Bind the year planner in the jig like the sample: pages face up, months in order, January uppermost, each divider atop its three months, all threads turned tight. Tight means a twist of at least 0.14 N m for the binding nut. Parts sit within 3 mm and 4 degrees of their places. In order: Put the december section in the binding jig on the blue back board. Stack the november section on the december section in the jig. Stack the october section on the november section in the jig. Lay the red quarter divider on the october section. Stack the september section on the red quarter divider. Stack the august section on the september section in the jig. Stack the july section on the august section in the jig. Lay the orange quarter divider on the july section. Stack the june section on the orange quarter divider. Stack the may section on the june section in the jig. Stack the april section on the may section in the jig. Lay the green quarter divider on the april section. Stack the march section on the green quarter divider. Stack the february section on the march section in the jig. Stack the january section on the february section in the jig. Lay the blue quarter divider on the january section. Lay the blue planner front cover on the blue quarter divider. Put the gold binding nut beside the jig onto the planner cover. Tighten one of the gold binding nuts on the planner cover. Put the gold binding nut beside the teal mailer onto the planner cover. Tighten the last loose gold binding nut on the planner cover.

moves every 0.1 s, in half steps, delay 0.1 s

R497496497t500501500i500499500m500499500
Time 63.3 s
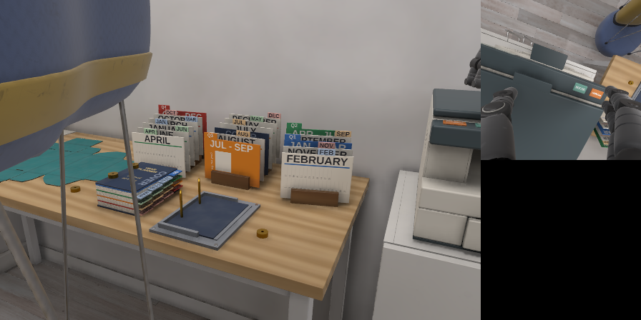C519 R618518402500600500401500517152t500408677i515590678m485590678e612396299

R489492504t500509500i500491500m500491500e501494506
R476482513t500512500i500488500m500488500e498480516
R461472524t500511500i500489500m500489500e497468528
R449464533t500509499i500490499m500490499e495458538
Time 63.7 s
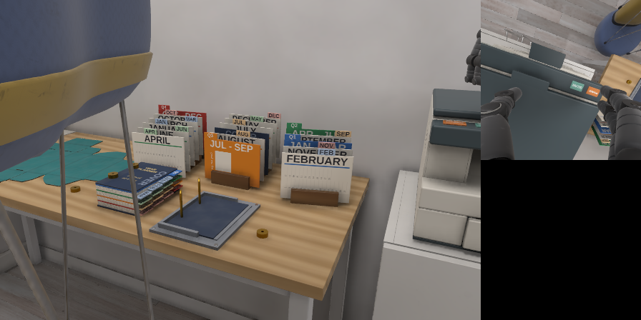C519 R615516404500600500401500517139t500418677i515580679m485580679e612394301

R444462536t500507499i500489499m500489499e492450543
R440462537t500506500i500489500m500489500e497470538
R442462535t500506500i500488500m500488500e505498530
R446464534t500507500i500488500m500488500e510512525
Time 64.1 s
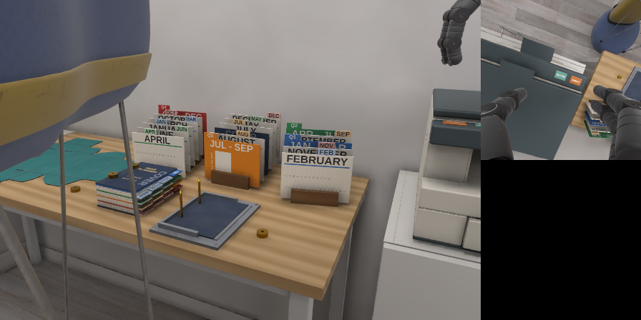C519 R603508412501600500401501517118t500427677i515567678m485567678e611386309

R451466532t500508500i500488500m500488500e510510527
R459472525t500508500i500488500m500488500e499484529
R469478517t500509500i500488500m500488500e488460526
R481486510t500509500i500488500m500488500e488468514
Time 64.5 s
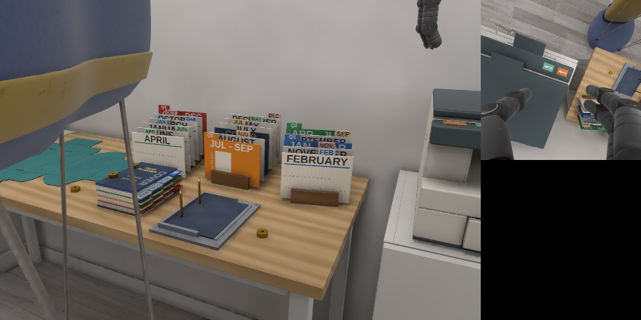C519 R595503418500600500401500517098t500435677i515555678m485555678e612385315

Rt500509500i500488500m500488500
Rt500509500i500488500m500488500
R499498496t500510500i500488500m500488500
Rt500511500i500488500m500488500
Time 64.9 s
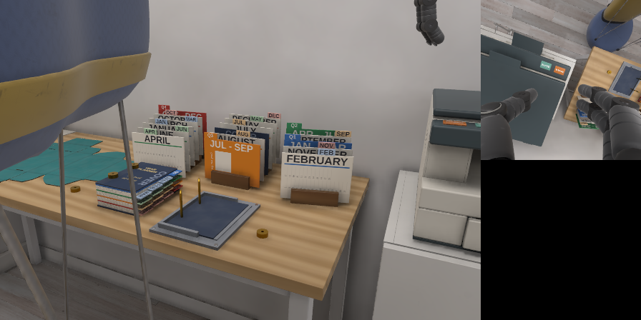C519 R593502419500600500401500517070t500447677i515539678m485539678e610380318

Rt500512500i500488500m500488500
Rt500512500i500488500m500488500
R492494498t500512500i500488500m500488500
Rt500512500i500489500m500489500
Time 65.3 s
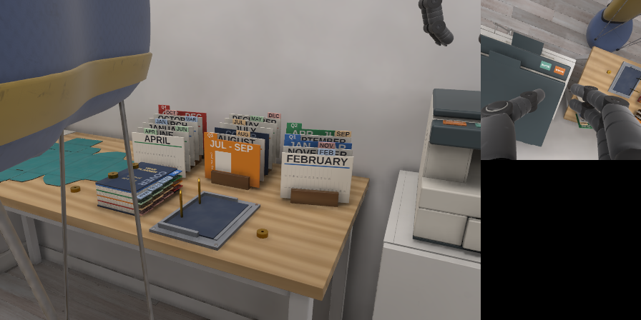C519 R593502419500600500401500517042t500461677i515525678m485525678e610380317

Rt500512500i500495500m500495500
Rt500512500i500496500m500496500
Rt500512500
Rt500504499i500494499m500494499
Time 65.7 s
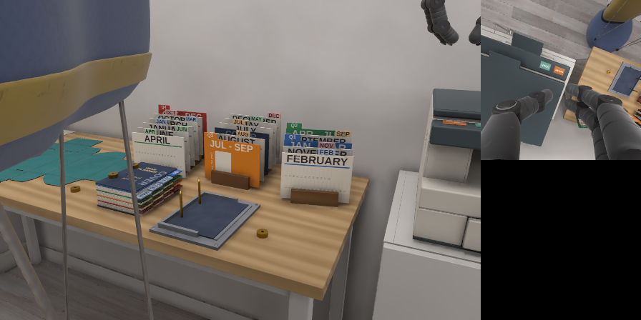C519 R592501419500600500401500517019t500475677i515517678m485517678e610380317

Rt500501500i500499500m500499500
Rt500504499i500497499m500497499
Rt500513496i500493497m500493497
Rt500504500i500501500m500501500
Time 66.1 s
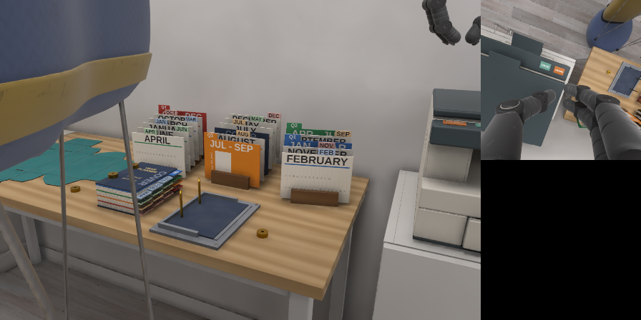C519 R592501419500600500401500517011t500481676i515514678m485514678e610380317

Ri500503501m500503501
R497498497502498500500
R497500497
R496500499502498500500
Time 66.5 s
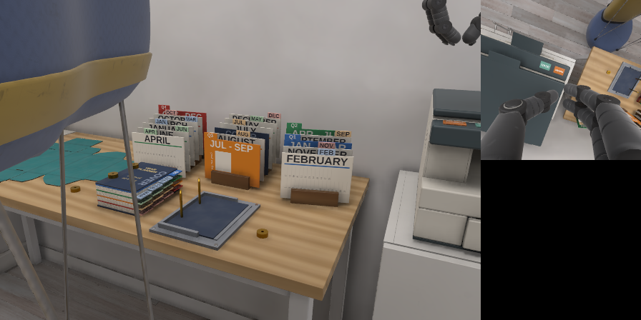C519 R592502419500600501401499516009t500484676i515515678m485515678e610380317

R496500499502498500500e506518491
R496502499501496502500
R497502497503496503500
R497502497
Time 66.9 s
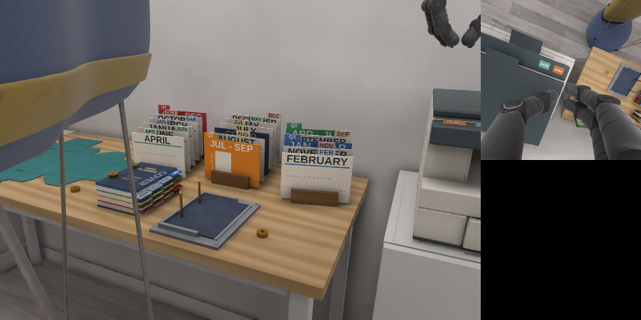C519 R592503419498600502401498514009t500484676i515515678m485515678e611383315

R494502499504496501500e507520489
R494504501503496503500e507522487
R494504501503496503500e507524487
R494504499503496503500e505522487
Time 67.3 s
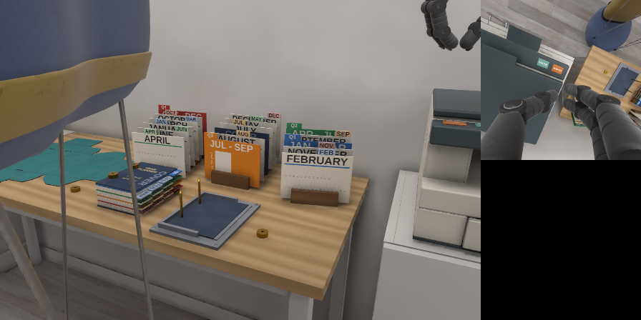C519 R592504419497600505401496511009t500483676i515515678m485515678e611385313

R494504501503494503500e507526487
R493506502504494501500
R491506502506494501500e505524487
R489506502505492503500e506526485
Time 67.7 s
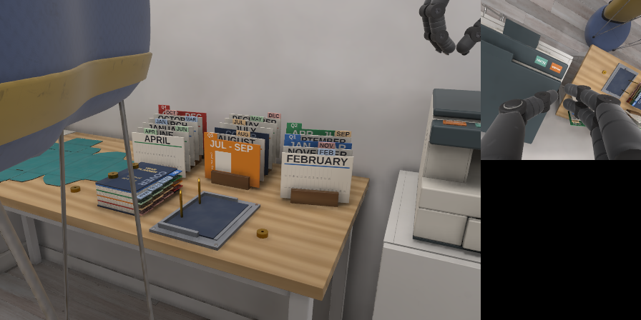C519 R591506420495600507400494507009t500483676i515515678m485515678e613390311

R491506504505492503500e506526485
R491508504505492503500e505526489
R488508505505492503500e507530489
R486508507505492503500e507528487
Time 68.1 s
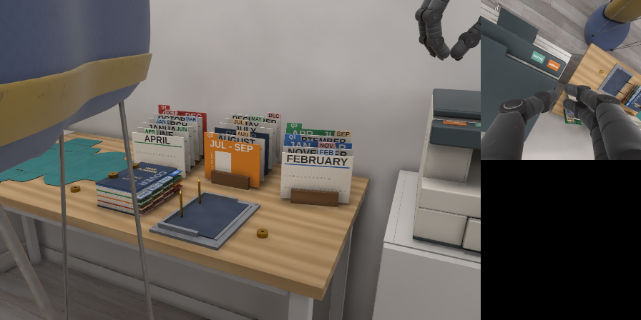C519 R589508421491599511400491501009t500483676i515515678m485515678e614395308

R486508507505492503500e506528491
R484508508505490503500e507528489
R483508510508490502500e505532495
R483510512508490502500e506532493
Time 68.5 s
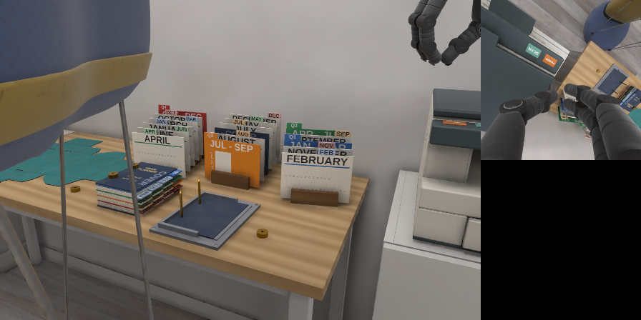C519 R587510423488598514401489493009t500483676i515515678m485515678e615402306

R482508514507488504500e506528493
R480508516507488504500e505528495
R477508517508488502500e507532498
R475508517508488502500e506532499
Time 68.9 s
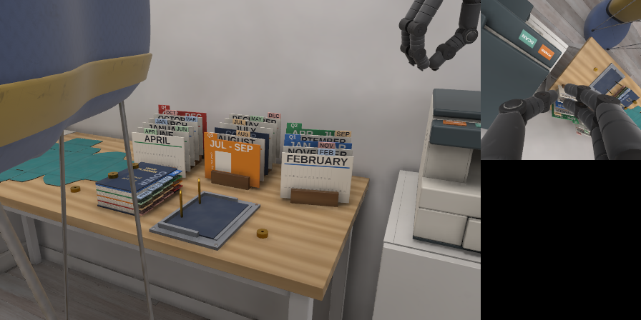C519 R584512426485597518402487486009t500483676i515515678m485515678e617409306

R475508519508486502500e506528501
R474508521510486502500e503526503
R472506522510486502500e505532503
R472504522510486502500e505532503
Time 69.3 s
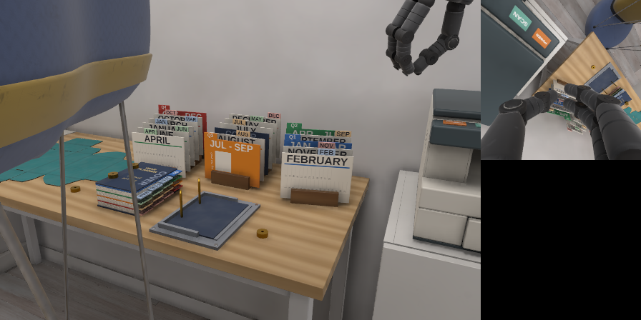C519 R578515431481595523404487474009t500483676i515515678m485515678e618416307

R470504524508484502500e506526510
R469504526508484502500e505526515
R467502527510484502500e506530510
R467500527510484500500e506526510
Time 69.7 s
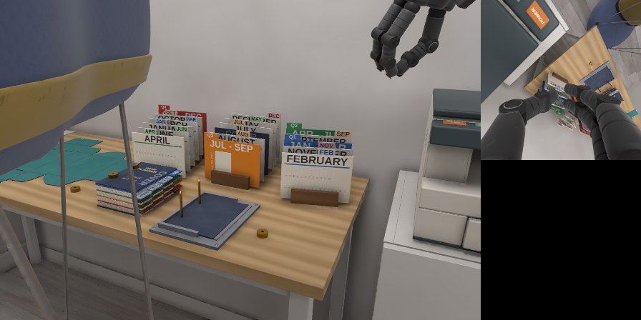C519 R573516437477594526408488462009t500483676i515515678m485515678e620424310

R462500530512482501500e505528515
R462502530510482500500
R466498531511482498500
R464498530511482498500
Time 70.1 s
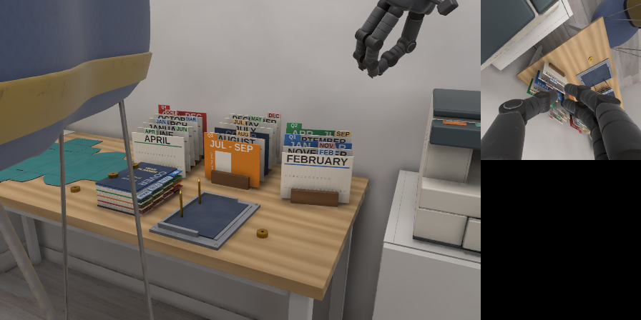C519 R566517444473592530414491450009t500483676i515515678m485515678e621430314

R462494530511482498500
R460492529511482498500
R460492529511482498500
R462492528511482498500
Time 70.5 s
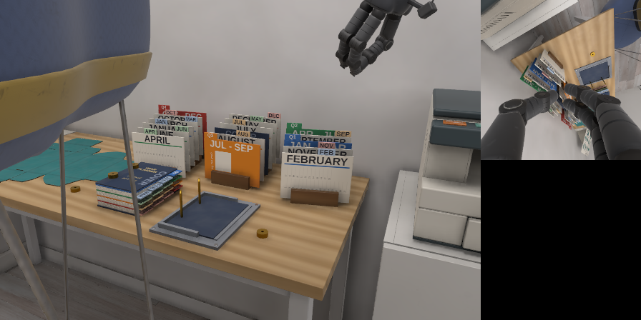C519 R558516451470590533421496438009t500483676i515515678m485515678e622434321

R460492528509482498500
R461492526507482498500
R463494524507484498500
R464494520505486497500
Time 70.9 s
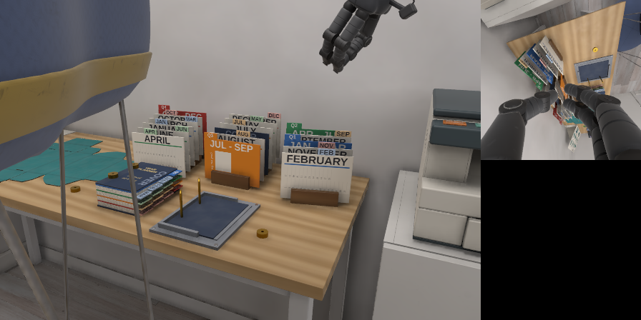C519 R550515457467588534430501428009t500483676i515515678m485515678e622440328

R465496516503486497500e503498532
R466496514500488498500
R466498512500486498500
R467502509499488498500e502488535
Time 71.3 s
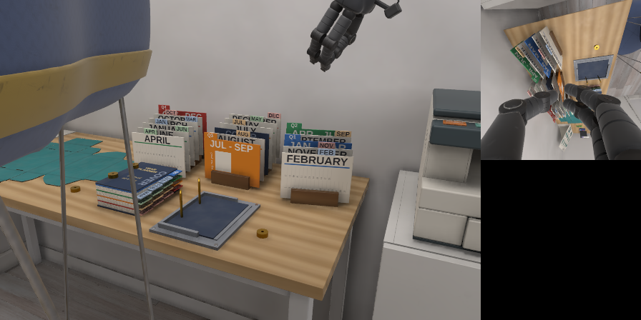C519 R544515461465588532437504422009t500483676i515515678m485515678e622441336

R472500506497492497500
R472498504495492495500
R472498504493490494500
R477500501493492496500e500472535
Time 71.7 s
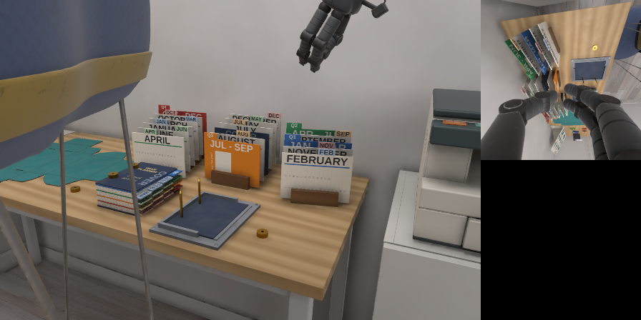C519 R539516462466590527443503418009t500483676i515515678m485515678e622441344

R482500500495494495500
R484498498493492494500e499450531
R486498499493492494500
R488494499494492492500e496466532
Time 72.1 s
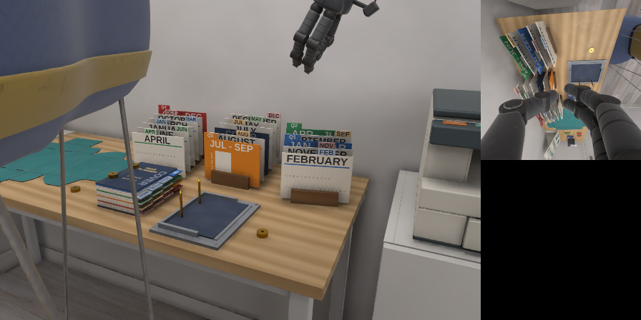C519 R536516462467592522447502415009t500483676i515515678m485515678e622436352

R488494499494494492500e497470530
R492494498494496492500e493474529
R494494499494496492500e493476529
R497492497496494493500
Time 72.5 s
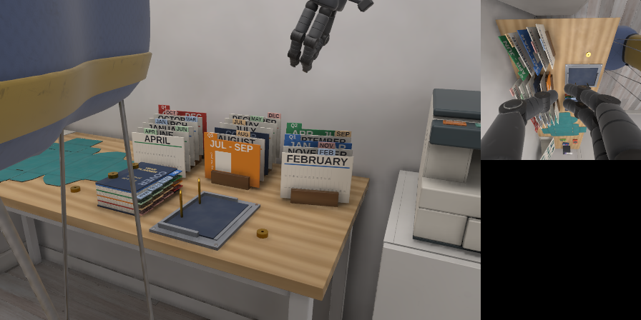C519 R534516462471594516451500413009t500483676i515515678m485515678e621429359

R497492497496494493500e495476519
R499492496494496492500e492468523
R500490498494496490500e492468525
R501490496496496491500e494474517
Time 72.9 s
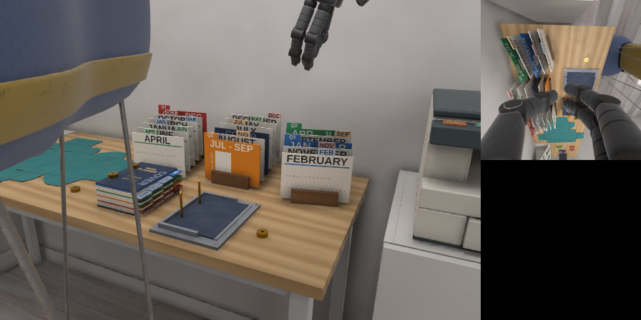C519 R535515462476596512454499411009t500483676i515515678m485515678e619423365

R503490497496498493500e495476513
R505490495496498493500e492476515
R507490496496498491500e492474515
R507488496496498491500e492478515
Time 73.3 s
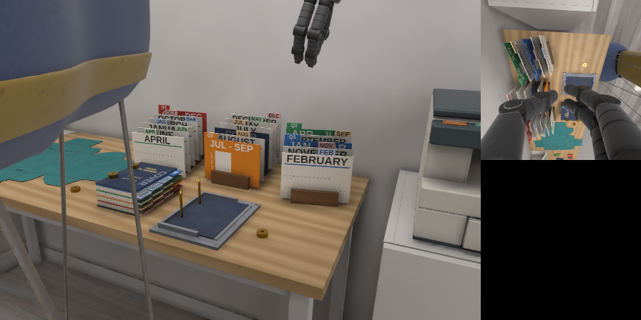C519 R536513461481598508456499410009t500483676i515515678m485515678e617417369

R507486496496498491500e493476513
R507488496496498493500e493476511
R509488496496498493500e494476509
R509488496498500493500e492476506
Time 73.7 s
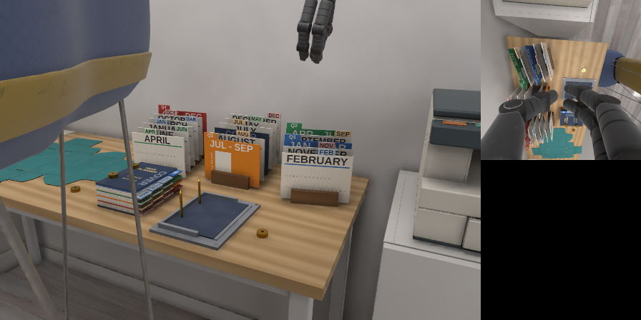C519 R538511461486599505457499410009t500483676i515515678m485515678e616411372

R509488496498500491500e492478508
R508488494498500493500e492480506
R507488496498500493500e495482505
R509488496498500493500e495484505
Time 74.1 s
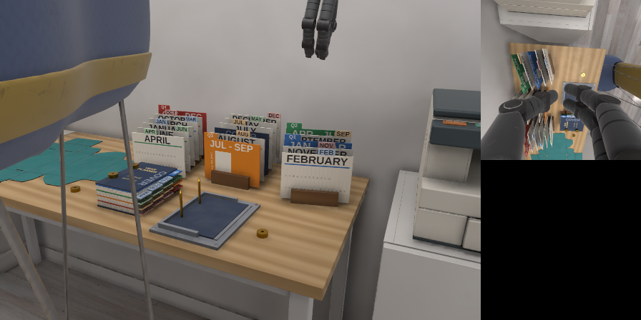C519 R541509460491600503457499410009t500483676i515515678m485515678e614406374

R509488496498500493500e495484505
R507488496497500495500e496486501
R505488495497500495500e495486503
R507490496499500496500e496488499
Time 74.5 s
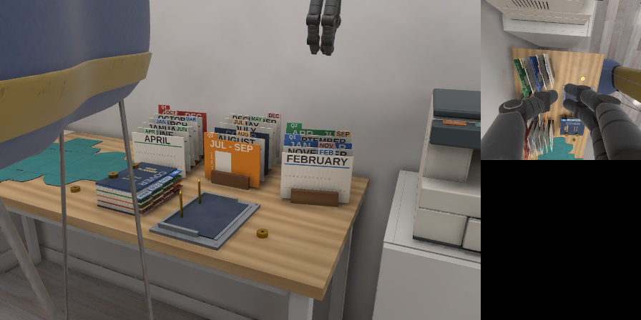C519 R544508459495600501457499410009t500483676i515515678m485515678e613402375

R507490498499500496500
R505492497499500496500
R503492497499500496500
R503492497e499494498
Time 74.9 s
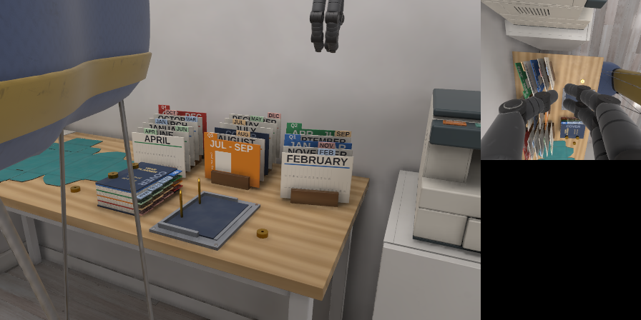C519 R545506459498600501457500410009t500483676i515515678m485515678e612399376

R501494496499500498500e499492498
R500494498e498496501
R499496498500500498500
R499496498
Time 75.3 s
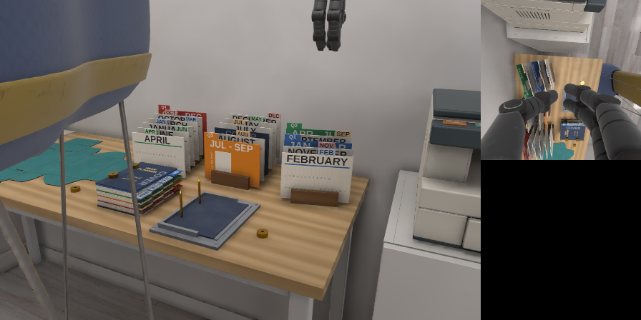C519 R546505459499600500457500410009t500483676i515515678m485515678e611397376

hold
hold
hold
B501503500
B502512500
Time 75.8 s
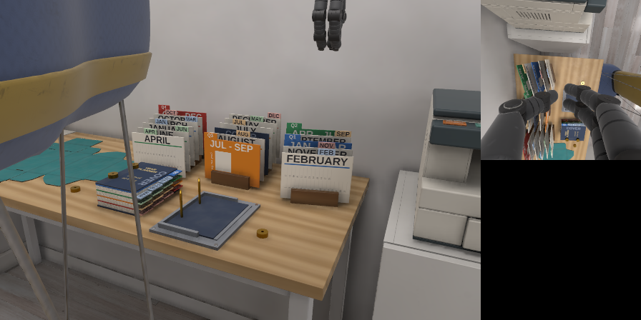C519 R546505459500600500457500410009t500483676i515515678m485515678e611397376

B504524500
B506536500
B508546500
B510554500
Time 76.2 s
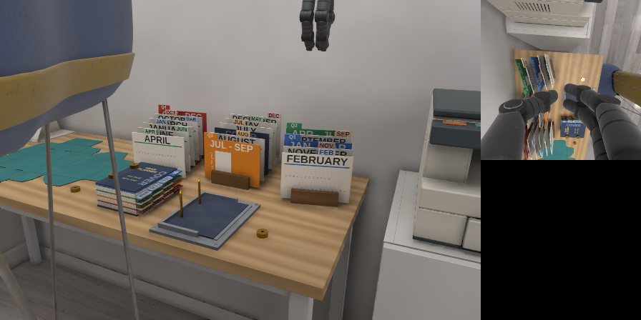C519 R538506462499600500457500410009t500483676i515515678m485515678e602396380

B511560500
B511564500
B512565500
B512564500
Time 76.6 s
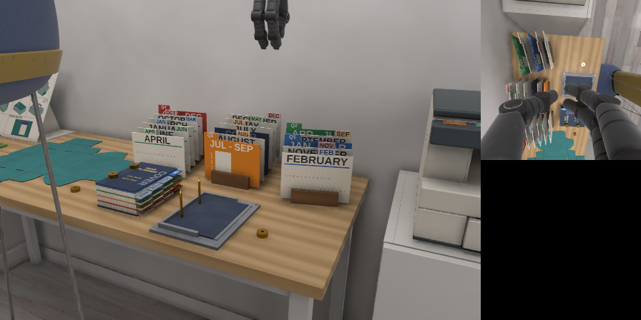C519 R514505471500600500457500410009t500483676i515515678m485515678e579397388

B511560501
B509554501
B508546500
B506536500
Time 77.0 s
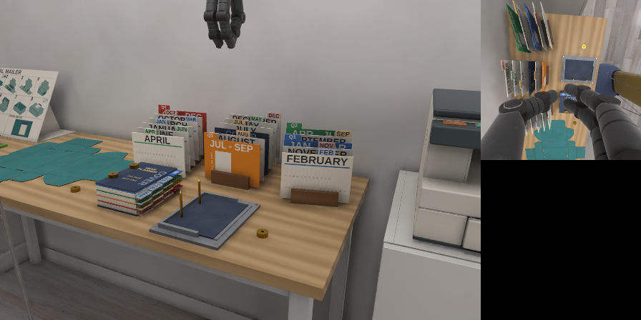C519 R489505480500600500457500410009t500483676i515515678m485515678e555397396

B504524500
B502512500
hold
hold
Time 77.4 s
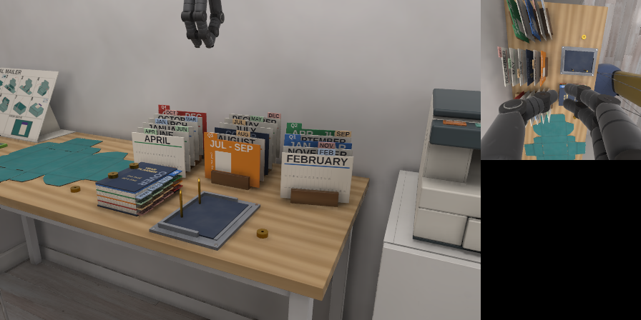C519 R479505483500600500457500410009t500483676i515515678m485515678e544397399

hold
hold
R504504511
R521516526
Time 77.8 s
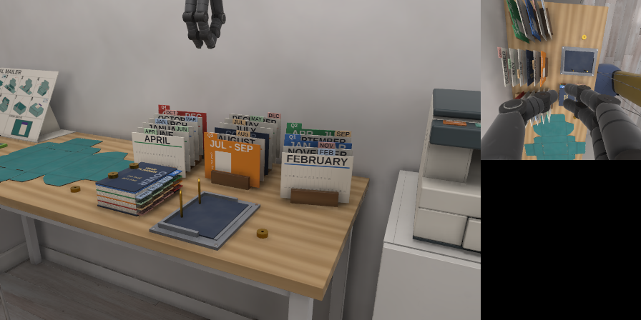C519 R479506483500600500457500410009t500483676i515515678m485515678e544397400

R538528538
R548536549
R554542558e496516524
R557544563e493514529
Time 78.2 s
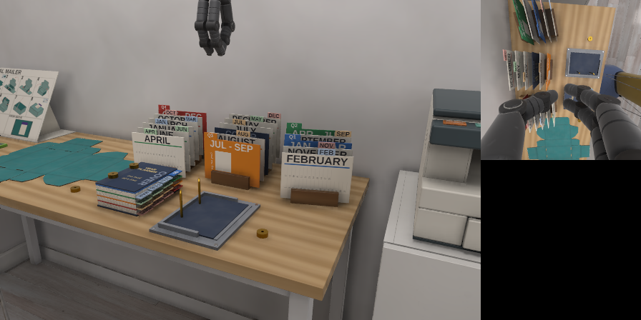C519 R485510490500600500457500410009t500483676i515515678m485515678e544400403

R558546565e492516533
R558548565
R559548563
R561550564
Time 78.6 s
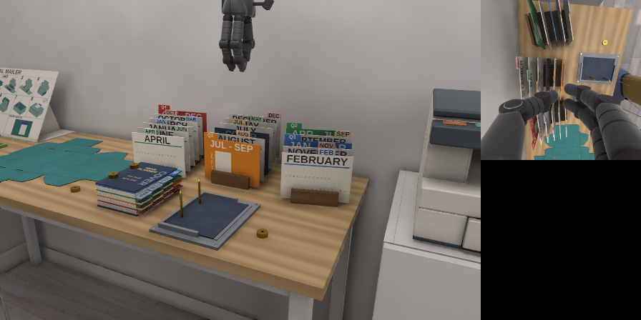C519 R500522505499600499457499410009t500483676i515515678m485515678e542402411

R561552564e485522546
R557552563
R555554563
R553556560
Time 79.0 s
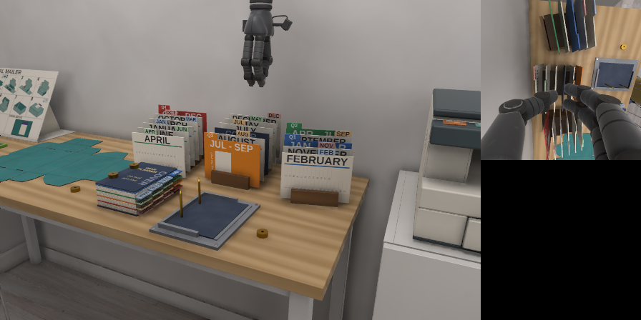C519 R513534519499600499457499410009t500483676i515515678m485515678e538407421

R548554550e485552546
R535548541e492564533
R523540526e500566516
R511530513
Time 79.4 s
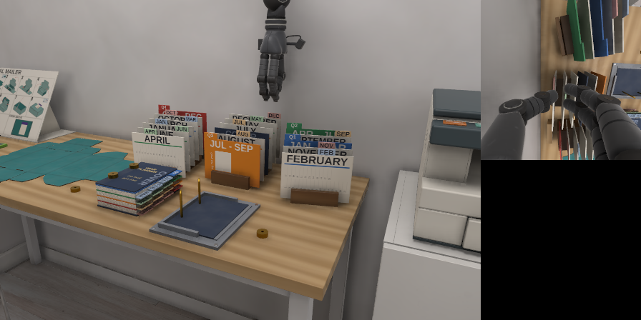C519 R524546530499600499457499410009t500483676i515515678m485515678e535416430

R503514503
R496502499
hold
hold
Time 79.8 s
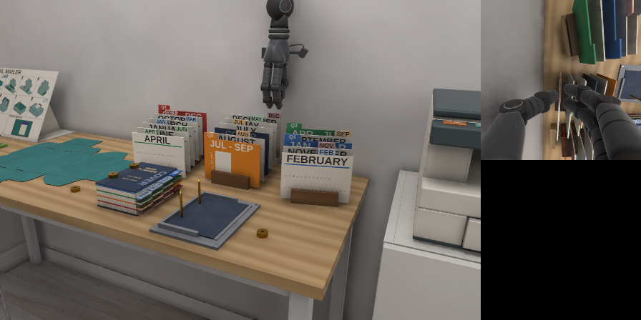C519 R526551532500600500457500410009t500483676i515515678m485515678e535421432

R493500502
R491504504
R493514504
R496524501
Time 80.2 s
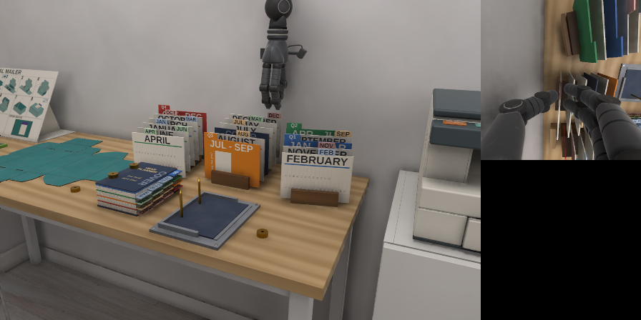C519 R525552533500600500457500410009t500483676i515515678m485515678e535422432

R497532497
R497532497
R499522498
R498512500t500504500i500496500m500496500
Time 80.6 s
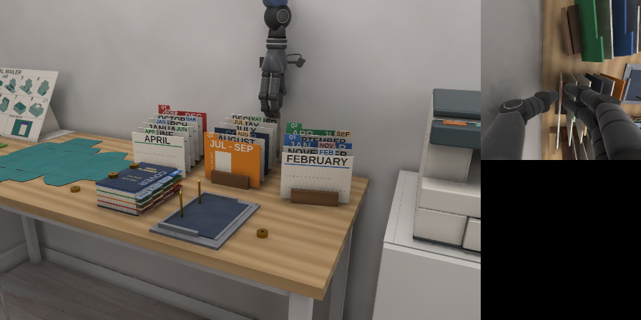C519 R525558533500600500457500410009t500483676i515515678m485515678e534425434

R497504497i500495500m500495500
Rt500504500i500495500m500495500
R499496498t500504500i500495500m500495500
Rt500501500i500499500m500499500
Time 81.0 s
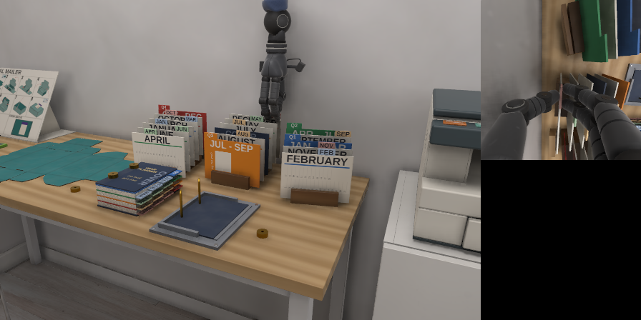C519 R525561533500600500457500410002t500487676i515511678m485511678e534426434

Rt500511495i500492496m500492496
R496490499t500521489i500484492m500484492
R496472499t500528483i500478488m500478488
R499450498t500527484i500479489
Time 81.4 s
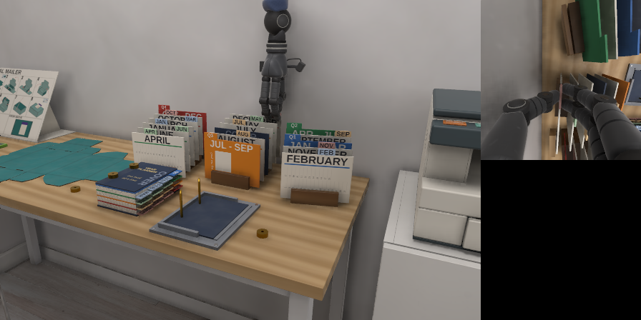C519 R525560533500600500457500410000t500489676i515509678m485510678e534426434

R499422498i500479490m500478489
R497398497e500454492
R495378495
R493372488497504503500
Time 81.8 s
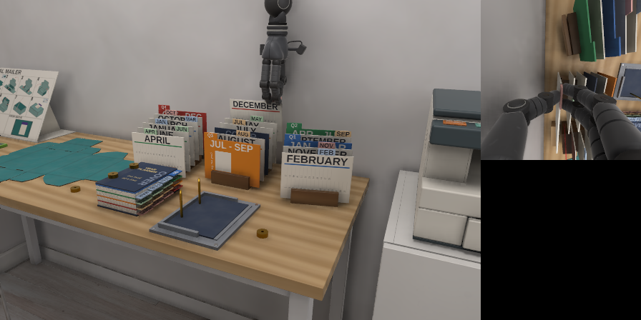C519 R525546533500600501457500410000t500490675i515509677m485509677e535419431

R487384462494512517500
R479408433489522528500
R476448412485530537500e529498441
R472484403484534541500e532516434
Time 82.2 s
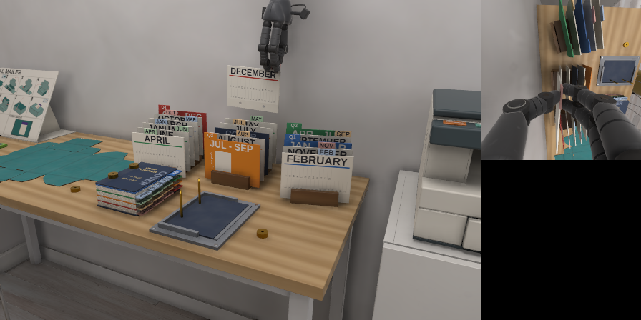C519 R522522526490599498450493414000t500490675i515509677m485509677e540412421

R470510400483534543500e536540426
R469524398483534545500
R469534398483534545500
R469542398483534545500
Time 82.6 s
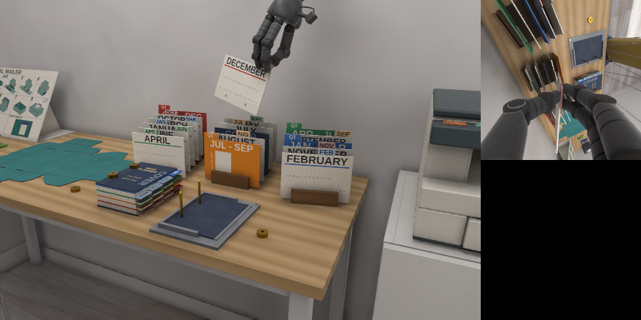C519 R516523505460591494436467430000t500490675i515509677m485509677e548418403

R469550398483534545500
R469554396485536544500e522558390
R468558394485536544500
R468562394485536546500
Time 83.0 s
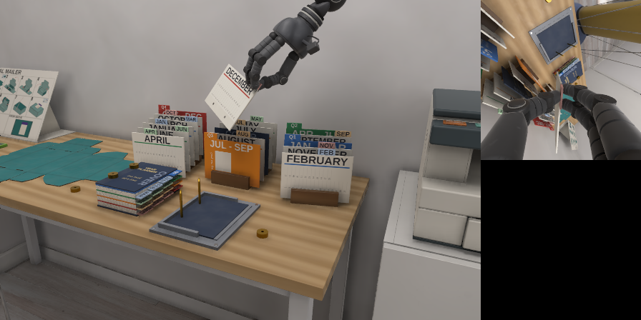C519 R510531487436577496435444449000t500490675i515509677m485509677e554431380

R467568396485536544500
R469568396485534544500
R470566400488534540500
R473564407489532538500t500526486i500478489
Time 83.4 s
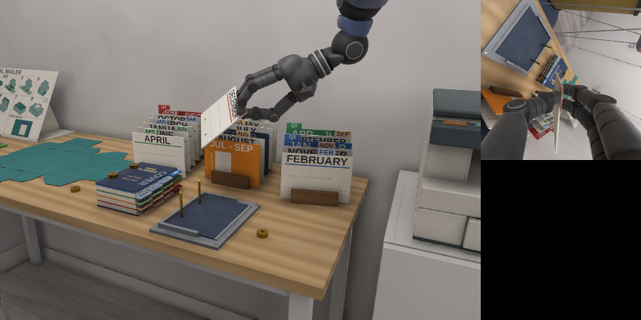C519 R501546464414551510449418474000t500490675i515509677m485509677e555440357

R475558416490528533500
R478550429491524529500
R482546438492522525500
R483544440492520523500
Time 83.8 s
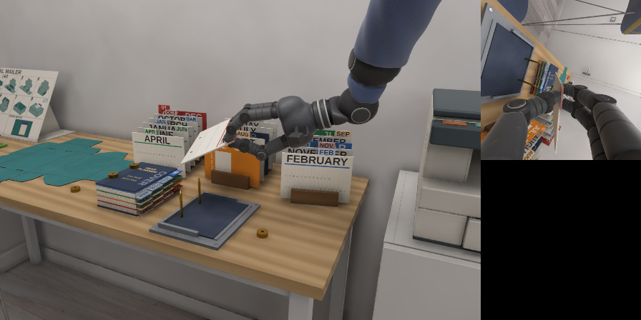C519 R496558448408530524467406490000t500490675i515509677m485509677e554442344

R482540444493518521500
R484538449494516517500
R485536453494516517500
R486534456496516518500
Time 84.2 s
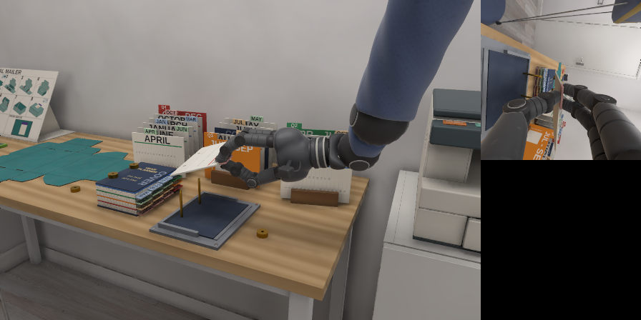C519 R493567437408518534480402498000t500490675i515509677m485509677e554444344

R487532462496514516500e499550547
R487528468497510512500e498548543
R490516481499506506500
R494508490
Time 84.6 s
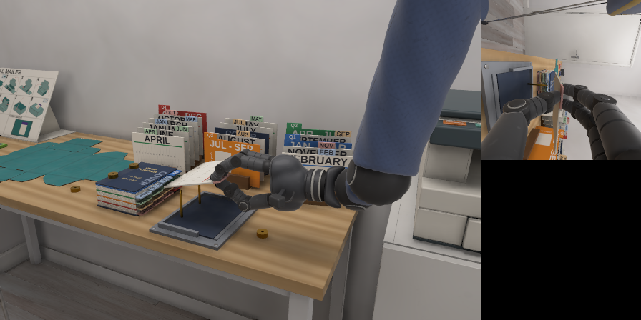C519 R491574430410510542491400503000t500490675i515509677m485509677e554452351

hold
hold
hold
hold
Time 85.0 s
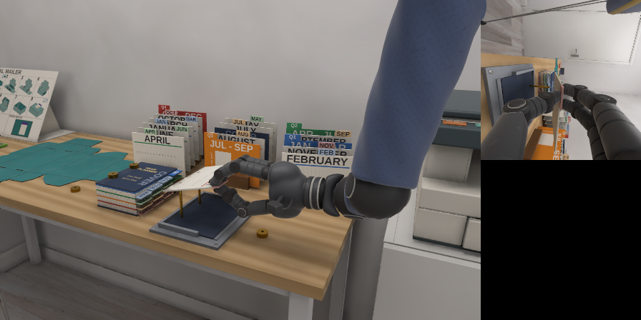C519 R490576429410509543492400504000t500490675i515509677m485509677e554453352

R496496501502500500500
R495504503
R493512502504502499500
R494512501e496528507
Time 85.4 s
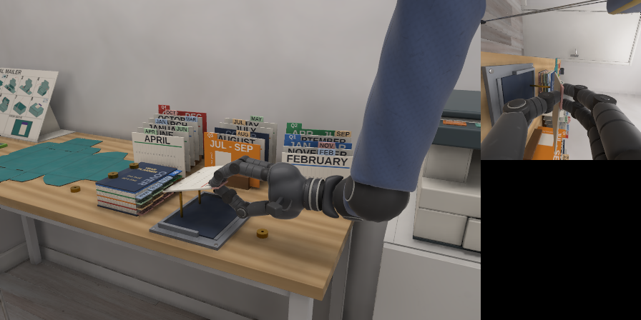C519 R490577429410509543492400503000t500490675i515509677m485509677e554454353

R494508499e496524499
R497504497
R498504500
R498508500
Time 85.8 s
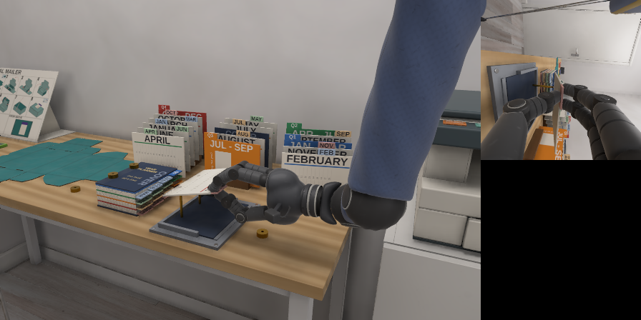C519 R490579429411508544492400502000t500490675i515509677m485509677e553457354

R496510499e497522505
R496514499e495528503
R498514500e495528511
hold
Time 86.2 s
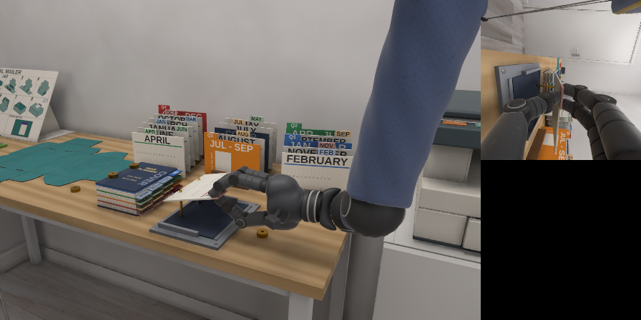C519 R490583430411508544492400502000t500490675i515509677m485509677e553460354

R496498499
R497496497
hold
Rt500519490i500482492m500483492
Rt500507497i500494497m500494497
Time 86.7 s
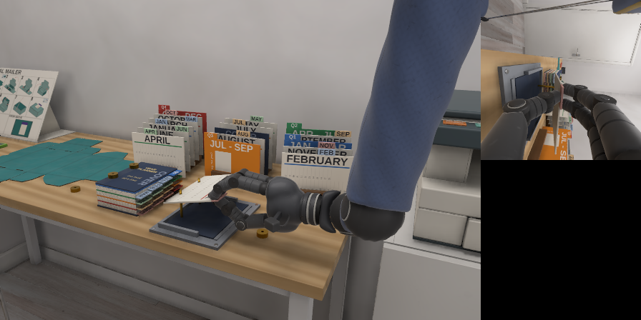C519 R490584430411508544492400502000t500490675i515509677m485509677e553462355

Rt500499500i500501500m500501500
Rt500498500i500502500m500502500
Rt500497500i500502500m500503500
hold
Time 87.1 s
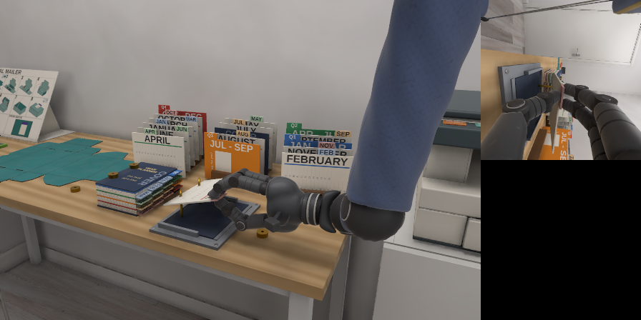C519 R490584430411508544492400502001t500488676i515512678m485511678e553462355

hold
hold
R496500499t500500499
R496516499496500493500
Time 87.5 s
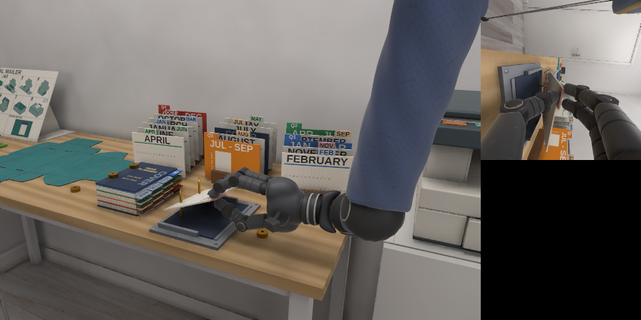C519 R490584430411508544492400502005t500485676i515513678m485513678e553462355

R496534499492500484500
R498536501489500477500
R498532500486500472500t500501500e505462479
R510526494484500465500
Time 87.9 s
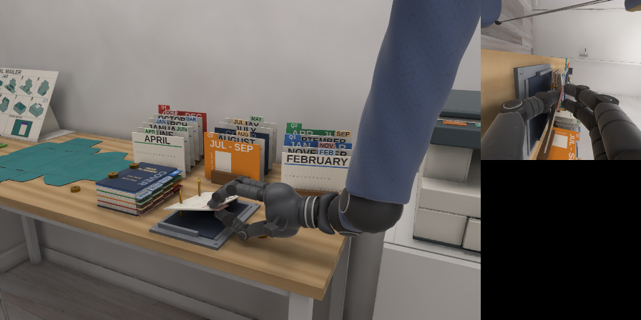C519 R490590430412519544483402507006t500485675i515513678m485513678e553459356

R527520482481500458500
R533502483480498454500
R525472490480496454500
R523446508487486458500t500500501i500502500m500501500
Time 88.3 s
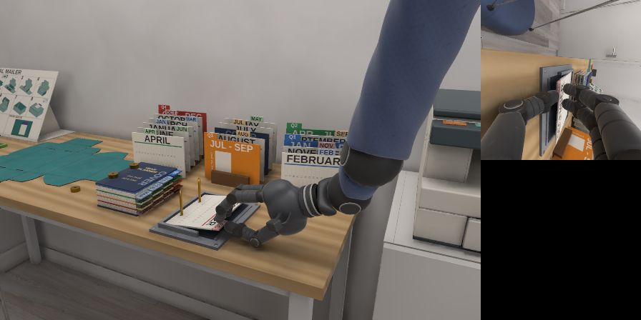C519 R494596428421547540457412519005t500486675i515513678m485513678e554446345

R536432529500470467500t500498501m500502500
R548432550508458473500t500498501
R552440560510454474500t500498501
R552448560510452474500
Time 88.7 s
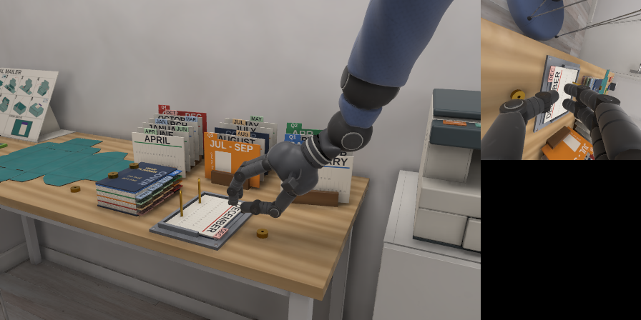C519 R503584432430567527433426510007t500485676i515515678m485514678e553438335

R552452558512452474500
R550454557512454476500t500499500
R548456557512454476500
R548458557510454474500
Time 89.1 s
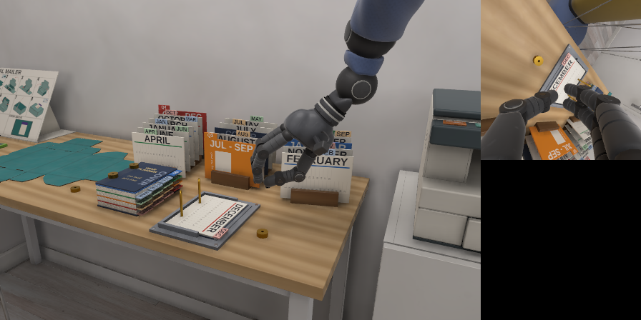C519 R515575443438578511422441479009t500484677i515515678m485515678e554440343

R548462559510454474500
R548464559512454474500
R546466556512454474500
R547466554512454474500e502498568
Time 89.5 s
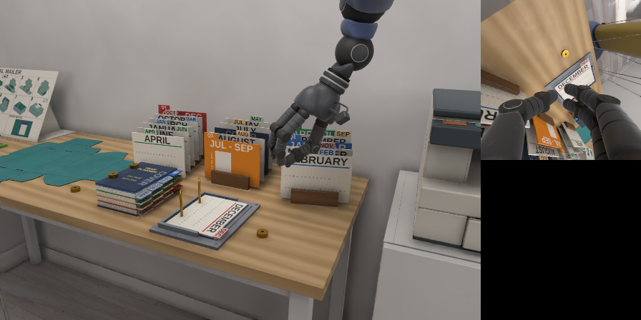C519 R526568454452588500425458449010t500483676i515515678m485515678e555442356

R547468554510454474500
R552466560513450470500
R550470559513452472500
R547478552512454474500
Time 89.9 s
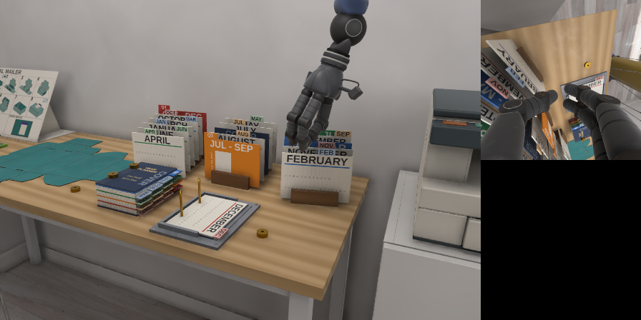C519 R537561465470595494440477423010t500483676i515515678m485515678e555441367

R547480552512456474500e497490547
R542484549512458474500
R536490546512464476500
R529500534509472481500
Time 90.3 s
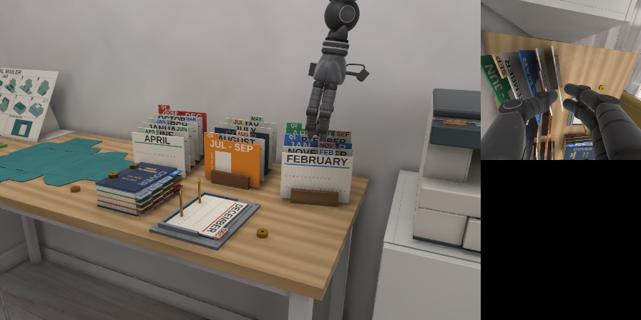C519 R549558476489599496466493406010t500483676i515515678m485515678e554439375

R519510525507480487500
R511512515506488493500
R503506505503494497500
hold
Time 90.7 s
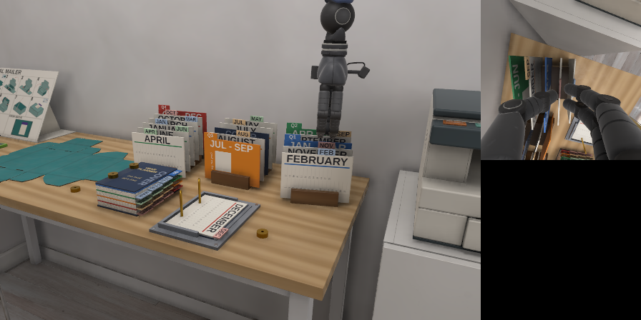C519 R554560481499600500481499402010t500483676i515515678m485515678e554439378

hold
hold
R498510500
R498524500
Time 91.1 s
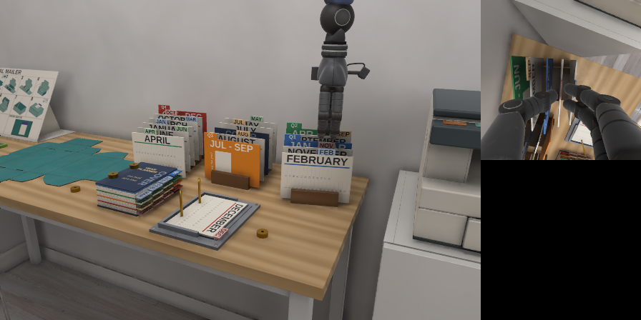C519 R554560481500600500482500402010t500483676i515515678m485515678e554439378

R498532500
R498532500
R498522500
R497512497t500504500i500496500m500497500
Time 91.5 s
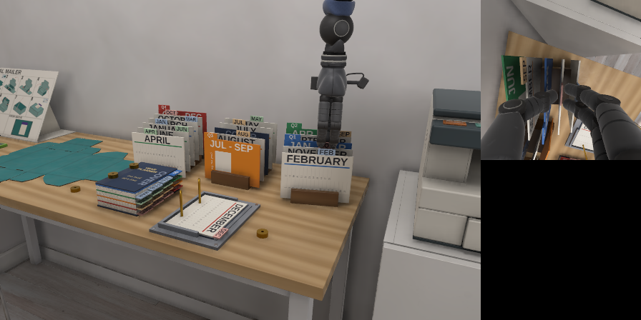C519 R554567482500600500482500402010t500483676i515515678m485515678e554441380

Ri500495500m500496500
R497498497t500504500i500495500
Rt500505500i500495500m500496500
R498494500t500502500i500495500m500496500
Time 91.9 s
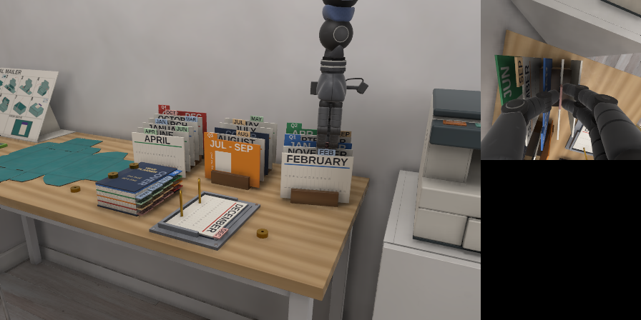C519 R554569481500600500482500402003t500486676i515511678m485512678e554442380

R498476500t500499500i500500499m500496500
R496452499t500510495i500491496m500493497
R496424499t500522489i500484492m500486493
R497404497t500531483i500477489m500479489
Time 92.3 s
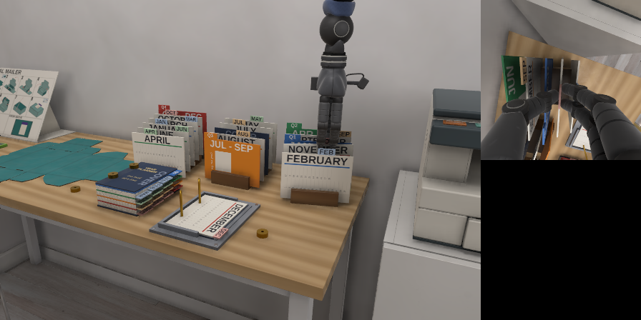C519 R554564482500600500482500402000t500487677i515509678m485509678e554441379

R496386499i500478489e503472488
R497380497t500528484m500479489e504470491
R497406497498500501500i500477489
R495442497497502503500
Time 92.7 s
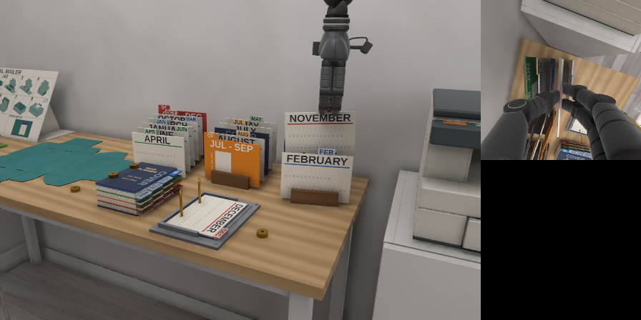C519 R554542481500600501482501402000t500489676i515509678m485509678e554435374

R495462497497504503500
R495464497497504503500
R493462496497504503500
R493460496
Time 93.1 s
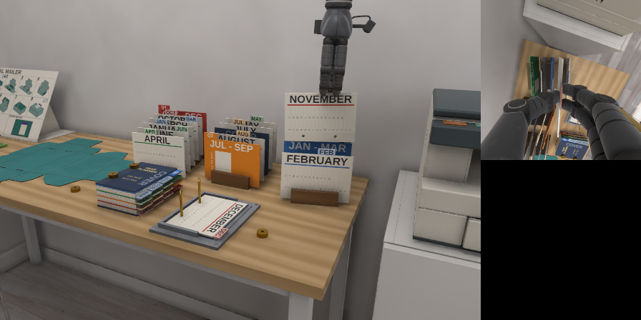C519 R553533481498600500480499402000t500489676i515509678m485509678e554433374

R491462494497504503500e496448509
R482468488493510511500e495448513
R472468479489520520500e494450517
R465470473485526527500e494456517
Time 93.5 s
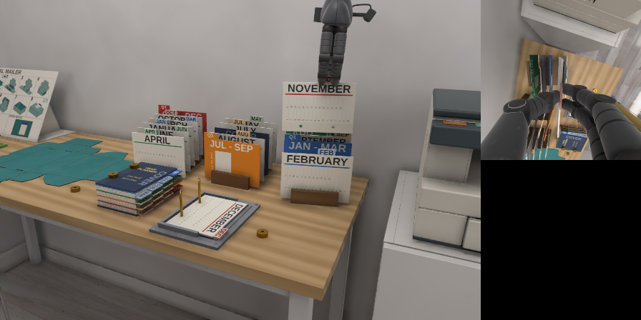C519 R552526480494600498476496403000t500489676i515509678m485509678e554424375

R460486470484530531500e495470513
R453502464481534535500e498492510
R451510464481534537500e501510506
R451518464480534539500e502520500
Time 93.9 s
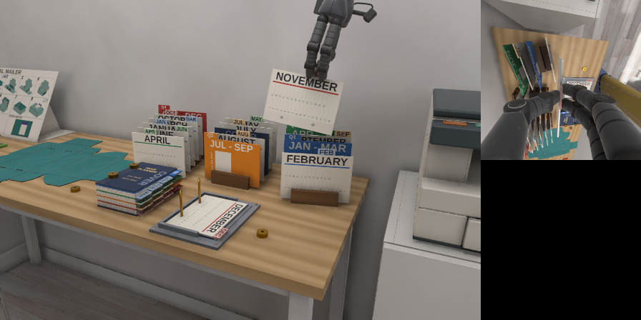C519 R543523474472595490459479411000t500489676i515509678m485509678e553418376

R452526462480536539500
R452528462481536537500
R450532461481536537500
R448538459482536539500
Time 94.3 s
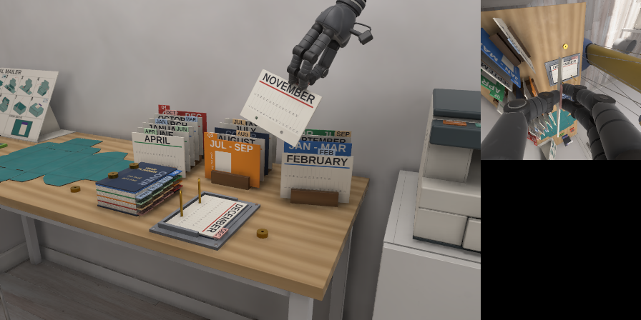C519 R533528466445583489447455428000t500489676i515509678m485509678e554423373

R450542459482536539500
R450544459483536537500
R450548459481536537500
R448550459483536537500e501534451
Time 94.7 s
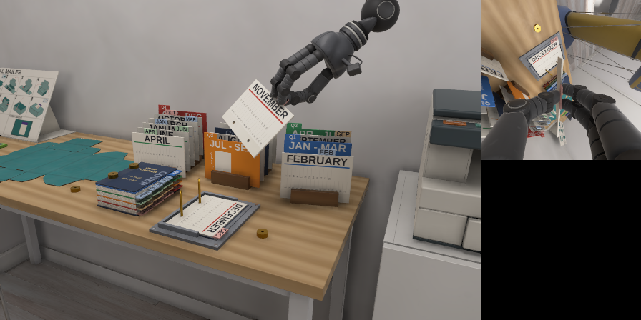C519 R522537459423564496446432450000t500489676i515509678m485509678e555432364

R448554459483538537500
R451554457483536537500m500478488
R456550461484532531500
R463544466488528526500
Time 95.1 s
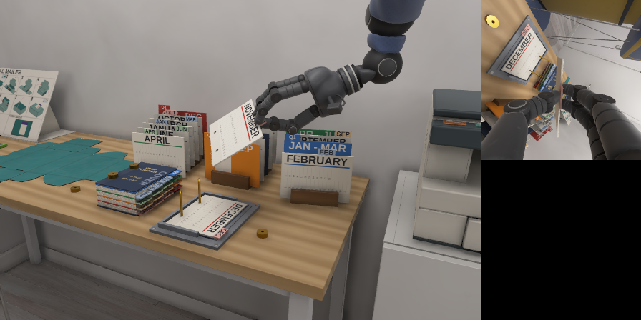C519 R512546452411544508455415471000t500490676i515509678m485509678e555439353

R466540469491526522500
R471536475491524520500
R475532477492520517500
R477530478492518515500
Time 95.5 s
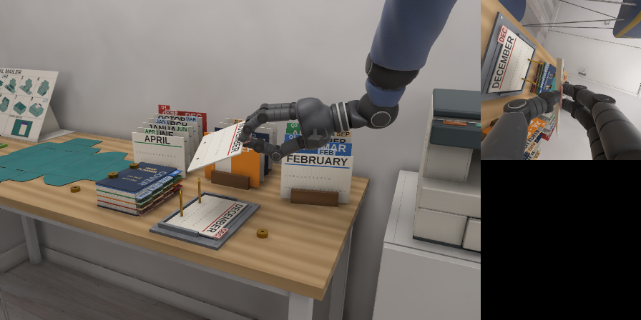C519 R504557446406527523470405488000t500490676i515509678m485509677e554442346

R478530480492518515500
R478530480494518515500
R480528481495516513500
R481526483495514511500
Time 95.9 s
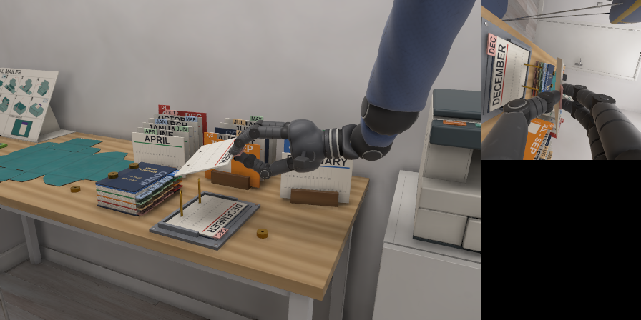C519 R500564443407518532480402496000t500490676i515509678m485509677e554444347

R481528485495512511500
R480528487495512511500
R482530488496512509500e496548542
R484534488496510507500e494554544
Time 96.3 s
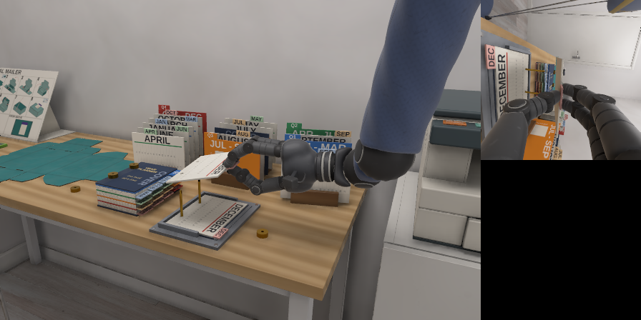C519 R496571441409512539488401502000t500490676i515509678m485509677e554450354

R488530491499506506500
R493518496
hold
R496496499
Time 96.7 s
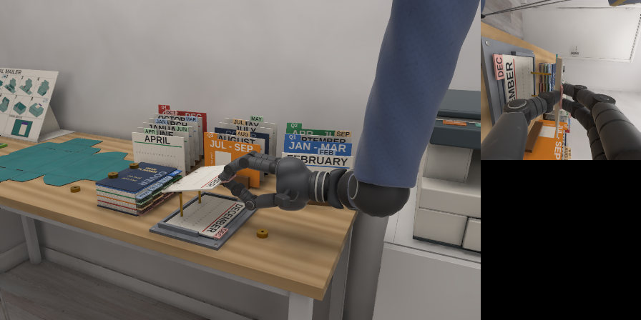C519 R495577439410509543492400504000t500490676i515509678m485509677e553458360

hold
hold
hold
hold
R499498498501506496500e499504485
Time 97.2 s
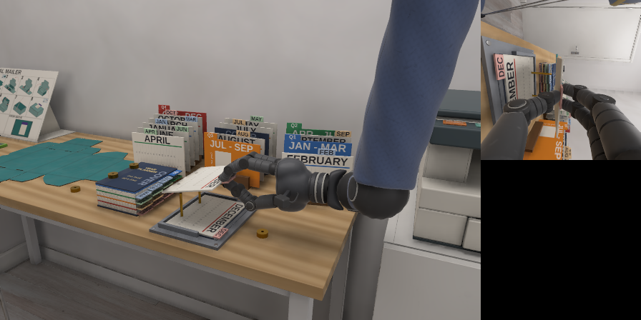C519 R495577439410509543492400504000t500490676i515509678m485509677e553458361

R499500496501510494500e501496480
R499502494
R496502499500502498500e499510498
R496504501e498512500
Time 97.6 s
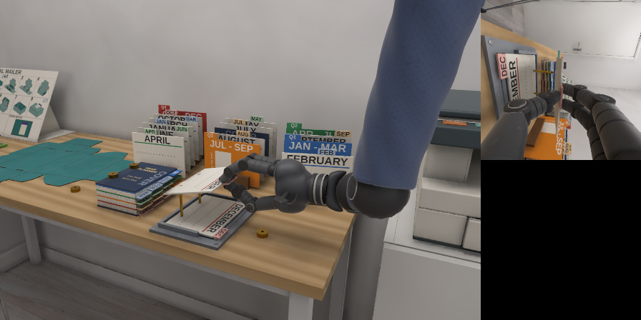C519 R495578439413511547490401504000t500490676i515509678m485509677e553457358

R498504500e498514501
R498506500e497520505
R497510497e496522507
R497514497e495526511
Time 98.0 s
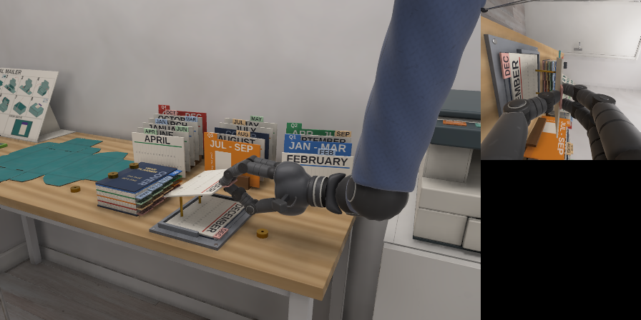C519 R495580439413511547490401504000t500490676i515509678m485509677e553458357

R496514499e495526511
R496508499
hold
hold
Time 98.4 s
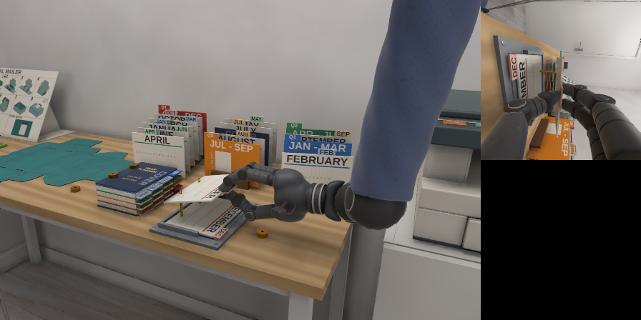C519 R495583439413511547490401504000t500490676i515509678m485509677e553462358

hold
Rt500514494i500488495m500488495
Rt500501500i500499500m500499500
Rt500499500i500501500m500501500
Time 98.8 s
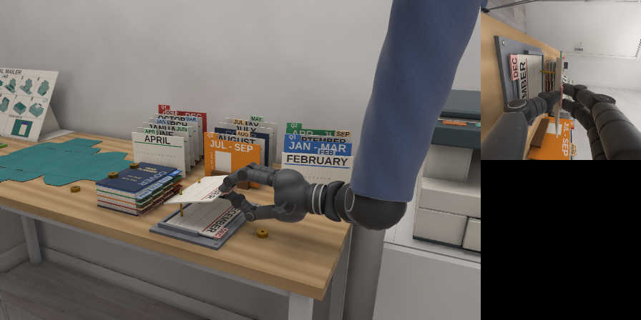C519 R495584439413511547490401504000t500489676i515509678m485509678e553462358

Rt500498500i500502500m500503500
Rt500497499i500503499m500503499
hold
Rt500498499i500502499m500502500
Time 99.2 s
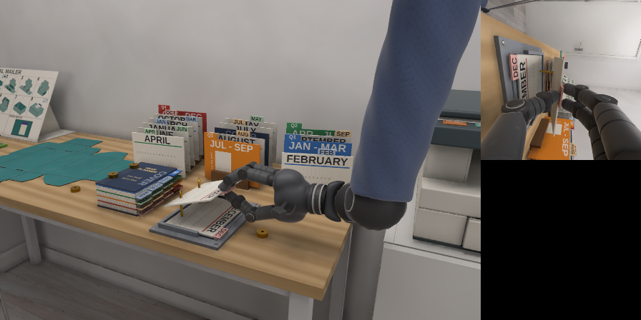C519 R495584439413511547490401504004t500486676i515512678m485512678e553462358

hold
R498506500497500495500i500501500
R496524501495500488500
R496536501491500479500
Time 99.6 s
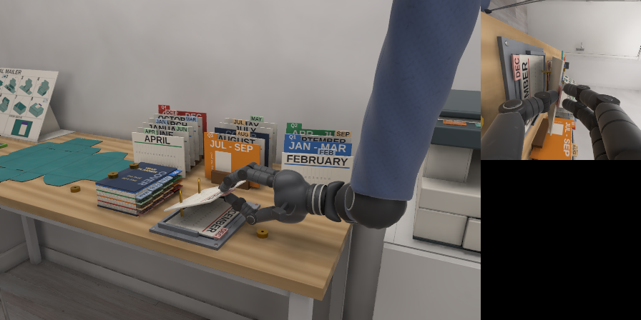C519 R495585439413513547487401505007t500484676i515514678m485513678e553461358

R496540499488500472500e505470481
R503536497486500466500e505460462
R517526488481500460500
R533518481479500458500t500496501
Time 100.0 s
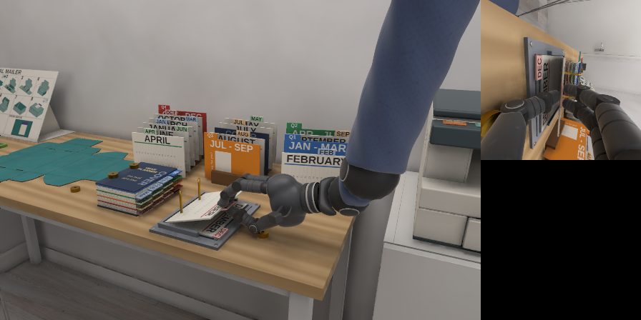C519 R495593440417531546471405512003t500488675i515514678m485513678e554455354

R528488488481498460500
R509454504485494461500t500496501
R482430539494482466500t500499501i500501500m500501500
R459426575505470472500
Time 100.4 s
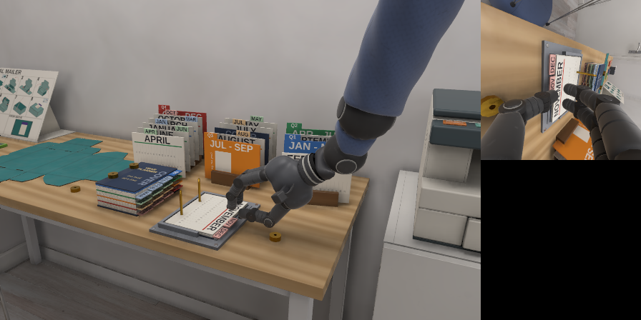C519 R500591438431562538442422523008t500484676i515514678m485514678e554443342

R447432600510462476500m500502500
R445440610509460478500i500501500
R442446612511458478500
R443448610511458478500e503518610
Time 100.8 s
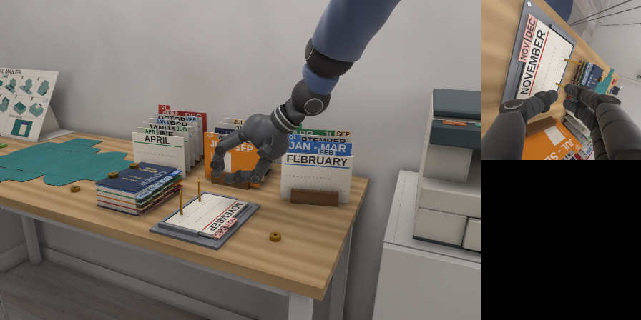C519 R490578459435572525426433501009t500484676i515515678m485515678e554443349

R441450609512458476500t500499500e497508623
R439448615514458475500e493504640
R438452615512458474500
R441458609512460476500
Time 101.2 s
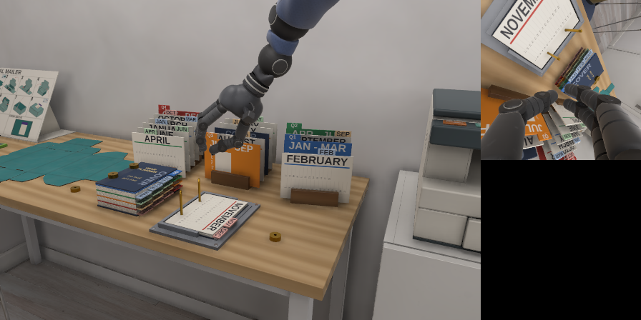C519 R479569482443581513420448471010t500483676i515515678m485515678e554445373

R441458609512458476500
R439460609512458476500e458484648
R438462611512458476500e448476648
R438464611514460475500e441470650
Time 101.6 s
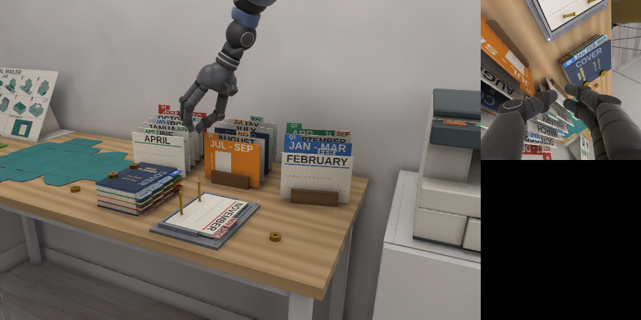C519 R467561505454589505426465443010t500483676i515515678m485516678e548444404

R439466609514458475500
R439466609514458475500
R439470607512460474500
R440476605512460474500e408466628
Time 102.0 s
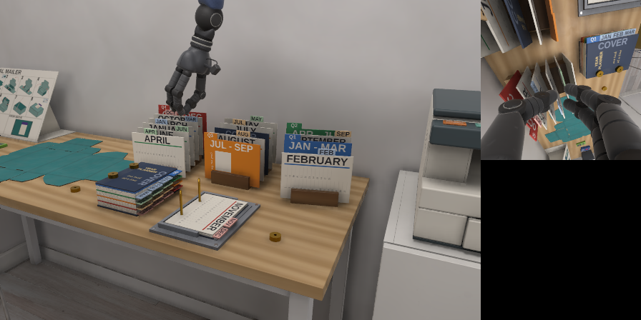C519 R455554529470595502442483420010t500483676i515515678m485516678e534437434

R447482594511464478500e412466609
R454490580511470480500
R468502556510478486500
R477512536506486491500
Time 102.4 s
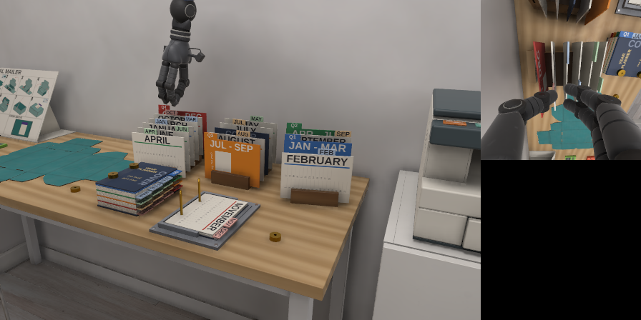C519 R445552549484599503463497407010t500483676i515515678m485516678e516430458

R490510516503494495500
R495502503502498499500
hold
hold
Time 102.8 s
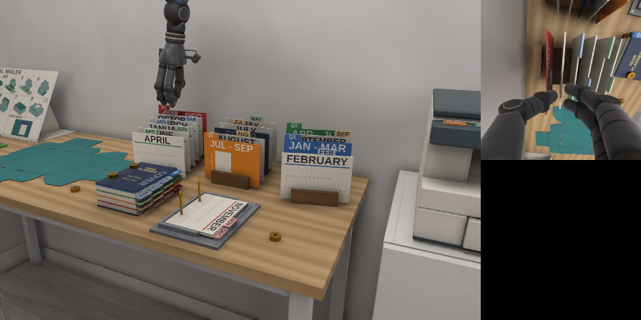C519 R443554552487599504467500405010t500483676i515515678m485516678e511430463

hold
hold
R499498498
hold
R499498498
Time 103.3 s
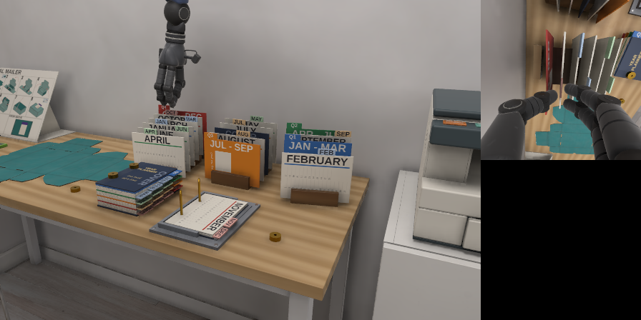C519 R443554552487599505467500406010t500483676i515515678m485516678e511430463

hold
hold
R496510499
R496526499
R497534497
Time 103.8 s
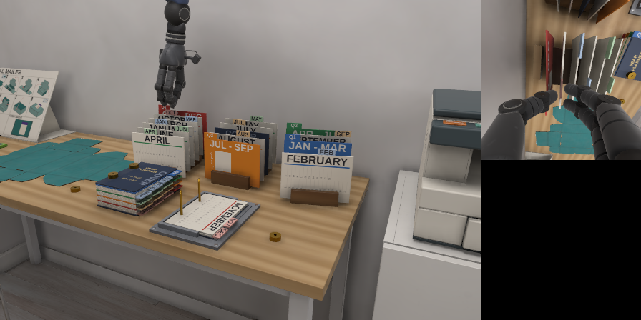C519 R443554552487599505467500406010t500483676i515515678m485516678e511431463

R499532498
R498524500
R497514497t500504500i500497500m500497500
R497504497t500505500i500496500m500496500
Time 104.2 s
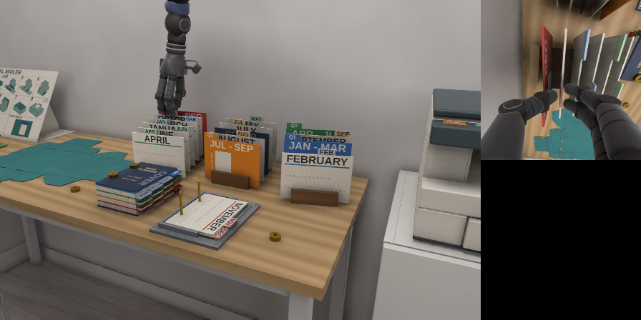C519 R443562552486599504467500406010t500483676i515515678m485516678e510435464

Ri500496500m500496500
Rt500505500i500496500m500496500
Rt500505500i500496500m500496500
Rt500499500i500500501m500499500
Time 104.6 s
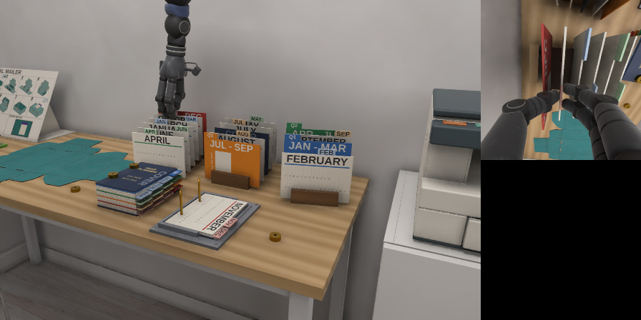C519 R443563552487599505467500406002t500487677i515512678m485512678e510435464

Rt500510495i500492497m500492497
Rt500521488i500484492m500484492
R498494500t500529483i500477488m500478489
R498476500
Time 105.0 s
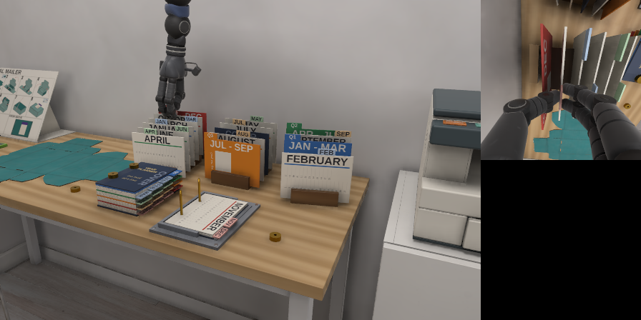C519 R443563552487599505467500406000t500490676i515510678m485510677e510435464

R499452498
R499422498m500478489e503460495
R497400497e504444493
R496380499
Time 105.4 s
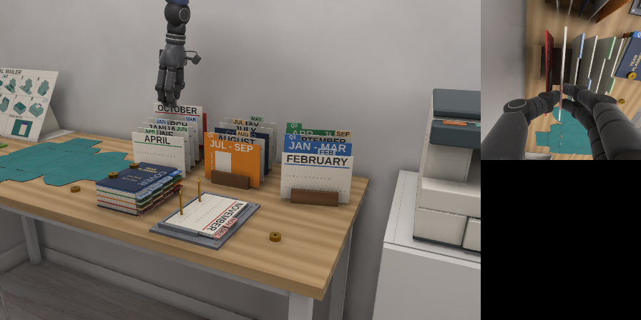C519 R443552552486599505467500406000t500490675i515510677m485510677e511431463

R497374497
R505372487497504505500
R516386469493510513500e532458460
R533426440488522524500
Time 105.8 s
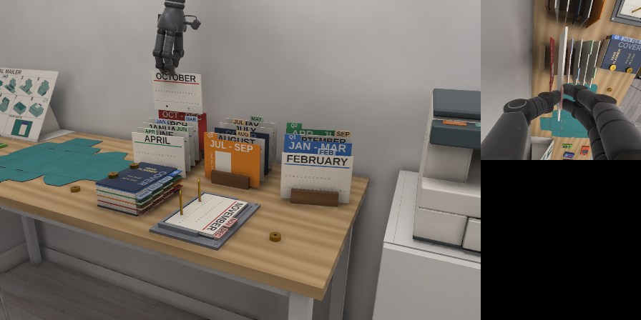C519 R444526550484599505465499406000t500490675i515510677m485510677e514418458

R546470419486530534500
R556506404482534539500
R554522404482534541500
R551534405482534541500
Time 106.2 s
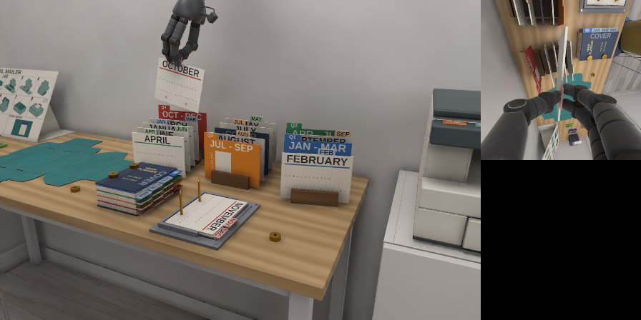C519 R454521533462593501448480417000t500490675i515510677m485510677e531421438

R551540405482534541500e573566367
R552546403482536541500e562564361
R550550401484536541500e553558354
R553554400484536541500
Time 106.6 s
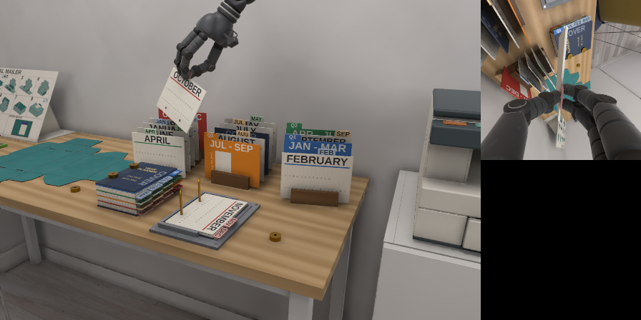C519 R464530514438578503439454435000t500490675i515510677m485510677e546434410

R553560400484534541500
R554562402484534541500
R554564404484536541500
R552562403484536539500
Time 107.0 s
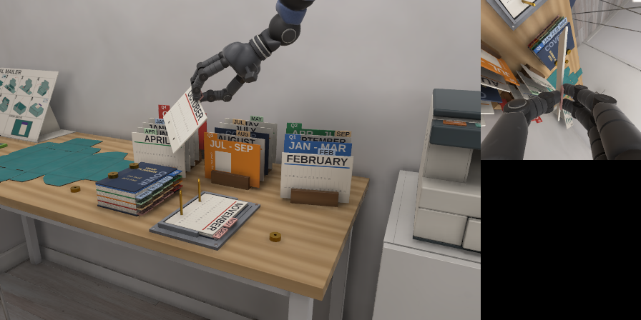C519 R475542494420558513443430457000t500490675i515510677m485510677e553444380

R550562405484534539500
R547562408487532538500t500526486
R543562414488532534500
R540558419486530532500
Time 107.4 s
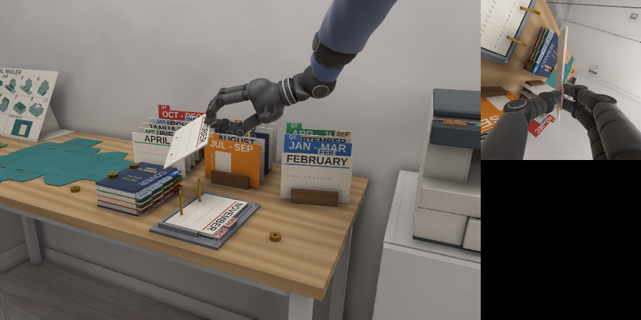C519 R484553477412539527455414476000t500490675i515510677m485510677e555447359

R536552426489526530500
R533550432490524526500
R530548435490524524500
R527544441492522523500e496536509
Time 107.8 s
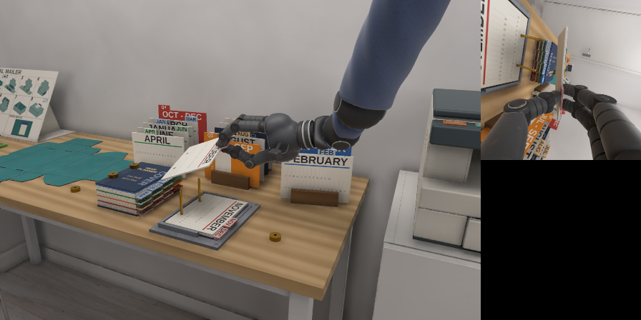C519 R493566461412522542473404493000t500490675i515510677m485510677e554449351

R523542446493520521500
R519538455493516519500
R513536462494514515500i500477488
R506524477498508510500
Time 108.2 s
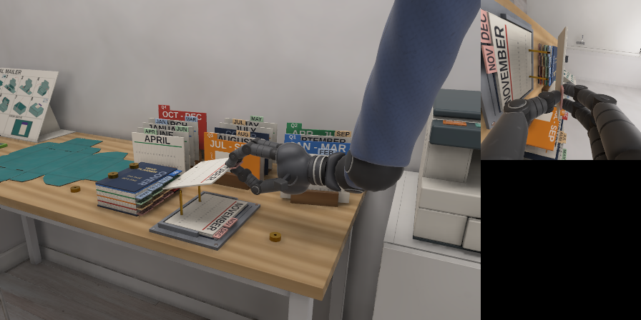C519 R498575450416512552487401501000t500490675i515510677m485510677e553455352

R500510492
hold
R498498500500502500500
hold
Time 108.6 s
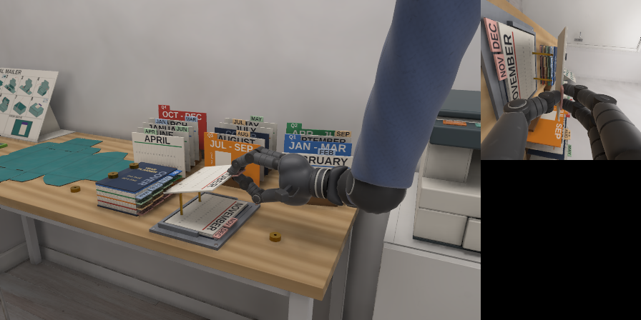C519 R499577449417510554490401502000t500490675i515510677m485510677e553460353

hold
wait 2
R496496501
R496494501
hold
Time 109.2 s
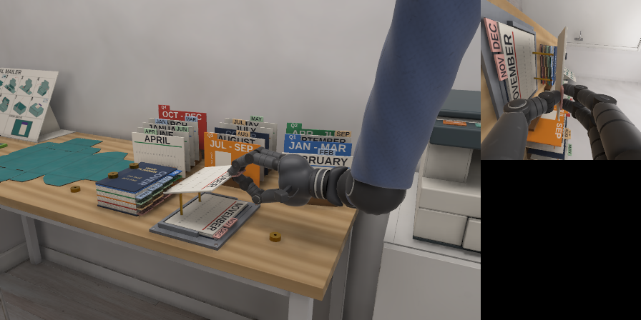C519 R499578449417510555490401503000t500490675i515510677m485510677e553460353

hold
hold
R498504500498500500500
R498510500497500497500
R496508499
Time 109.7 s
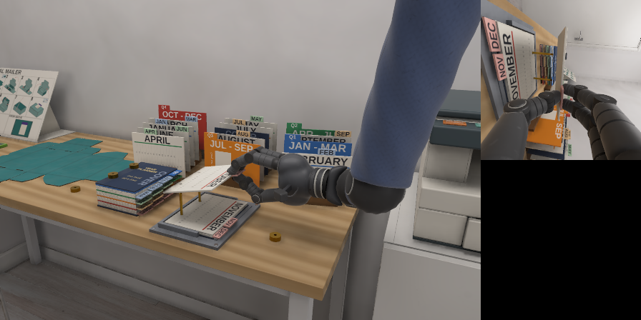C519 R499578449417510555489401503000t500490675i515510677m485510677e553460353

R496506499
R496508499
R496510499
R496512499
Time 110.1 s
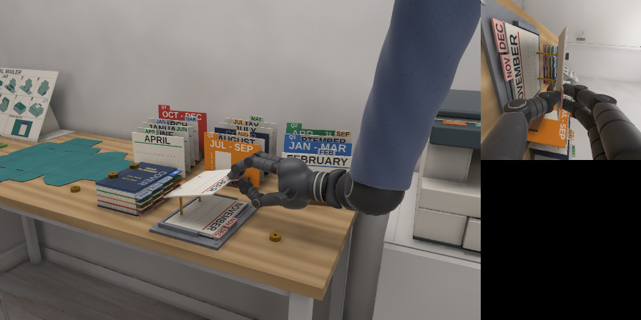C519 R499581449417512555488401504000t500490675i515510677m485510677e553461354

R498514500
R498508500
hold
hold
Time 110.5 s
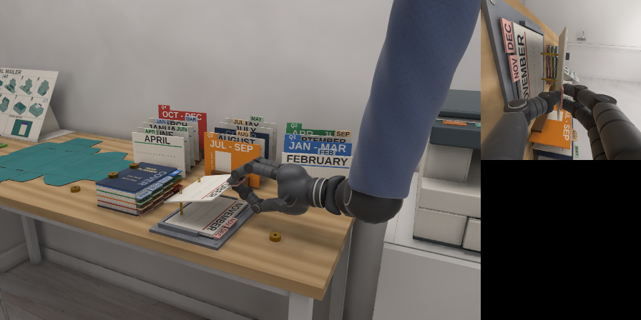C519 R499584449417512555489401504000t500490675i515510677m485510677e552464355

Rt500519490i500482491m500483492
Rt500507497i500494497m500494497
Rt500499500i500501500m500501500
Rt500498500i500502500m500502500
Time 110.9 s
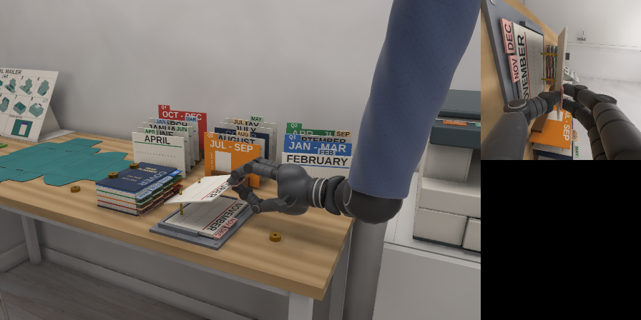C519 R499584449417512555488401504000t500490675i515510678m485510677e552464355

Rt500497500i500503500m500503500
hold
hold
hold
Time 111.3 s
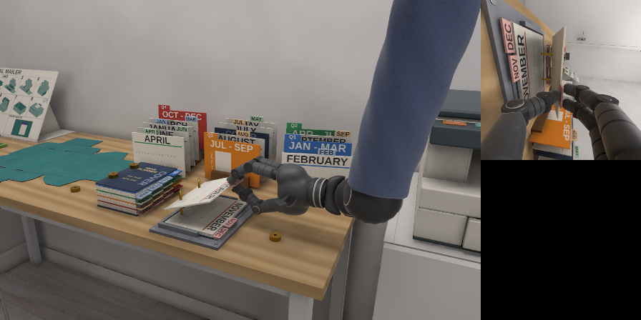C519 R499584449417512555488401504004t500486676i515513678m485513678e552464355

R498500500499500498500
R498516500496500491500
R496534499492500484500
R498542500488500472500
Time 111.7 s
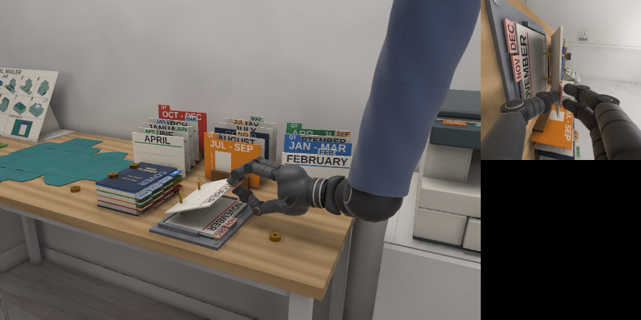C519 R499585449418515555486401505005t500486676i515514678m485514678e552463355

R503542497484500465500
R517530490479500458500
R531516483477500451500
R525478492481496452500
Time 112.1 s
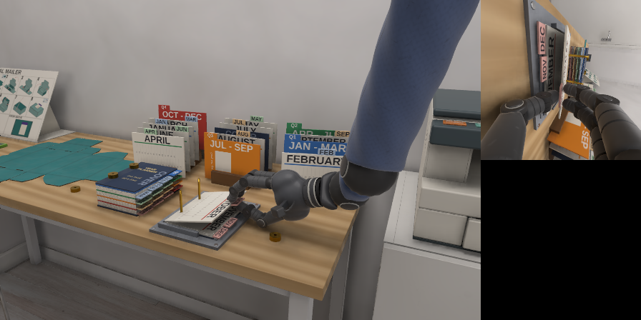C519 R501595449424538552464408516006t500486676i515514678m485514678e553455353

R503436513486490457500
R480416549492476463500t500499500i500501500m500501500
R462416583500462467500t500498500
R449426611503454470500
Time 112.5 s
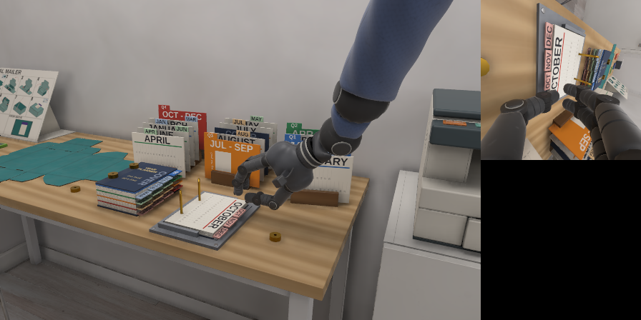C519 R503587451437565542437425520006t500486676i515514678m485514678e554442342

R445434618505452472500t500498501i500501500
R444438620507452473500m500501500e503522624
R442440620507452473500
R438434631508446467500
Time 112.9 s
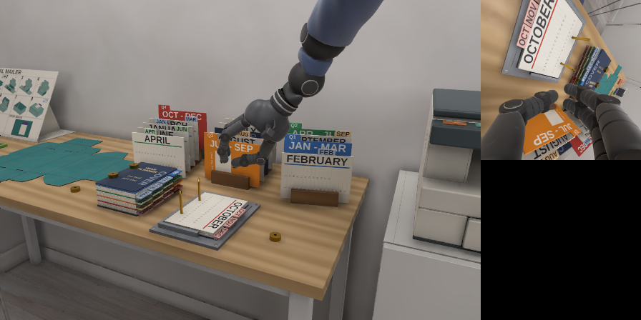C519 R494574472440576525421439496009t500483676i515515678m485515678e555446358

R432434638508442465500
R434446628507448469500
R441454619507452471500e458488675
R441456616507452471500e446476672
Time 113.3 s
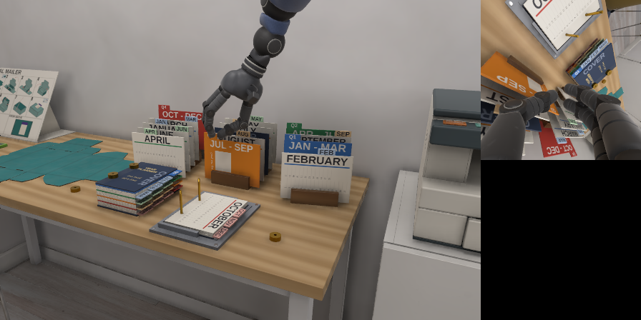C519 R484564495451586511417457465010t500483677i515515678m485516678e551447391

R440458613507454471500e436470666
R441462609507454473500
R441466609507454473500
R441472609507454471500
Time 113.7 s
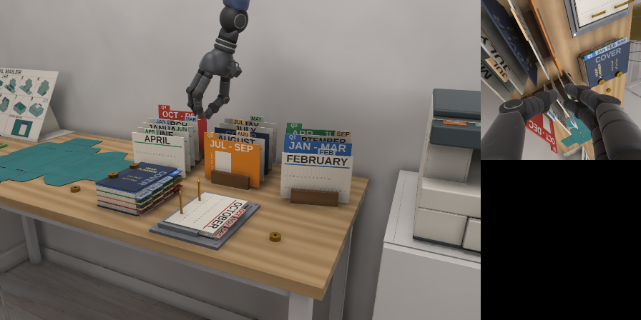C519 R472555522469595500430478433010t500483677i515515678m485516678e539441426

R439478609507454471500
R442488605508458473500e390454632
R447500592508462475500e392446614
R458510574507470479500e409468587
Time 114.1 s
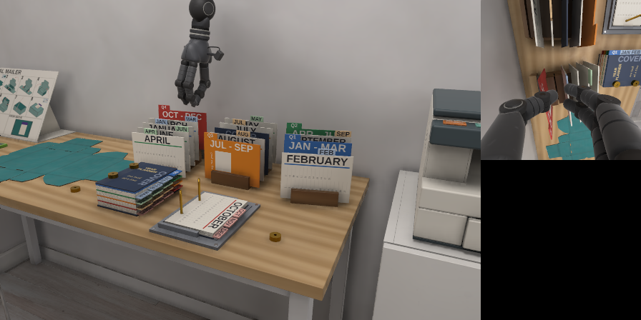C519 R462551542487599498450491414010t500483677i515515678m485516678e519433455

R473526545503480486500e439504555
R486520523503490495500
R494514507
hold
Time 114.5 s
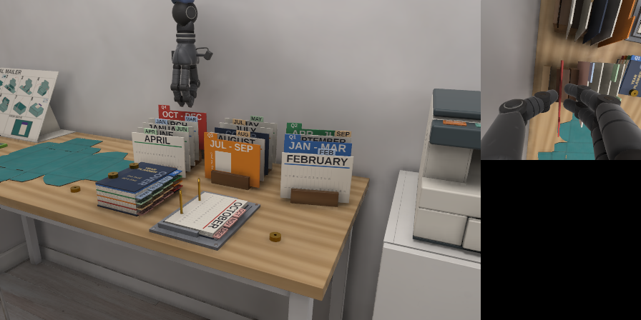C519 R456555556500600499467499406010t500483677i515515678m485516678e506429468

hold
R494496499
R494496499500500498500
R496498499
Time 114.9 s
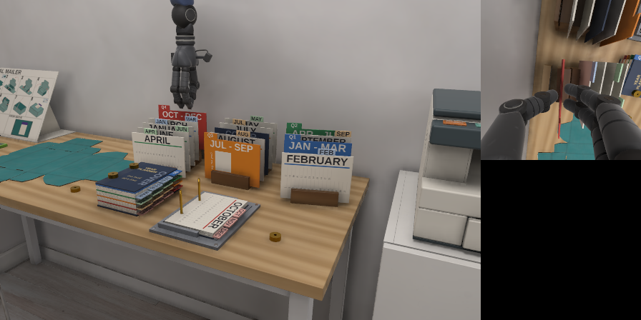C519 R456556557499600500467500405010t500483677i515515678m485516678e505430468

R499510498
R499522498
R497532497
R497534497
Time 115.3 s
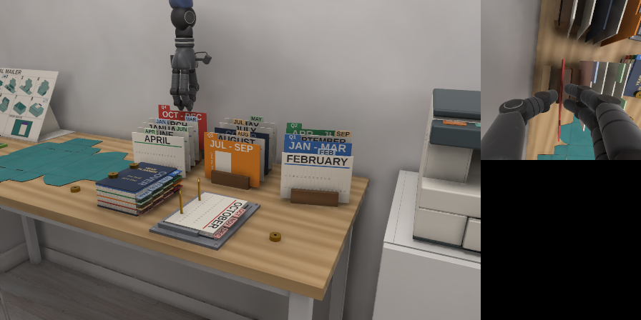C519 R455558557500600500467500405010t500483677i515515678m485516678e505431469

R499526498
R499514498t500504500i500497500m500497500
Rt500505500i500495500m500496500
Rt500505500m500496500
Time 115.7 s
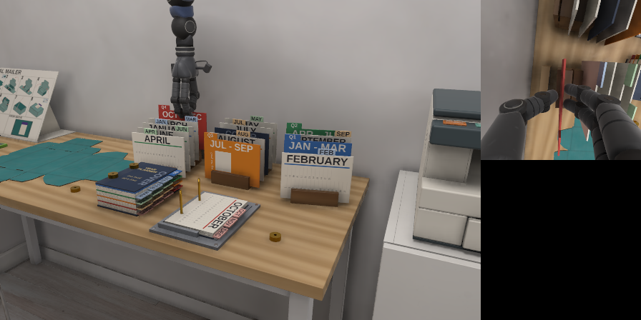C519 R456565557500600500467500405009t500484677i515515678m485515678e504435469

Rt500505500i500495500m500496500
Rt500501500i500499500m500496500
Rt500501500m500499500
Rt500511495i500492496m500493497
Rt500522488i500483492m500485493
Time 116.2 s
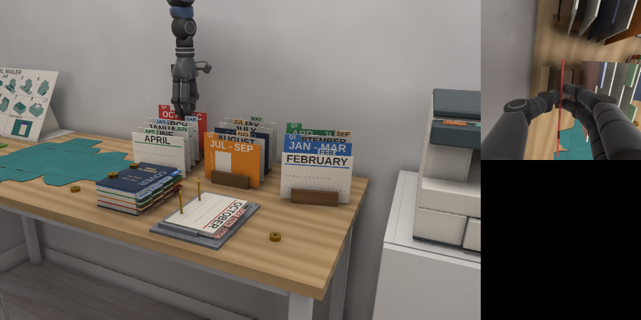C519 R456565556500600500467500405001t500488677i515511678m485511678e504435469

R496496499t500530482i500476488m500478489
R496476499
R499452498t500528484m500478489
R499422498e508460492
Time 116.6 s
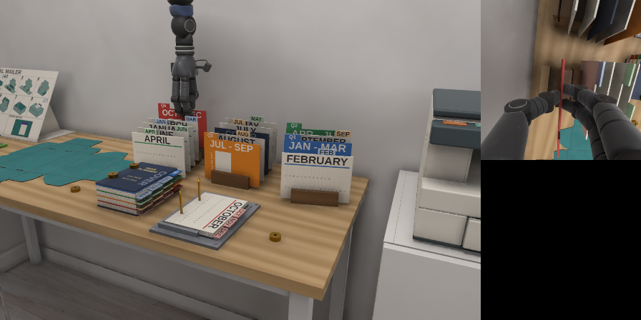C519 R455562557500600500467500405000t500490676i515510677m485510677e504434469

R499400498e509448490
R498380491499502504500e514442483
R503372480496506507500e520438476
R516394450491516519500e542442453
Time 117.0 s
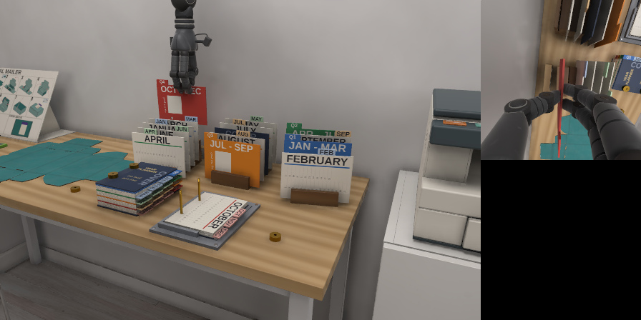C519 R456544556499600500467500406000t500491676i515510677m485510677e507423466

R527422420485528529500e572468423
R536460400483534537500e591512403
R536488393482536541500
R535512395482534541500
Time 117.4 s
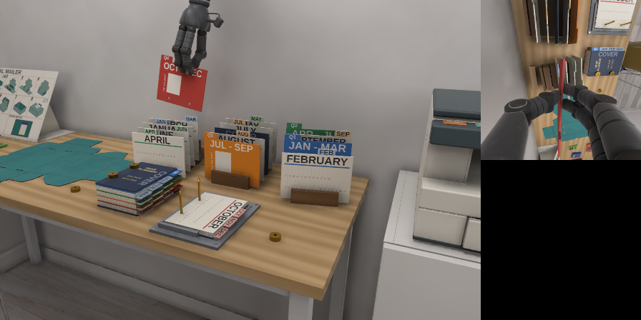C519 R461528538477597494450483415000t500491676i515510677m485510677e522416449

R533520399482534539500
R531530398482534539500
R532536392482536541500
R535544389481536543500
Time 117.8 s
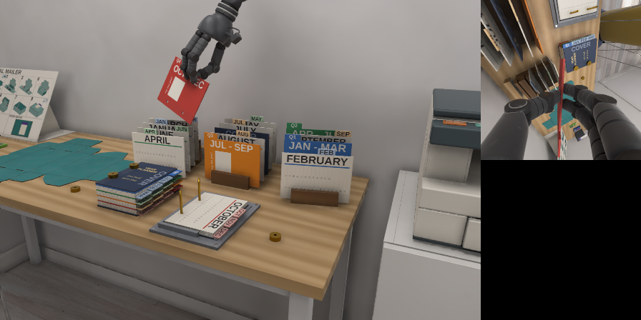C519 R468532517449586492439458432000t500491676i515510677m485510677e540429424

R535548389481536543500
R535554389482536541500
R535556389484536541500
R534558391484536541500
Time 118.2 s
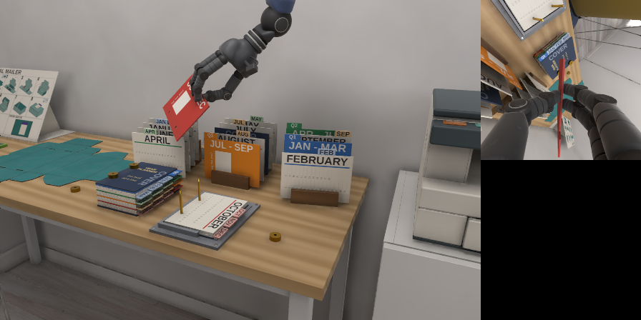C519 R475543494426567499440433456000t500491676i515510677m485510677e551442394

R531558394484536539500
R531558398485534537500
R529556404485532536500
R528556410486530534500
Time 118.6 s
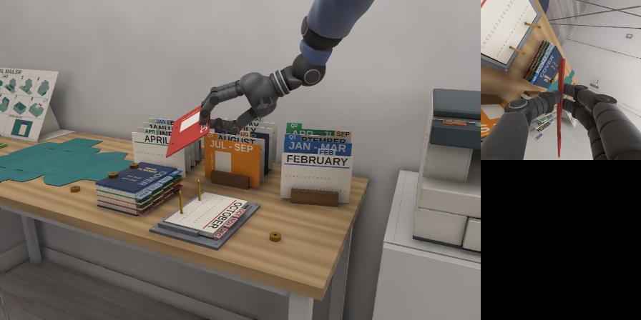C519 R481554473411545513453414477000t500491676i515510677m485510677e554448367

R524554415489528530500
R521550421490526526500
R520548425490524524500
R518546432490522524500
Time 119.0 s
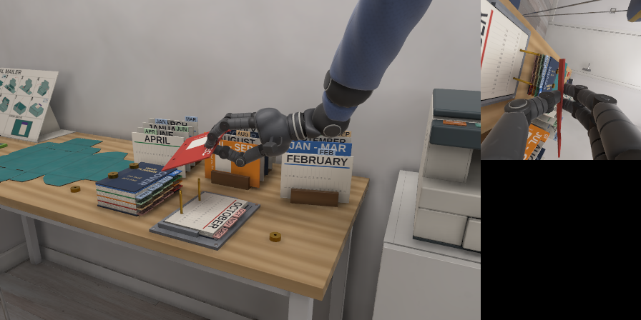C519 R486565457408527527470405493000t500491676i515510677m485510677e554449354

R517544438492520523500
R514540442493520519500
R512538449494518517500
R507532461495514513500e495540513
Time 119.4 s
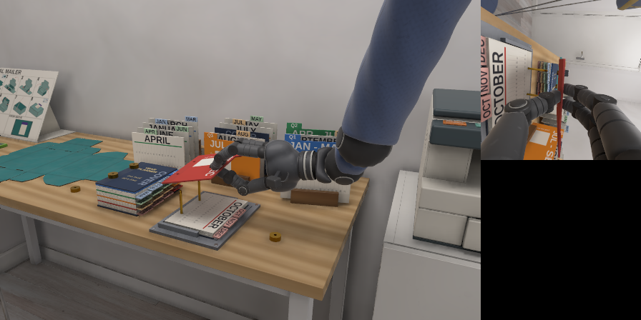C519 R490574445409515539484401502000t500491676i515510677m485510677e554453350

R502522476496508507500
R499508494
hold
R496498499502500500500
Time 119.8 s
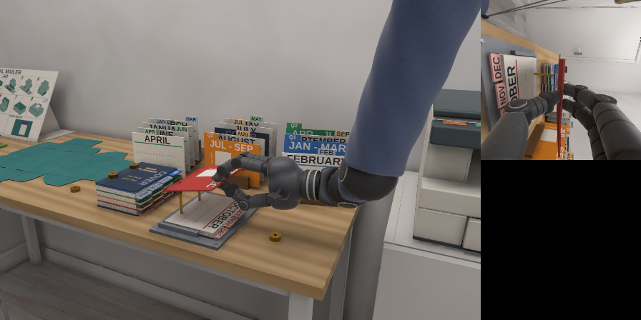C519 R491579441410512543489401505000t500491676i515510677m485510677e553457351

hold
hold
R498502500497500497500
R498508500496502493500
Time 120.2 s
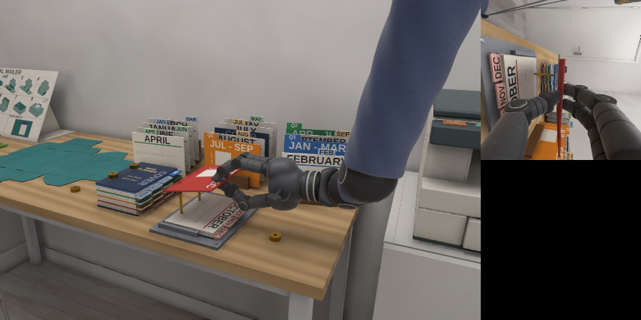C519 R491579441410512543489401505000t500491676i515510677m485510677e553458352

R498508500498502493500t500527485m500477488
R497506497
R498508500
R498512500
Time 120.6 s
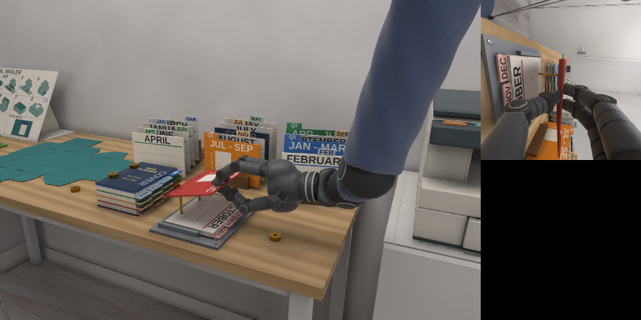C519 R491581441411516543486401507000t500491676i515510677m485510677e553457351

R496514499
R496514499
hold
R499500498
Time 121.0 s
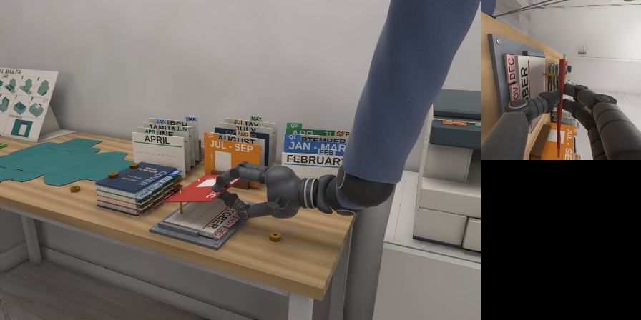C519 R491585441411516543486401507000t500491676i515510677m485510677e553460353

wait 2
R498496500t500520489i500483492m500483492
Rt500507497i500494498m500494498
Rt500499500i500501500m500501500
Rt500498500i500502500m500502500
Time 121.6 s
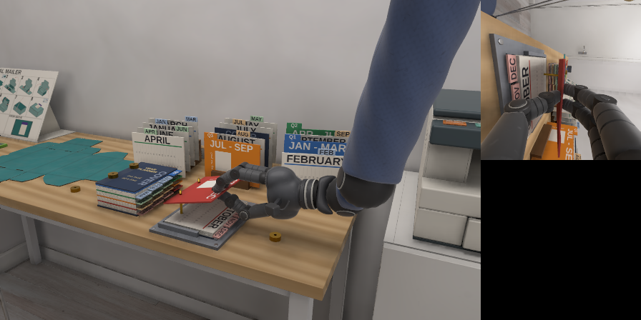C519 R491585441411516543486401507000t500490676i515510678m485510677e553460353

Rt500497500i500503500m500503500
Ri500503500m500503500
Rt500498500m500502500
hold
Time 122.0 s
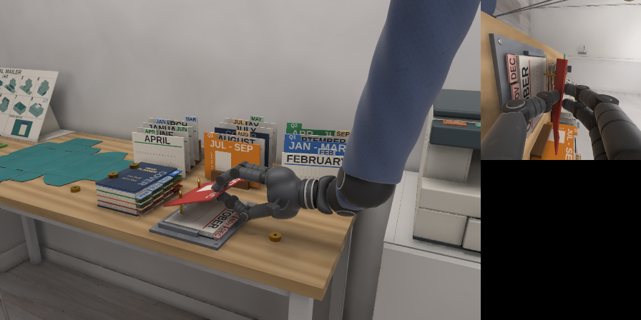C519 R491585441411516543486401507005t500486676i515513678m485513678e553460353

R498500500499500498500
R496512499496500491500t500500499
R496524499492500484500
R498532501488500474500
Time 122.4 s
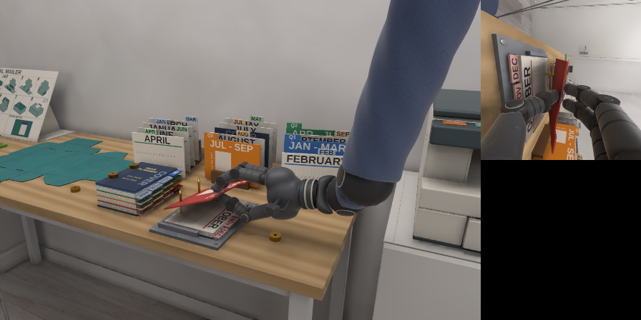C519 R491586441412518543484402508007t500485676i515515678m485514678e553459353

R500534498484500465500
R517526490479500458500
R531508483478498454500t500501500
R530474485480496454500
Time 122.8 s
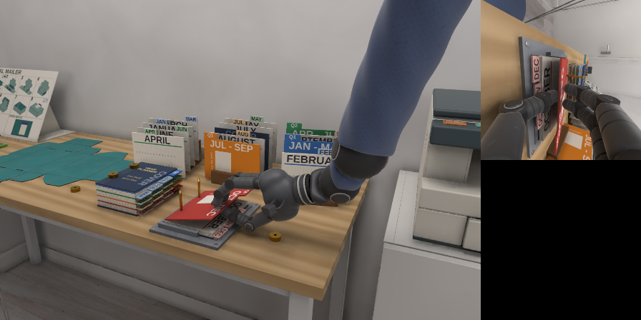C519 R492595441419542540462409519007t500485676i515515678m485514678e554452350

R525444498484492457500
R536428521494476464500t500499501
R553426546505460470500t500498501m500501500
R564434559510454476500
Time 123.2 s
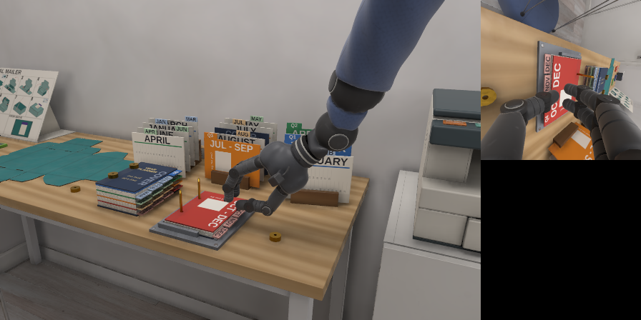C519 R500587440433568530436427523007t500485676i515515678m485514678e554440340

R564444561509452478500
R562450560509452478500t500499500i500501500
R560452560511452478500
R560454558511452478500
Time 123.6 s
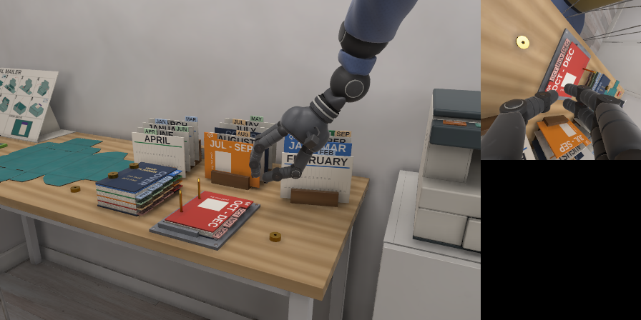C519 R514575452439578514421439494009t500484677i515515678m485515678e554442348

R560456558512452476500e503510583
R560458558510452476500
R564458561512450474500
R562462560512452476500
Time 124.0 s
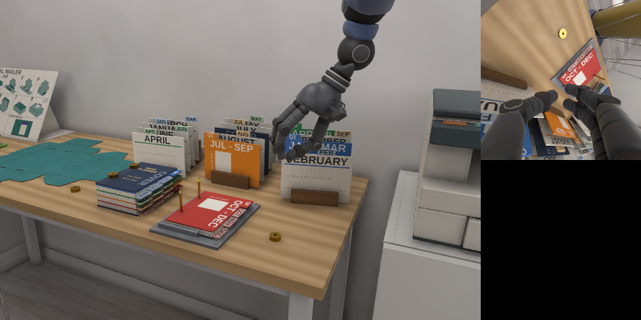C519 R528567463450587502420455461010t500483677i515516678m485515678e555444362

R560464558510454476500
R558466557510452476500
R558468557512452476500
R560470558512454476500
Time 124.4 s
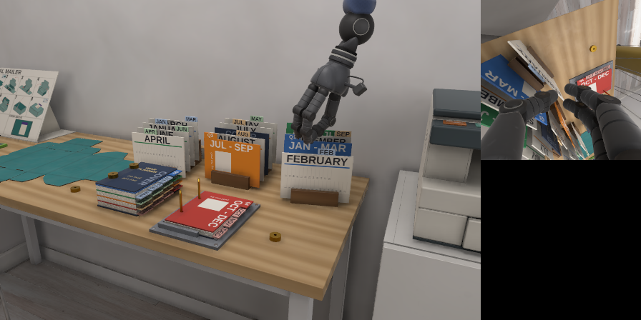C519 R543560474466594495432472432010t500483677i515516678m485515678e554444376

R561472556512454474500e492490558
R557478555512454474500e493476556
R557480553512454476500e491470547
R550484547511460478500e493470539
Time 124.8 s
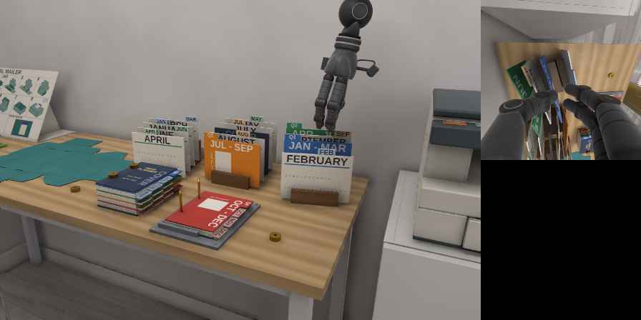C519 R556555486484599495456488411010t500483677i515516678m485515678e553441386

R542492539510466482500e495484530
R530504530508476485500e494494525
R520514519506484491500
R508508510503492495500
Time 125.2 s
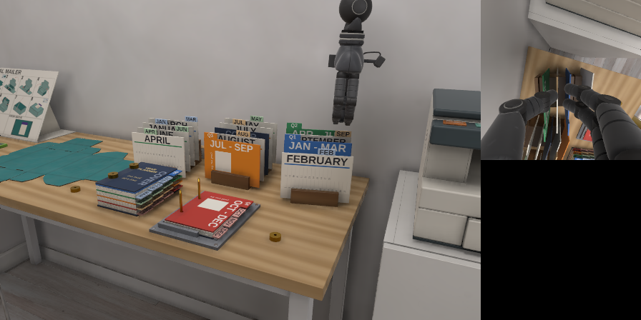C519 R567554494498600498479498402010t500483677i515516678m485515678e552436392

hold
hold
hold
hold
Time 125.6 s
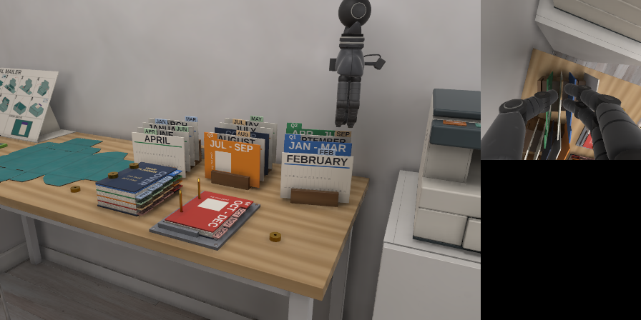C519 R568556495500600499482500402010t500483677i515516678m485515678e551436393

R497510497
R499524498
R498532500
R498532500
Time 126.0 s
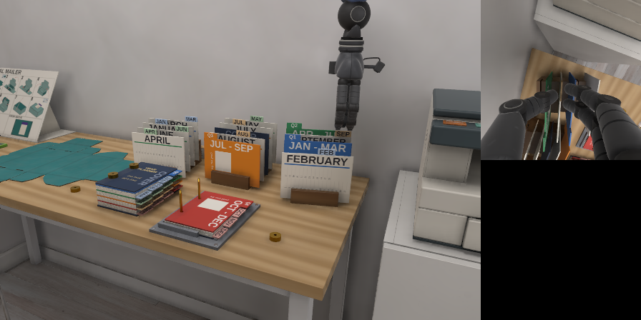C519 R568558495500600499482500402010t500483677i515516678m485515678e551437393

R497524497
R497512497t500504500i500496500m500497500
R496504499t500505500i500495500m500496500
Rt500505500i500495500m500496500
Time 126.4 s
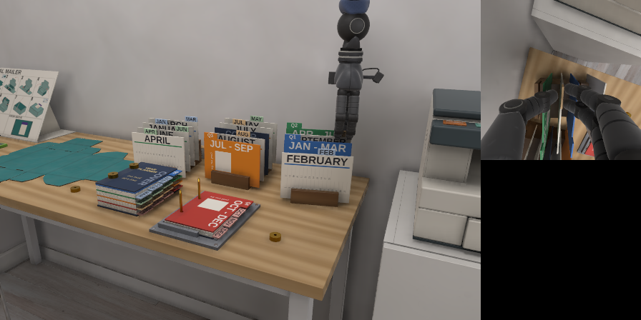C519 R568564495500600500482500402009t500484677i515515678m485515678e551439394

R497496497t500505500i500495500m500496500
Rt500500499i500499500m500495500
Rt500506497i500495497m500496498
R498490500t500517491i500487493m500488494
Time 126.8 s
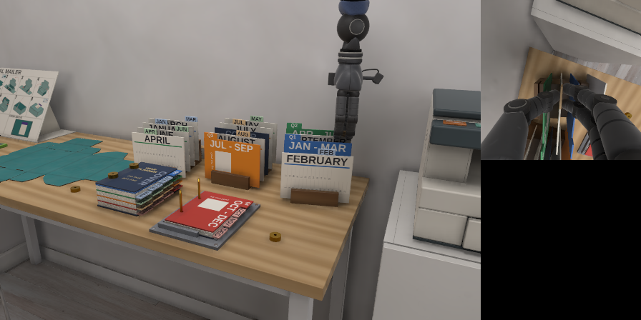C519 R568565495500600500482500402001t500488677i515511679m485511678e551440394

R498472500t500527485i500480490m500482490
R496450499t500529484i500478490m500479490
R496420499i500479490m500479490
R497396497t500527485
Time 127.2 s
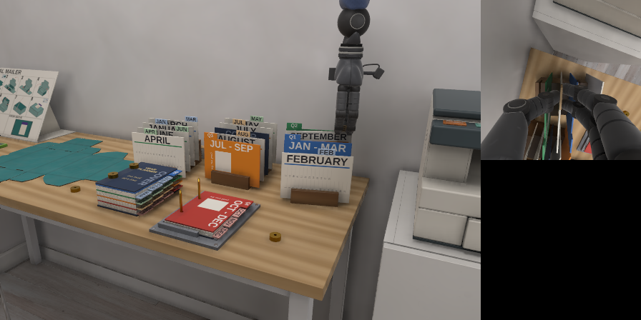C519 R568560495500600500482500402000t500490675i515510677m485510677e551438393

R497376497e502464490
R497372497m500479489e501464494
R493398496497504503500e500470502
R488434491496506507500e495462511
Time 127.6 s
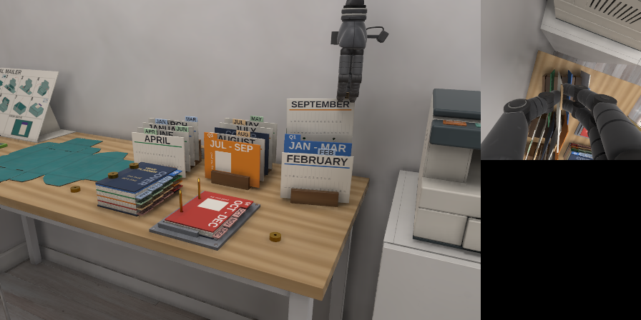C519 R568536495501600501482501402000t500490675i515510677m485510677e552431389

R484454488494508509500e494458517
R484450488494508509500e493448513
R480450487496508509500e493448513
R464470469490518518500e491454510
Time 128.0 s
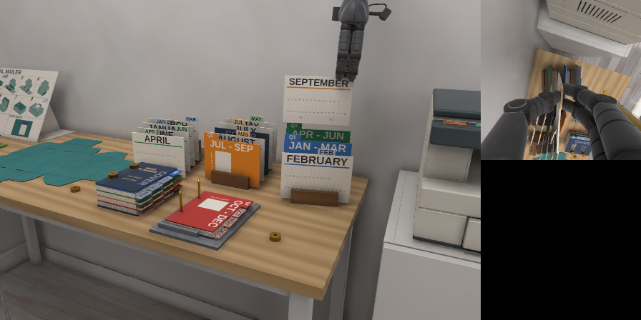C519 R565525493495600498477497403000t500490675i515510677m485510677e552422389

R446486450484530531500e493464511
R436504441481536537500e497484503
R434520441480538539500e501502496
R434532439480538540500
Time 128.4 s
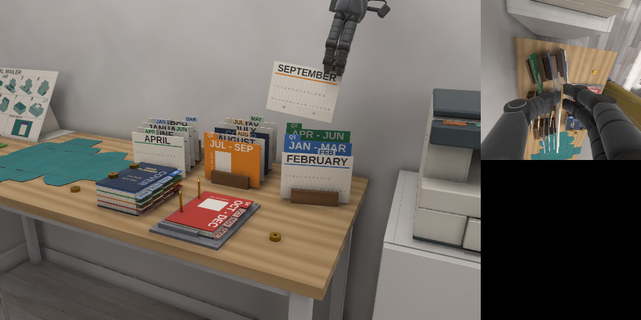C519 R555522485476597492461482409000t500490675i515510677m485510677e551415387

R432538439480538540500
R431542438480538540500
R431546438480538540500
R431550436480538540500
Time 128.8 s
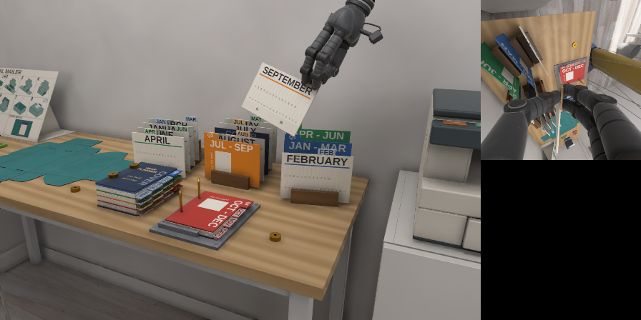C519 R541530472448585489447458427000t500490675i515510677m485510677e553422381

R431554436482538541500
R431558434482538541500e506546442
R431560436482538539500
R431560436482538539500
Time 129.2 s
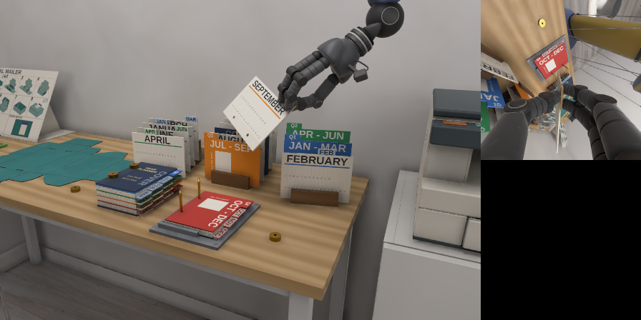C519 R526541460424565496446433449000t500490675i515510677m485510677e555433368

R431562434482540539500
R440556440483536535500
R447550446487532530500
R452544453488528526500
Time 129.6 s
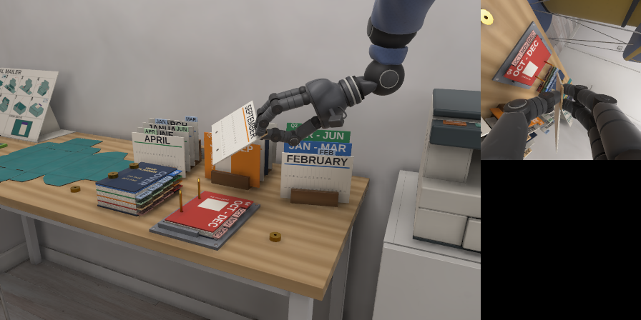C519 R511554448410543510456414473000t500490675i515510677m485510677e555440352

R456540459489524522500
R463536464491522519500
R467534465494522517500
R467532465492522517500
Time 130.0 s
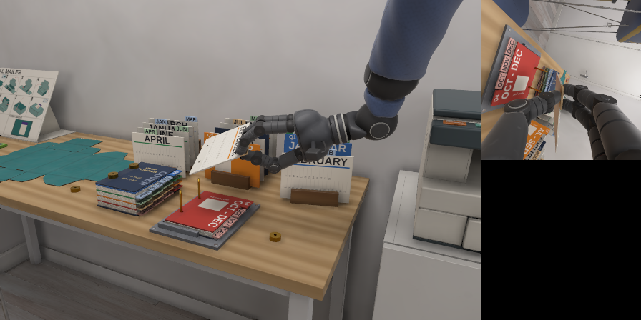C519 R503561441407530521467407486000t500490675i515510677m485510677e554442344

R469530468492520517500t500526485m500478488
R470528470494518515500
R470528472494518515500
R470528472492516515500e502532552
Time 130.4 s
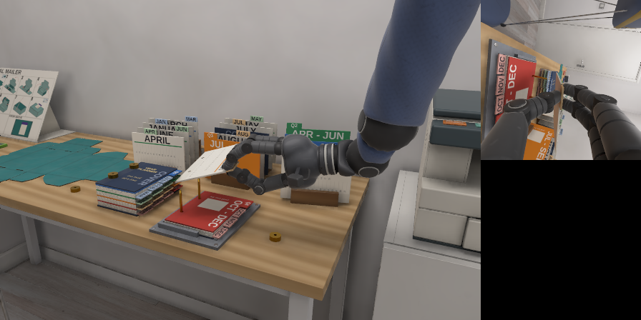C519 R496569435408519533479402496000t500490675i515510677m485510677e554445345

R473528475493516513500
R477526478495514511500
R482520481498510510500
R488508491
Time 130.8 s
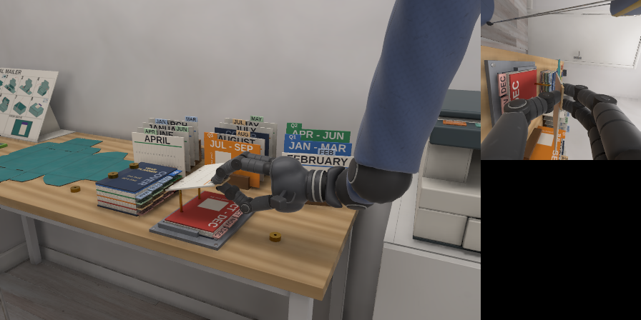C519 R491576430410512542488401504000t500490675i515510677m485510677e554451354

R494502499
hold
hold
hold
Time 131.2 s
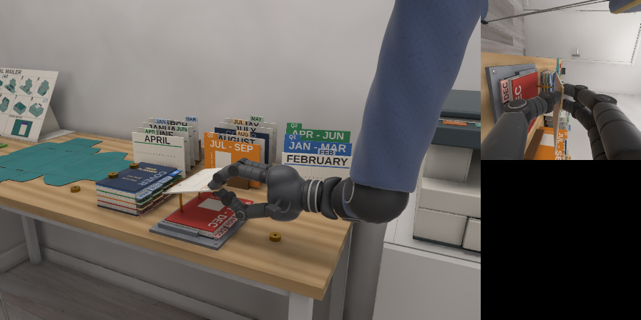C519 R490578429410510543491401504000t500490675i515510677m485510677e554454356

R499500498502500499500e499510498
R499504498503500497500
R499506498
R496504501
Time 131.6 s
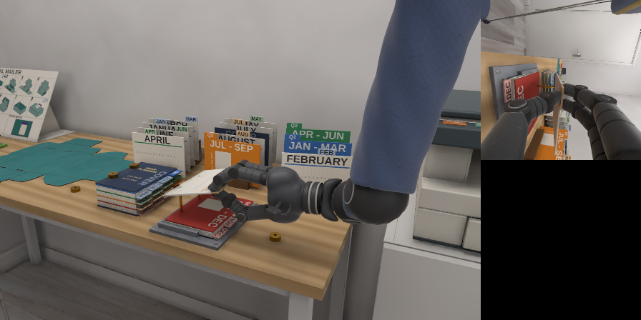C519 R490579429411511543490401503000t500490675i515510677m485510677e554455355

R496506501e497520503
R496510499e496524499
R497514497
R499514498
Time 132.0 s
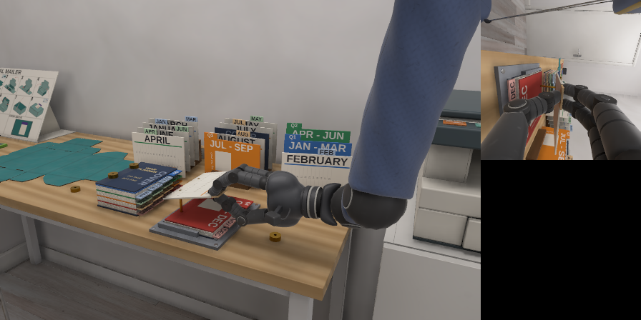C519 R490582429411511543490401503000t500490675i515510677m485510677e553457355

R498508500
hold
hold
hold
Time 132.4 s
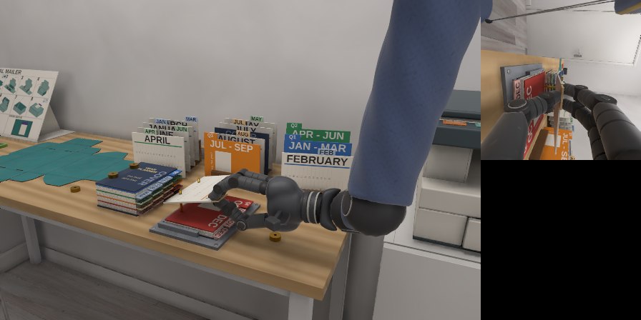C519 R490584429411511543490401503000t500490675i515510677m485509677e553460357

hold
Rt500519490i500483492m500483492
Rt500507497i500494498m500494498
Rt500499500i500501500m500501500
Rt500498500i500502500m500502500
Rt500497500i500503500m500503500
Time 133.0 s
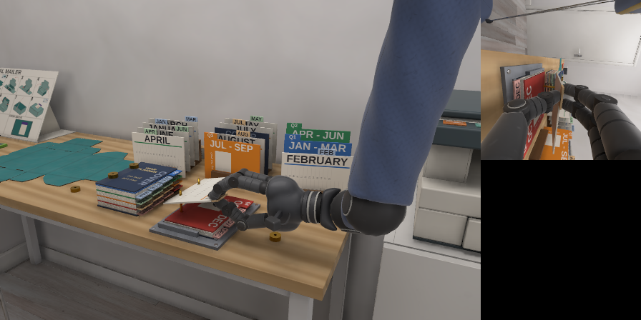C519 R490584429411511544489401503000t500488676i515512678m485511678e553459357

Ri500502499
Rm500502500
hold
R496498499500500498500t500500499
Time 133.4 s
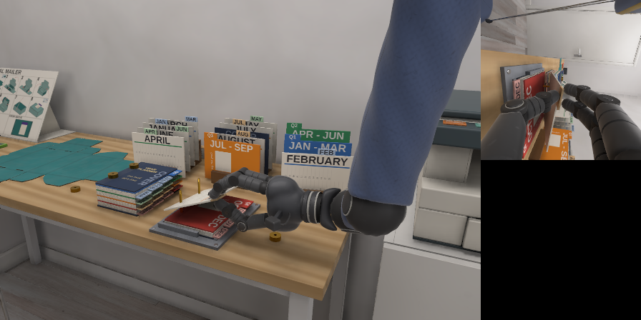C519 R490584429411511544489401503005t500486676i515514677m485513677e553459357

R496512499496502491500e500498490
R498528501492502484500e502484482
R499536498488500474500e504472476
R501538496485498468500e505462481
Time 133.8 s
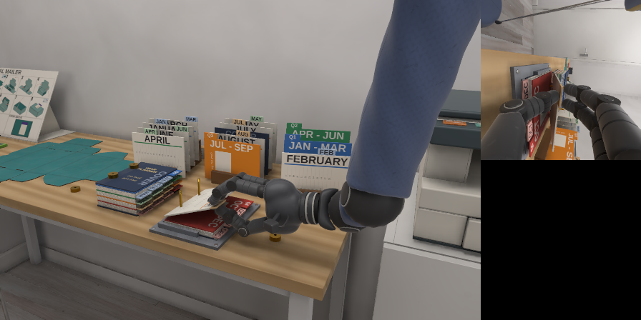C519 R490587430412517544484401506006t500486675i515514677m485513677e553458354

R510528492482500463500
R524512487481500458500
R531492483480498456500t500501500
R523454499485492459500
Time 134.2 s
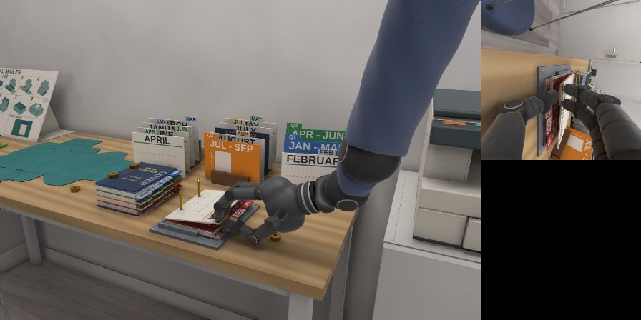C519 R494595428421547540457412518006t500485675i515514677m485513677e554448346

R511424521490484463500t500500501
R503418554498472465500t500498501m500501500
R501428582504458466500i500501501m500502501
R501438597507452469500t500498501
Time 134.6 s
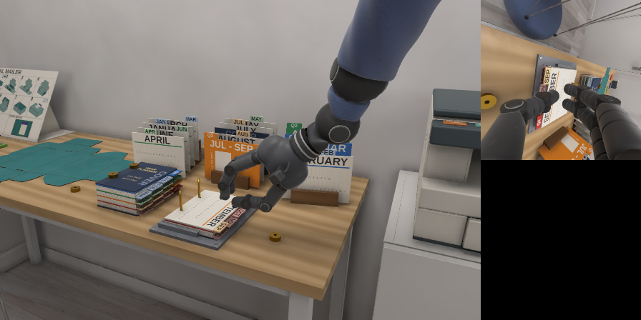C519 R497582434433568528432428514006t500485676i515514677m485514677e552438333

R502444601509452471500
R500450601509452469500
R499454598509450469500t500499500
R497456598509452469500e506512623
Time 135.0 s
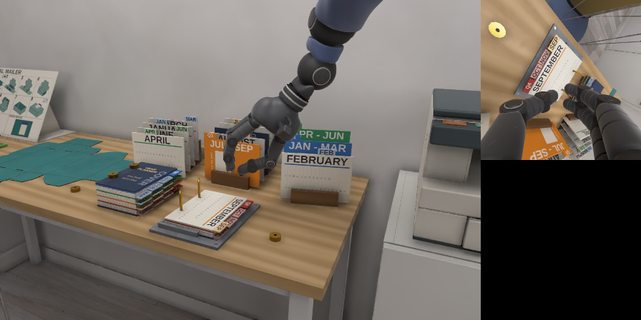C519 R498573451441580513419442487009t500484677i515515678m485515678e554441348

R497458600509452469500
R498458602510450467500
R496462602509450469500
R497468598509452469500
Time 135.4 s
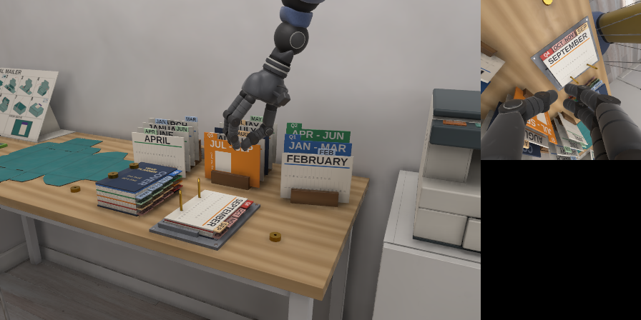C519 R500564474460592500420465451010t500483677i515515678m485515678e555442372

R496470596511454470500e479488622
R496474596512454468500e473482619
R496478594510454467500
R494484585509458471500
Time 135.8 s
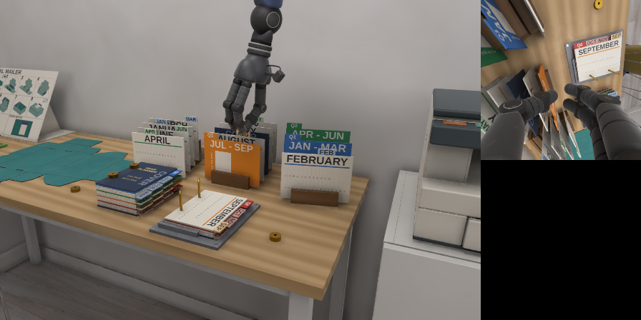C519 R501559494482598497437486424010t500483677i515515678m485515678e551440396

R495494573508464477500
R495504554506474483500
R495512536505482487500
R496510516
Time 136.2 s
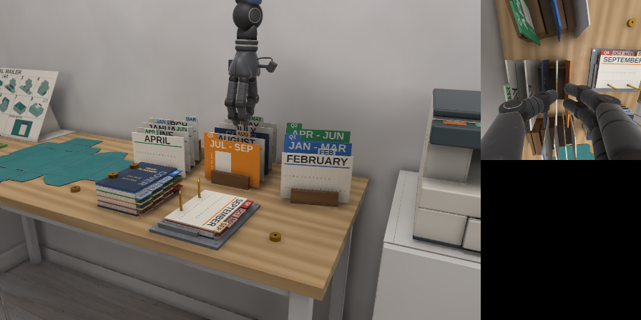C519 R501558507498600499455498411010t500483677i515515678m485515678e545438413

hold
R498498500502500499500
hold
R496498499
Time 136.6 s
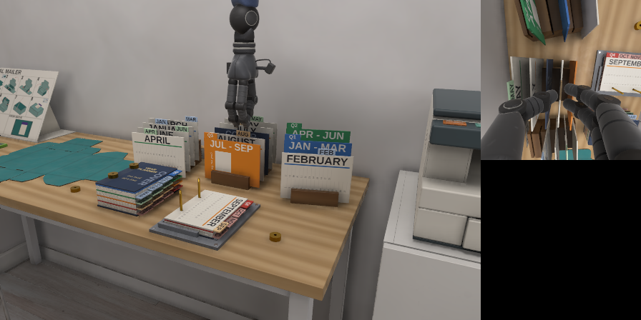C519 R501560509500600500458500409010t500483677i515515678m485515678e544439416

hold
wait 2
R497496497
hold
hold
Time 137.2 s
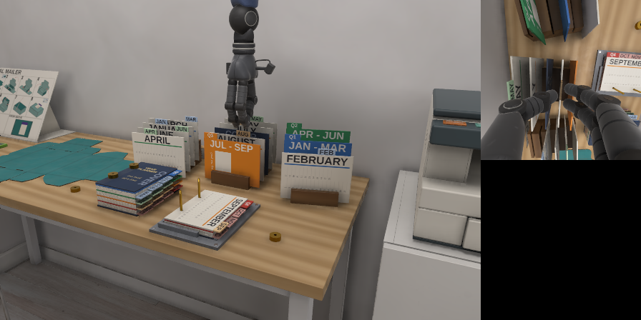C519 R501560509500600500457500409010t500483677i515515678m485515678e544439416

hold
R498510500
R498524500
R498532500
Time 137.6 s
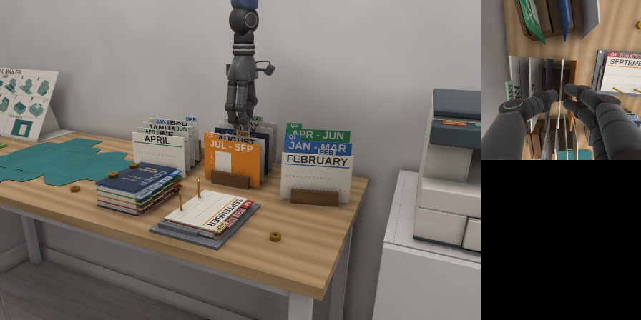C519 R501562509500600500457500410010t500483677i515515678m485515678e544439416

R499532498e496514507
R497526497e496508507
R497514497t500504500i500495500m500495500
Rt500505500
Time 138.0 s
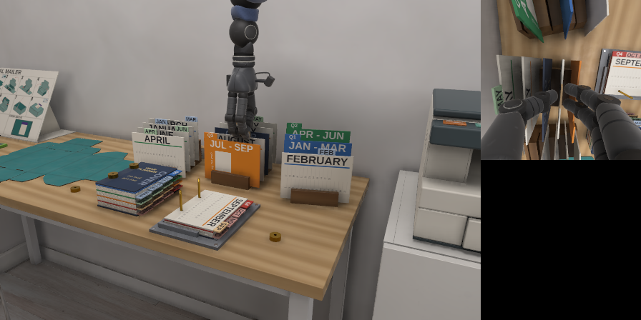C519 R501568509500600500457500410010t500483677i515515678m485515678e543441418

R499498498t500505500i500494500m500494500
R498496500t500505500i500494500m500494500
Rt500505498i500496498m500496498
Rt500516492i500488494m500488494
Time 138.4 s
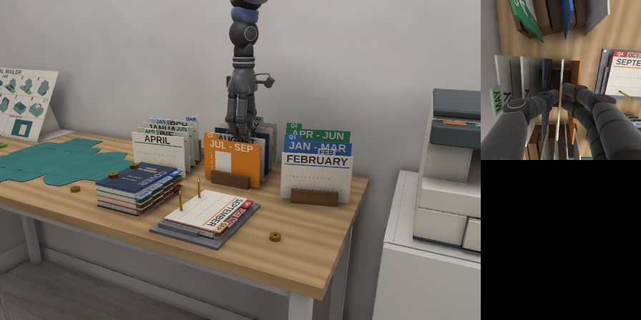C519 R501569509500600500457500410000t500487677i515510679m485510679e543442418

Rt500526485i500481489m500480489
Rt500528483i500478488m500477488
R498492500t500528484i500478489
R498474500
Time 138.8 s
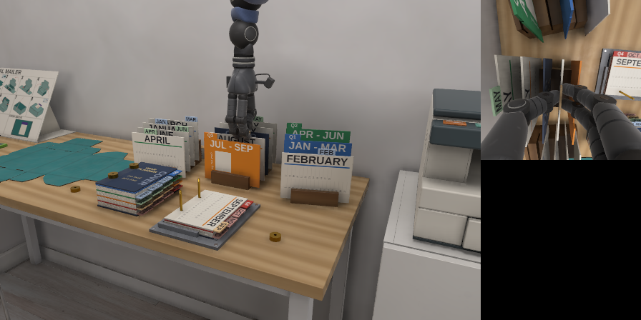C519 R501569509500600500457500410000t500489676i515509677m485509678e543442418

R496452499
R497424497
R497400497
R499382496500502502500
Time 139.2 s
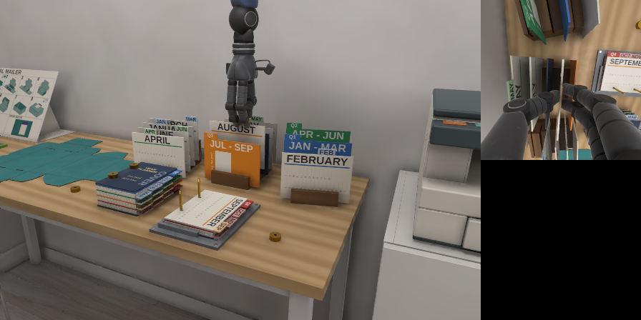C519 R501557509500600500457500410000t500490676i515509677m485509678e544439416

R496378489497506505500e507452481
R497402468491516519500e513456464
R496434450488526532500e520482441
R499470436484532539500e528510426
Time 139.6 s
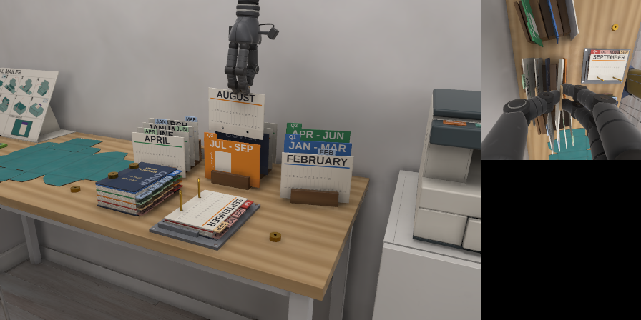C519 R501536505491600498451494413000t500490676i515509677m485509678e546429409

R497496434484534541500e526524426
R497514434483534543500e522528427
R495524433485536544500
R495528433486536542500
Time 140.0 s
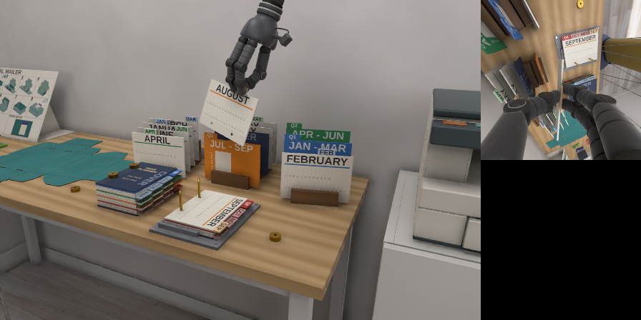C519 R500536491461592494437469429000t500490676i515509677m485509678e551432393

R494534431486534542500
R494538431486534542500
R496542431486536542500
R496546431486536542500
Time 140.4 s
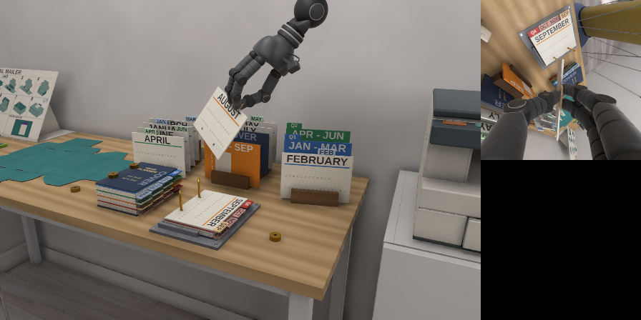C519 R498543477435576498434443450000t500490676i515509677m485509678e554439375

R496548429486536542500
R496550429488536542500
R496552429488536542500
R496552431488534540500
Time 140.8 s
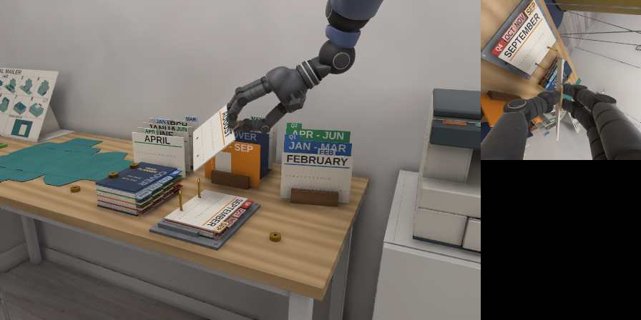C519 R497553464417554510445421473000t500490676i515509677m485509678e555443359

R495550435489532536500
R494546441490530533500
R494542447491526529500
R495540452492524527500
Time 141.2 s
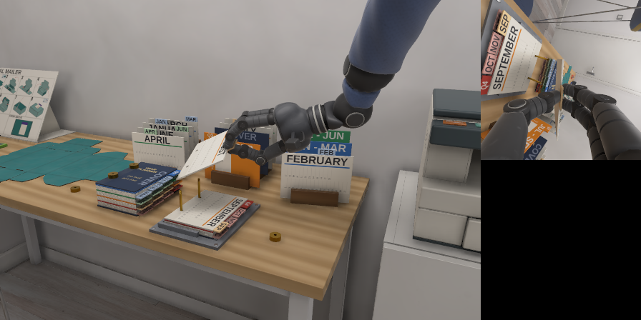C519 R496563452409533526463408490000t500490675i515509677m485509678e554444349

R495538453492522525500
R494538455492522523500
R495536460493520521500
R495534462493518519500
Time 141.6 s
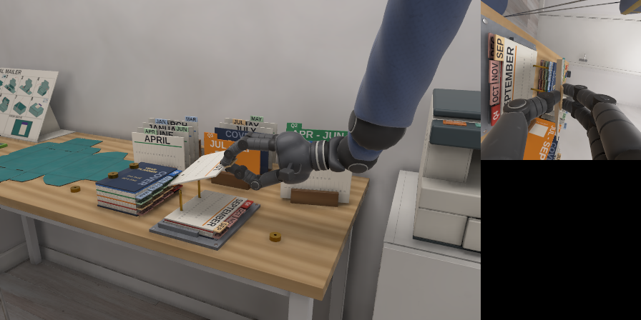C519 R495571444409520538479402500000t500490675i515509677m485509678e554447348

R493532468496516518500
R495524478497510512500
R496512491
hold
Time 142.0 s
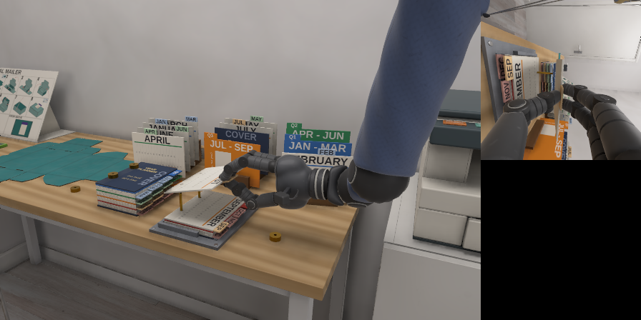C519 R495577439411512544489401505000t500490675i515509677m485509678e553455350

R497498497
hold
hold
R496498501501498502500e499518522
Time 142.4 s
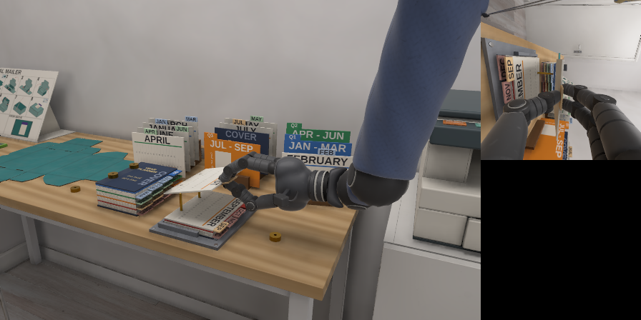C519 R495577439411512545489401505000t500490675i515509677m485509678e553456351

R496502501503496503500e498524526
R496504501e496526516
R497504497e496522507
R496502499e497518512
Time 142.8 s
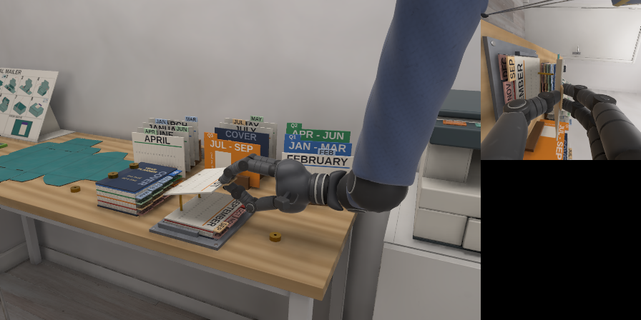C519 R495579439410510543490401503000t500490675i515509677m485509678e553458353

R496504499e497520512
R498508500
R498512500
R496512499
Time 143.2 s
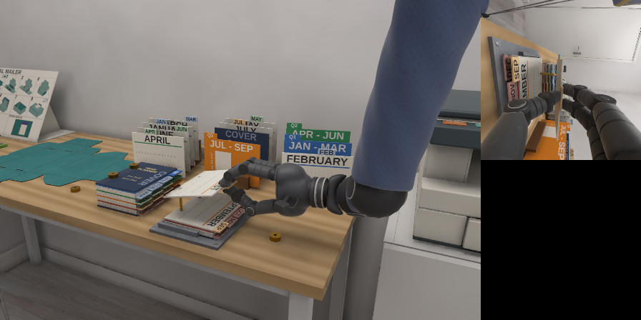C519 R495581439410510543490401503000t500490675i515509677m485509678e553460355

R496512499
R499508498
hold
hold
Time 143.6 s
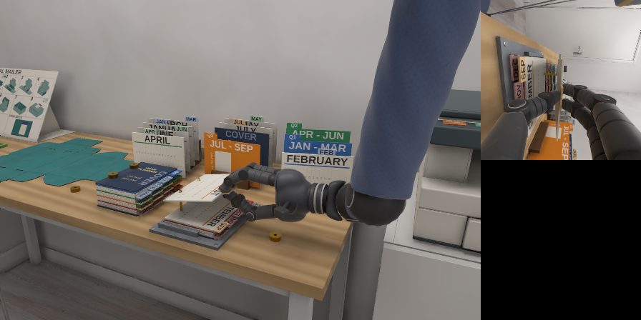C519 R495584439410510543491401503000t500490675i515509677m485509678e552463356

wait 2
R496496499t500520489i500483492m500482491
Rt500507497i500494498m500494498
Rt500499500i500501500m500501500
Rt500498500i500502500m500502500
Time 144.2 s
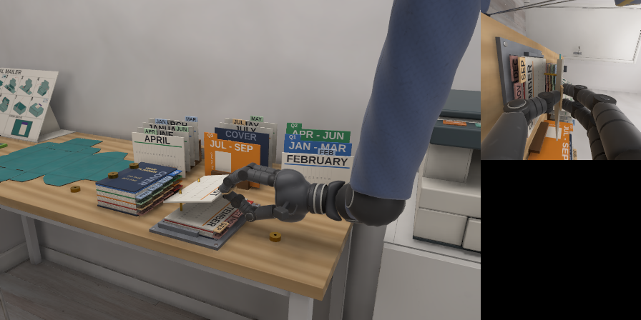C519 R494584439410510543491401503000t500489676i515509678m485509678e552463356

Rt500497500i500503500m500503500
Ri500502499m500503499
hold
hold
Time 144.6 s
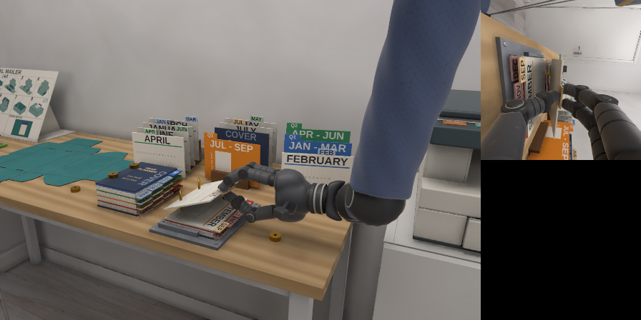C519 R494584439411510543490401503004t500486676i515513678m485512678e552463356

R498498500i500501500m500501500
R498510500496500493500
R496524501492500484500
R498532500488500474500
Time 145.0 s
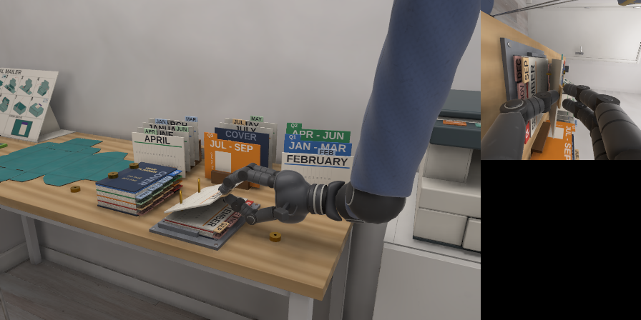C519 R494586439411514543487401505006t500485676i515514677m485514677e552462356

R499536496485500468500
R510528492484500463500
R524512485483500461500t500500499
R533494483481498458500
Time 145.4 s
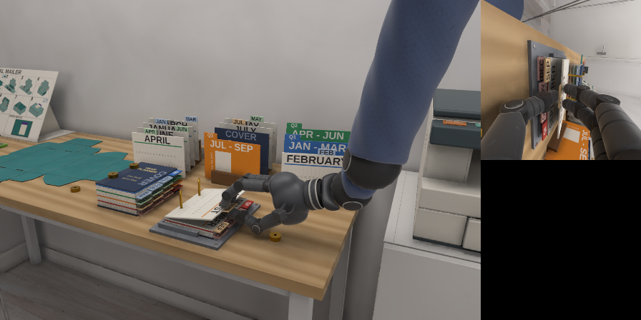C519 R495593439416534542469406514006t500485676i515514677m485514677e554453353

R523458499483494459500
R509424523489486460500t500500501i500501500m500501500
R498412559501472463500t500499501m500502501
R495420591508460467500i500502501
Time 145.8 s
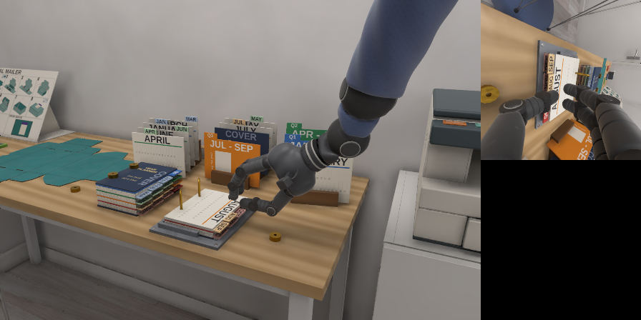C519 R501585440430563532440423520007t500485676i515514677m485514677e553441340

R494434612513454470500t500499501
R493442614513452472500
R491446613515452473500t500499500
R490448611515452471500
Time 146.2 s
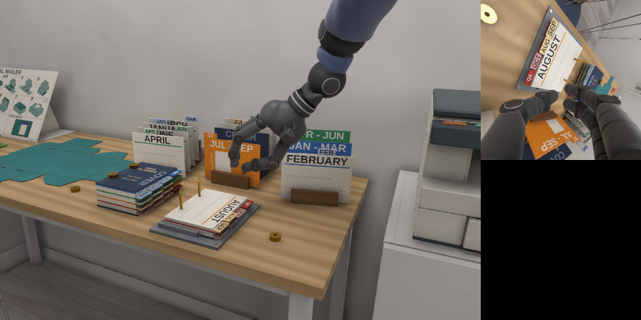C519 R501572461437576517422438491009t500484677i515515678m485515678e555443350

R488450608515454471500
R488452608515454471500
R488458610515454471500
R488460610515454471500e481488631
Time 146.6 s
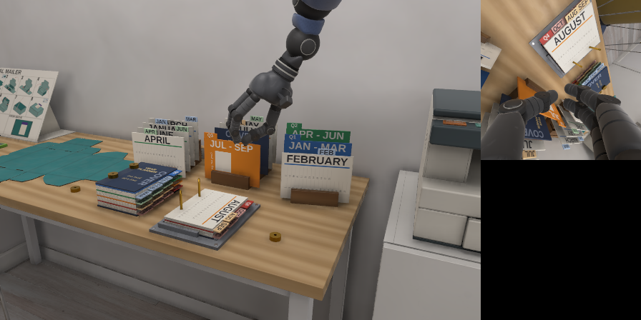C519 R500564480448585508420455462010t500483676i515516678m485515678e554445373

R488464610515454471500
R488464608516454469500
R487470606516454469500
R489474604515456471500e462476616
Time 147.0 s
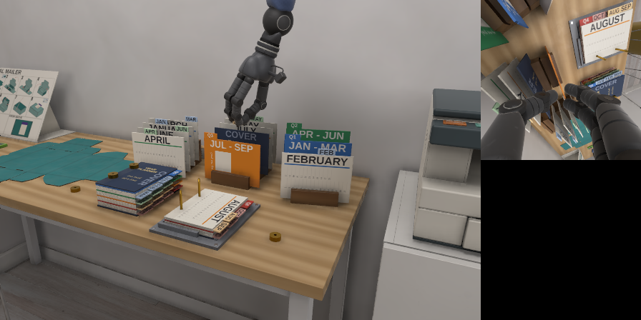C519 R500557503465594503431476432010t500483676i515516678m485515678e550442398

R487482596512460474500e460474608
R489490582512466476500e461478587
R492502558510476482500
R493510537507484489500
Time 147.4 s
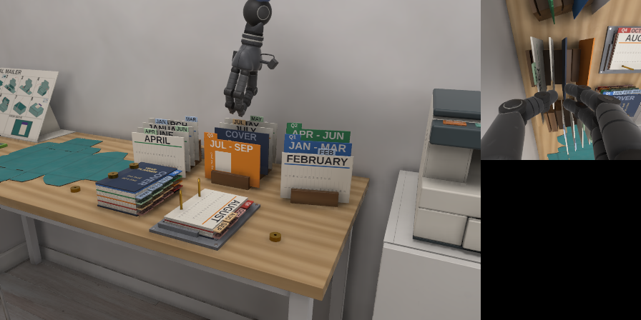C519 R499554525484599504453496412010t500483676i515516678m485515678e542437419

R494514515
R495502505502498499500
hold
hold
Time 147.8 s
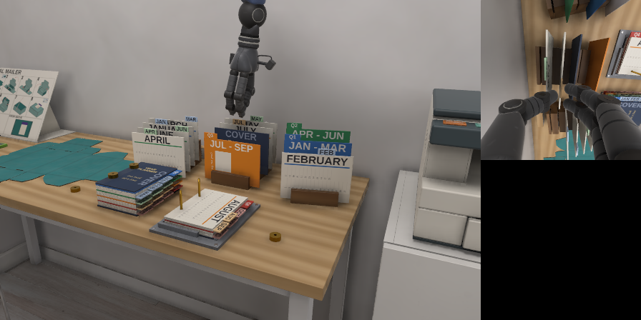C519 R499556528487599505458499409010t500483676i515516678m485515678e540436424

R496510499
R496524499
R498534500
R498532500
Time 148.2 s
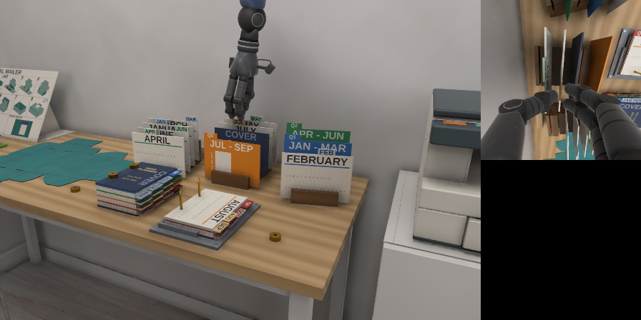C519 R498559528487599505458499409010t500483676i515516678m485515678e540438425

R499524498
R497514497t500503500i500495500m500496500
Rt500504500m500495500
Ri500494500m500495500
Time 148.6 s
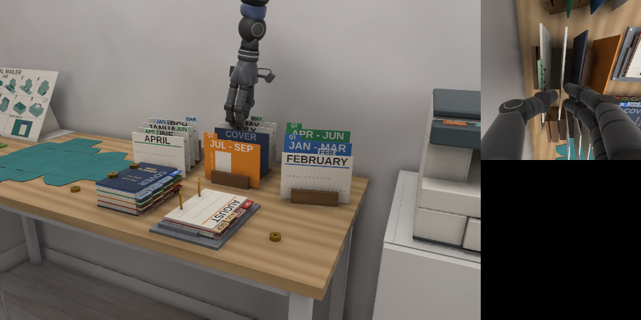C519 R498565528487599505458499409009t500484676i515515678m485515678e539441426

Rt500504501i500494500m500494500
R499492498t500499500i500498500m500498500
R499476498t500510495i500492496m500492496
R499454498t500521488i500484491m500484491
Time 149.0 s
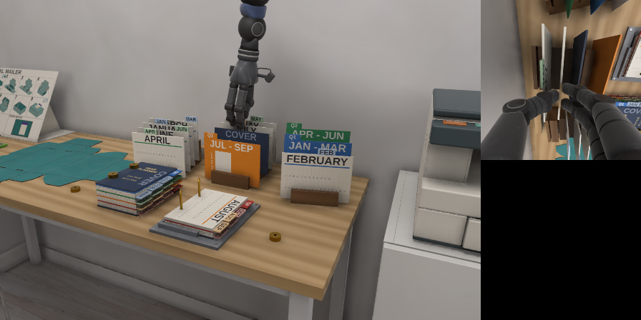C519 R498564528487599506458500409002t500486677i515510679m485510679e539441425

R498424500t500529483i500478488m500479489
R497402497e506458491
R497382495500502502500t500527485e508452485
R497376487497506505500e509450480
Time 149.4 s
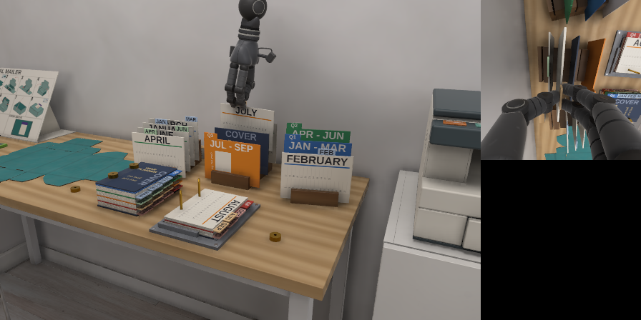C519 R498548528487599506457500410000t500489675i515508677m485508677e541435423

R500390467491516519500e515452464
R501418445488526532500e525474440
R505456429487532538500e531504423
R504490423484532541500e534536418
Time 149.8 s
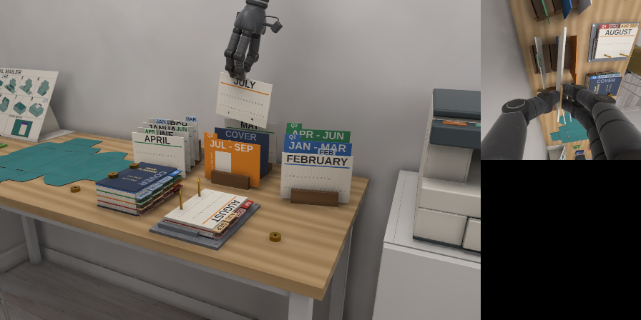C519 R499528520472596504446488417000t500489675i515508677m485508677e545425413

R502510422484532541500
R502522424484534541500
R502530424486534542500
R502538424485534544500
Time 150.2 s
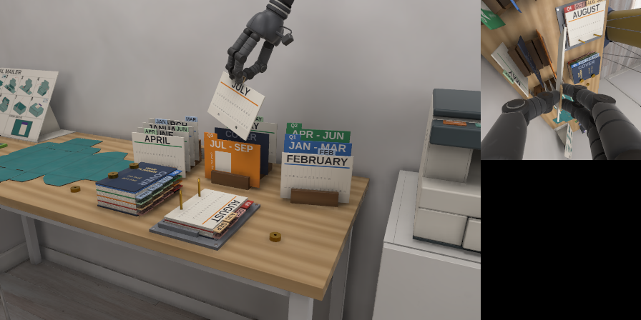C519 R499530504447585504435463434000t500489675i515508677m485508677e551433394

R502544422485534544500
R503548420486534542500
R503552420486534542500
R501556420486536542500
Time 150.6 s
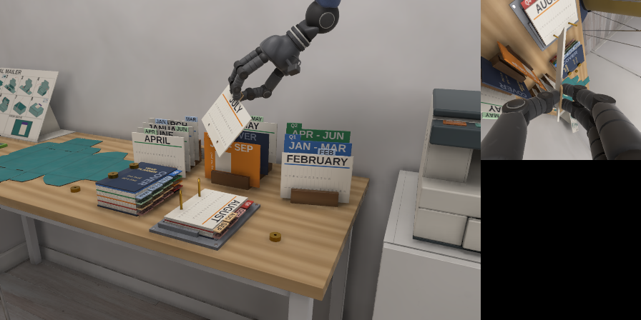C519 R499540488426566512436437455000t500489675i515508677m485508677e554440374

R501560420486536542500
R503562420486534540500
R501558426489532538500
R500556432489530536500
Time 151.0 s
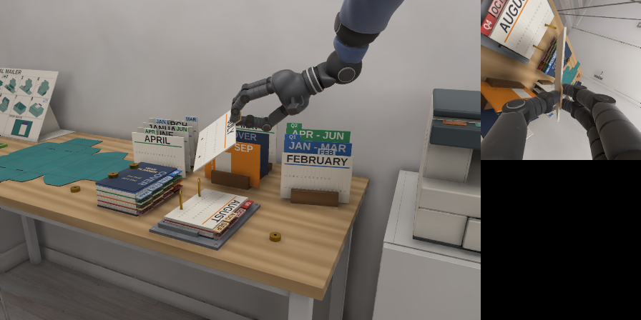C519 R499552473414545525450417477000t500489675i515508677m485508677e555444356

R501554436490528533500
R500552440491526529500
R501550443492526527500
R499548444492524527500
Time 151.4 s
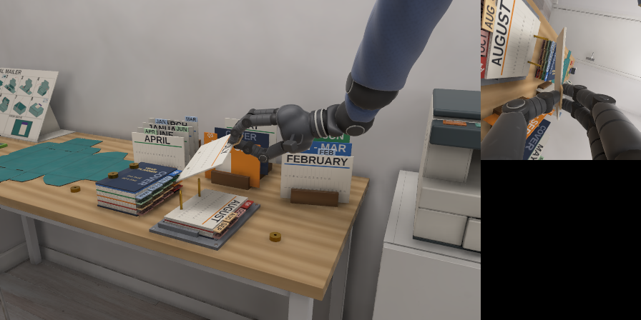C519 R499563461412527539467406491000t500489675i515508677m485509677e554446349

R498548448492522525500
R497546452492520523500
R497542460493518521500e494556532
R497536468496514518500e493556529
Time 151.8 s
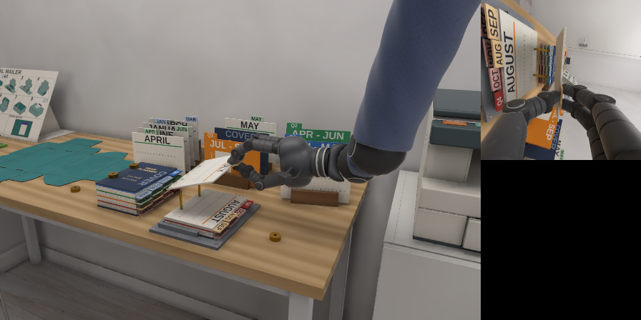C519 R499573451415515551483401501000t500489675i515508677m485509677e554452350

R496522483498508510500
R496512491499504504500
hold
hold
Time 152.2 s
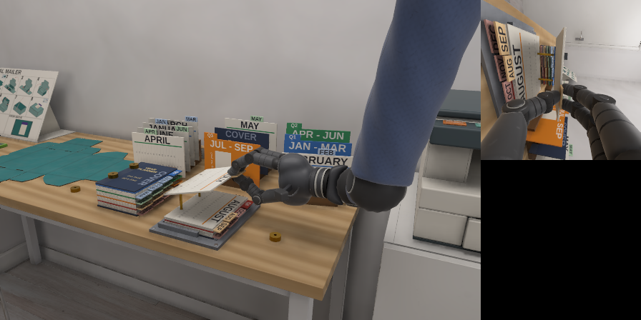C519 R499578448417511555489401504000t500489675i515508677m485509677e553459353

hold
R498500501501496504500
R497502503502492507500
R497504503
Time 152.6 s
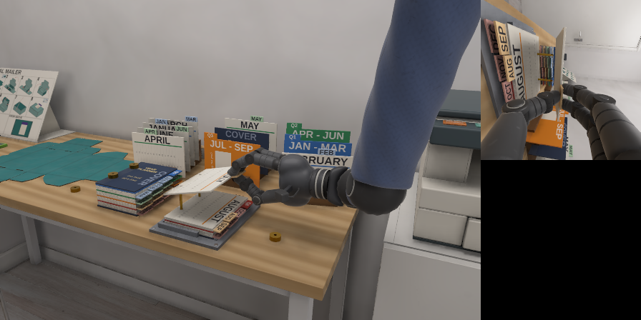C519 R499578449416509553491400503000t500489675i515508677m485509677e553460354

R498502501
R496502499
R496504499
R496508499
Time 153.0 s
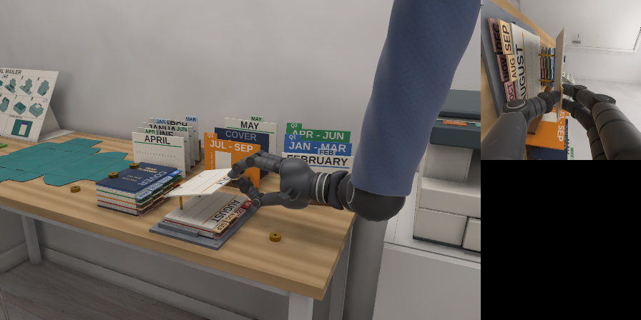C519 R499580449415508552492400502000t500489675i515508677m485509677e552464356

R496512499
R496514499
R498514500
hold
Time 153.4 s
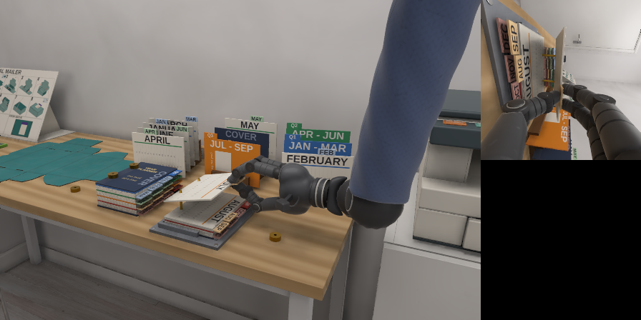C519 R499583449415508552492400502000t500489675i515508677m485509677e552467357

hold
R497496497
hold
Rt500520490i500484492m500484492
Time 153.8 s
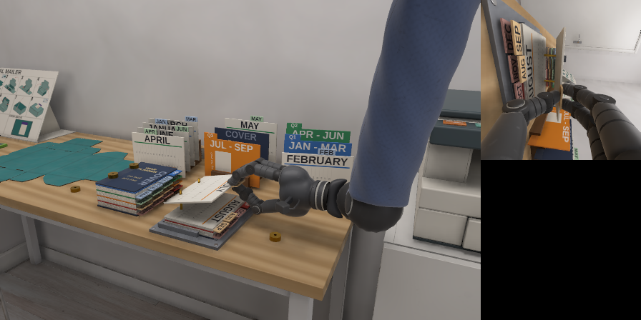C519 R499584449415508552492400502000t500489675i515508677m485509677e551468358

Rt500507497i500494498m500494498
Rt500499500i500501500m500501500
Rt500498500i500502500m500502500
Rt500497500i500503500m500503500
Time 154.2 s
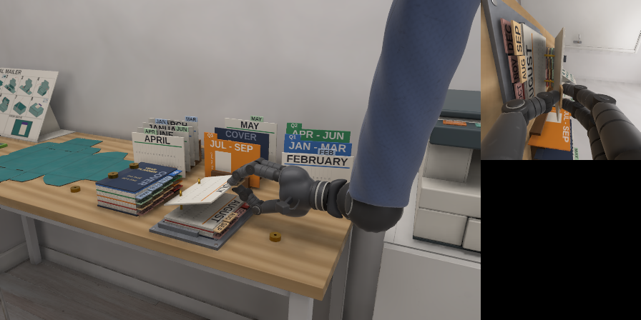C519 R499584449415508552492400502000t500487675i515510678m485510678e551468358

hold
hold
hold
R496498499
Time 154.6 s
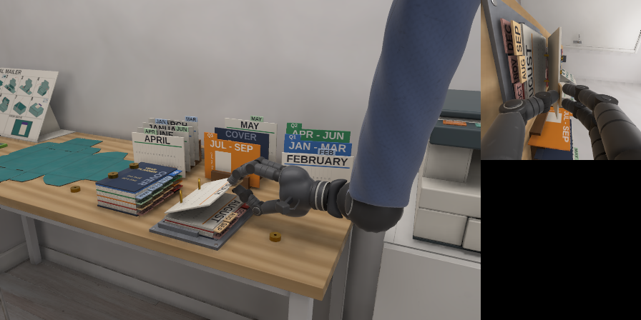C519 R499584449415508552492400502005t500485676i515512678m485512678e551468358

R496508501496500493500
R496520501492500484500
R498528500490500475500
R499532498487500470500
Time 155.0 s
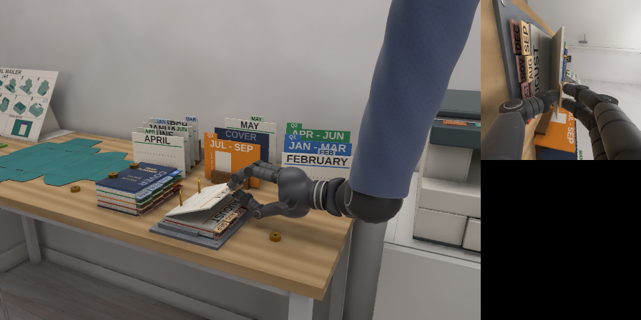C519 R499587449416516552485401506005t500485675i515512678m485513678e552465358

R512524493482500463500t500501499
R528514484481500458500
R533492481481498458500
R521458491483494459500
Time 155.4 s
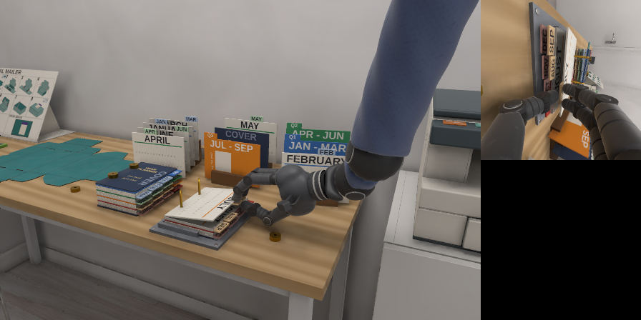C519 R503593447424543549461410517005t500485675i515512678m485513678e554453352

R507430506485488459500t500500501i500502500m500502500
R497428530494474464500t500499501i500503500
R492436551502462467500m500502500
R489446563505456470500t500498501
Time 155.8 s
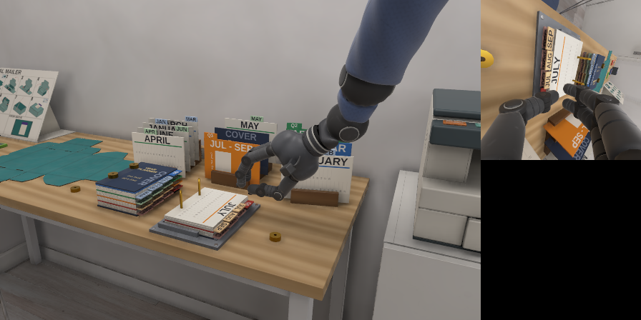C519 R505582450434565537435425516007t500485675i515514678m485514678e554441340

R488454565505454470500m500501500
R487460563505454470500
R485462562507454471500
R485464562507454471500
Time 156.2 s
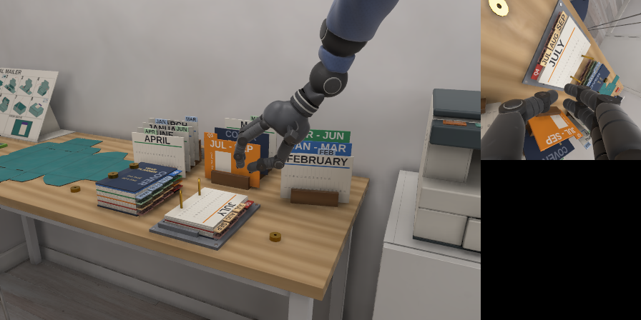C519 R504574462440578520420441489009t500484676i515515678m485515678e555443350

R485466564507454471500
R485470564505454470500
R485474564505454470500
R483476564507456469500
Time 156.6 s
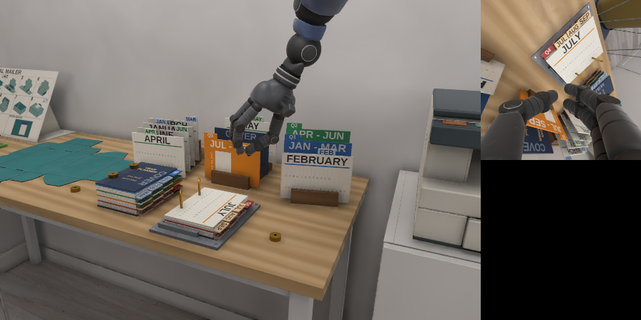C519 R502568475454589506418460459009t500483676i515515678m485515678e555445367

R483476562507456469500
R482478559507456469500e484496603
R481482561507456471500e480486602
R481486561507456471500e477486597
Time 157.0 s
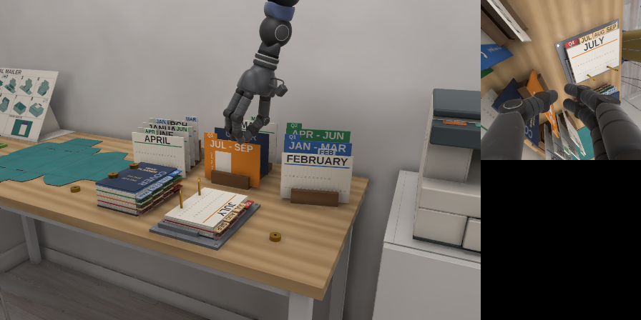C519 R500564487474597499429480432009t500483676i515515678m485515678e552445387

R484490558507456471500e475488595
R484498550507462473500
R486502542505470479500
R489510528504478484500
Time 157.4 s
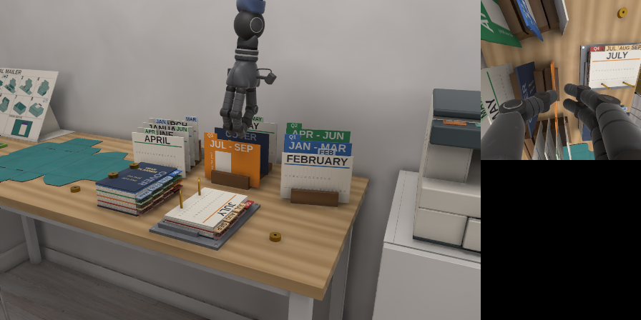C519 R499563498494600499450496414009t500483676i515515678m485515678e548442405

R492516517503486488500
R496510507
hold
hold
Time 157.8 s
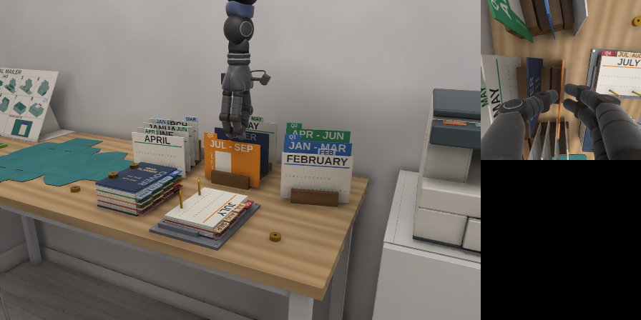C519 R498566502500600500457500410009t500483676i515515678m485515678e545443412

R497498497
R496510499
R496524499
R498534500
R499534498
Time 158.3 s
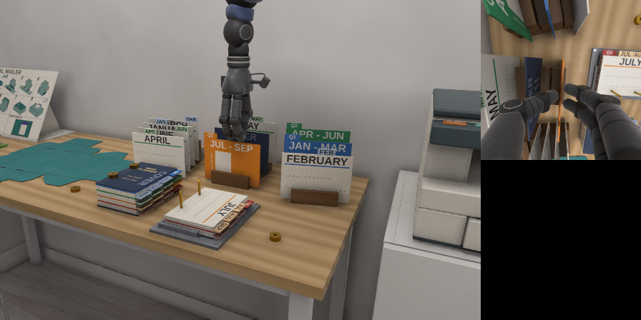C519 R498569502500600500457500410009t500483676i515515678m485515678e545444413

R497524497
R497514497t500503500i500496500m500496500
Rt500504500i500495500m500495500
Rt500504500i500495500
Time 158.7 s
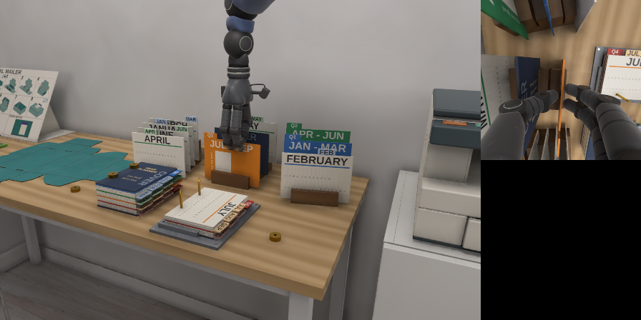C519 R498575502500600500457500410008t500484676i515515678m485515678e544447414

Rt500504500i500495500m500495500
R498494500t500499500i500499500m500499500
R498476500t500510495i500492496m500492496
R497454497t500521489i500484492m500484492
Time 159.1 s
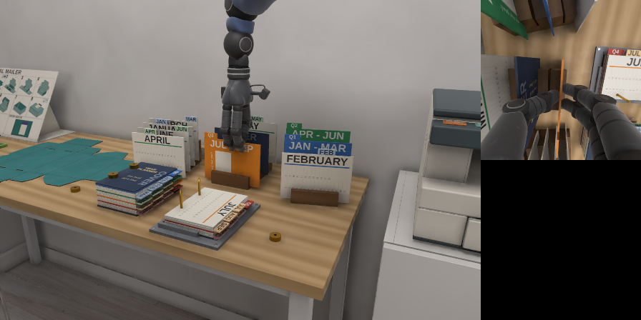C519 R498575502500600500457500410001t500487677i515510679m485511679e544447414

R496428493499504504500t500529484i500479489m500478489
R498412483495508511500m500480490e513470470
R497422468492518523500i500479489m500479489e519474455
R495446452488528534500t500526485
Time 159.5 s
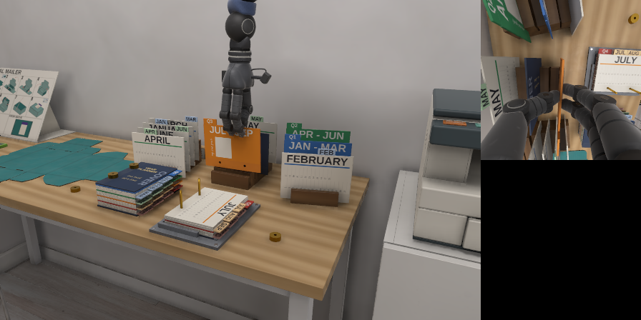C519 R498562500497600499454498411000t500489675i515509677m485509677e546442409

R497470444484534539500
R499482444484536539500
R498490442484534539500
R496494441484534541500
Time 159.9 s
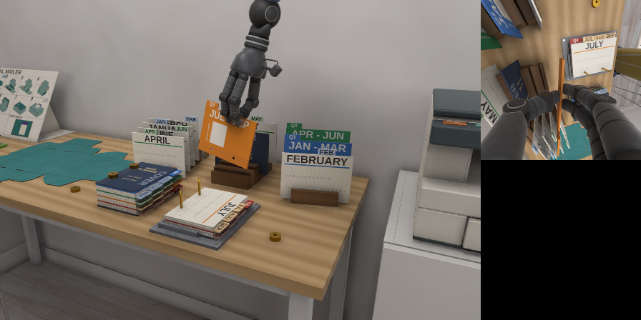C519 R497555491474596494441479422000t500489675i515509677m485509677e551441395

R496500441486534542500
R496504441486536542500
R496508439486536542500
R496512439486536542500
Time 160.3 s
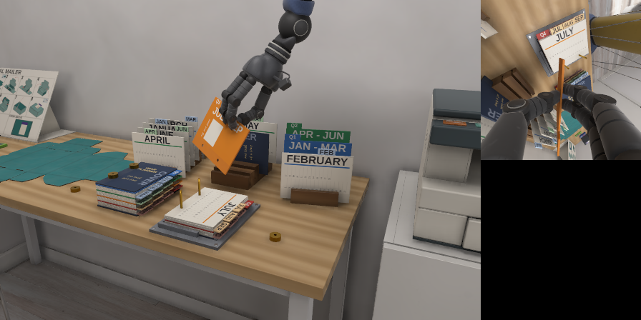C519 R495554478443582495433451444000t500489675i515509677m485509677e554444378

R496514439486534540500
R494516439486534540500
R494520439486536542500
R494522439486536542500
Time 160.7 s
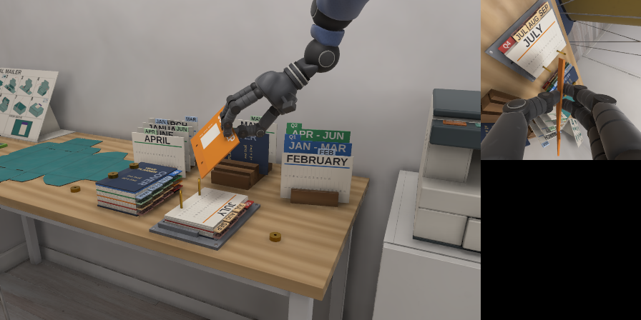C519 R494557466422562505440427467000t500490675i515509677m485509677e555446362

R494526439486534540500
R494528439487534538500
R495530445488532534500
R496530450491528531500
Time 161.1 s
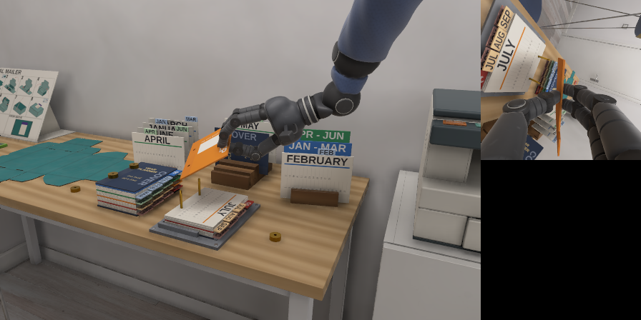C519 R492562455410540520458410488000t500490675i515509677m485509677e554446350

R495530453491526529500
R494536455492524527500
R493542459492522525500
R493542468493518519500
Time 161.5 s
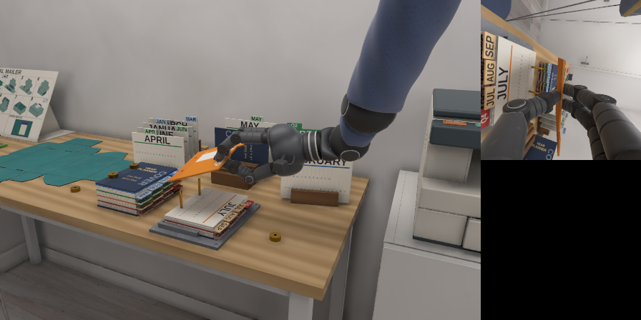C519 R492568447409524533474403500000t500490675i515509677m485509677e554448346

R495542476495514513500
R497532487498508508500
R498518493
R497504497
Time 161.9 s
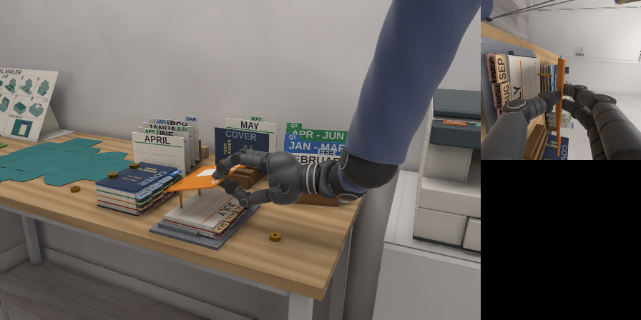C519 R491578441410515542487401507000t500490675i515509677m485509677e553455350

hold
hold
hold
R496500499502506500500
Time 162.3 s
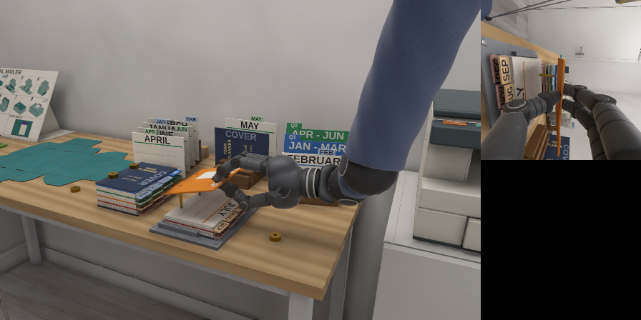C519 R491578441410514542487401507000t500490675i515509677m485509677e553456350

R494502499504510499500
R495502497502508499500
R497502497e499510512
R498504500
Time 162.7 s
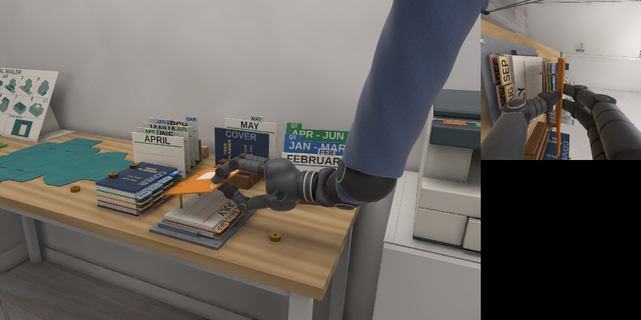C519 R491579441413514546487401506000t500490675i515509677m485509677e553457350

R498506500
R497508497
R496510499
R498514500
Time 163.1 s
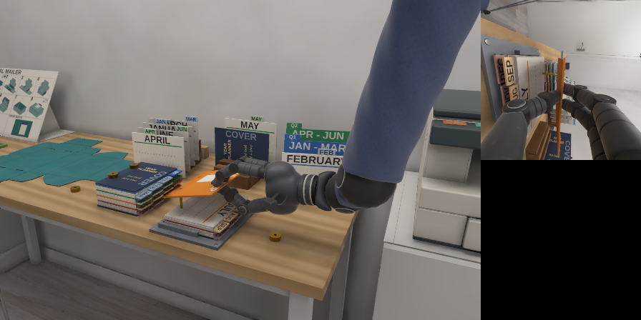C519 R491581441413514547487401506000t500490675i515509677m485509677e553458352

R499516498
hold
R496500499
hold
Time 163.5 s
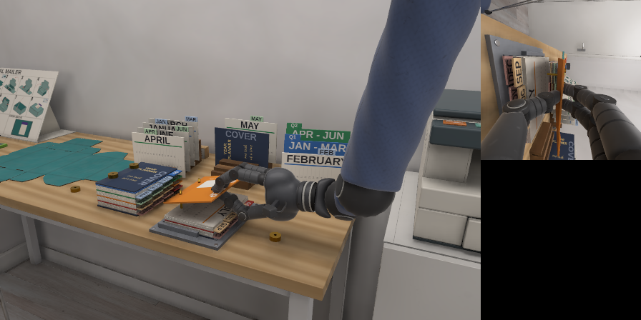C519 R491585441413514547487401506000t500490675i515509677m485509677e553461353

hold
Rt500520490i500484492m500483492
Rt500507497i500494498m500494498
Rt500499500i500501500m500501500
Rt500498500i500502500m500502500
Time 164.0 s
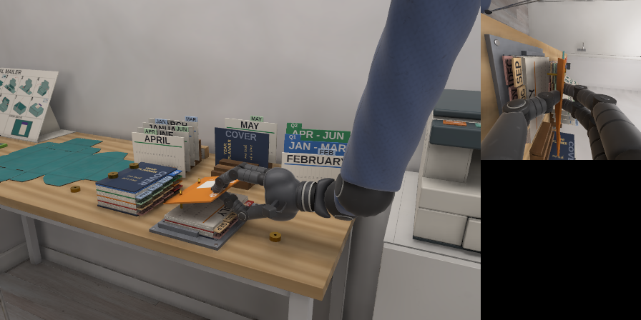C519 R490585441413514547487401506000t500489675i515509677m485509677e553461353

Rt500497500i500503500m500503500
hold
hold
hold
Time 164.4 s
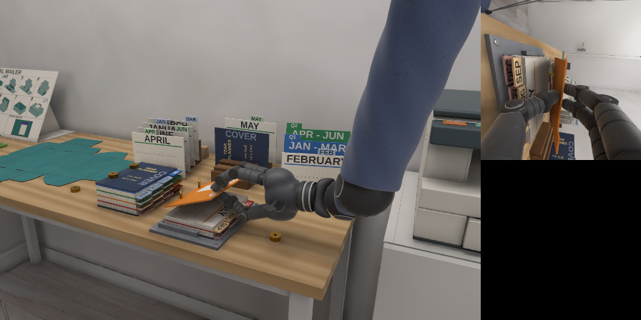C519 R490585441413514547487401506004t500486676i515512678m485512678e553461353

R498498500
R498506500498500491500
R498514500492500482500t500501499
R498518500486500472500
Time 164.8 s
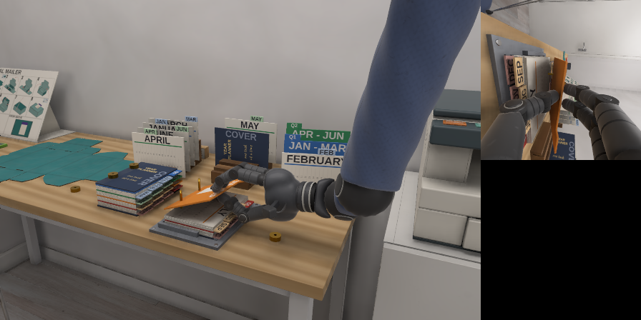C519 R490586441413516547485401506005t500485676i515513678m485513678e553460353

R501518496484500465500
R520512486480500456500
R535504482477498451500
R527470492481494452500
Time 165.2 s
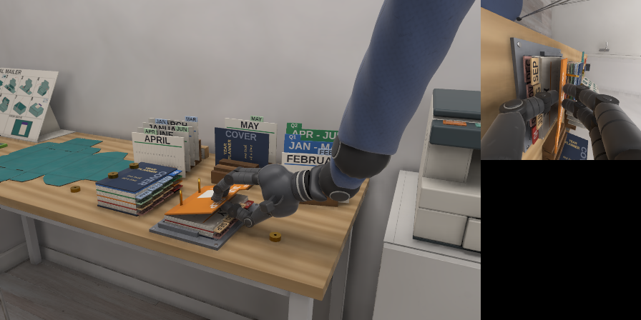C519 R492591440420541544463409517005t500486675i515513678m485513678e554450347

R504438511486488457500i500501500m500501500
R479424544496474464500t500499501i500502500m500502500
R462430573504460468500t500498501
R453442592507452471500m500502500
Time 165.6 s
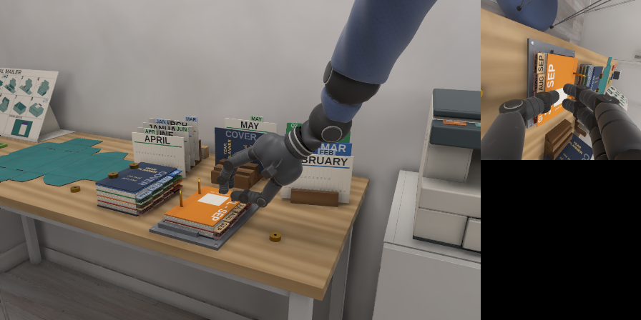C519 R495582442434567533435427520006t500486675i515514678m485513678e553439337

R453450594508452473500t500498501i500501500
R453456594508452475500
R451458591508452473500e502530620
R449460591510452474500e497524631
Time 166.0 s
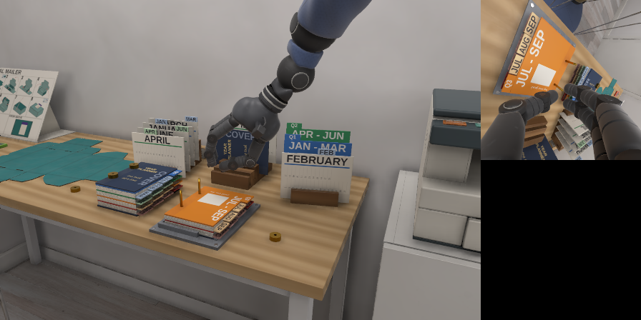C519 R486572460441579516420441491009t500483676i515515678m485515678e555446353

R449460595511450472500
R447466592509452471500
R448468590508454473500
R448470588508452473500
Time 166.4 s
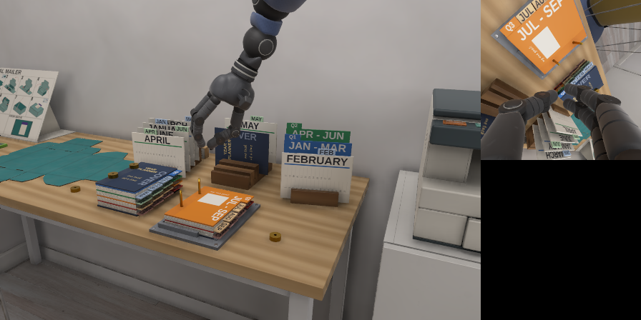C519 R477565479454589504418460459010t500483676i515515678m485515678e553450380

R448472588510452474500e461494645
R448474588511454472500
R450476587509454471500
R449480584509454471500
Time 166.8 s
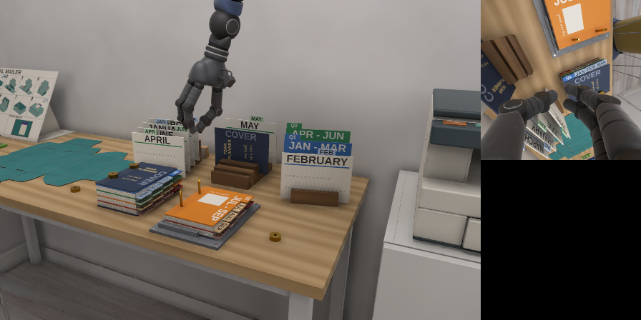C519 R468560498472596497432478430010t500483676i515515678m485515678e546449410

R449486582510454474500e432484628
R453492575510460476500e434464614
R460500562507466479500
R471508542506476485500e451450575
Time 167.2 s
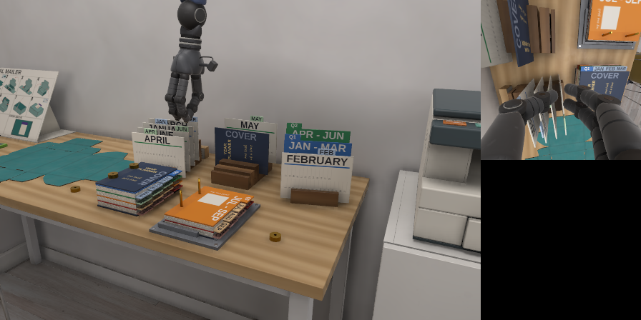C519 R459557515492600498456494411010t500483676i515515678m485515678e532443437

R481514526504484491500e466464549
R493506513e486486523
hold
hold
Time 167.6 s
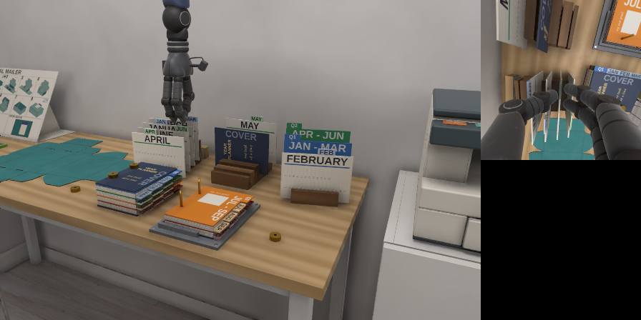C519 R455560522500600499467499405010t500483676i515515678m485515678e525437448

hold
R496512499
R496526499
R497534497
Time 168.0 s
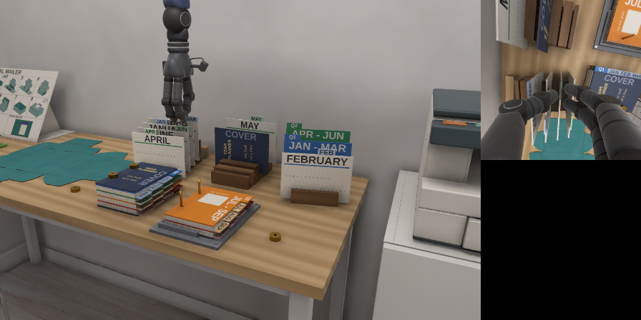C519 R455561522500600500467500406010t500483676i515515678m485515678e524437448

R498532500
R499524498
R499514498t500504500i500496500m500496500
hold
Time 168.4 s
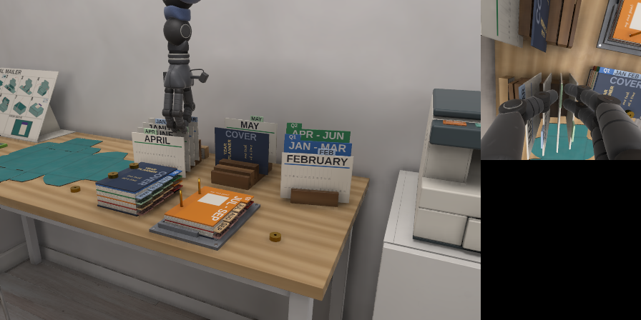C519 R456568522500600499467499406010t500483676i515515678m485515678e524441449

Rt500505500i500495500m500495500
Rt500505500i500495500m500495500
Rt500502500i500495500m500495500
Rt500505497i500496498m500496498
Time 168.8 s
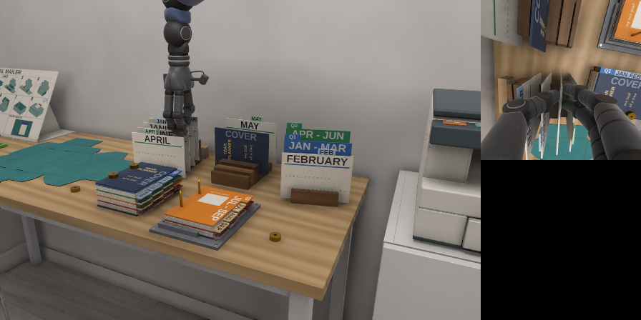C519 R456569522500600500467500406001t500487677i515511678m485511678e524442449

R496492499t500516492i500488494m500488494
R496476499t500527485i500481490m500481490
R499452498t500529484i500479489m500479489
R499424498m500478489e508460492
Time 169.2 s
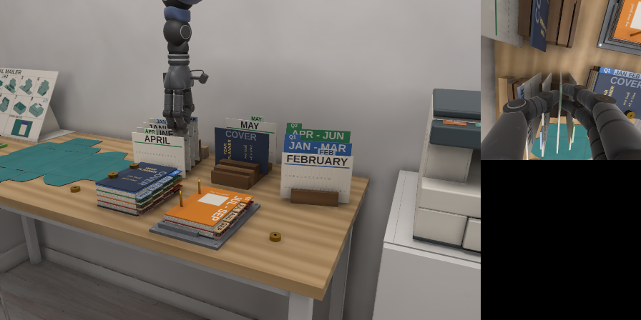C519 R455567522500600500467500406000t500489676i515509677m485509678e524441449

R497402497i500479489
R496382499
R499372496
R503372486497504505500e517444471
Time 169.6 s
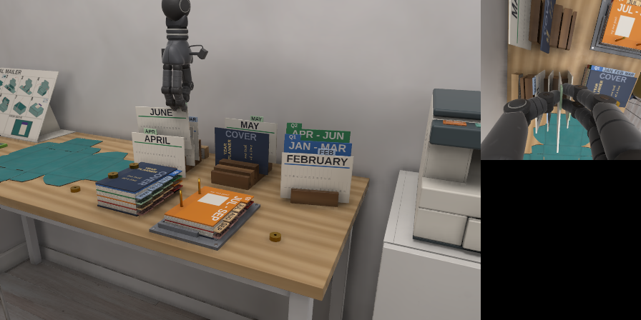C519 R455551522500600500467500406000t500490676i515509677m485509678e526431446

R509384471493512513500e527448455
R521422447488522524500e546472427
R528466426486530534500e566510397
R535500416482534539500e574542380
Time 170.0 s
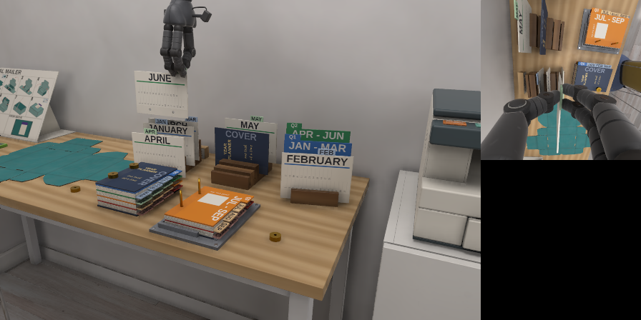C519 R457527518494600498462496408000t500490676i515509677m485509678e532421436

R537516414482536541500e570554373
R533528413482536541500e562554369
R531536413482536541500e555552367
R531540413484536541500
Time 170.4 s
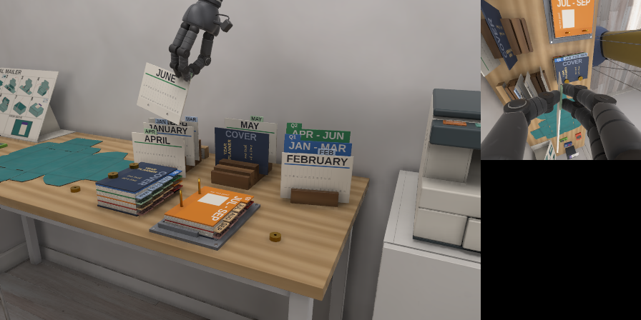C519 R464528499462592492443470423000t500490676i515509677m485509678e546430410

R533544413484534541500
R534548411484534541500
R534552411484536541500
R534554411484536541500
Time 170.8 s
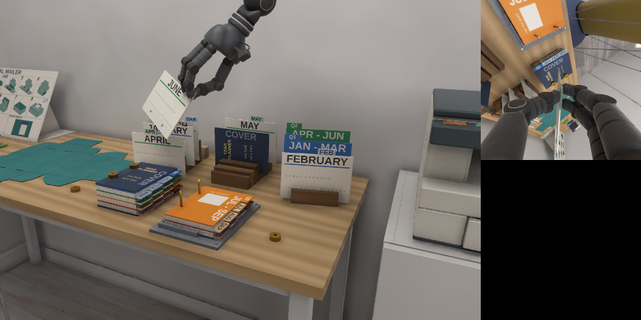C519 R471537481436576495439445443000t500490676i515509677m485509678e553439382

R534556409484536541500
R534560409484536539500
R532562409484538539500
R532564409484538539500
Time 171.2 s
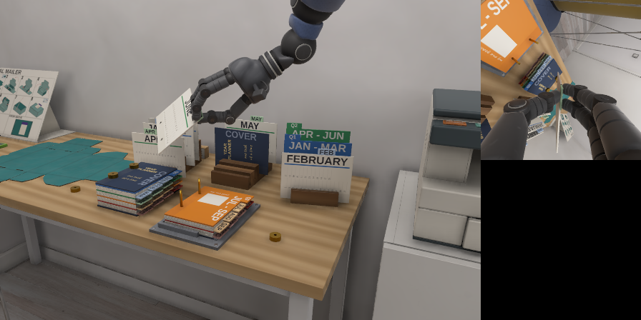C519 R477548463417555506447422466000t500490676i515509677m485509678e555443357

R532564411484536539500
R528560418487532536500
R526554428489528530500
R522548435490526526500
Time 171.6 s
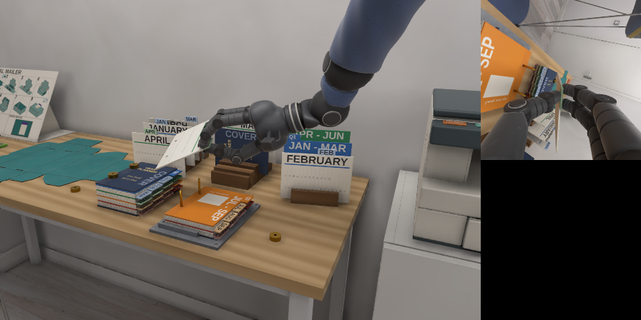C519 R483561446408532523465407487000t500490676i515509677m485509678e554444344

R516542442491522522500
R514540450491520520500
R513536454493518519500
R512536460494516515500
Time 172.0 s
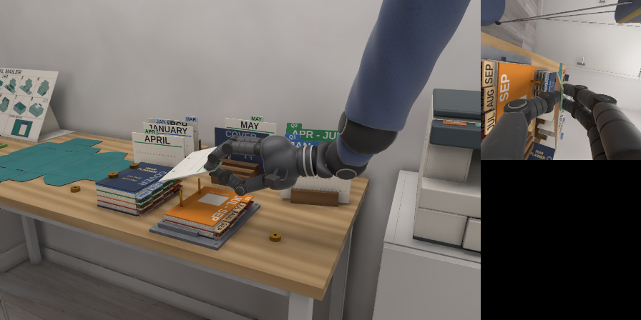C519 R488570435408518536480402499000t500490676i515509677m485509678e554446344

R506530466495514513500
R501518480e499534531
R498508493e499524522
Re499516514
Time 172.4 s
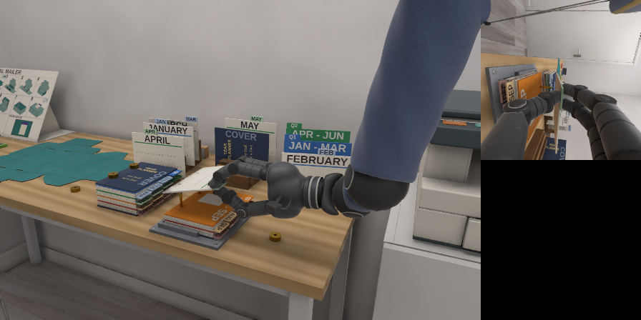C519 R490577428411512543489401505000t500490676i515510677m485509678e554453348

R497498497
hold
hold
R498502500502502500500
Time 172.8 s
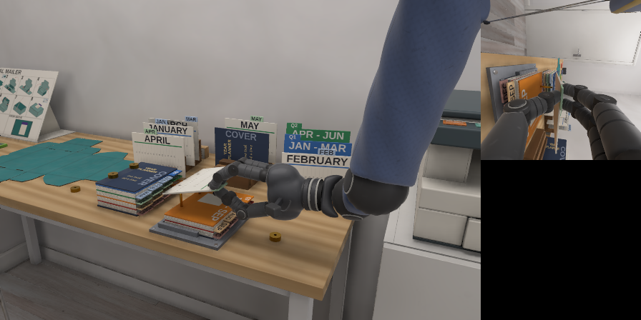C519 R490578429411511544489401504000t500490676i515510677m485509678e554453349

R498506500502504500500
R496508499
R496506499
R496508499
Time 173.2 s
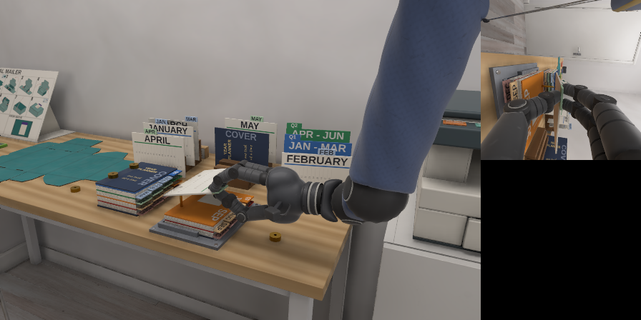C519 R490579429411511545490401504000t500490676i515510677m485509678e553455350

R498510500
R498512500
R496514499t500526485i500478489m500477488
R496508499
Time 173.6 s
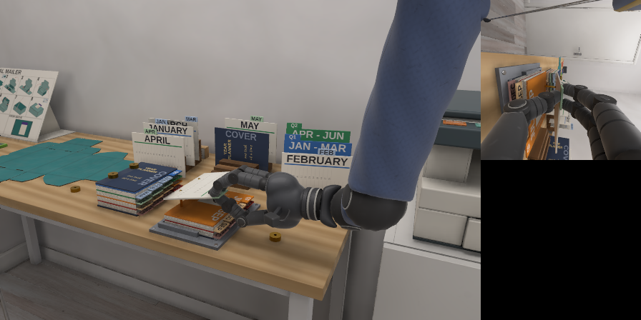C519 R490582429411511545490401504000t500490676i515510677m485509678e553458352

hold
hold
hold
hold
hold
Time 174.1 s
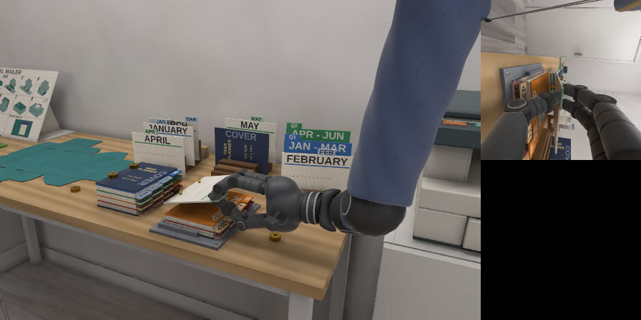C519 R490584429411511545490401504000t500490675i515509677m485509678e553459353

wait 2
Rt500514493i500489495m500488494
Rt500501500i500499500m500499500
Rt500498500i500501500m500501500
Rt500497500i500502500m500503500
R498496500t500497499i500503499m500503499
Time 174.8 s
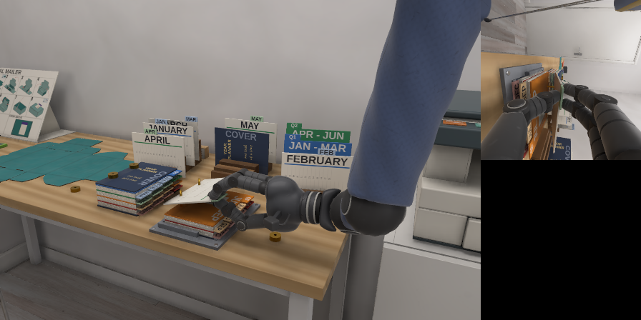C519 R490584429411511545490401504001t500487676i515512678m485511678e553459353

hold
Rm500502500
hold
R498502500497500495500
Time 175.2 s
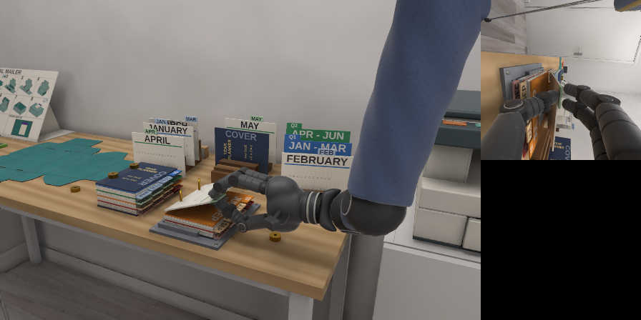C519 R490584429411511545490401504006t500485675i515514677m485513677e553459353

R496512499495500486500
R496520499491500477500
R499526498487500470500
R505526495484500465500
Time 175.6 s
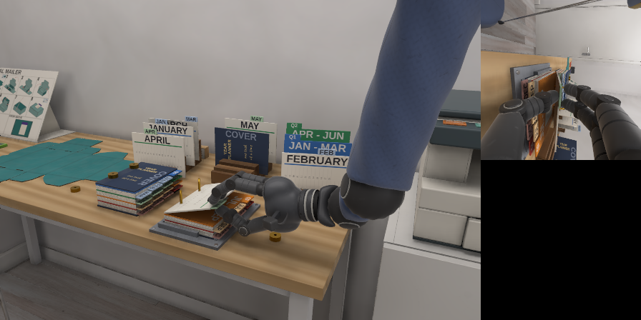C519 R490588429414523545479403508007t500485675i515514677m485514677e554455351

R517512488481500460500
R531498483479498458500
R530472495481494458500
R517442523487486460500m500501500
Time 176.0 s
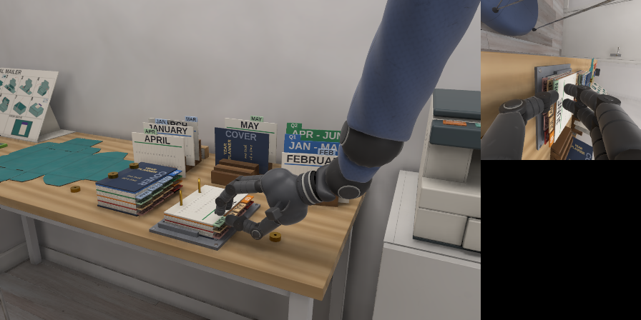C519 R495591427424551540453414521007t500485675i515514677m485514677e553444339

R511426558495476460500t500499501i500501501
R513428594503462464500
R513438616507454469500m500501501
R513446626509452471500t500499500
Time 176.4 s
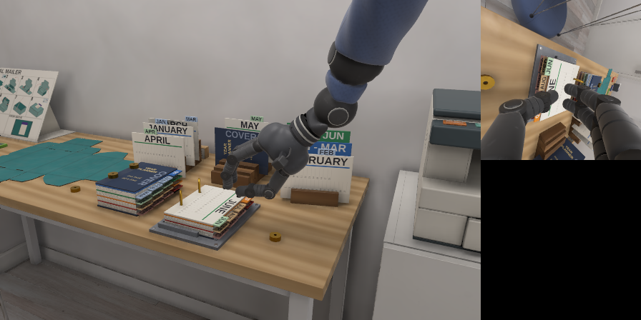C519 R499578440434571525429431509008t500484676i515515678m485514678e552439333

R511448626509452469500t500499500
R511448626509452469500
R507448623509450469500e501516640
R507452623509452469500e497506651
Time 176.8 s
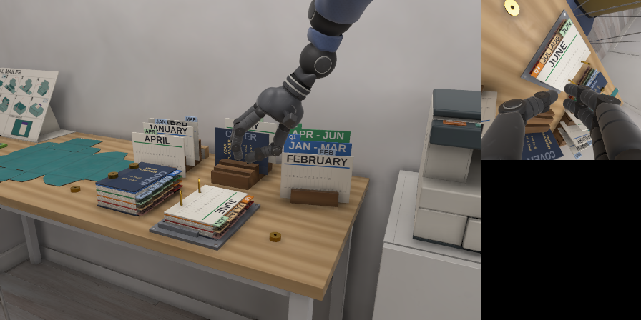C519 R503568465445583510417448479010t500483676i515515678m485515678e555444355

R510452628510450467500e488496660
R508454629510450467500
R507460623510452467500
R508460621510454467500
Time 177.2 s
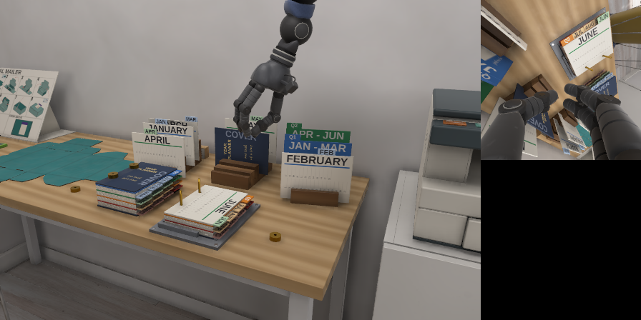C519 R506560490463593499422469446010t500483676i515515678m485515678e553444384

R508462621509454469500e458474640
R506466621509452469500
R505474614509456469500
R503484599509462471500e450456607
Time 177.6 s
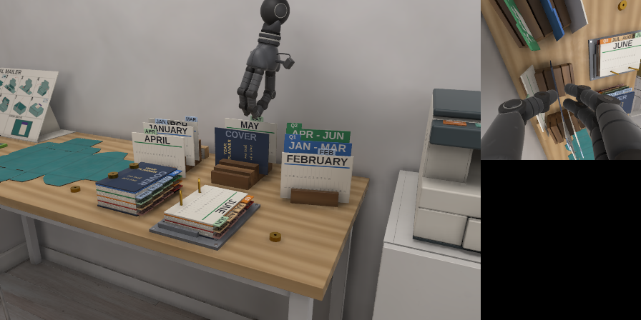C519 R510553515485599497440488421010t500483676i515515678m485515678e545439412

R504494579509470478500e455450586
R501502556508478485500
R499508531504488491500
R497508512
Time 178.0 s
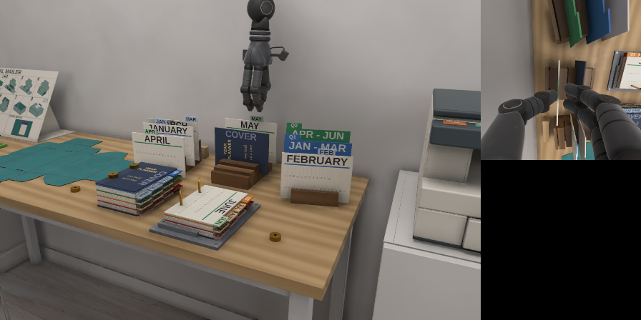C519 R512552529498600499455498411010t500483676i515515678m485515678e537431429

hold
R496498501502500500500
hold
R496496499
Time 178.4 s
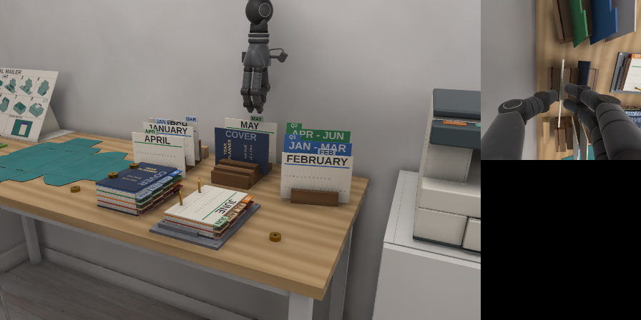C519 R512554531500600500457500410010t500483676i515515678m485515678e536431431

hold
R496498499
R497510497
R499522498
R499530498
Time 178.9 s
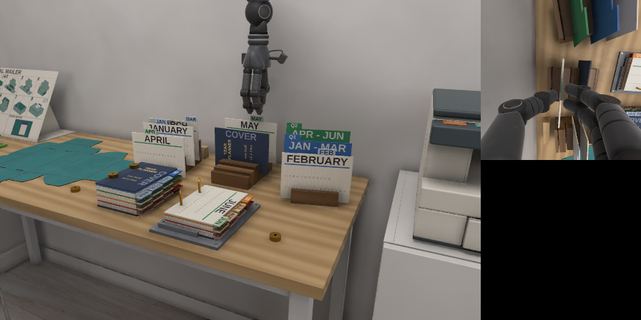C519 R511555531500600500457500410010t500483676i515515678m485515678e536432431

R498530500
R497524497
R497514497t500503501i500496500m500495500
Rt500504501i500495500m500494500
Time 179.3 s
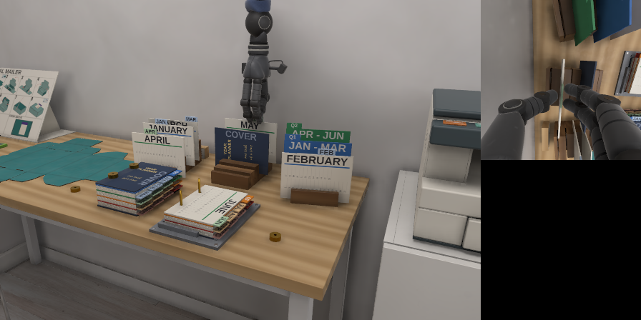C519 R512562531500600500457500410010t500483676i515515678m485515678e536435432

Rt500505500i500495500m500494500
Rt500506500i500495500m500494500
R499494498t500506498i500496499m500495498
R499476498t500516492i500488494m500487493
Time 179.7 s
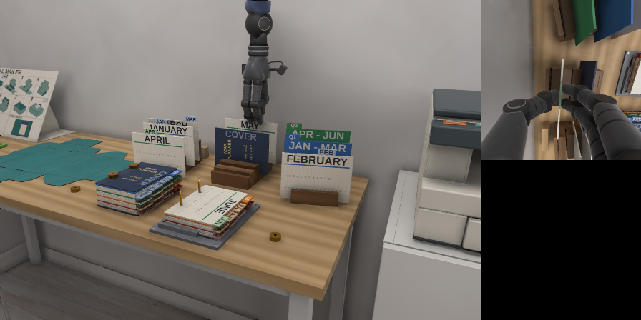C519 R511562531500600500457500410001t500487677i515510679m485510679e536435432

R496454499t500526485i500480490m500479489
R496424499t500528483i500478488m500476487e501468496
R497404495t500528484i500478489m500476488e501460494
R496386489499504504500e506458485
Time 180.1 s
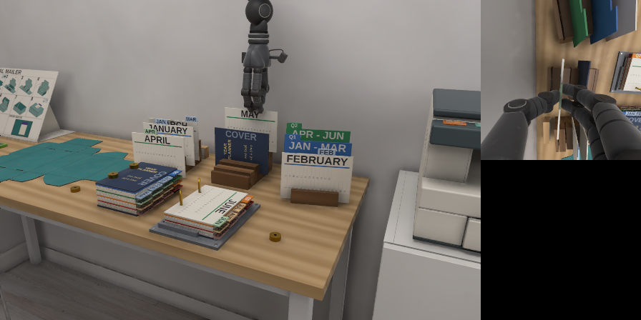C519 R512551531500600500457500410000t500490676i515509677m485509678e536431431

R493384476495508511500e510460476
R493406451491518522500e516454461
R490436430486528534500e521454447
R489468417484534539500e530490433
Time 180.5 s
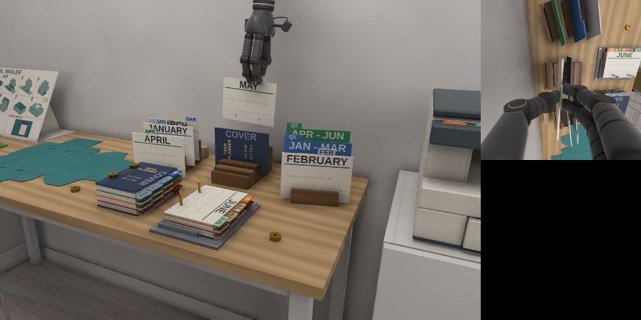C519 R510531524488599497449492414000t500490676i515509677m485509678e540421423

R488494413484534541500e537532424
R488516413484534541500e538558421
R488524415484534541500e534560420
R486530414484534541500e533552413
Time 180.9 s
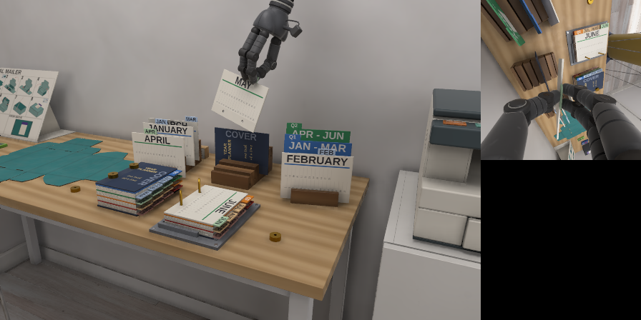C519 R507530506460591494436467431000t500490676i515509677m485509678e547424406

R486536412486532542500e528550410
R487544410486534542500e521552404
R487546410486534542500e521546404
R487552410486534542500
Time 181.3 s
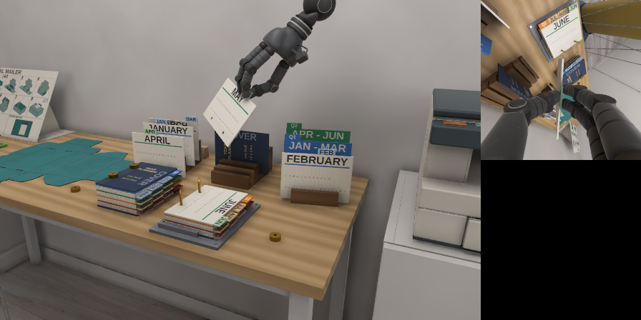C519 R504538488434575498435442452000t500490676i515509677m485509678e553434386

R486554412486534542500
R487558410486534542500
R485560410486534542500
R486560412488534540500
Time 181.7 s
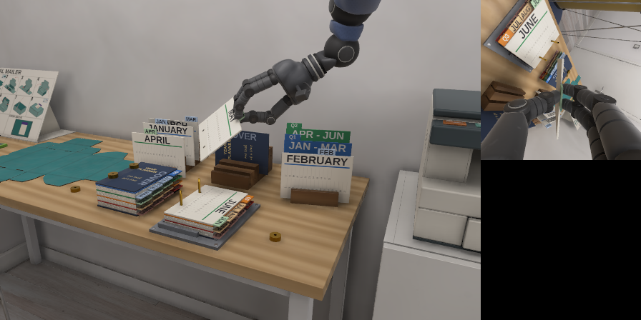C519 R500550471416553509446420473000t500490676i515509677m485509678e555442365

R487558417489532536500
R489554425488528532500
R489548436492526527500
R489544442492524525500
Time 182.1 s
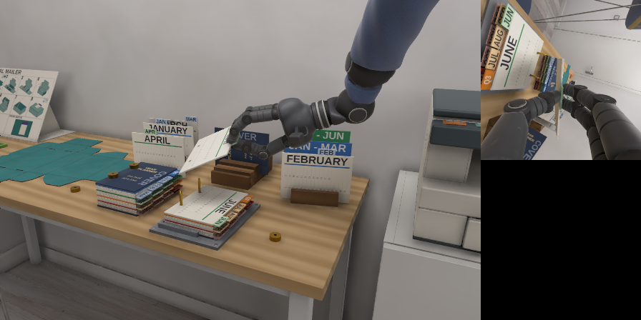C519 R498561456408532524465407491000t500490676i515509677m485509678e555445351

R491542444492522523500
R490540448493520521500
R491538451493518521500
R490538454493516519500
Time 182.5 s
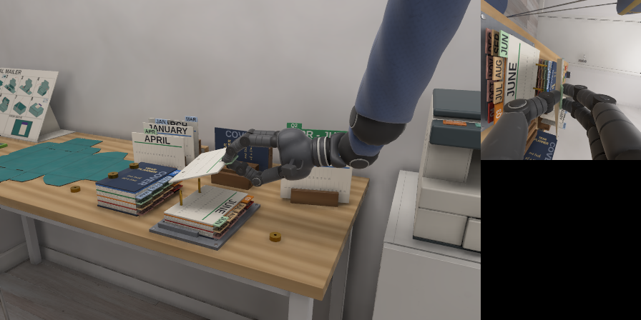C519 R496570446409519536479402500000t500490676i515509678m485509678e554448348

R491536461496514516500
R491528471497510512500
R495516485499506506500
hold
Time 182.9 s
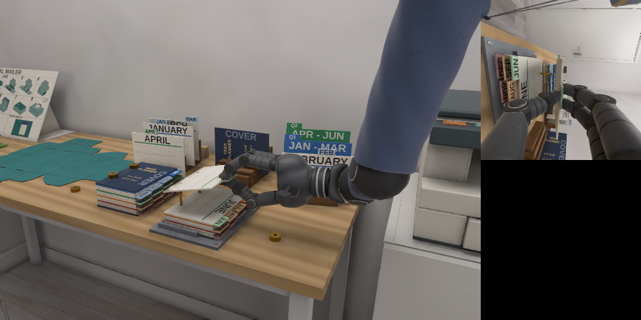C519 R495577439410512543489401505000t500490676i515509678m485509678e554455351

hold
hold
R498504500502502500500
R498510501
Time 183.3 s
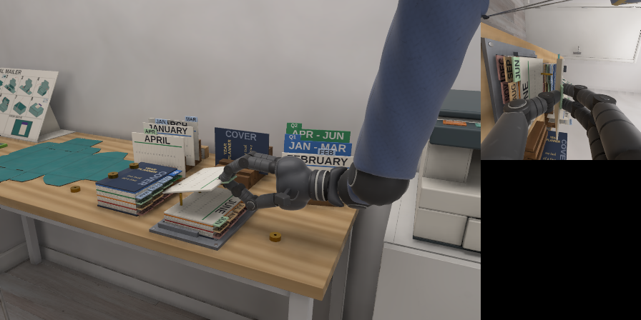C519 R495577439411511543490401505000t500490676i515509678m485509678e553456351

R498510501e498520524
R498506501502500499500e498518518
R496508501e497520512
R495512495t500527485i500477488m500475487e497522514
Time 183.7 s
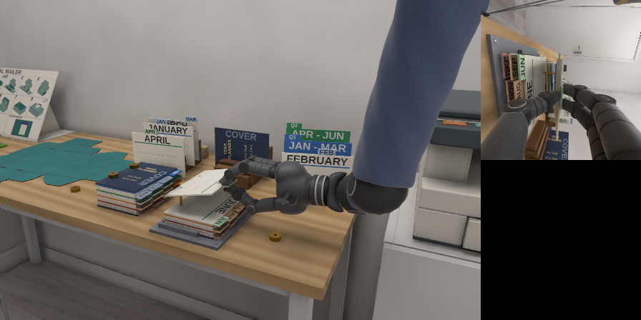C519 R495580439411511544489401503000t500490676i515509678m485509678e553459354

R496512499
R498512500
R496508499
hold
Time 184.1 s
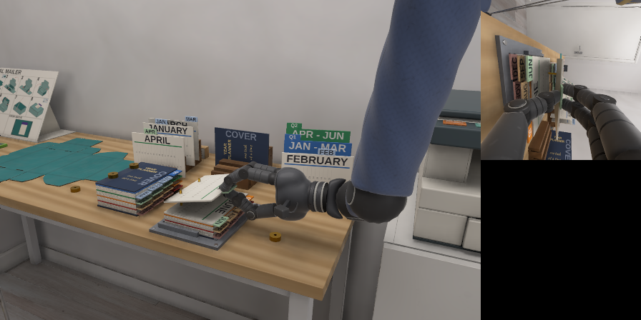C519 R495584439411511544489401503000t500490676i515509678m485509678e553462356

hold
hold
R498496500t500514494i500488495m500487495
Rt500499500i500499500m500499500
Rt500499500i500501500m500501500
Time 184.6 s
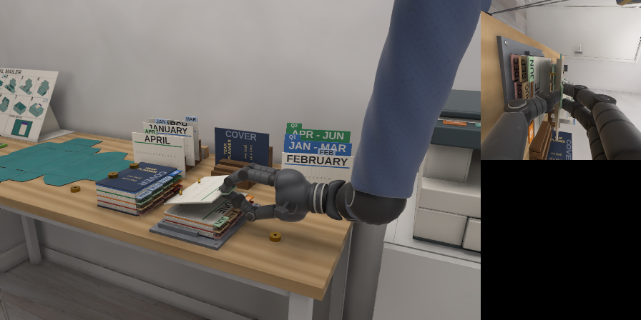C519 R495584439411511544489401504000t500489676i515509678m485509678e553462356

Rt500498500i500503500m500502500
Rt500497499i500503499m500504499
Ri500503499
Rt500498499
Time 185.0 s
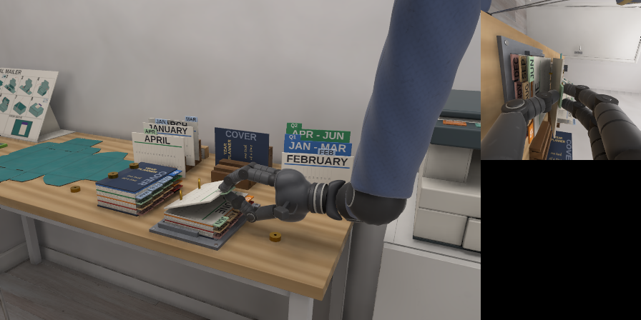C519 R495584439411511544489401503004t500485676i515513678m485512678e553462356

Rt500499500
R496500499497500495500
R496508499495500488500
R496514501490500481500
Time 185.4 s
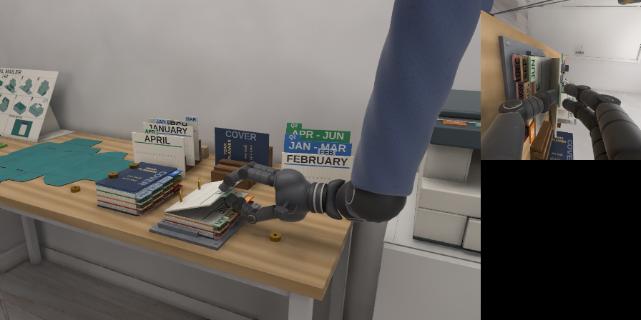C519 R495585439411514544487401505008t500484676i515514677m485514678e553461356

R498518500488500474500
R501518496485500468500t500501500
R515514489483500461500
R529504482479498458500
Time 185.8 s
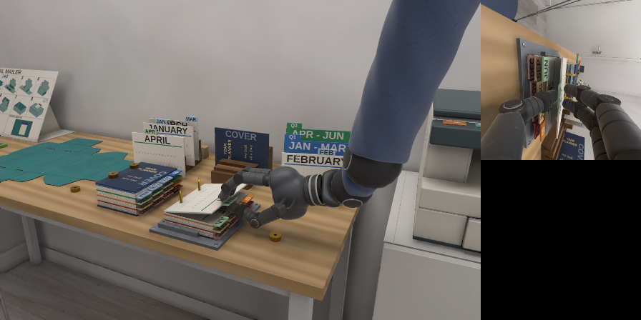C519 R495590439416534543469406514008t500484676i515515677m485514678e554453352

R526472488480496456500
R506438501484492457500
R476424533495480462500m500502500
R445428567506466468500t500499500
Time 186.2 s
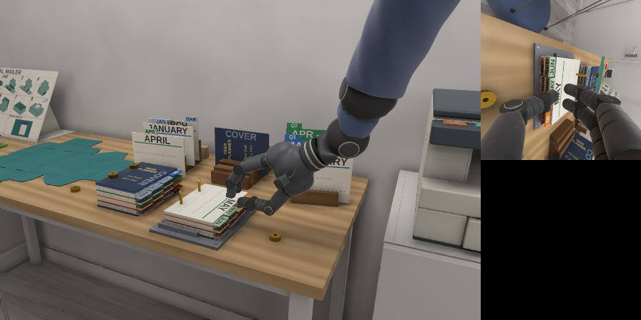C519 R499584438430562534442422523007t500484676i515515677m485514678e553441336

R429442592512456474500
R426452595514454475500t500499501i500501501
R426458595514454475500
R423460590514454475500
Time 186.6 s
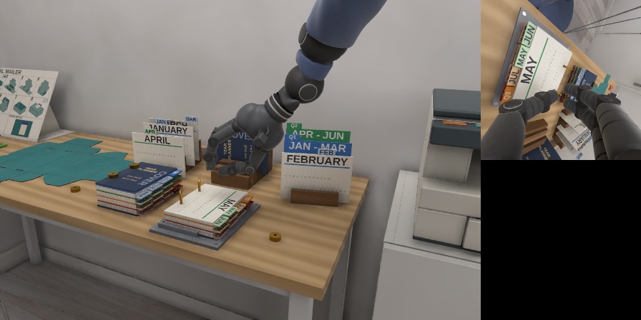C519 R486573456435574520424435495010t500483676i515515678m485516678e554443346

R421464588514454475500
R423466589514454475500
R425468589514456475500
R425470589514456475500
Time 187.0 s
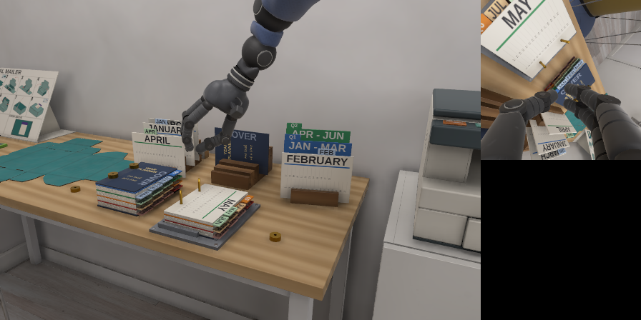C519 R470566475445583508421452463010t500483677i515516678m485516678e554447371

R423472589514456475500
R424476587514456475500e459498653
R424478587517456473500e452486649
R424480587517454473500
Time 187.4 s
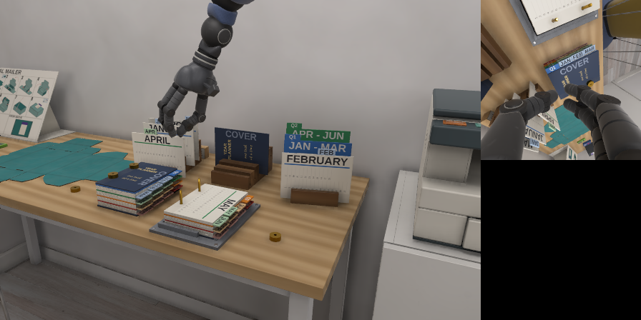C519 R455561494460592502431471434010t500483677i515516678m485516678e548448403

R424482585515456473500
R427486583514458475500
R433494574514460477500
R442500562511466480500
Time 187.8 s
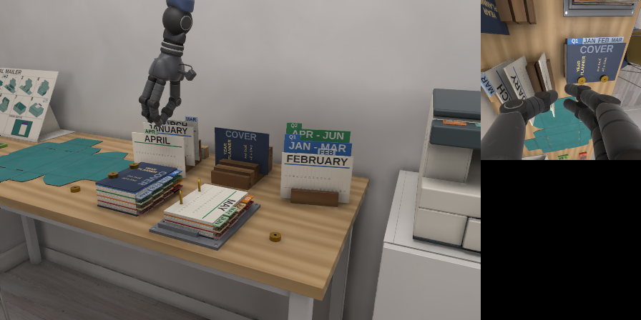C519 R440559513477597502453491412010t500483677i515516678m485516678e535445434

R456508545510476486500
R472514530507484489500
R487512513
R493502502502498499500
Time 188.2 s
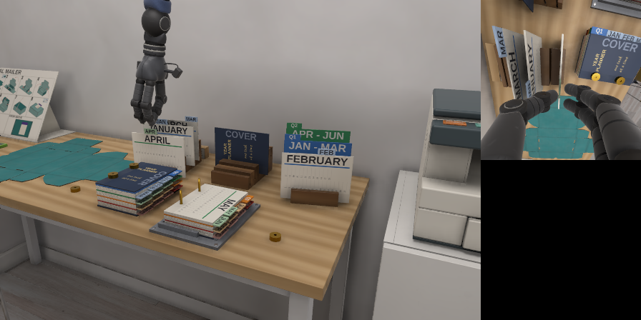C519 R433562522487599504468499405010t500483677i515516678m485516678e523444450

R499498498e500496500
hold
hold
hold
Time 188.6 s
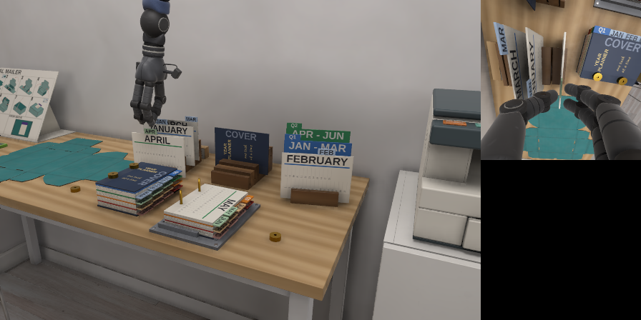C519 R433562522487599504468500405010t500483677i515516678m485516678e522443451

hold
R496510499
R496524499
R496534499
R496534499
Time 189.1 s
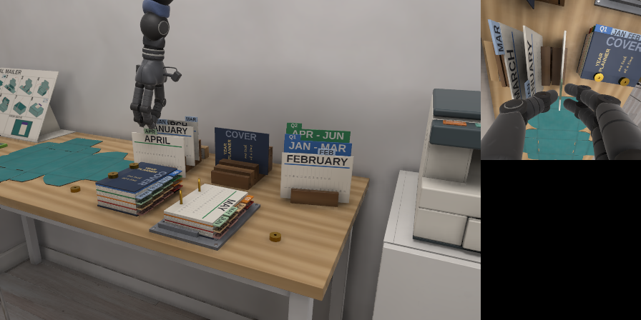C519 R432565522487599504468500405010t500483677i515516678m485516678e521445452

R499526498
R499514498t500505500i500495500m500496501
Rt500506500i500494500
Rt500506500m500495500
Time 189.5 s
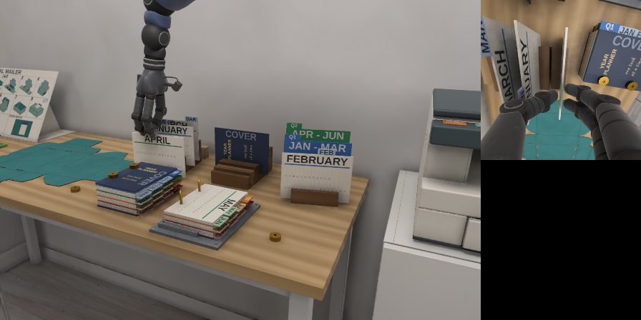C519 R432571522487599504468500405009t500484677i515515678m485515678e521449452

Rt500505500i500494500m500494500
Rt500506497i500495498m500495498
R498498500t500517491i500486493m500487494
Rt500527484i500479488m500480489
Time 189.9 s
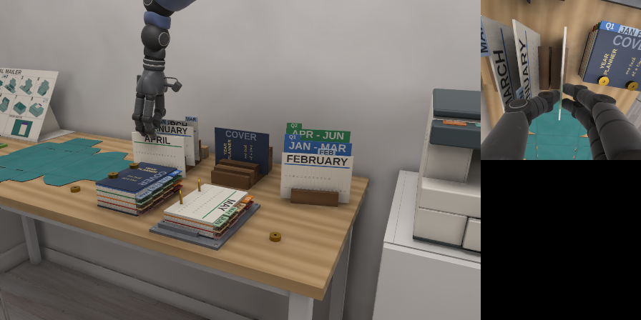C519 R432571522487599504468500405000t500489677i515511679m485511679e521449452

Rt500529483i500477488m500478489
R497492497i500477488m500478489
R497476497
R498454500
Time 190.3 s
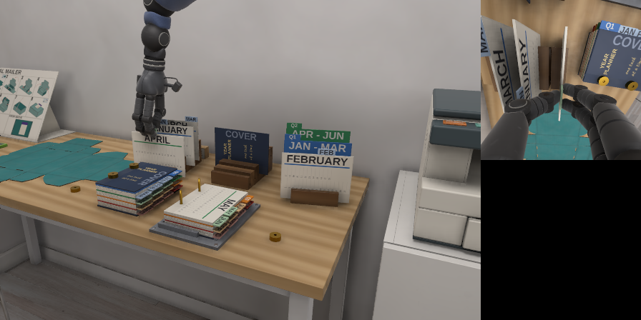C519 R432570522486599504468500405000t500490676i515510678m485510678e521449452

R501428496500502500500
R507410489499506504500e522454478
R525410471492516517500
R547420452487524528500
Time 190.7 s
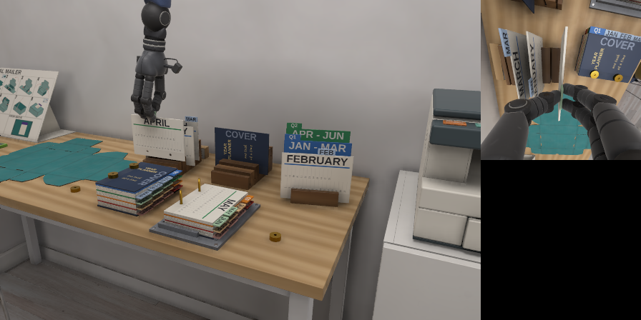C519 R433555521484599505464499407000t500490676i515510678m485510678e524442449

R562444439485530536500
R563466435484534539500
R561482434482534539500
R559492434482534539500
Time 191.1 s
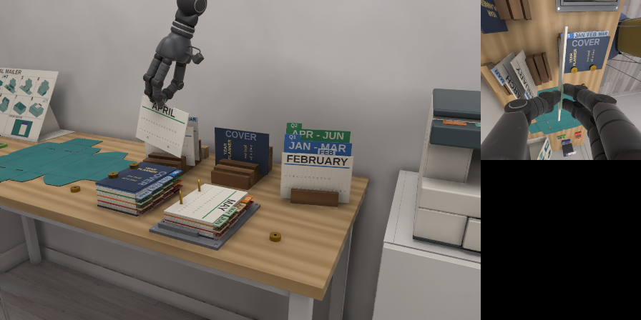C519 R446545508460592501447478418000t500490676i515510678m485510678e540441425

R559500436482534539500
R559506434484534539500e542516366
R560510432484534539500
R561512432484534539500
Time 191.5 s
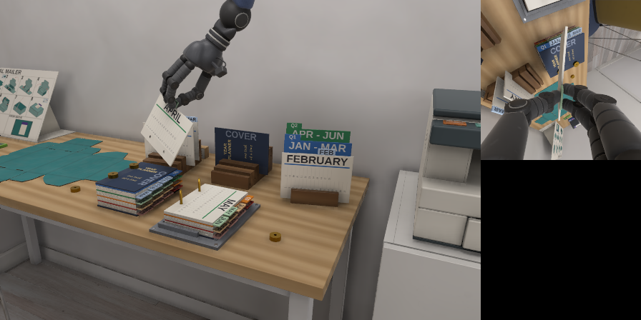C519 R458545495437578504439453436000t500490676i515510678m485510678e550446396

R561516432484534539500
R561520432484534539500
R560524432484536539500
R558526432485536537500
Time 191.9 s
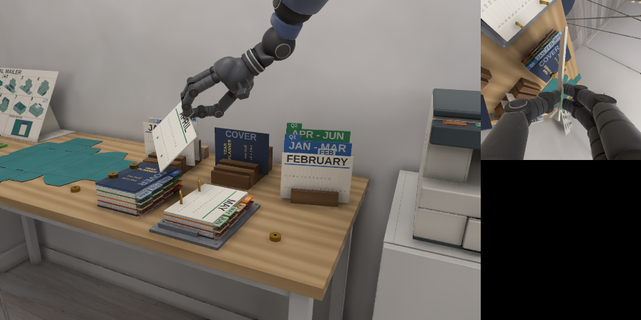C519 R470548481420558514442430458000t500490676i515510678m485510678e554447370

R558528432485534537500
R555532433485534537500
R555536433485534537500
R555538435485534537500
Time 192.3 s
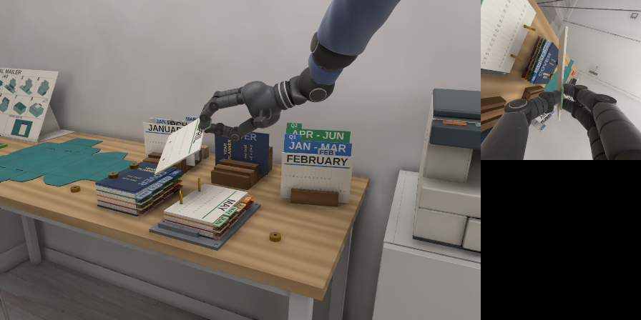C519 R483555467412537530456412481000t500491676i515510678m485510678e555446351

R549540440488530534500
R542542446489528530500
R538544452490526526500
R534550455490524524500
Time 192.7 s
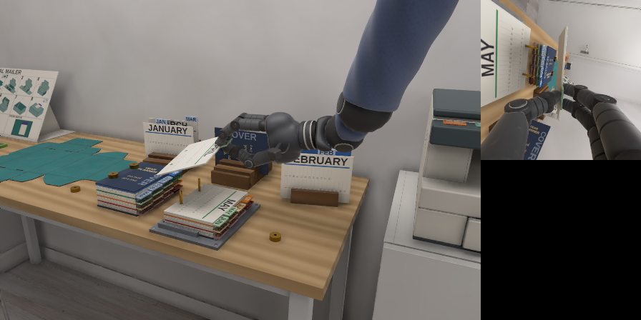C519 R494563455413520546476403497000t500491676i515510678m485510678e554446345

R528556461492520523500
R514554475496514516500
R503544488e495556540
R496526499
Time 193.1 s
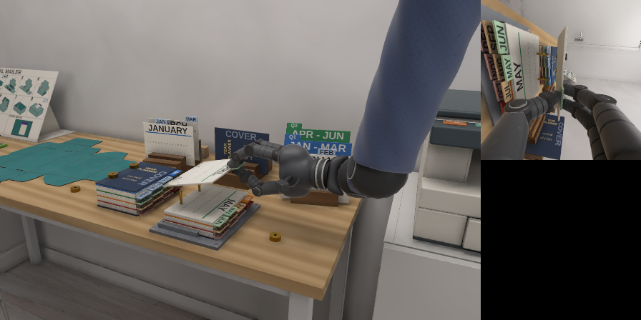C519 R499575448417512555489401504000t500491676i515510678m485510678e553455349

R495510503
hold
hold
hold
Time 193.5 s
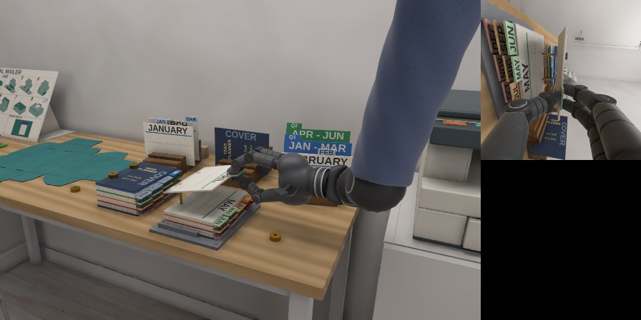C519 R499577449417511555489401504000t500491676i515510678m485510678e553459352

hold
hold
R496498501
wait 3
R499500498500500502500
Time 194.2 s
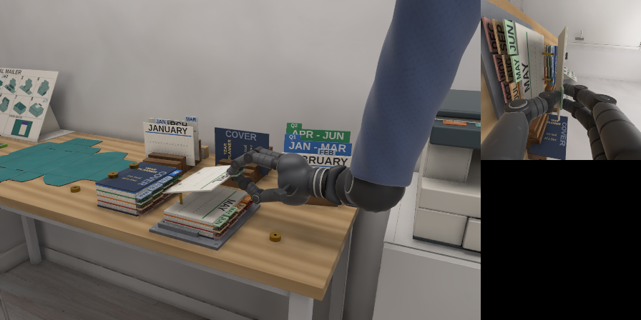C519 R499578449417511555489401504000t500491676i515510678m485510678e553459353

R500506498501500504500
R499508498
R498506500
R496506499
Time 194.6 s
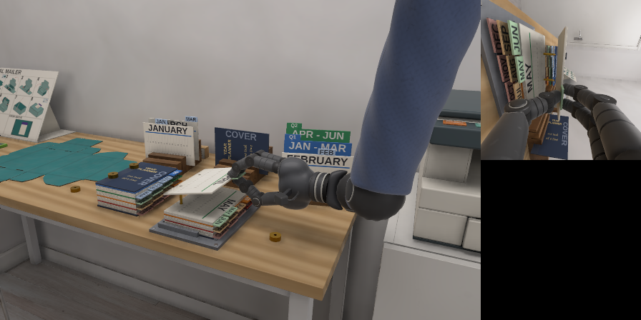C519 R499579449417509555491400503000t500491676i515510678m485510678e553462354

R496510499
R499514498
R498514500
hold
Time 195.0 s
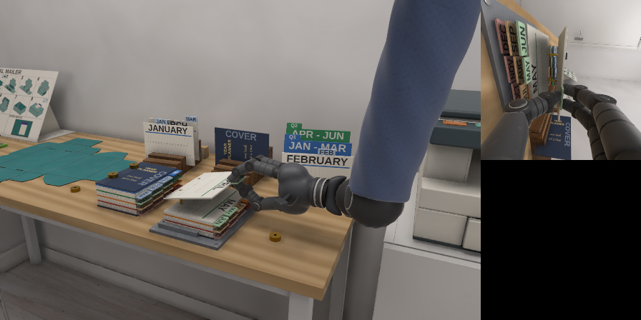C519 R499583449417509555491400503000t500491676i515510678m485510678e552465356

R496500499
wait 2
Rt500521489i500482491m500483492
Rt500507497i500494498m500494498
Rt500499500i500501500m500501500
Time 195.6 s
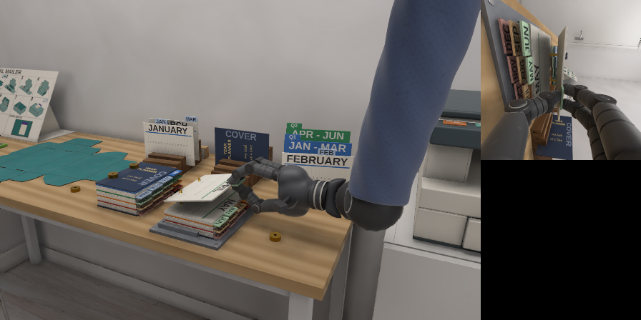C519 R499583449417509555491400503000t500490676i515510678m485510678e552466356

Rt500498500i500502500m500502500
Rt500497500i500503500m500503500
Rt500497499i500503499m500503499
hold
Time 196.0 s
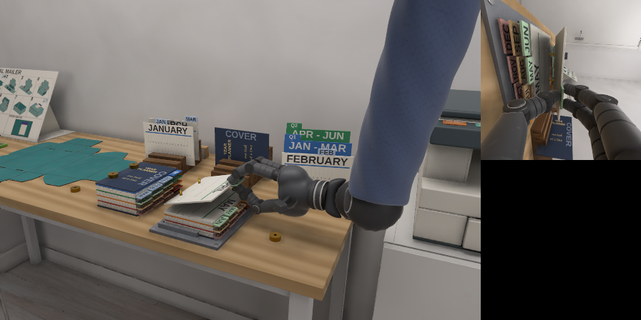C519 R499583449417509555491400503003t500487676i515512678m485513678e552466356

Ri500502500
R498498500499500498500
R498504500496500491500
R496510499494500484500
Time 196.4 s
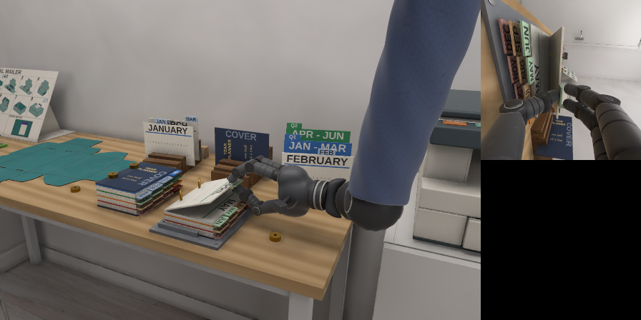C519 R499584449417510555490401504007t500485676i515515678m485515677e552466356

R498514500490500475500
R500518498485500470500
R512514493482500463500t500500501
R527508484480500456500
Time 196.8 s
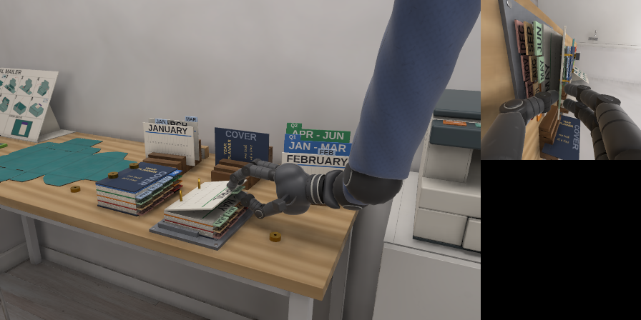C519 R499588449420526554475404511008t500485676i515515678m485515678e553457353

R535482484480498454500
R526448494484492457500
R524426512488482462500
R532428537498468467500t500499500
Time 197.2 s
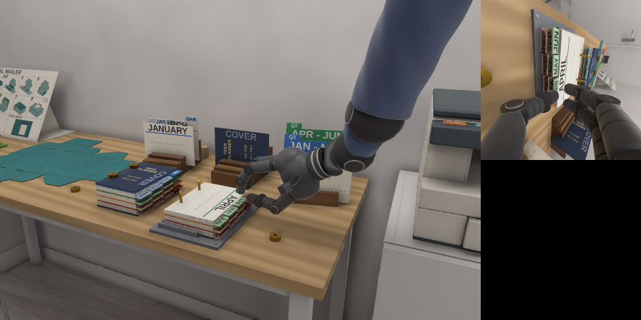C519 R506586447432556548448418522008t500485676i515515678m485515677e553442339

R543438553505456470500
R549450563507452473500t500498500
R549456563508452473500m500500501
R545460562508452473500
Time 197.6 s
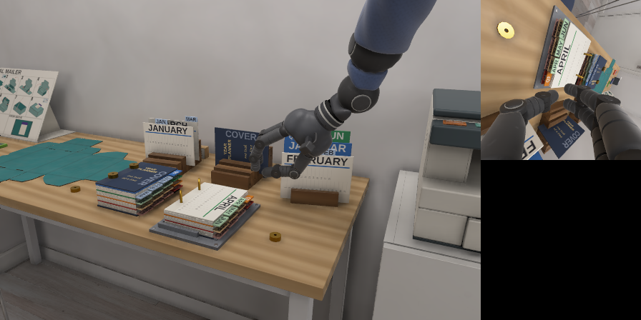C519 R515574455436570532427432503009t500484677i515515678m485515677e554440340

R543460560508452473500
R543462562508452473500
R543466562508454473500e501512597
R541468561507454473500
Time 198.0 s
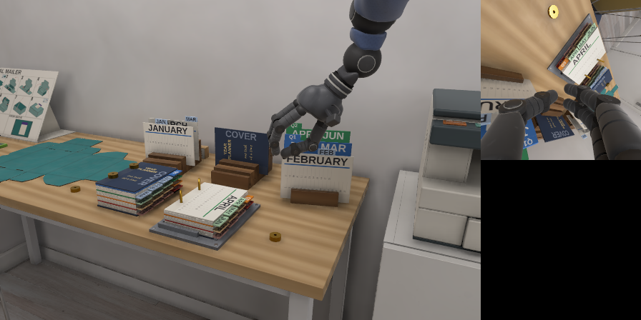C519 R526567467443580516419448472010t500483677i515515678m485515678e555444355

R543468562507452473500
R543472562507452473500
R543474560509452471500
R541474559509452471500
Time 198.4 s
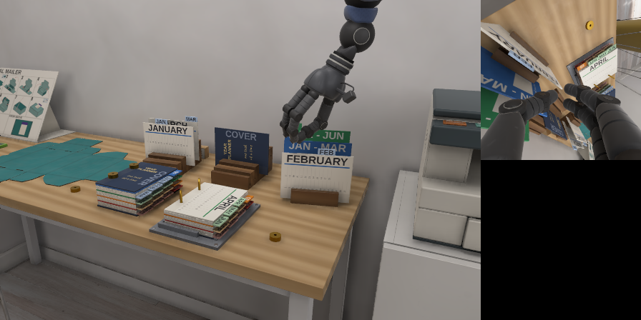C519 R536561479456590503426466443010t500483677i515515678m485515678e554445374

R541476559509452471500
R541480559509454471500e486486577
R540484557509454471500e485474570
R540486557508454473500e485462572
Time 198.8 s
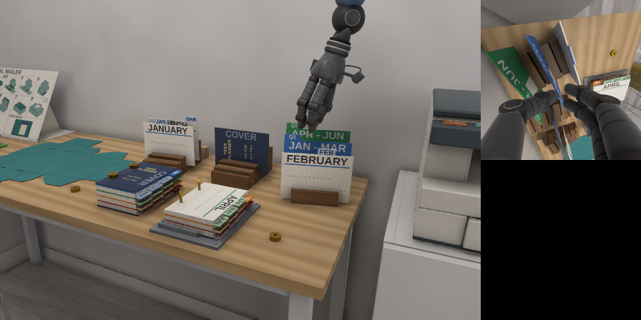C519 R546557490474597497445483418010t500483677i515515678m485515678e552443388

R540490555508456473500e485466564
R535494550510462476500e487476546
R526504537509470481500e490496533
R516512527505480487500e493506529
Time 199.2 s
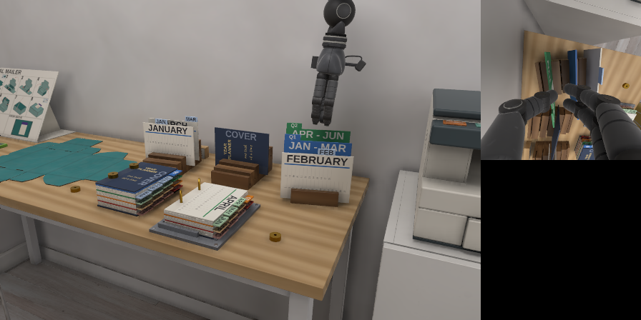C519 R556555501493600498472496404010t500483677i515515678m485515678e550436399

R508514516504488491500e491504520
R502506509e499506512
R498498501
hold
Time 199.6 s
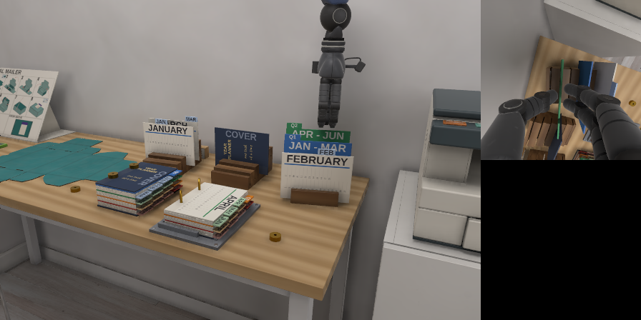C519 R559558505500600500482500402010t500483677i515515678m485515678e549436402

hold
hold
R498510500
R498524500
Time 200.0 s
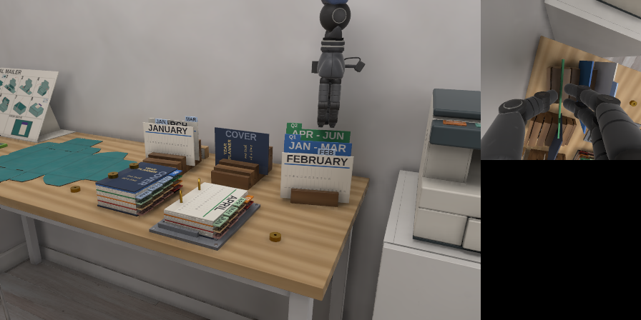C519 R559558505500600500482500402010t500483677i515515678m485515678e549436402

R496532499
R496530499
R499522498
R499512498t500504500i500496500m500495500
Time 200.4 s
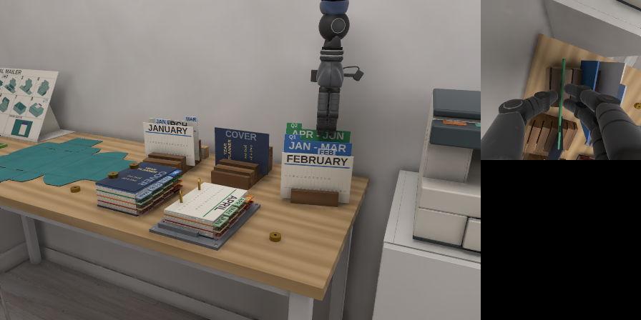C519 R558565505500600500482500402010t500483677i515515678m485515678e548439404

R499504498t500505500i500495500m500494500
Rt500505500i500495500m500494500
Rt500505500i500495500m500494499
Rt500505498i500497499m500495498
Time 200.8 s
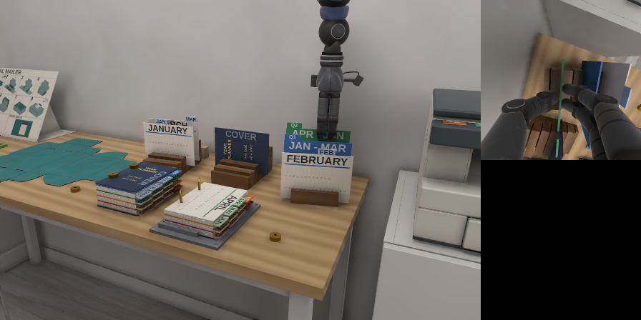C519 R559567505500600500482500402002t500487677i515511678m485511679e548440404

Rt500515493i500489495m500487494
Rt500525485i500481490m500479489
Rt500528483i500478488m500477487
R496492499t500528484i500478489m500476488
R496472499
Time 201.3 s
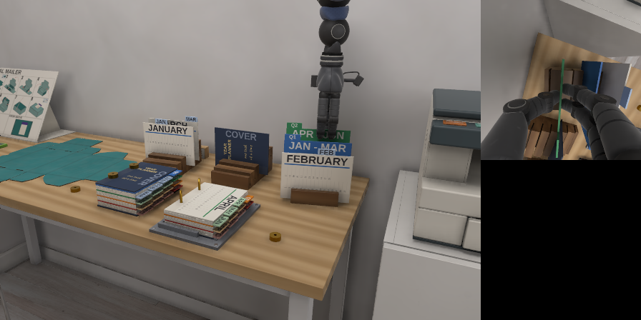C519 R559567505500600500482500402000t500489676i515509677m485509678e548440404

R497448497
R497420497
R495398497500502502500
R483384486496510509500e499464494
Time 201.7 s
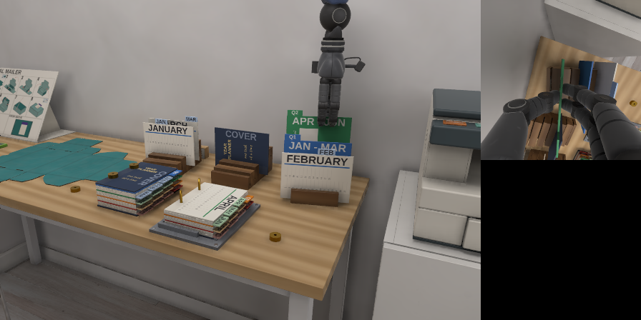C519 R558555505500600500482500402000t500490676i515509677m485509678e549437401

R468386470490520518500e499460498
R453410458485530527500e498458500
R444440450481536535500e498464501
R442468443479538536500e498472501
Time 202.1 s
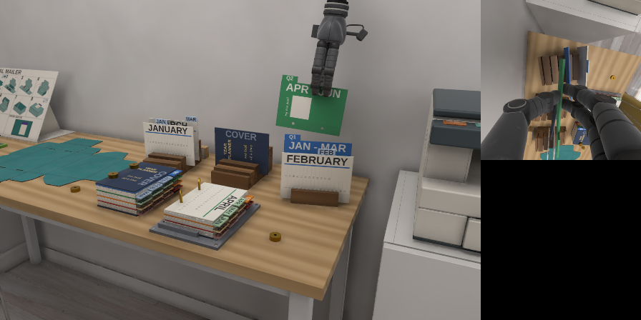C519 R551535498485599495466490406000t500490676i515509677m485509678e550428397

R442488441479538536500e502498490
R440498442480540539500e507520479
R440508440480540539500e509528471
R441518438480540539500
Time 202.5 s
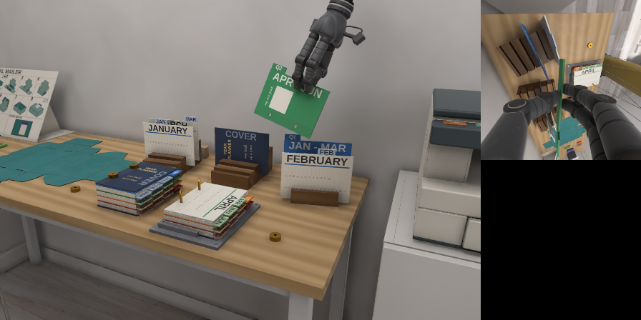C519 R538533486458590490447467422000t500490676i515509677m485509678e551426391

R439522438480540539500
R439526438480540539500
R439532438481540537500
R439536438481540537500
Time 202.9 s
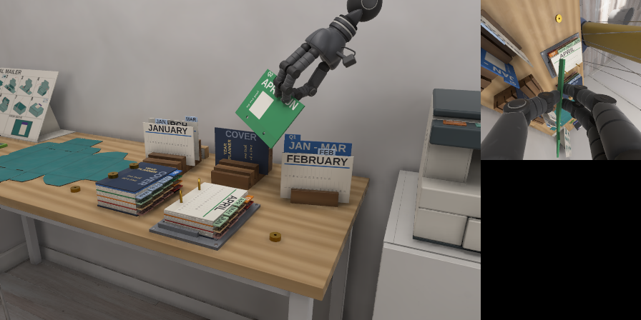C519 R525538474434575494440442445000t500490676i515509677m485509678e554434379

R437540436482540539500
R439546436483540537500
R439550436483540537500
R442548441483538535500
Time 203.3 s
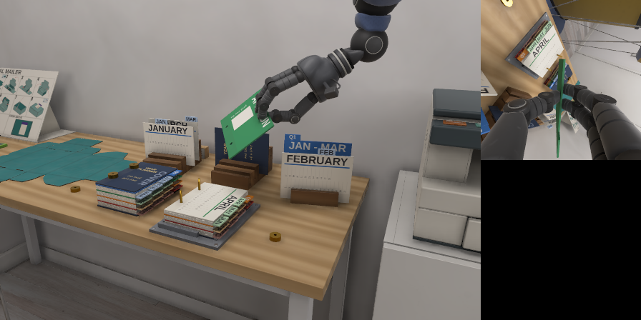C519 R512547462417555507445422471000t500490676i515509677m485509678e555440361

R446548444484536531500
R449548449487534530500
R454550450487532528500
R456548452488530526500
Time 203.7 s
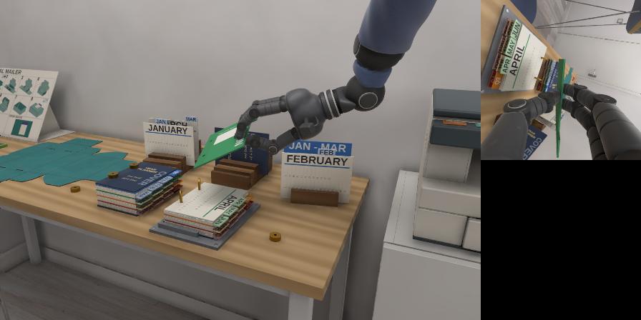C519 R501557452410537522460409492000t500490676i515509677m485509678e554442347

R457552455489530522500
R461558458491528520500
R466558463491524519500
R474552471494516515500
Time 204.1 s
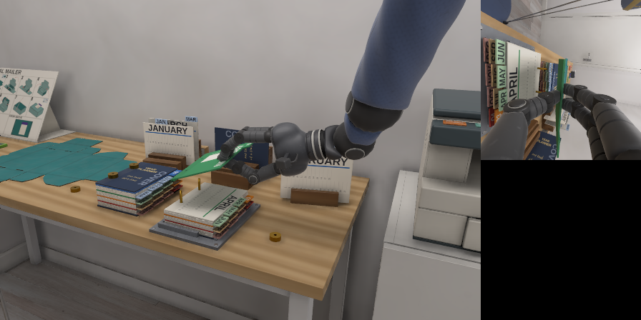C519 R493569444411525537475403506000t500490676i515509677m485509678e554444343

R484542482498510510500
R492524492
R495508495500502500500
R499500498
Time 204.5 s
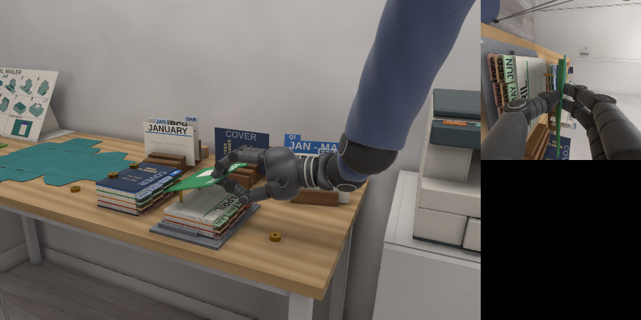C519 R490577442411521542482402510000t500490676i515509677m485509678e554450349

R499498498
hold
hold
R498508500502502500500
R498516500505502503500
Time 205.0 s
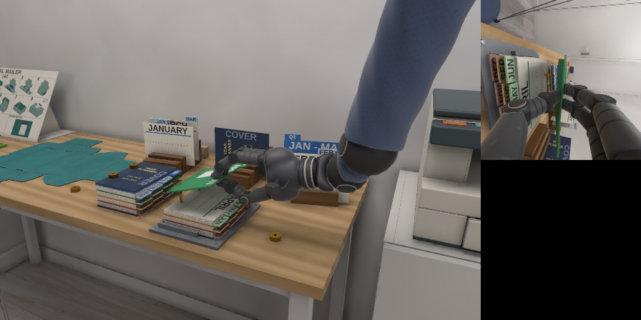C519 R491577441412521542481402510000t500490676i515509677m485509678e554450349

R497516497
R496508499
R497508497
R497510497
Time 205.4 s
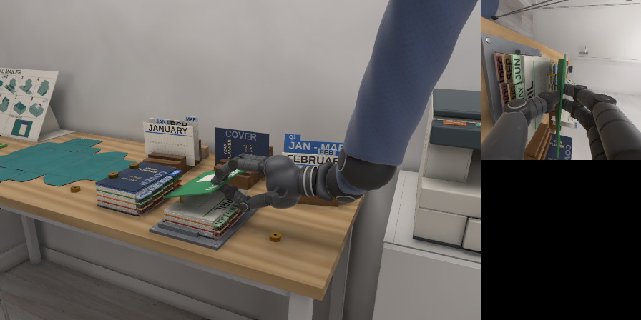C519 R490580442412519543483402508000t500490676i515509677m485509678e554453353

R499512498
R498512500
R496508499
hold
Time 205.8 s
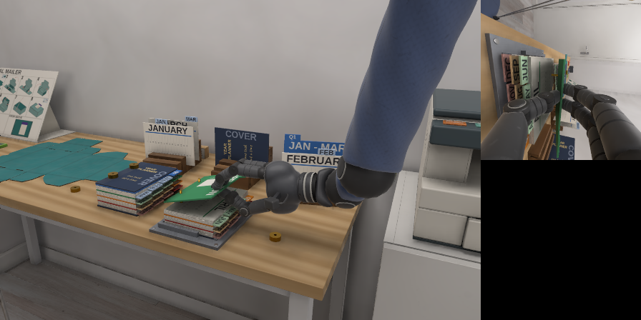C519 R490584441412519543483402508000t500490676i515509677m485509678e554456355

hold
hold
hold
Rt500520490i500483492m500482492
Rt500507497i500494498m500494498
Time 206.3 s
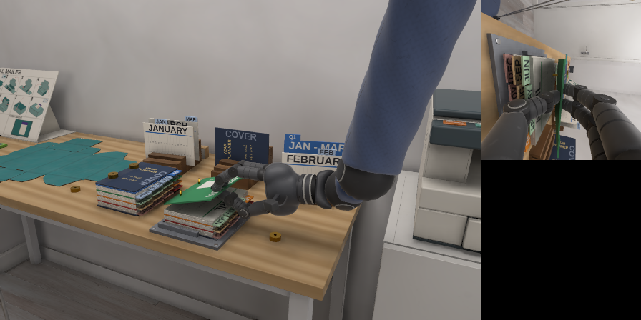C519 R490584441412519543483402508000t500490676i515509677m485509678e554456356

Rt500499500i500501500m500501500
Rt500498500i500502500m500502500
Rt500497499i500503499m500503499
Rt500497499i500503499m500503499
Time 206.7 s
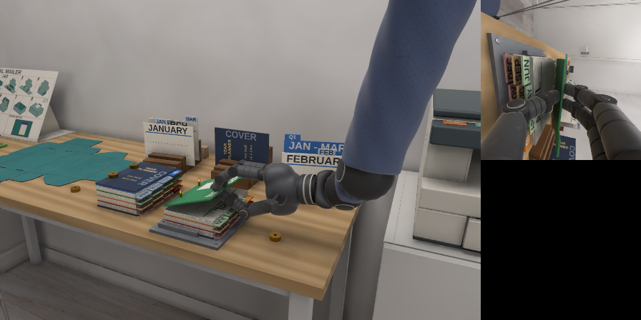C519 R490584441412519543483402508001t500487676i515511678m485511679e554456356

hold
Rt500499500
R498498500499500498500
R498502500496500491500
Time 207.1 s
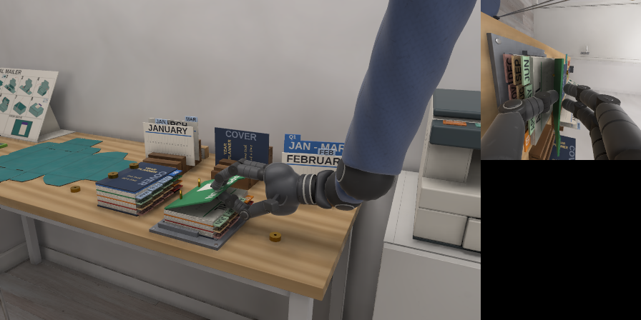C519 R490584441412519543483402508007t500484675i515514677m485513678e554456356

R498508500494500484500
R496510499488500474500
R500508498482500465500
R517504488480500456500
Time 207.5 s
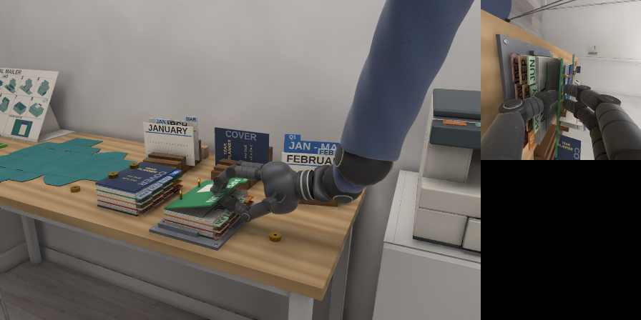C519 R490587442415530542473405513007t500485675i515514677m485514678e554452352

R531500481479498452500
R525472492480494454500
R505440512484490457500
R484428550494476464500t500500501m500502501
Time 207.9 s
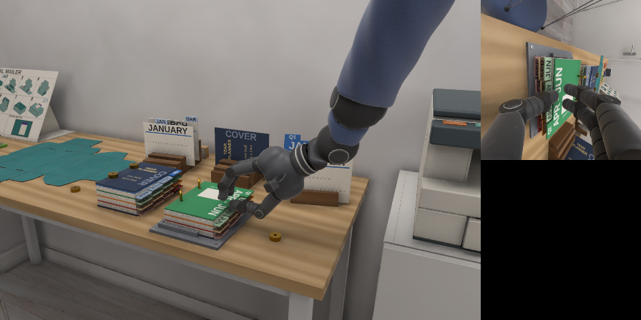C519 R496587439429561535444421525007t500484675i515514677m485514678e553442339

R469430585505460470500t500499501i500501501
R460440608508452475500
R457450611508452475500m500501500
R455454609510452476500
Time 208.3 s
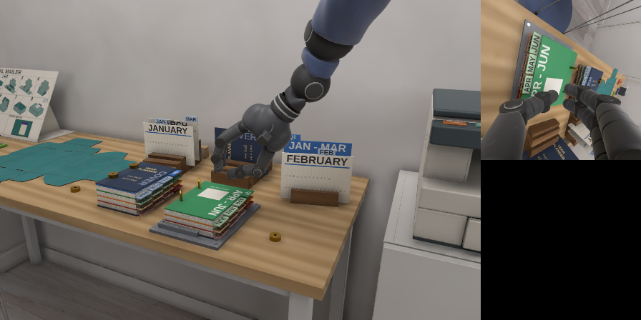C519 R491573454439576520423436508009t500484676i515515678m485515678e554442346

R454456606510450476500
R454458604510452476500t500499500
R454462606510452474500
R454464606510452474500
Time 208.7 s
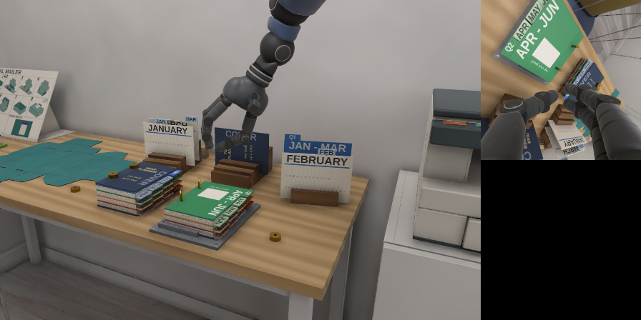C519 R484565476449586506416452475009t500484676i515515678m485516678e554445374

R454466604510454476500e467490657
R454468604510454476500e457478652
R455470602510452474500
R455472602510452474500
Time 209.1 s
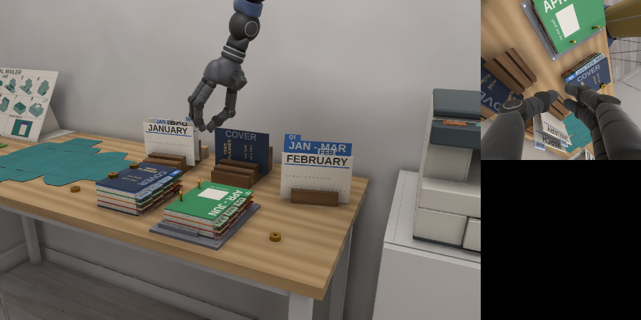C519 R475559498464593498423469444010t500483676i515515678m485516678e548443405

R455476602510454474500e433472640
R455480600510454474500e427462635
R456484596510456474500e423460623
R461490587509460478500
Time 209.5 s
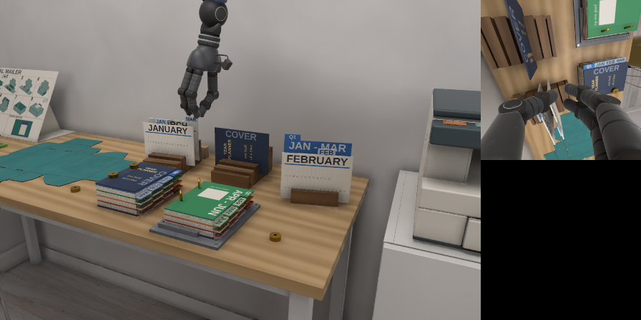C519 R467554520483599496443487419010t500483676i515515678m485516678e534437434

R466500572509466481500
R475508552508476485500
R484514531506484491500
R491512512
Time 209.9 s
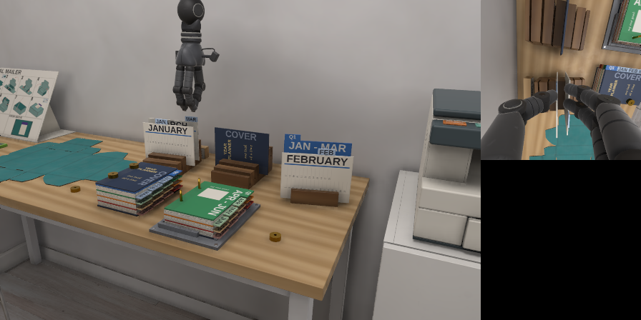C519 R461554536498600499464498407010t500483676i515515678m485516678e521432452

R496504501502498499500
hold
R496496499
R496498499
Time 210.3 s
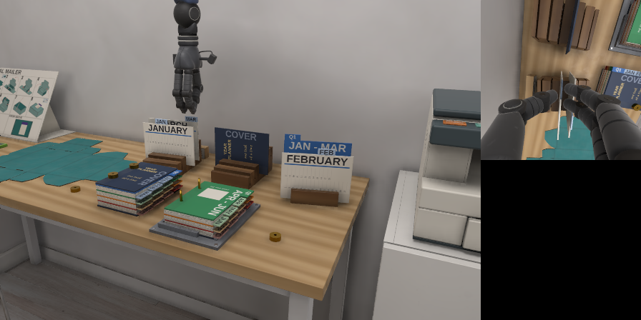C519 R461556538500600500468500405010t500483676i515515678m485516678e519433454

R499510498
R499522496
R499530498
R499530498
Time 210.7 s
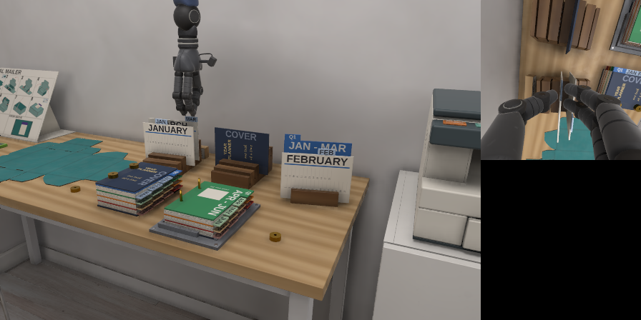C519 R461559538500600500468500405010t500483676i515515678m485516678e519434455

R499524498
R497514497t500504500i500496500m500495500
R496504499i500495500
Rt500504500i500495500m500495500
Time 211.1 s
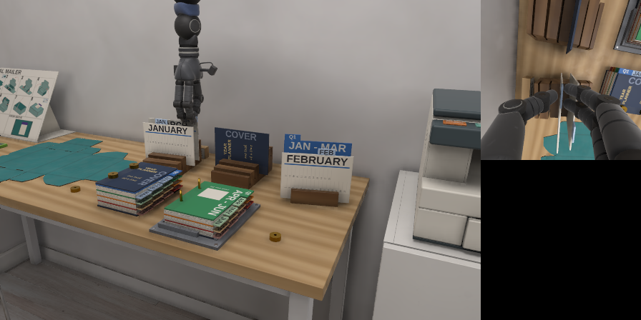C519 R461564538500600500468500405009t500483676i515515678m485515678e519437455

Rt500504500i500495500m500494500
Rt500502500i500495500
Rt500510495i500492496m500492496
R499492498t500521489i500484492m500484492
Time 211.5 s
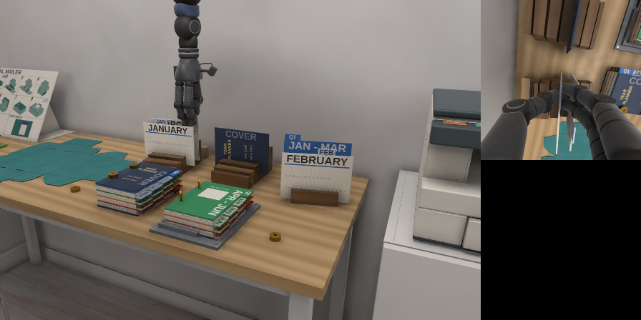C519 R461565538500600500467500405001t500487677i515510679m485510679e519438455

R499474498t500529483i500478488m500478488
R498450500i500479489
R496420499i500478489m500478488e503460495
R497398495e504446493
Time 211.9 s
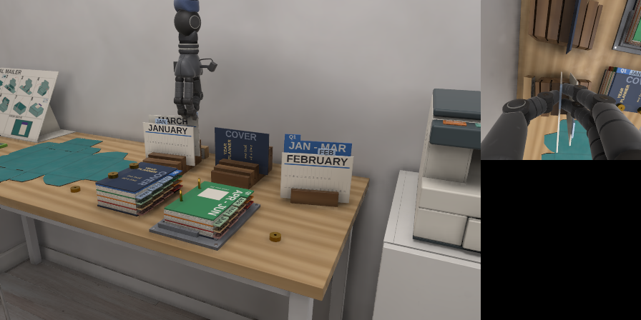C519 R461560538500600501467500405000t500489675i515508677m485509678e519435454

R500378490497502503500e513442480
R506372477496508509500e522444466
R515394448491518520500e544458438
R523422421486528532500e565486411
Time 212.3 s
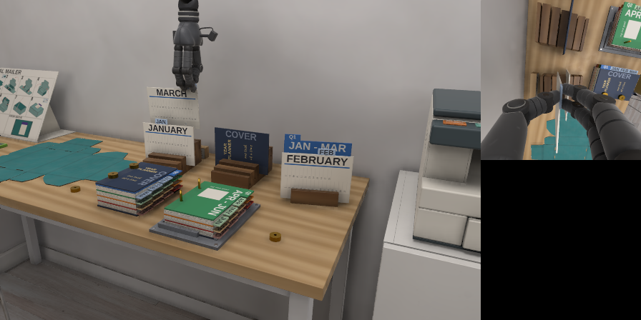C519 R461537535497600499465498406000t500489675i515508677m485509678e523423449

R530460402482534539500e578522389
R531488398482536541500e578542379
R531510398481536543500e572554373
R529522398481536543500e562556369
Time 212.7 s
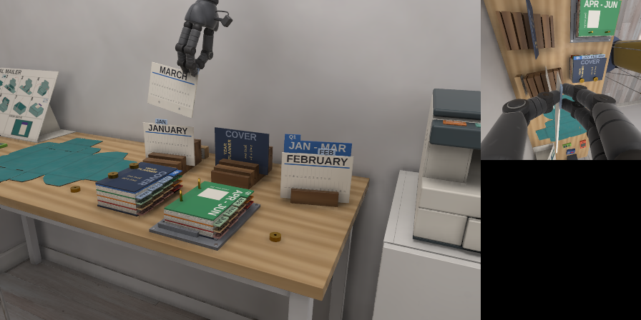C519 R466526517472596493448479417000t500489675i515509677m485509678e538424427

R527528397481536543500
R527534395481536543500
R530544394481536543500
R531546394482538541500
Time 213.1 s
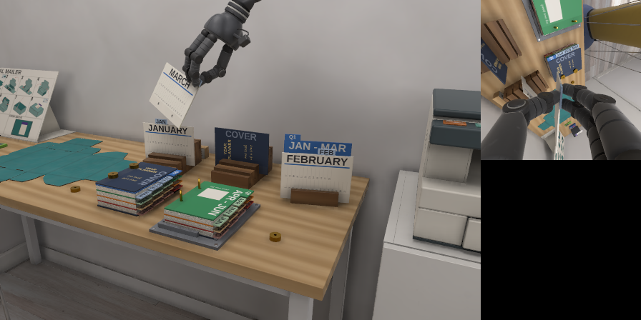C519 R472532496443582493439452437000t500489675i515509677m485509678e550435398

R530552394484538541500
R528556394483538543500
R530560394483538543500
R530562394484538541500
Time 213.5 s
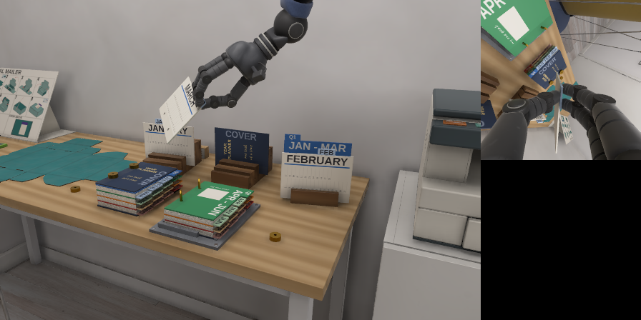C519 R477542475421561503443428461000t500489675i515509677m485509678e555443368

R528568392484536541500
R528570394484536539500
R525564405485534536500
R520556418489528530500
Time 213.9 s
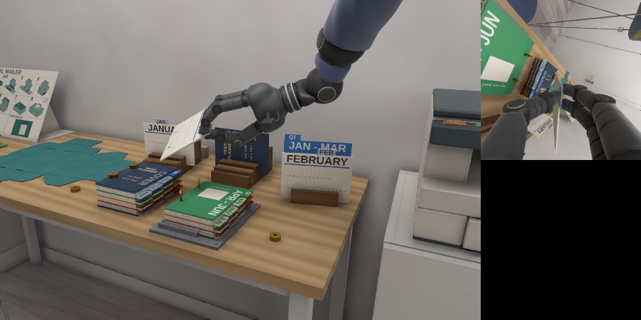C519 R483556454409537519460410484000t500489675i515509678m485509678e554444347

R517552428490526526500
R513548437491522522500
R512546443493520521500
R509544447493518519500
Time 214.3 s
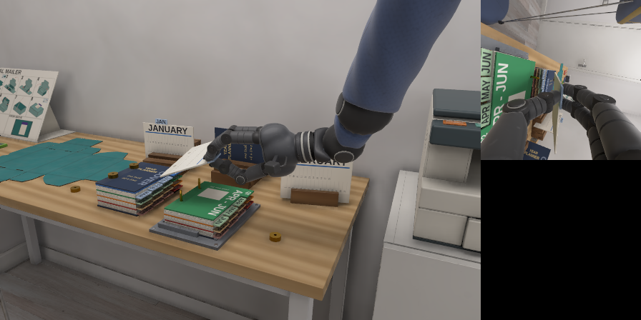C519 R487567439408521533477403497000t500489675i515509678m485509678e554445342

R509542455494516515500
R504540466495512511500e498548541
R501530478498508508500
R498512491
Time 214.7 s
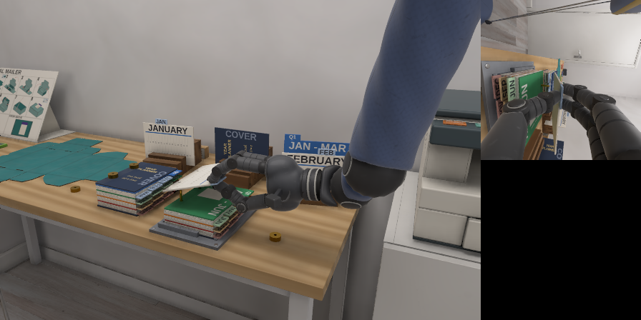C519 R489576430410513542488401504000t500489675i515509678m485509678e554452347

R497502495
Rt500526486i500477488m500477488
hold
hold
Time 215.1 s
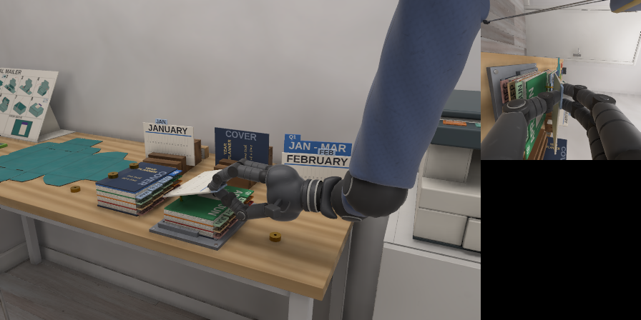C519 R490578429411511544490401504000t500489675i515509678m485509678e554454349

R500502502503500503500
R500504502505500505500
R498506500505500505500
R499504498
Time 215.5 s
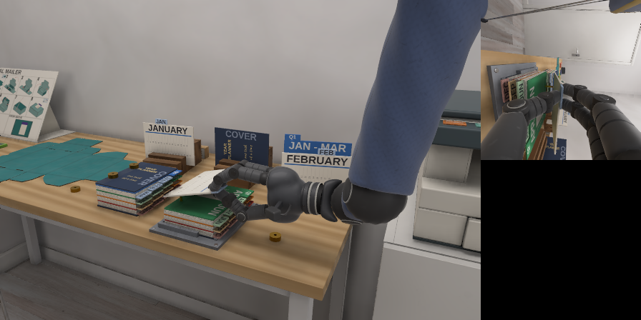C519 R490579430411509544492400503000t500489675i515509678m485508678e553457352

R494508499
R496510499500500500500
R496514499
R498514500
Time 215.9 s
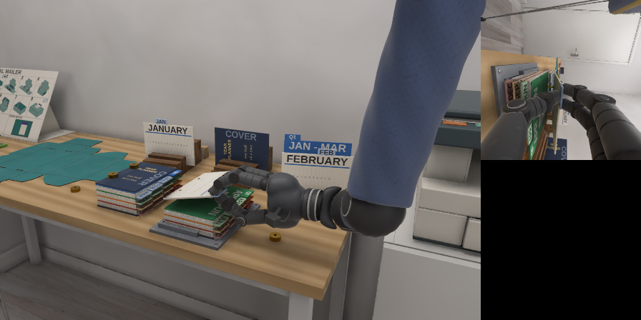C519 R490581430410507544493400501000t500489675i515509678m485508678e553461354

hold
hold
R497496497
hold
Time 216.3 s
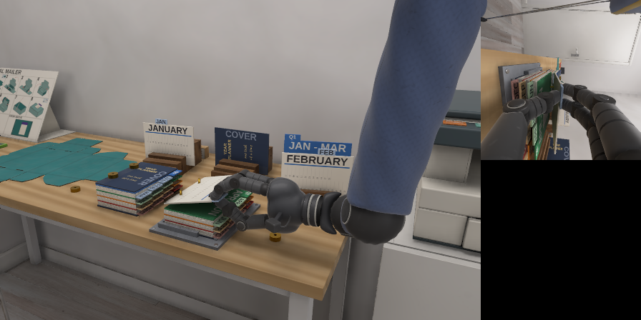C519 R490584430410507544493400502000t500489675i515509678m485508678e553463355

hold
hold
Rt500513494i500488495m500488495
Rt500499500i500499500m500499500
Rt500499500i500501500m500501500
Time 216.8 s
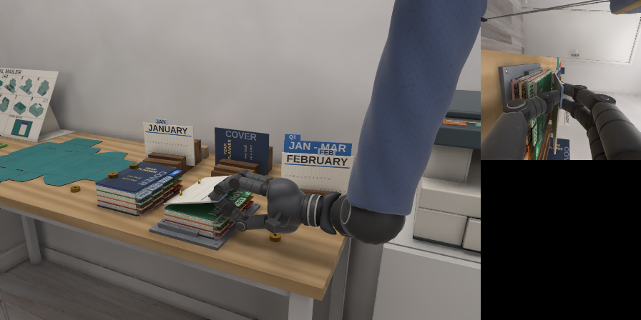C519 R490584429410507544493400502000t500489675i515509678m485509678e553463355

Rt500498500i500502500m500503500
Rt500498499i500503499m500503499
hold
hold
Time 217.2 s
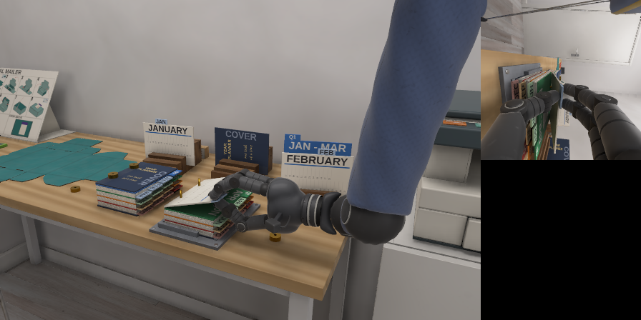C519 R490584429410507544493400502004t500486675i515512678m485512678e553463355

Rm500501500
R498498500497500495500
R498502501495500488500
R496504501492500482500e506458475
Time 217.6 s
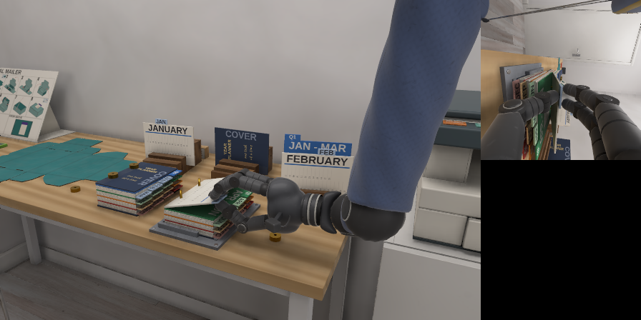C519 R490584429411510544491400503006t500485675i515513678m485513677e553462355

R496506499490500475500
R499506496487500470500
R513506491484498465500t500500501
R528506484479498460500
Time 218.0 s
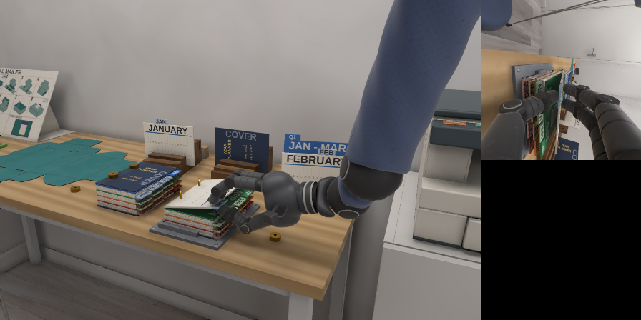C519 R490587430414529543473404511006t500485675i515513678m485513677e554451348

R534482486480498456500
R524446493482494457500
R526428510491482459500i500502500m500502500
R538430530504466466500
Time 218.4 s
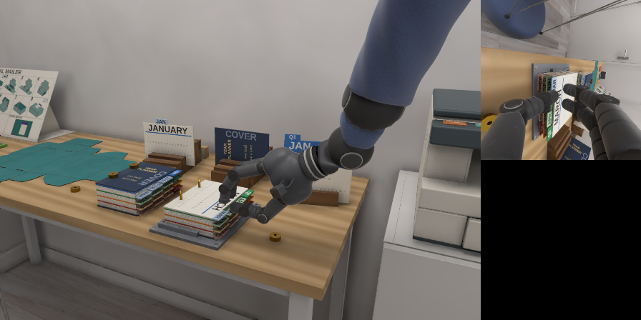C519 R497582427427558535446419521006t500485676i515513678m485513678e552438331

R549444545508456473500t500499501
R551454553510454476500m500502501
R551462553512454474500t500499501
R549464551512452474500t500499500
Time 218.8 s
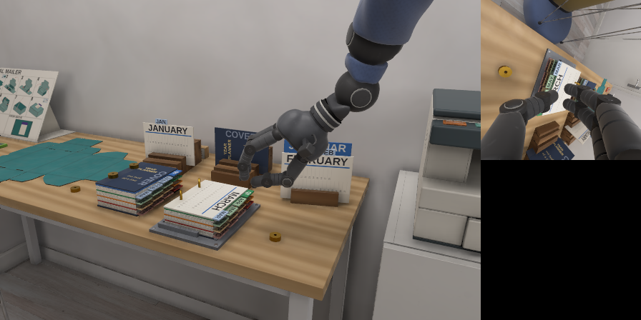C519 R508572435432571519427432497009t500484677i515515678m485515678e552436331

R546466548512452476500
R546470548512454474500
R546472550512454474500
R546474550510454474500
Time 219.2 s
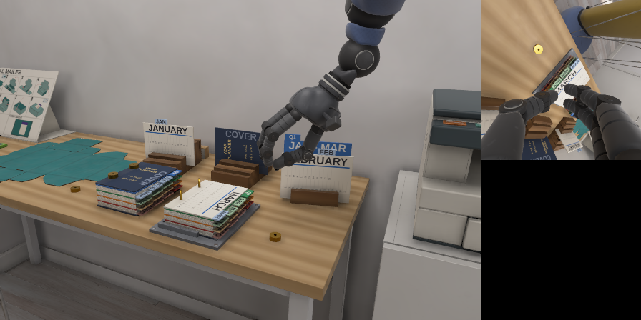C519 R519566444443582505422448465010t500483676i515515678m485516678e554440342

R546476550510454474500
R548478549512454474500
R546480550512454474500
R544482548512454474500
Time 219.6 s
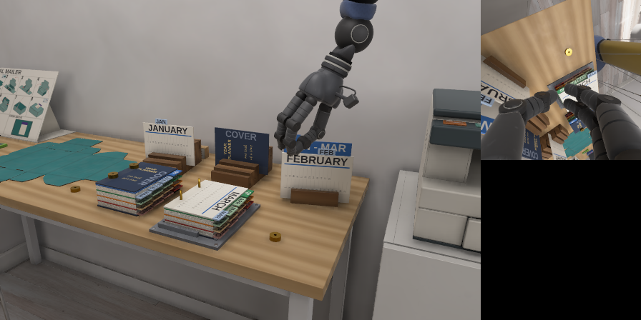C519 R530562454459591496431466437010t500483676i515515678m485516678e555443354

R546482548513454472500
R546486548513454472500
R544490548512456474500e498496541
R544492548514456475500e498494533
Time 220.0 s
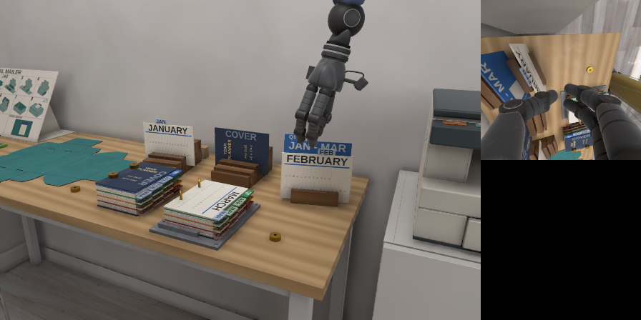C519 R541559463479597494451484414010t500483676i515515678m485516678e555444364

R545494544514458475500e498502524
R537500536511464478500e499506522
R525510526508474483500
R516516520507482487500
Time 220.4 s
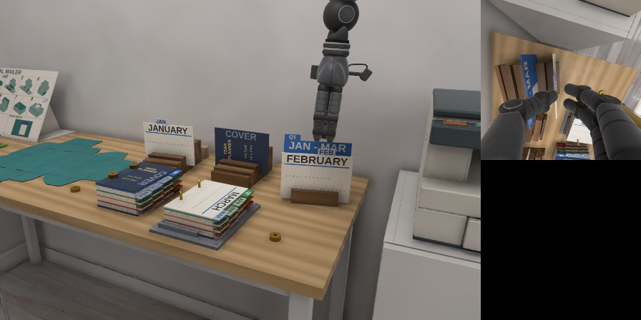C519 R551559471495600498476497403010t500483676i515515678m485516678e555444368

R508514510504490493500
hold
R498498500
hold
hold
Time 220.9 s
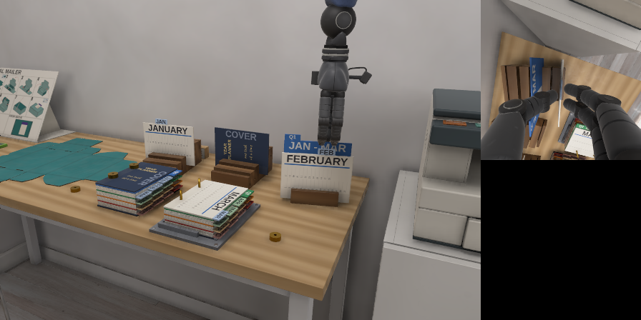C519 R553562474500600500482500402010t500483676i515515678m485516678e555444370

R496506499
R496520499
R496530499
R498534500
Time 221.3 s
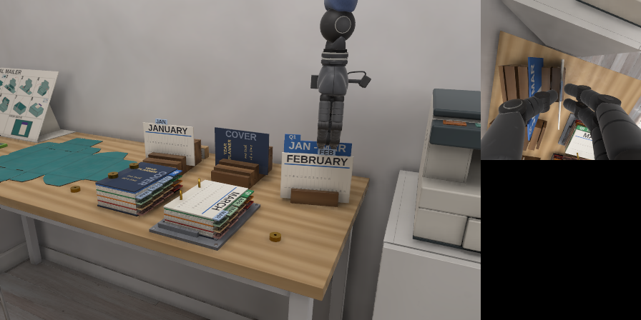C519 R553564474500600500482500402010t500483676i515515678m485516678e555445371

R498528500
R496518499t500501500m500498499
R497508497t500505500i500496500m500494499
Rm500494500
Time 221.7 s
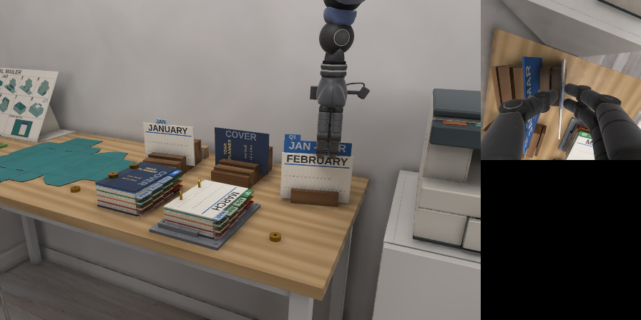C519 R553571474499600500482499402009t500483676i515515678m485515678e554447372

Rt500505500
Rt500505500i500496500m500496500
Rt500499500i500496501m500501500
Rt500501499i500501500m500498499
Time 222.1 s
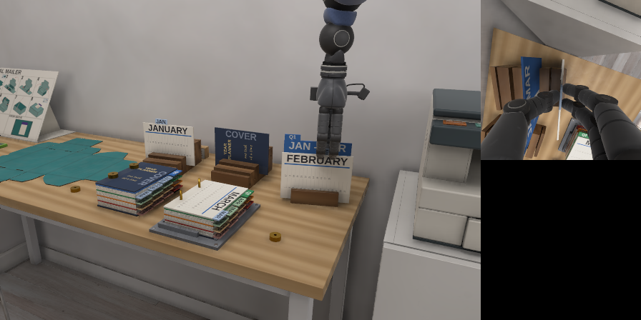C519 R553571474500600500482500402001t500488677i515511678m485511679e554447372

Rt500513494i500492496m500489495
Rt500525487i500484491m500481491
Rt500530483i500478489m500476488
hold
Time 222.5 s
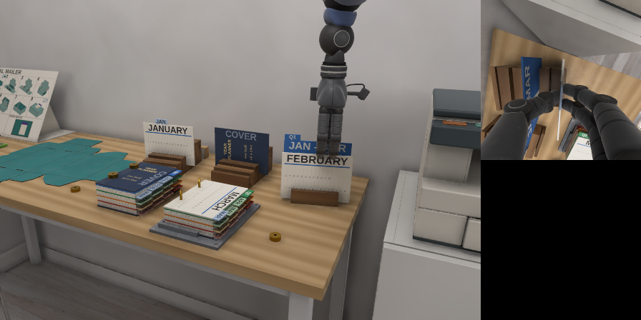C519 R553571474499600500482500402000t500490676i515510677m485510678e554447372

R496482499t500527484
R496462499
R495438497500502502500
R489418493497506505500
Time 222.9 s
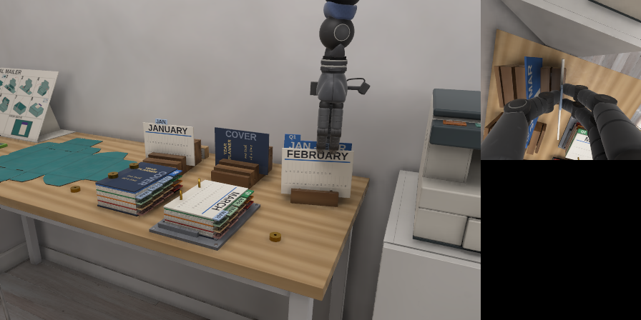C519 R553566474499600500482500402000t500490676i515510677m485510678e554446371

R479418487492516515500
R464440479486526525500
R455462473481534535500
R453478472481536537500e500492516
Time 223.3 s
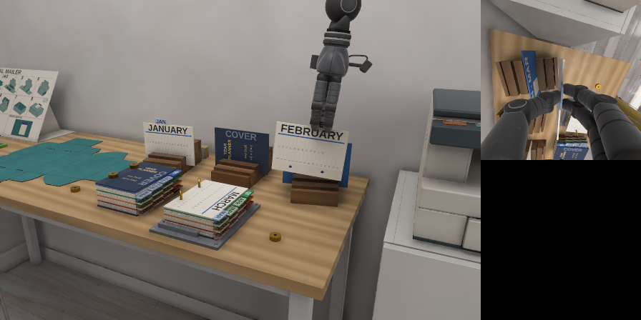C519 R547552470486599494469490405000t500490676i515510677m485510678e555443369

R454488470481536537500e501488515
R454492470481536537500e500496510
R452498468480536539500
R452504468480536539500
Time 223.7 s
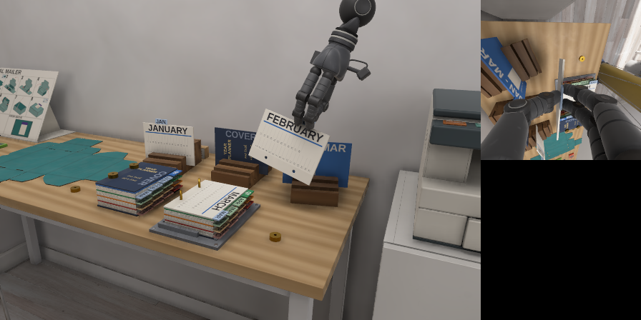C519 R537550465459590489451468419000t500490676i515510677m485510678e555442370

R452508468481536537500
R454508468483538537500
R453510466483538537500
R451514466483536537500
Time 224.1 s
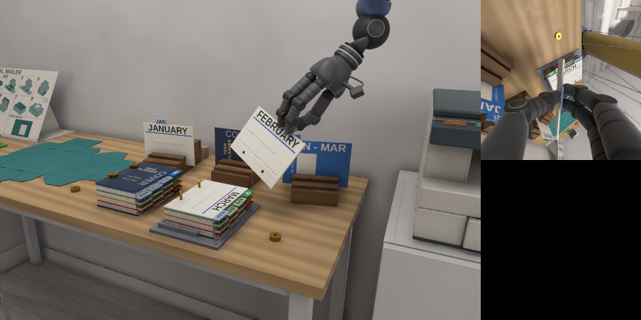C519 R526552458434575493444444439000t500490675i515510677m485510678e555444367

R451518466483536537500
R451520466483538537500
R451522466483538537500
R451524464483536537500
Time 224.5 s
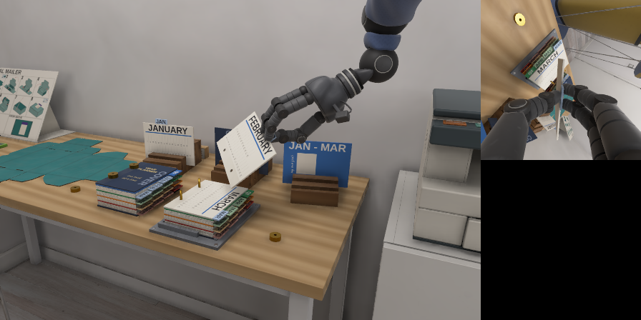C519 R516556452416555504448423462000t500491675i515510677m485510678e555446358

R455524466483534535500
R462522470487530530500
R465520473488528526500
R469522476489526522500
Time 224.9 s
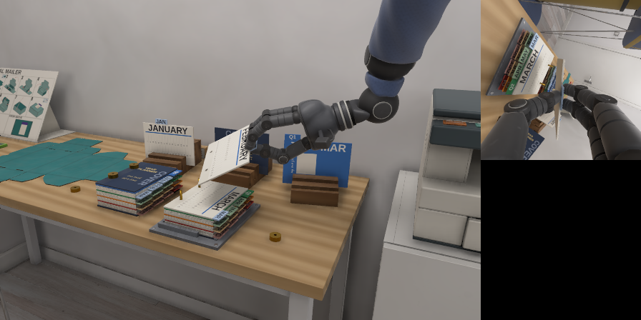C519 R507561447408535518462409482000t500491675i515510677m485510678e554445349

R469524476491524522500
R468524478491524520500
R469526476491524520500t500526485i500478488m500476488
R471532477491522520500
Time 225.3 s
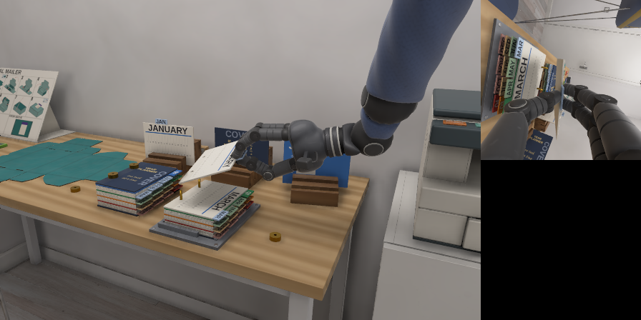C519 R500566443408523530474404495000t500491675i515510677m485510678e554445345

R471538477491522520500
R474540481491520519500
R481540485495514513500
R488532491498508508500
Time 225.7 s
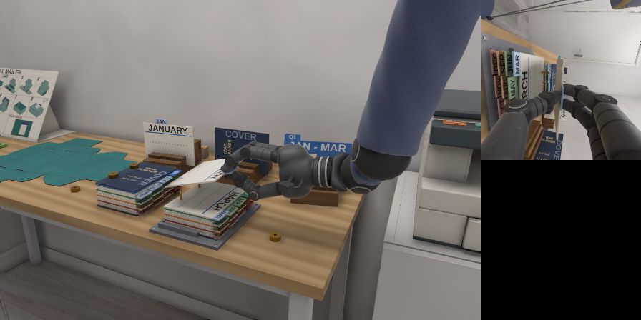C519 R495574440410513542487401504000t500491675i515510677m485510678e554452347

R493516494
R496504499
hold
hold
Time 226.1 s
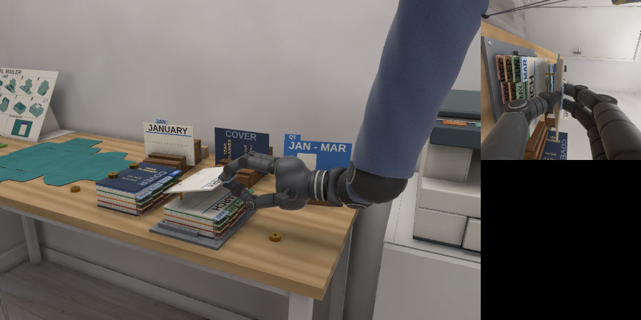C519 R495577439411511544490401505000t500491675i515510677m485510678e553457349

R497498497
R497504497502502500500
R497510497
R498510500
R498508500
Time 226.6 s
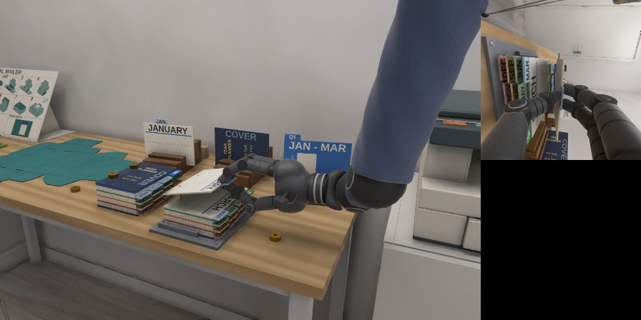C519 R494579439411511544490401504000t500491675i515510677m485510678e553459349

R496510499
R496512499e498522518
R496512499
R498512500
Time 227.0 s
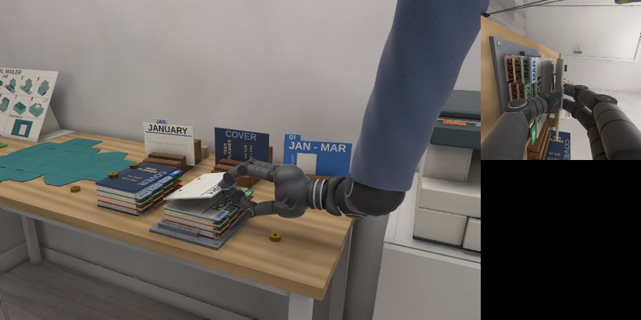C519 R494582439411511544490401504000t500491675i515510677m485510678e553461351

R499508498
hold
Rt500525486i500477488
hold
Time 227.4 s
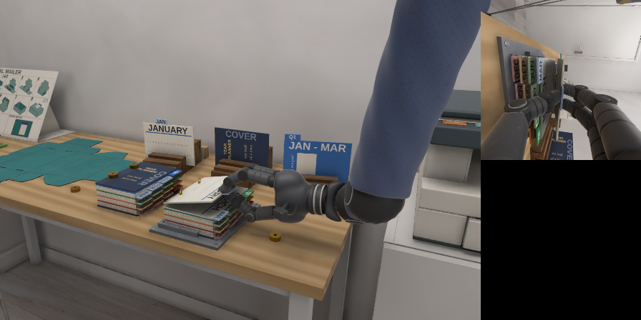C519 R494584439411511544490401504000t500491675i515510677m485510678e552463353

Rt500519490i500483492m500482491
Rt500507497i500494497m500494497
Rt500499500i500501500m500501500
Rt500498500i500502500m500502500
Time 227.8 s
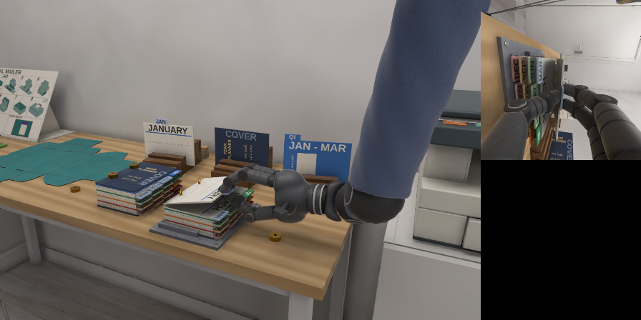C519 R494584439411511544490401504000t500490676i515511677m485510678e552463353

Rt500497500i500503500m500503500
hold
hold
Ri500500499
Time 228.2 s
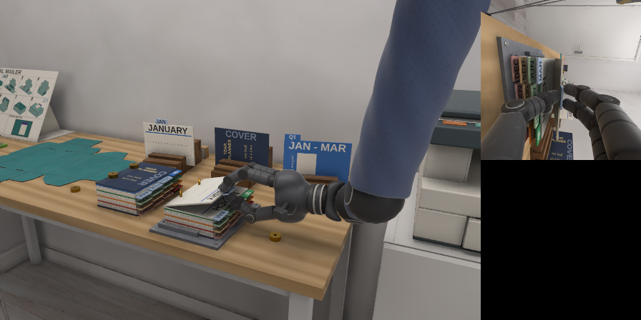C519 R494584439411511544490401504005t500486676i515514677m485513678e552463353

R496496499500500498500i500499500
R496498501496500491500
R498500501492500484500
R498502500490500475500
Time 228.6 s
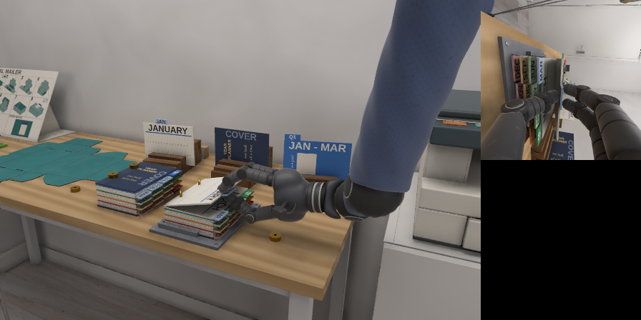C519 R494585439412515544486401506005t500486676i515513677m485514678e553461352

R499506496485500468500
R515506489481500460500
R531502481478498454500
R525476490480496454500t500500499
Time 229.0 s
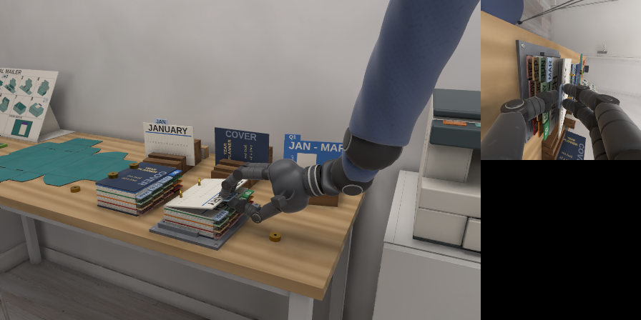C519 R497587438419541542463409517005t500486676i515513677m485514678e554449346

R506444508484492455500
R475434543495478462500t500499500i500501500m500501500
R450442579506464468500t500498501i500502500m500502500
R434452603510456474500t500497501
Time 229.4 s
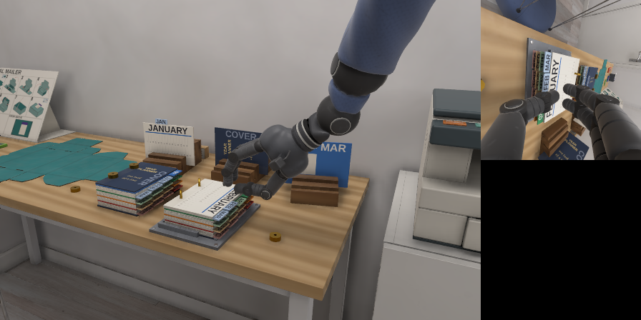C519 R496578443431566531436425517005t500486675i515513677m485514678e553438336

R430456611512454474500
R431460609514454475500i500501501
R429460606516454475500e501544617
R428462604514454475500e495534632
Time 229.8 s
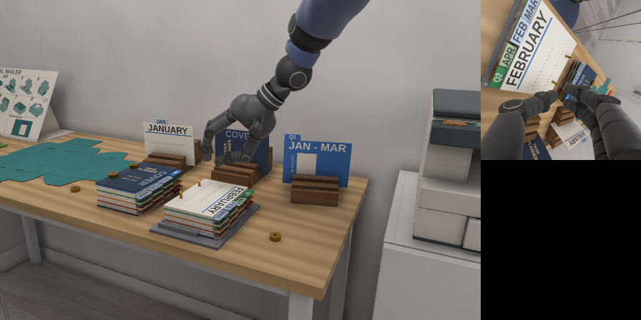C519 R483570465437576516422438487010t500483676i515515678m485515678e555447353

R428464604515454473500
R429466606515456473500
R430468604514456475500
R430468604514456475500
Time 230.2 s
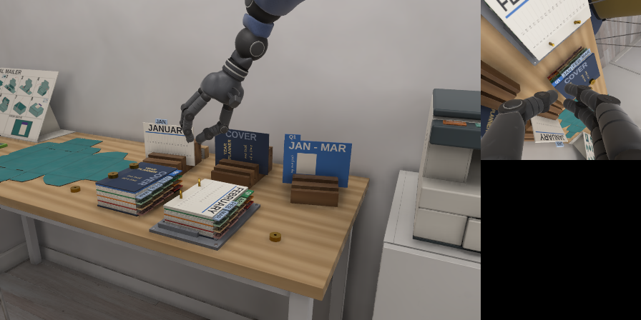C519 R469563487449586506422457455010t500483676i515515678m485516678e553453382

R430470603514454475500e452500655
R428472602515456473500e445488653
R428474602515456473500
R429478600515456473500
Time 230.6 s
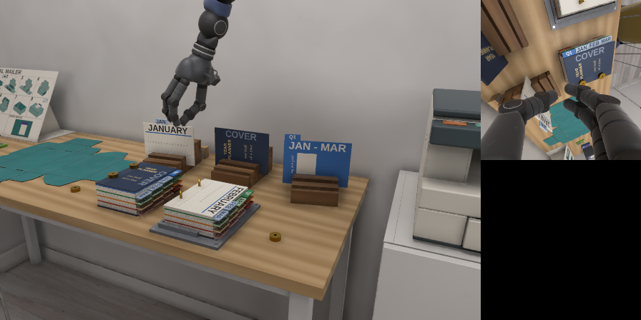C519 R457559507462593501433474430010t500483676i515515678m485516678e543453415

R429482598516456475500
R435488589514462477500e423478617
R447496576513468480500e428456602
R460504554510476486500e443466575
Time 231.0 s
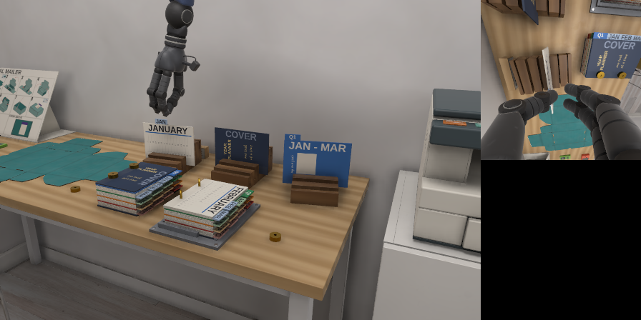C519 R442555530481598502458494409010t500483676i515515678m485516678e527450444

R476512533507484489500e463488545
R488512516
R495504505502498499500
hold
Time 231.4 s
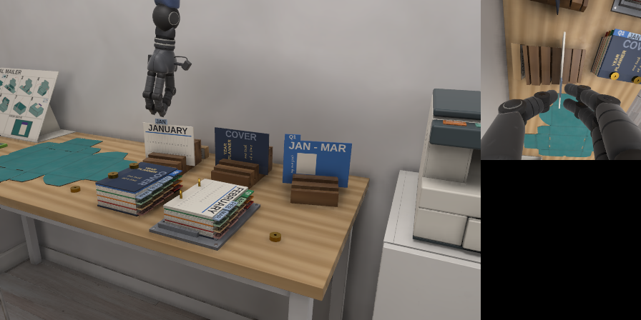C519 R438558537487599504468499405010t500483676i515515678m485516678e518445455

hold
R497498497
hold
hold
R499498496
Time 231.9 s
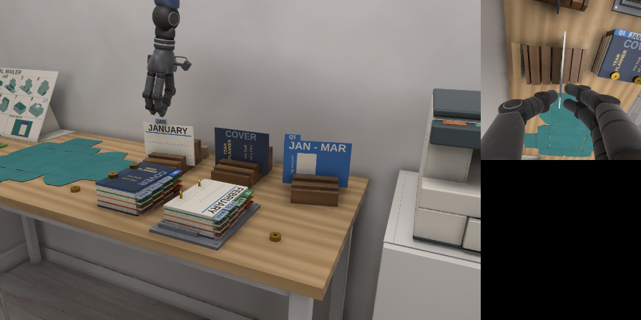C519 R437558537487599504468500405010t500483676i515515678m485516678e518445455

hold
hold
hold
R496512499
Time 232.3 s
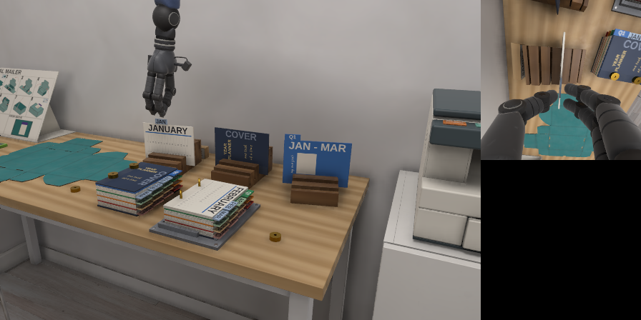C519 R438558537487599504468500405010t500483676i515515678m485516678e519445455

R496526501
R498536500
R498534500
R499524498
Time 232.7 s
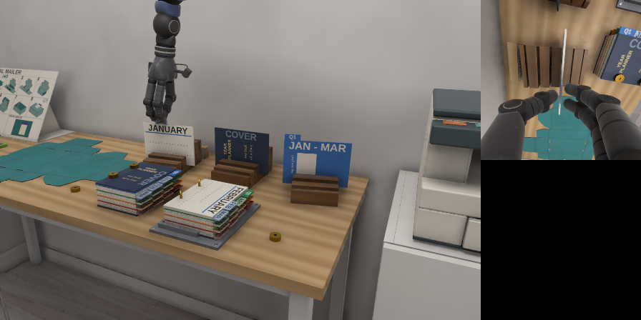C519 R438564537487599504468500405010t500483676i515515678m485516678e518448456

R497514497t500503501i500495500m500496500
Rt500504501i500494500m500495500
Rt500504500i500494500m500495500
Rt500506500i500494500m500495500
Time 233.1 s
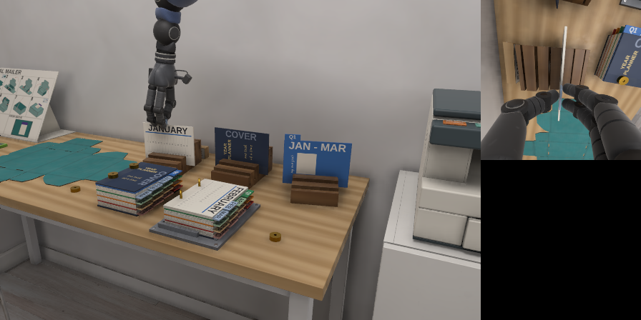C519 R438567537487599504468500405004t500486677i515511679m485512678e517450456

R498492500t500502499i500498499m500499500
R498474500t500512495i500491496m500492497
R499450498500502500500t500522488i500482491m500484492
R502422490500504502500t500529483i500476487m500478488
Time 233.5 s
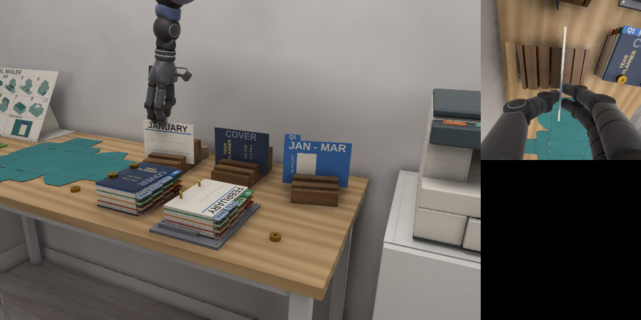C519 R438564537486599505468500405000t500488677i515510678m485510678e518449456

R511404480496506507500e527460474
R531408458491518520500t500528484i500476488m500478489e557472433
R549430434486530532500e580494398
R561458418482534539500e587518371
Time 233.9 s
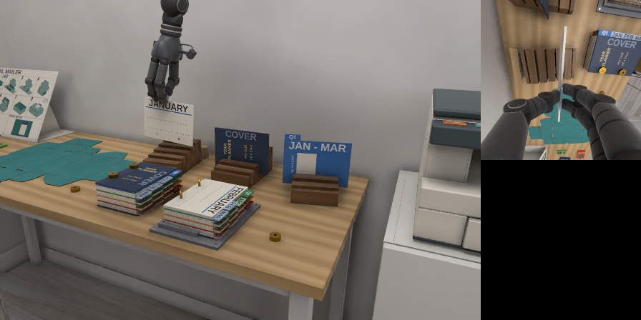C519 R442547531477597503459493409000t500490676i515509678m485509677e525442448

R561476416481536543500e582526363
R559496416481536543500e573532359
R559506416481536543500e564538355
R559506417483536543500e555526357
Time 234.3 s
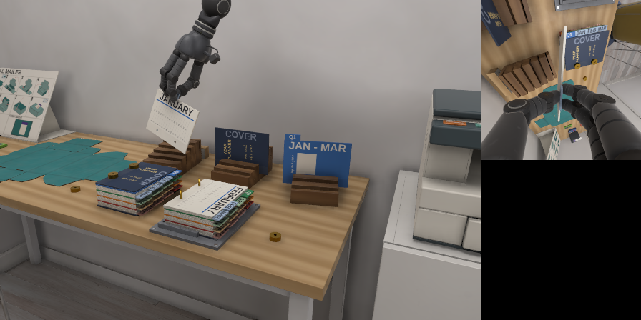C519 R454543513450587501443468425000t500490676i515509678m485509677e542446420

R560516414481536543500
R560520412482536541500
R560522414484538541500
R560528414483538543500
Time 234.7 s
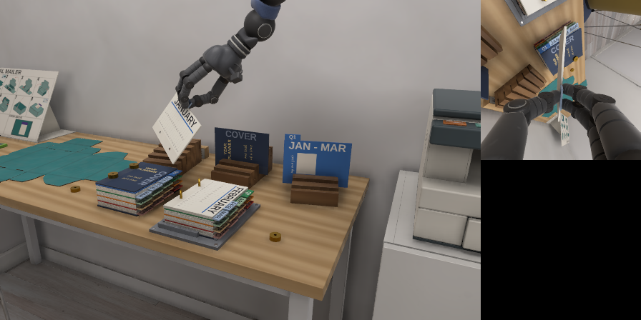C519 R466546496428569507439442446000t500490676i515509678m485509677e552450389

R560532412483536543500
R560536414484536541500
R557538415484538541500
R555540417484536541500
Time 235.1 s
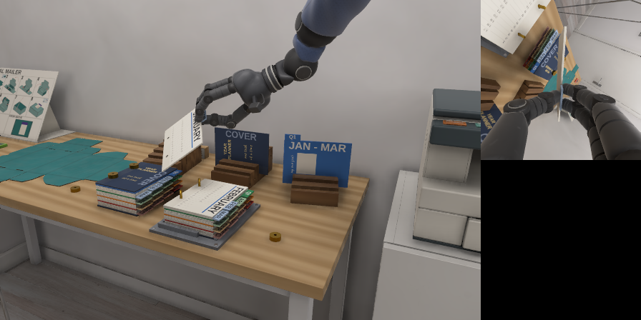C519 R477551481415549519447422467000t500490676i515509678m485509677e554450363

R553542416485534537500
R547544423486532534500
R541544432488530532500
R538544437489528530500
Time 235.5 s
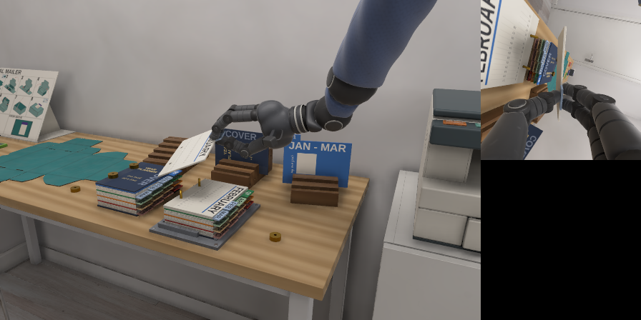C519 R489561463412527538467406490000t500490676i515509678m485509677e554448348

R537548439489526528500
R534554444492524527500
R523554454493518521500
R511550470494512515500
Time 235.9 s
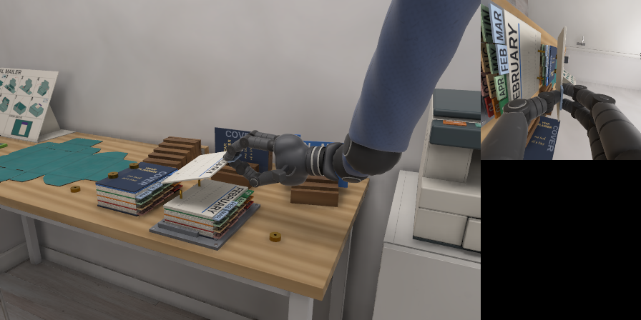C519 R498572451416513552485401502000t500490676i515509678m485509677e554453347

R504534484498508508500
R498518493
R498504500
hold
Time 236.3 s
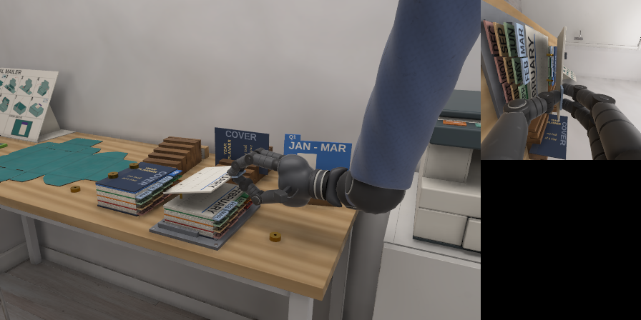C519 R499578448417510555490401504000t500490676i515509678m485509677e553461349

hold
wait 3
R496496501
hold
hold
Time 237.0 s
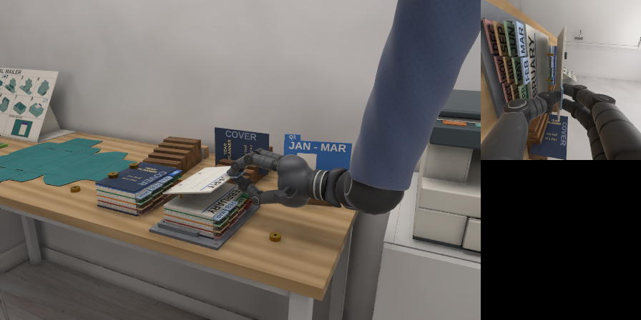C519 R499578449417510556490401504000t500490676i515509678m485509677e552461350

hold
R498494500500498502500
R500494500498496501500
R498498500t500527485i500476487
R499502498
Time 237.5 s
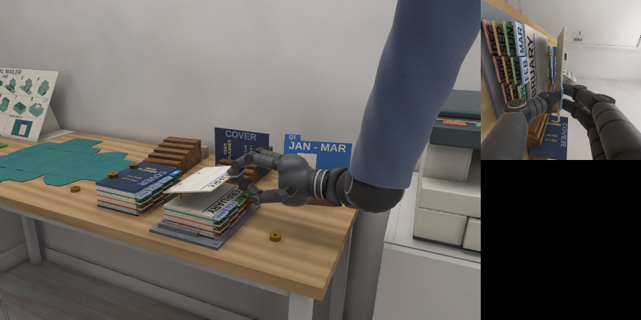C519 R499578449417510554491401504000t500490676i515509678m485509677e552462350

R497504497e499512514
R498504500
R498508501
R499512498
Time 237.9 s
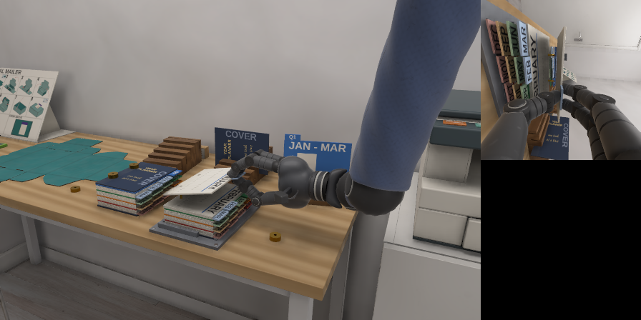C519 R499580449416510554491401504000t500490676i515509678m485509677e552462351

R497514497
R497514497
R498508500
hold
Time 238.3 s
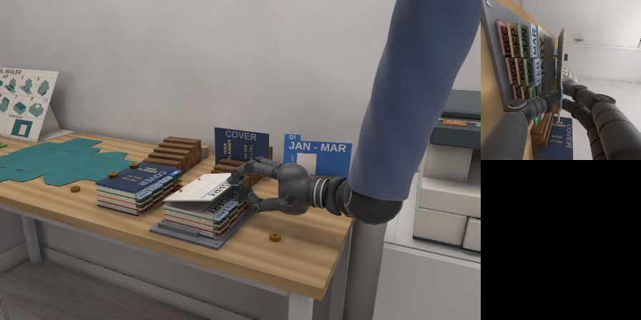C519 R499583449416510554491401504000t500490676i515509678m485509677e552465353

hold
hold
Rt500514494i500487495m500488495
Rt500501500i500499500m500499500
Rt500499500i500501500m500501500
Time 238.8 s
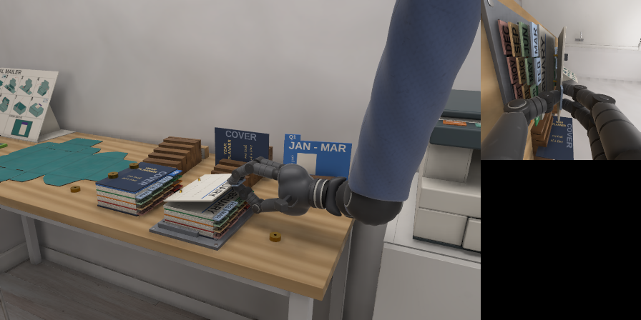C519 R499583449416510554491401505000t500489676i515509678m485510678e552466353

Rt500498499i500503499m500502499
Rt500497499i500503499m500503499
hold
Rt500498500i500502500m500502500
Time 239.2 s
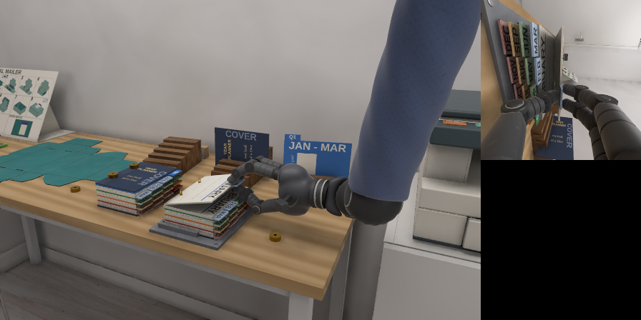C519 R499583449416510554491401505004t500486676i515512678m485512677e552466353

hold
R496498499499500496500
R496500499495500486500
R498502500489500477500
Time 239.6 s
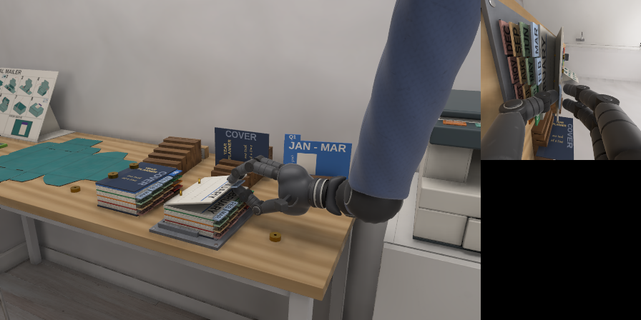C519 R499584449417512554489401505007t500484676i515513678m485514677e552465353

R498502500485500470500
R510504492481498460500
R529504482478498454500t500501500
R537482482479496452500
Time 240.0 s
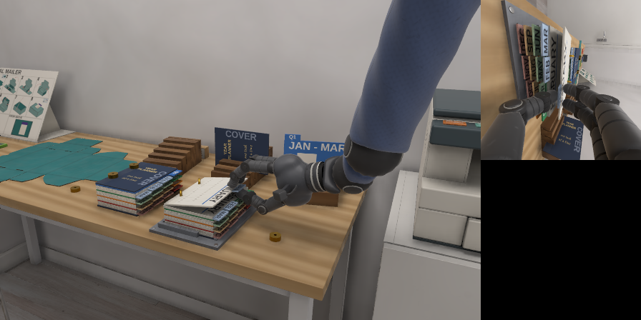C519 R500586449421533552470406514007t500484676i515513678m485514677e554452347

R529446492482492455500
R525428508489482458500i500502500m500501500
R533434526500466465500t500499500
R541446543507456471500
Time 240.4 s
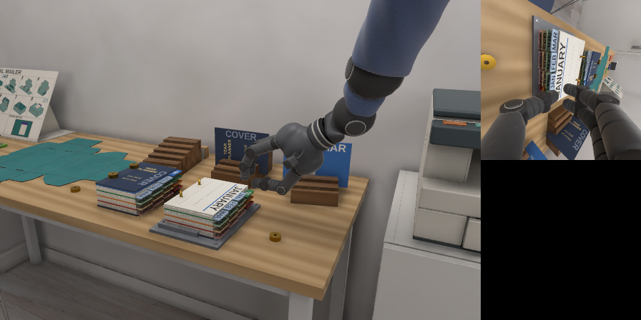C519 R508577447435564541438424520007t500485676i515514678m485514677e553437336

R546456548508452475500
R546464548508452475500
R542466547508452473500
R541468545508452473500
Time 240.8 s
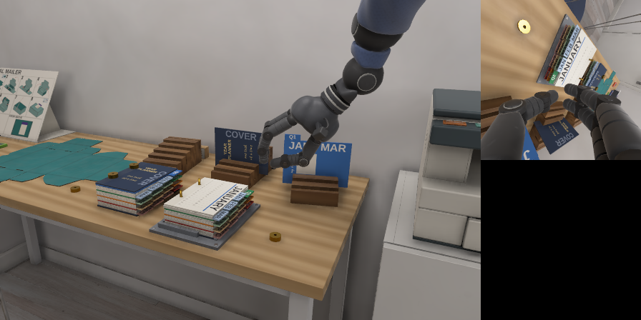C519 R519569456438575523422438491009t500484676i515515678m485515678e554440342

R539470544508452473500
R538474546508452473500
R540476547508452473500
R540478547508454473500e501520582
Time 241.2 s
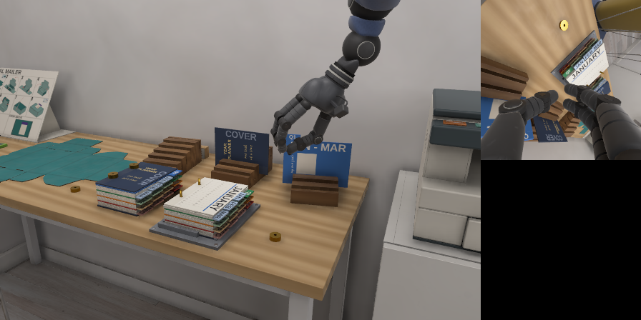C519 R528564464448585509420455460009t500484676i515515678m485515678e555445354

R538480546508454473500
R540480547509452471500
R541482545508452473500
R539484544508452473500
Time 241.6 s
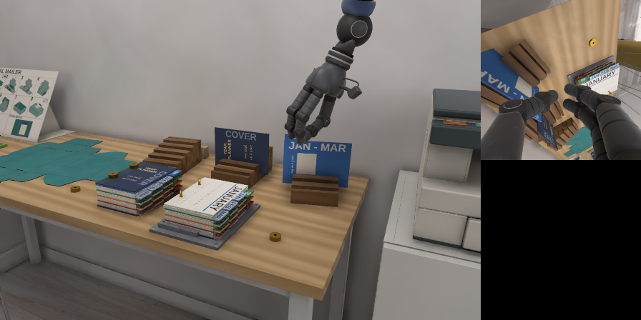C519 R538561473464593500432473432009t500484676i515515678m485515678e554448368

R539488544509452471500e493500562
R539492544509454471500e493488554
R537494544510454474500e495482548
R536498539510458476500e495488538
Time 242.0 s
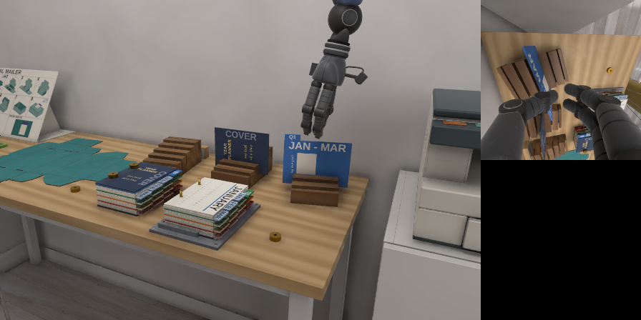C519 R548559482483598496456489411009t500484676i515515678m485515678e554447379

R531502534509462478500e496494532
R525508526507470481500
R516516518505480487500
R508514510504490493500
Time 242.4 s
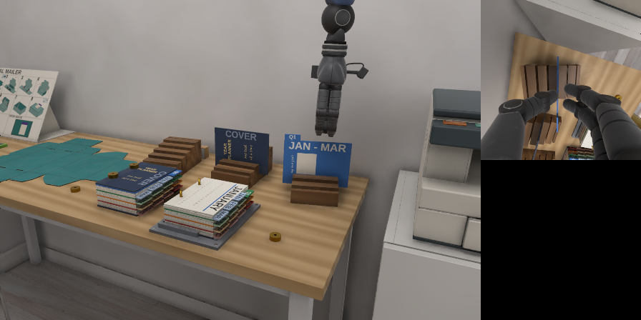C519 R555560488498600499479498402009t500484676i515515678m485515678e553445384

R501506504503496497500
R496498501
hold
R496496499
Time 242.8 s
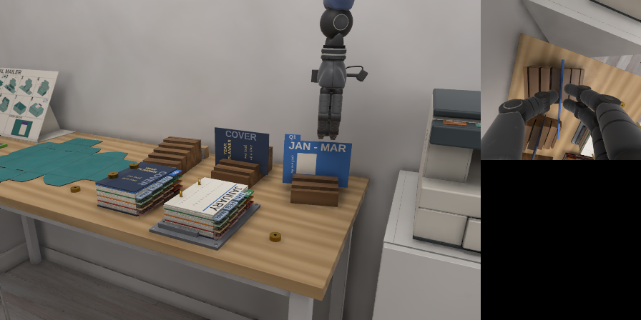C519 R556562489500600500482500402009t500484676i515515678m485515678e553445385

R498504500
R496516499
R496528499
R496534499
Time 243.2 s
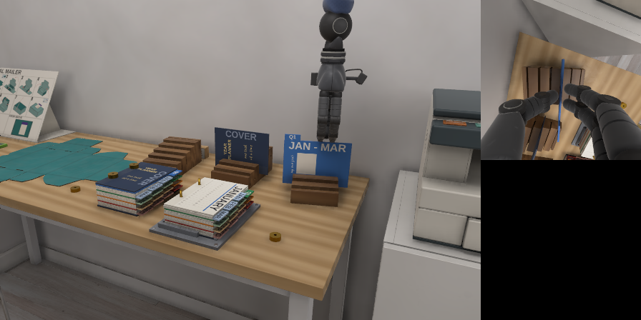C519 R556565489500600500482500402009t500484676i515515678m485515678e553446386

R497530497
R499518498
R499506498t500504500i500496500m500496500
hold
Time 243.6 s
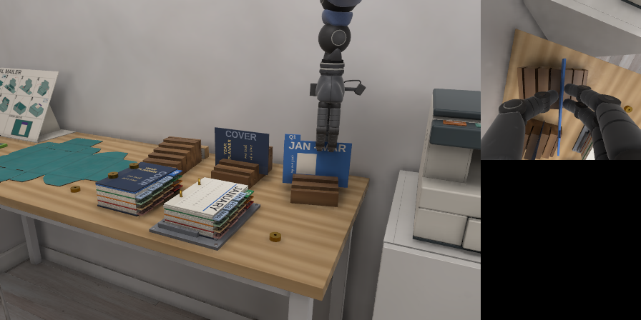C519 R556571489500600500482500402009t500484676i515515678m485515678e552448387

Ri500496500
Rt500504500i500495500m500496500
Rt500499500m500496500
Rt500499500i500499500m500501500
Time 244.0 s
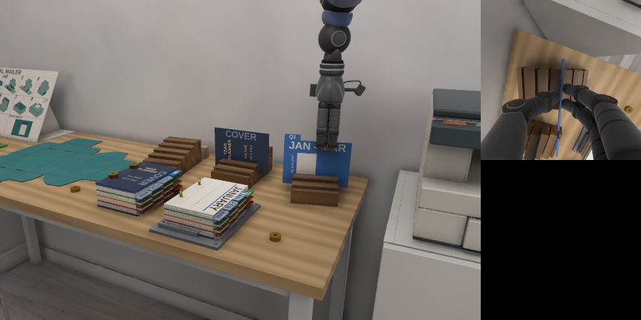C519 R555571489500600500482500402001t500488676i515511678m485511678e552448387

R499498498t500511495i500493496m500493496
Rt500523489i500485493m500486493
Rt500529484i500479489m500479489
hold
R496484499i500478489m500478490
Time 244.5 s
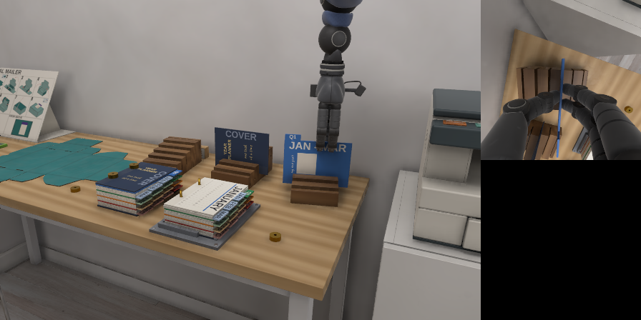C519 R556571489500600500482500402000t500490675i515510677m485510677e552449387

R496462499
R491440494500504502500
R482428488496510509500
R468434478490520518500e500478502
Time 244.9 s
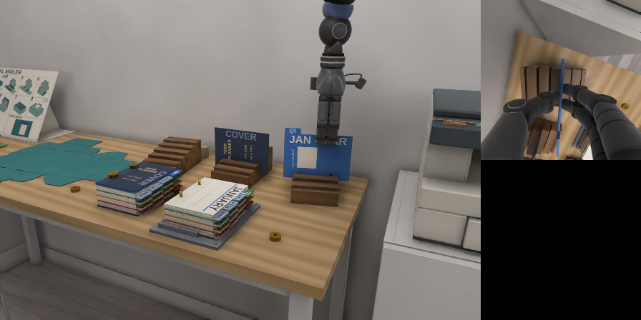C519 R555565489499600500481500402000t500490675i515509677m485509677e553447385

R454456468485532527500e500476510
R446476460482538533500e500476510
R445488456481540537500e500486502
R443492455481540537500e501498496
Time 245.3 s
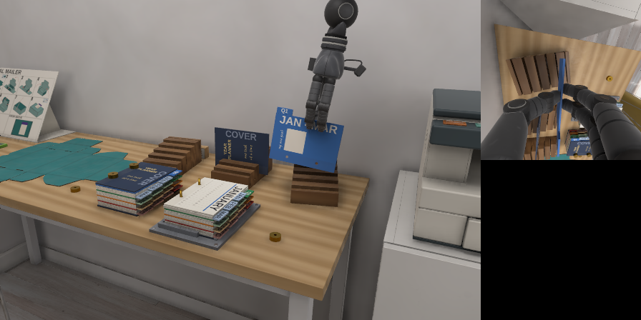C519 R546556483481598493462486408000t500490675i515509677m485509677e553441384

R443496453481540537500
R441498453481540537500
R441502453481542537500
R441504453481542537500
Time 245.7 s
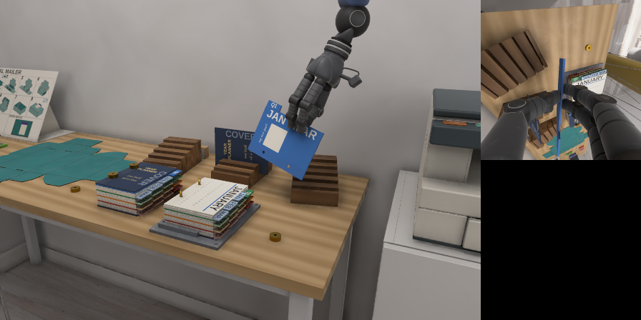C519 R534555474455589490444463426000t500490675i515509677m485509677e554442379

R441506453483540537500
R441510453483540537500
R442512451483542537500
R442514451483542537500
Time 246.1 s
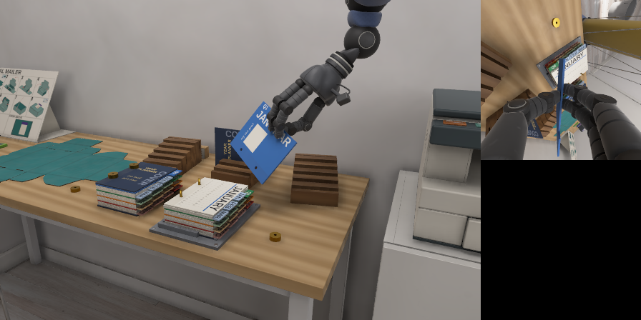C519 R521556465432573497438440450000t500490675i515509677m485509677e555445368

R442516451483542537500
R442518451483540535500
R444520452486540534500
R445522454486538534500
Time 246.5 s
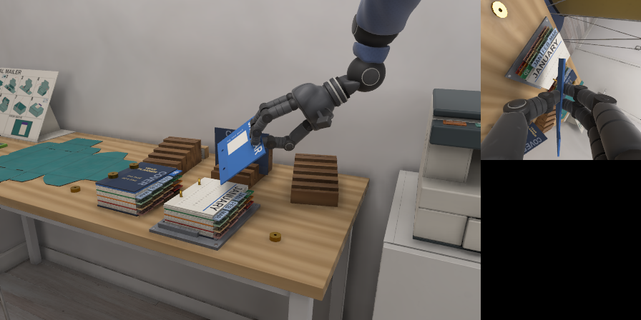C519 R509560455417554511445420477000t500490675i515509677m485509677e555445353

R449524455486536532500
R450526459487534530500
R452534460487534528500
R454542460488534526500
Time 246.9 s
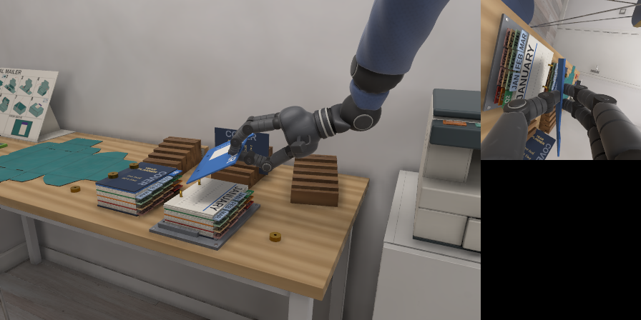C519 R498565447411537527461408498000t500490675i515509677m485509677e554443343

R463544466491526520500
R477542478495516513500
R488530489498510508500
R495514495
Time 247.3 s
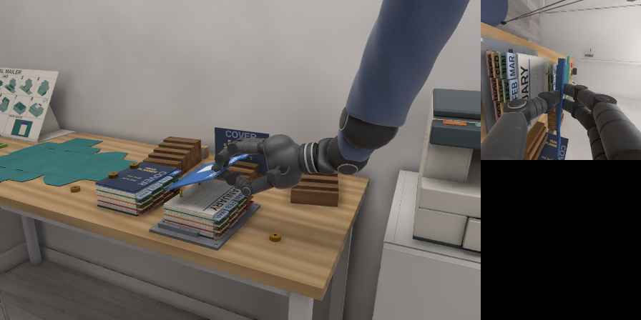C519 R491574442412526541476404511000t500490675i515509677m485509677e554447344

R497504497
hold
hold
R495502497502500499500
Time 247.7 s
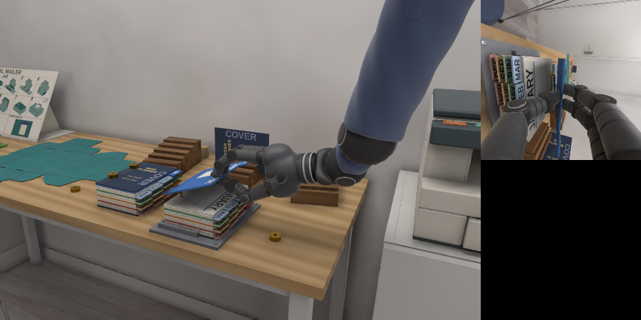C519 R490576441413525543478403511000t500490675i515509677m485509677e554448345

R495508497504500499500
R497508497
R498506500
R498506500
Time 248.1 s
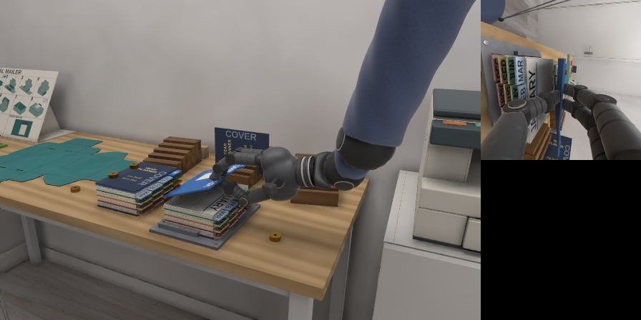C519 R490578441413524543478403510000t500490675i515509677m485509677e554450346

R498510500
R498512500
R496512499
R496506499
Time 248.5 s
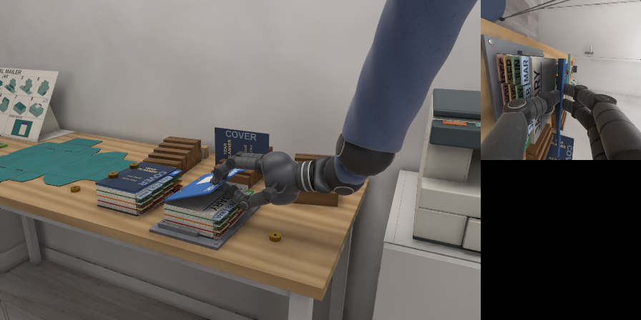C519 R490580441413524543478403510000t500490675i515509677m485509677e554451348

R499500498
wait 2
Rt500513494i500489495m500489495
Rt500499500i500499500m500499500
Rt500499500i500501500m500501500
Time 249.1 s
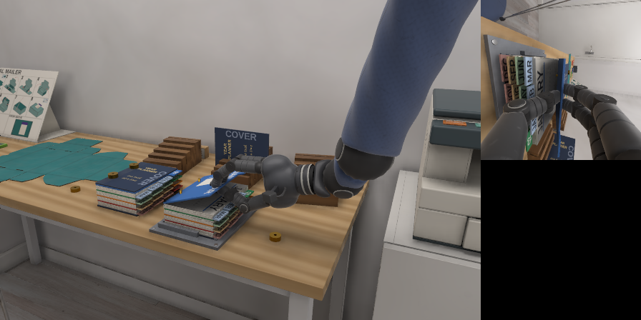C519 R490582441413524543478403510000t500490675i515510677m485509677e554452348

Rt500498500i500503500m500503500
Rt500498500
Rm500502500
Ri500501500
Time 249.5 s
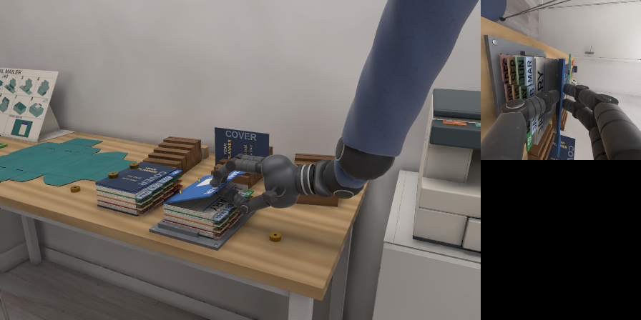C519 R490582441413524543477403510003t500487676i515512678m485512678e554452348

hold
R498498500499502496500
R496498501495502488500
R496498499489500479500
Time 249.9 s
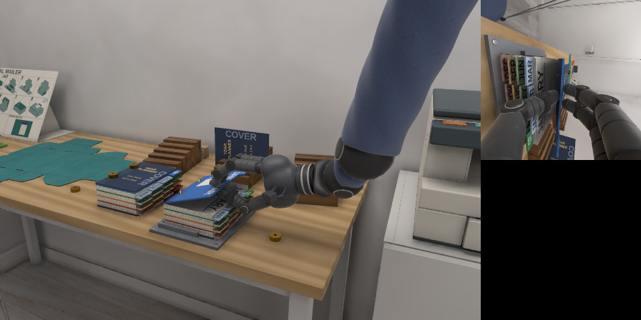C519 R490582441413525543477403510005t500486676i515513678m485513678e554452348

R499502498485500468500t500501499
R510504492481500458500
R529504482478498454500
R534484486478496454500
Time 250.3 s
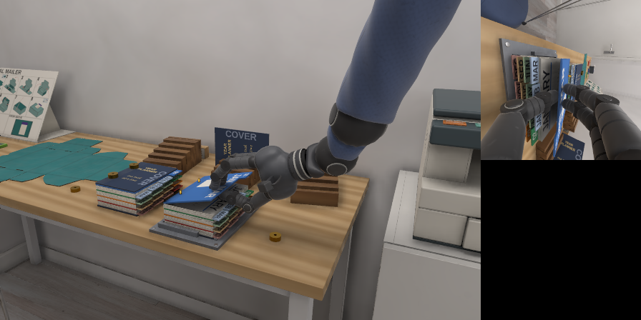C519 R491584441422547541457412520005t500486675i515513678m485513678e554444341

R522452503484492457500
R507432532493480461500t500499501i500501500m500501500
R498434567504464468500t500498501i500502500m500502500
R494444593508454473500
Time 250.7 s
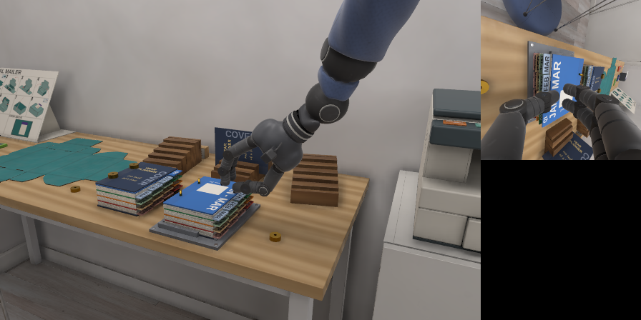C519 R497577441439573530431432525005t500486675i515513678m485513678e552436334

R494456601512452476500t500498500
R492462601512452476500t500498500e511536601
R491466599512452476500e504530610
R491464605515446473500e502528628
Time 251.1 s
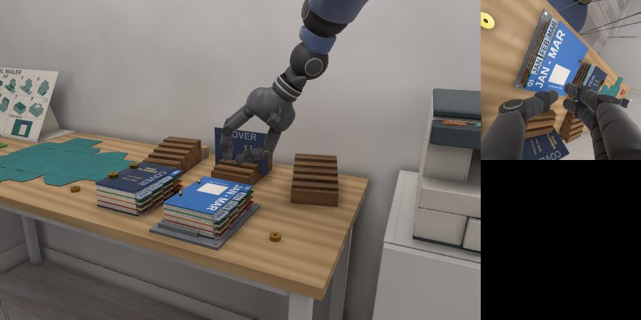C519 R497568460445582517417445496009t500484676i515515678m485515678e554443348

R491468607515448473500e497524631
R490476601512452474500
R491478597512452474500t500500501
R489480596512452474500
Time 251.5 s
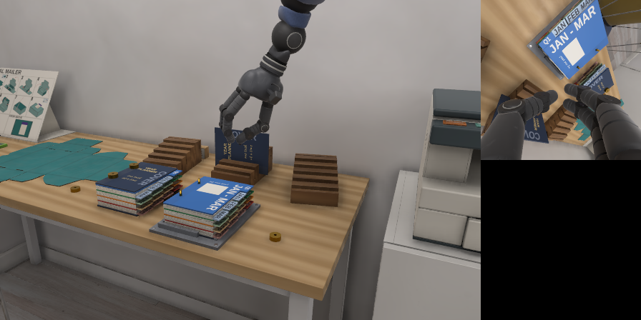C519 R496562481457590508416463459010t500483676i515515678m485515678e554447373

R490484594514452475500
R489486596514452475500
R490490594514452477500e469494612
R491496588512456476500
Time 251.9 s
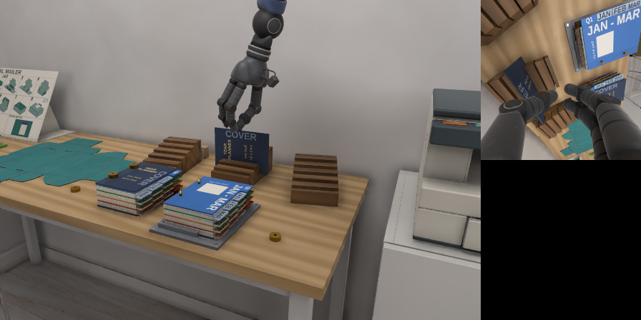C519 R496560501472596504432483429010t500483677i515515678m485515678e550449397

R492502578511462478500
R492510558510470484500
R493516537507480489500
R495516519504490493500
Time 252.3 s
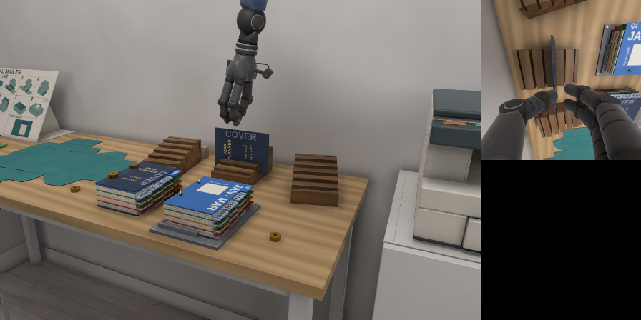C519 R495560518485599505453497412010t500483677i515515678m485515678e544447415

R496508507503496497500
hold
hold
hold
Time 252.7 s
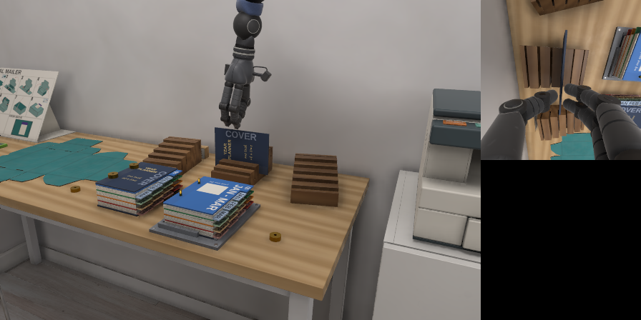C519 R495563521487599506458500409010t500483677i515515678m485515678e543448418

hold
hold
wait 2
R497510497
R497526497
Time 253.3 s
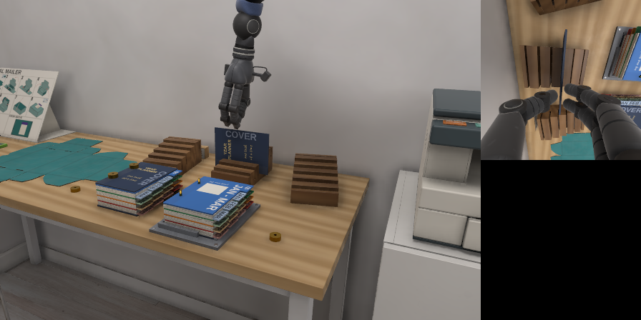C519 R495563521487599506457500409010t500483677i515515678m485515678e543448418

R499534498
R498532500
R499524498
R497514497t500505499i500497500m500497500
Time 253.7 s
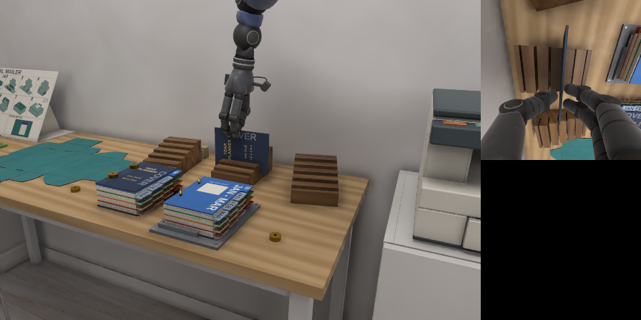C519 R495571521487599506458500409010t500483677i515515678m485515678e542451419

Rt500506499i500496500m500496500
R496498499t500505500i500496500
Rt500504500i500496500m500496500
Rt500499500i500495500m500496500
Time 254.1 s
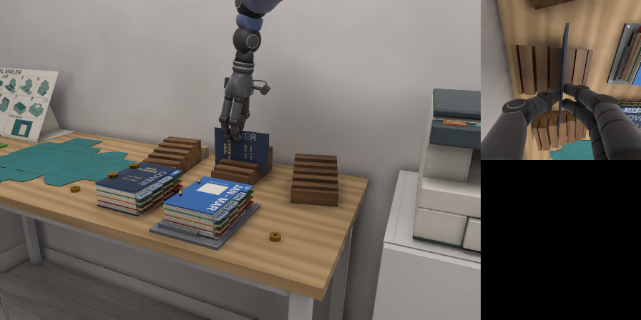C519 R495572521487599506457500409002t500488676i515512678m485512678e542452419

Rt500505498i500496499m500496499
Rt500516492i500488495m500489495
Rt500527485i500482490m500482490
R499494498t500529483i500480489m500480489
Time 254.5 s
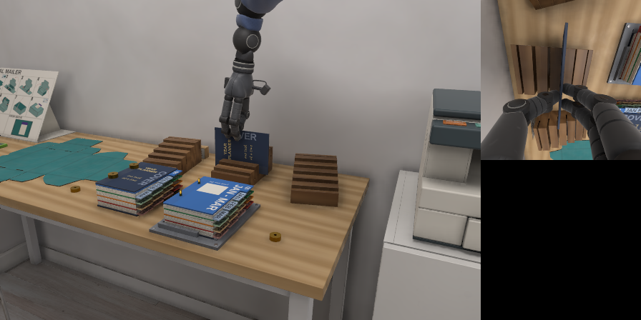C519 R495572521487599506457500410000t500489676i515510678m485510678e542452419

R499476498i500479489m500479490
R499452498m500479490
R498428493499504504500e506474491
R498416483496508509500e511470478
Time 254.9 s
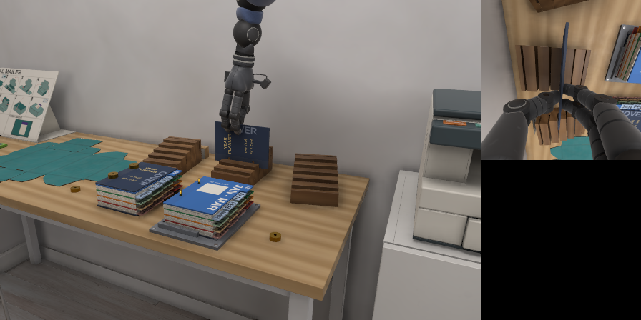C519 R495566520487599506457500410000t500490675i515509677m485509677e542451418

R498426465493518519500e520476460
R501448445489528530500
R503468435487534538500
R501480434486536540500
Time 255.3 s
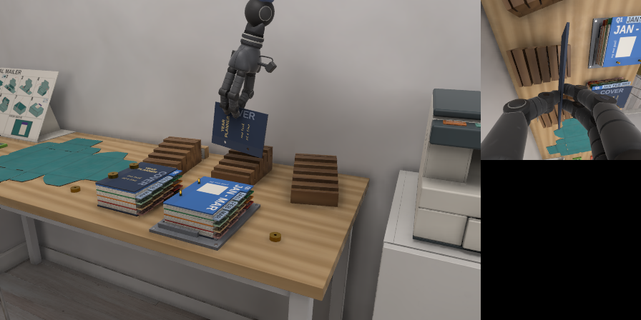C519 R495553512472596504445487418000t500490675i515510677m485510677e547446408

R502492433484534539500
R501496434487534538500
R500502432487536538500
R500506432486536540500
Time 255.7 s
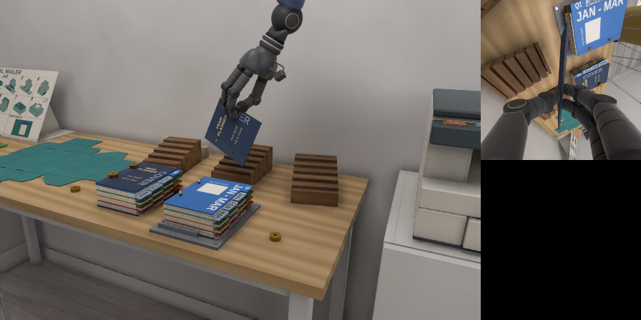C519 R495551498448585506433463436000t500490675i515510677m485510677e552448390

R500510430486534540500
R500512430486534540500
R500514430486536540500
R500518430489536538500
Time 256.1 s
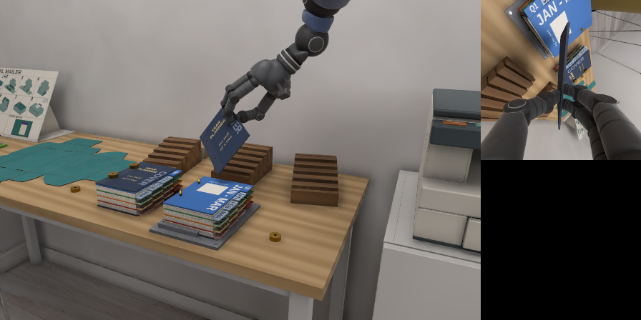C519 R495553485429569513433439458000t500490675i515510677m485510677e554449371

R500522430489536538500
R498524430489536538500
R498528430486536540500
R498532430486536540500
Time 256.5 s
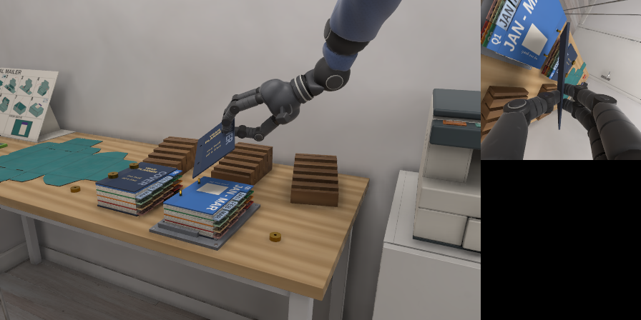C519 R494557471418549528445419481000t500490675i515509677m485510677e555447353

R498536430489534536500
R497538434490534535500
R498544438490532533500
R497552444491528529500
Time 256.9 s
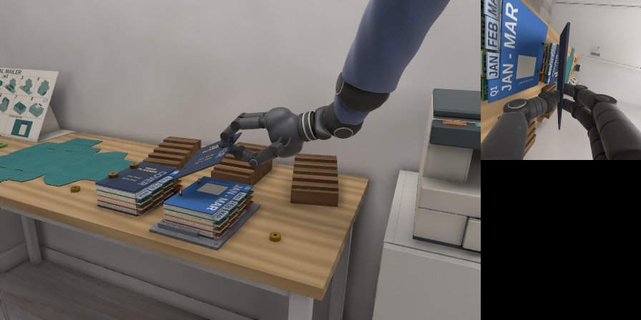C519 R494564460416533542463407498000t500490675i515509677m485510677e554445344

R498552458495520521500
R498544475497512514500
R496530489
R497514495500502502500
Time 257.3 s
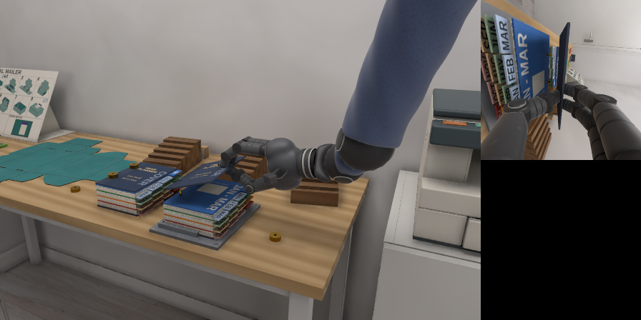C519 R494575451418522553479403507000t500490675i515509677m485510677e554451345

R497502497
hold
hold
hold
R496504499499502498500
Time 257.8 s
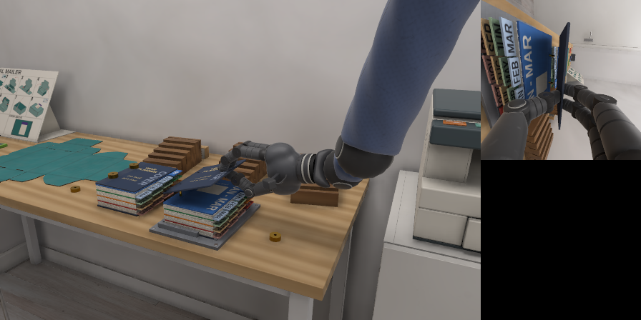C519 R494576451419521554479402507000t500490675i515509677m485510677e554452346

R496510499497502497500t500527485
R496508499497502497500
R498506500
R498506500
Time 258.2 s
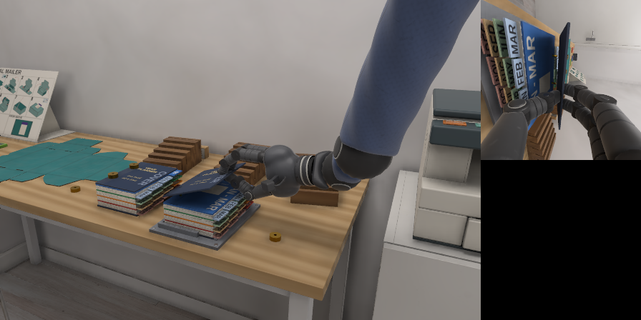C519 R494578451419524554478403510000t500490675i515510677m485510677e554453347

R496506499
R497506497
R499506498
R499504498e499510514
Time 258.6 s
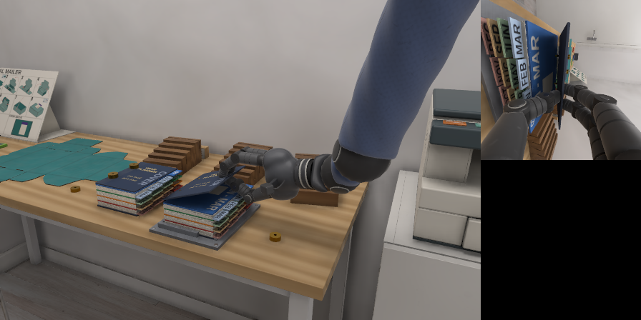C519 R494580451420524554478403510000t500490675i515510677m485510677e553454347

R498500500
hold
hold
hold
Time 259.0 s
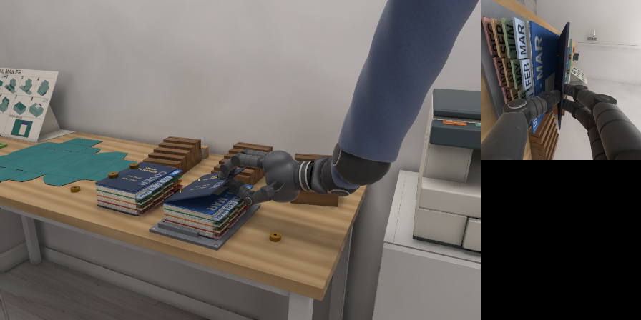C519 R494581451420524554478403510000t500490675i515510677m485510677e553454349

hold
hold
R498496500
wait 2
Rt500514494i500489495m500489495
Rt500499500i500499500m500499500
Rt500499500i500501500m500501500
Rt500498500i500503500m500503500
Rt500498499
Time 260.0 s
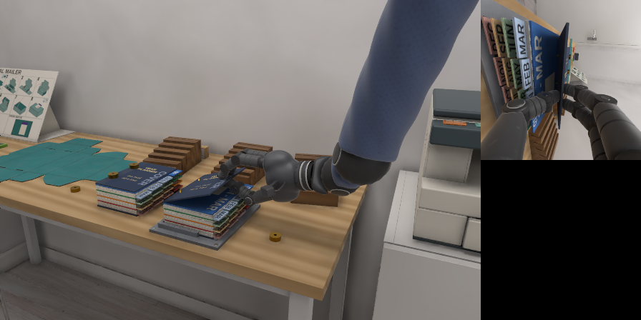C519 R494581451420524554478403510001t500488676i515511678m485511678e553454349

hold
Ri500501500
hold
R498494500499500496500
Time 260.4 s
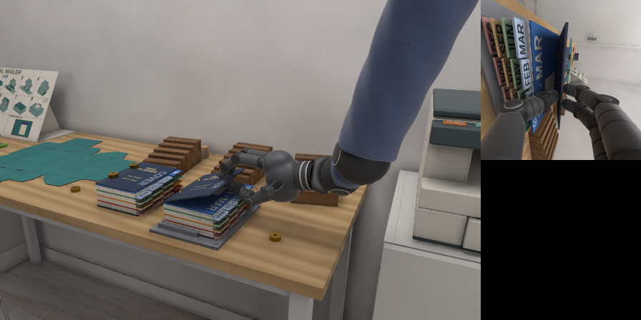C519 R494581451420524554478403510005t500486675i515513678m485513678e553454349

R498492500495500488500
R498494500491500479500
R499502498485500468500
R513508491481500458500t500501500
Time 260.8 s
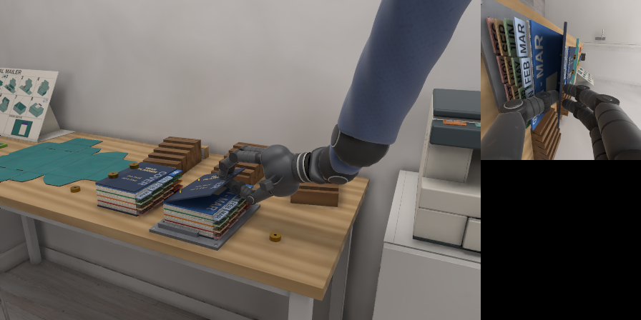C519 R494581451422532554470405513005t500486675i515513678m485513678e554450346

R535508482478500454500
R541486477475498451500
R525448483474498453500
R511428490472498454500t500499501i500501500m500501500
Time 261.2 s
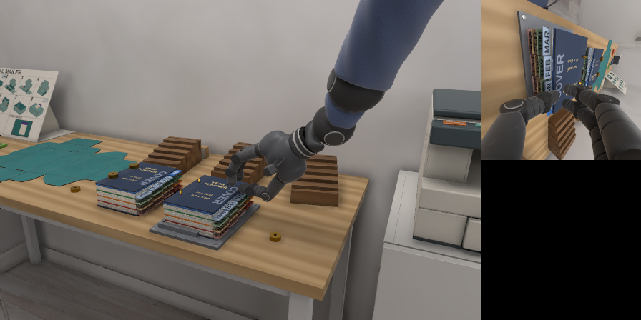C519 R501581448440566545440426528005t500486675i515514678m485513678e553439337

R504430491468498455500t500498501m500502500
R504444491469498458500i500502500
R504462493472498462500t500498500
R503482495476500472500
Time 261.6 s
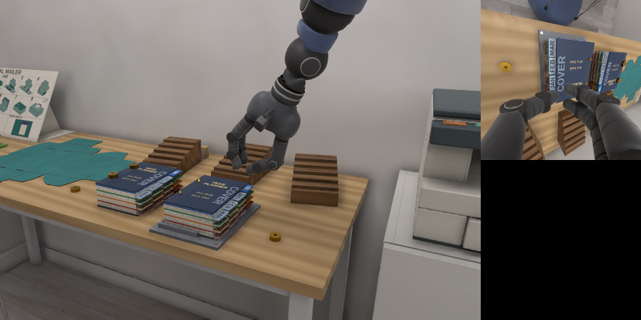C519 R503569445464589529420455540008t500485676i515515678m485515678e552431331

R500498498482500479500t500499500
R499506498489500487500
hold
hold
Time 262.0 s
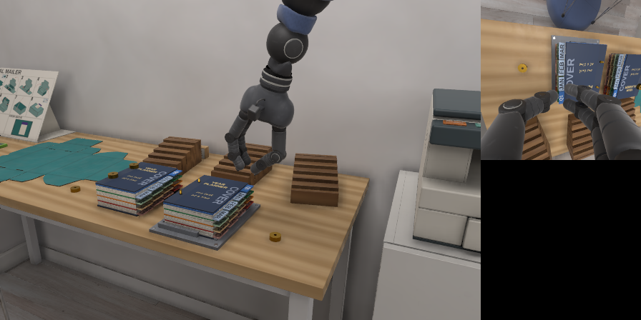C519 R505570444476595519416470545009t500484676i515515678m485515678e553435336

hold
hold
hold
hold
R496498499
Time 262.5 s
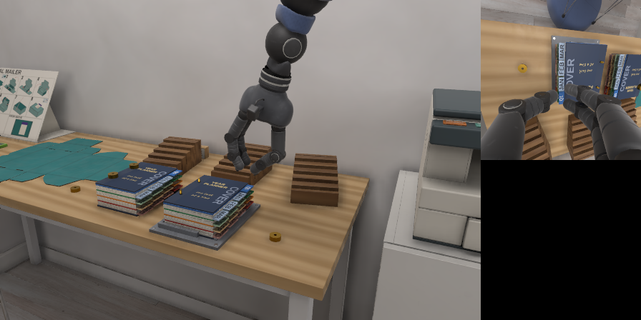C519 R504569444476595518416471545009t500484676i515515678m485515678e553435337

R496498499
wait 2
Rt500496502i500504502m500504502
Rt500478507i500522506m500522506
Rt500451507i500548506m500549506
Rt500439501i500557501m500557501
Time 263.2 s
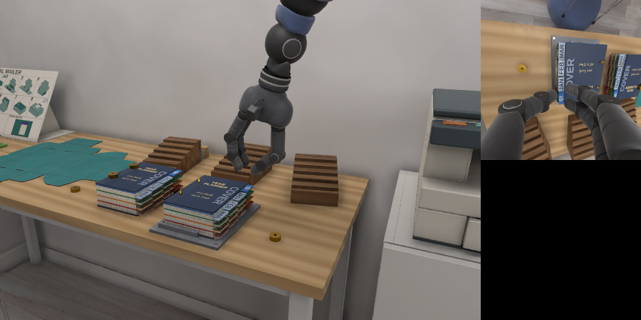C519 R504570444476595518416471545020t500478679i515521680m485521680e553435337

Rt500448495i500554495m500554495
Ri500535493m500534493
Rt500483495i500518495
hold
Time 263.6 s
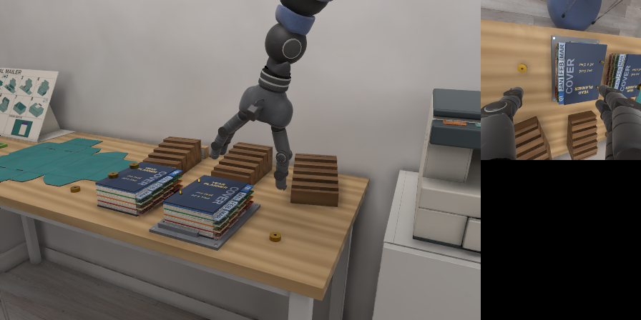C519 R504570444476595518416470545147t500415679i515584680m485584680e553435337

Rt500495498
R499498498500496498500t500509500i500492500m500492500
R501500496503490497500t500513500i500488500m500488500
R501502494503482495500i500489500m500488500
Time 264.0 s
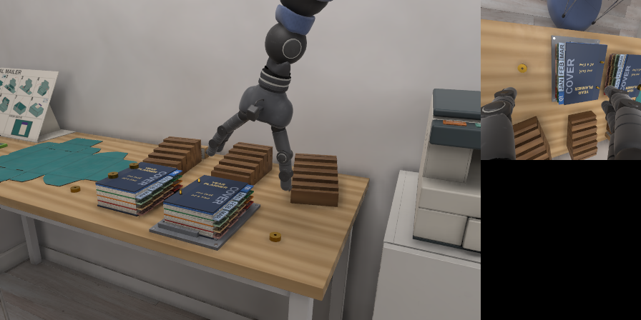C519 R504570444477596518415471544152t500409677i515588678m485588678e553435337

R502504492504476493500t500509499i500490499m500489499
R504504491504470491500t500507500i500489500m500489500
R507506489505464489500t500507500i500489500m500489500
R507508489505460489500t500507500i500488500m500488500
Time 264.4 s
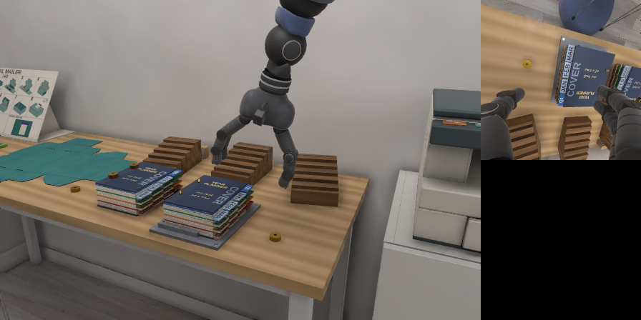C519 R506571443478596517407474528126t500423677i515573678m485572678e553435338

R507510489505458489500t500507500i500489500m500488500
R507510487505456489500t500507500i500489500m500488500
R508510485505454489500t500508500i500488500m500488500
R508510485503454488500t500509500i500488500m500488499
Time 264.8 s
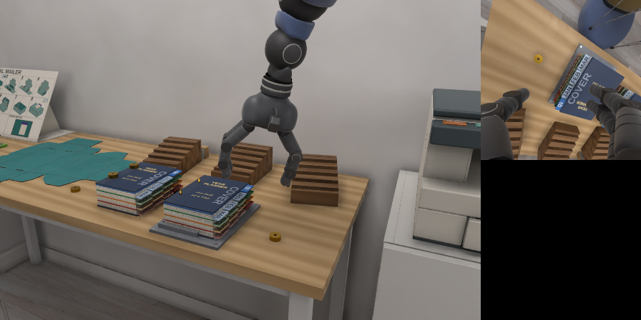C519 R508574441481597514402482497104t500432677i515559678m485558678e553436339

R507512487503456488500t500509500i500488497m500488494
R509512490503456488500t500509499i500488490m500488488
R509512488503456488500t500509499i500488485m500487483
R509512488503456488500t500509500i500488485m500489488
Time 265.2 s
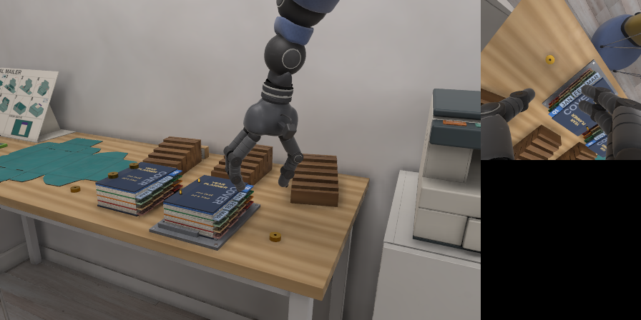C519 R510577438485598511407490464078t500442677i515544675m485542672e554437340

R507512487502454490500t500512493i500490491m500497493
R507512487502454492500t500512489i500497496m500497498
R509512488500456492500t500512485i500498499m500497500
R509514488500456490500t500512488i500498500m500497500
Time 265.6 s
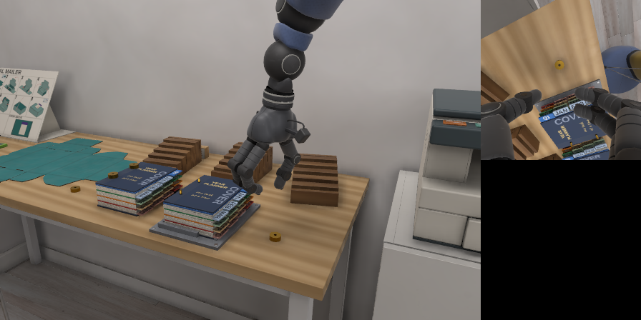C519 R512580436489599508424497435053t500457671i515531661m485533660e554438341

R507516487500454490500t500508497i500497499
R507516487500454492500t500506502i500492498m500494498
R507516487498454493500t500497501i500499500m500499500
R507518487498454491500t500499496
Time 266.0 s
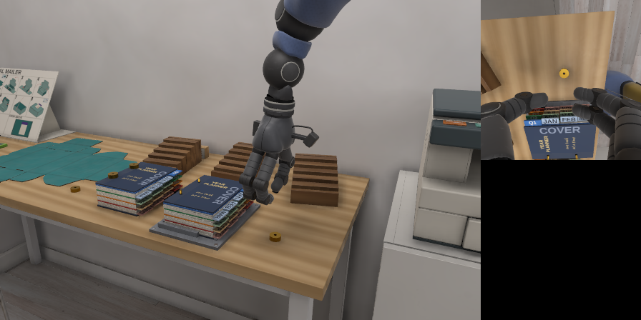C519 R515584433493600505450501413039t500468662i515528660m485529660e554440343

R509520488498456491500t500501496i500503501
R507522487498458493500
R507522489497460495500m500501500
R505524489499464496500
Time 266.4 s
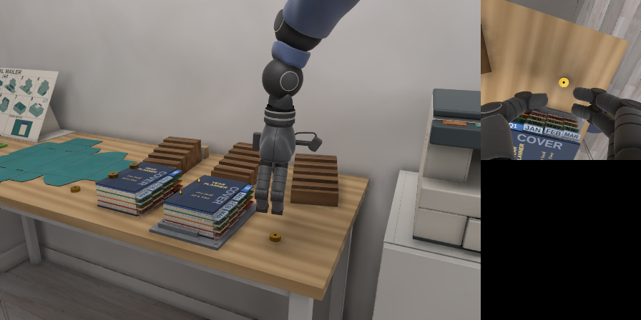C519 R517589431497600502481501402038t500468659i515529660m485529660e554443345

R504526491499472496500
R502526492499482498500
R499522496499490498500
R498514500
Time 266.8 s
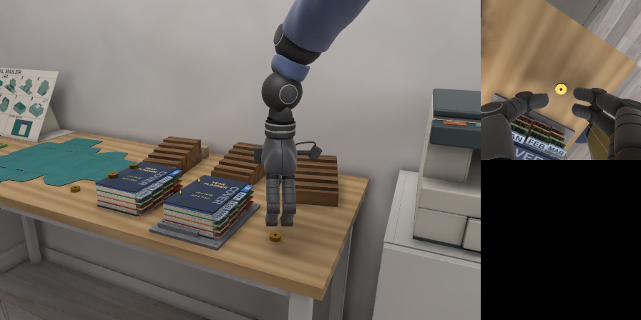C519 R518595429499600500502500400038t500469659i515529660m485529660e554446347

R498504500
hold
hold
hold
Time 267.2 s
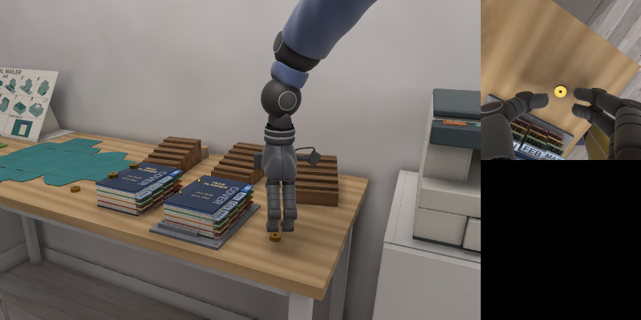C519 R518597429500600500504500400038t500469659i515529660m485529660e554447348

hold
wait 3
R498514501
R497532503
R497538503
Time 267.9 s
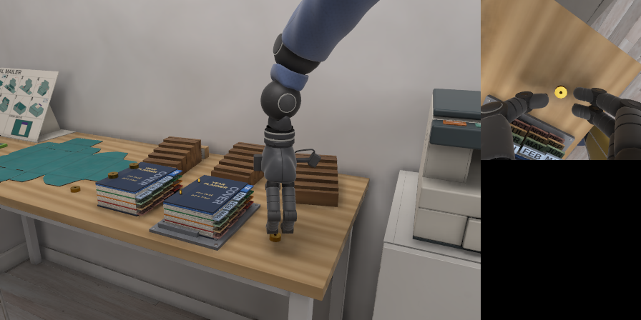C519 R518600429500600500504500400038t500469659i515529660m485529660e554448349

R498532501
R499524498
R499514498
R496508499
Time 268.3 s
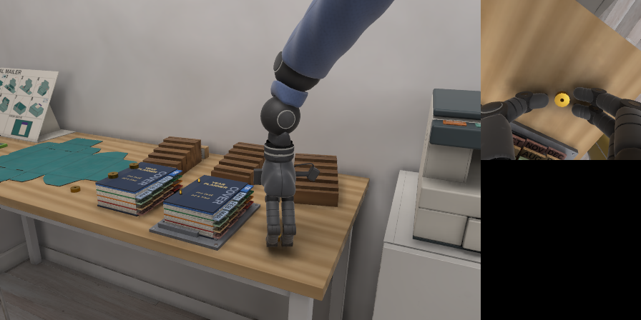C519 R518607430500600500504499400038t500469659i515529660m485529660e554452352

R496504499
hold
Rt500504500i500496500m500496500
Rt500505500i500495500m500495500
hold
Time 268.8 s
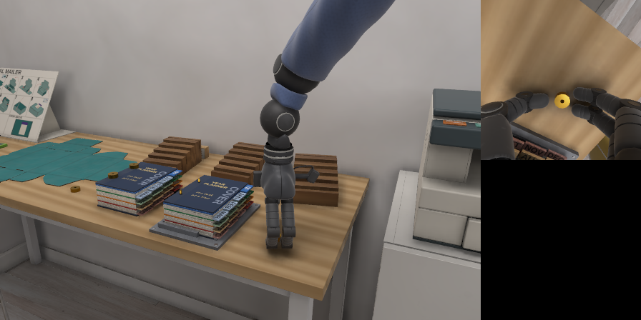C519 R518607430500600500504500400035t500470658i515528660m485528660e554453352

Rt500503500i500495500m500495500
Ri500496500m500496500
Rt500502500i500496500m500496500
Rt500503501i500496501m500496501
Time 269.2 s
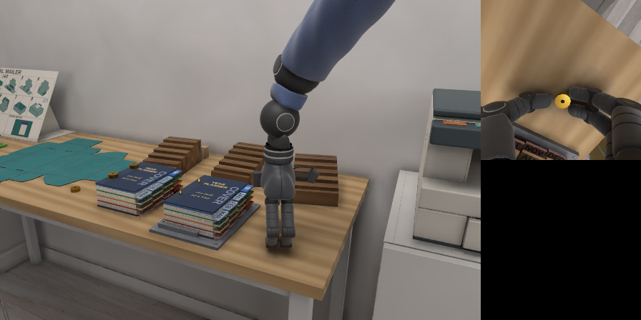C519 R518607430500600500504500400026t500474658i515522660m485522659e554453352

Rt500504501i500496501m500496501
Ri500496501m500496501
Rt500504500i500495500m500495500
Rt500504500i500495500m500495500
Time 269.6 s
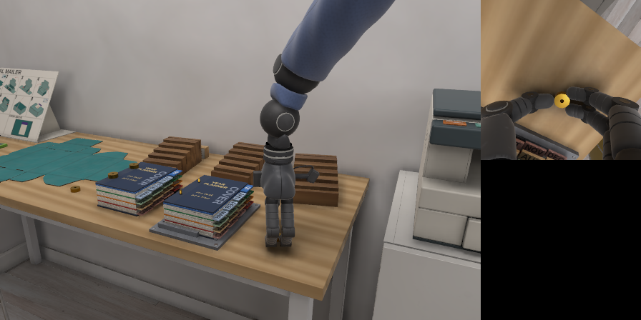C519 R518607430500600500504500400018t500478659i515518660m485518660e554453352

Rt500501500i500495500m500495500
Rt500500499i500499499m500499499
Rt500502498i500498498m500499498
Ri500499499m500499499
Rt500504499i500498499m500498499
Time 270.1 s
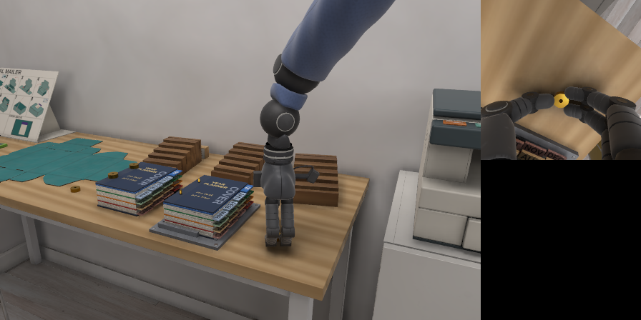C519 R518607430500600500504500400015t500478658i515515660m485516660e554453352

hold
hold
R498494500
R498488500
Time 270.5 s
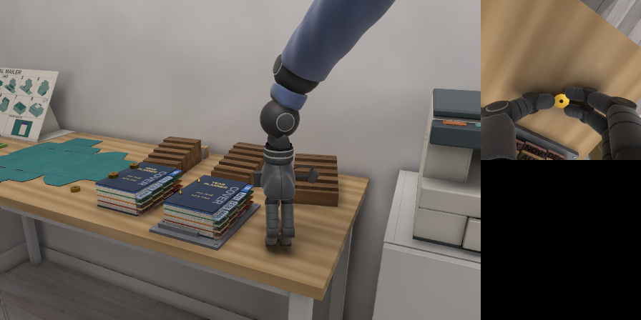C519 R518607430500600500504500400014t500479658i515516660m485516660e554453352

R498482500
R496478499
R496474499
R498472500
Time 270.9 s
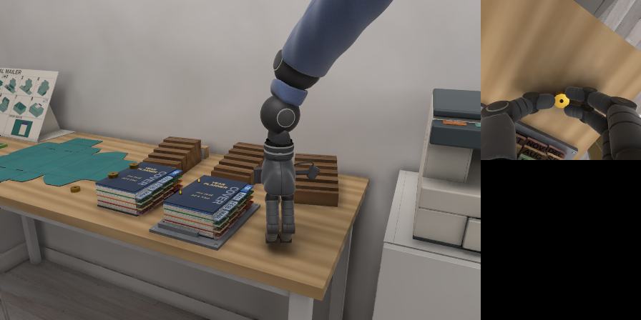C519 R518605430500600500504500400014t500479658i515516660m485516660e554452351

R493466502500494500500
R484460508500484500500
R469456519500466500500
R456456530500452500500
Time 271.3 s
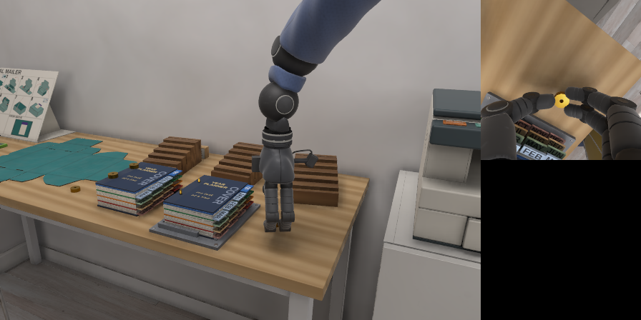C519 R517598431500600500509500400014t500479658i515516660m485516660e554449350

R444460538500442500500
R439464539498436500500
R439468541498434500500
R438472543500434500500
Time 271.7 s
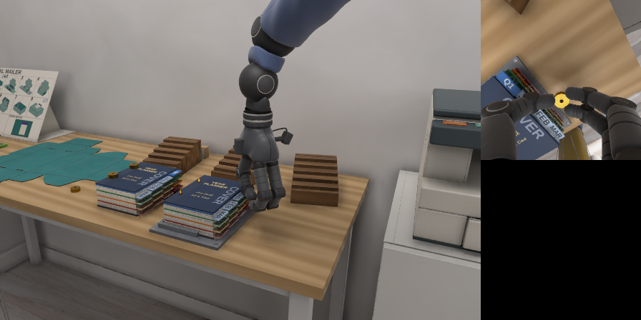C519 R506590438500600500548500412014t500479658i515516660m485516660e554453356

R439476541500434502500
R438476543500434500500e495526556
R439478541500434500500
R438480543500436500500
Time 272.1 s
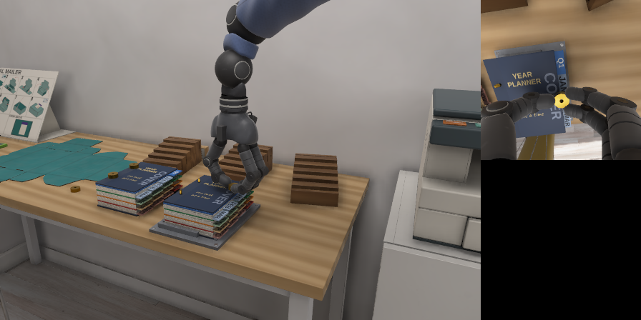C519 R495586446500600500581500441014t500479658i515516660m485516660e553459367

R439484541498436500500
R439488541500436500500
R445492534500442500500e486520556
R454496528500452500500e489504555
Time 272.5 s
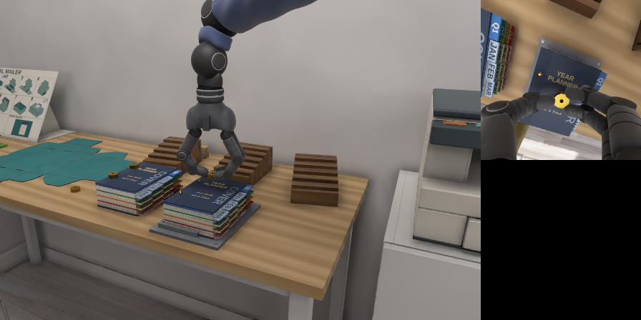C519 R481582457500600500600500491014t500479658i515516660m485516660e550466381

R468504521500468500500e493500539
R481514512500482500500
R491510502500492500500
hold
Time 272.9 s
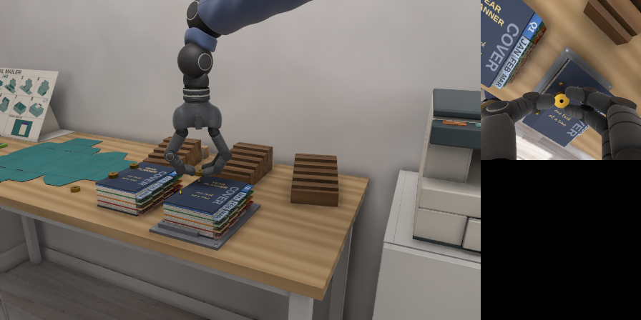C519 R474583462500600500598500517014t500479658i515516660m485516660e548468390

hold
hold
hold
R496500507
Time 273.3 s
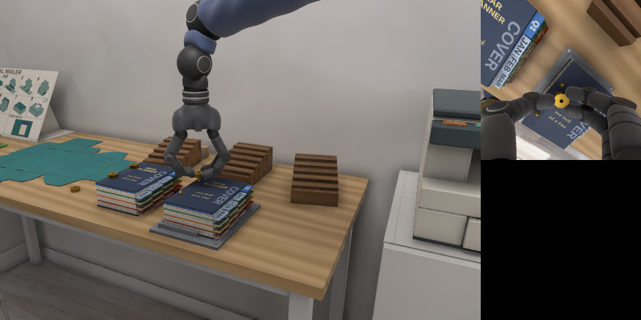C519 R474584462500600500598500519014t500479658i515516660m485516660e548468391

R494502517e498494516
R493502519e497490520
R496502518e498490516
R496502509
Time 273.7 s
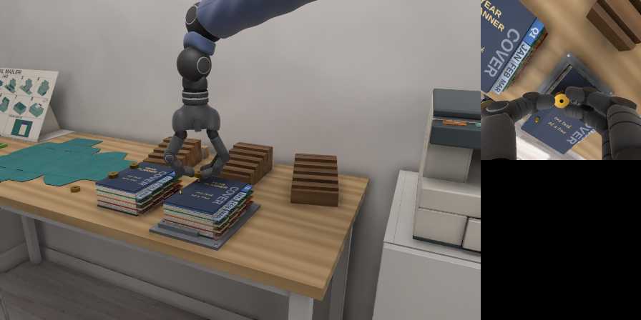C519 R473585465500600500598500518014t500479658i515516660m485516660e548468394

R498502501
R497502497
R497504497
R498504500
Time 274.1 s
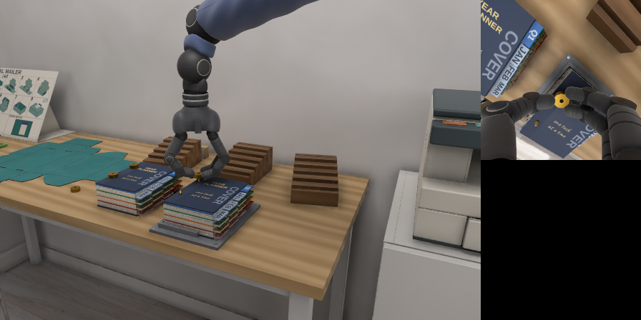C519 R473586466500600500598500518014t500479658i515516660m485516660e547467395

R498504500
R498504500
R498502500
R499500498t500502500i500496499m500497499
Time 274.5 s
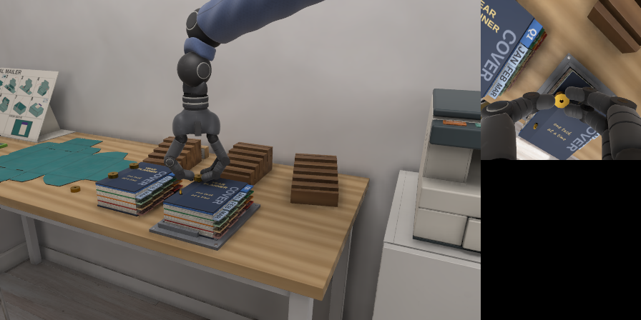C519 R473588466500600500598500519014t500479658i515516660m485516660e547468396

hold
hold
R496498499500540500500t500504498i500495497m500496498
R496498499500580500500t500506498i500494497m500495498
R496498499500598500500
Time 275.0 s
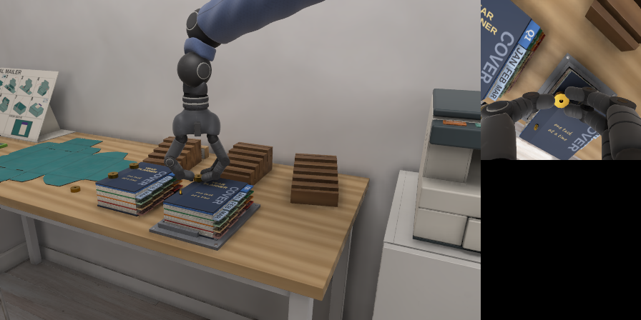C519 R473588466500600500600500508014t500479659i515516660m485516660e547469396

R497498497500598500500
R497498497500598500500e501500494
R497498497500598498500
R496498499500600498500
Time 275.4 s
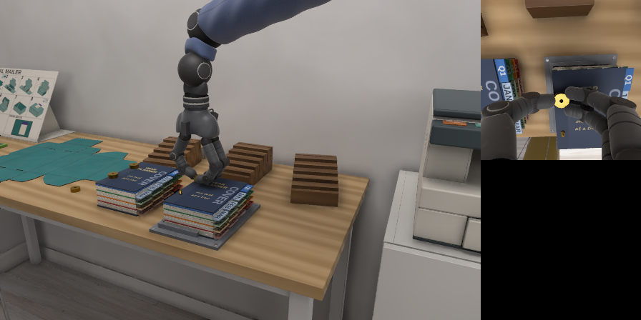C519 R473588466500600500580500440014t500480659i515516660m485516660e547470395

R496498499500600500500
R497498497500598500500
R497498497500598500500
R496498499500598500500e501500496
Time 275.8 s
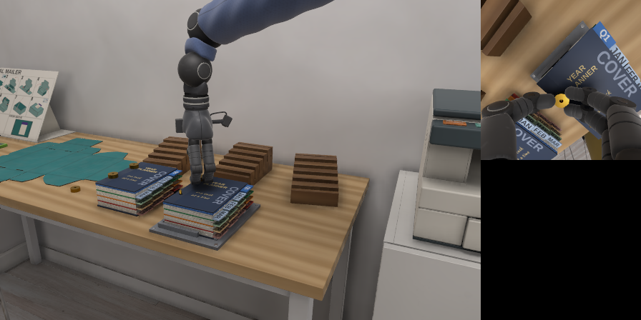C519 R474588466500600500520500402014t500480659i515516660m485516660e547471394

R496498499500598498500
R496498499500598498500
R496498499500598500500
R497498497500574500500
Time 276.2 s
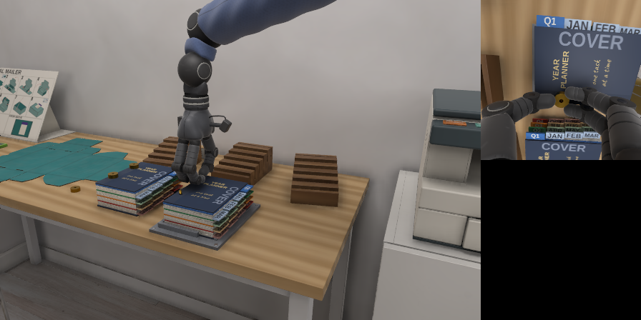C519 R474588466500600500450500413014t500480659i515516660m485516660e547472394

R497498497500536498500
hold
R496498499
hold
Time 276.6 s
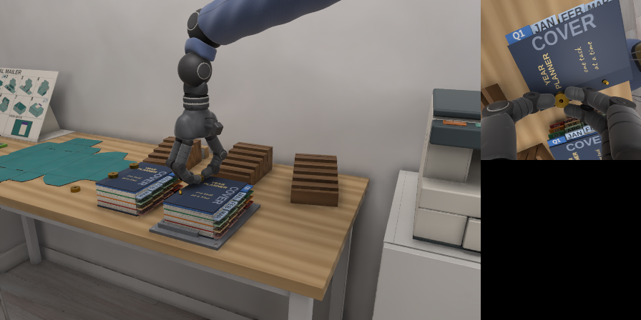C519 R474588466500600500424500435014t500480659i515515660m485516660e546473394

R496498499500524500500
R497498497500562500500
R497498497500588500500e501498494
R499496498500596498500
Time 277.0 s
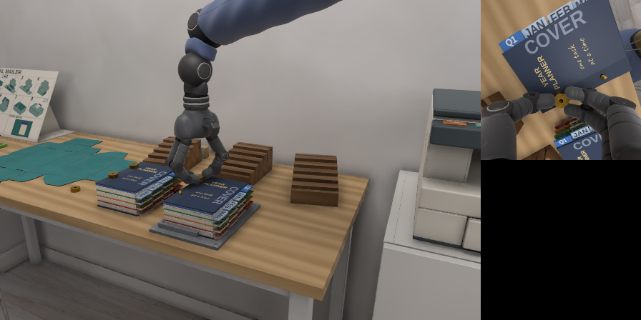C519 R474588466500600500412500452014t500479659i515515660m485516660e546473393

R499496498500598498500
R499496498500598498500
R499496498500598500500
R499498498500598500500
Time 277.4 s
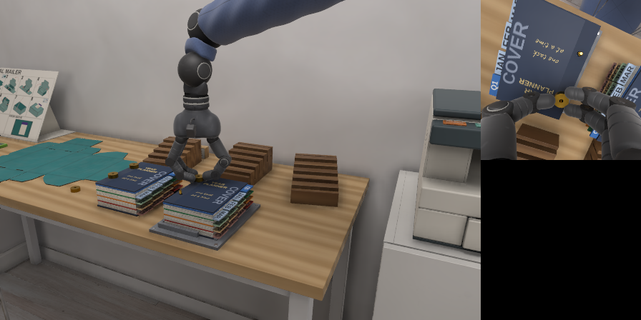C519 R474588466500600500402500522014t500479659i515515660m485516660e546474393

R497498497500596498500e500500498
R497496497500596498500
R496498499500598500500
R496498499500598500500
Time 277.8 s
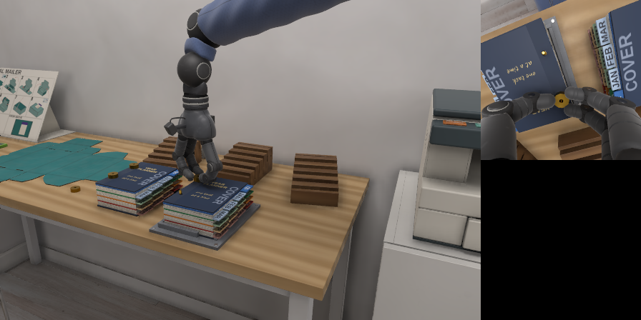C519 R473588466500600500440500580014t500480659i515515660m485516660e546474392

R497496497500596500500
R496496499500598500500e501500496
R496498499500598498500
R496498499500596498500
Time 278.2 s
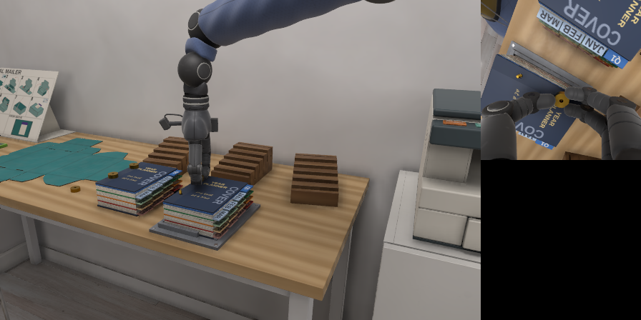C519 R473588466500600500508500600014t500480659i515515660m485516660e546476392

R498496500500576500500
R498496500500538500500
hold
hold
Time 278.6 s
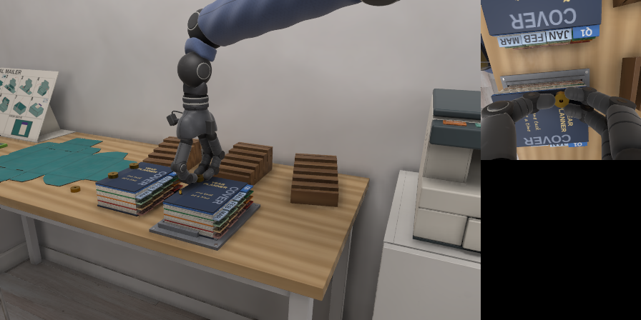C519 R473588466500600500557500582014t500480659i515515660m485516660e546477392

R498498500500498500500t500504498i500496498m500496498e502490500
R499498498500490500500t500501499i500499499m500499499e503482505
R499496498500468500500t500499500i500501500m500501500e505478505
R499496498500444500500t500498500i500502500m500503500
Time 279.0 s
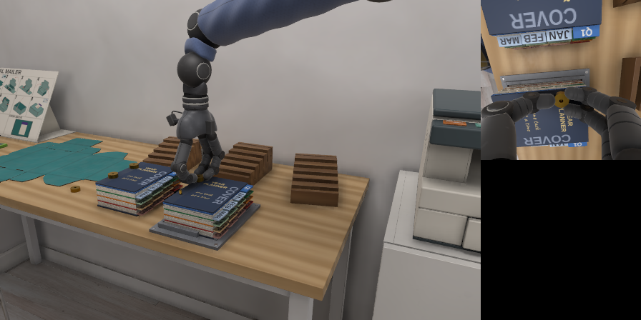C519 R473588466500600500555500584014t500479659i515516660m485516660e546475392

R499494498500434500500t500497500i500503500m500504500
R499496498500426500500t500496500i500504500m500504500
R499496498500414500500i500504500m500503500e502490499
R499496498500408500500t500499500i500502500
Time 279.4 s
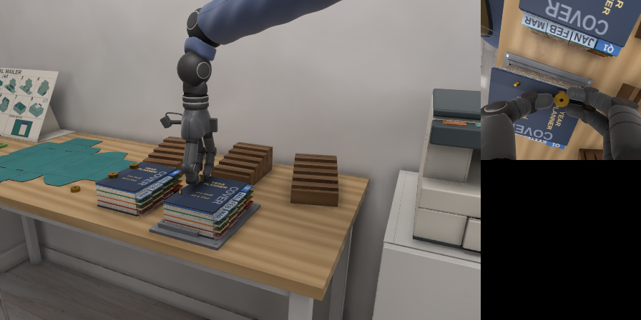C519 R473588466500600500512500599021t500476659i515519660m485520660e546473393

R499496498500406500500t500501500i500502500m500502500
R499498498498404500500t500502500
R498498500500404500500
R498498500500404500500e502492500
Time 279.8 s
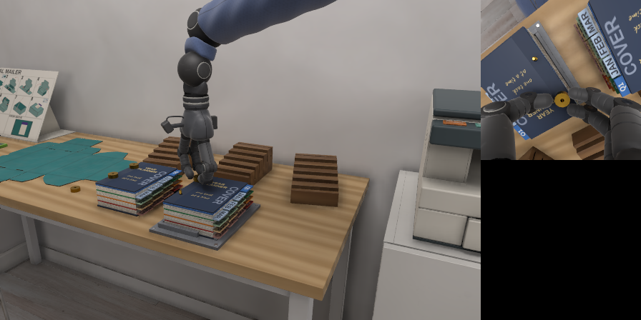C519 R474588466500600500445500584024t500475659i515521661m485522660e547472393

R500498498500404500500
R500496502500404500500
R498496501500404500500
R498496501500404500500
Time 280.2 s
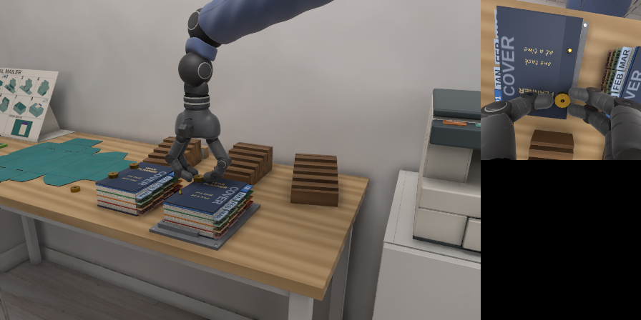C519 R474588466500600500404500528023t500476659i515522661m485522660e547471394

R498496500500406500500e501490502
R498496500500406500500
R496498499500404500500
R496498499500404500500
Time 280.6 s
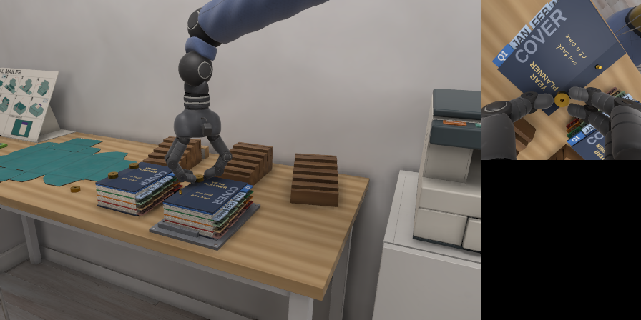C519 R474588466500600500409500459023t500476659i515522661m485522660e547469395

R498496501500404500500
R498496501500404500500e502492500
R496498499500404500500
R497498497500402500500
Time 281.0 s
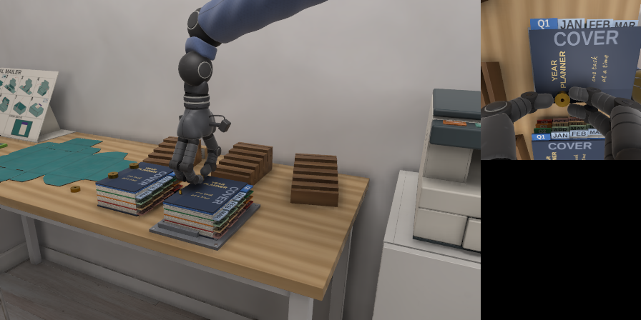C519 R474588467500600500458500409023t500476659i515522661m485522660e547469395

R497498497500402500500
R496496499500402500500e501490502
R496496499500400500500
R496496499500400500500
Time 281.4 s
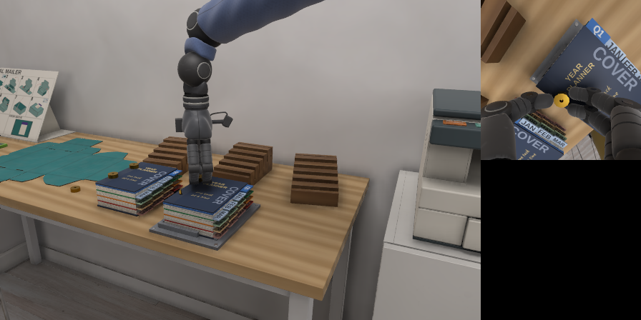C519 R473588466500600500528500404023t500476659i515522661m485522660e547468396

R495498497500402500500
R497496497500404500500
R497498497500406502500e502492499
R497498497500406502500
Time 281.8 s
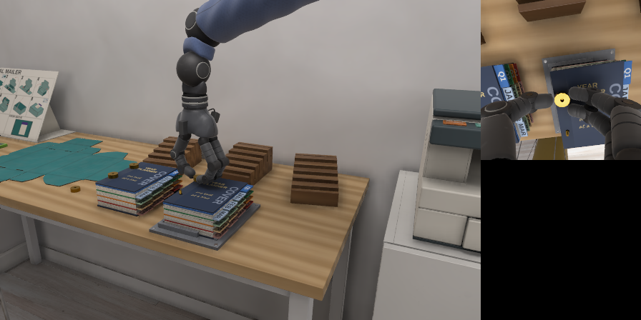C519 R473588466500600500585500447023t500476659i515522661m485522660e547467397

R499498498500404500500
R499500496500404500500
R497500495500406500500t500502500i500498500m500498500
R497500497500432500500t500505500i500494500m500494500e502494499
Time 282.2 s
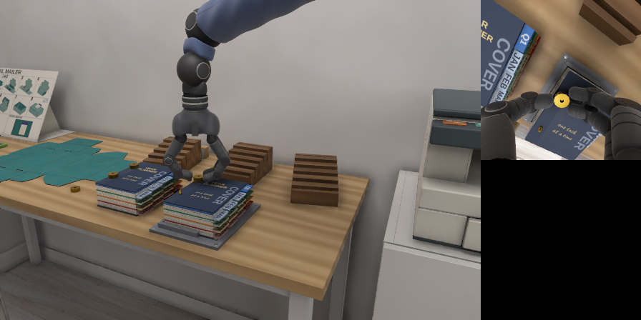C519 R473588466500600500599500515023t500476659i515522661m485522660e547466397

R499498498500470500500t500505500
Rt500504500i500494500m500494500
Rt500500499i500499499m500499499
R498498500t500502498i500498498m500499499
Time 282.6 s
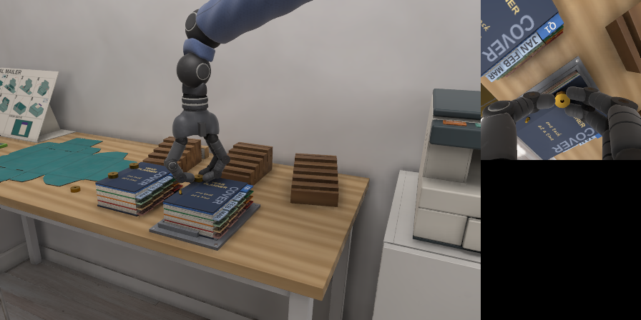C519 R473588466500600500590500544016t500480659i515518661m485517661e547465398

Rt500504497i500496497m500497498
Rt500506497m500496498
Rt500506497i500494498m500495498
R498496500500528500500t500506497
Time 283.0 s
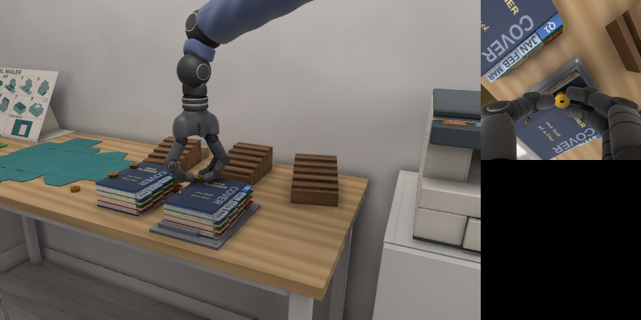C519 R473589466500600500590500544015t500480658i515517660m485517660e547465398

R498496500500566500500
R498496500500590500500
R498496500500596498500
R498496500500596498500e501502496
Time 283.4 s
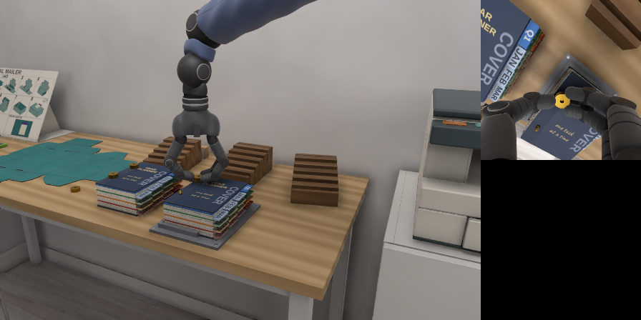C519 R473588466500600500600500505013t500480658i515516660m485516660e547466397

R498496500500596498500
R498496500500596500500
R500496500500598500500
R500496500500598498500e503498495
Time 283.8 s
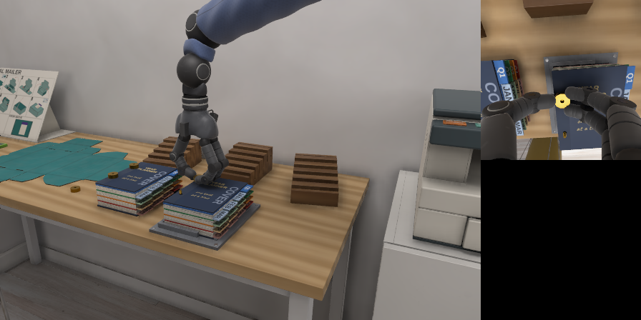C519 R473589466500600500579500439013t500480658i515516660m485516660e547467397

R500496500500596498500
R498496500500596500500
R499496498500596500500
R500496498500596498500
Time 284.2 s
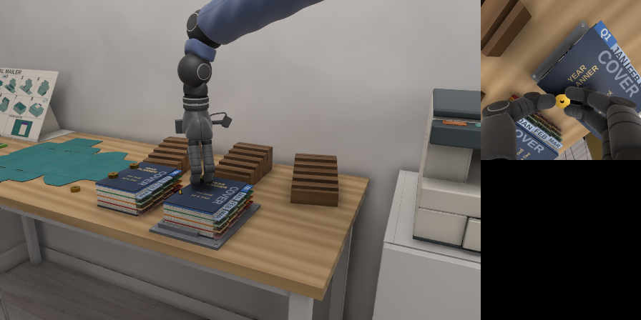C519 R473588467500600500528500404013t500481658i515516660m485516660e547468396

R500496498500596498500
R499496498500596500500e502500492
R499496498500596500500
R499496498500598498500
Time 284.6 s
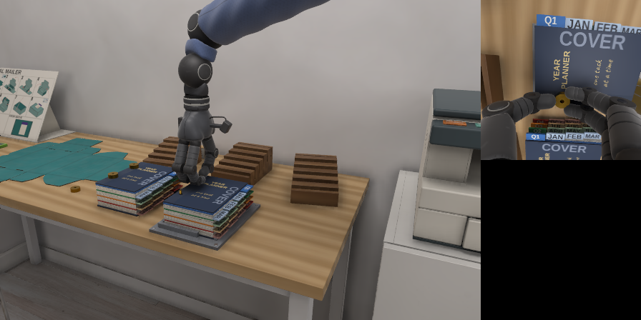C519 R474589467500600500451500413013t500481658i515516660m485516660e547469395

R499496498500598498500
R499496498500596500500
R499498496500596500500e501498494
R497496497500596500500
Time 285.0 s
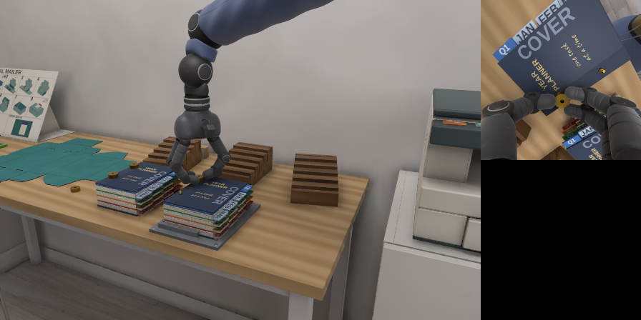C519 R474589466500600500409500459013t500481658i515516660m485516660e547471394

R497496497500596498500
R497498497500596498500
R497496497500596500500
R497496497500598500500
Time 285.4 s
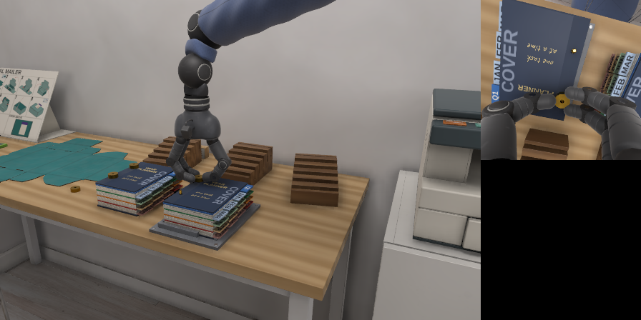C519 R474589466500600500407500536013t500481658i515516660m485516660e547471394

R497496497500598500500e501500496
R497496497500596500500
R496496499500596500500
R496496499500596498500
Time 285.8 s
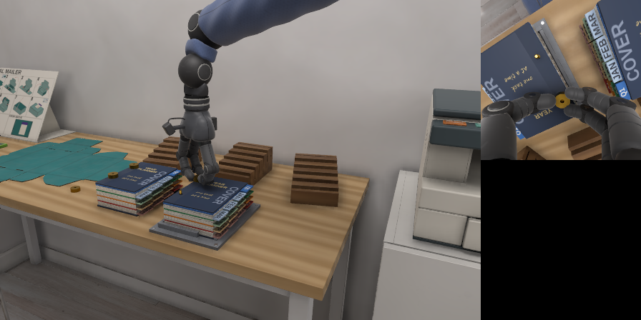C519 R474589466500600500454500589013t500481658i515516660m485516660e547472393

R496498499500596498500
R496496499500596500500e501498496
R496496499500598500500
R496496499500586500500
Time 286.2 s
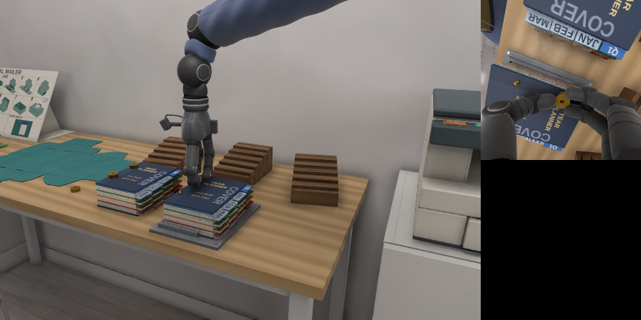C519 R473589466500600500523500597013t500481658i515516660m485516660e546473393

R496496499500550500500
hold
Rt500504499m500497499
Rt500503499i500497498m500498499
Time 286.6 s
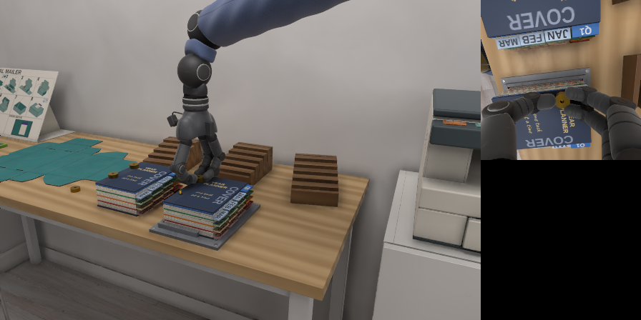C519 R473589466500600500559500581013t500481658i515516660m485516660e546474393

Rt500502499i500498498
R499498498500496498500t500501500i500499500m500499500
R499496498500482498500t500499500i500501500m500501500
R499494498500450500500t500498500i500502500m500502500
R499494498500420500500t500496499i500503499m500504499
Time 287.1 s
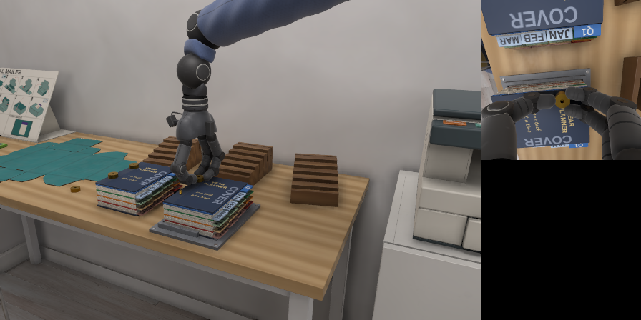C519 R473588466500600500554500584014t500480659i515517661m485517660e546474393

R499494498500406500500i500503499e502490500
R499494498500404500500m500503500
R500496500500404500500t500500501
R500496500500404500500i500502500
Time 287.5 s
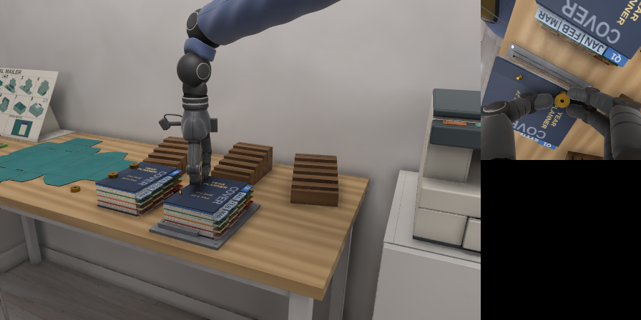C519 R473588466500600500494500600022t500476658i515520660m485520660e547472393

R500496500500404500500m500501500
R499496498500404500500e502490499
R499498498500404500500
R498498500500404500500
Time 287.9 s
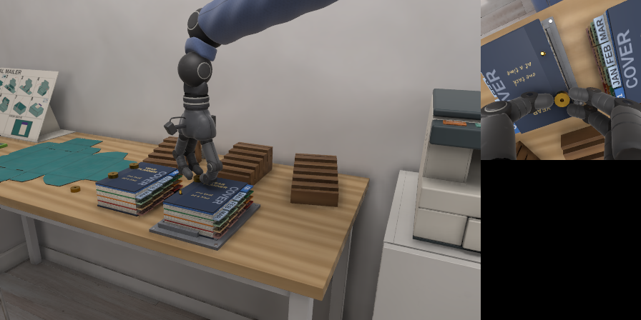C519 R474588466500600500430500571023t500477659i515522660m485522660e547472393

R498498501500404500500
R498496501500404500500
R498496500500404500500e501490502
R498496500500404500500
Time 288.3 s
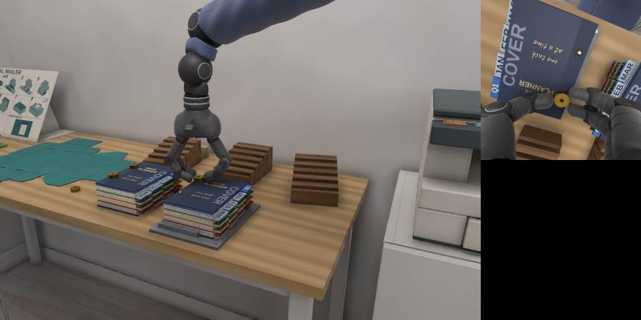C519 R474588466500600500400500508023t500477659i515522660m485522660e547471393

R498496501500404500500
R498498500500404500500
R498498500500404500500
R498498500500404500500e499494504
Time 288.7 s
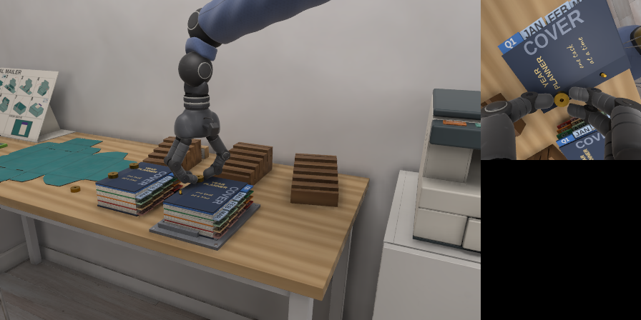C519 R474588466500600500419500441023t500477659i515522660m485522660e547470394

R496496499500404500500
R496496501500404500500
R496498499500404500500
R496498499500404500500e501492502
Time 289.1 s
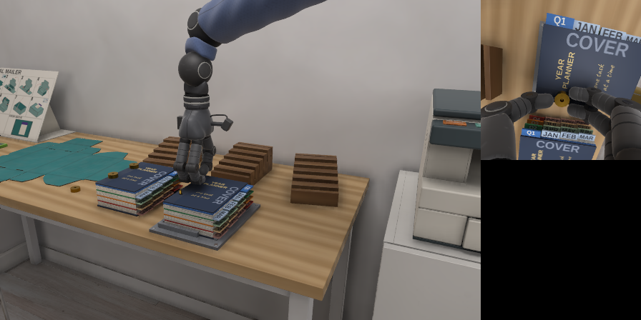C519 R474588467500600500477500403023t500477659i515522660m485522660e547469395

R497496497500404500500
R496496499500404500500
R497498497500406500500
R497498497500406500500
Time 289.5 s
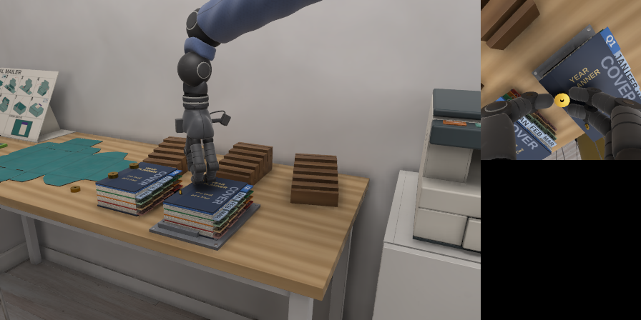C519 R473588467500600500546500411023t500477659i515522660m485522660e547468397

R497496497500404500500e502492499
R497496497500404502500
R497498497500404502500
R497500495500404500500
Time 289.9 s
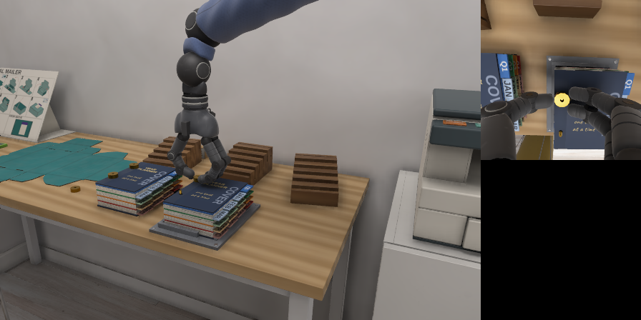C519 R473588466500600500593500463023t500477659i515522660m485522660e547467397

R497500497500404500500e502494500
R499500498500406500500t500502500i500498500m500498500
R499498498500432500500t500506500i500495500m500495500
R499498498500470500500
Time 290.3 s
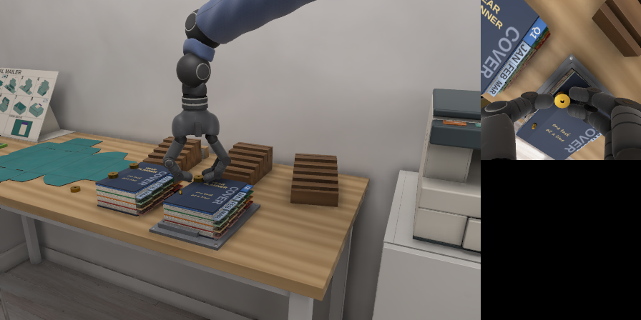C519 R473588466500600500595500532022t500477659i515522660m485522660e547466398

Rt500499500i500495500m500495500
Rt500500499i500499500m500499500
Rt500502498i500498499m500498499
Rt500506497i500498498m500497498
Rt500507497i500496498m500496498
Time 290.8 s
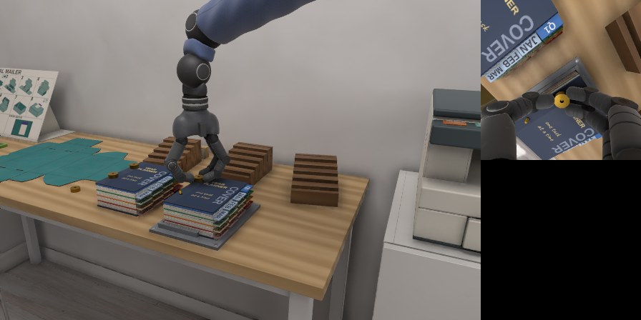C519 R473589466500600500590500544017t500479659i515518660m485518660e547466398

Rt500506497i500497498
R498496500500528500500t500506497i500496498m500495498
R498496500500566500500t500506497
R498496500500590500500e501500494
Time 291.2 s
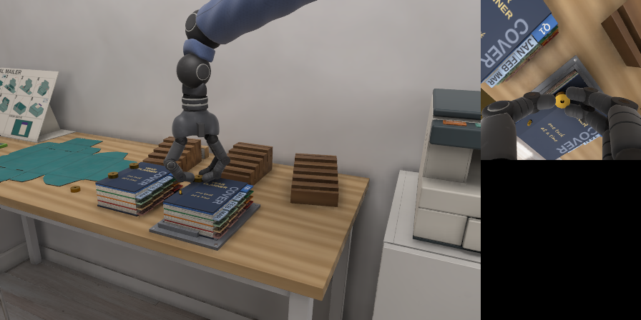C519 R473589466500600500595500531014t500481658i515517660m485517660e547466398

R498496500500596498500i500496498
R500496500500596498500
R498496500500596500500
R500496500502598500500
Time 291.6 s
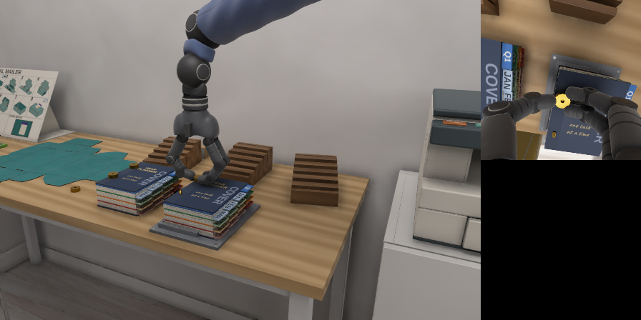C519 R473589466500600500592500462013t500481658i515517659m485517660e547467397

R500496500500598498500e504500493
R499496498500596498500
R498496500500596498500
R499496498500596500500
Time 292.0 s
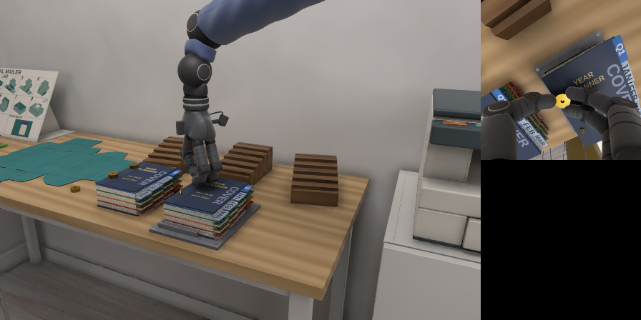C519 R473589467500600500545500411013t500481658i515517660m485517660e547468396

R499496498500596500500e501500494
R499496498500596498500
R499496498500596498500
R499496498500596500500
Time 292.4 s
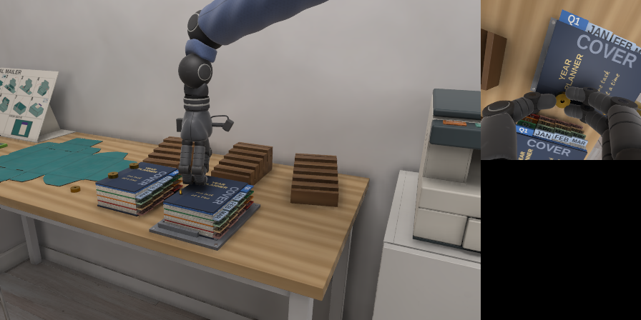C519 R474589467500600500476500403013t500481658i515517660m485517660e547469396

R499496498500598500500
R497496497500596498500e501500496
R497496497500596498500
R497496497500596500500
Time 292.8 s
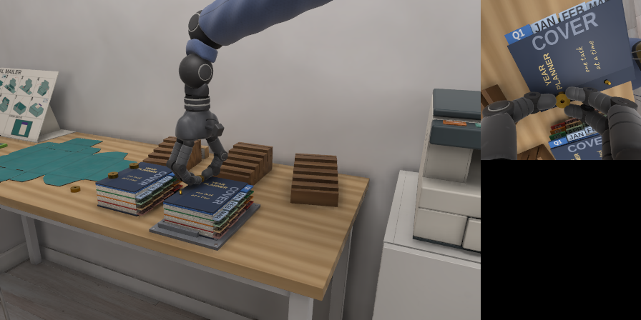C519 R474589466500600500418500443013t500481658i515516660m485516660e547470395

R497496497500598500500
R497496497500598500500
R495496497500596500500e501502494
R495496497500596500500
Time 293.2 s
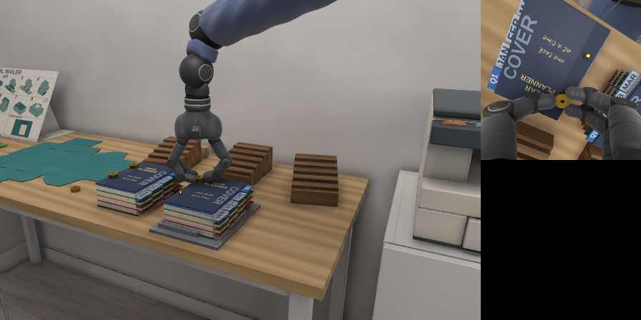C519 R474589466500600500401500511013t500481658i515517660m485517660e547471393

R495496497500596500500
R495496497500596498500
R494496499499596498500e502502499
R494496499500596500500
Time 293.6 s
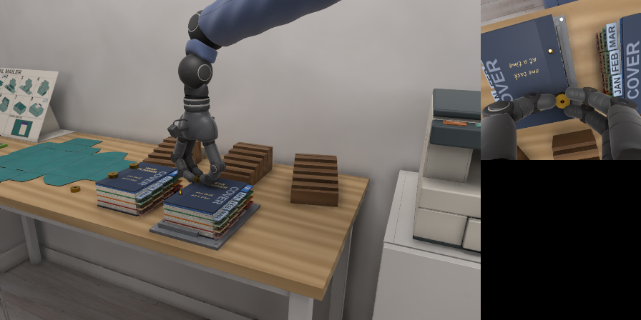C519 R474589466500600500432500573013t500481658i515516660m485517660e547472393

R494496499500596500500
R496496499500596500500
R496496499500598500500
R496496501500598500500e500500498
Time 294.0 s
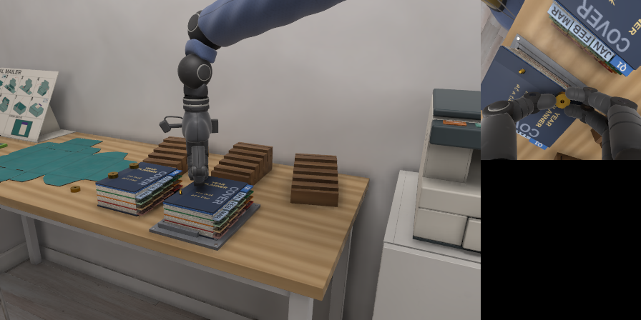C519 R474589465500600500487500599013t500481658i515516660m485517660e546473393

R496496501500596498500
R496496501500584498500
R496496499500550500500t500505499i500496498m500495498
hold
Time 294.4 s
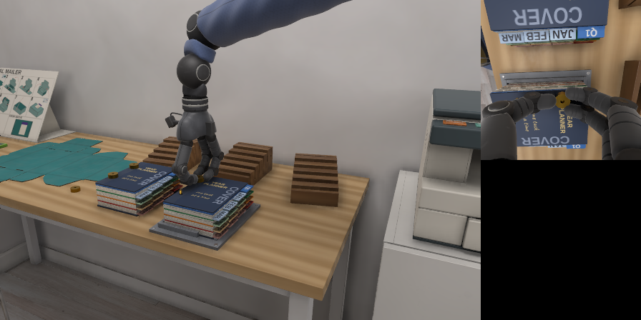C519 R473589466500600500556500583013t500481658i515516660m485517660e546474393

hold
R498496500500496500500t500504499m500496498
R498496500500488500500t500502499i500498499m500498499
R498496500500456500500t500499500i500501500m500501500
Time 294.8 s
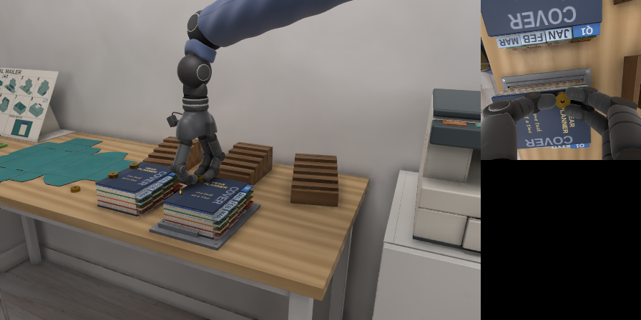C519 R473589466500600500557501582013t500481659i515517660m485517660e546474393

R499494498500424500500t500498500i500502500m500502500
R499494498502408500500t500497500i500503500m500503500e503488497
R500494500502404500500t500497500i500503500m500504500
R500494498500402500500
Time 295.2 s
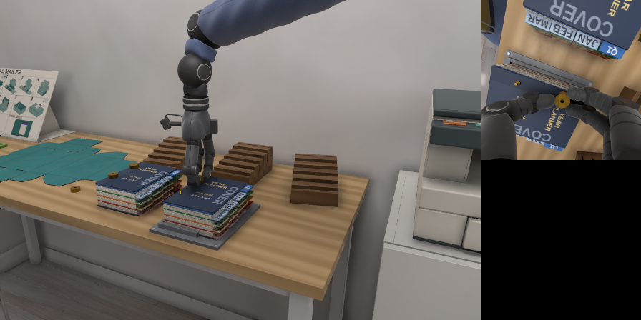C519 R473588466500600500506500600019t500478659i515519660m485519660e546473393

R499496498500404500500t500498499
R498496500500404500500i500501500
R500496500500404500500t500499500i500501500e502490500
R500498500500404500500
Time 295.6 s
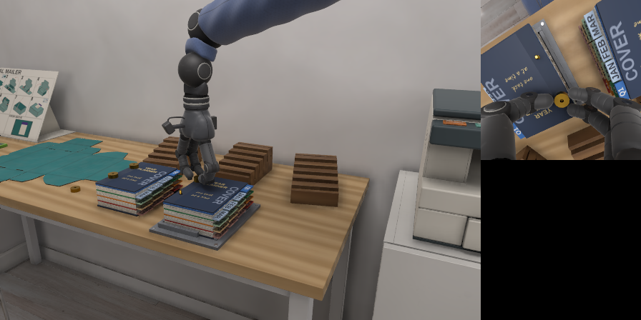C519 R474588466500600500439500579023t500476658i515521660m485522660e547472393

R500498500500404500500t500501501i500501500
R498498500500404500500t500501500
R498496500500404500500
R498496500500404500500e501492502
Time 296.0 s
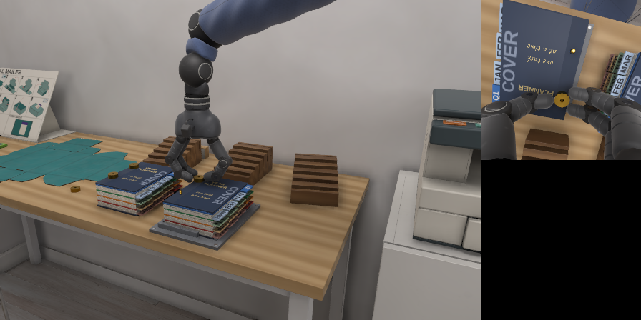C519 R474588466500600500402500520023t500476659i515522660m485522660e547471393

R498496500500404500500
R498496501500404500500
R496498499500404500500
R496498499500404500500e501492502
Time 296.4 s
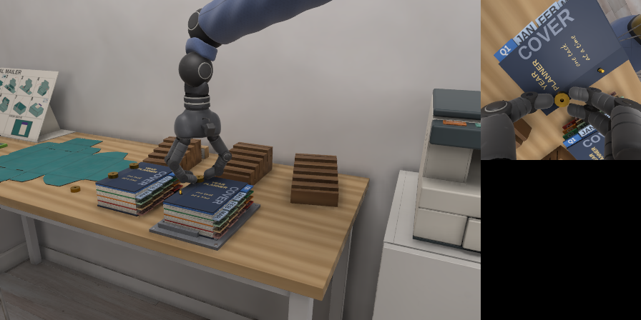C519 R474588466500600500413500451023t500477659i515522660m485522660e547470394

R496498499500404500500
R498496501500404500500
R496496499500404500500
R497496497500404500500
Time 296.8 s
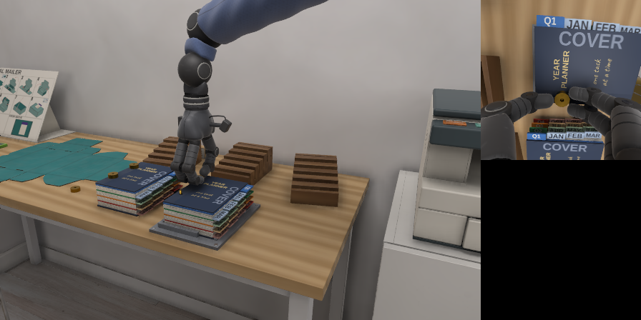C519 R474588467500600500457500410023t500477659i515522660m485522660e547469396

R497498497500404502500e502490499
R496498499500404502500
R496496499502404500500
R497496497502404500500
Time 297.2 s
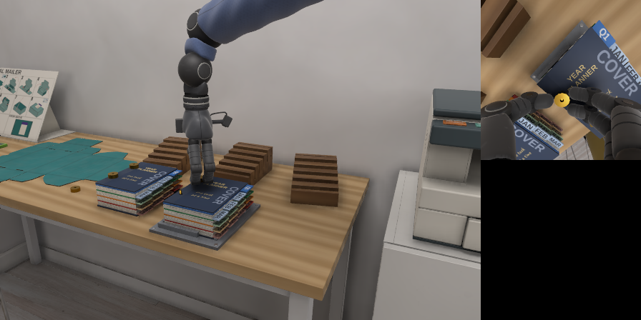C519 R473588467500600500535500406023t500477659i515522660m485522660e547468396

R497496497500404500500
R497498497500404500500
R497498497500404500500e502492500
R497498497500404500500
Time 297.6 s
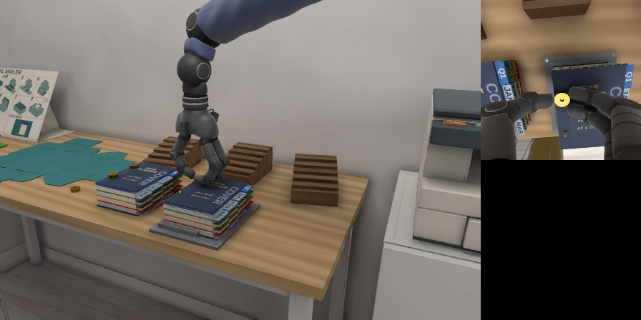C519 R473588466500600500588500452023t500477659i515522660m485522660e547468396

R496498499500406500500
R499500498500406500500
R499500496500404500500e502492499
R499500496500424500500t500505500i500495500m500495500
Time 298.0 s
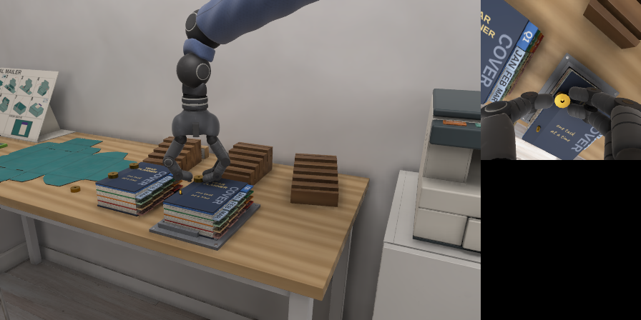C519 R473588466500600500599500511023t500477659i515522660m485522660e547467397

R498498500500462500500
Ri500495500m500495500
Rt500498500i500494500m500495500
Rt500500499i500499499m500499499
Rt500502498i500498498m500498498
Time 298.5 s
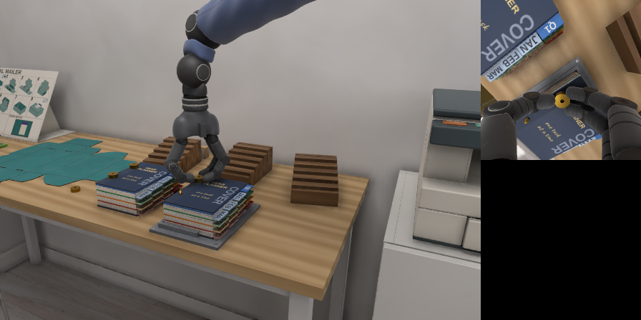C519 R473589466500600500590500545015t500479659i515517661m485517661e547466398

Rt500506497i500497498m500497498
Rt500506497i500496498m500496498
R497496497500522500500t500506497m500495498
R496496499500560500500t500506498i500496498
R498496500500586500500
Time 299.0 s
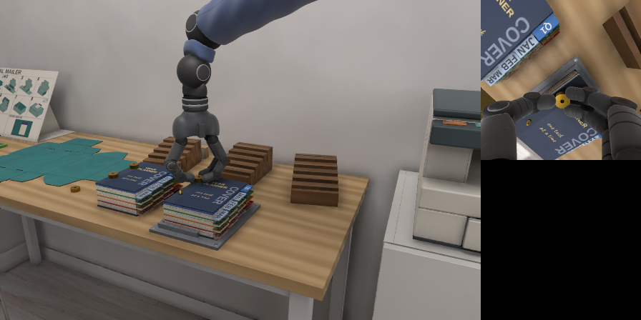C519 R473589466500600500594500534013t500481658i515516660m485516660e547466397

R498496500500596500500i500495498
R498496500500596498500e501500496
R498496500500596498500
R498496500500596498500
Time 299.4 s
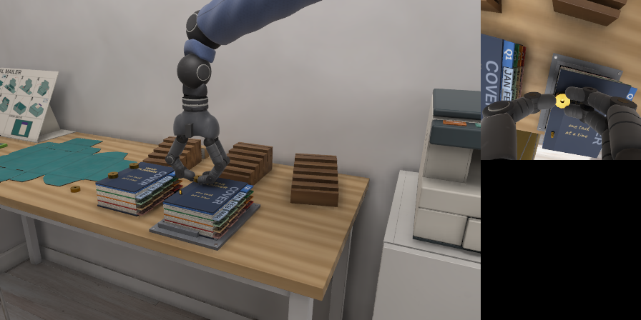C519 R473589466500600500594500465013t500481658i515516660m485516660e547467397

R500498500500596500500
R500498500500598500500
R500496498500598498500e504500493
R499496498500596498500
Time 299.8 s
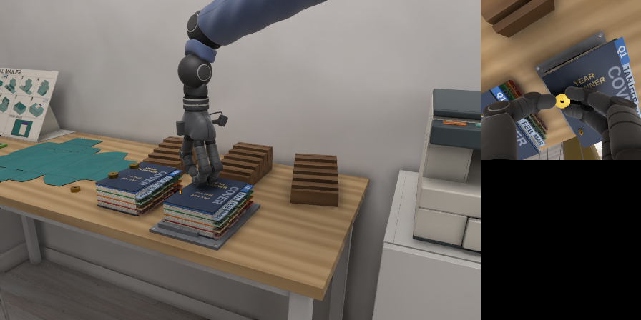C519 R473589467500600500548500412013t500481658i515516660m485516660e547468396

R499496498500596500500
R499496498500596500500
R499498498500596498500
R499498498500596498500e500500498
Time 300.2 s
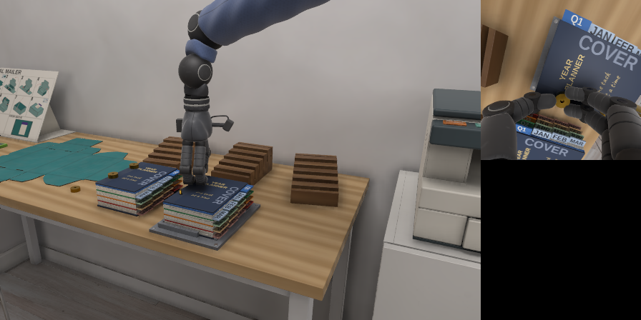C519 R474589467500600500479500402013t500481658i515516660m485516660e547469395

R499496498500596500500
R499496498500598500500
R499496496500598500500
R499496496500596498500
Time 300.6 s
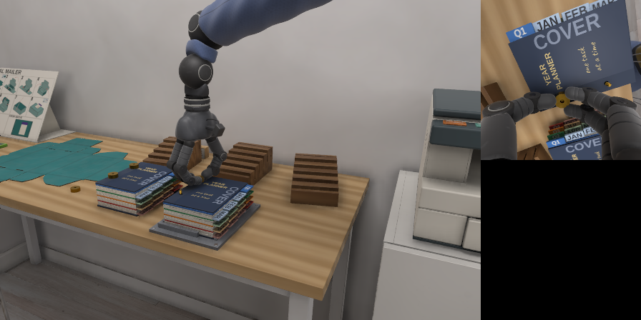C519 R474589466500600500420500440013t500481658i515516660m485516660e547470395

R497498495500596498500
R497498497500596500500e501500494
R497496497500596500500
R497496497500596500500
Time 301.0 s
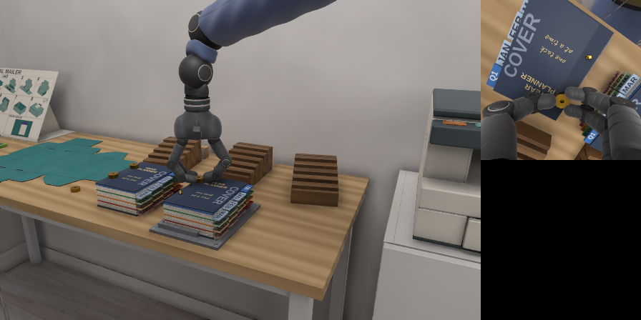C519 R474589466500600500400500507013t500481658i515516660m485516660e547471394

R497498497500596500500
R497496497500596500500
R497496497500598498500e501502496
R495498497500598498500
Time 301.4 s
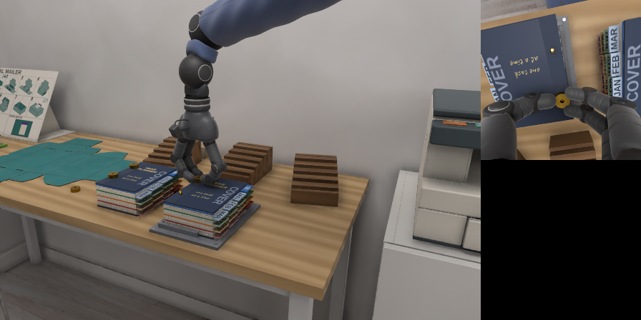C519 R474589466500600500429500570013t500481658i515516660m485516660e547472393

R494496499500596500500
R496496499500596500500
R496498499500596500500e501500496
R496498499500596498500
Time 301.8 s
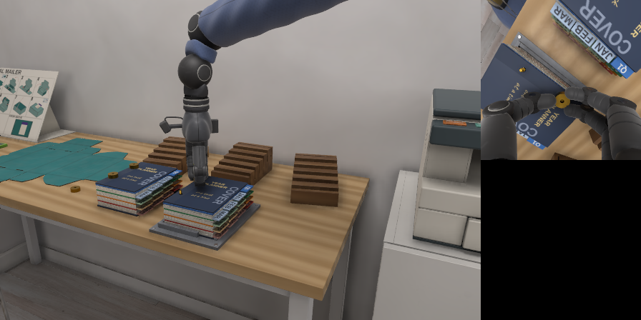C519 R474589466500600500492500600013t500481658i515516660m485516660e546474393

R496496499500596498500
R496496499500590500500
R496498499500558500500
hold
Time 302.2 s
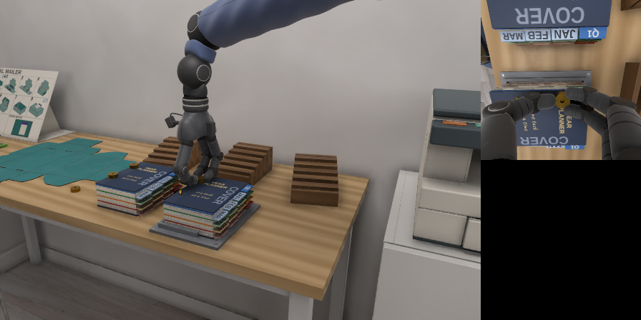C519 R473589466500600500555500583013t500481658i515516660m485516660e546475393

hold
hold
R498496500500498500500t500503499i500498499m500498499
R498496500500488500500t500500501i500499500m500499500
R499496498500456500500t500498500i500501500m500502500
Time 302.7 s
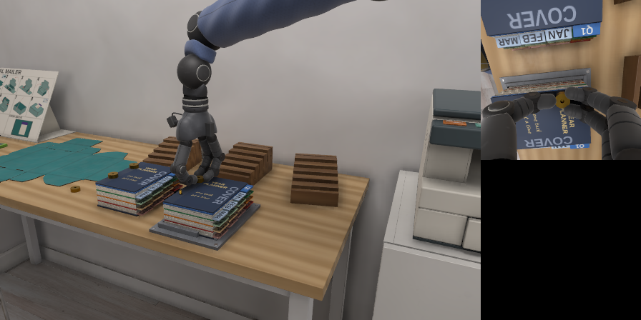C519 R473589466500600500558500582013t500481659i515516660m485516660e546475393

R499494498500424500500t500497500i500503500m500503500
R499494498500408500500t500496499i500504499m500504499e504488499
R499494498500404500500m500504499
R500494498500402500500i500502500m500503500
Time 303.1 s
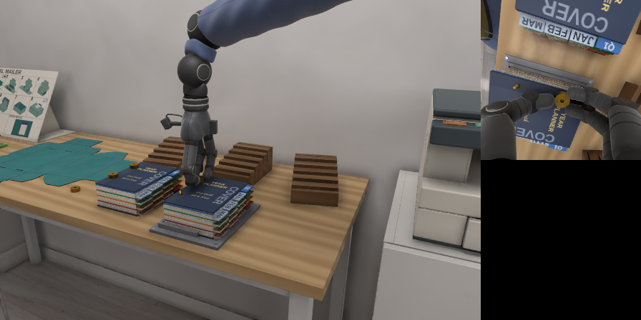C519 R473589466500600500514500599019t500477659i515519660m485519660e546474393

R500496498500404500500i500502500
R500496500500404500500
R498496500500404500500t500501500e504488499
R498496500500404500500
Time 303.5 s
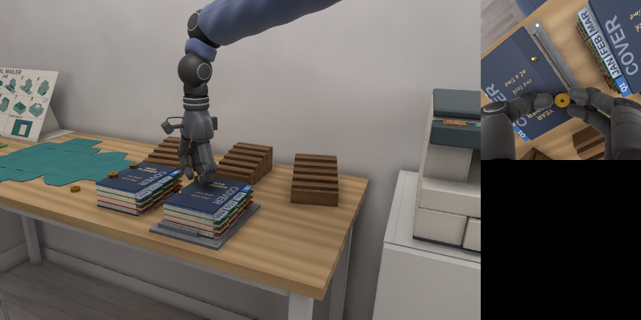C519 R474588466500600500446500584023t500476658i515521660m485522660e547473393

R498498500500404500500
R498498500500404500500
R498498500500404500500
R498496501500404500500
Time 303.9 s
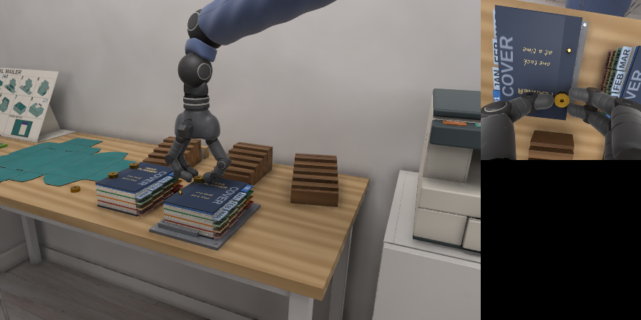C519 R474588466500600500404500528023t500477658i515522660m485522660e547471394

R498496501500404500500e501490502
R498496501500404500500
R498498501500404500500
R497498497500404500500
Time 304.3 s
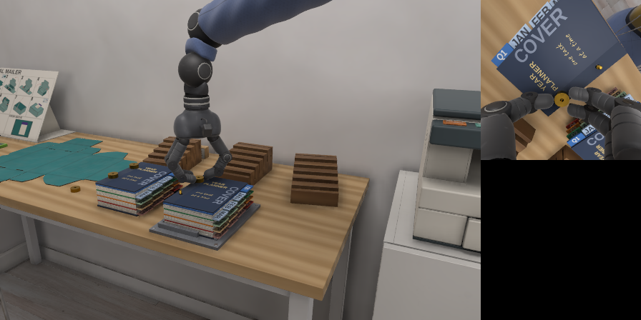C519 R474588467500600500409500459023t500477658i515522660m485522660e547470394

R499498498500404500500
R498496500500402500500e501492502
R496496499500402500500
R496496501500404500500
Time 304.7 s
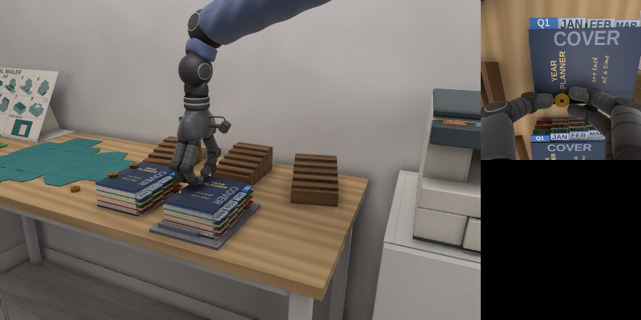C519 R474588466500600500458500409023t500477658i515522660m485522660e547469395

R497500497500404500500
R497500497500404500500e502492500
R497500497500404500500
R496498501500406500500t500502500i500499500m500498500
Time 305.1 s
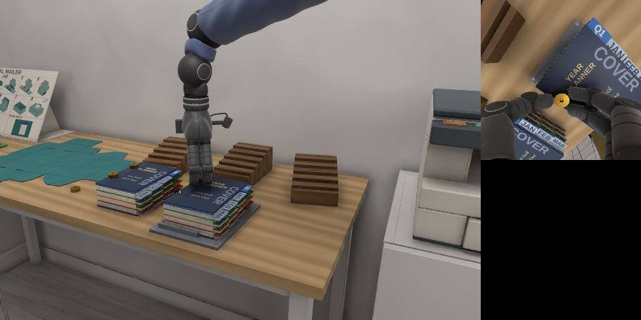C519 R473589466500600500528500404023t500477658i515522660m485522660e547469396

R496500499500432500500t500505500i500495500m500495500
R497498497500470500500
Rt500499500i500495500m500495500
R499498498t500499500i500500499m500499500
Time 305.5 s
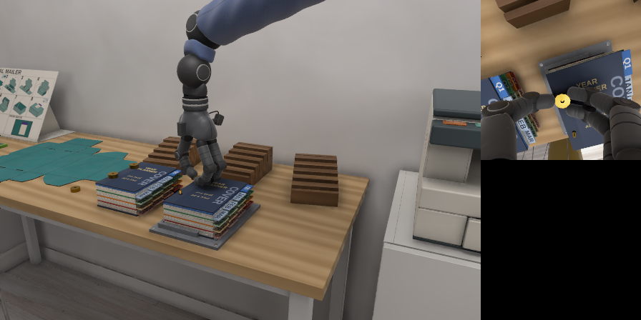C519 R473589467500600500570500428017t500480658i515519660m485519660e547468397

Rt500505497i500497498m500496498
Rt500511495i500494496m500493496
Rt500513493i500491496m500491495
Rt500511494
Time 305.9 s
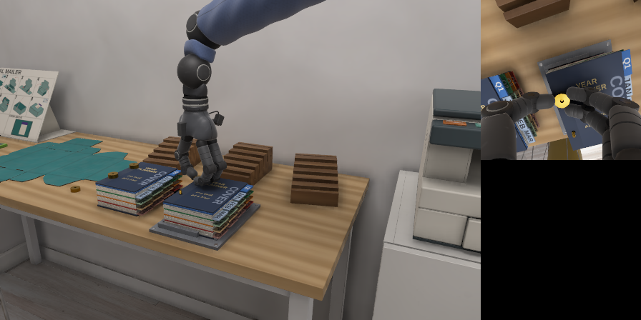C519 R473589467500600500569500428015t500480658i515518659m485517660e547468397

R499496498500528500500t500511494i500490496m500490495
R499496498500566500500t500511495
R499496498500590500500
R499496498500596500500e501498494
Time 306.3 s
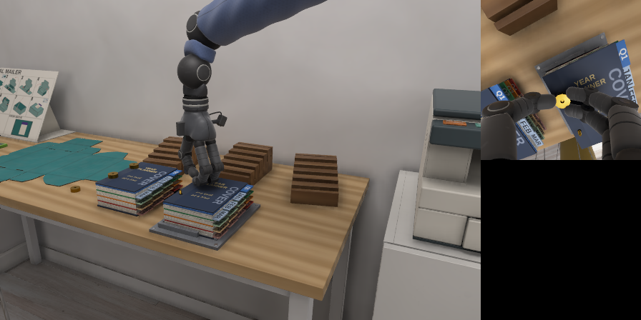C519 R473589467500600500558500419014t500481657i515517659m485517660e547469396

R499496498500596500500
R499496498500596498500
R499496498500598498500
R499496498500596500500
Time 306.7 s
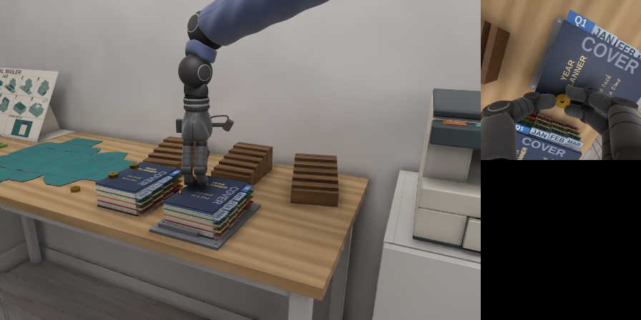C519 R474589467500600500484500401013t500481658i515517660m485517660e547469396

R499496498502596500500
R499496498502596499500e502498492
R499496498500596500500
R497496497500596500500
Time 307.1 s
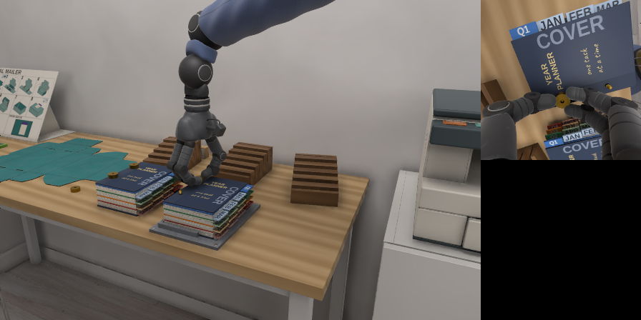C519 R474589466500600500429500430013t500481658i515517660m485517660e547470395

R497496497500596500500
R497496497500596500500
R497496497500596498500e501502496
R497496497500596498500
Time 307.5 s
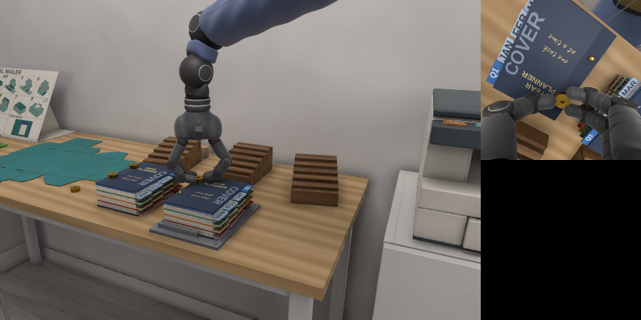C519 R474589466500600500400500502013t500481658i515517660m485517660e547472393

R496496499500596500500
R496496499500596500500
R496496499500596498500
R496496499500596498500e501500496
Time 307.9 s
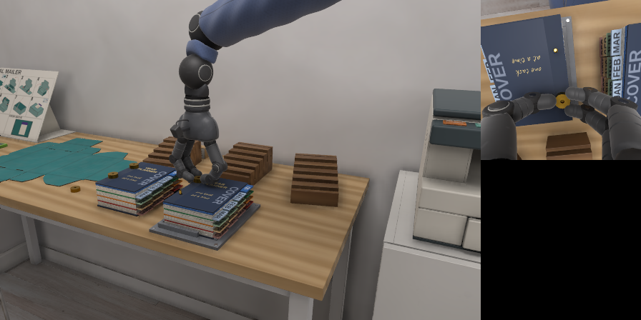C519 R474589466500600499425500566013t500481658i515516660m485517660e546473393

R498498500500596498500
R498498500500598498500i500495497m500487494
R498496500502598499500
R500498500502596500500i500498498m500487493
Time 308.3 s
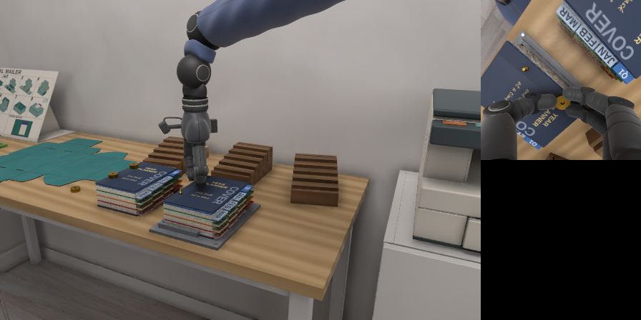C519 R473589466500600500486500599011t500482657i515512658m485519660e546474393

R502498499500570500500e504496493
R502498499500532500500i500501500m500485492
Rt500511495i500500502m500482492
hold
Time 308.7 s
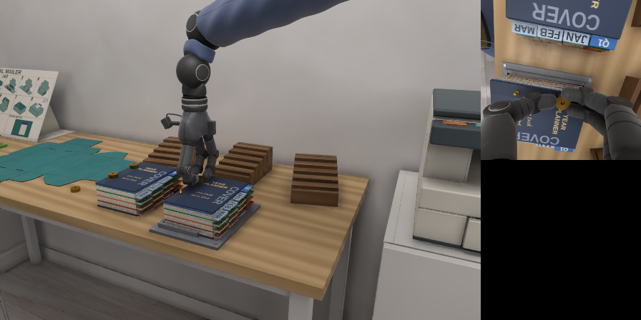C519 R473589466500600500534500594010t500482658i515510656m485520661e546474393

hold
R503500497500522498500
R501500496500548498500i500501501m500484491
R501500496500546500500t500505498i500501501m500492497
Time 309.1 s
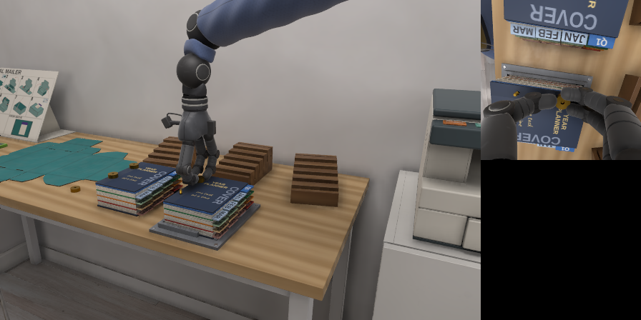C519 R473589466500600500539500592010t500482658i515509657m485520661e546474393

Rt500499500i500501501m500499500
R503500497500506500500t500497500i500503501m500501500
Rt500496500i500505501m500503499
Rt500495500i500507502m500504499
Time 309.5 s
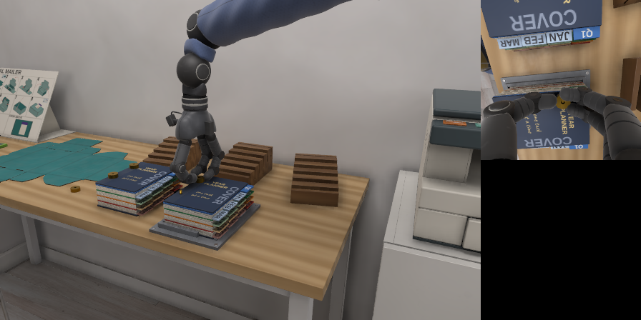C519 R473588466500600500557500582010t500481658i515507655m485521662e546475393

Rt500490501i500517504m500509499
Rt500490500i500522505m500510499
Ri500526506m500505499
Rt500496500
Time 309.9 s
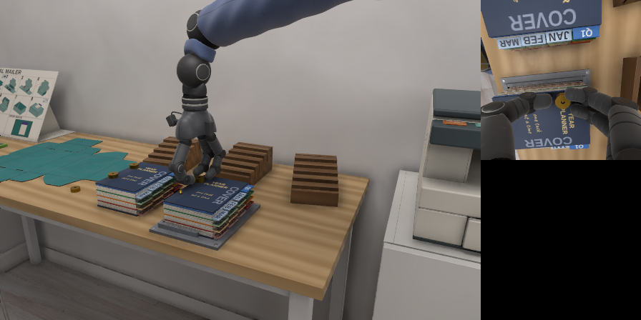C519 R473589466500600500558500582029t500473659i515519657m485529661e546475393

Rt500499500i500504501
R497496497i500497501m500499500
Ri500495500
hold
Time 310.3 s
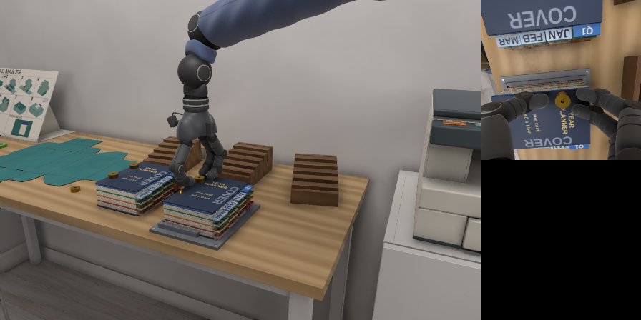C519 R473589466500600500557500582040t500469658i515533660m485530660e546475392

hold
R498492500
R498484500
R498474500e506478501
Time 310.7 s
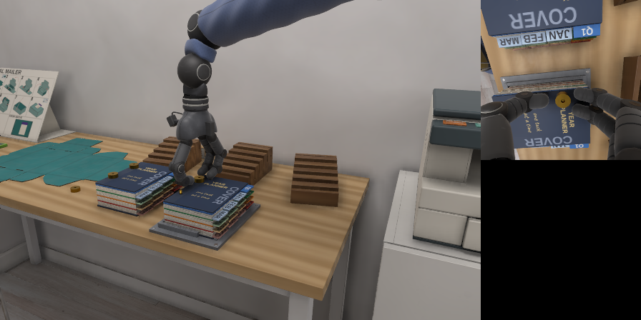C519 R473589466500600500557500582038t500469658i515530660m485530660e546475392

R499466498e507466506
R499472498e505472503
R497486497
hold
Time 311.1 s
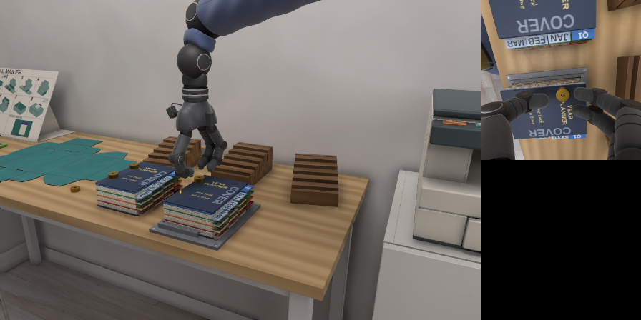C519 R473583466500600500557500582038t500469658i515530660m485530660e547469393

hold
R487486503500490500500e499488512
R474474506500476500500e497476528
R458472513500460498500
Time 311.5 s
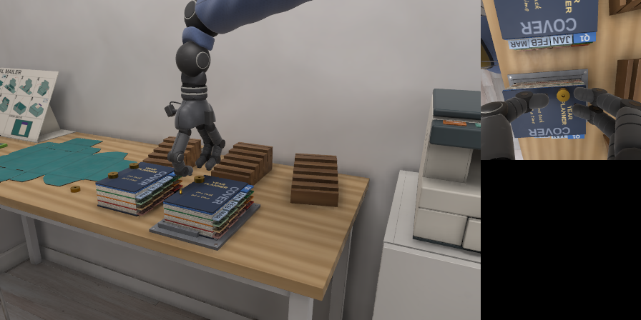C519 R472581466500600500553500585038t500469658i515530660m485530660e547468395

R445480514500448500500
R437488516500440500500
R432494517500434500500e476500566
R428498518500432500500e472476584
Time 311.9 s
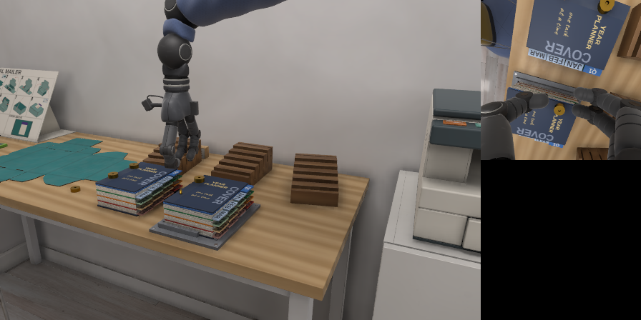C519 R460578470500600500516500599038t500469658i515530660m485530660e544468405

R429498520500432500500e467456593
R429498520500432500500e463448596
R430500518500432500500e463456588
R430502518500432500500e459476578
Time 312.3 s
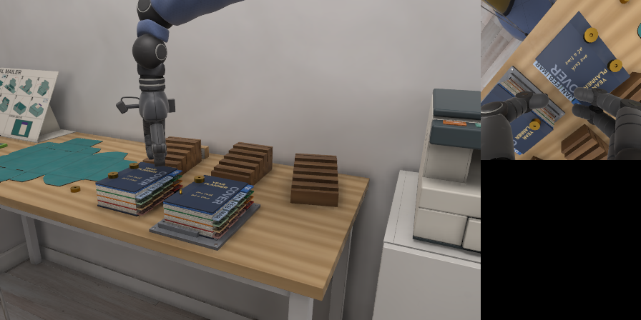C519 R445579474500600500466500594038t500469658i515530660m485530660e537461425

R430504518500432502500e455476576
R430506518500432502500e451478575
R430506518500432500500
R430508518500432500500
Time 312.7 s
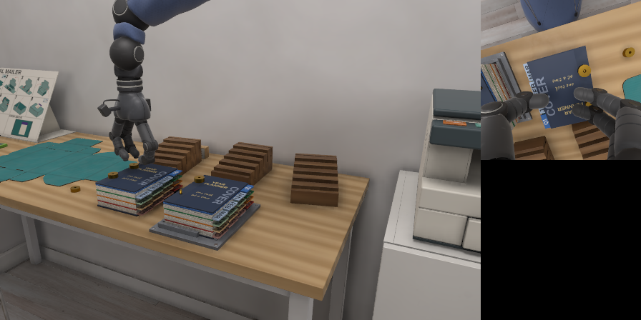C519 R431580478500600500424500565038t500469658i515530660m485530660e527455444

R430508518500432500500
R430510518500430500500e443508558
R430510518500432500500e443506556
R430512518500432500500e447508551
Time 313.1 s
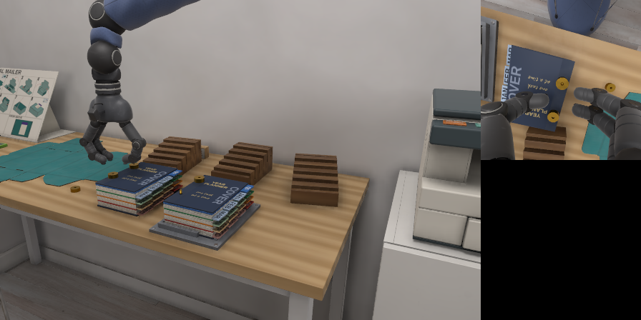C519 R416583483500600500402500519038t500469658i515530660m485530660e514457458

R430514518500432500500e443508550
R430516518500432500500e439508549
R430516518500432500500e440510545
R430518518500432502500e439512541
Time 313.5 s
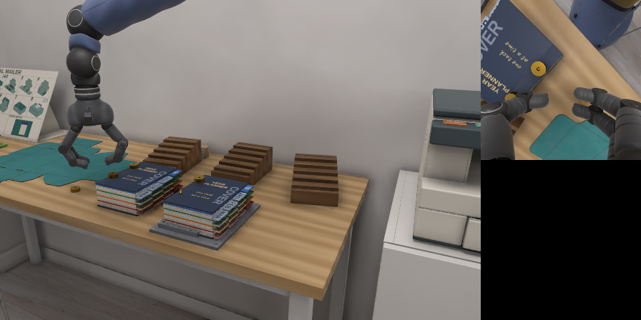C519 R402587487500600500405500469038t500469658i515530660m485530660e500458470

R432522519500432502500e439510539
R439526516502438500500e440512535
R446528512502448500500e448514529
R463530508500466500500
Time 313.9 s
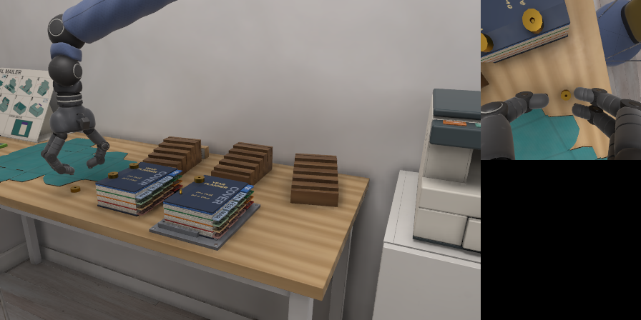C519 R388592491500600500429500429038t500469658i515530660m485530660e486460479

R481528504500482500500
R492516500
R496504499502498500500
R498498500
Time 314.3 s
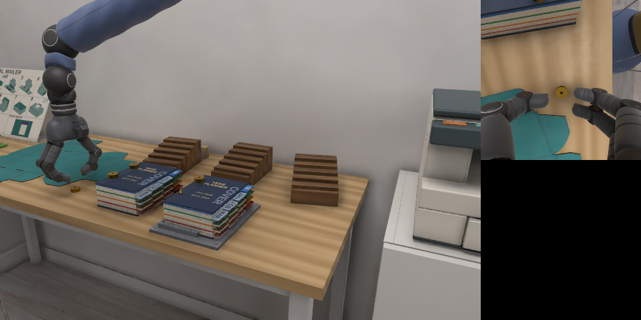C519 R384597492500600500439500421038t500469658i515530660m485530660e480463482

hold
R498500500
R496516501
R496532501
R496538499
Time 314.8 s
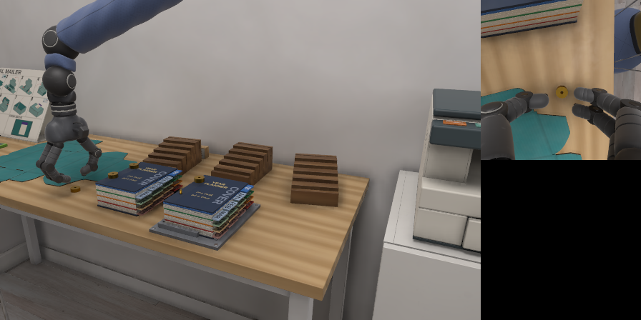C519 R384599493500600500439500421038t500469658i515530660m485530660e480464482

R496534499
R496524499
R499516498
R499510498
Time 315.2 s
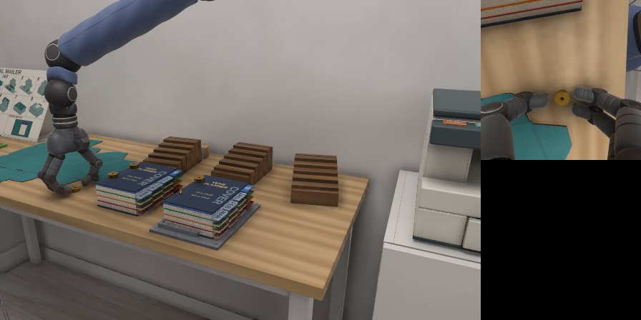C519 R384606493500600500439500421038t500469658i515530660m485530660e478470482

hold
R500504500500500500500
Rt500503501i500497501m500497501
Rt500504501i500496501m500496501
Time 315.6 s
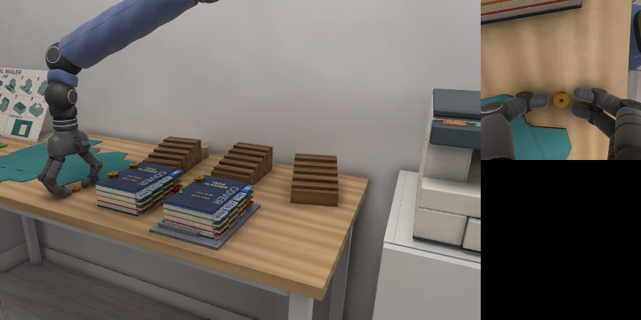C519 R384607493500600500439500421038t500469658i515529659m485529659e479471481

hold
Rt500503500i500495500m500496500
Rt500503500i500495500m500496500
Rm500496500
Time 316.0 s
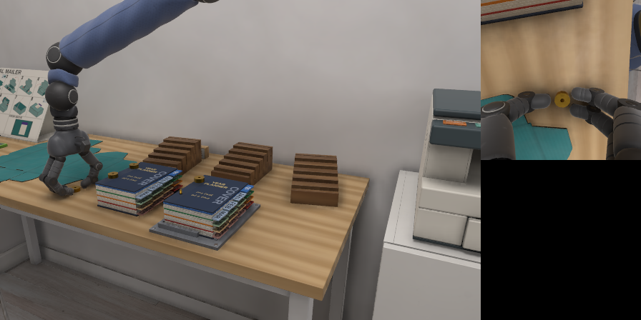C519 R384607493500600500439500421031t500472658i515525660m485526660e479471481

Rt500503501i500496501m500496501
Rt500503501i500496501m500496501
Rt500503501i500496501m500496501
Rt500504500i500495500m500496500
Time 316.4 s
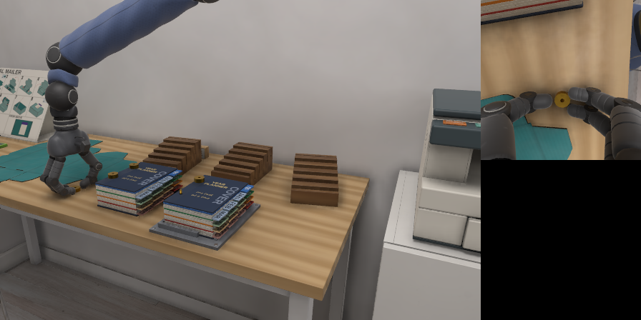C519 R384607493500600500439500421023t500475658i515520660m485521660e479471481

Rt500504500i500495500m500495500
Rt500504500i500495500
Rt500499501i500501501m500496501
Rt500499500i500500501m500501500
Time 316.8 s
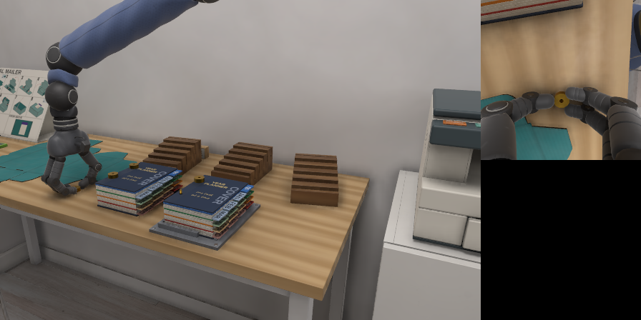C519 R384607493500600500439500421016t500478658i515517660m485517659e479471481

Rt500501499i500499499m500500499
Rt500503499i500498499m500499499
hold
hold
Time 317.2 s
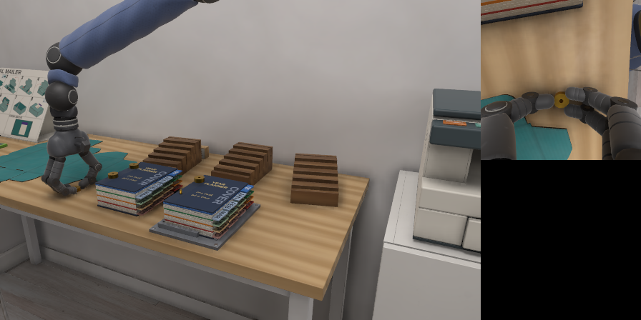C519 R384607493500600500439500421015t500478658i515516659m485516659e479471481

R499496498
R499490498
R499484498
R498478500i500497499
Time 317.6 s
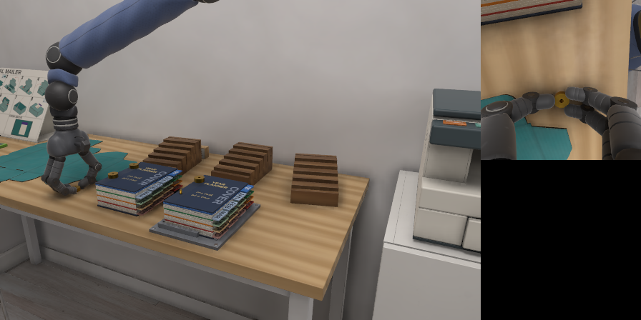C519 R384607493500600500439500421015t500479658i515516660m485516659e479470481

R498476500m500498500e503482503
R499474498e505478503
R503464495500496500500
R511454490500488500500
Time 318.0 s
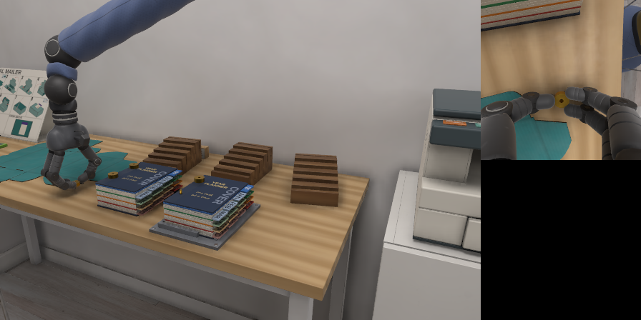C519 R384602493500600500439500421015t500479658i515516660m485516660e479467482

R529446480500470500500
R549444468500454500500
R565446460498442500500
R575454454498434500500e569444463
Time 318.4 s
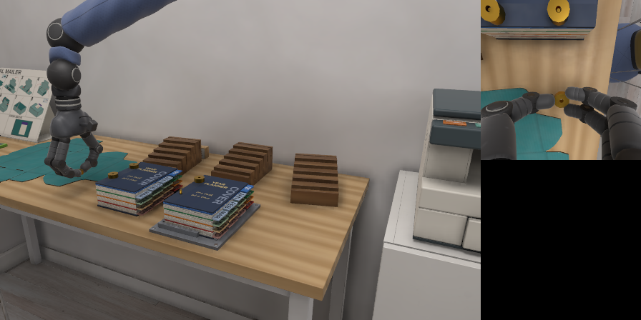C519 R390592489500600501456500410015t500479658i515516660m485516660e487458479

R577462453498432500500
R575468454498432500500
R575474452498430500500
R575476452500430500500e570464441
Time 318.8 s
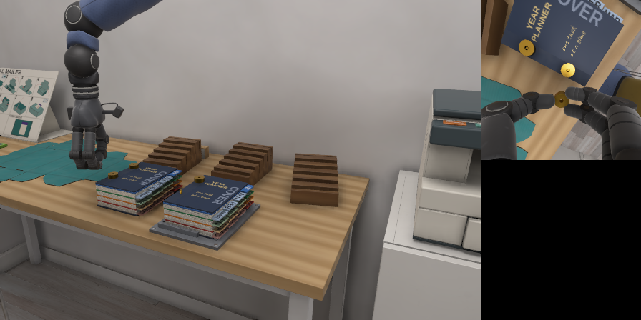C519 R407584479500600500505500400015t500479658i515516660m485516660e502447471

R575478452500430500500
R575482452498432500500
R575484452498432500500
R575486452500430500500
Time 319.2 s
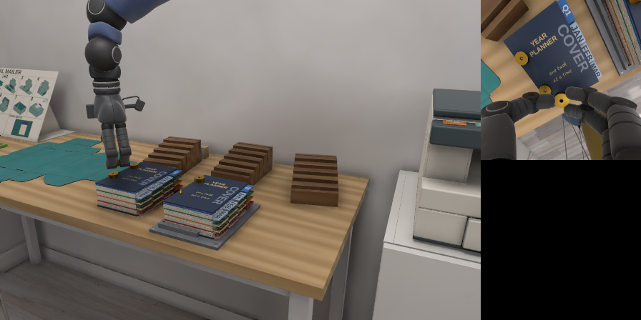C519 R423580469499600500553501415015t500479658i515516660m485516660e517441457

R575488454500430498500
R575492452500430498500e564480415
R573494454498430500500
R575494454498430500500
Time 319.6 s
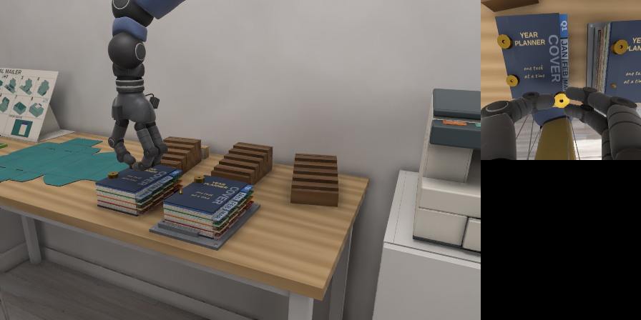C519 R440578459500600501588501453015t500479658i515516660m485516660e531437439

R575500452498432500500
R573504454500432500500
R566508458500438500500
R556514464500448498500e543538391
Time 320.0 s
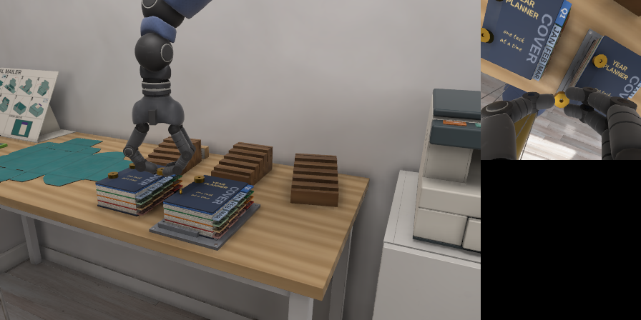C519 R456578449500600500600500502015t500479658i515516660m485516660e543436417

R537522476500464498500e532554411
R520526484500480500500e516546440
R507516496i500497499m500497499e505524472
hold
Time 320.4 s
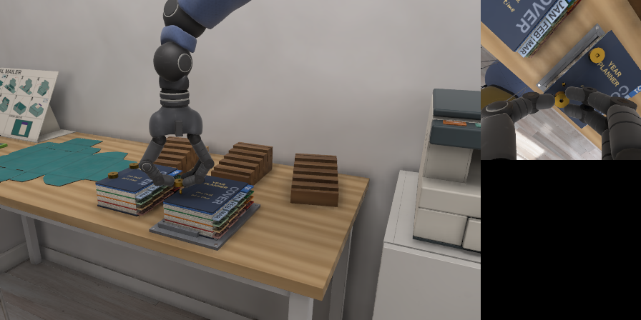C519 R465582444500600500596500529015t500479658i515516660m485516660e549444400

hold
hold
hold
hold
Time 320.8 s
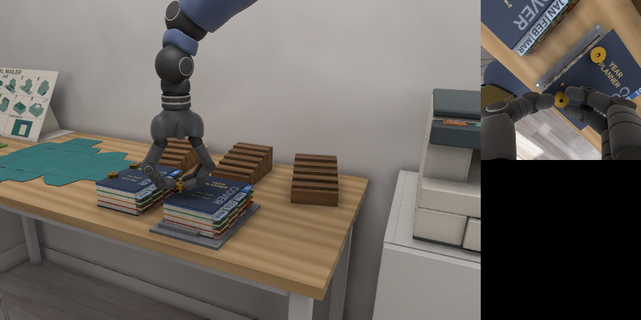C519 R466584444500600500595500530014t500479658i515516660m485516660e549445400

R494500507
R492504517
R493506521
R494506517
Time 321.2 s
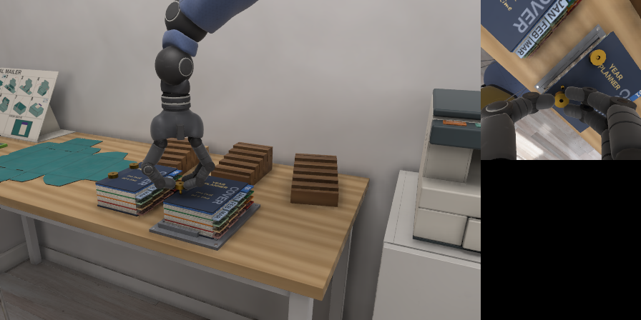C519 R465584446500600500595500530014t500479658i515516660m485516660e549445402

R496504509
R498504501
R499504498
R497504495
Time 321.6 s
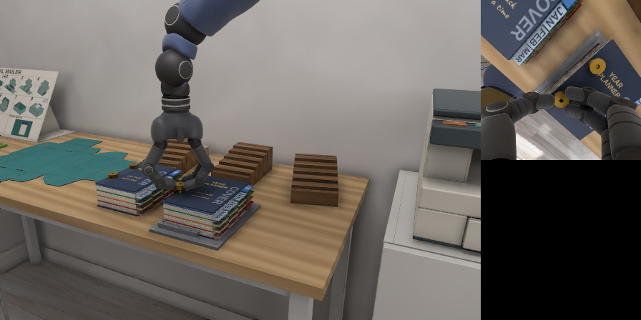C519 R465586448500600500595500530014t500479658i515516660m485516660e548446404

R497502497
R498502500
R498504500
R498506500
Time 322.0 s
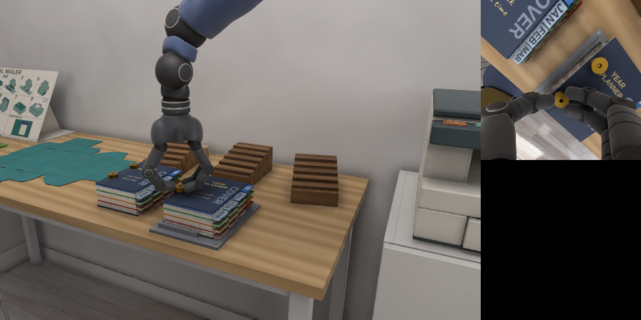C519 R465587448500600500595500530014t500479658i515516660m485515660e548446404

hold
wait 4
R497500497
hold
hold
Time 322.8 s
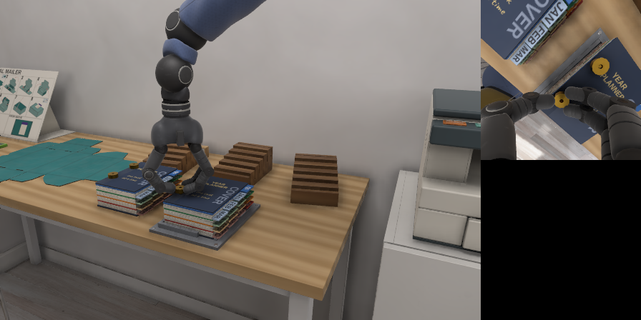C519 R465588448500600500595500530014t500479658i515515660m485515660e548447405

R497498497500538500500i500497498m500498498
R497498497500578498500t500505499i500495497m500496497e501504496
R497500497500594498500
R496498499500596500500i500495498m500495498
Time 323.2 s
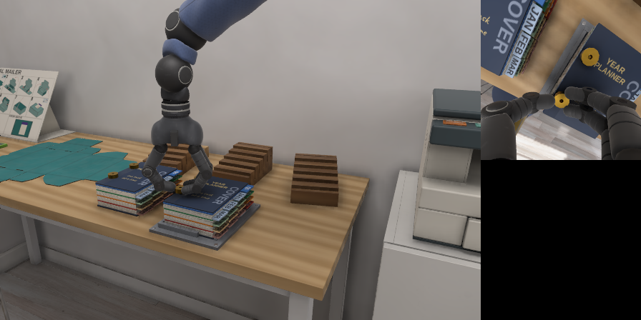C519 R465588448500600500600500494013t500480658i515515659m485515659e548448405

R496498499500596500500m500495498e502506490
R496498499500596500500
R496498499500596498500
R496498499500596498500e501504496
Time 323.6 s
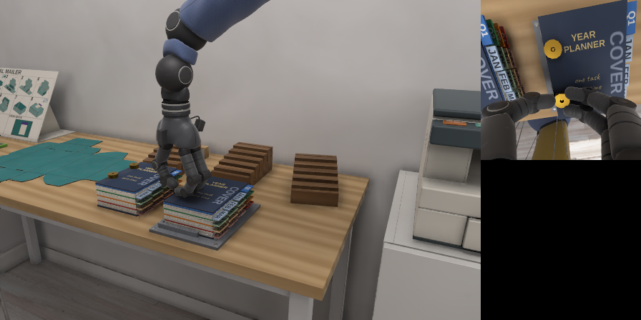C519 R465588448500600500572500431013t500480658i515515659m485515659e548449404

R496498499500598500500
R498498500500600500500
R499498498500600500500e500506490
R498498500500600498500
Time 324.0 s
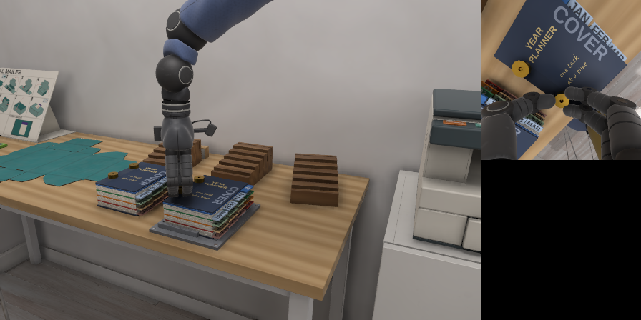C519 R465588449500600500508500400013t500480658i515515659m485515659e548450402

R498498500500600498500
R498498500500600500500e502504490
R499500498500598500500
R499498498500598500500
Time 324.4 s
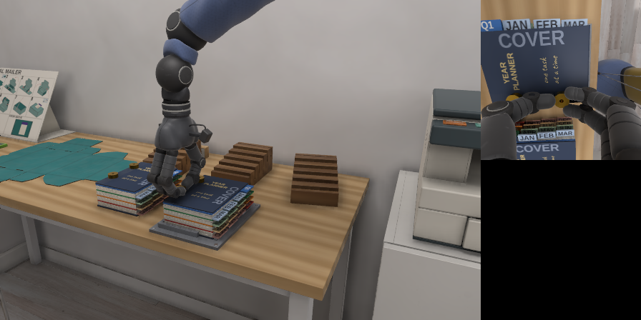C519 R465588449500600501439500421013t500480658i515515660m485514659e548451402

R499498498500600500500e502502490
R499500498498600500500
R499498498498600500500
R499498498500600500500
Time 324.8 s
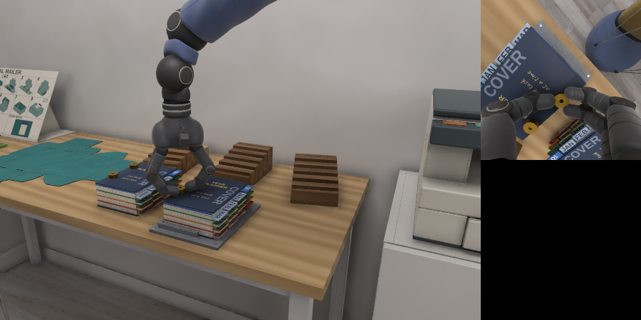C519 R465588449500600500402500482013t500480658i515515659m485514659e548452401

R499498498500600498500e502506490
R499498498500598498500
R497500497500596500500e501498494
R497498497500594500500
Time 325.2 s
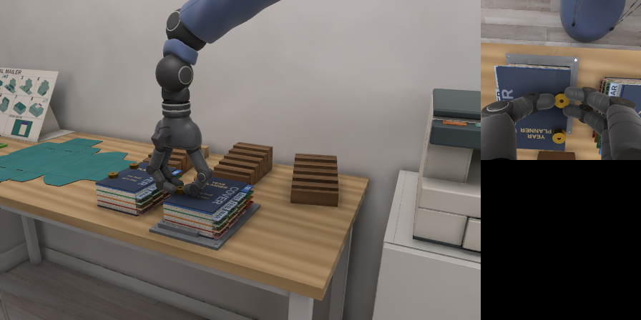C519 R465588448500600500415500552013t500480658i515515660m485514659e548453400

R499498498500596500500
R499498498500596500500
R497498497500596500500e502502490
R497498497500596498500
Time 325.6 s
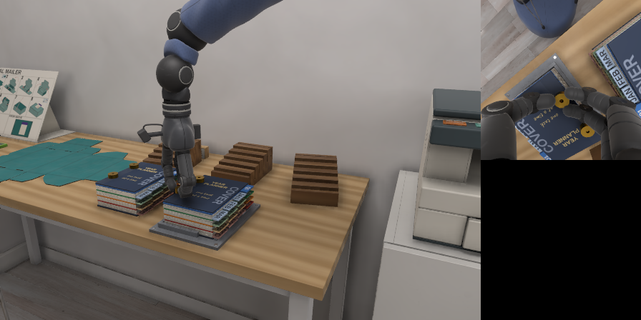C519 R465588448500600500469500595013t500480658i515515660m485514659e549454399

R497498497500594498500
R497498497502594500500
R497498497502578500500e503502486
R497498497500542500500
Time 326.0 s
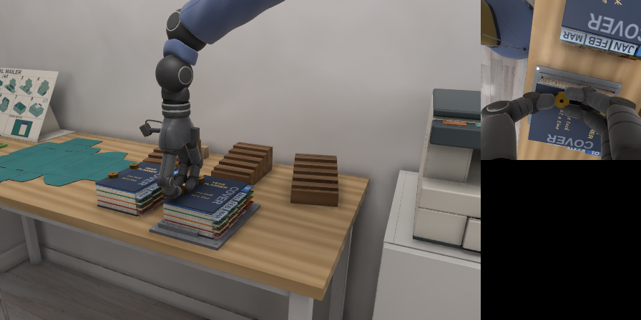C519 R465588448500600500536500593013t500480658i515515660m485514659e549455398

hold
hold
R499498498500496498500m500496498
R499498498500488498500t500501499i500498499m500499499
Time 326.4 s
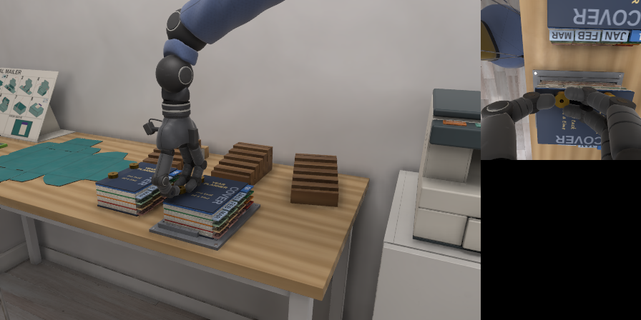C519 R465588448500600500546500589013t500480658i515515660m485514659e549455399

R499498498500456500500t500499500i500501500m500501500
R499496498500422500500t500498500i500502500m500502500
R499494498502406500500t500497500i500503500m500503500e502492492
R499494498500404500500t500496500i500503500m500504500
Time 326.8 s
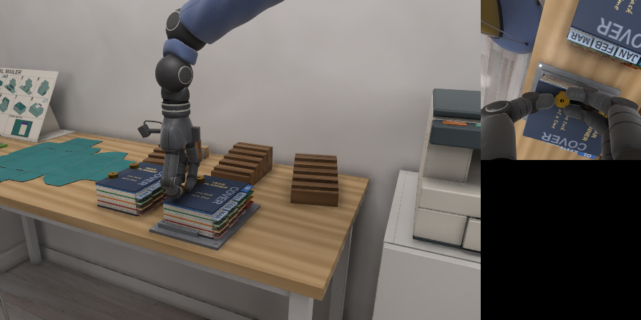C519 R465588448500600500508500600016t500478658i515518660m485516660e549455399

R499494498500404500500t500497500
R499496498500404500500t500499500i500501499m500502500e503490497
R498496500500404500500m500501499
R498496501500404500500t500501500
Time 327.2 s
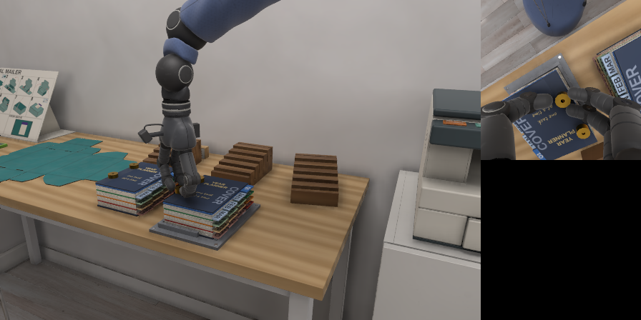C519 R465588448500600500441500581022t500475658i515520660m485520660e549454399

R498498500500406500500i500502500m500502500
R500498500500406500500e500494498
R500498500500404500500
R498496501500404500500
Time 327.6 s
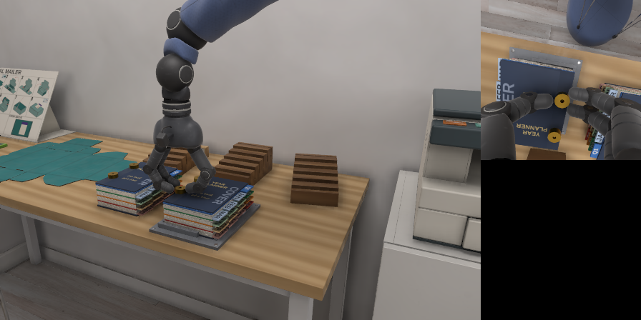C519 R465588448500600500403500524023t500476658i515522660m485521659e549453400

R496498499500404500500e500494500
R496498499500404500500
R496496501500404500500
R498498500500404500500e500496498
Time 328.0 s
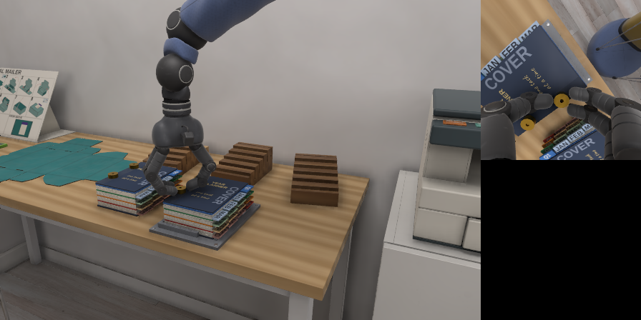C519 R465588448500600500411500455023t500476658i515522660m485521660e548452401

R498498500500404500500
R496496501500404500500
R496496499500402500500e500492502
R496498499500402500500
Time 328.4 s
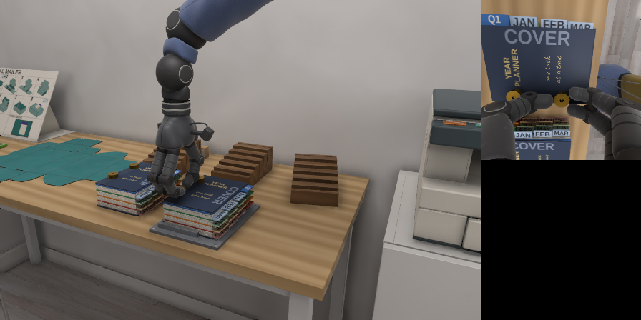C519 R465588449500600500462500407023t500476658i515522660m485521660e548451402

R496498499500402500500
R496496499500404500500
R497496497500404500500e502492499
R497498497500404500500
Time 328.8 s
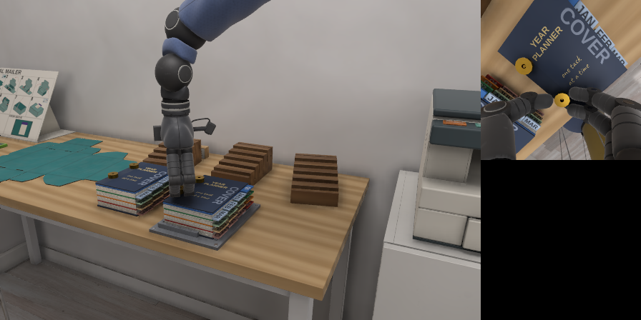C519 R465588449500600500533500405023t500476658i515522660m485521660e548450403

R496498499500404500500
R497498497500404500500e503494497
R497496497500404502500
R497496497500406502500
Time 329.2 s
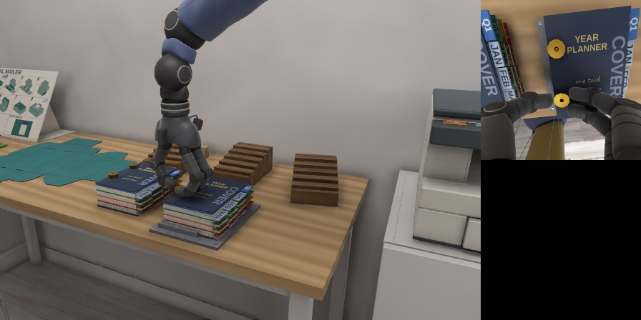C519 R464588448500600500587500450023t500476658i515522660m485521660e548449404

R497498495500406500500e500494498
R497500495500404500500
R499500498500404500500
R499502498500404500500t500501500e500498498
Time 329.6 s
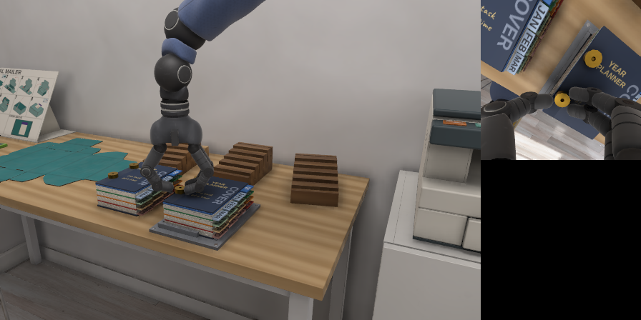C519 R464588448500600500598500518023t500476658i515522660m485521660e547447405

R499500498500428500500t500506500i500496500m500496500
R497498497500468500500
Ri500496500m500496500
R498496500500500500500t500498500i500496500m500496500
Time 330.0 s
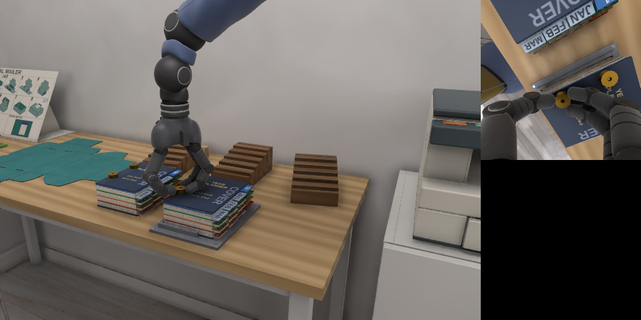C519 R464589448500600500583500556017t500480658i515520660m485519660e547447406

Rt500499500i500500501m500500501
Rt500501498i500499499m500499499
Rt500505497i500497498m500498498
Rt500506497i500496497m500496497
R498498500500524500500t500505498i500496498m500496498
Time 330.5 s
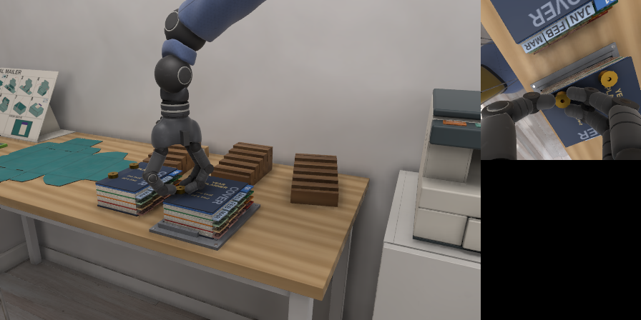C519 R464589448500600500583500556015t500481657i515518659m485517659e547447406

R498498500500564500500i500496499m500496499e505502489
R498496500500590498500
R498496500500596498500t500505498
R498498500500596500500i500496498e503504488
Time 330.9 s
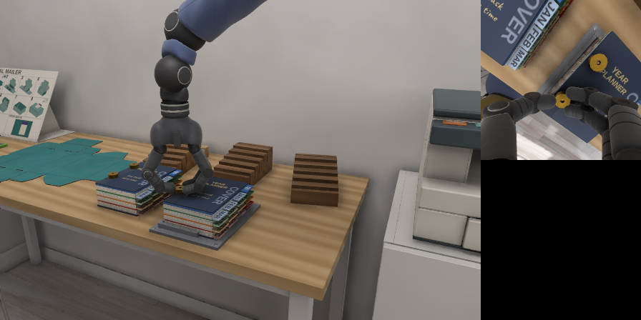C519 R464589448500600500599500511013t500481658i515517660m485516659e547448405

R498498500500596500500
R500498500500596498500
R500498500500596498500e502504492
R500498500500596498500
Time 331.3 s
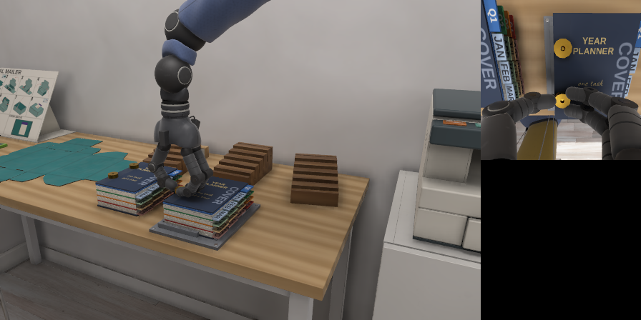C519 R464589449500600500583500444013t500481658i515517659m485516659e548449404

R500498500500598500500
R500498498500598500500e506506483
R500498498500596500500
R499496498500596498500e504502491
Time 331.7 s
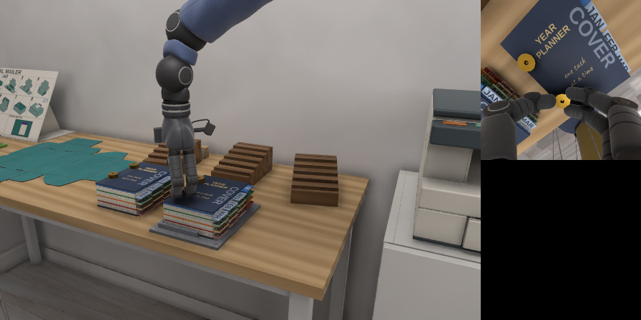C519 R465589449500600500525500403013t500481658i515517659m485516659e548450403

R499496498500596498500
R499498498500596498500
R499498496500596500500e503504486
R499498496500596500500
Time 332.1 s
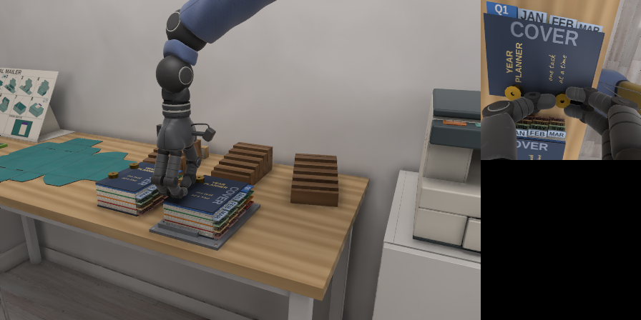C519 R465589449500600500456500410013t500481658i515517659m485516659e548451402

R499498496500598498500
R499498496500598498500e503506488
R497498495500596500500
R497498495500596500500e502500490
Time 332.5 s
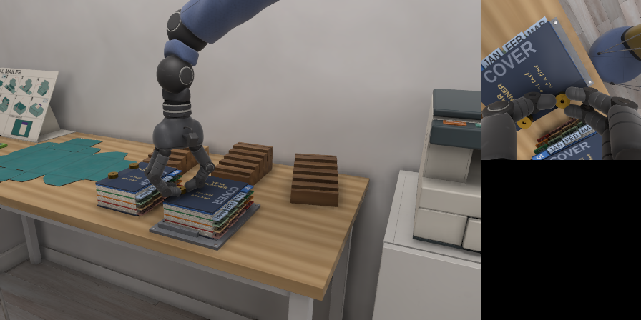C519 R465589449500600500408500461013t500481658i515517659m485516659e548452401

R497498495500596500500
R495496497500596498500
R495496497500596498500e504506491
R495498497500596500500
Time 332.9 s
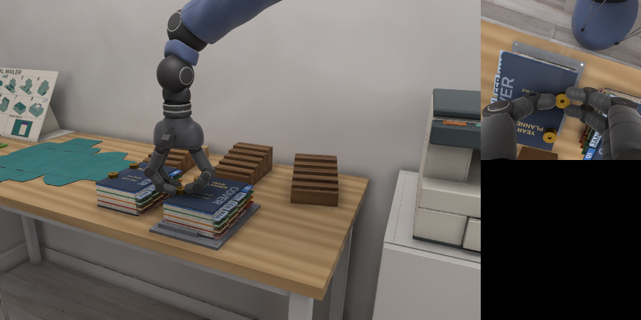C519 R465589448500600500405500530013t500481658i515517659m485516659e549453400

R495498497500596500500e502504490
R495498497500596498500
R495498497500596498500e503500495
R494498499500596500500
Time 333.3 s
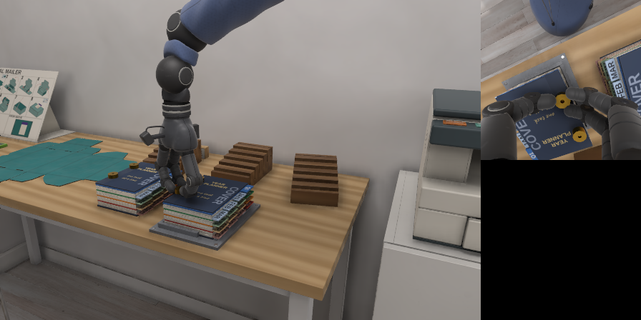C519 R465589448500600500448500585013t500481658i515517659m485516659e549454399

R496496499500598500500
R496496499500598498500e502506492
R496498499500596498500
R496498501500586500500e501500494
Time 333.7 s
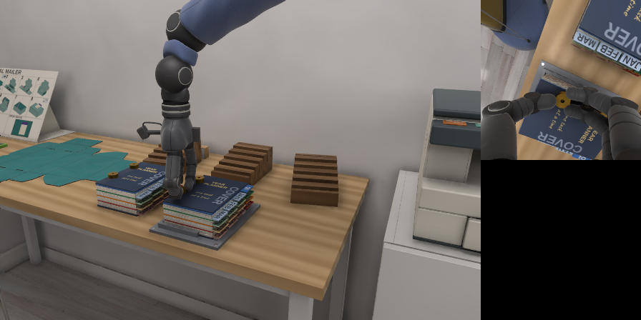C519 R465589448500600500517500599013t500481658i515517659m485516659e549455399

R496498499502554500500
hold
hold
Ri500496499m500496498
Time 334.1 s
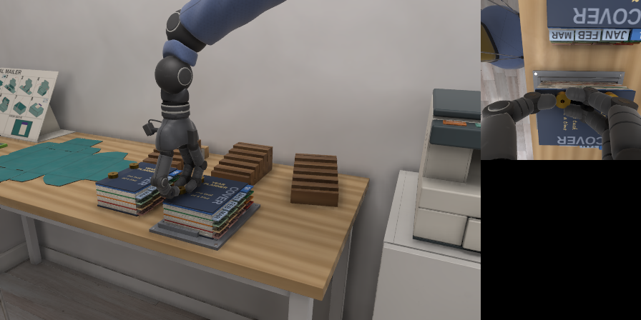C519 R465589448500600500548500588013t500481658i515517659m485516659e549456398

R498496500500496500500t500502499i500498499m500498499
R498496500500488500500t500499500i500501500m500501500
R498496500500456500500t500498500i500502500m500502500
R498494500500424500500t500497500i500503500m500503500
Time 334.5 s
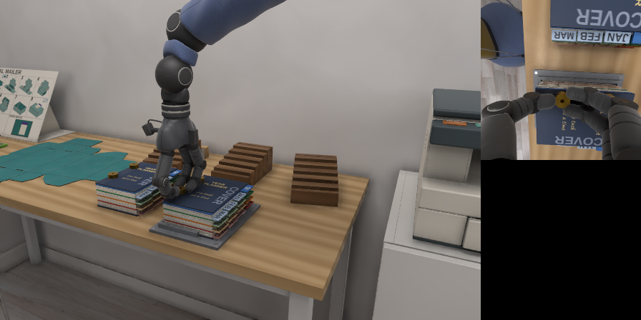C519 R465589448500600500541500591015t500480658i515518660m485517659e549455398

R499494498500408500500t500497500i500503500m500503500e500492498
R499494498500404500500
R500496500500404500500m500502500
R500496498500404500500m500502500e501494496
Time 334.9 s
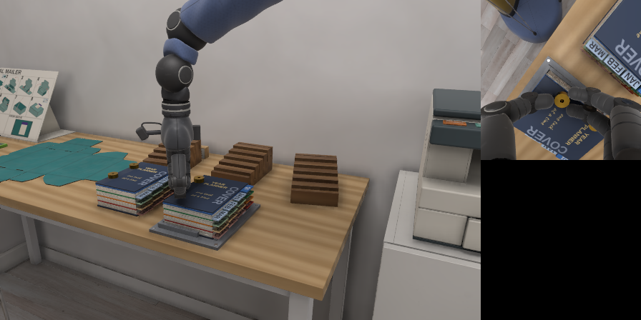C519 R465588448499600500475500597021t500477658i515521660m485520660e549454398

R500496498500404500500i500501500
R498496500500404500500
R498498500500404500500e500494500
R498498500500404500500
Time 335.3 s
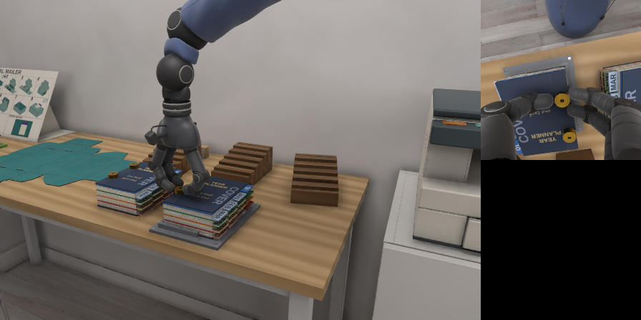C519 R465588448500600500418500557023t500476658i515522660m485522660e549454399

R498498501500404500500
R498498500500404500500e500496500
R498496500500404500500
R498496501502404500500
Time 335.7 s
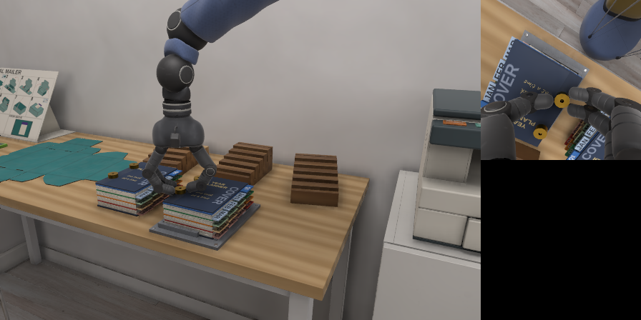C519 R465588448500600500400500498023t500476658i515522660m485522660e549453400

R496498501502404500500e498494501
R496498499500404500500
R496496501500406500500
R498496500500404500500
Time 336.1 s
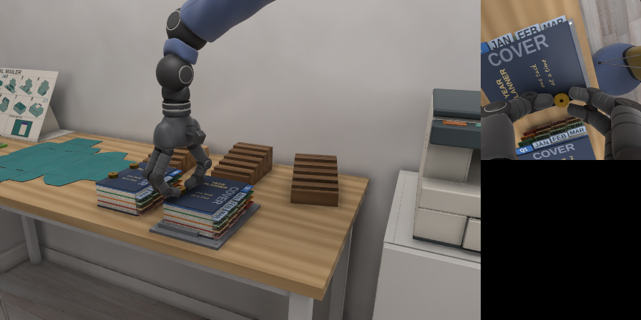C519 R465588448500600500432500427023t500476658i515522660m485522660e548451401

R498498500500404500500e502492500
R496498499500404500500
R496496499500404500500
R497496497500404500500e500492500
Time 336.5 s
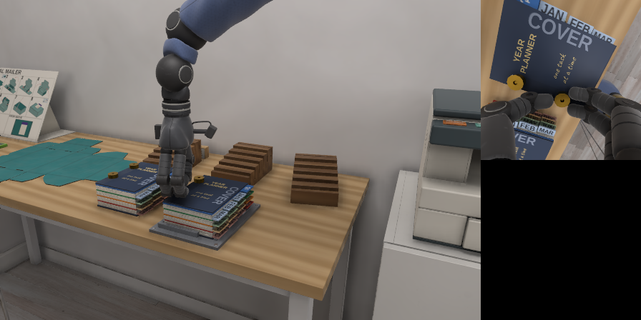C519 R465588449500600500487500401023t500476658i515522660m485522660e548451403

R497498497500406500500
R496498499500406500500
R497498497500404500500
R497496497500404500500e502492499
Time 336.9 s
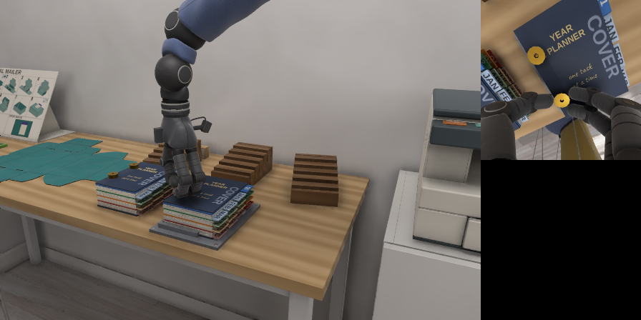C519 R465588449500600500561500421023t500476658i515522660m485522660e548450404

R497498497500404500500
R497498497500404502500
R497498497500404502500e503492495
R497498497500404500500
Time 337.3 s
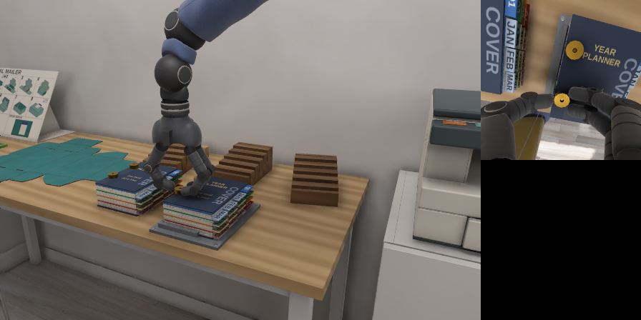C519 R464588448500600500598500480023t500476658i515522660m485522660e548449404

R497500497500404500500
R499500496500404500500
R499500496500426500500t500505500i500495500m500495500e504498493
R499498498500464500500
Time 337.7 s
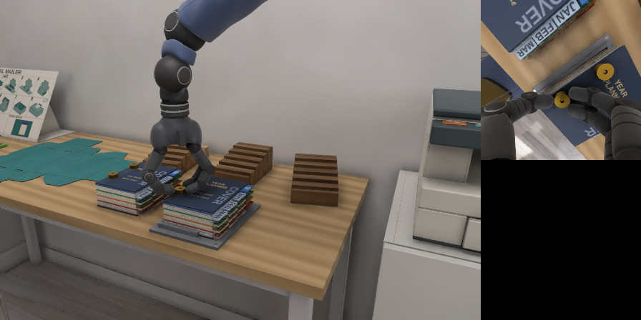C519 R464589448500600500588500548023t500477658i515522660m485522660e547448405

hold
R498498500500500500500t500499500i500500501m500501500
Rt500501499i500499499m500499499
Rt500504498i500497498m500497499
Rt500506497i500496497m500496498
Ri500496498
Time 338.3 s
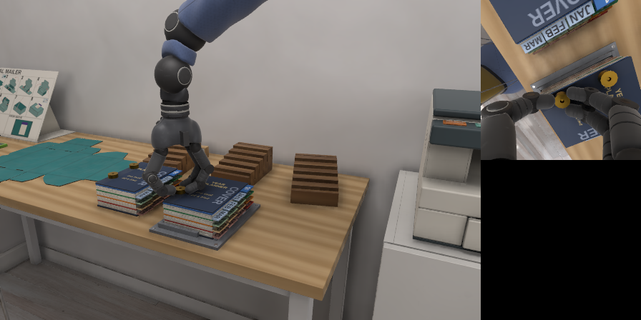C519 R464589448500600500583500555016t500479658i515518660m485518660e547448405

R498498500500522500500t500506498i500495499m500496499
R498496500500558500500e502502490
R498496500500586500500i500496499
R498498501500596498500i500496498e504504493
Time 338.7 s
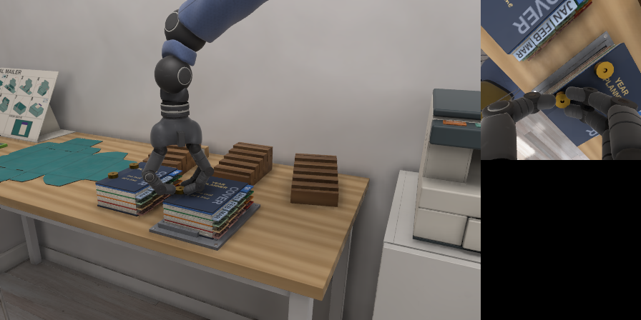C519 R464589448500600500595500530013t500481658i515517660m485516660e547448405

R498498500500596498500m500496498
R498498500500596498500e504502493
R500498500500596500500
R500498500500596500500
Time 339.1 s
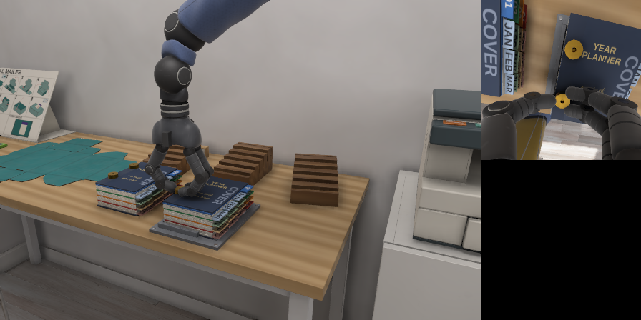C519 R464589448500600500592500461013t500481658i515516660m485516659e547449405

R500498500500598498500e507504489
R500498498500598498500
R499496498500596500500
R499496498500596500500e503502488
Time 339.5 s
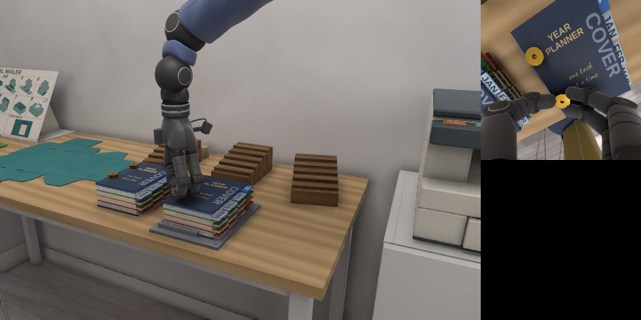C519 R465589449500600500543500410013t500481658i515516659m485516659e548450404

R500498498500596498500
R499498498500596498500
R499496498500596500500e504506484
R499496496500598500500
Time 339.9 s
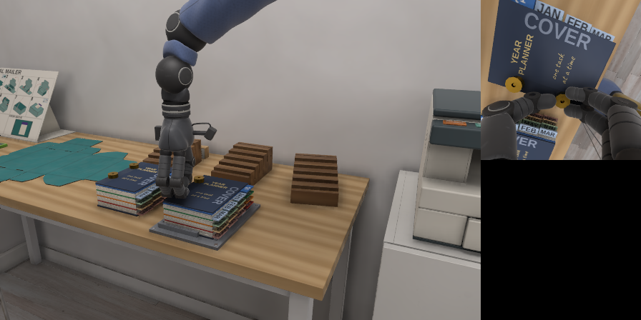C519 R465589449500600500474500403013t500481658i515516659m485516659e548451402

R499498496500596498500e505504489
R499498496500596498500
R499496496500596500500e503500488
R497498495500596500500
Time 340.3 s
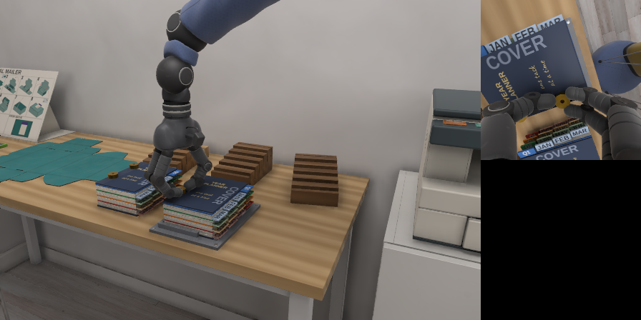C519 R465589448500600500417500444013t500481658i515516659m485516659e548453401

R497498495500596500500
R497496497500598500500e500504490
R497496497500598498500
R497498497500596498500
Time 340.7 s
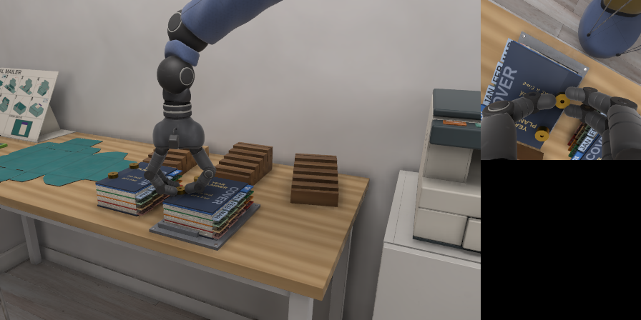C519 R465589448500600500401500512013t500481658i515516660m485516659e549453400

R497498497500596500500e502502490
R497496497500596500500
R497496497500596498500
R497498497500596498500e502504492
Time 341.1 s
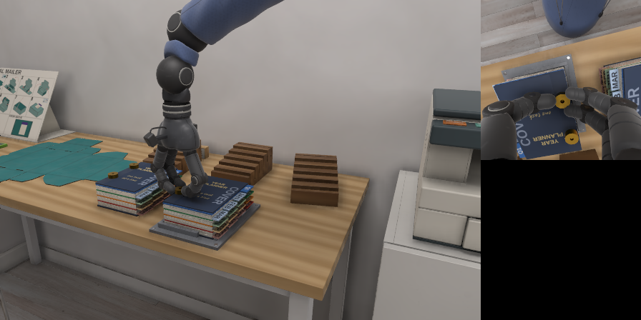C519 R465589448500600500432500574013t500481658i515516659m485516659e549454399

R496498499500596500500
R494498499500598500500
R496498499500598498500e504504493
R496496499500596498500
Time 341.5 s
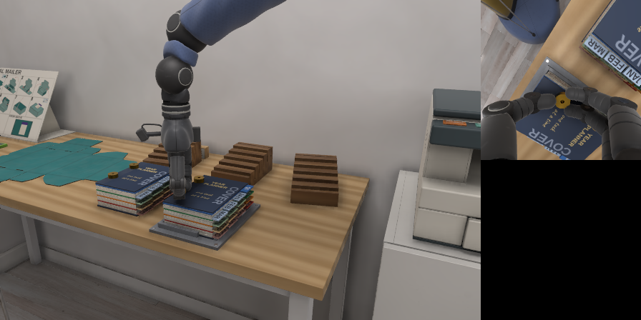C519 R465589448500600500498500600013t500481658i515516659m485516659e549455399

R496496499500590500500
R496498499502558500500
hold
hold
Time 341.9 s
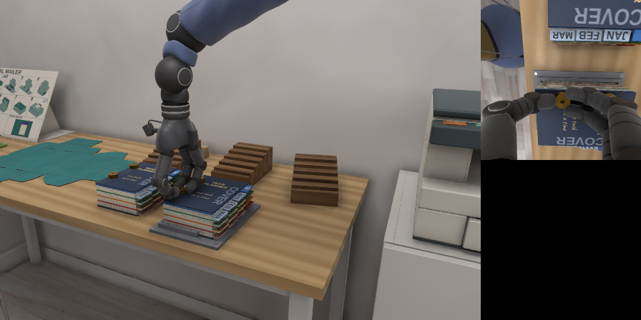C519 R465589448500600500548500588013t500481658i515516659m485516659e549457398

hold
R498496500500496500500t500503498i500498499m500498499
R498496500500488500500t500499500i500499500m500499500e500492500
R498496500500458500500t500498500i500502500m500502500
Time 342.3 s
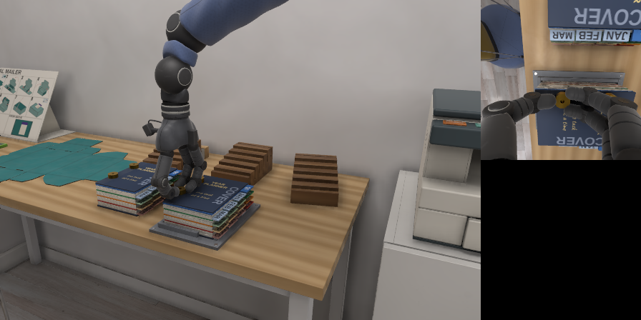C519 R465589448500600500546500589013t500481658i515517660m485516659e549457398

R499494498500424500500t500497500i500503500m500503500
R499494498500406500500t500497500i500504500m500504500
R500494498500404500500e500490498
R500494498500404500500m500502500
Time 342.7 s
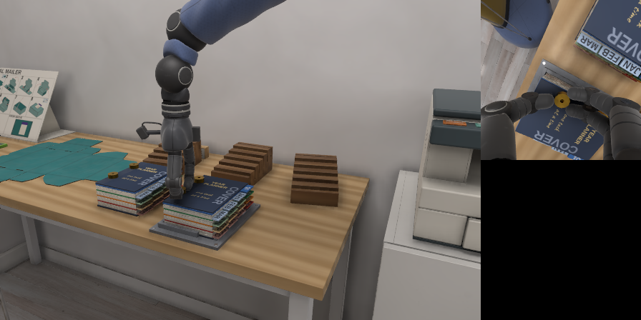C519 R465589448500600500492500600020t500477658i515520660m485520660e549456398

R498496500500404500500i500501500
R499498498500404500500i500501500m500501500
R500498500500404500500i500501500m500501500e502492499
R500496500500404500500
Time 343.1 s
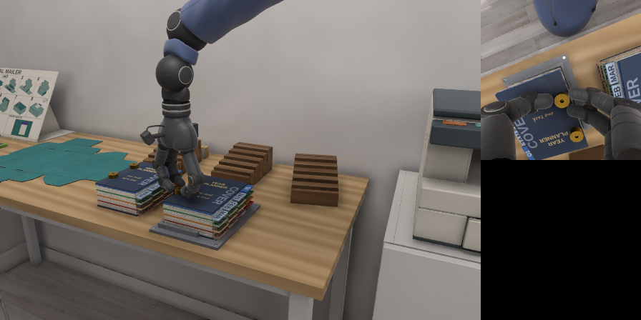C519 R465588448500600500429500571023t500476658i515521660m485521660e549455398

R498496501500404500500
R498498500500404500500e500494500
R498498500500404500500
R498496501500404500500
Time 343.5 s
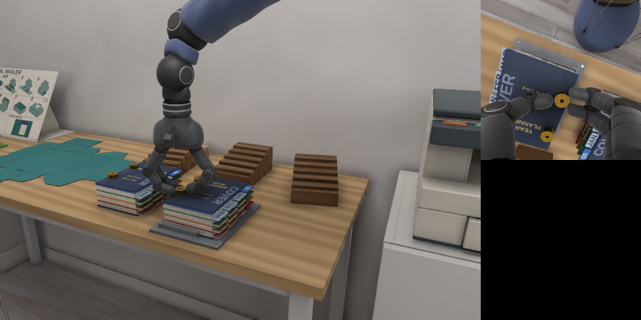C519 R465588448500600500400500507023t500476658i515522660m485522660e549453400

R496496501500404500500e502496499
R496498499500406500500
R496498499500406500500e500494502
R498498500500404500500
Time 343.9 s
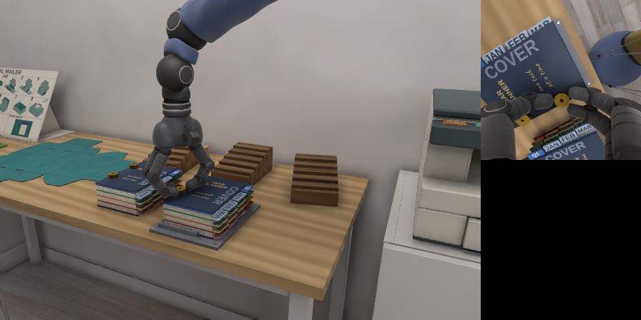C519 R465588448500600500419500441023t500476658i515522660m485522660e548452401

R498496501502404500500
R496498499500404500500e502494500
R497498497500404500500
R496496499500404500500
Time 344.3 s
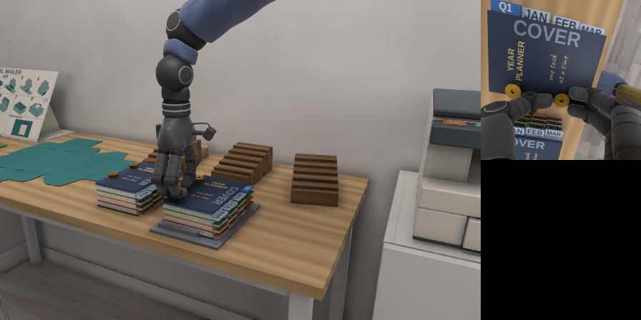C519 R465588449500600500478500403023t500476658i515522660m485522660e548451402

R497496497500404500500e500494498
R497498497500404500500
R497498497500404500500
R496498499500404500500e505494497
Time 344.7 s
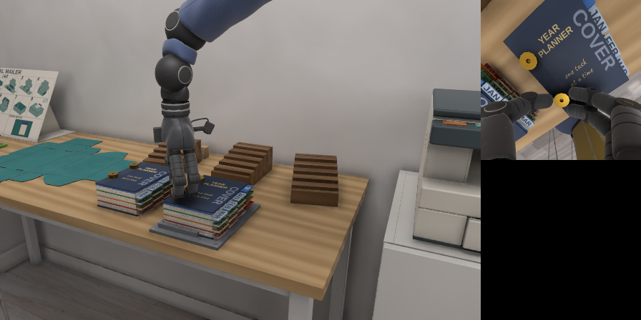C519 R465588448500600500547500411023t500476658i515522660m485522660e548450403

R496496499500404500500
R496496499500404500500
R497498497500404502500e501492496
R497498495500406502500
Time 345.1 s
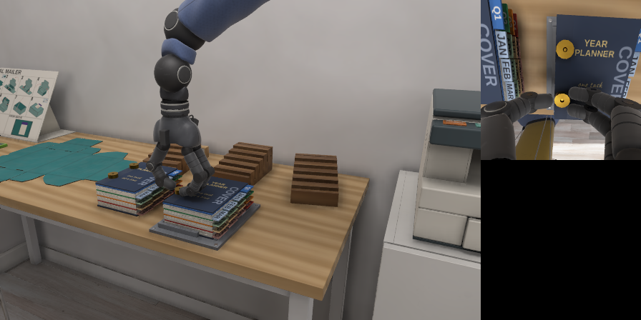C519 R464588449500600500589500455023t500476658i515522660m485522660e548450404

R497498497500406500500
R499500496500404500500e500496498
R499500498500404500500
R499500498500424500500t500506500i500495500m500495500
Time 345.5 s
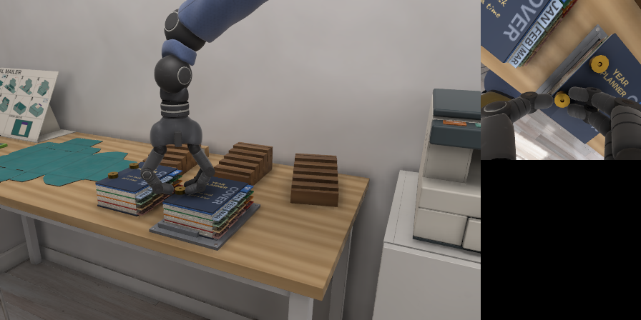C519 R464589448500600500595500532023t500476658i515522660m485522660e547448405

R497500497500462500500
Ri500495500
Rt500499500i500499500m500501500
Rt500501499i500498499m500499499
Rt500503497i500497498m500497498
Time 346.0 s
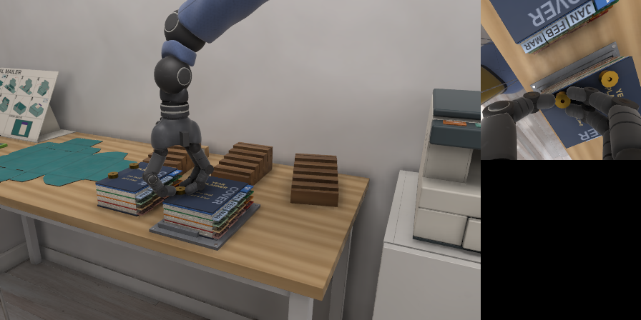C519 R464589448500600500583500555017t500479659i515518660m485519660e547448405

Rt500506497i500495497m500495498
Rt500505497
R498496500500522500500t500505498i500495498
R498496500500560500500t500505498e502500492
R498496501500586500500
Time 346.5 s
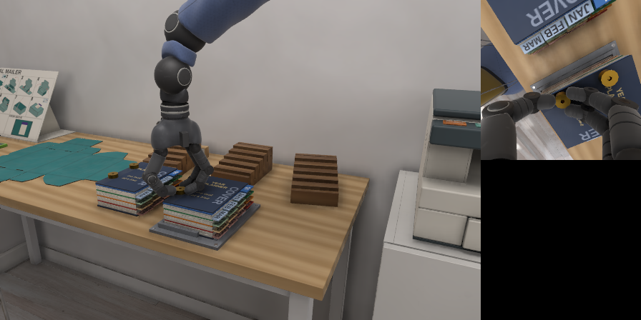C519 R464589448500600500584500554014t500481658i515517659m485517659e547448405

R498496501500594498500t500505498m500497499
R498496500500596498500e504504491
R498496500500596498500
R498496500500596500500
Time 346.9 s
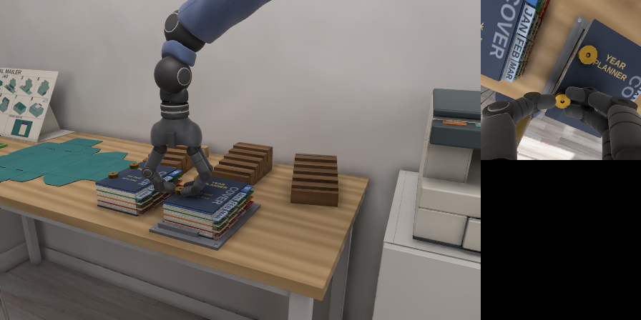C519 R464589448500600500599500486013t500481658i515517660m485517659e547449405

R500498500500598500500e503502488
R500498498500598498500
R500496498500596498500
R499496498500596500500e504506484
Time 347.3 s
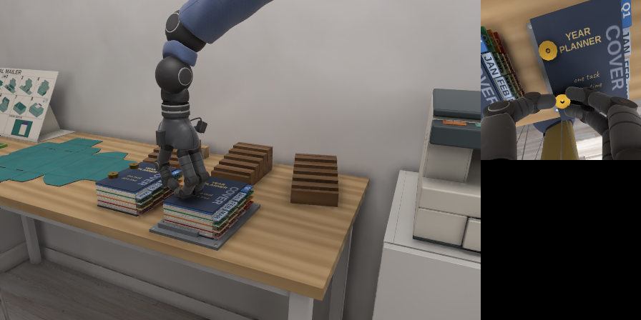C519 R464589449500600500565500424013t500481658i515516660m485517659e548450404

R500496498500596500500
R500496498500596498500
R499498498500596498500e504502491
R499498498500596500500
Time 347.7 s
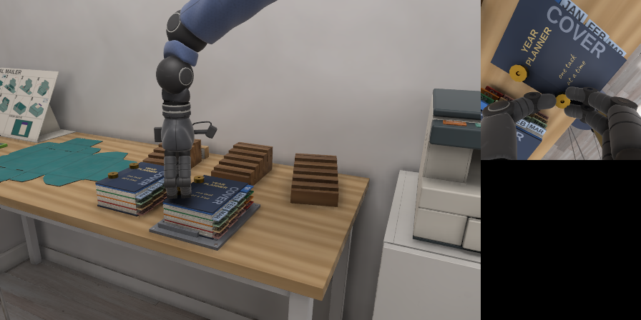C519 R465589449500600500500500400013t500481658i515516660m485517659e548452402

R499496498500598500500
R499496496500598498500e505504489
R499498496500596498500
R497496495500596500500
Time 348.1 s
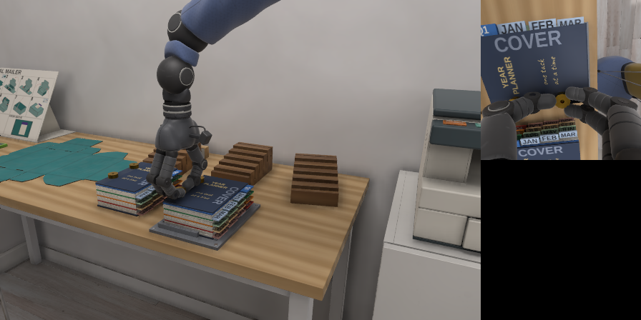C519 R465589449500600500434500424013t500481658i515516660m485516659e548452401

R497496495500596500500e503500488
R497498497500596498500
R497498497500596498500
R497496497500596500500
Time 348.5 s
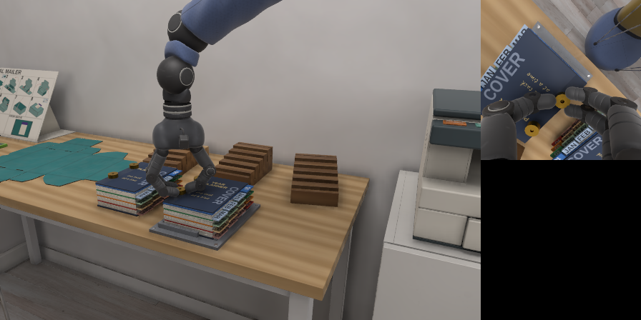C519 R465589448500600500401500485013t500481658i515516660m485516659e548453400

R497496497500596500500e502502490
R497496497500598500500
R495496497500598498500
R495498497500596498500e501504496
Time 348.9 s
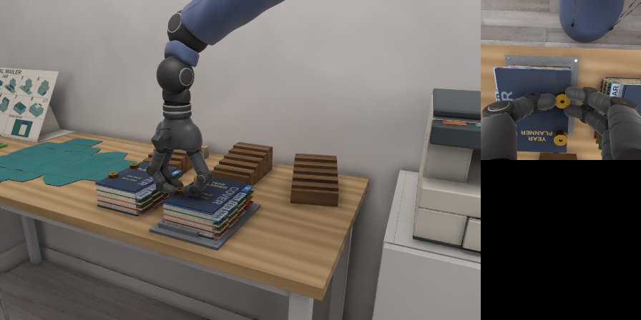C519 R465589448500600500416500554013t500481658i515516660m485516659e549454399

R496498499500596500500
R496496499500596500500
R496496499500596498500e504502493
R496498499500596498500
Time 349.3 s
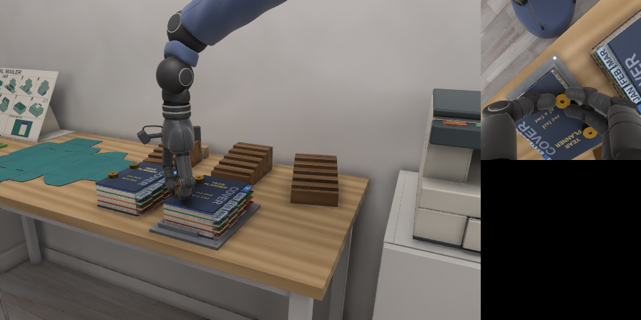C519 R465589448500600500471500596013t500481658i515516659m485517659e549456398

R496498499500596500500
R496496499500590500500e502502490
R496496499500558500500
hold
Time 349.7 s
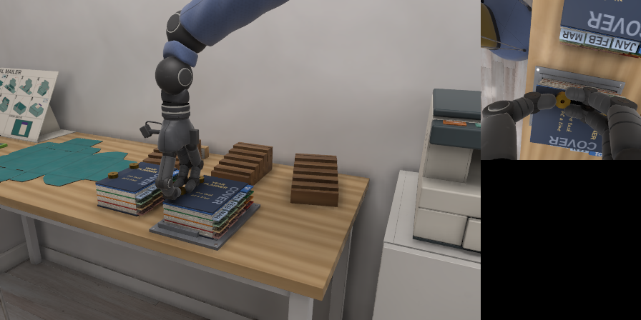C519 R465589448500600500539500592013t500481658i515516659m485517659e549456398

hold
hold
R498498500500500498500
Rt500504498i500497499m500497499
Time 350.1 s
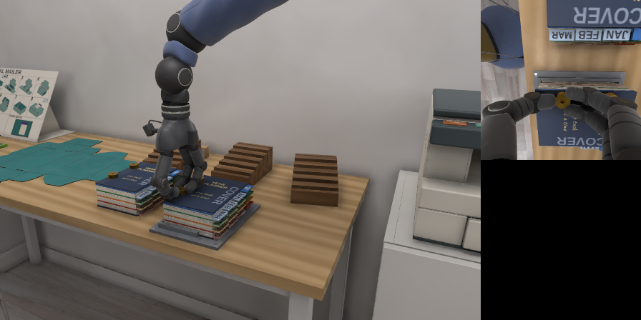C519 R465589448500600500548500588013t500481658i515516659m485517659e549456398

R498496500500498500500t500501500i500499500m500499500
R498496500500488500500t500499500i500501500m500501500
R499496498500456500500t500498500i500502500m500502500
R499494498500424500500t500497500i500504500m500504500e503492495
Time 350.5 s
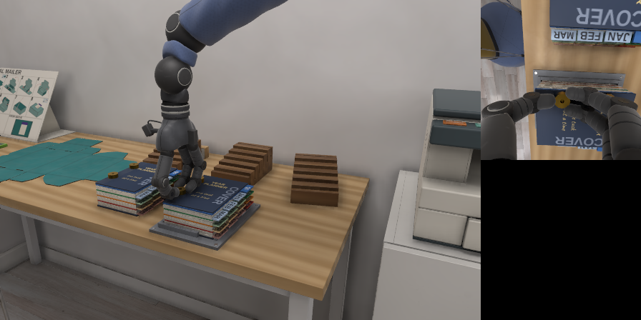C519 R465589448500600500541500591015t500480659i515517660m485517660e548456398

R500494498500408500500t500497500
R498494500500404500500i500502499
R499496498500404500500e503494495
R500496498500404500500i500501500m500501500
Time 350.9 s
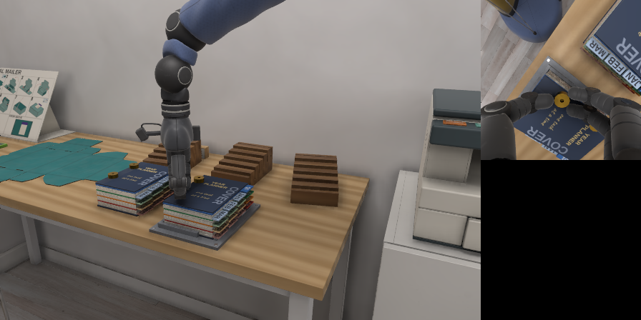C519 R465588448500600500475500597022t500477659i515521660m485521660e549456398

R500496500500404500500m500501500e503490497
R498496500500404500500
R498498500500404500500m500501500
R498498500500404500500i500501500e501498496
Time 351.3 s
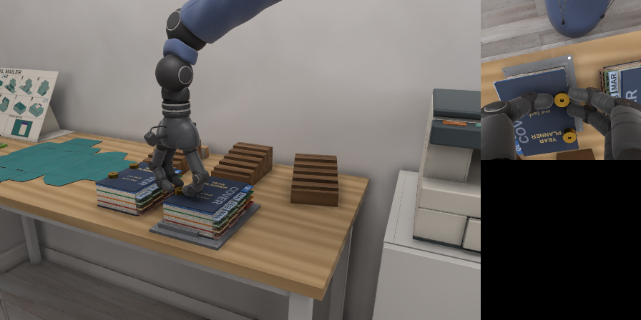C519 R465588448500600500418500557023t500476659i515521660m485521660e549454399

R500496500500404500500
R498496501500404500500e502492499
R498498500500404500500
R498498500500404500500
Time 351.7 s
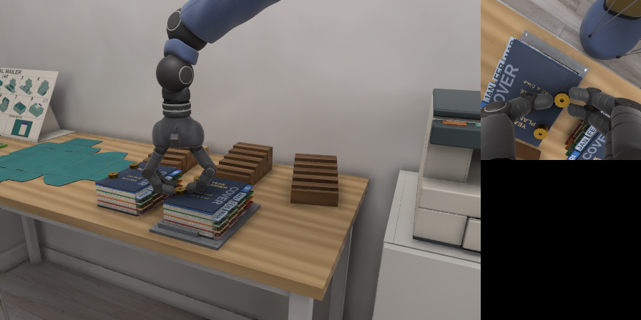C519 R465588448500600500401500490023t500476659i515522660m485522660e549453399

R498498500500404500500e500494500
R496496501500404500500
R496496501500404500500
R496498499500404500500e500494500
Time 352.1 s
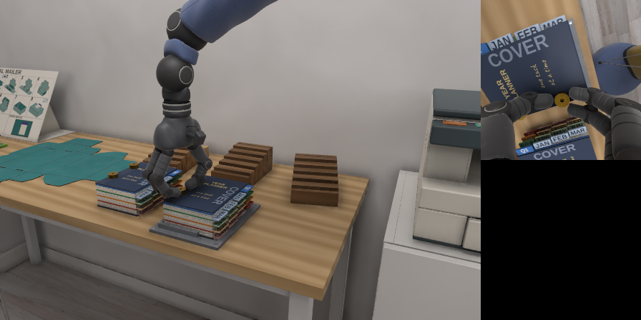C519 R465588449500600500431500427023t500476659i515522660m485522660e548452401

R496498499500404500500
R496496499500404500500
R496498499500404500500e500498498
R496498499500404500500
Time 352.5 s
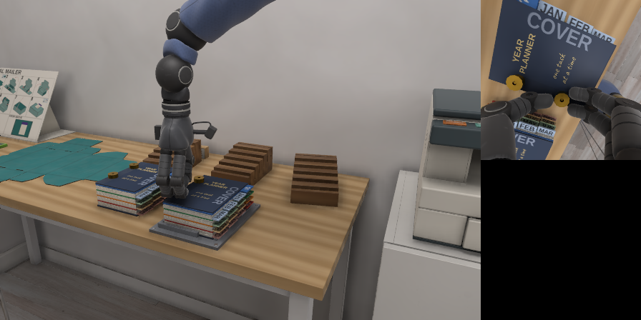C519 R465588449500600500495500400023t500476659i515522660m485522660e548451402

R497500497500404500500e502494499
R497500495500404500500
R497500497500410500500t500505500i500496500m500496500
R496500499500444500500i500495500m500495500
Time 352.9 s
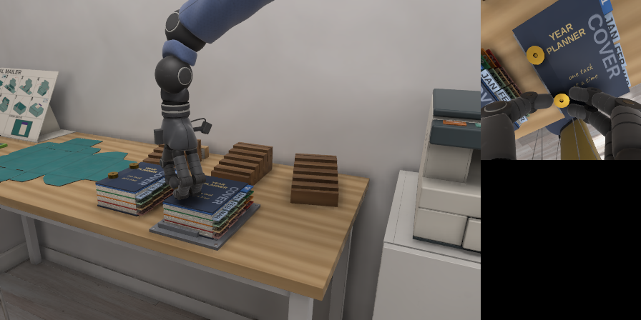C519 R465589448500600500561500421023t500476659i515522660m485522660e548451403

R498498500500478500500t500505500
Rt500498500i500499500m500495500e503494495
Rt500501498i500499499m500499499
Rt500506496i500495497m500495497
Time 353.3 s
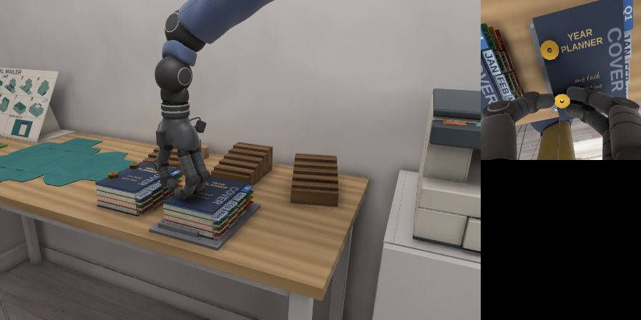C519 R465589448500600500574500433017t500478659i515518660m485518660e548450404

Rt500511494i500492496m500493496
Rt500508496i500494498m500495497
R496496499500508500500t500509496i500494498m500494497
R499496498500542500500
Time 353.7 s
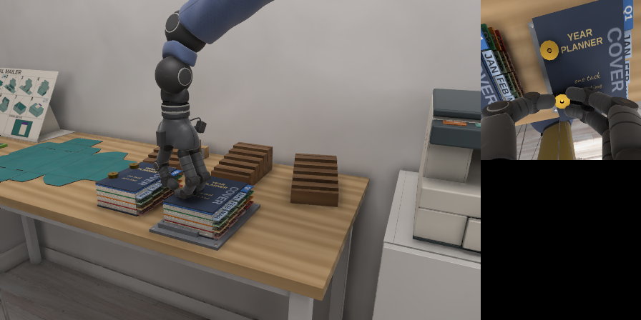C519 R465589449500600500574500432014t500480658i515517659m485517659e548450404

R499496498500578500500i500493497m500493497
R499498498500596500500t500510495i500492497m500492496e505502487
R499498498500598500500t500511494i500491496m500491495
R499496498500598498500
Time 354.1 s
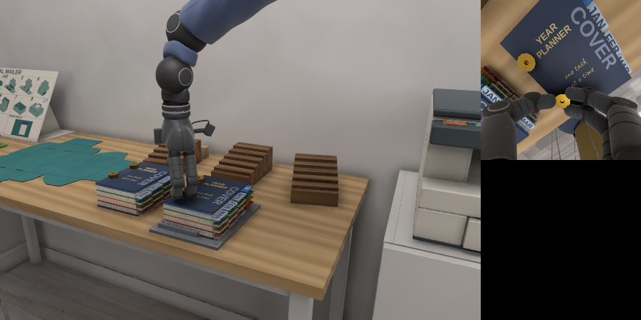C519 R465589449500600500527500404013t500481658i515516659m485516659e548451403

R499496498500598498500t500512494i500491496m500490495e505504489
R499496498500600500500
R499496498500600500500m500490496
R499496496500598498500e505502489
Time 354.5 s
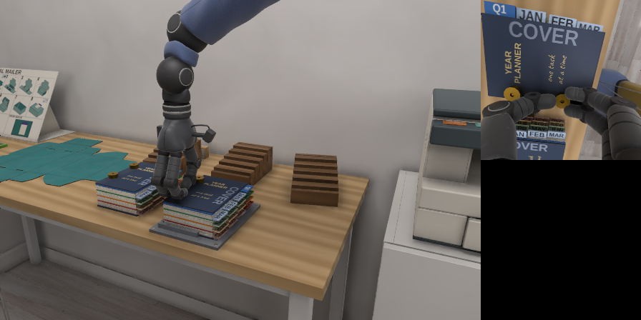C519 R465589449500600500455500410012t500481658i515516659m485516659e548452402

R499496496500598498500
R497496497500598500500
R497496495500600500500e503502488
R497496495500600500500
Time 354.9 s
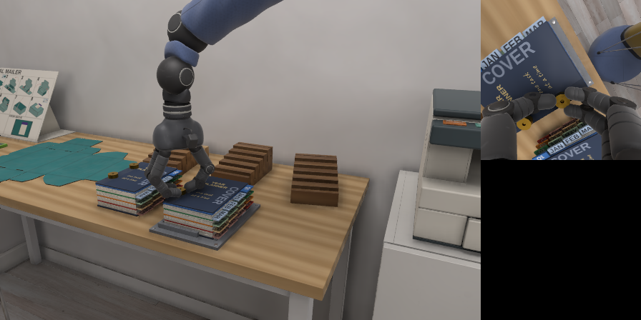C519 R465589448500600500407500463012t500481658i515515659m485516660e549453400

R497496497500598498500
R497496497500598498500e502504492
R497498497500598500500
R497498497500598500500
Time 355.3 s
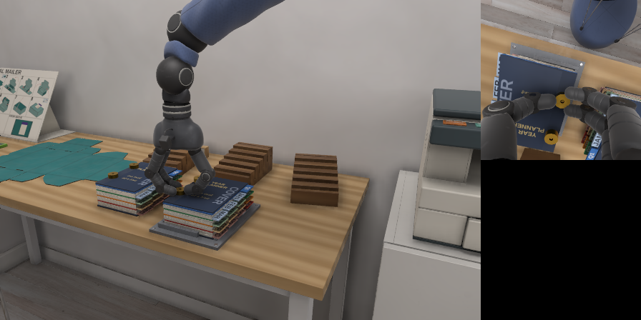C519 R465589448500600500403500525012t500481658i515515660m485516660e549454399

R497496497500600500500e502502490
R497496497500600498500
R496496499500600498500
R496498499500600500500t500511495i500493496m500487494e502502490
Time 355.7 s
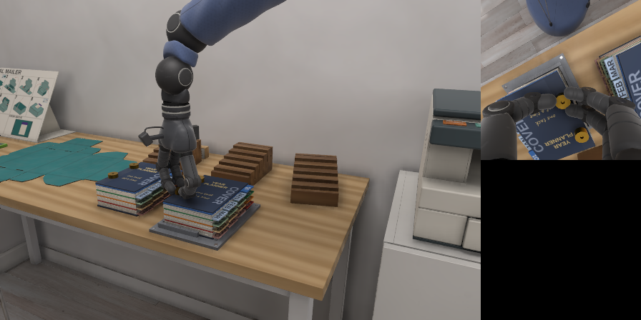C519 R465589447500600500444500583012t500482658i515514660m485518660e549455399

R498498501500600500500
R502498500500594500500i500496497m500485492
R502498500500560500500
R504498501500524500500i500500499
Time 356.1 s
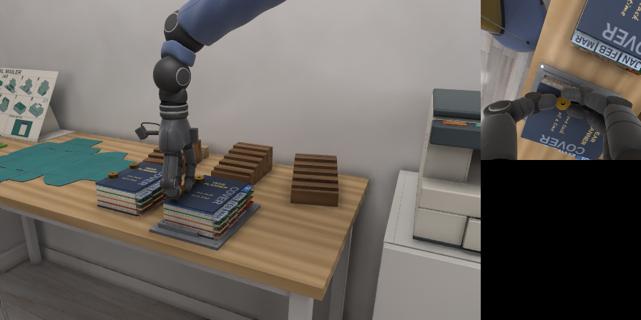C519 R464589447500600500518500598010t500482658i515509657m485520661e548456399

hold
Ri500502501m500483491
R504500499502504500500
R502500499502530500500e502494490
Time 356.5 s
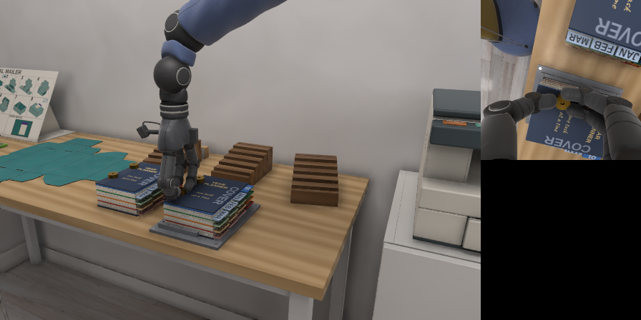C519 R464589447500600499522501597010t500482658i515509656m485520661e548457399

R502500500500552498500t500508496m500487494
R502498500500540498500t500503499i500501501m500495498
R502500499500516500500t500499500i500502501m500501500
Rt500497500i500504501m500502500
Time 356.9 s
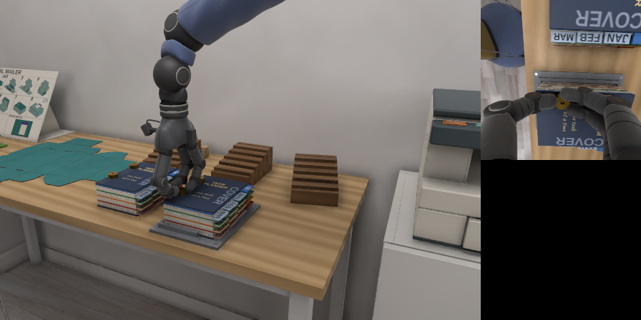C519 R464589448500600500546500589010t500482658i515508655m485520661e548456399

Rt500496500i500505502m500503500
Rt500496500i500507502m500504500
Rt500488501i500519505m500512499
Rt500490501i500526506m500509499
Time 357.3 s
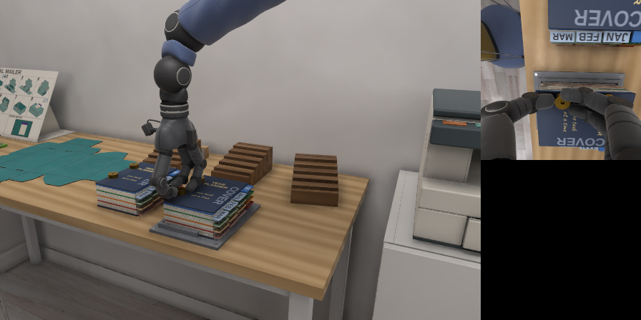C519 R464589448500600500547500588017t500477658i515509654m485524661e548456399

Rt500493501i500527507m500504499
Rt500498500i500512503
Rt500497502i500497500m500496499
Rt500502500i500489498m500493498
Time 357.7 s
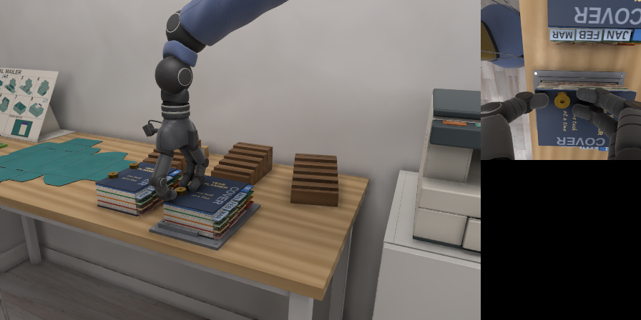C519 R465589448500600500547500588041t500469659i515534660m485530660e549456398

Rt500501499i500496500m500499500
Rm500502501
R499494498
R499488498
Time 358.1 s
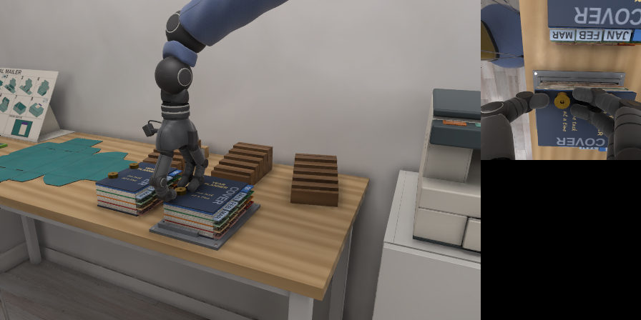C519 R465589448500600500546500589036t500469659i515528660m485528660e549456399

R498482500m500501500
R496472499
R497466497
R497476497
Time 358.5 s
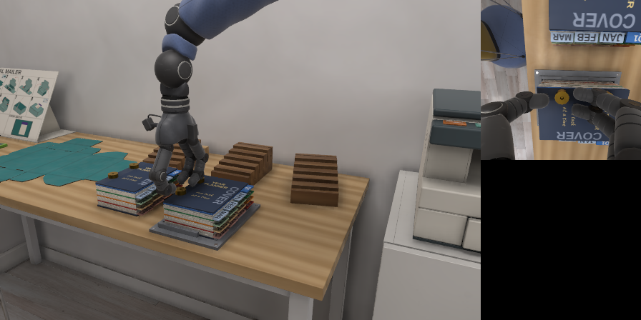C519 R465585448500600500546500589037t500469658i515529660m485529660e549455398

hold
hold
hold
R498476500t500493503i500508505m500508505
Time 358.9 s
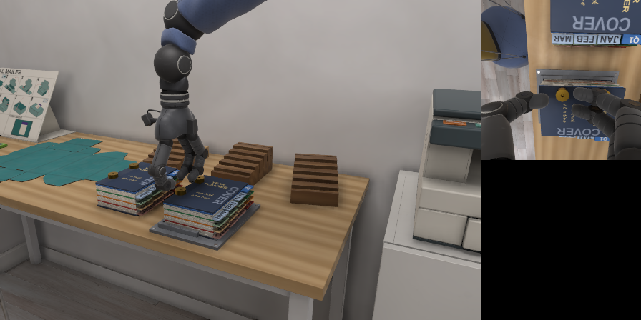C519 R464583448500600500546500589037t500469658i515529660m485529660e549454397

R500454498t500490508i500510508m500510508
R503430497t500490509i500510508m500510508
R508416492t500494506e515460463
R526408486t500497503e519454439
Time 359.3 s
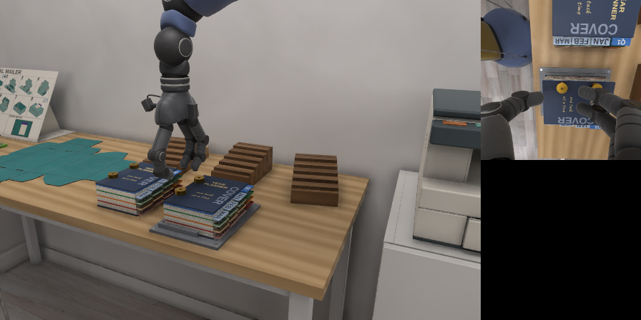C519 R465573447500600500546500589058t500459666i515539668m485540668e550451394

R540410479t500497502e519458420
R550422473t500499500
R550438473t500501499
R542458479
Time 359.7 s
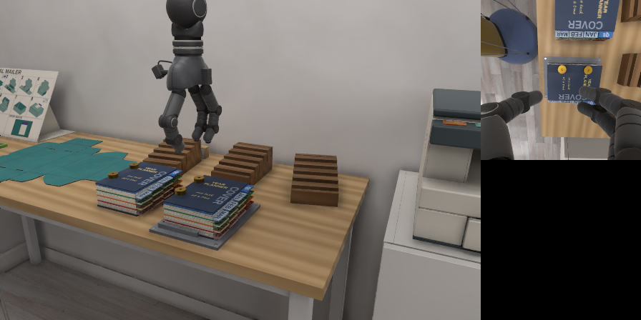C519 R475555443500600500546500589061t500457669i515540669m485541669e554442380

R530472485t500501499
R514486493
R503494497
hold
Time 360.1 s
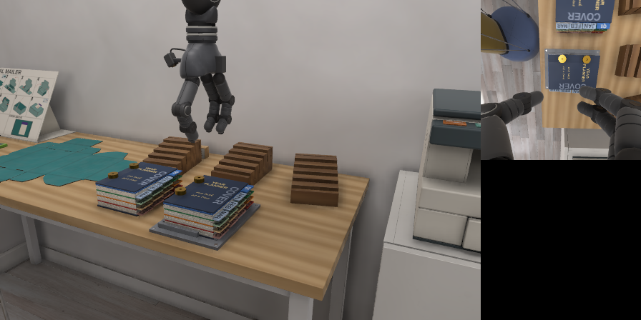C519 R480551440500600500546500589060t500458668i515540669m485541669e555440369

hold
R497498497
hold
hold
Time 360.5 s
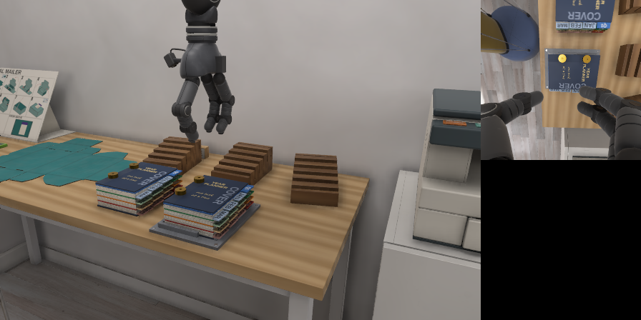C519 R480551440500600500546500589060t500458668i515540669m485541669e555440369

hold
hold
hold
hold
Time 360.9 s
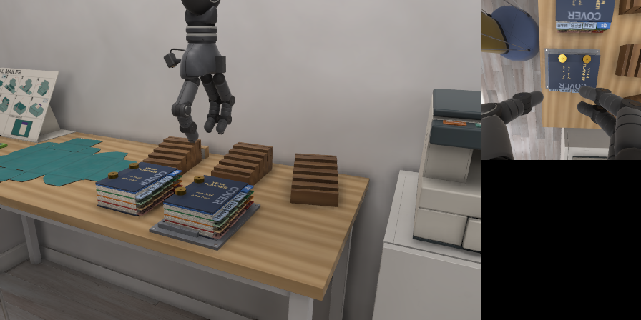C519 R480551440500600500546500589060t500458668i515540669m485541669e555440369

hold
hold
hold
hold
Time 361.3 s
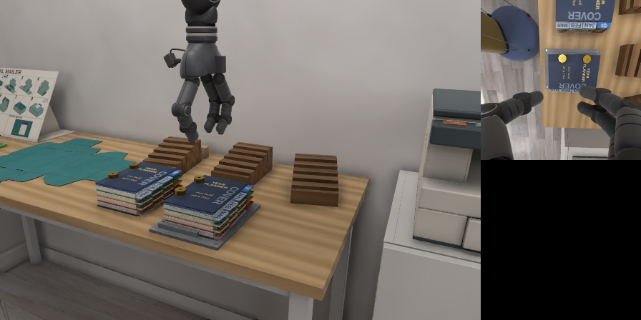C519 R480551440500600500546500589060t500458668i515540669m485541669e555440369

done
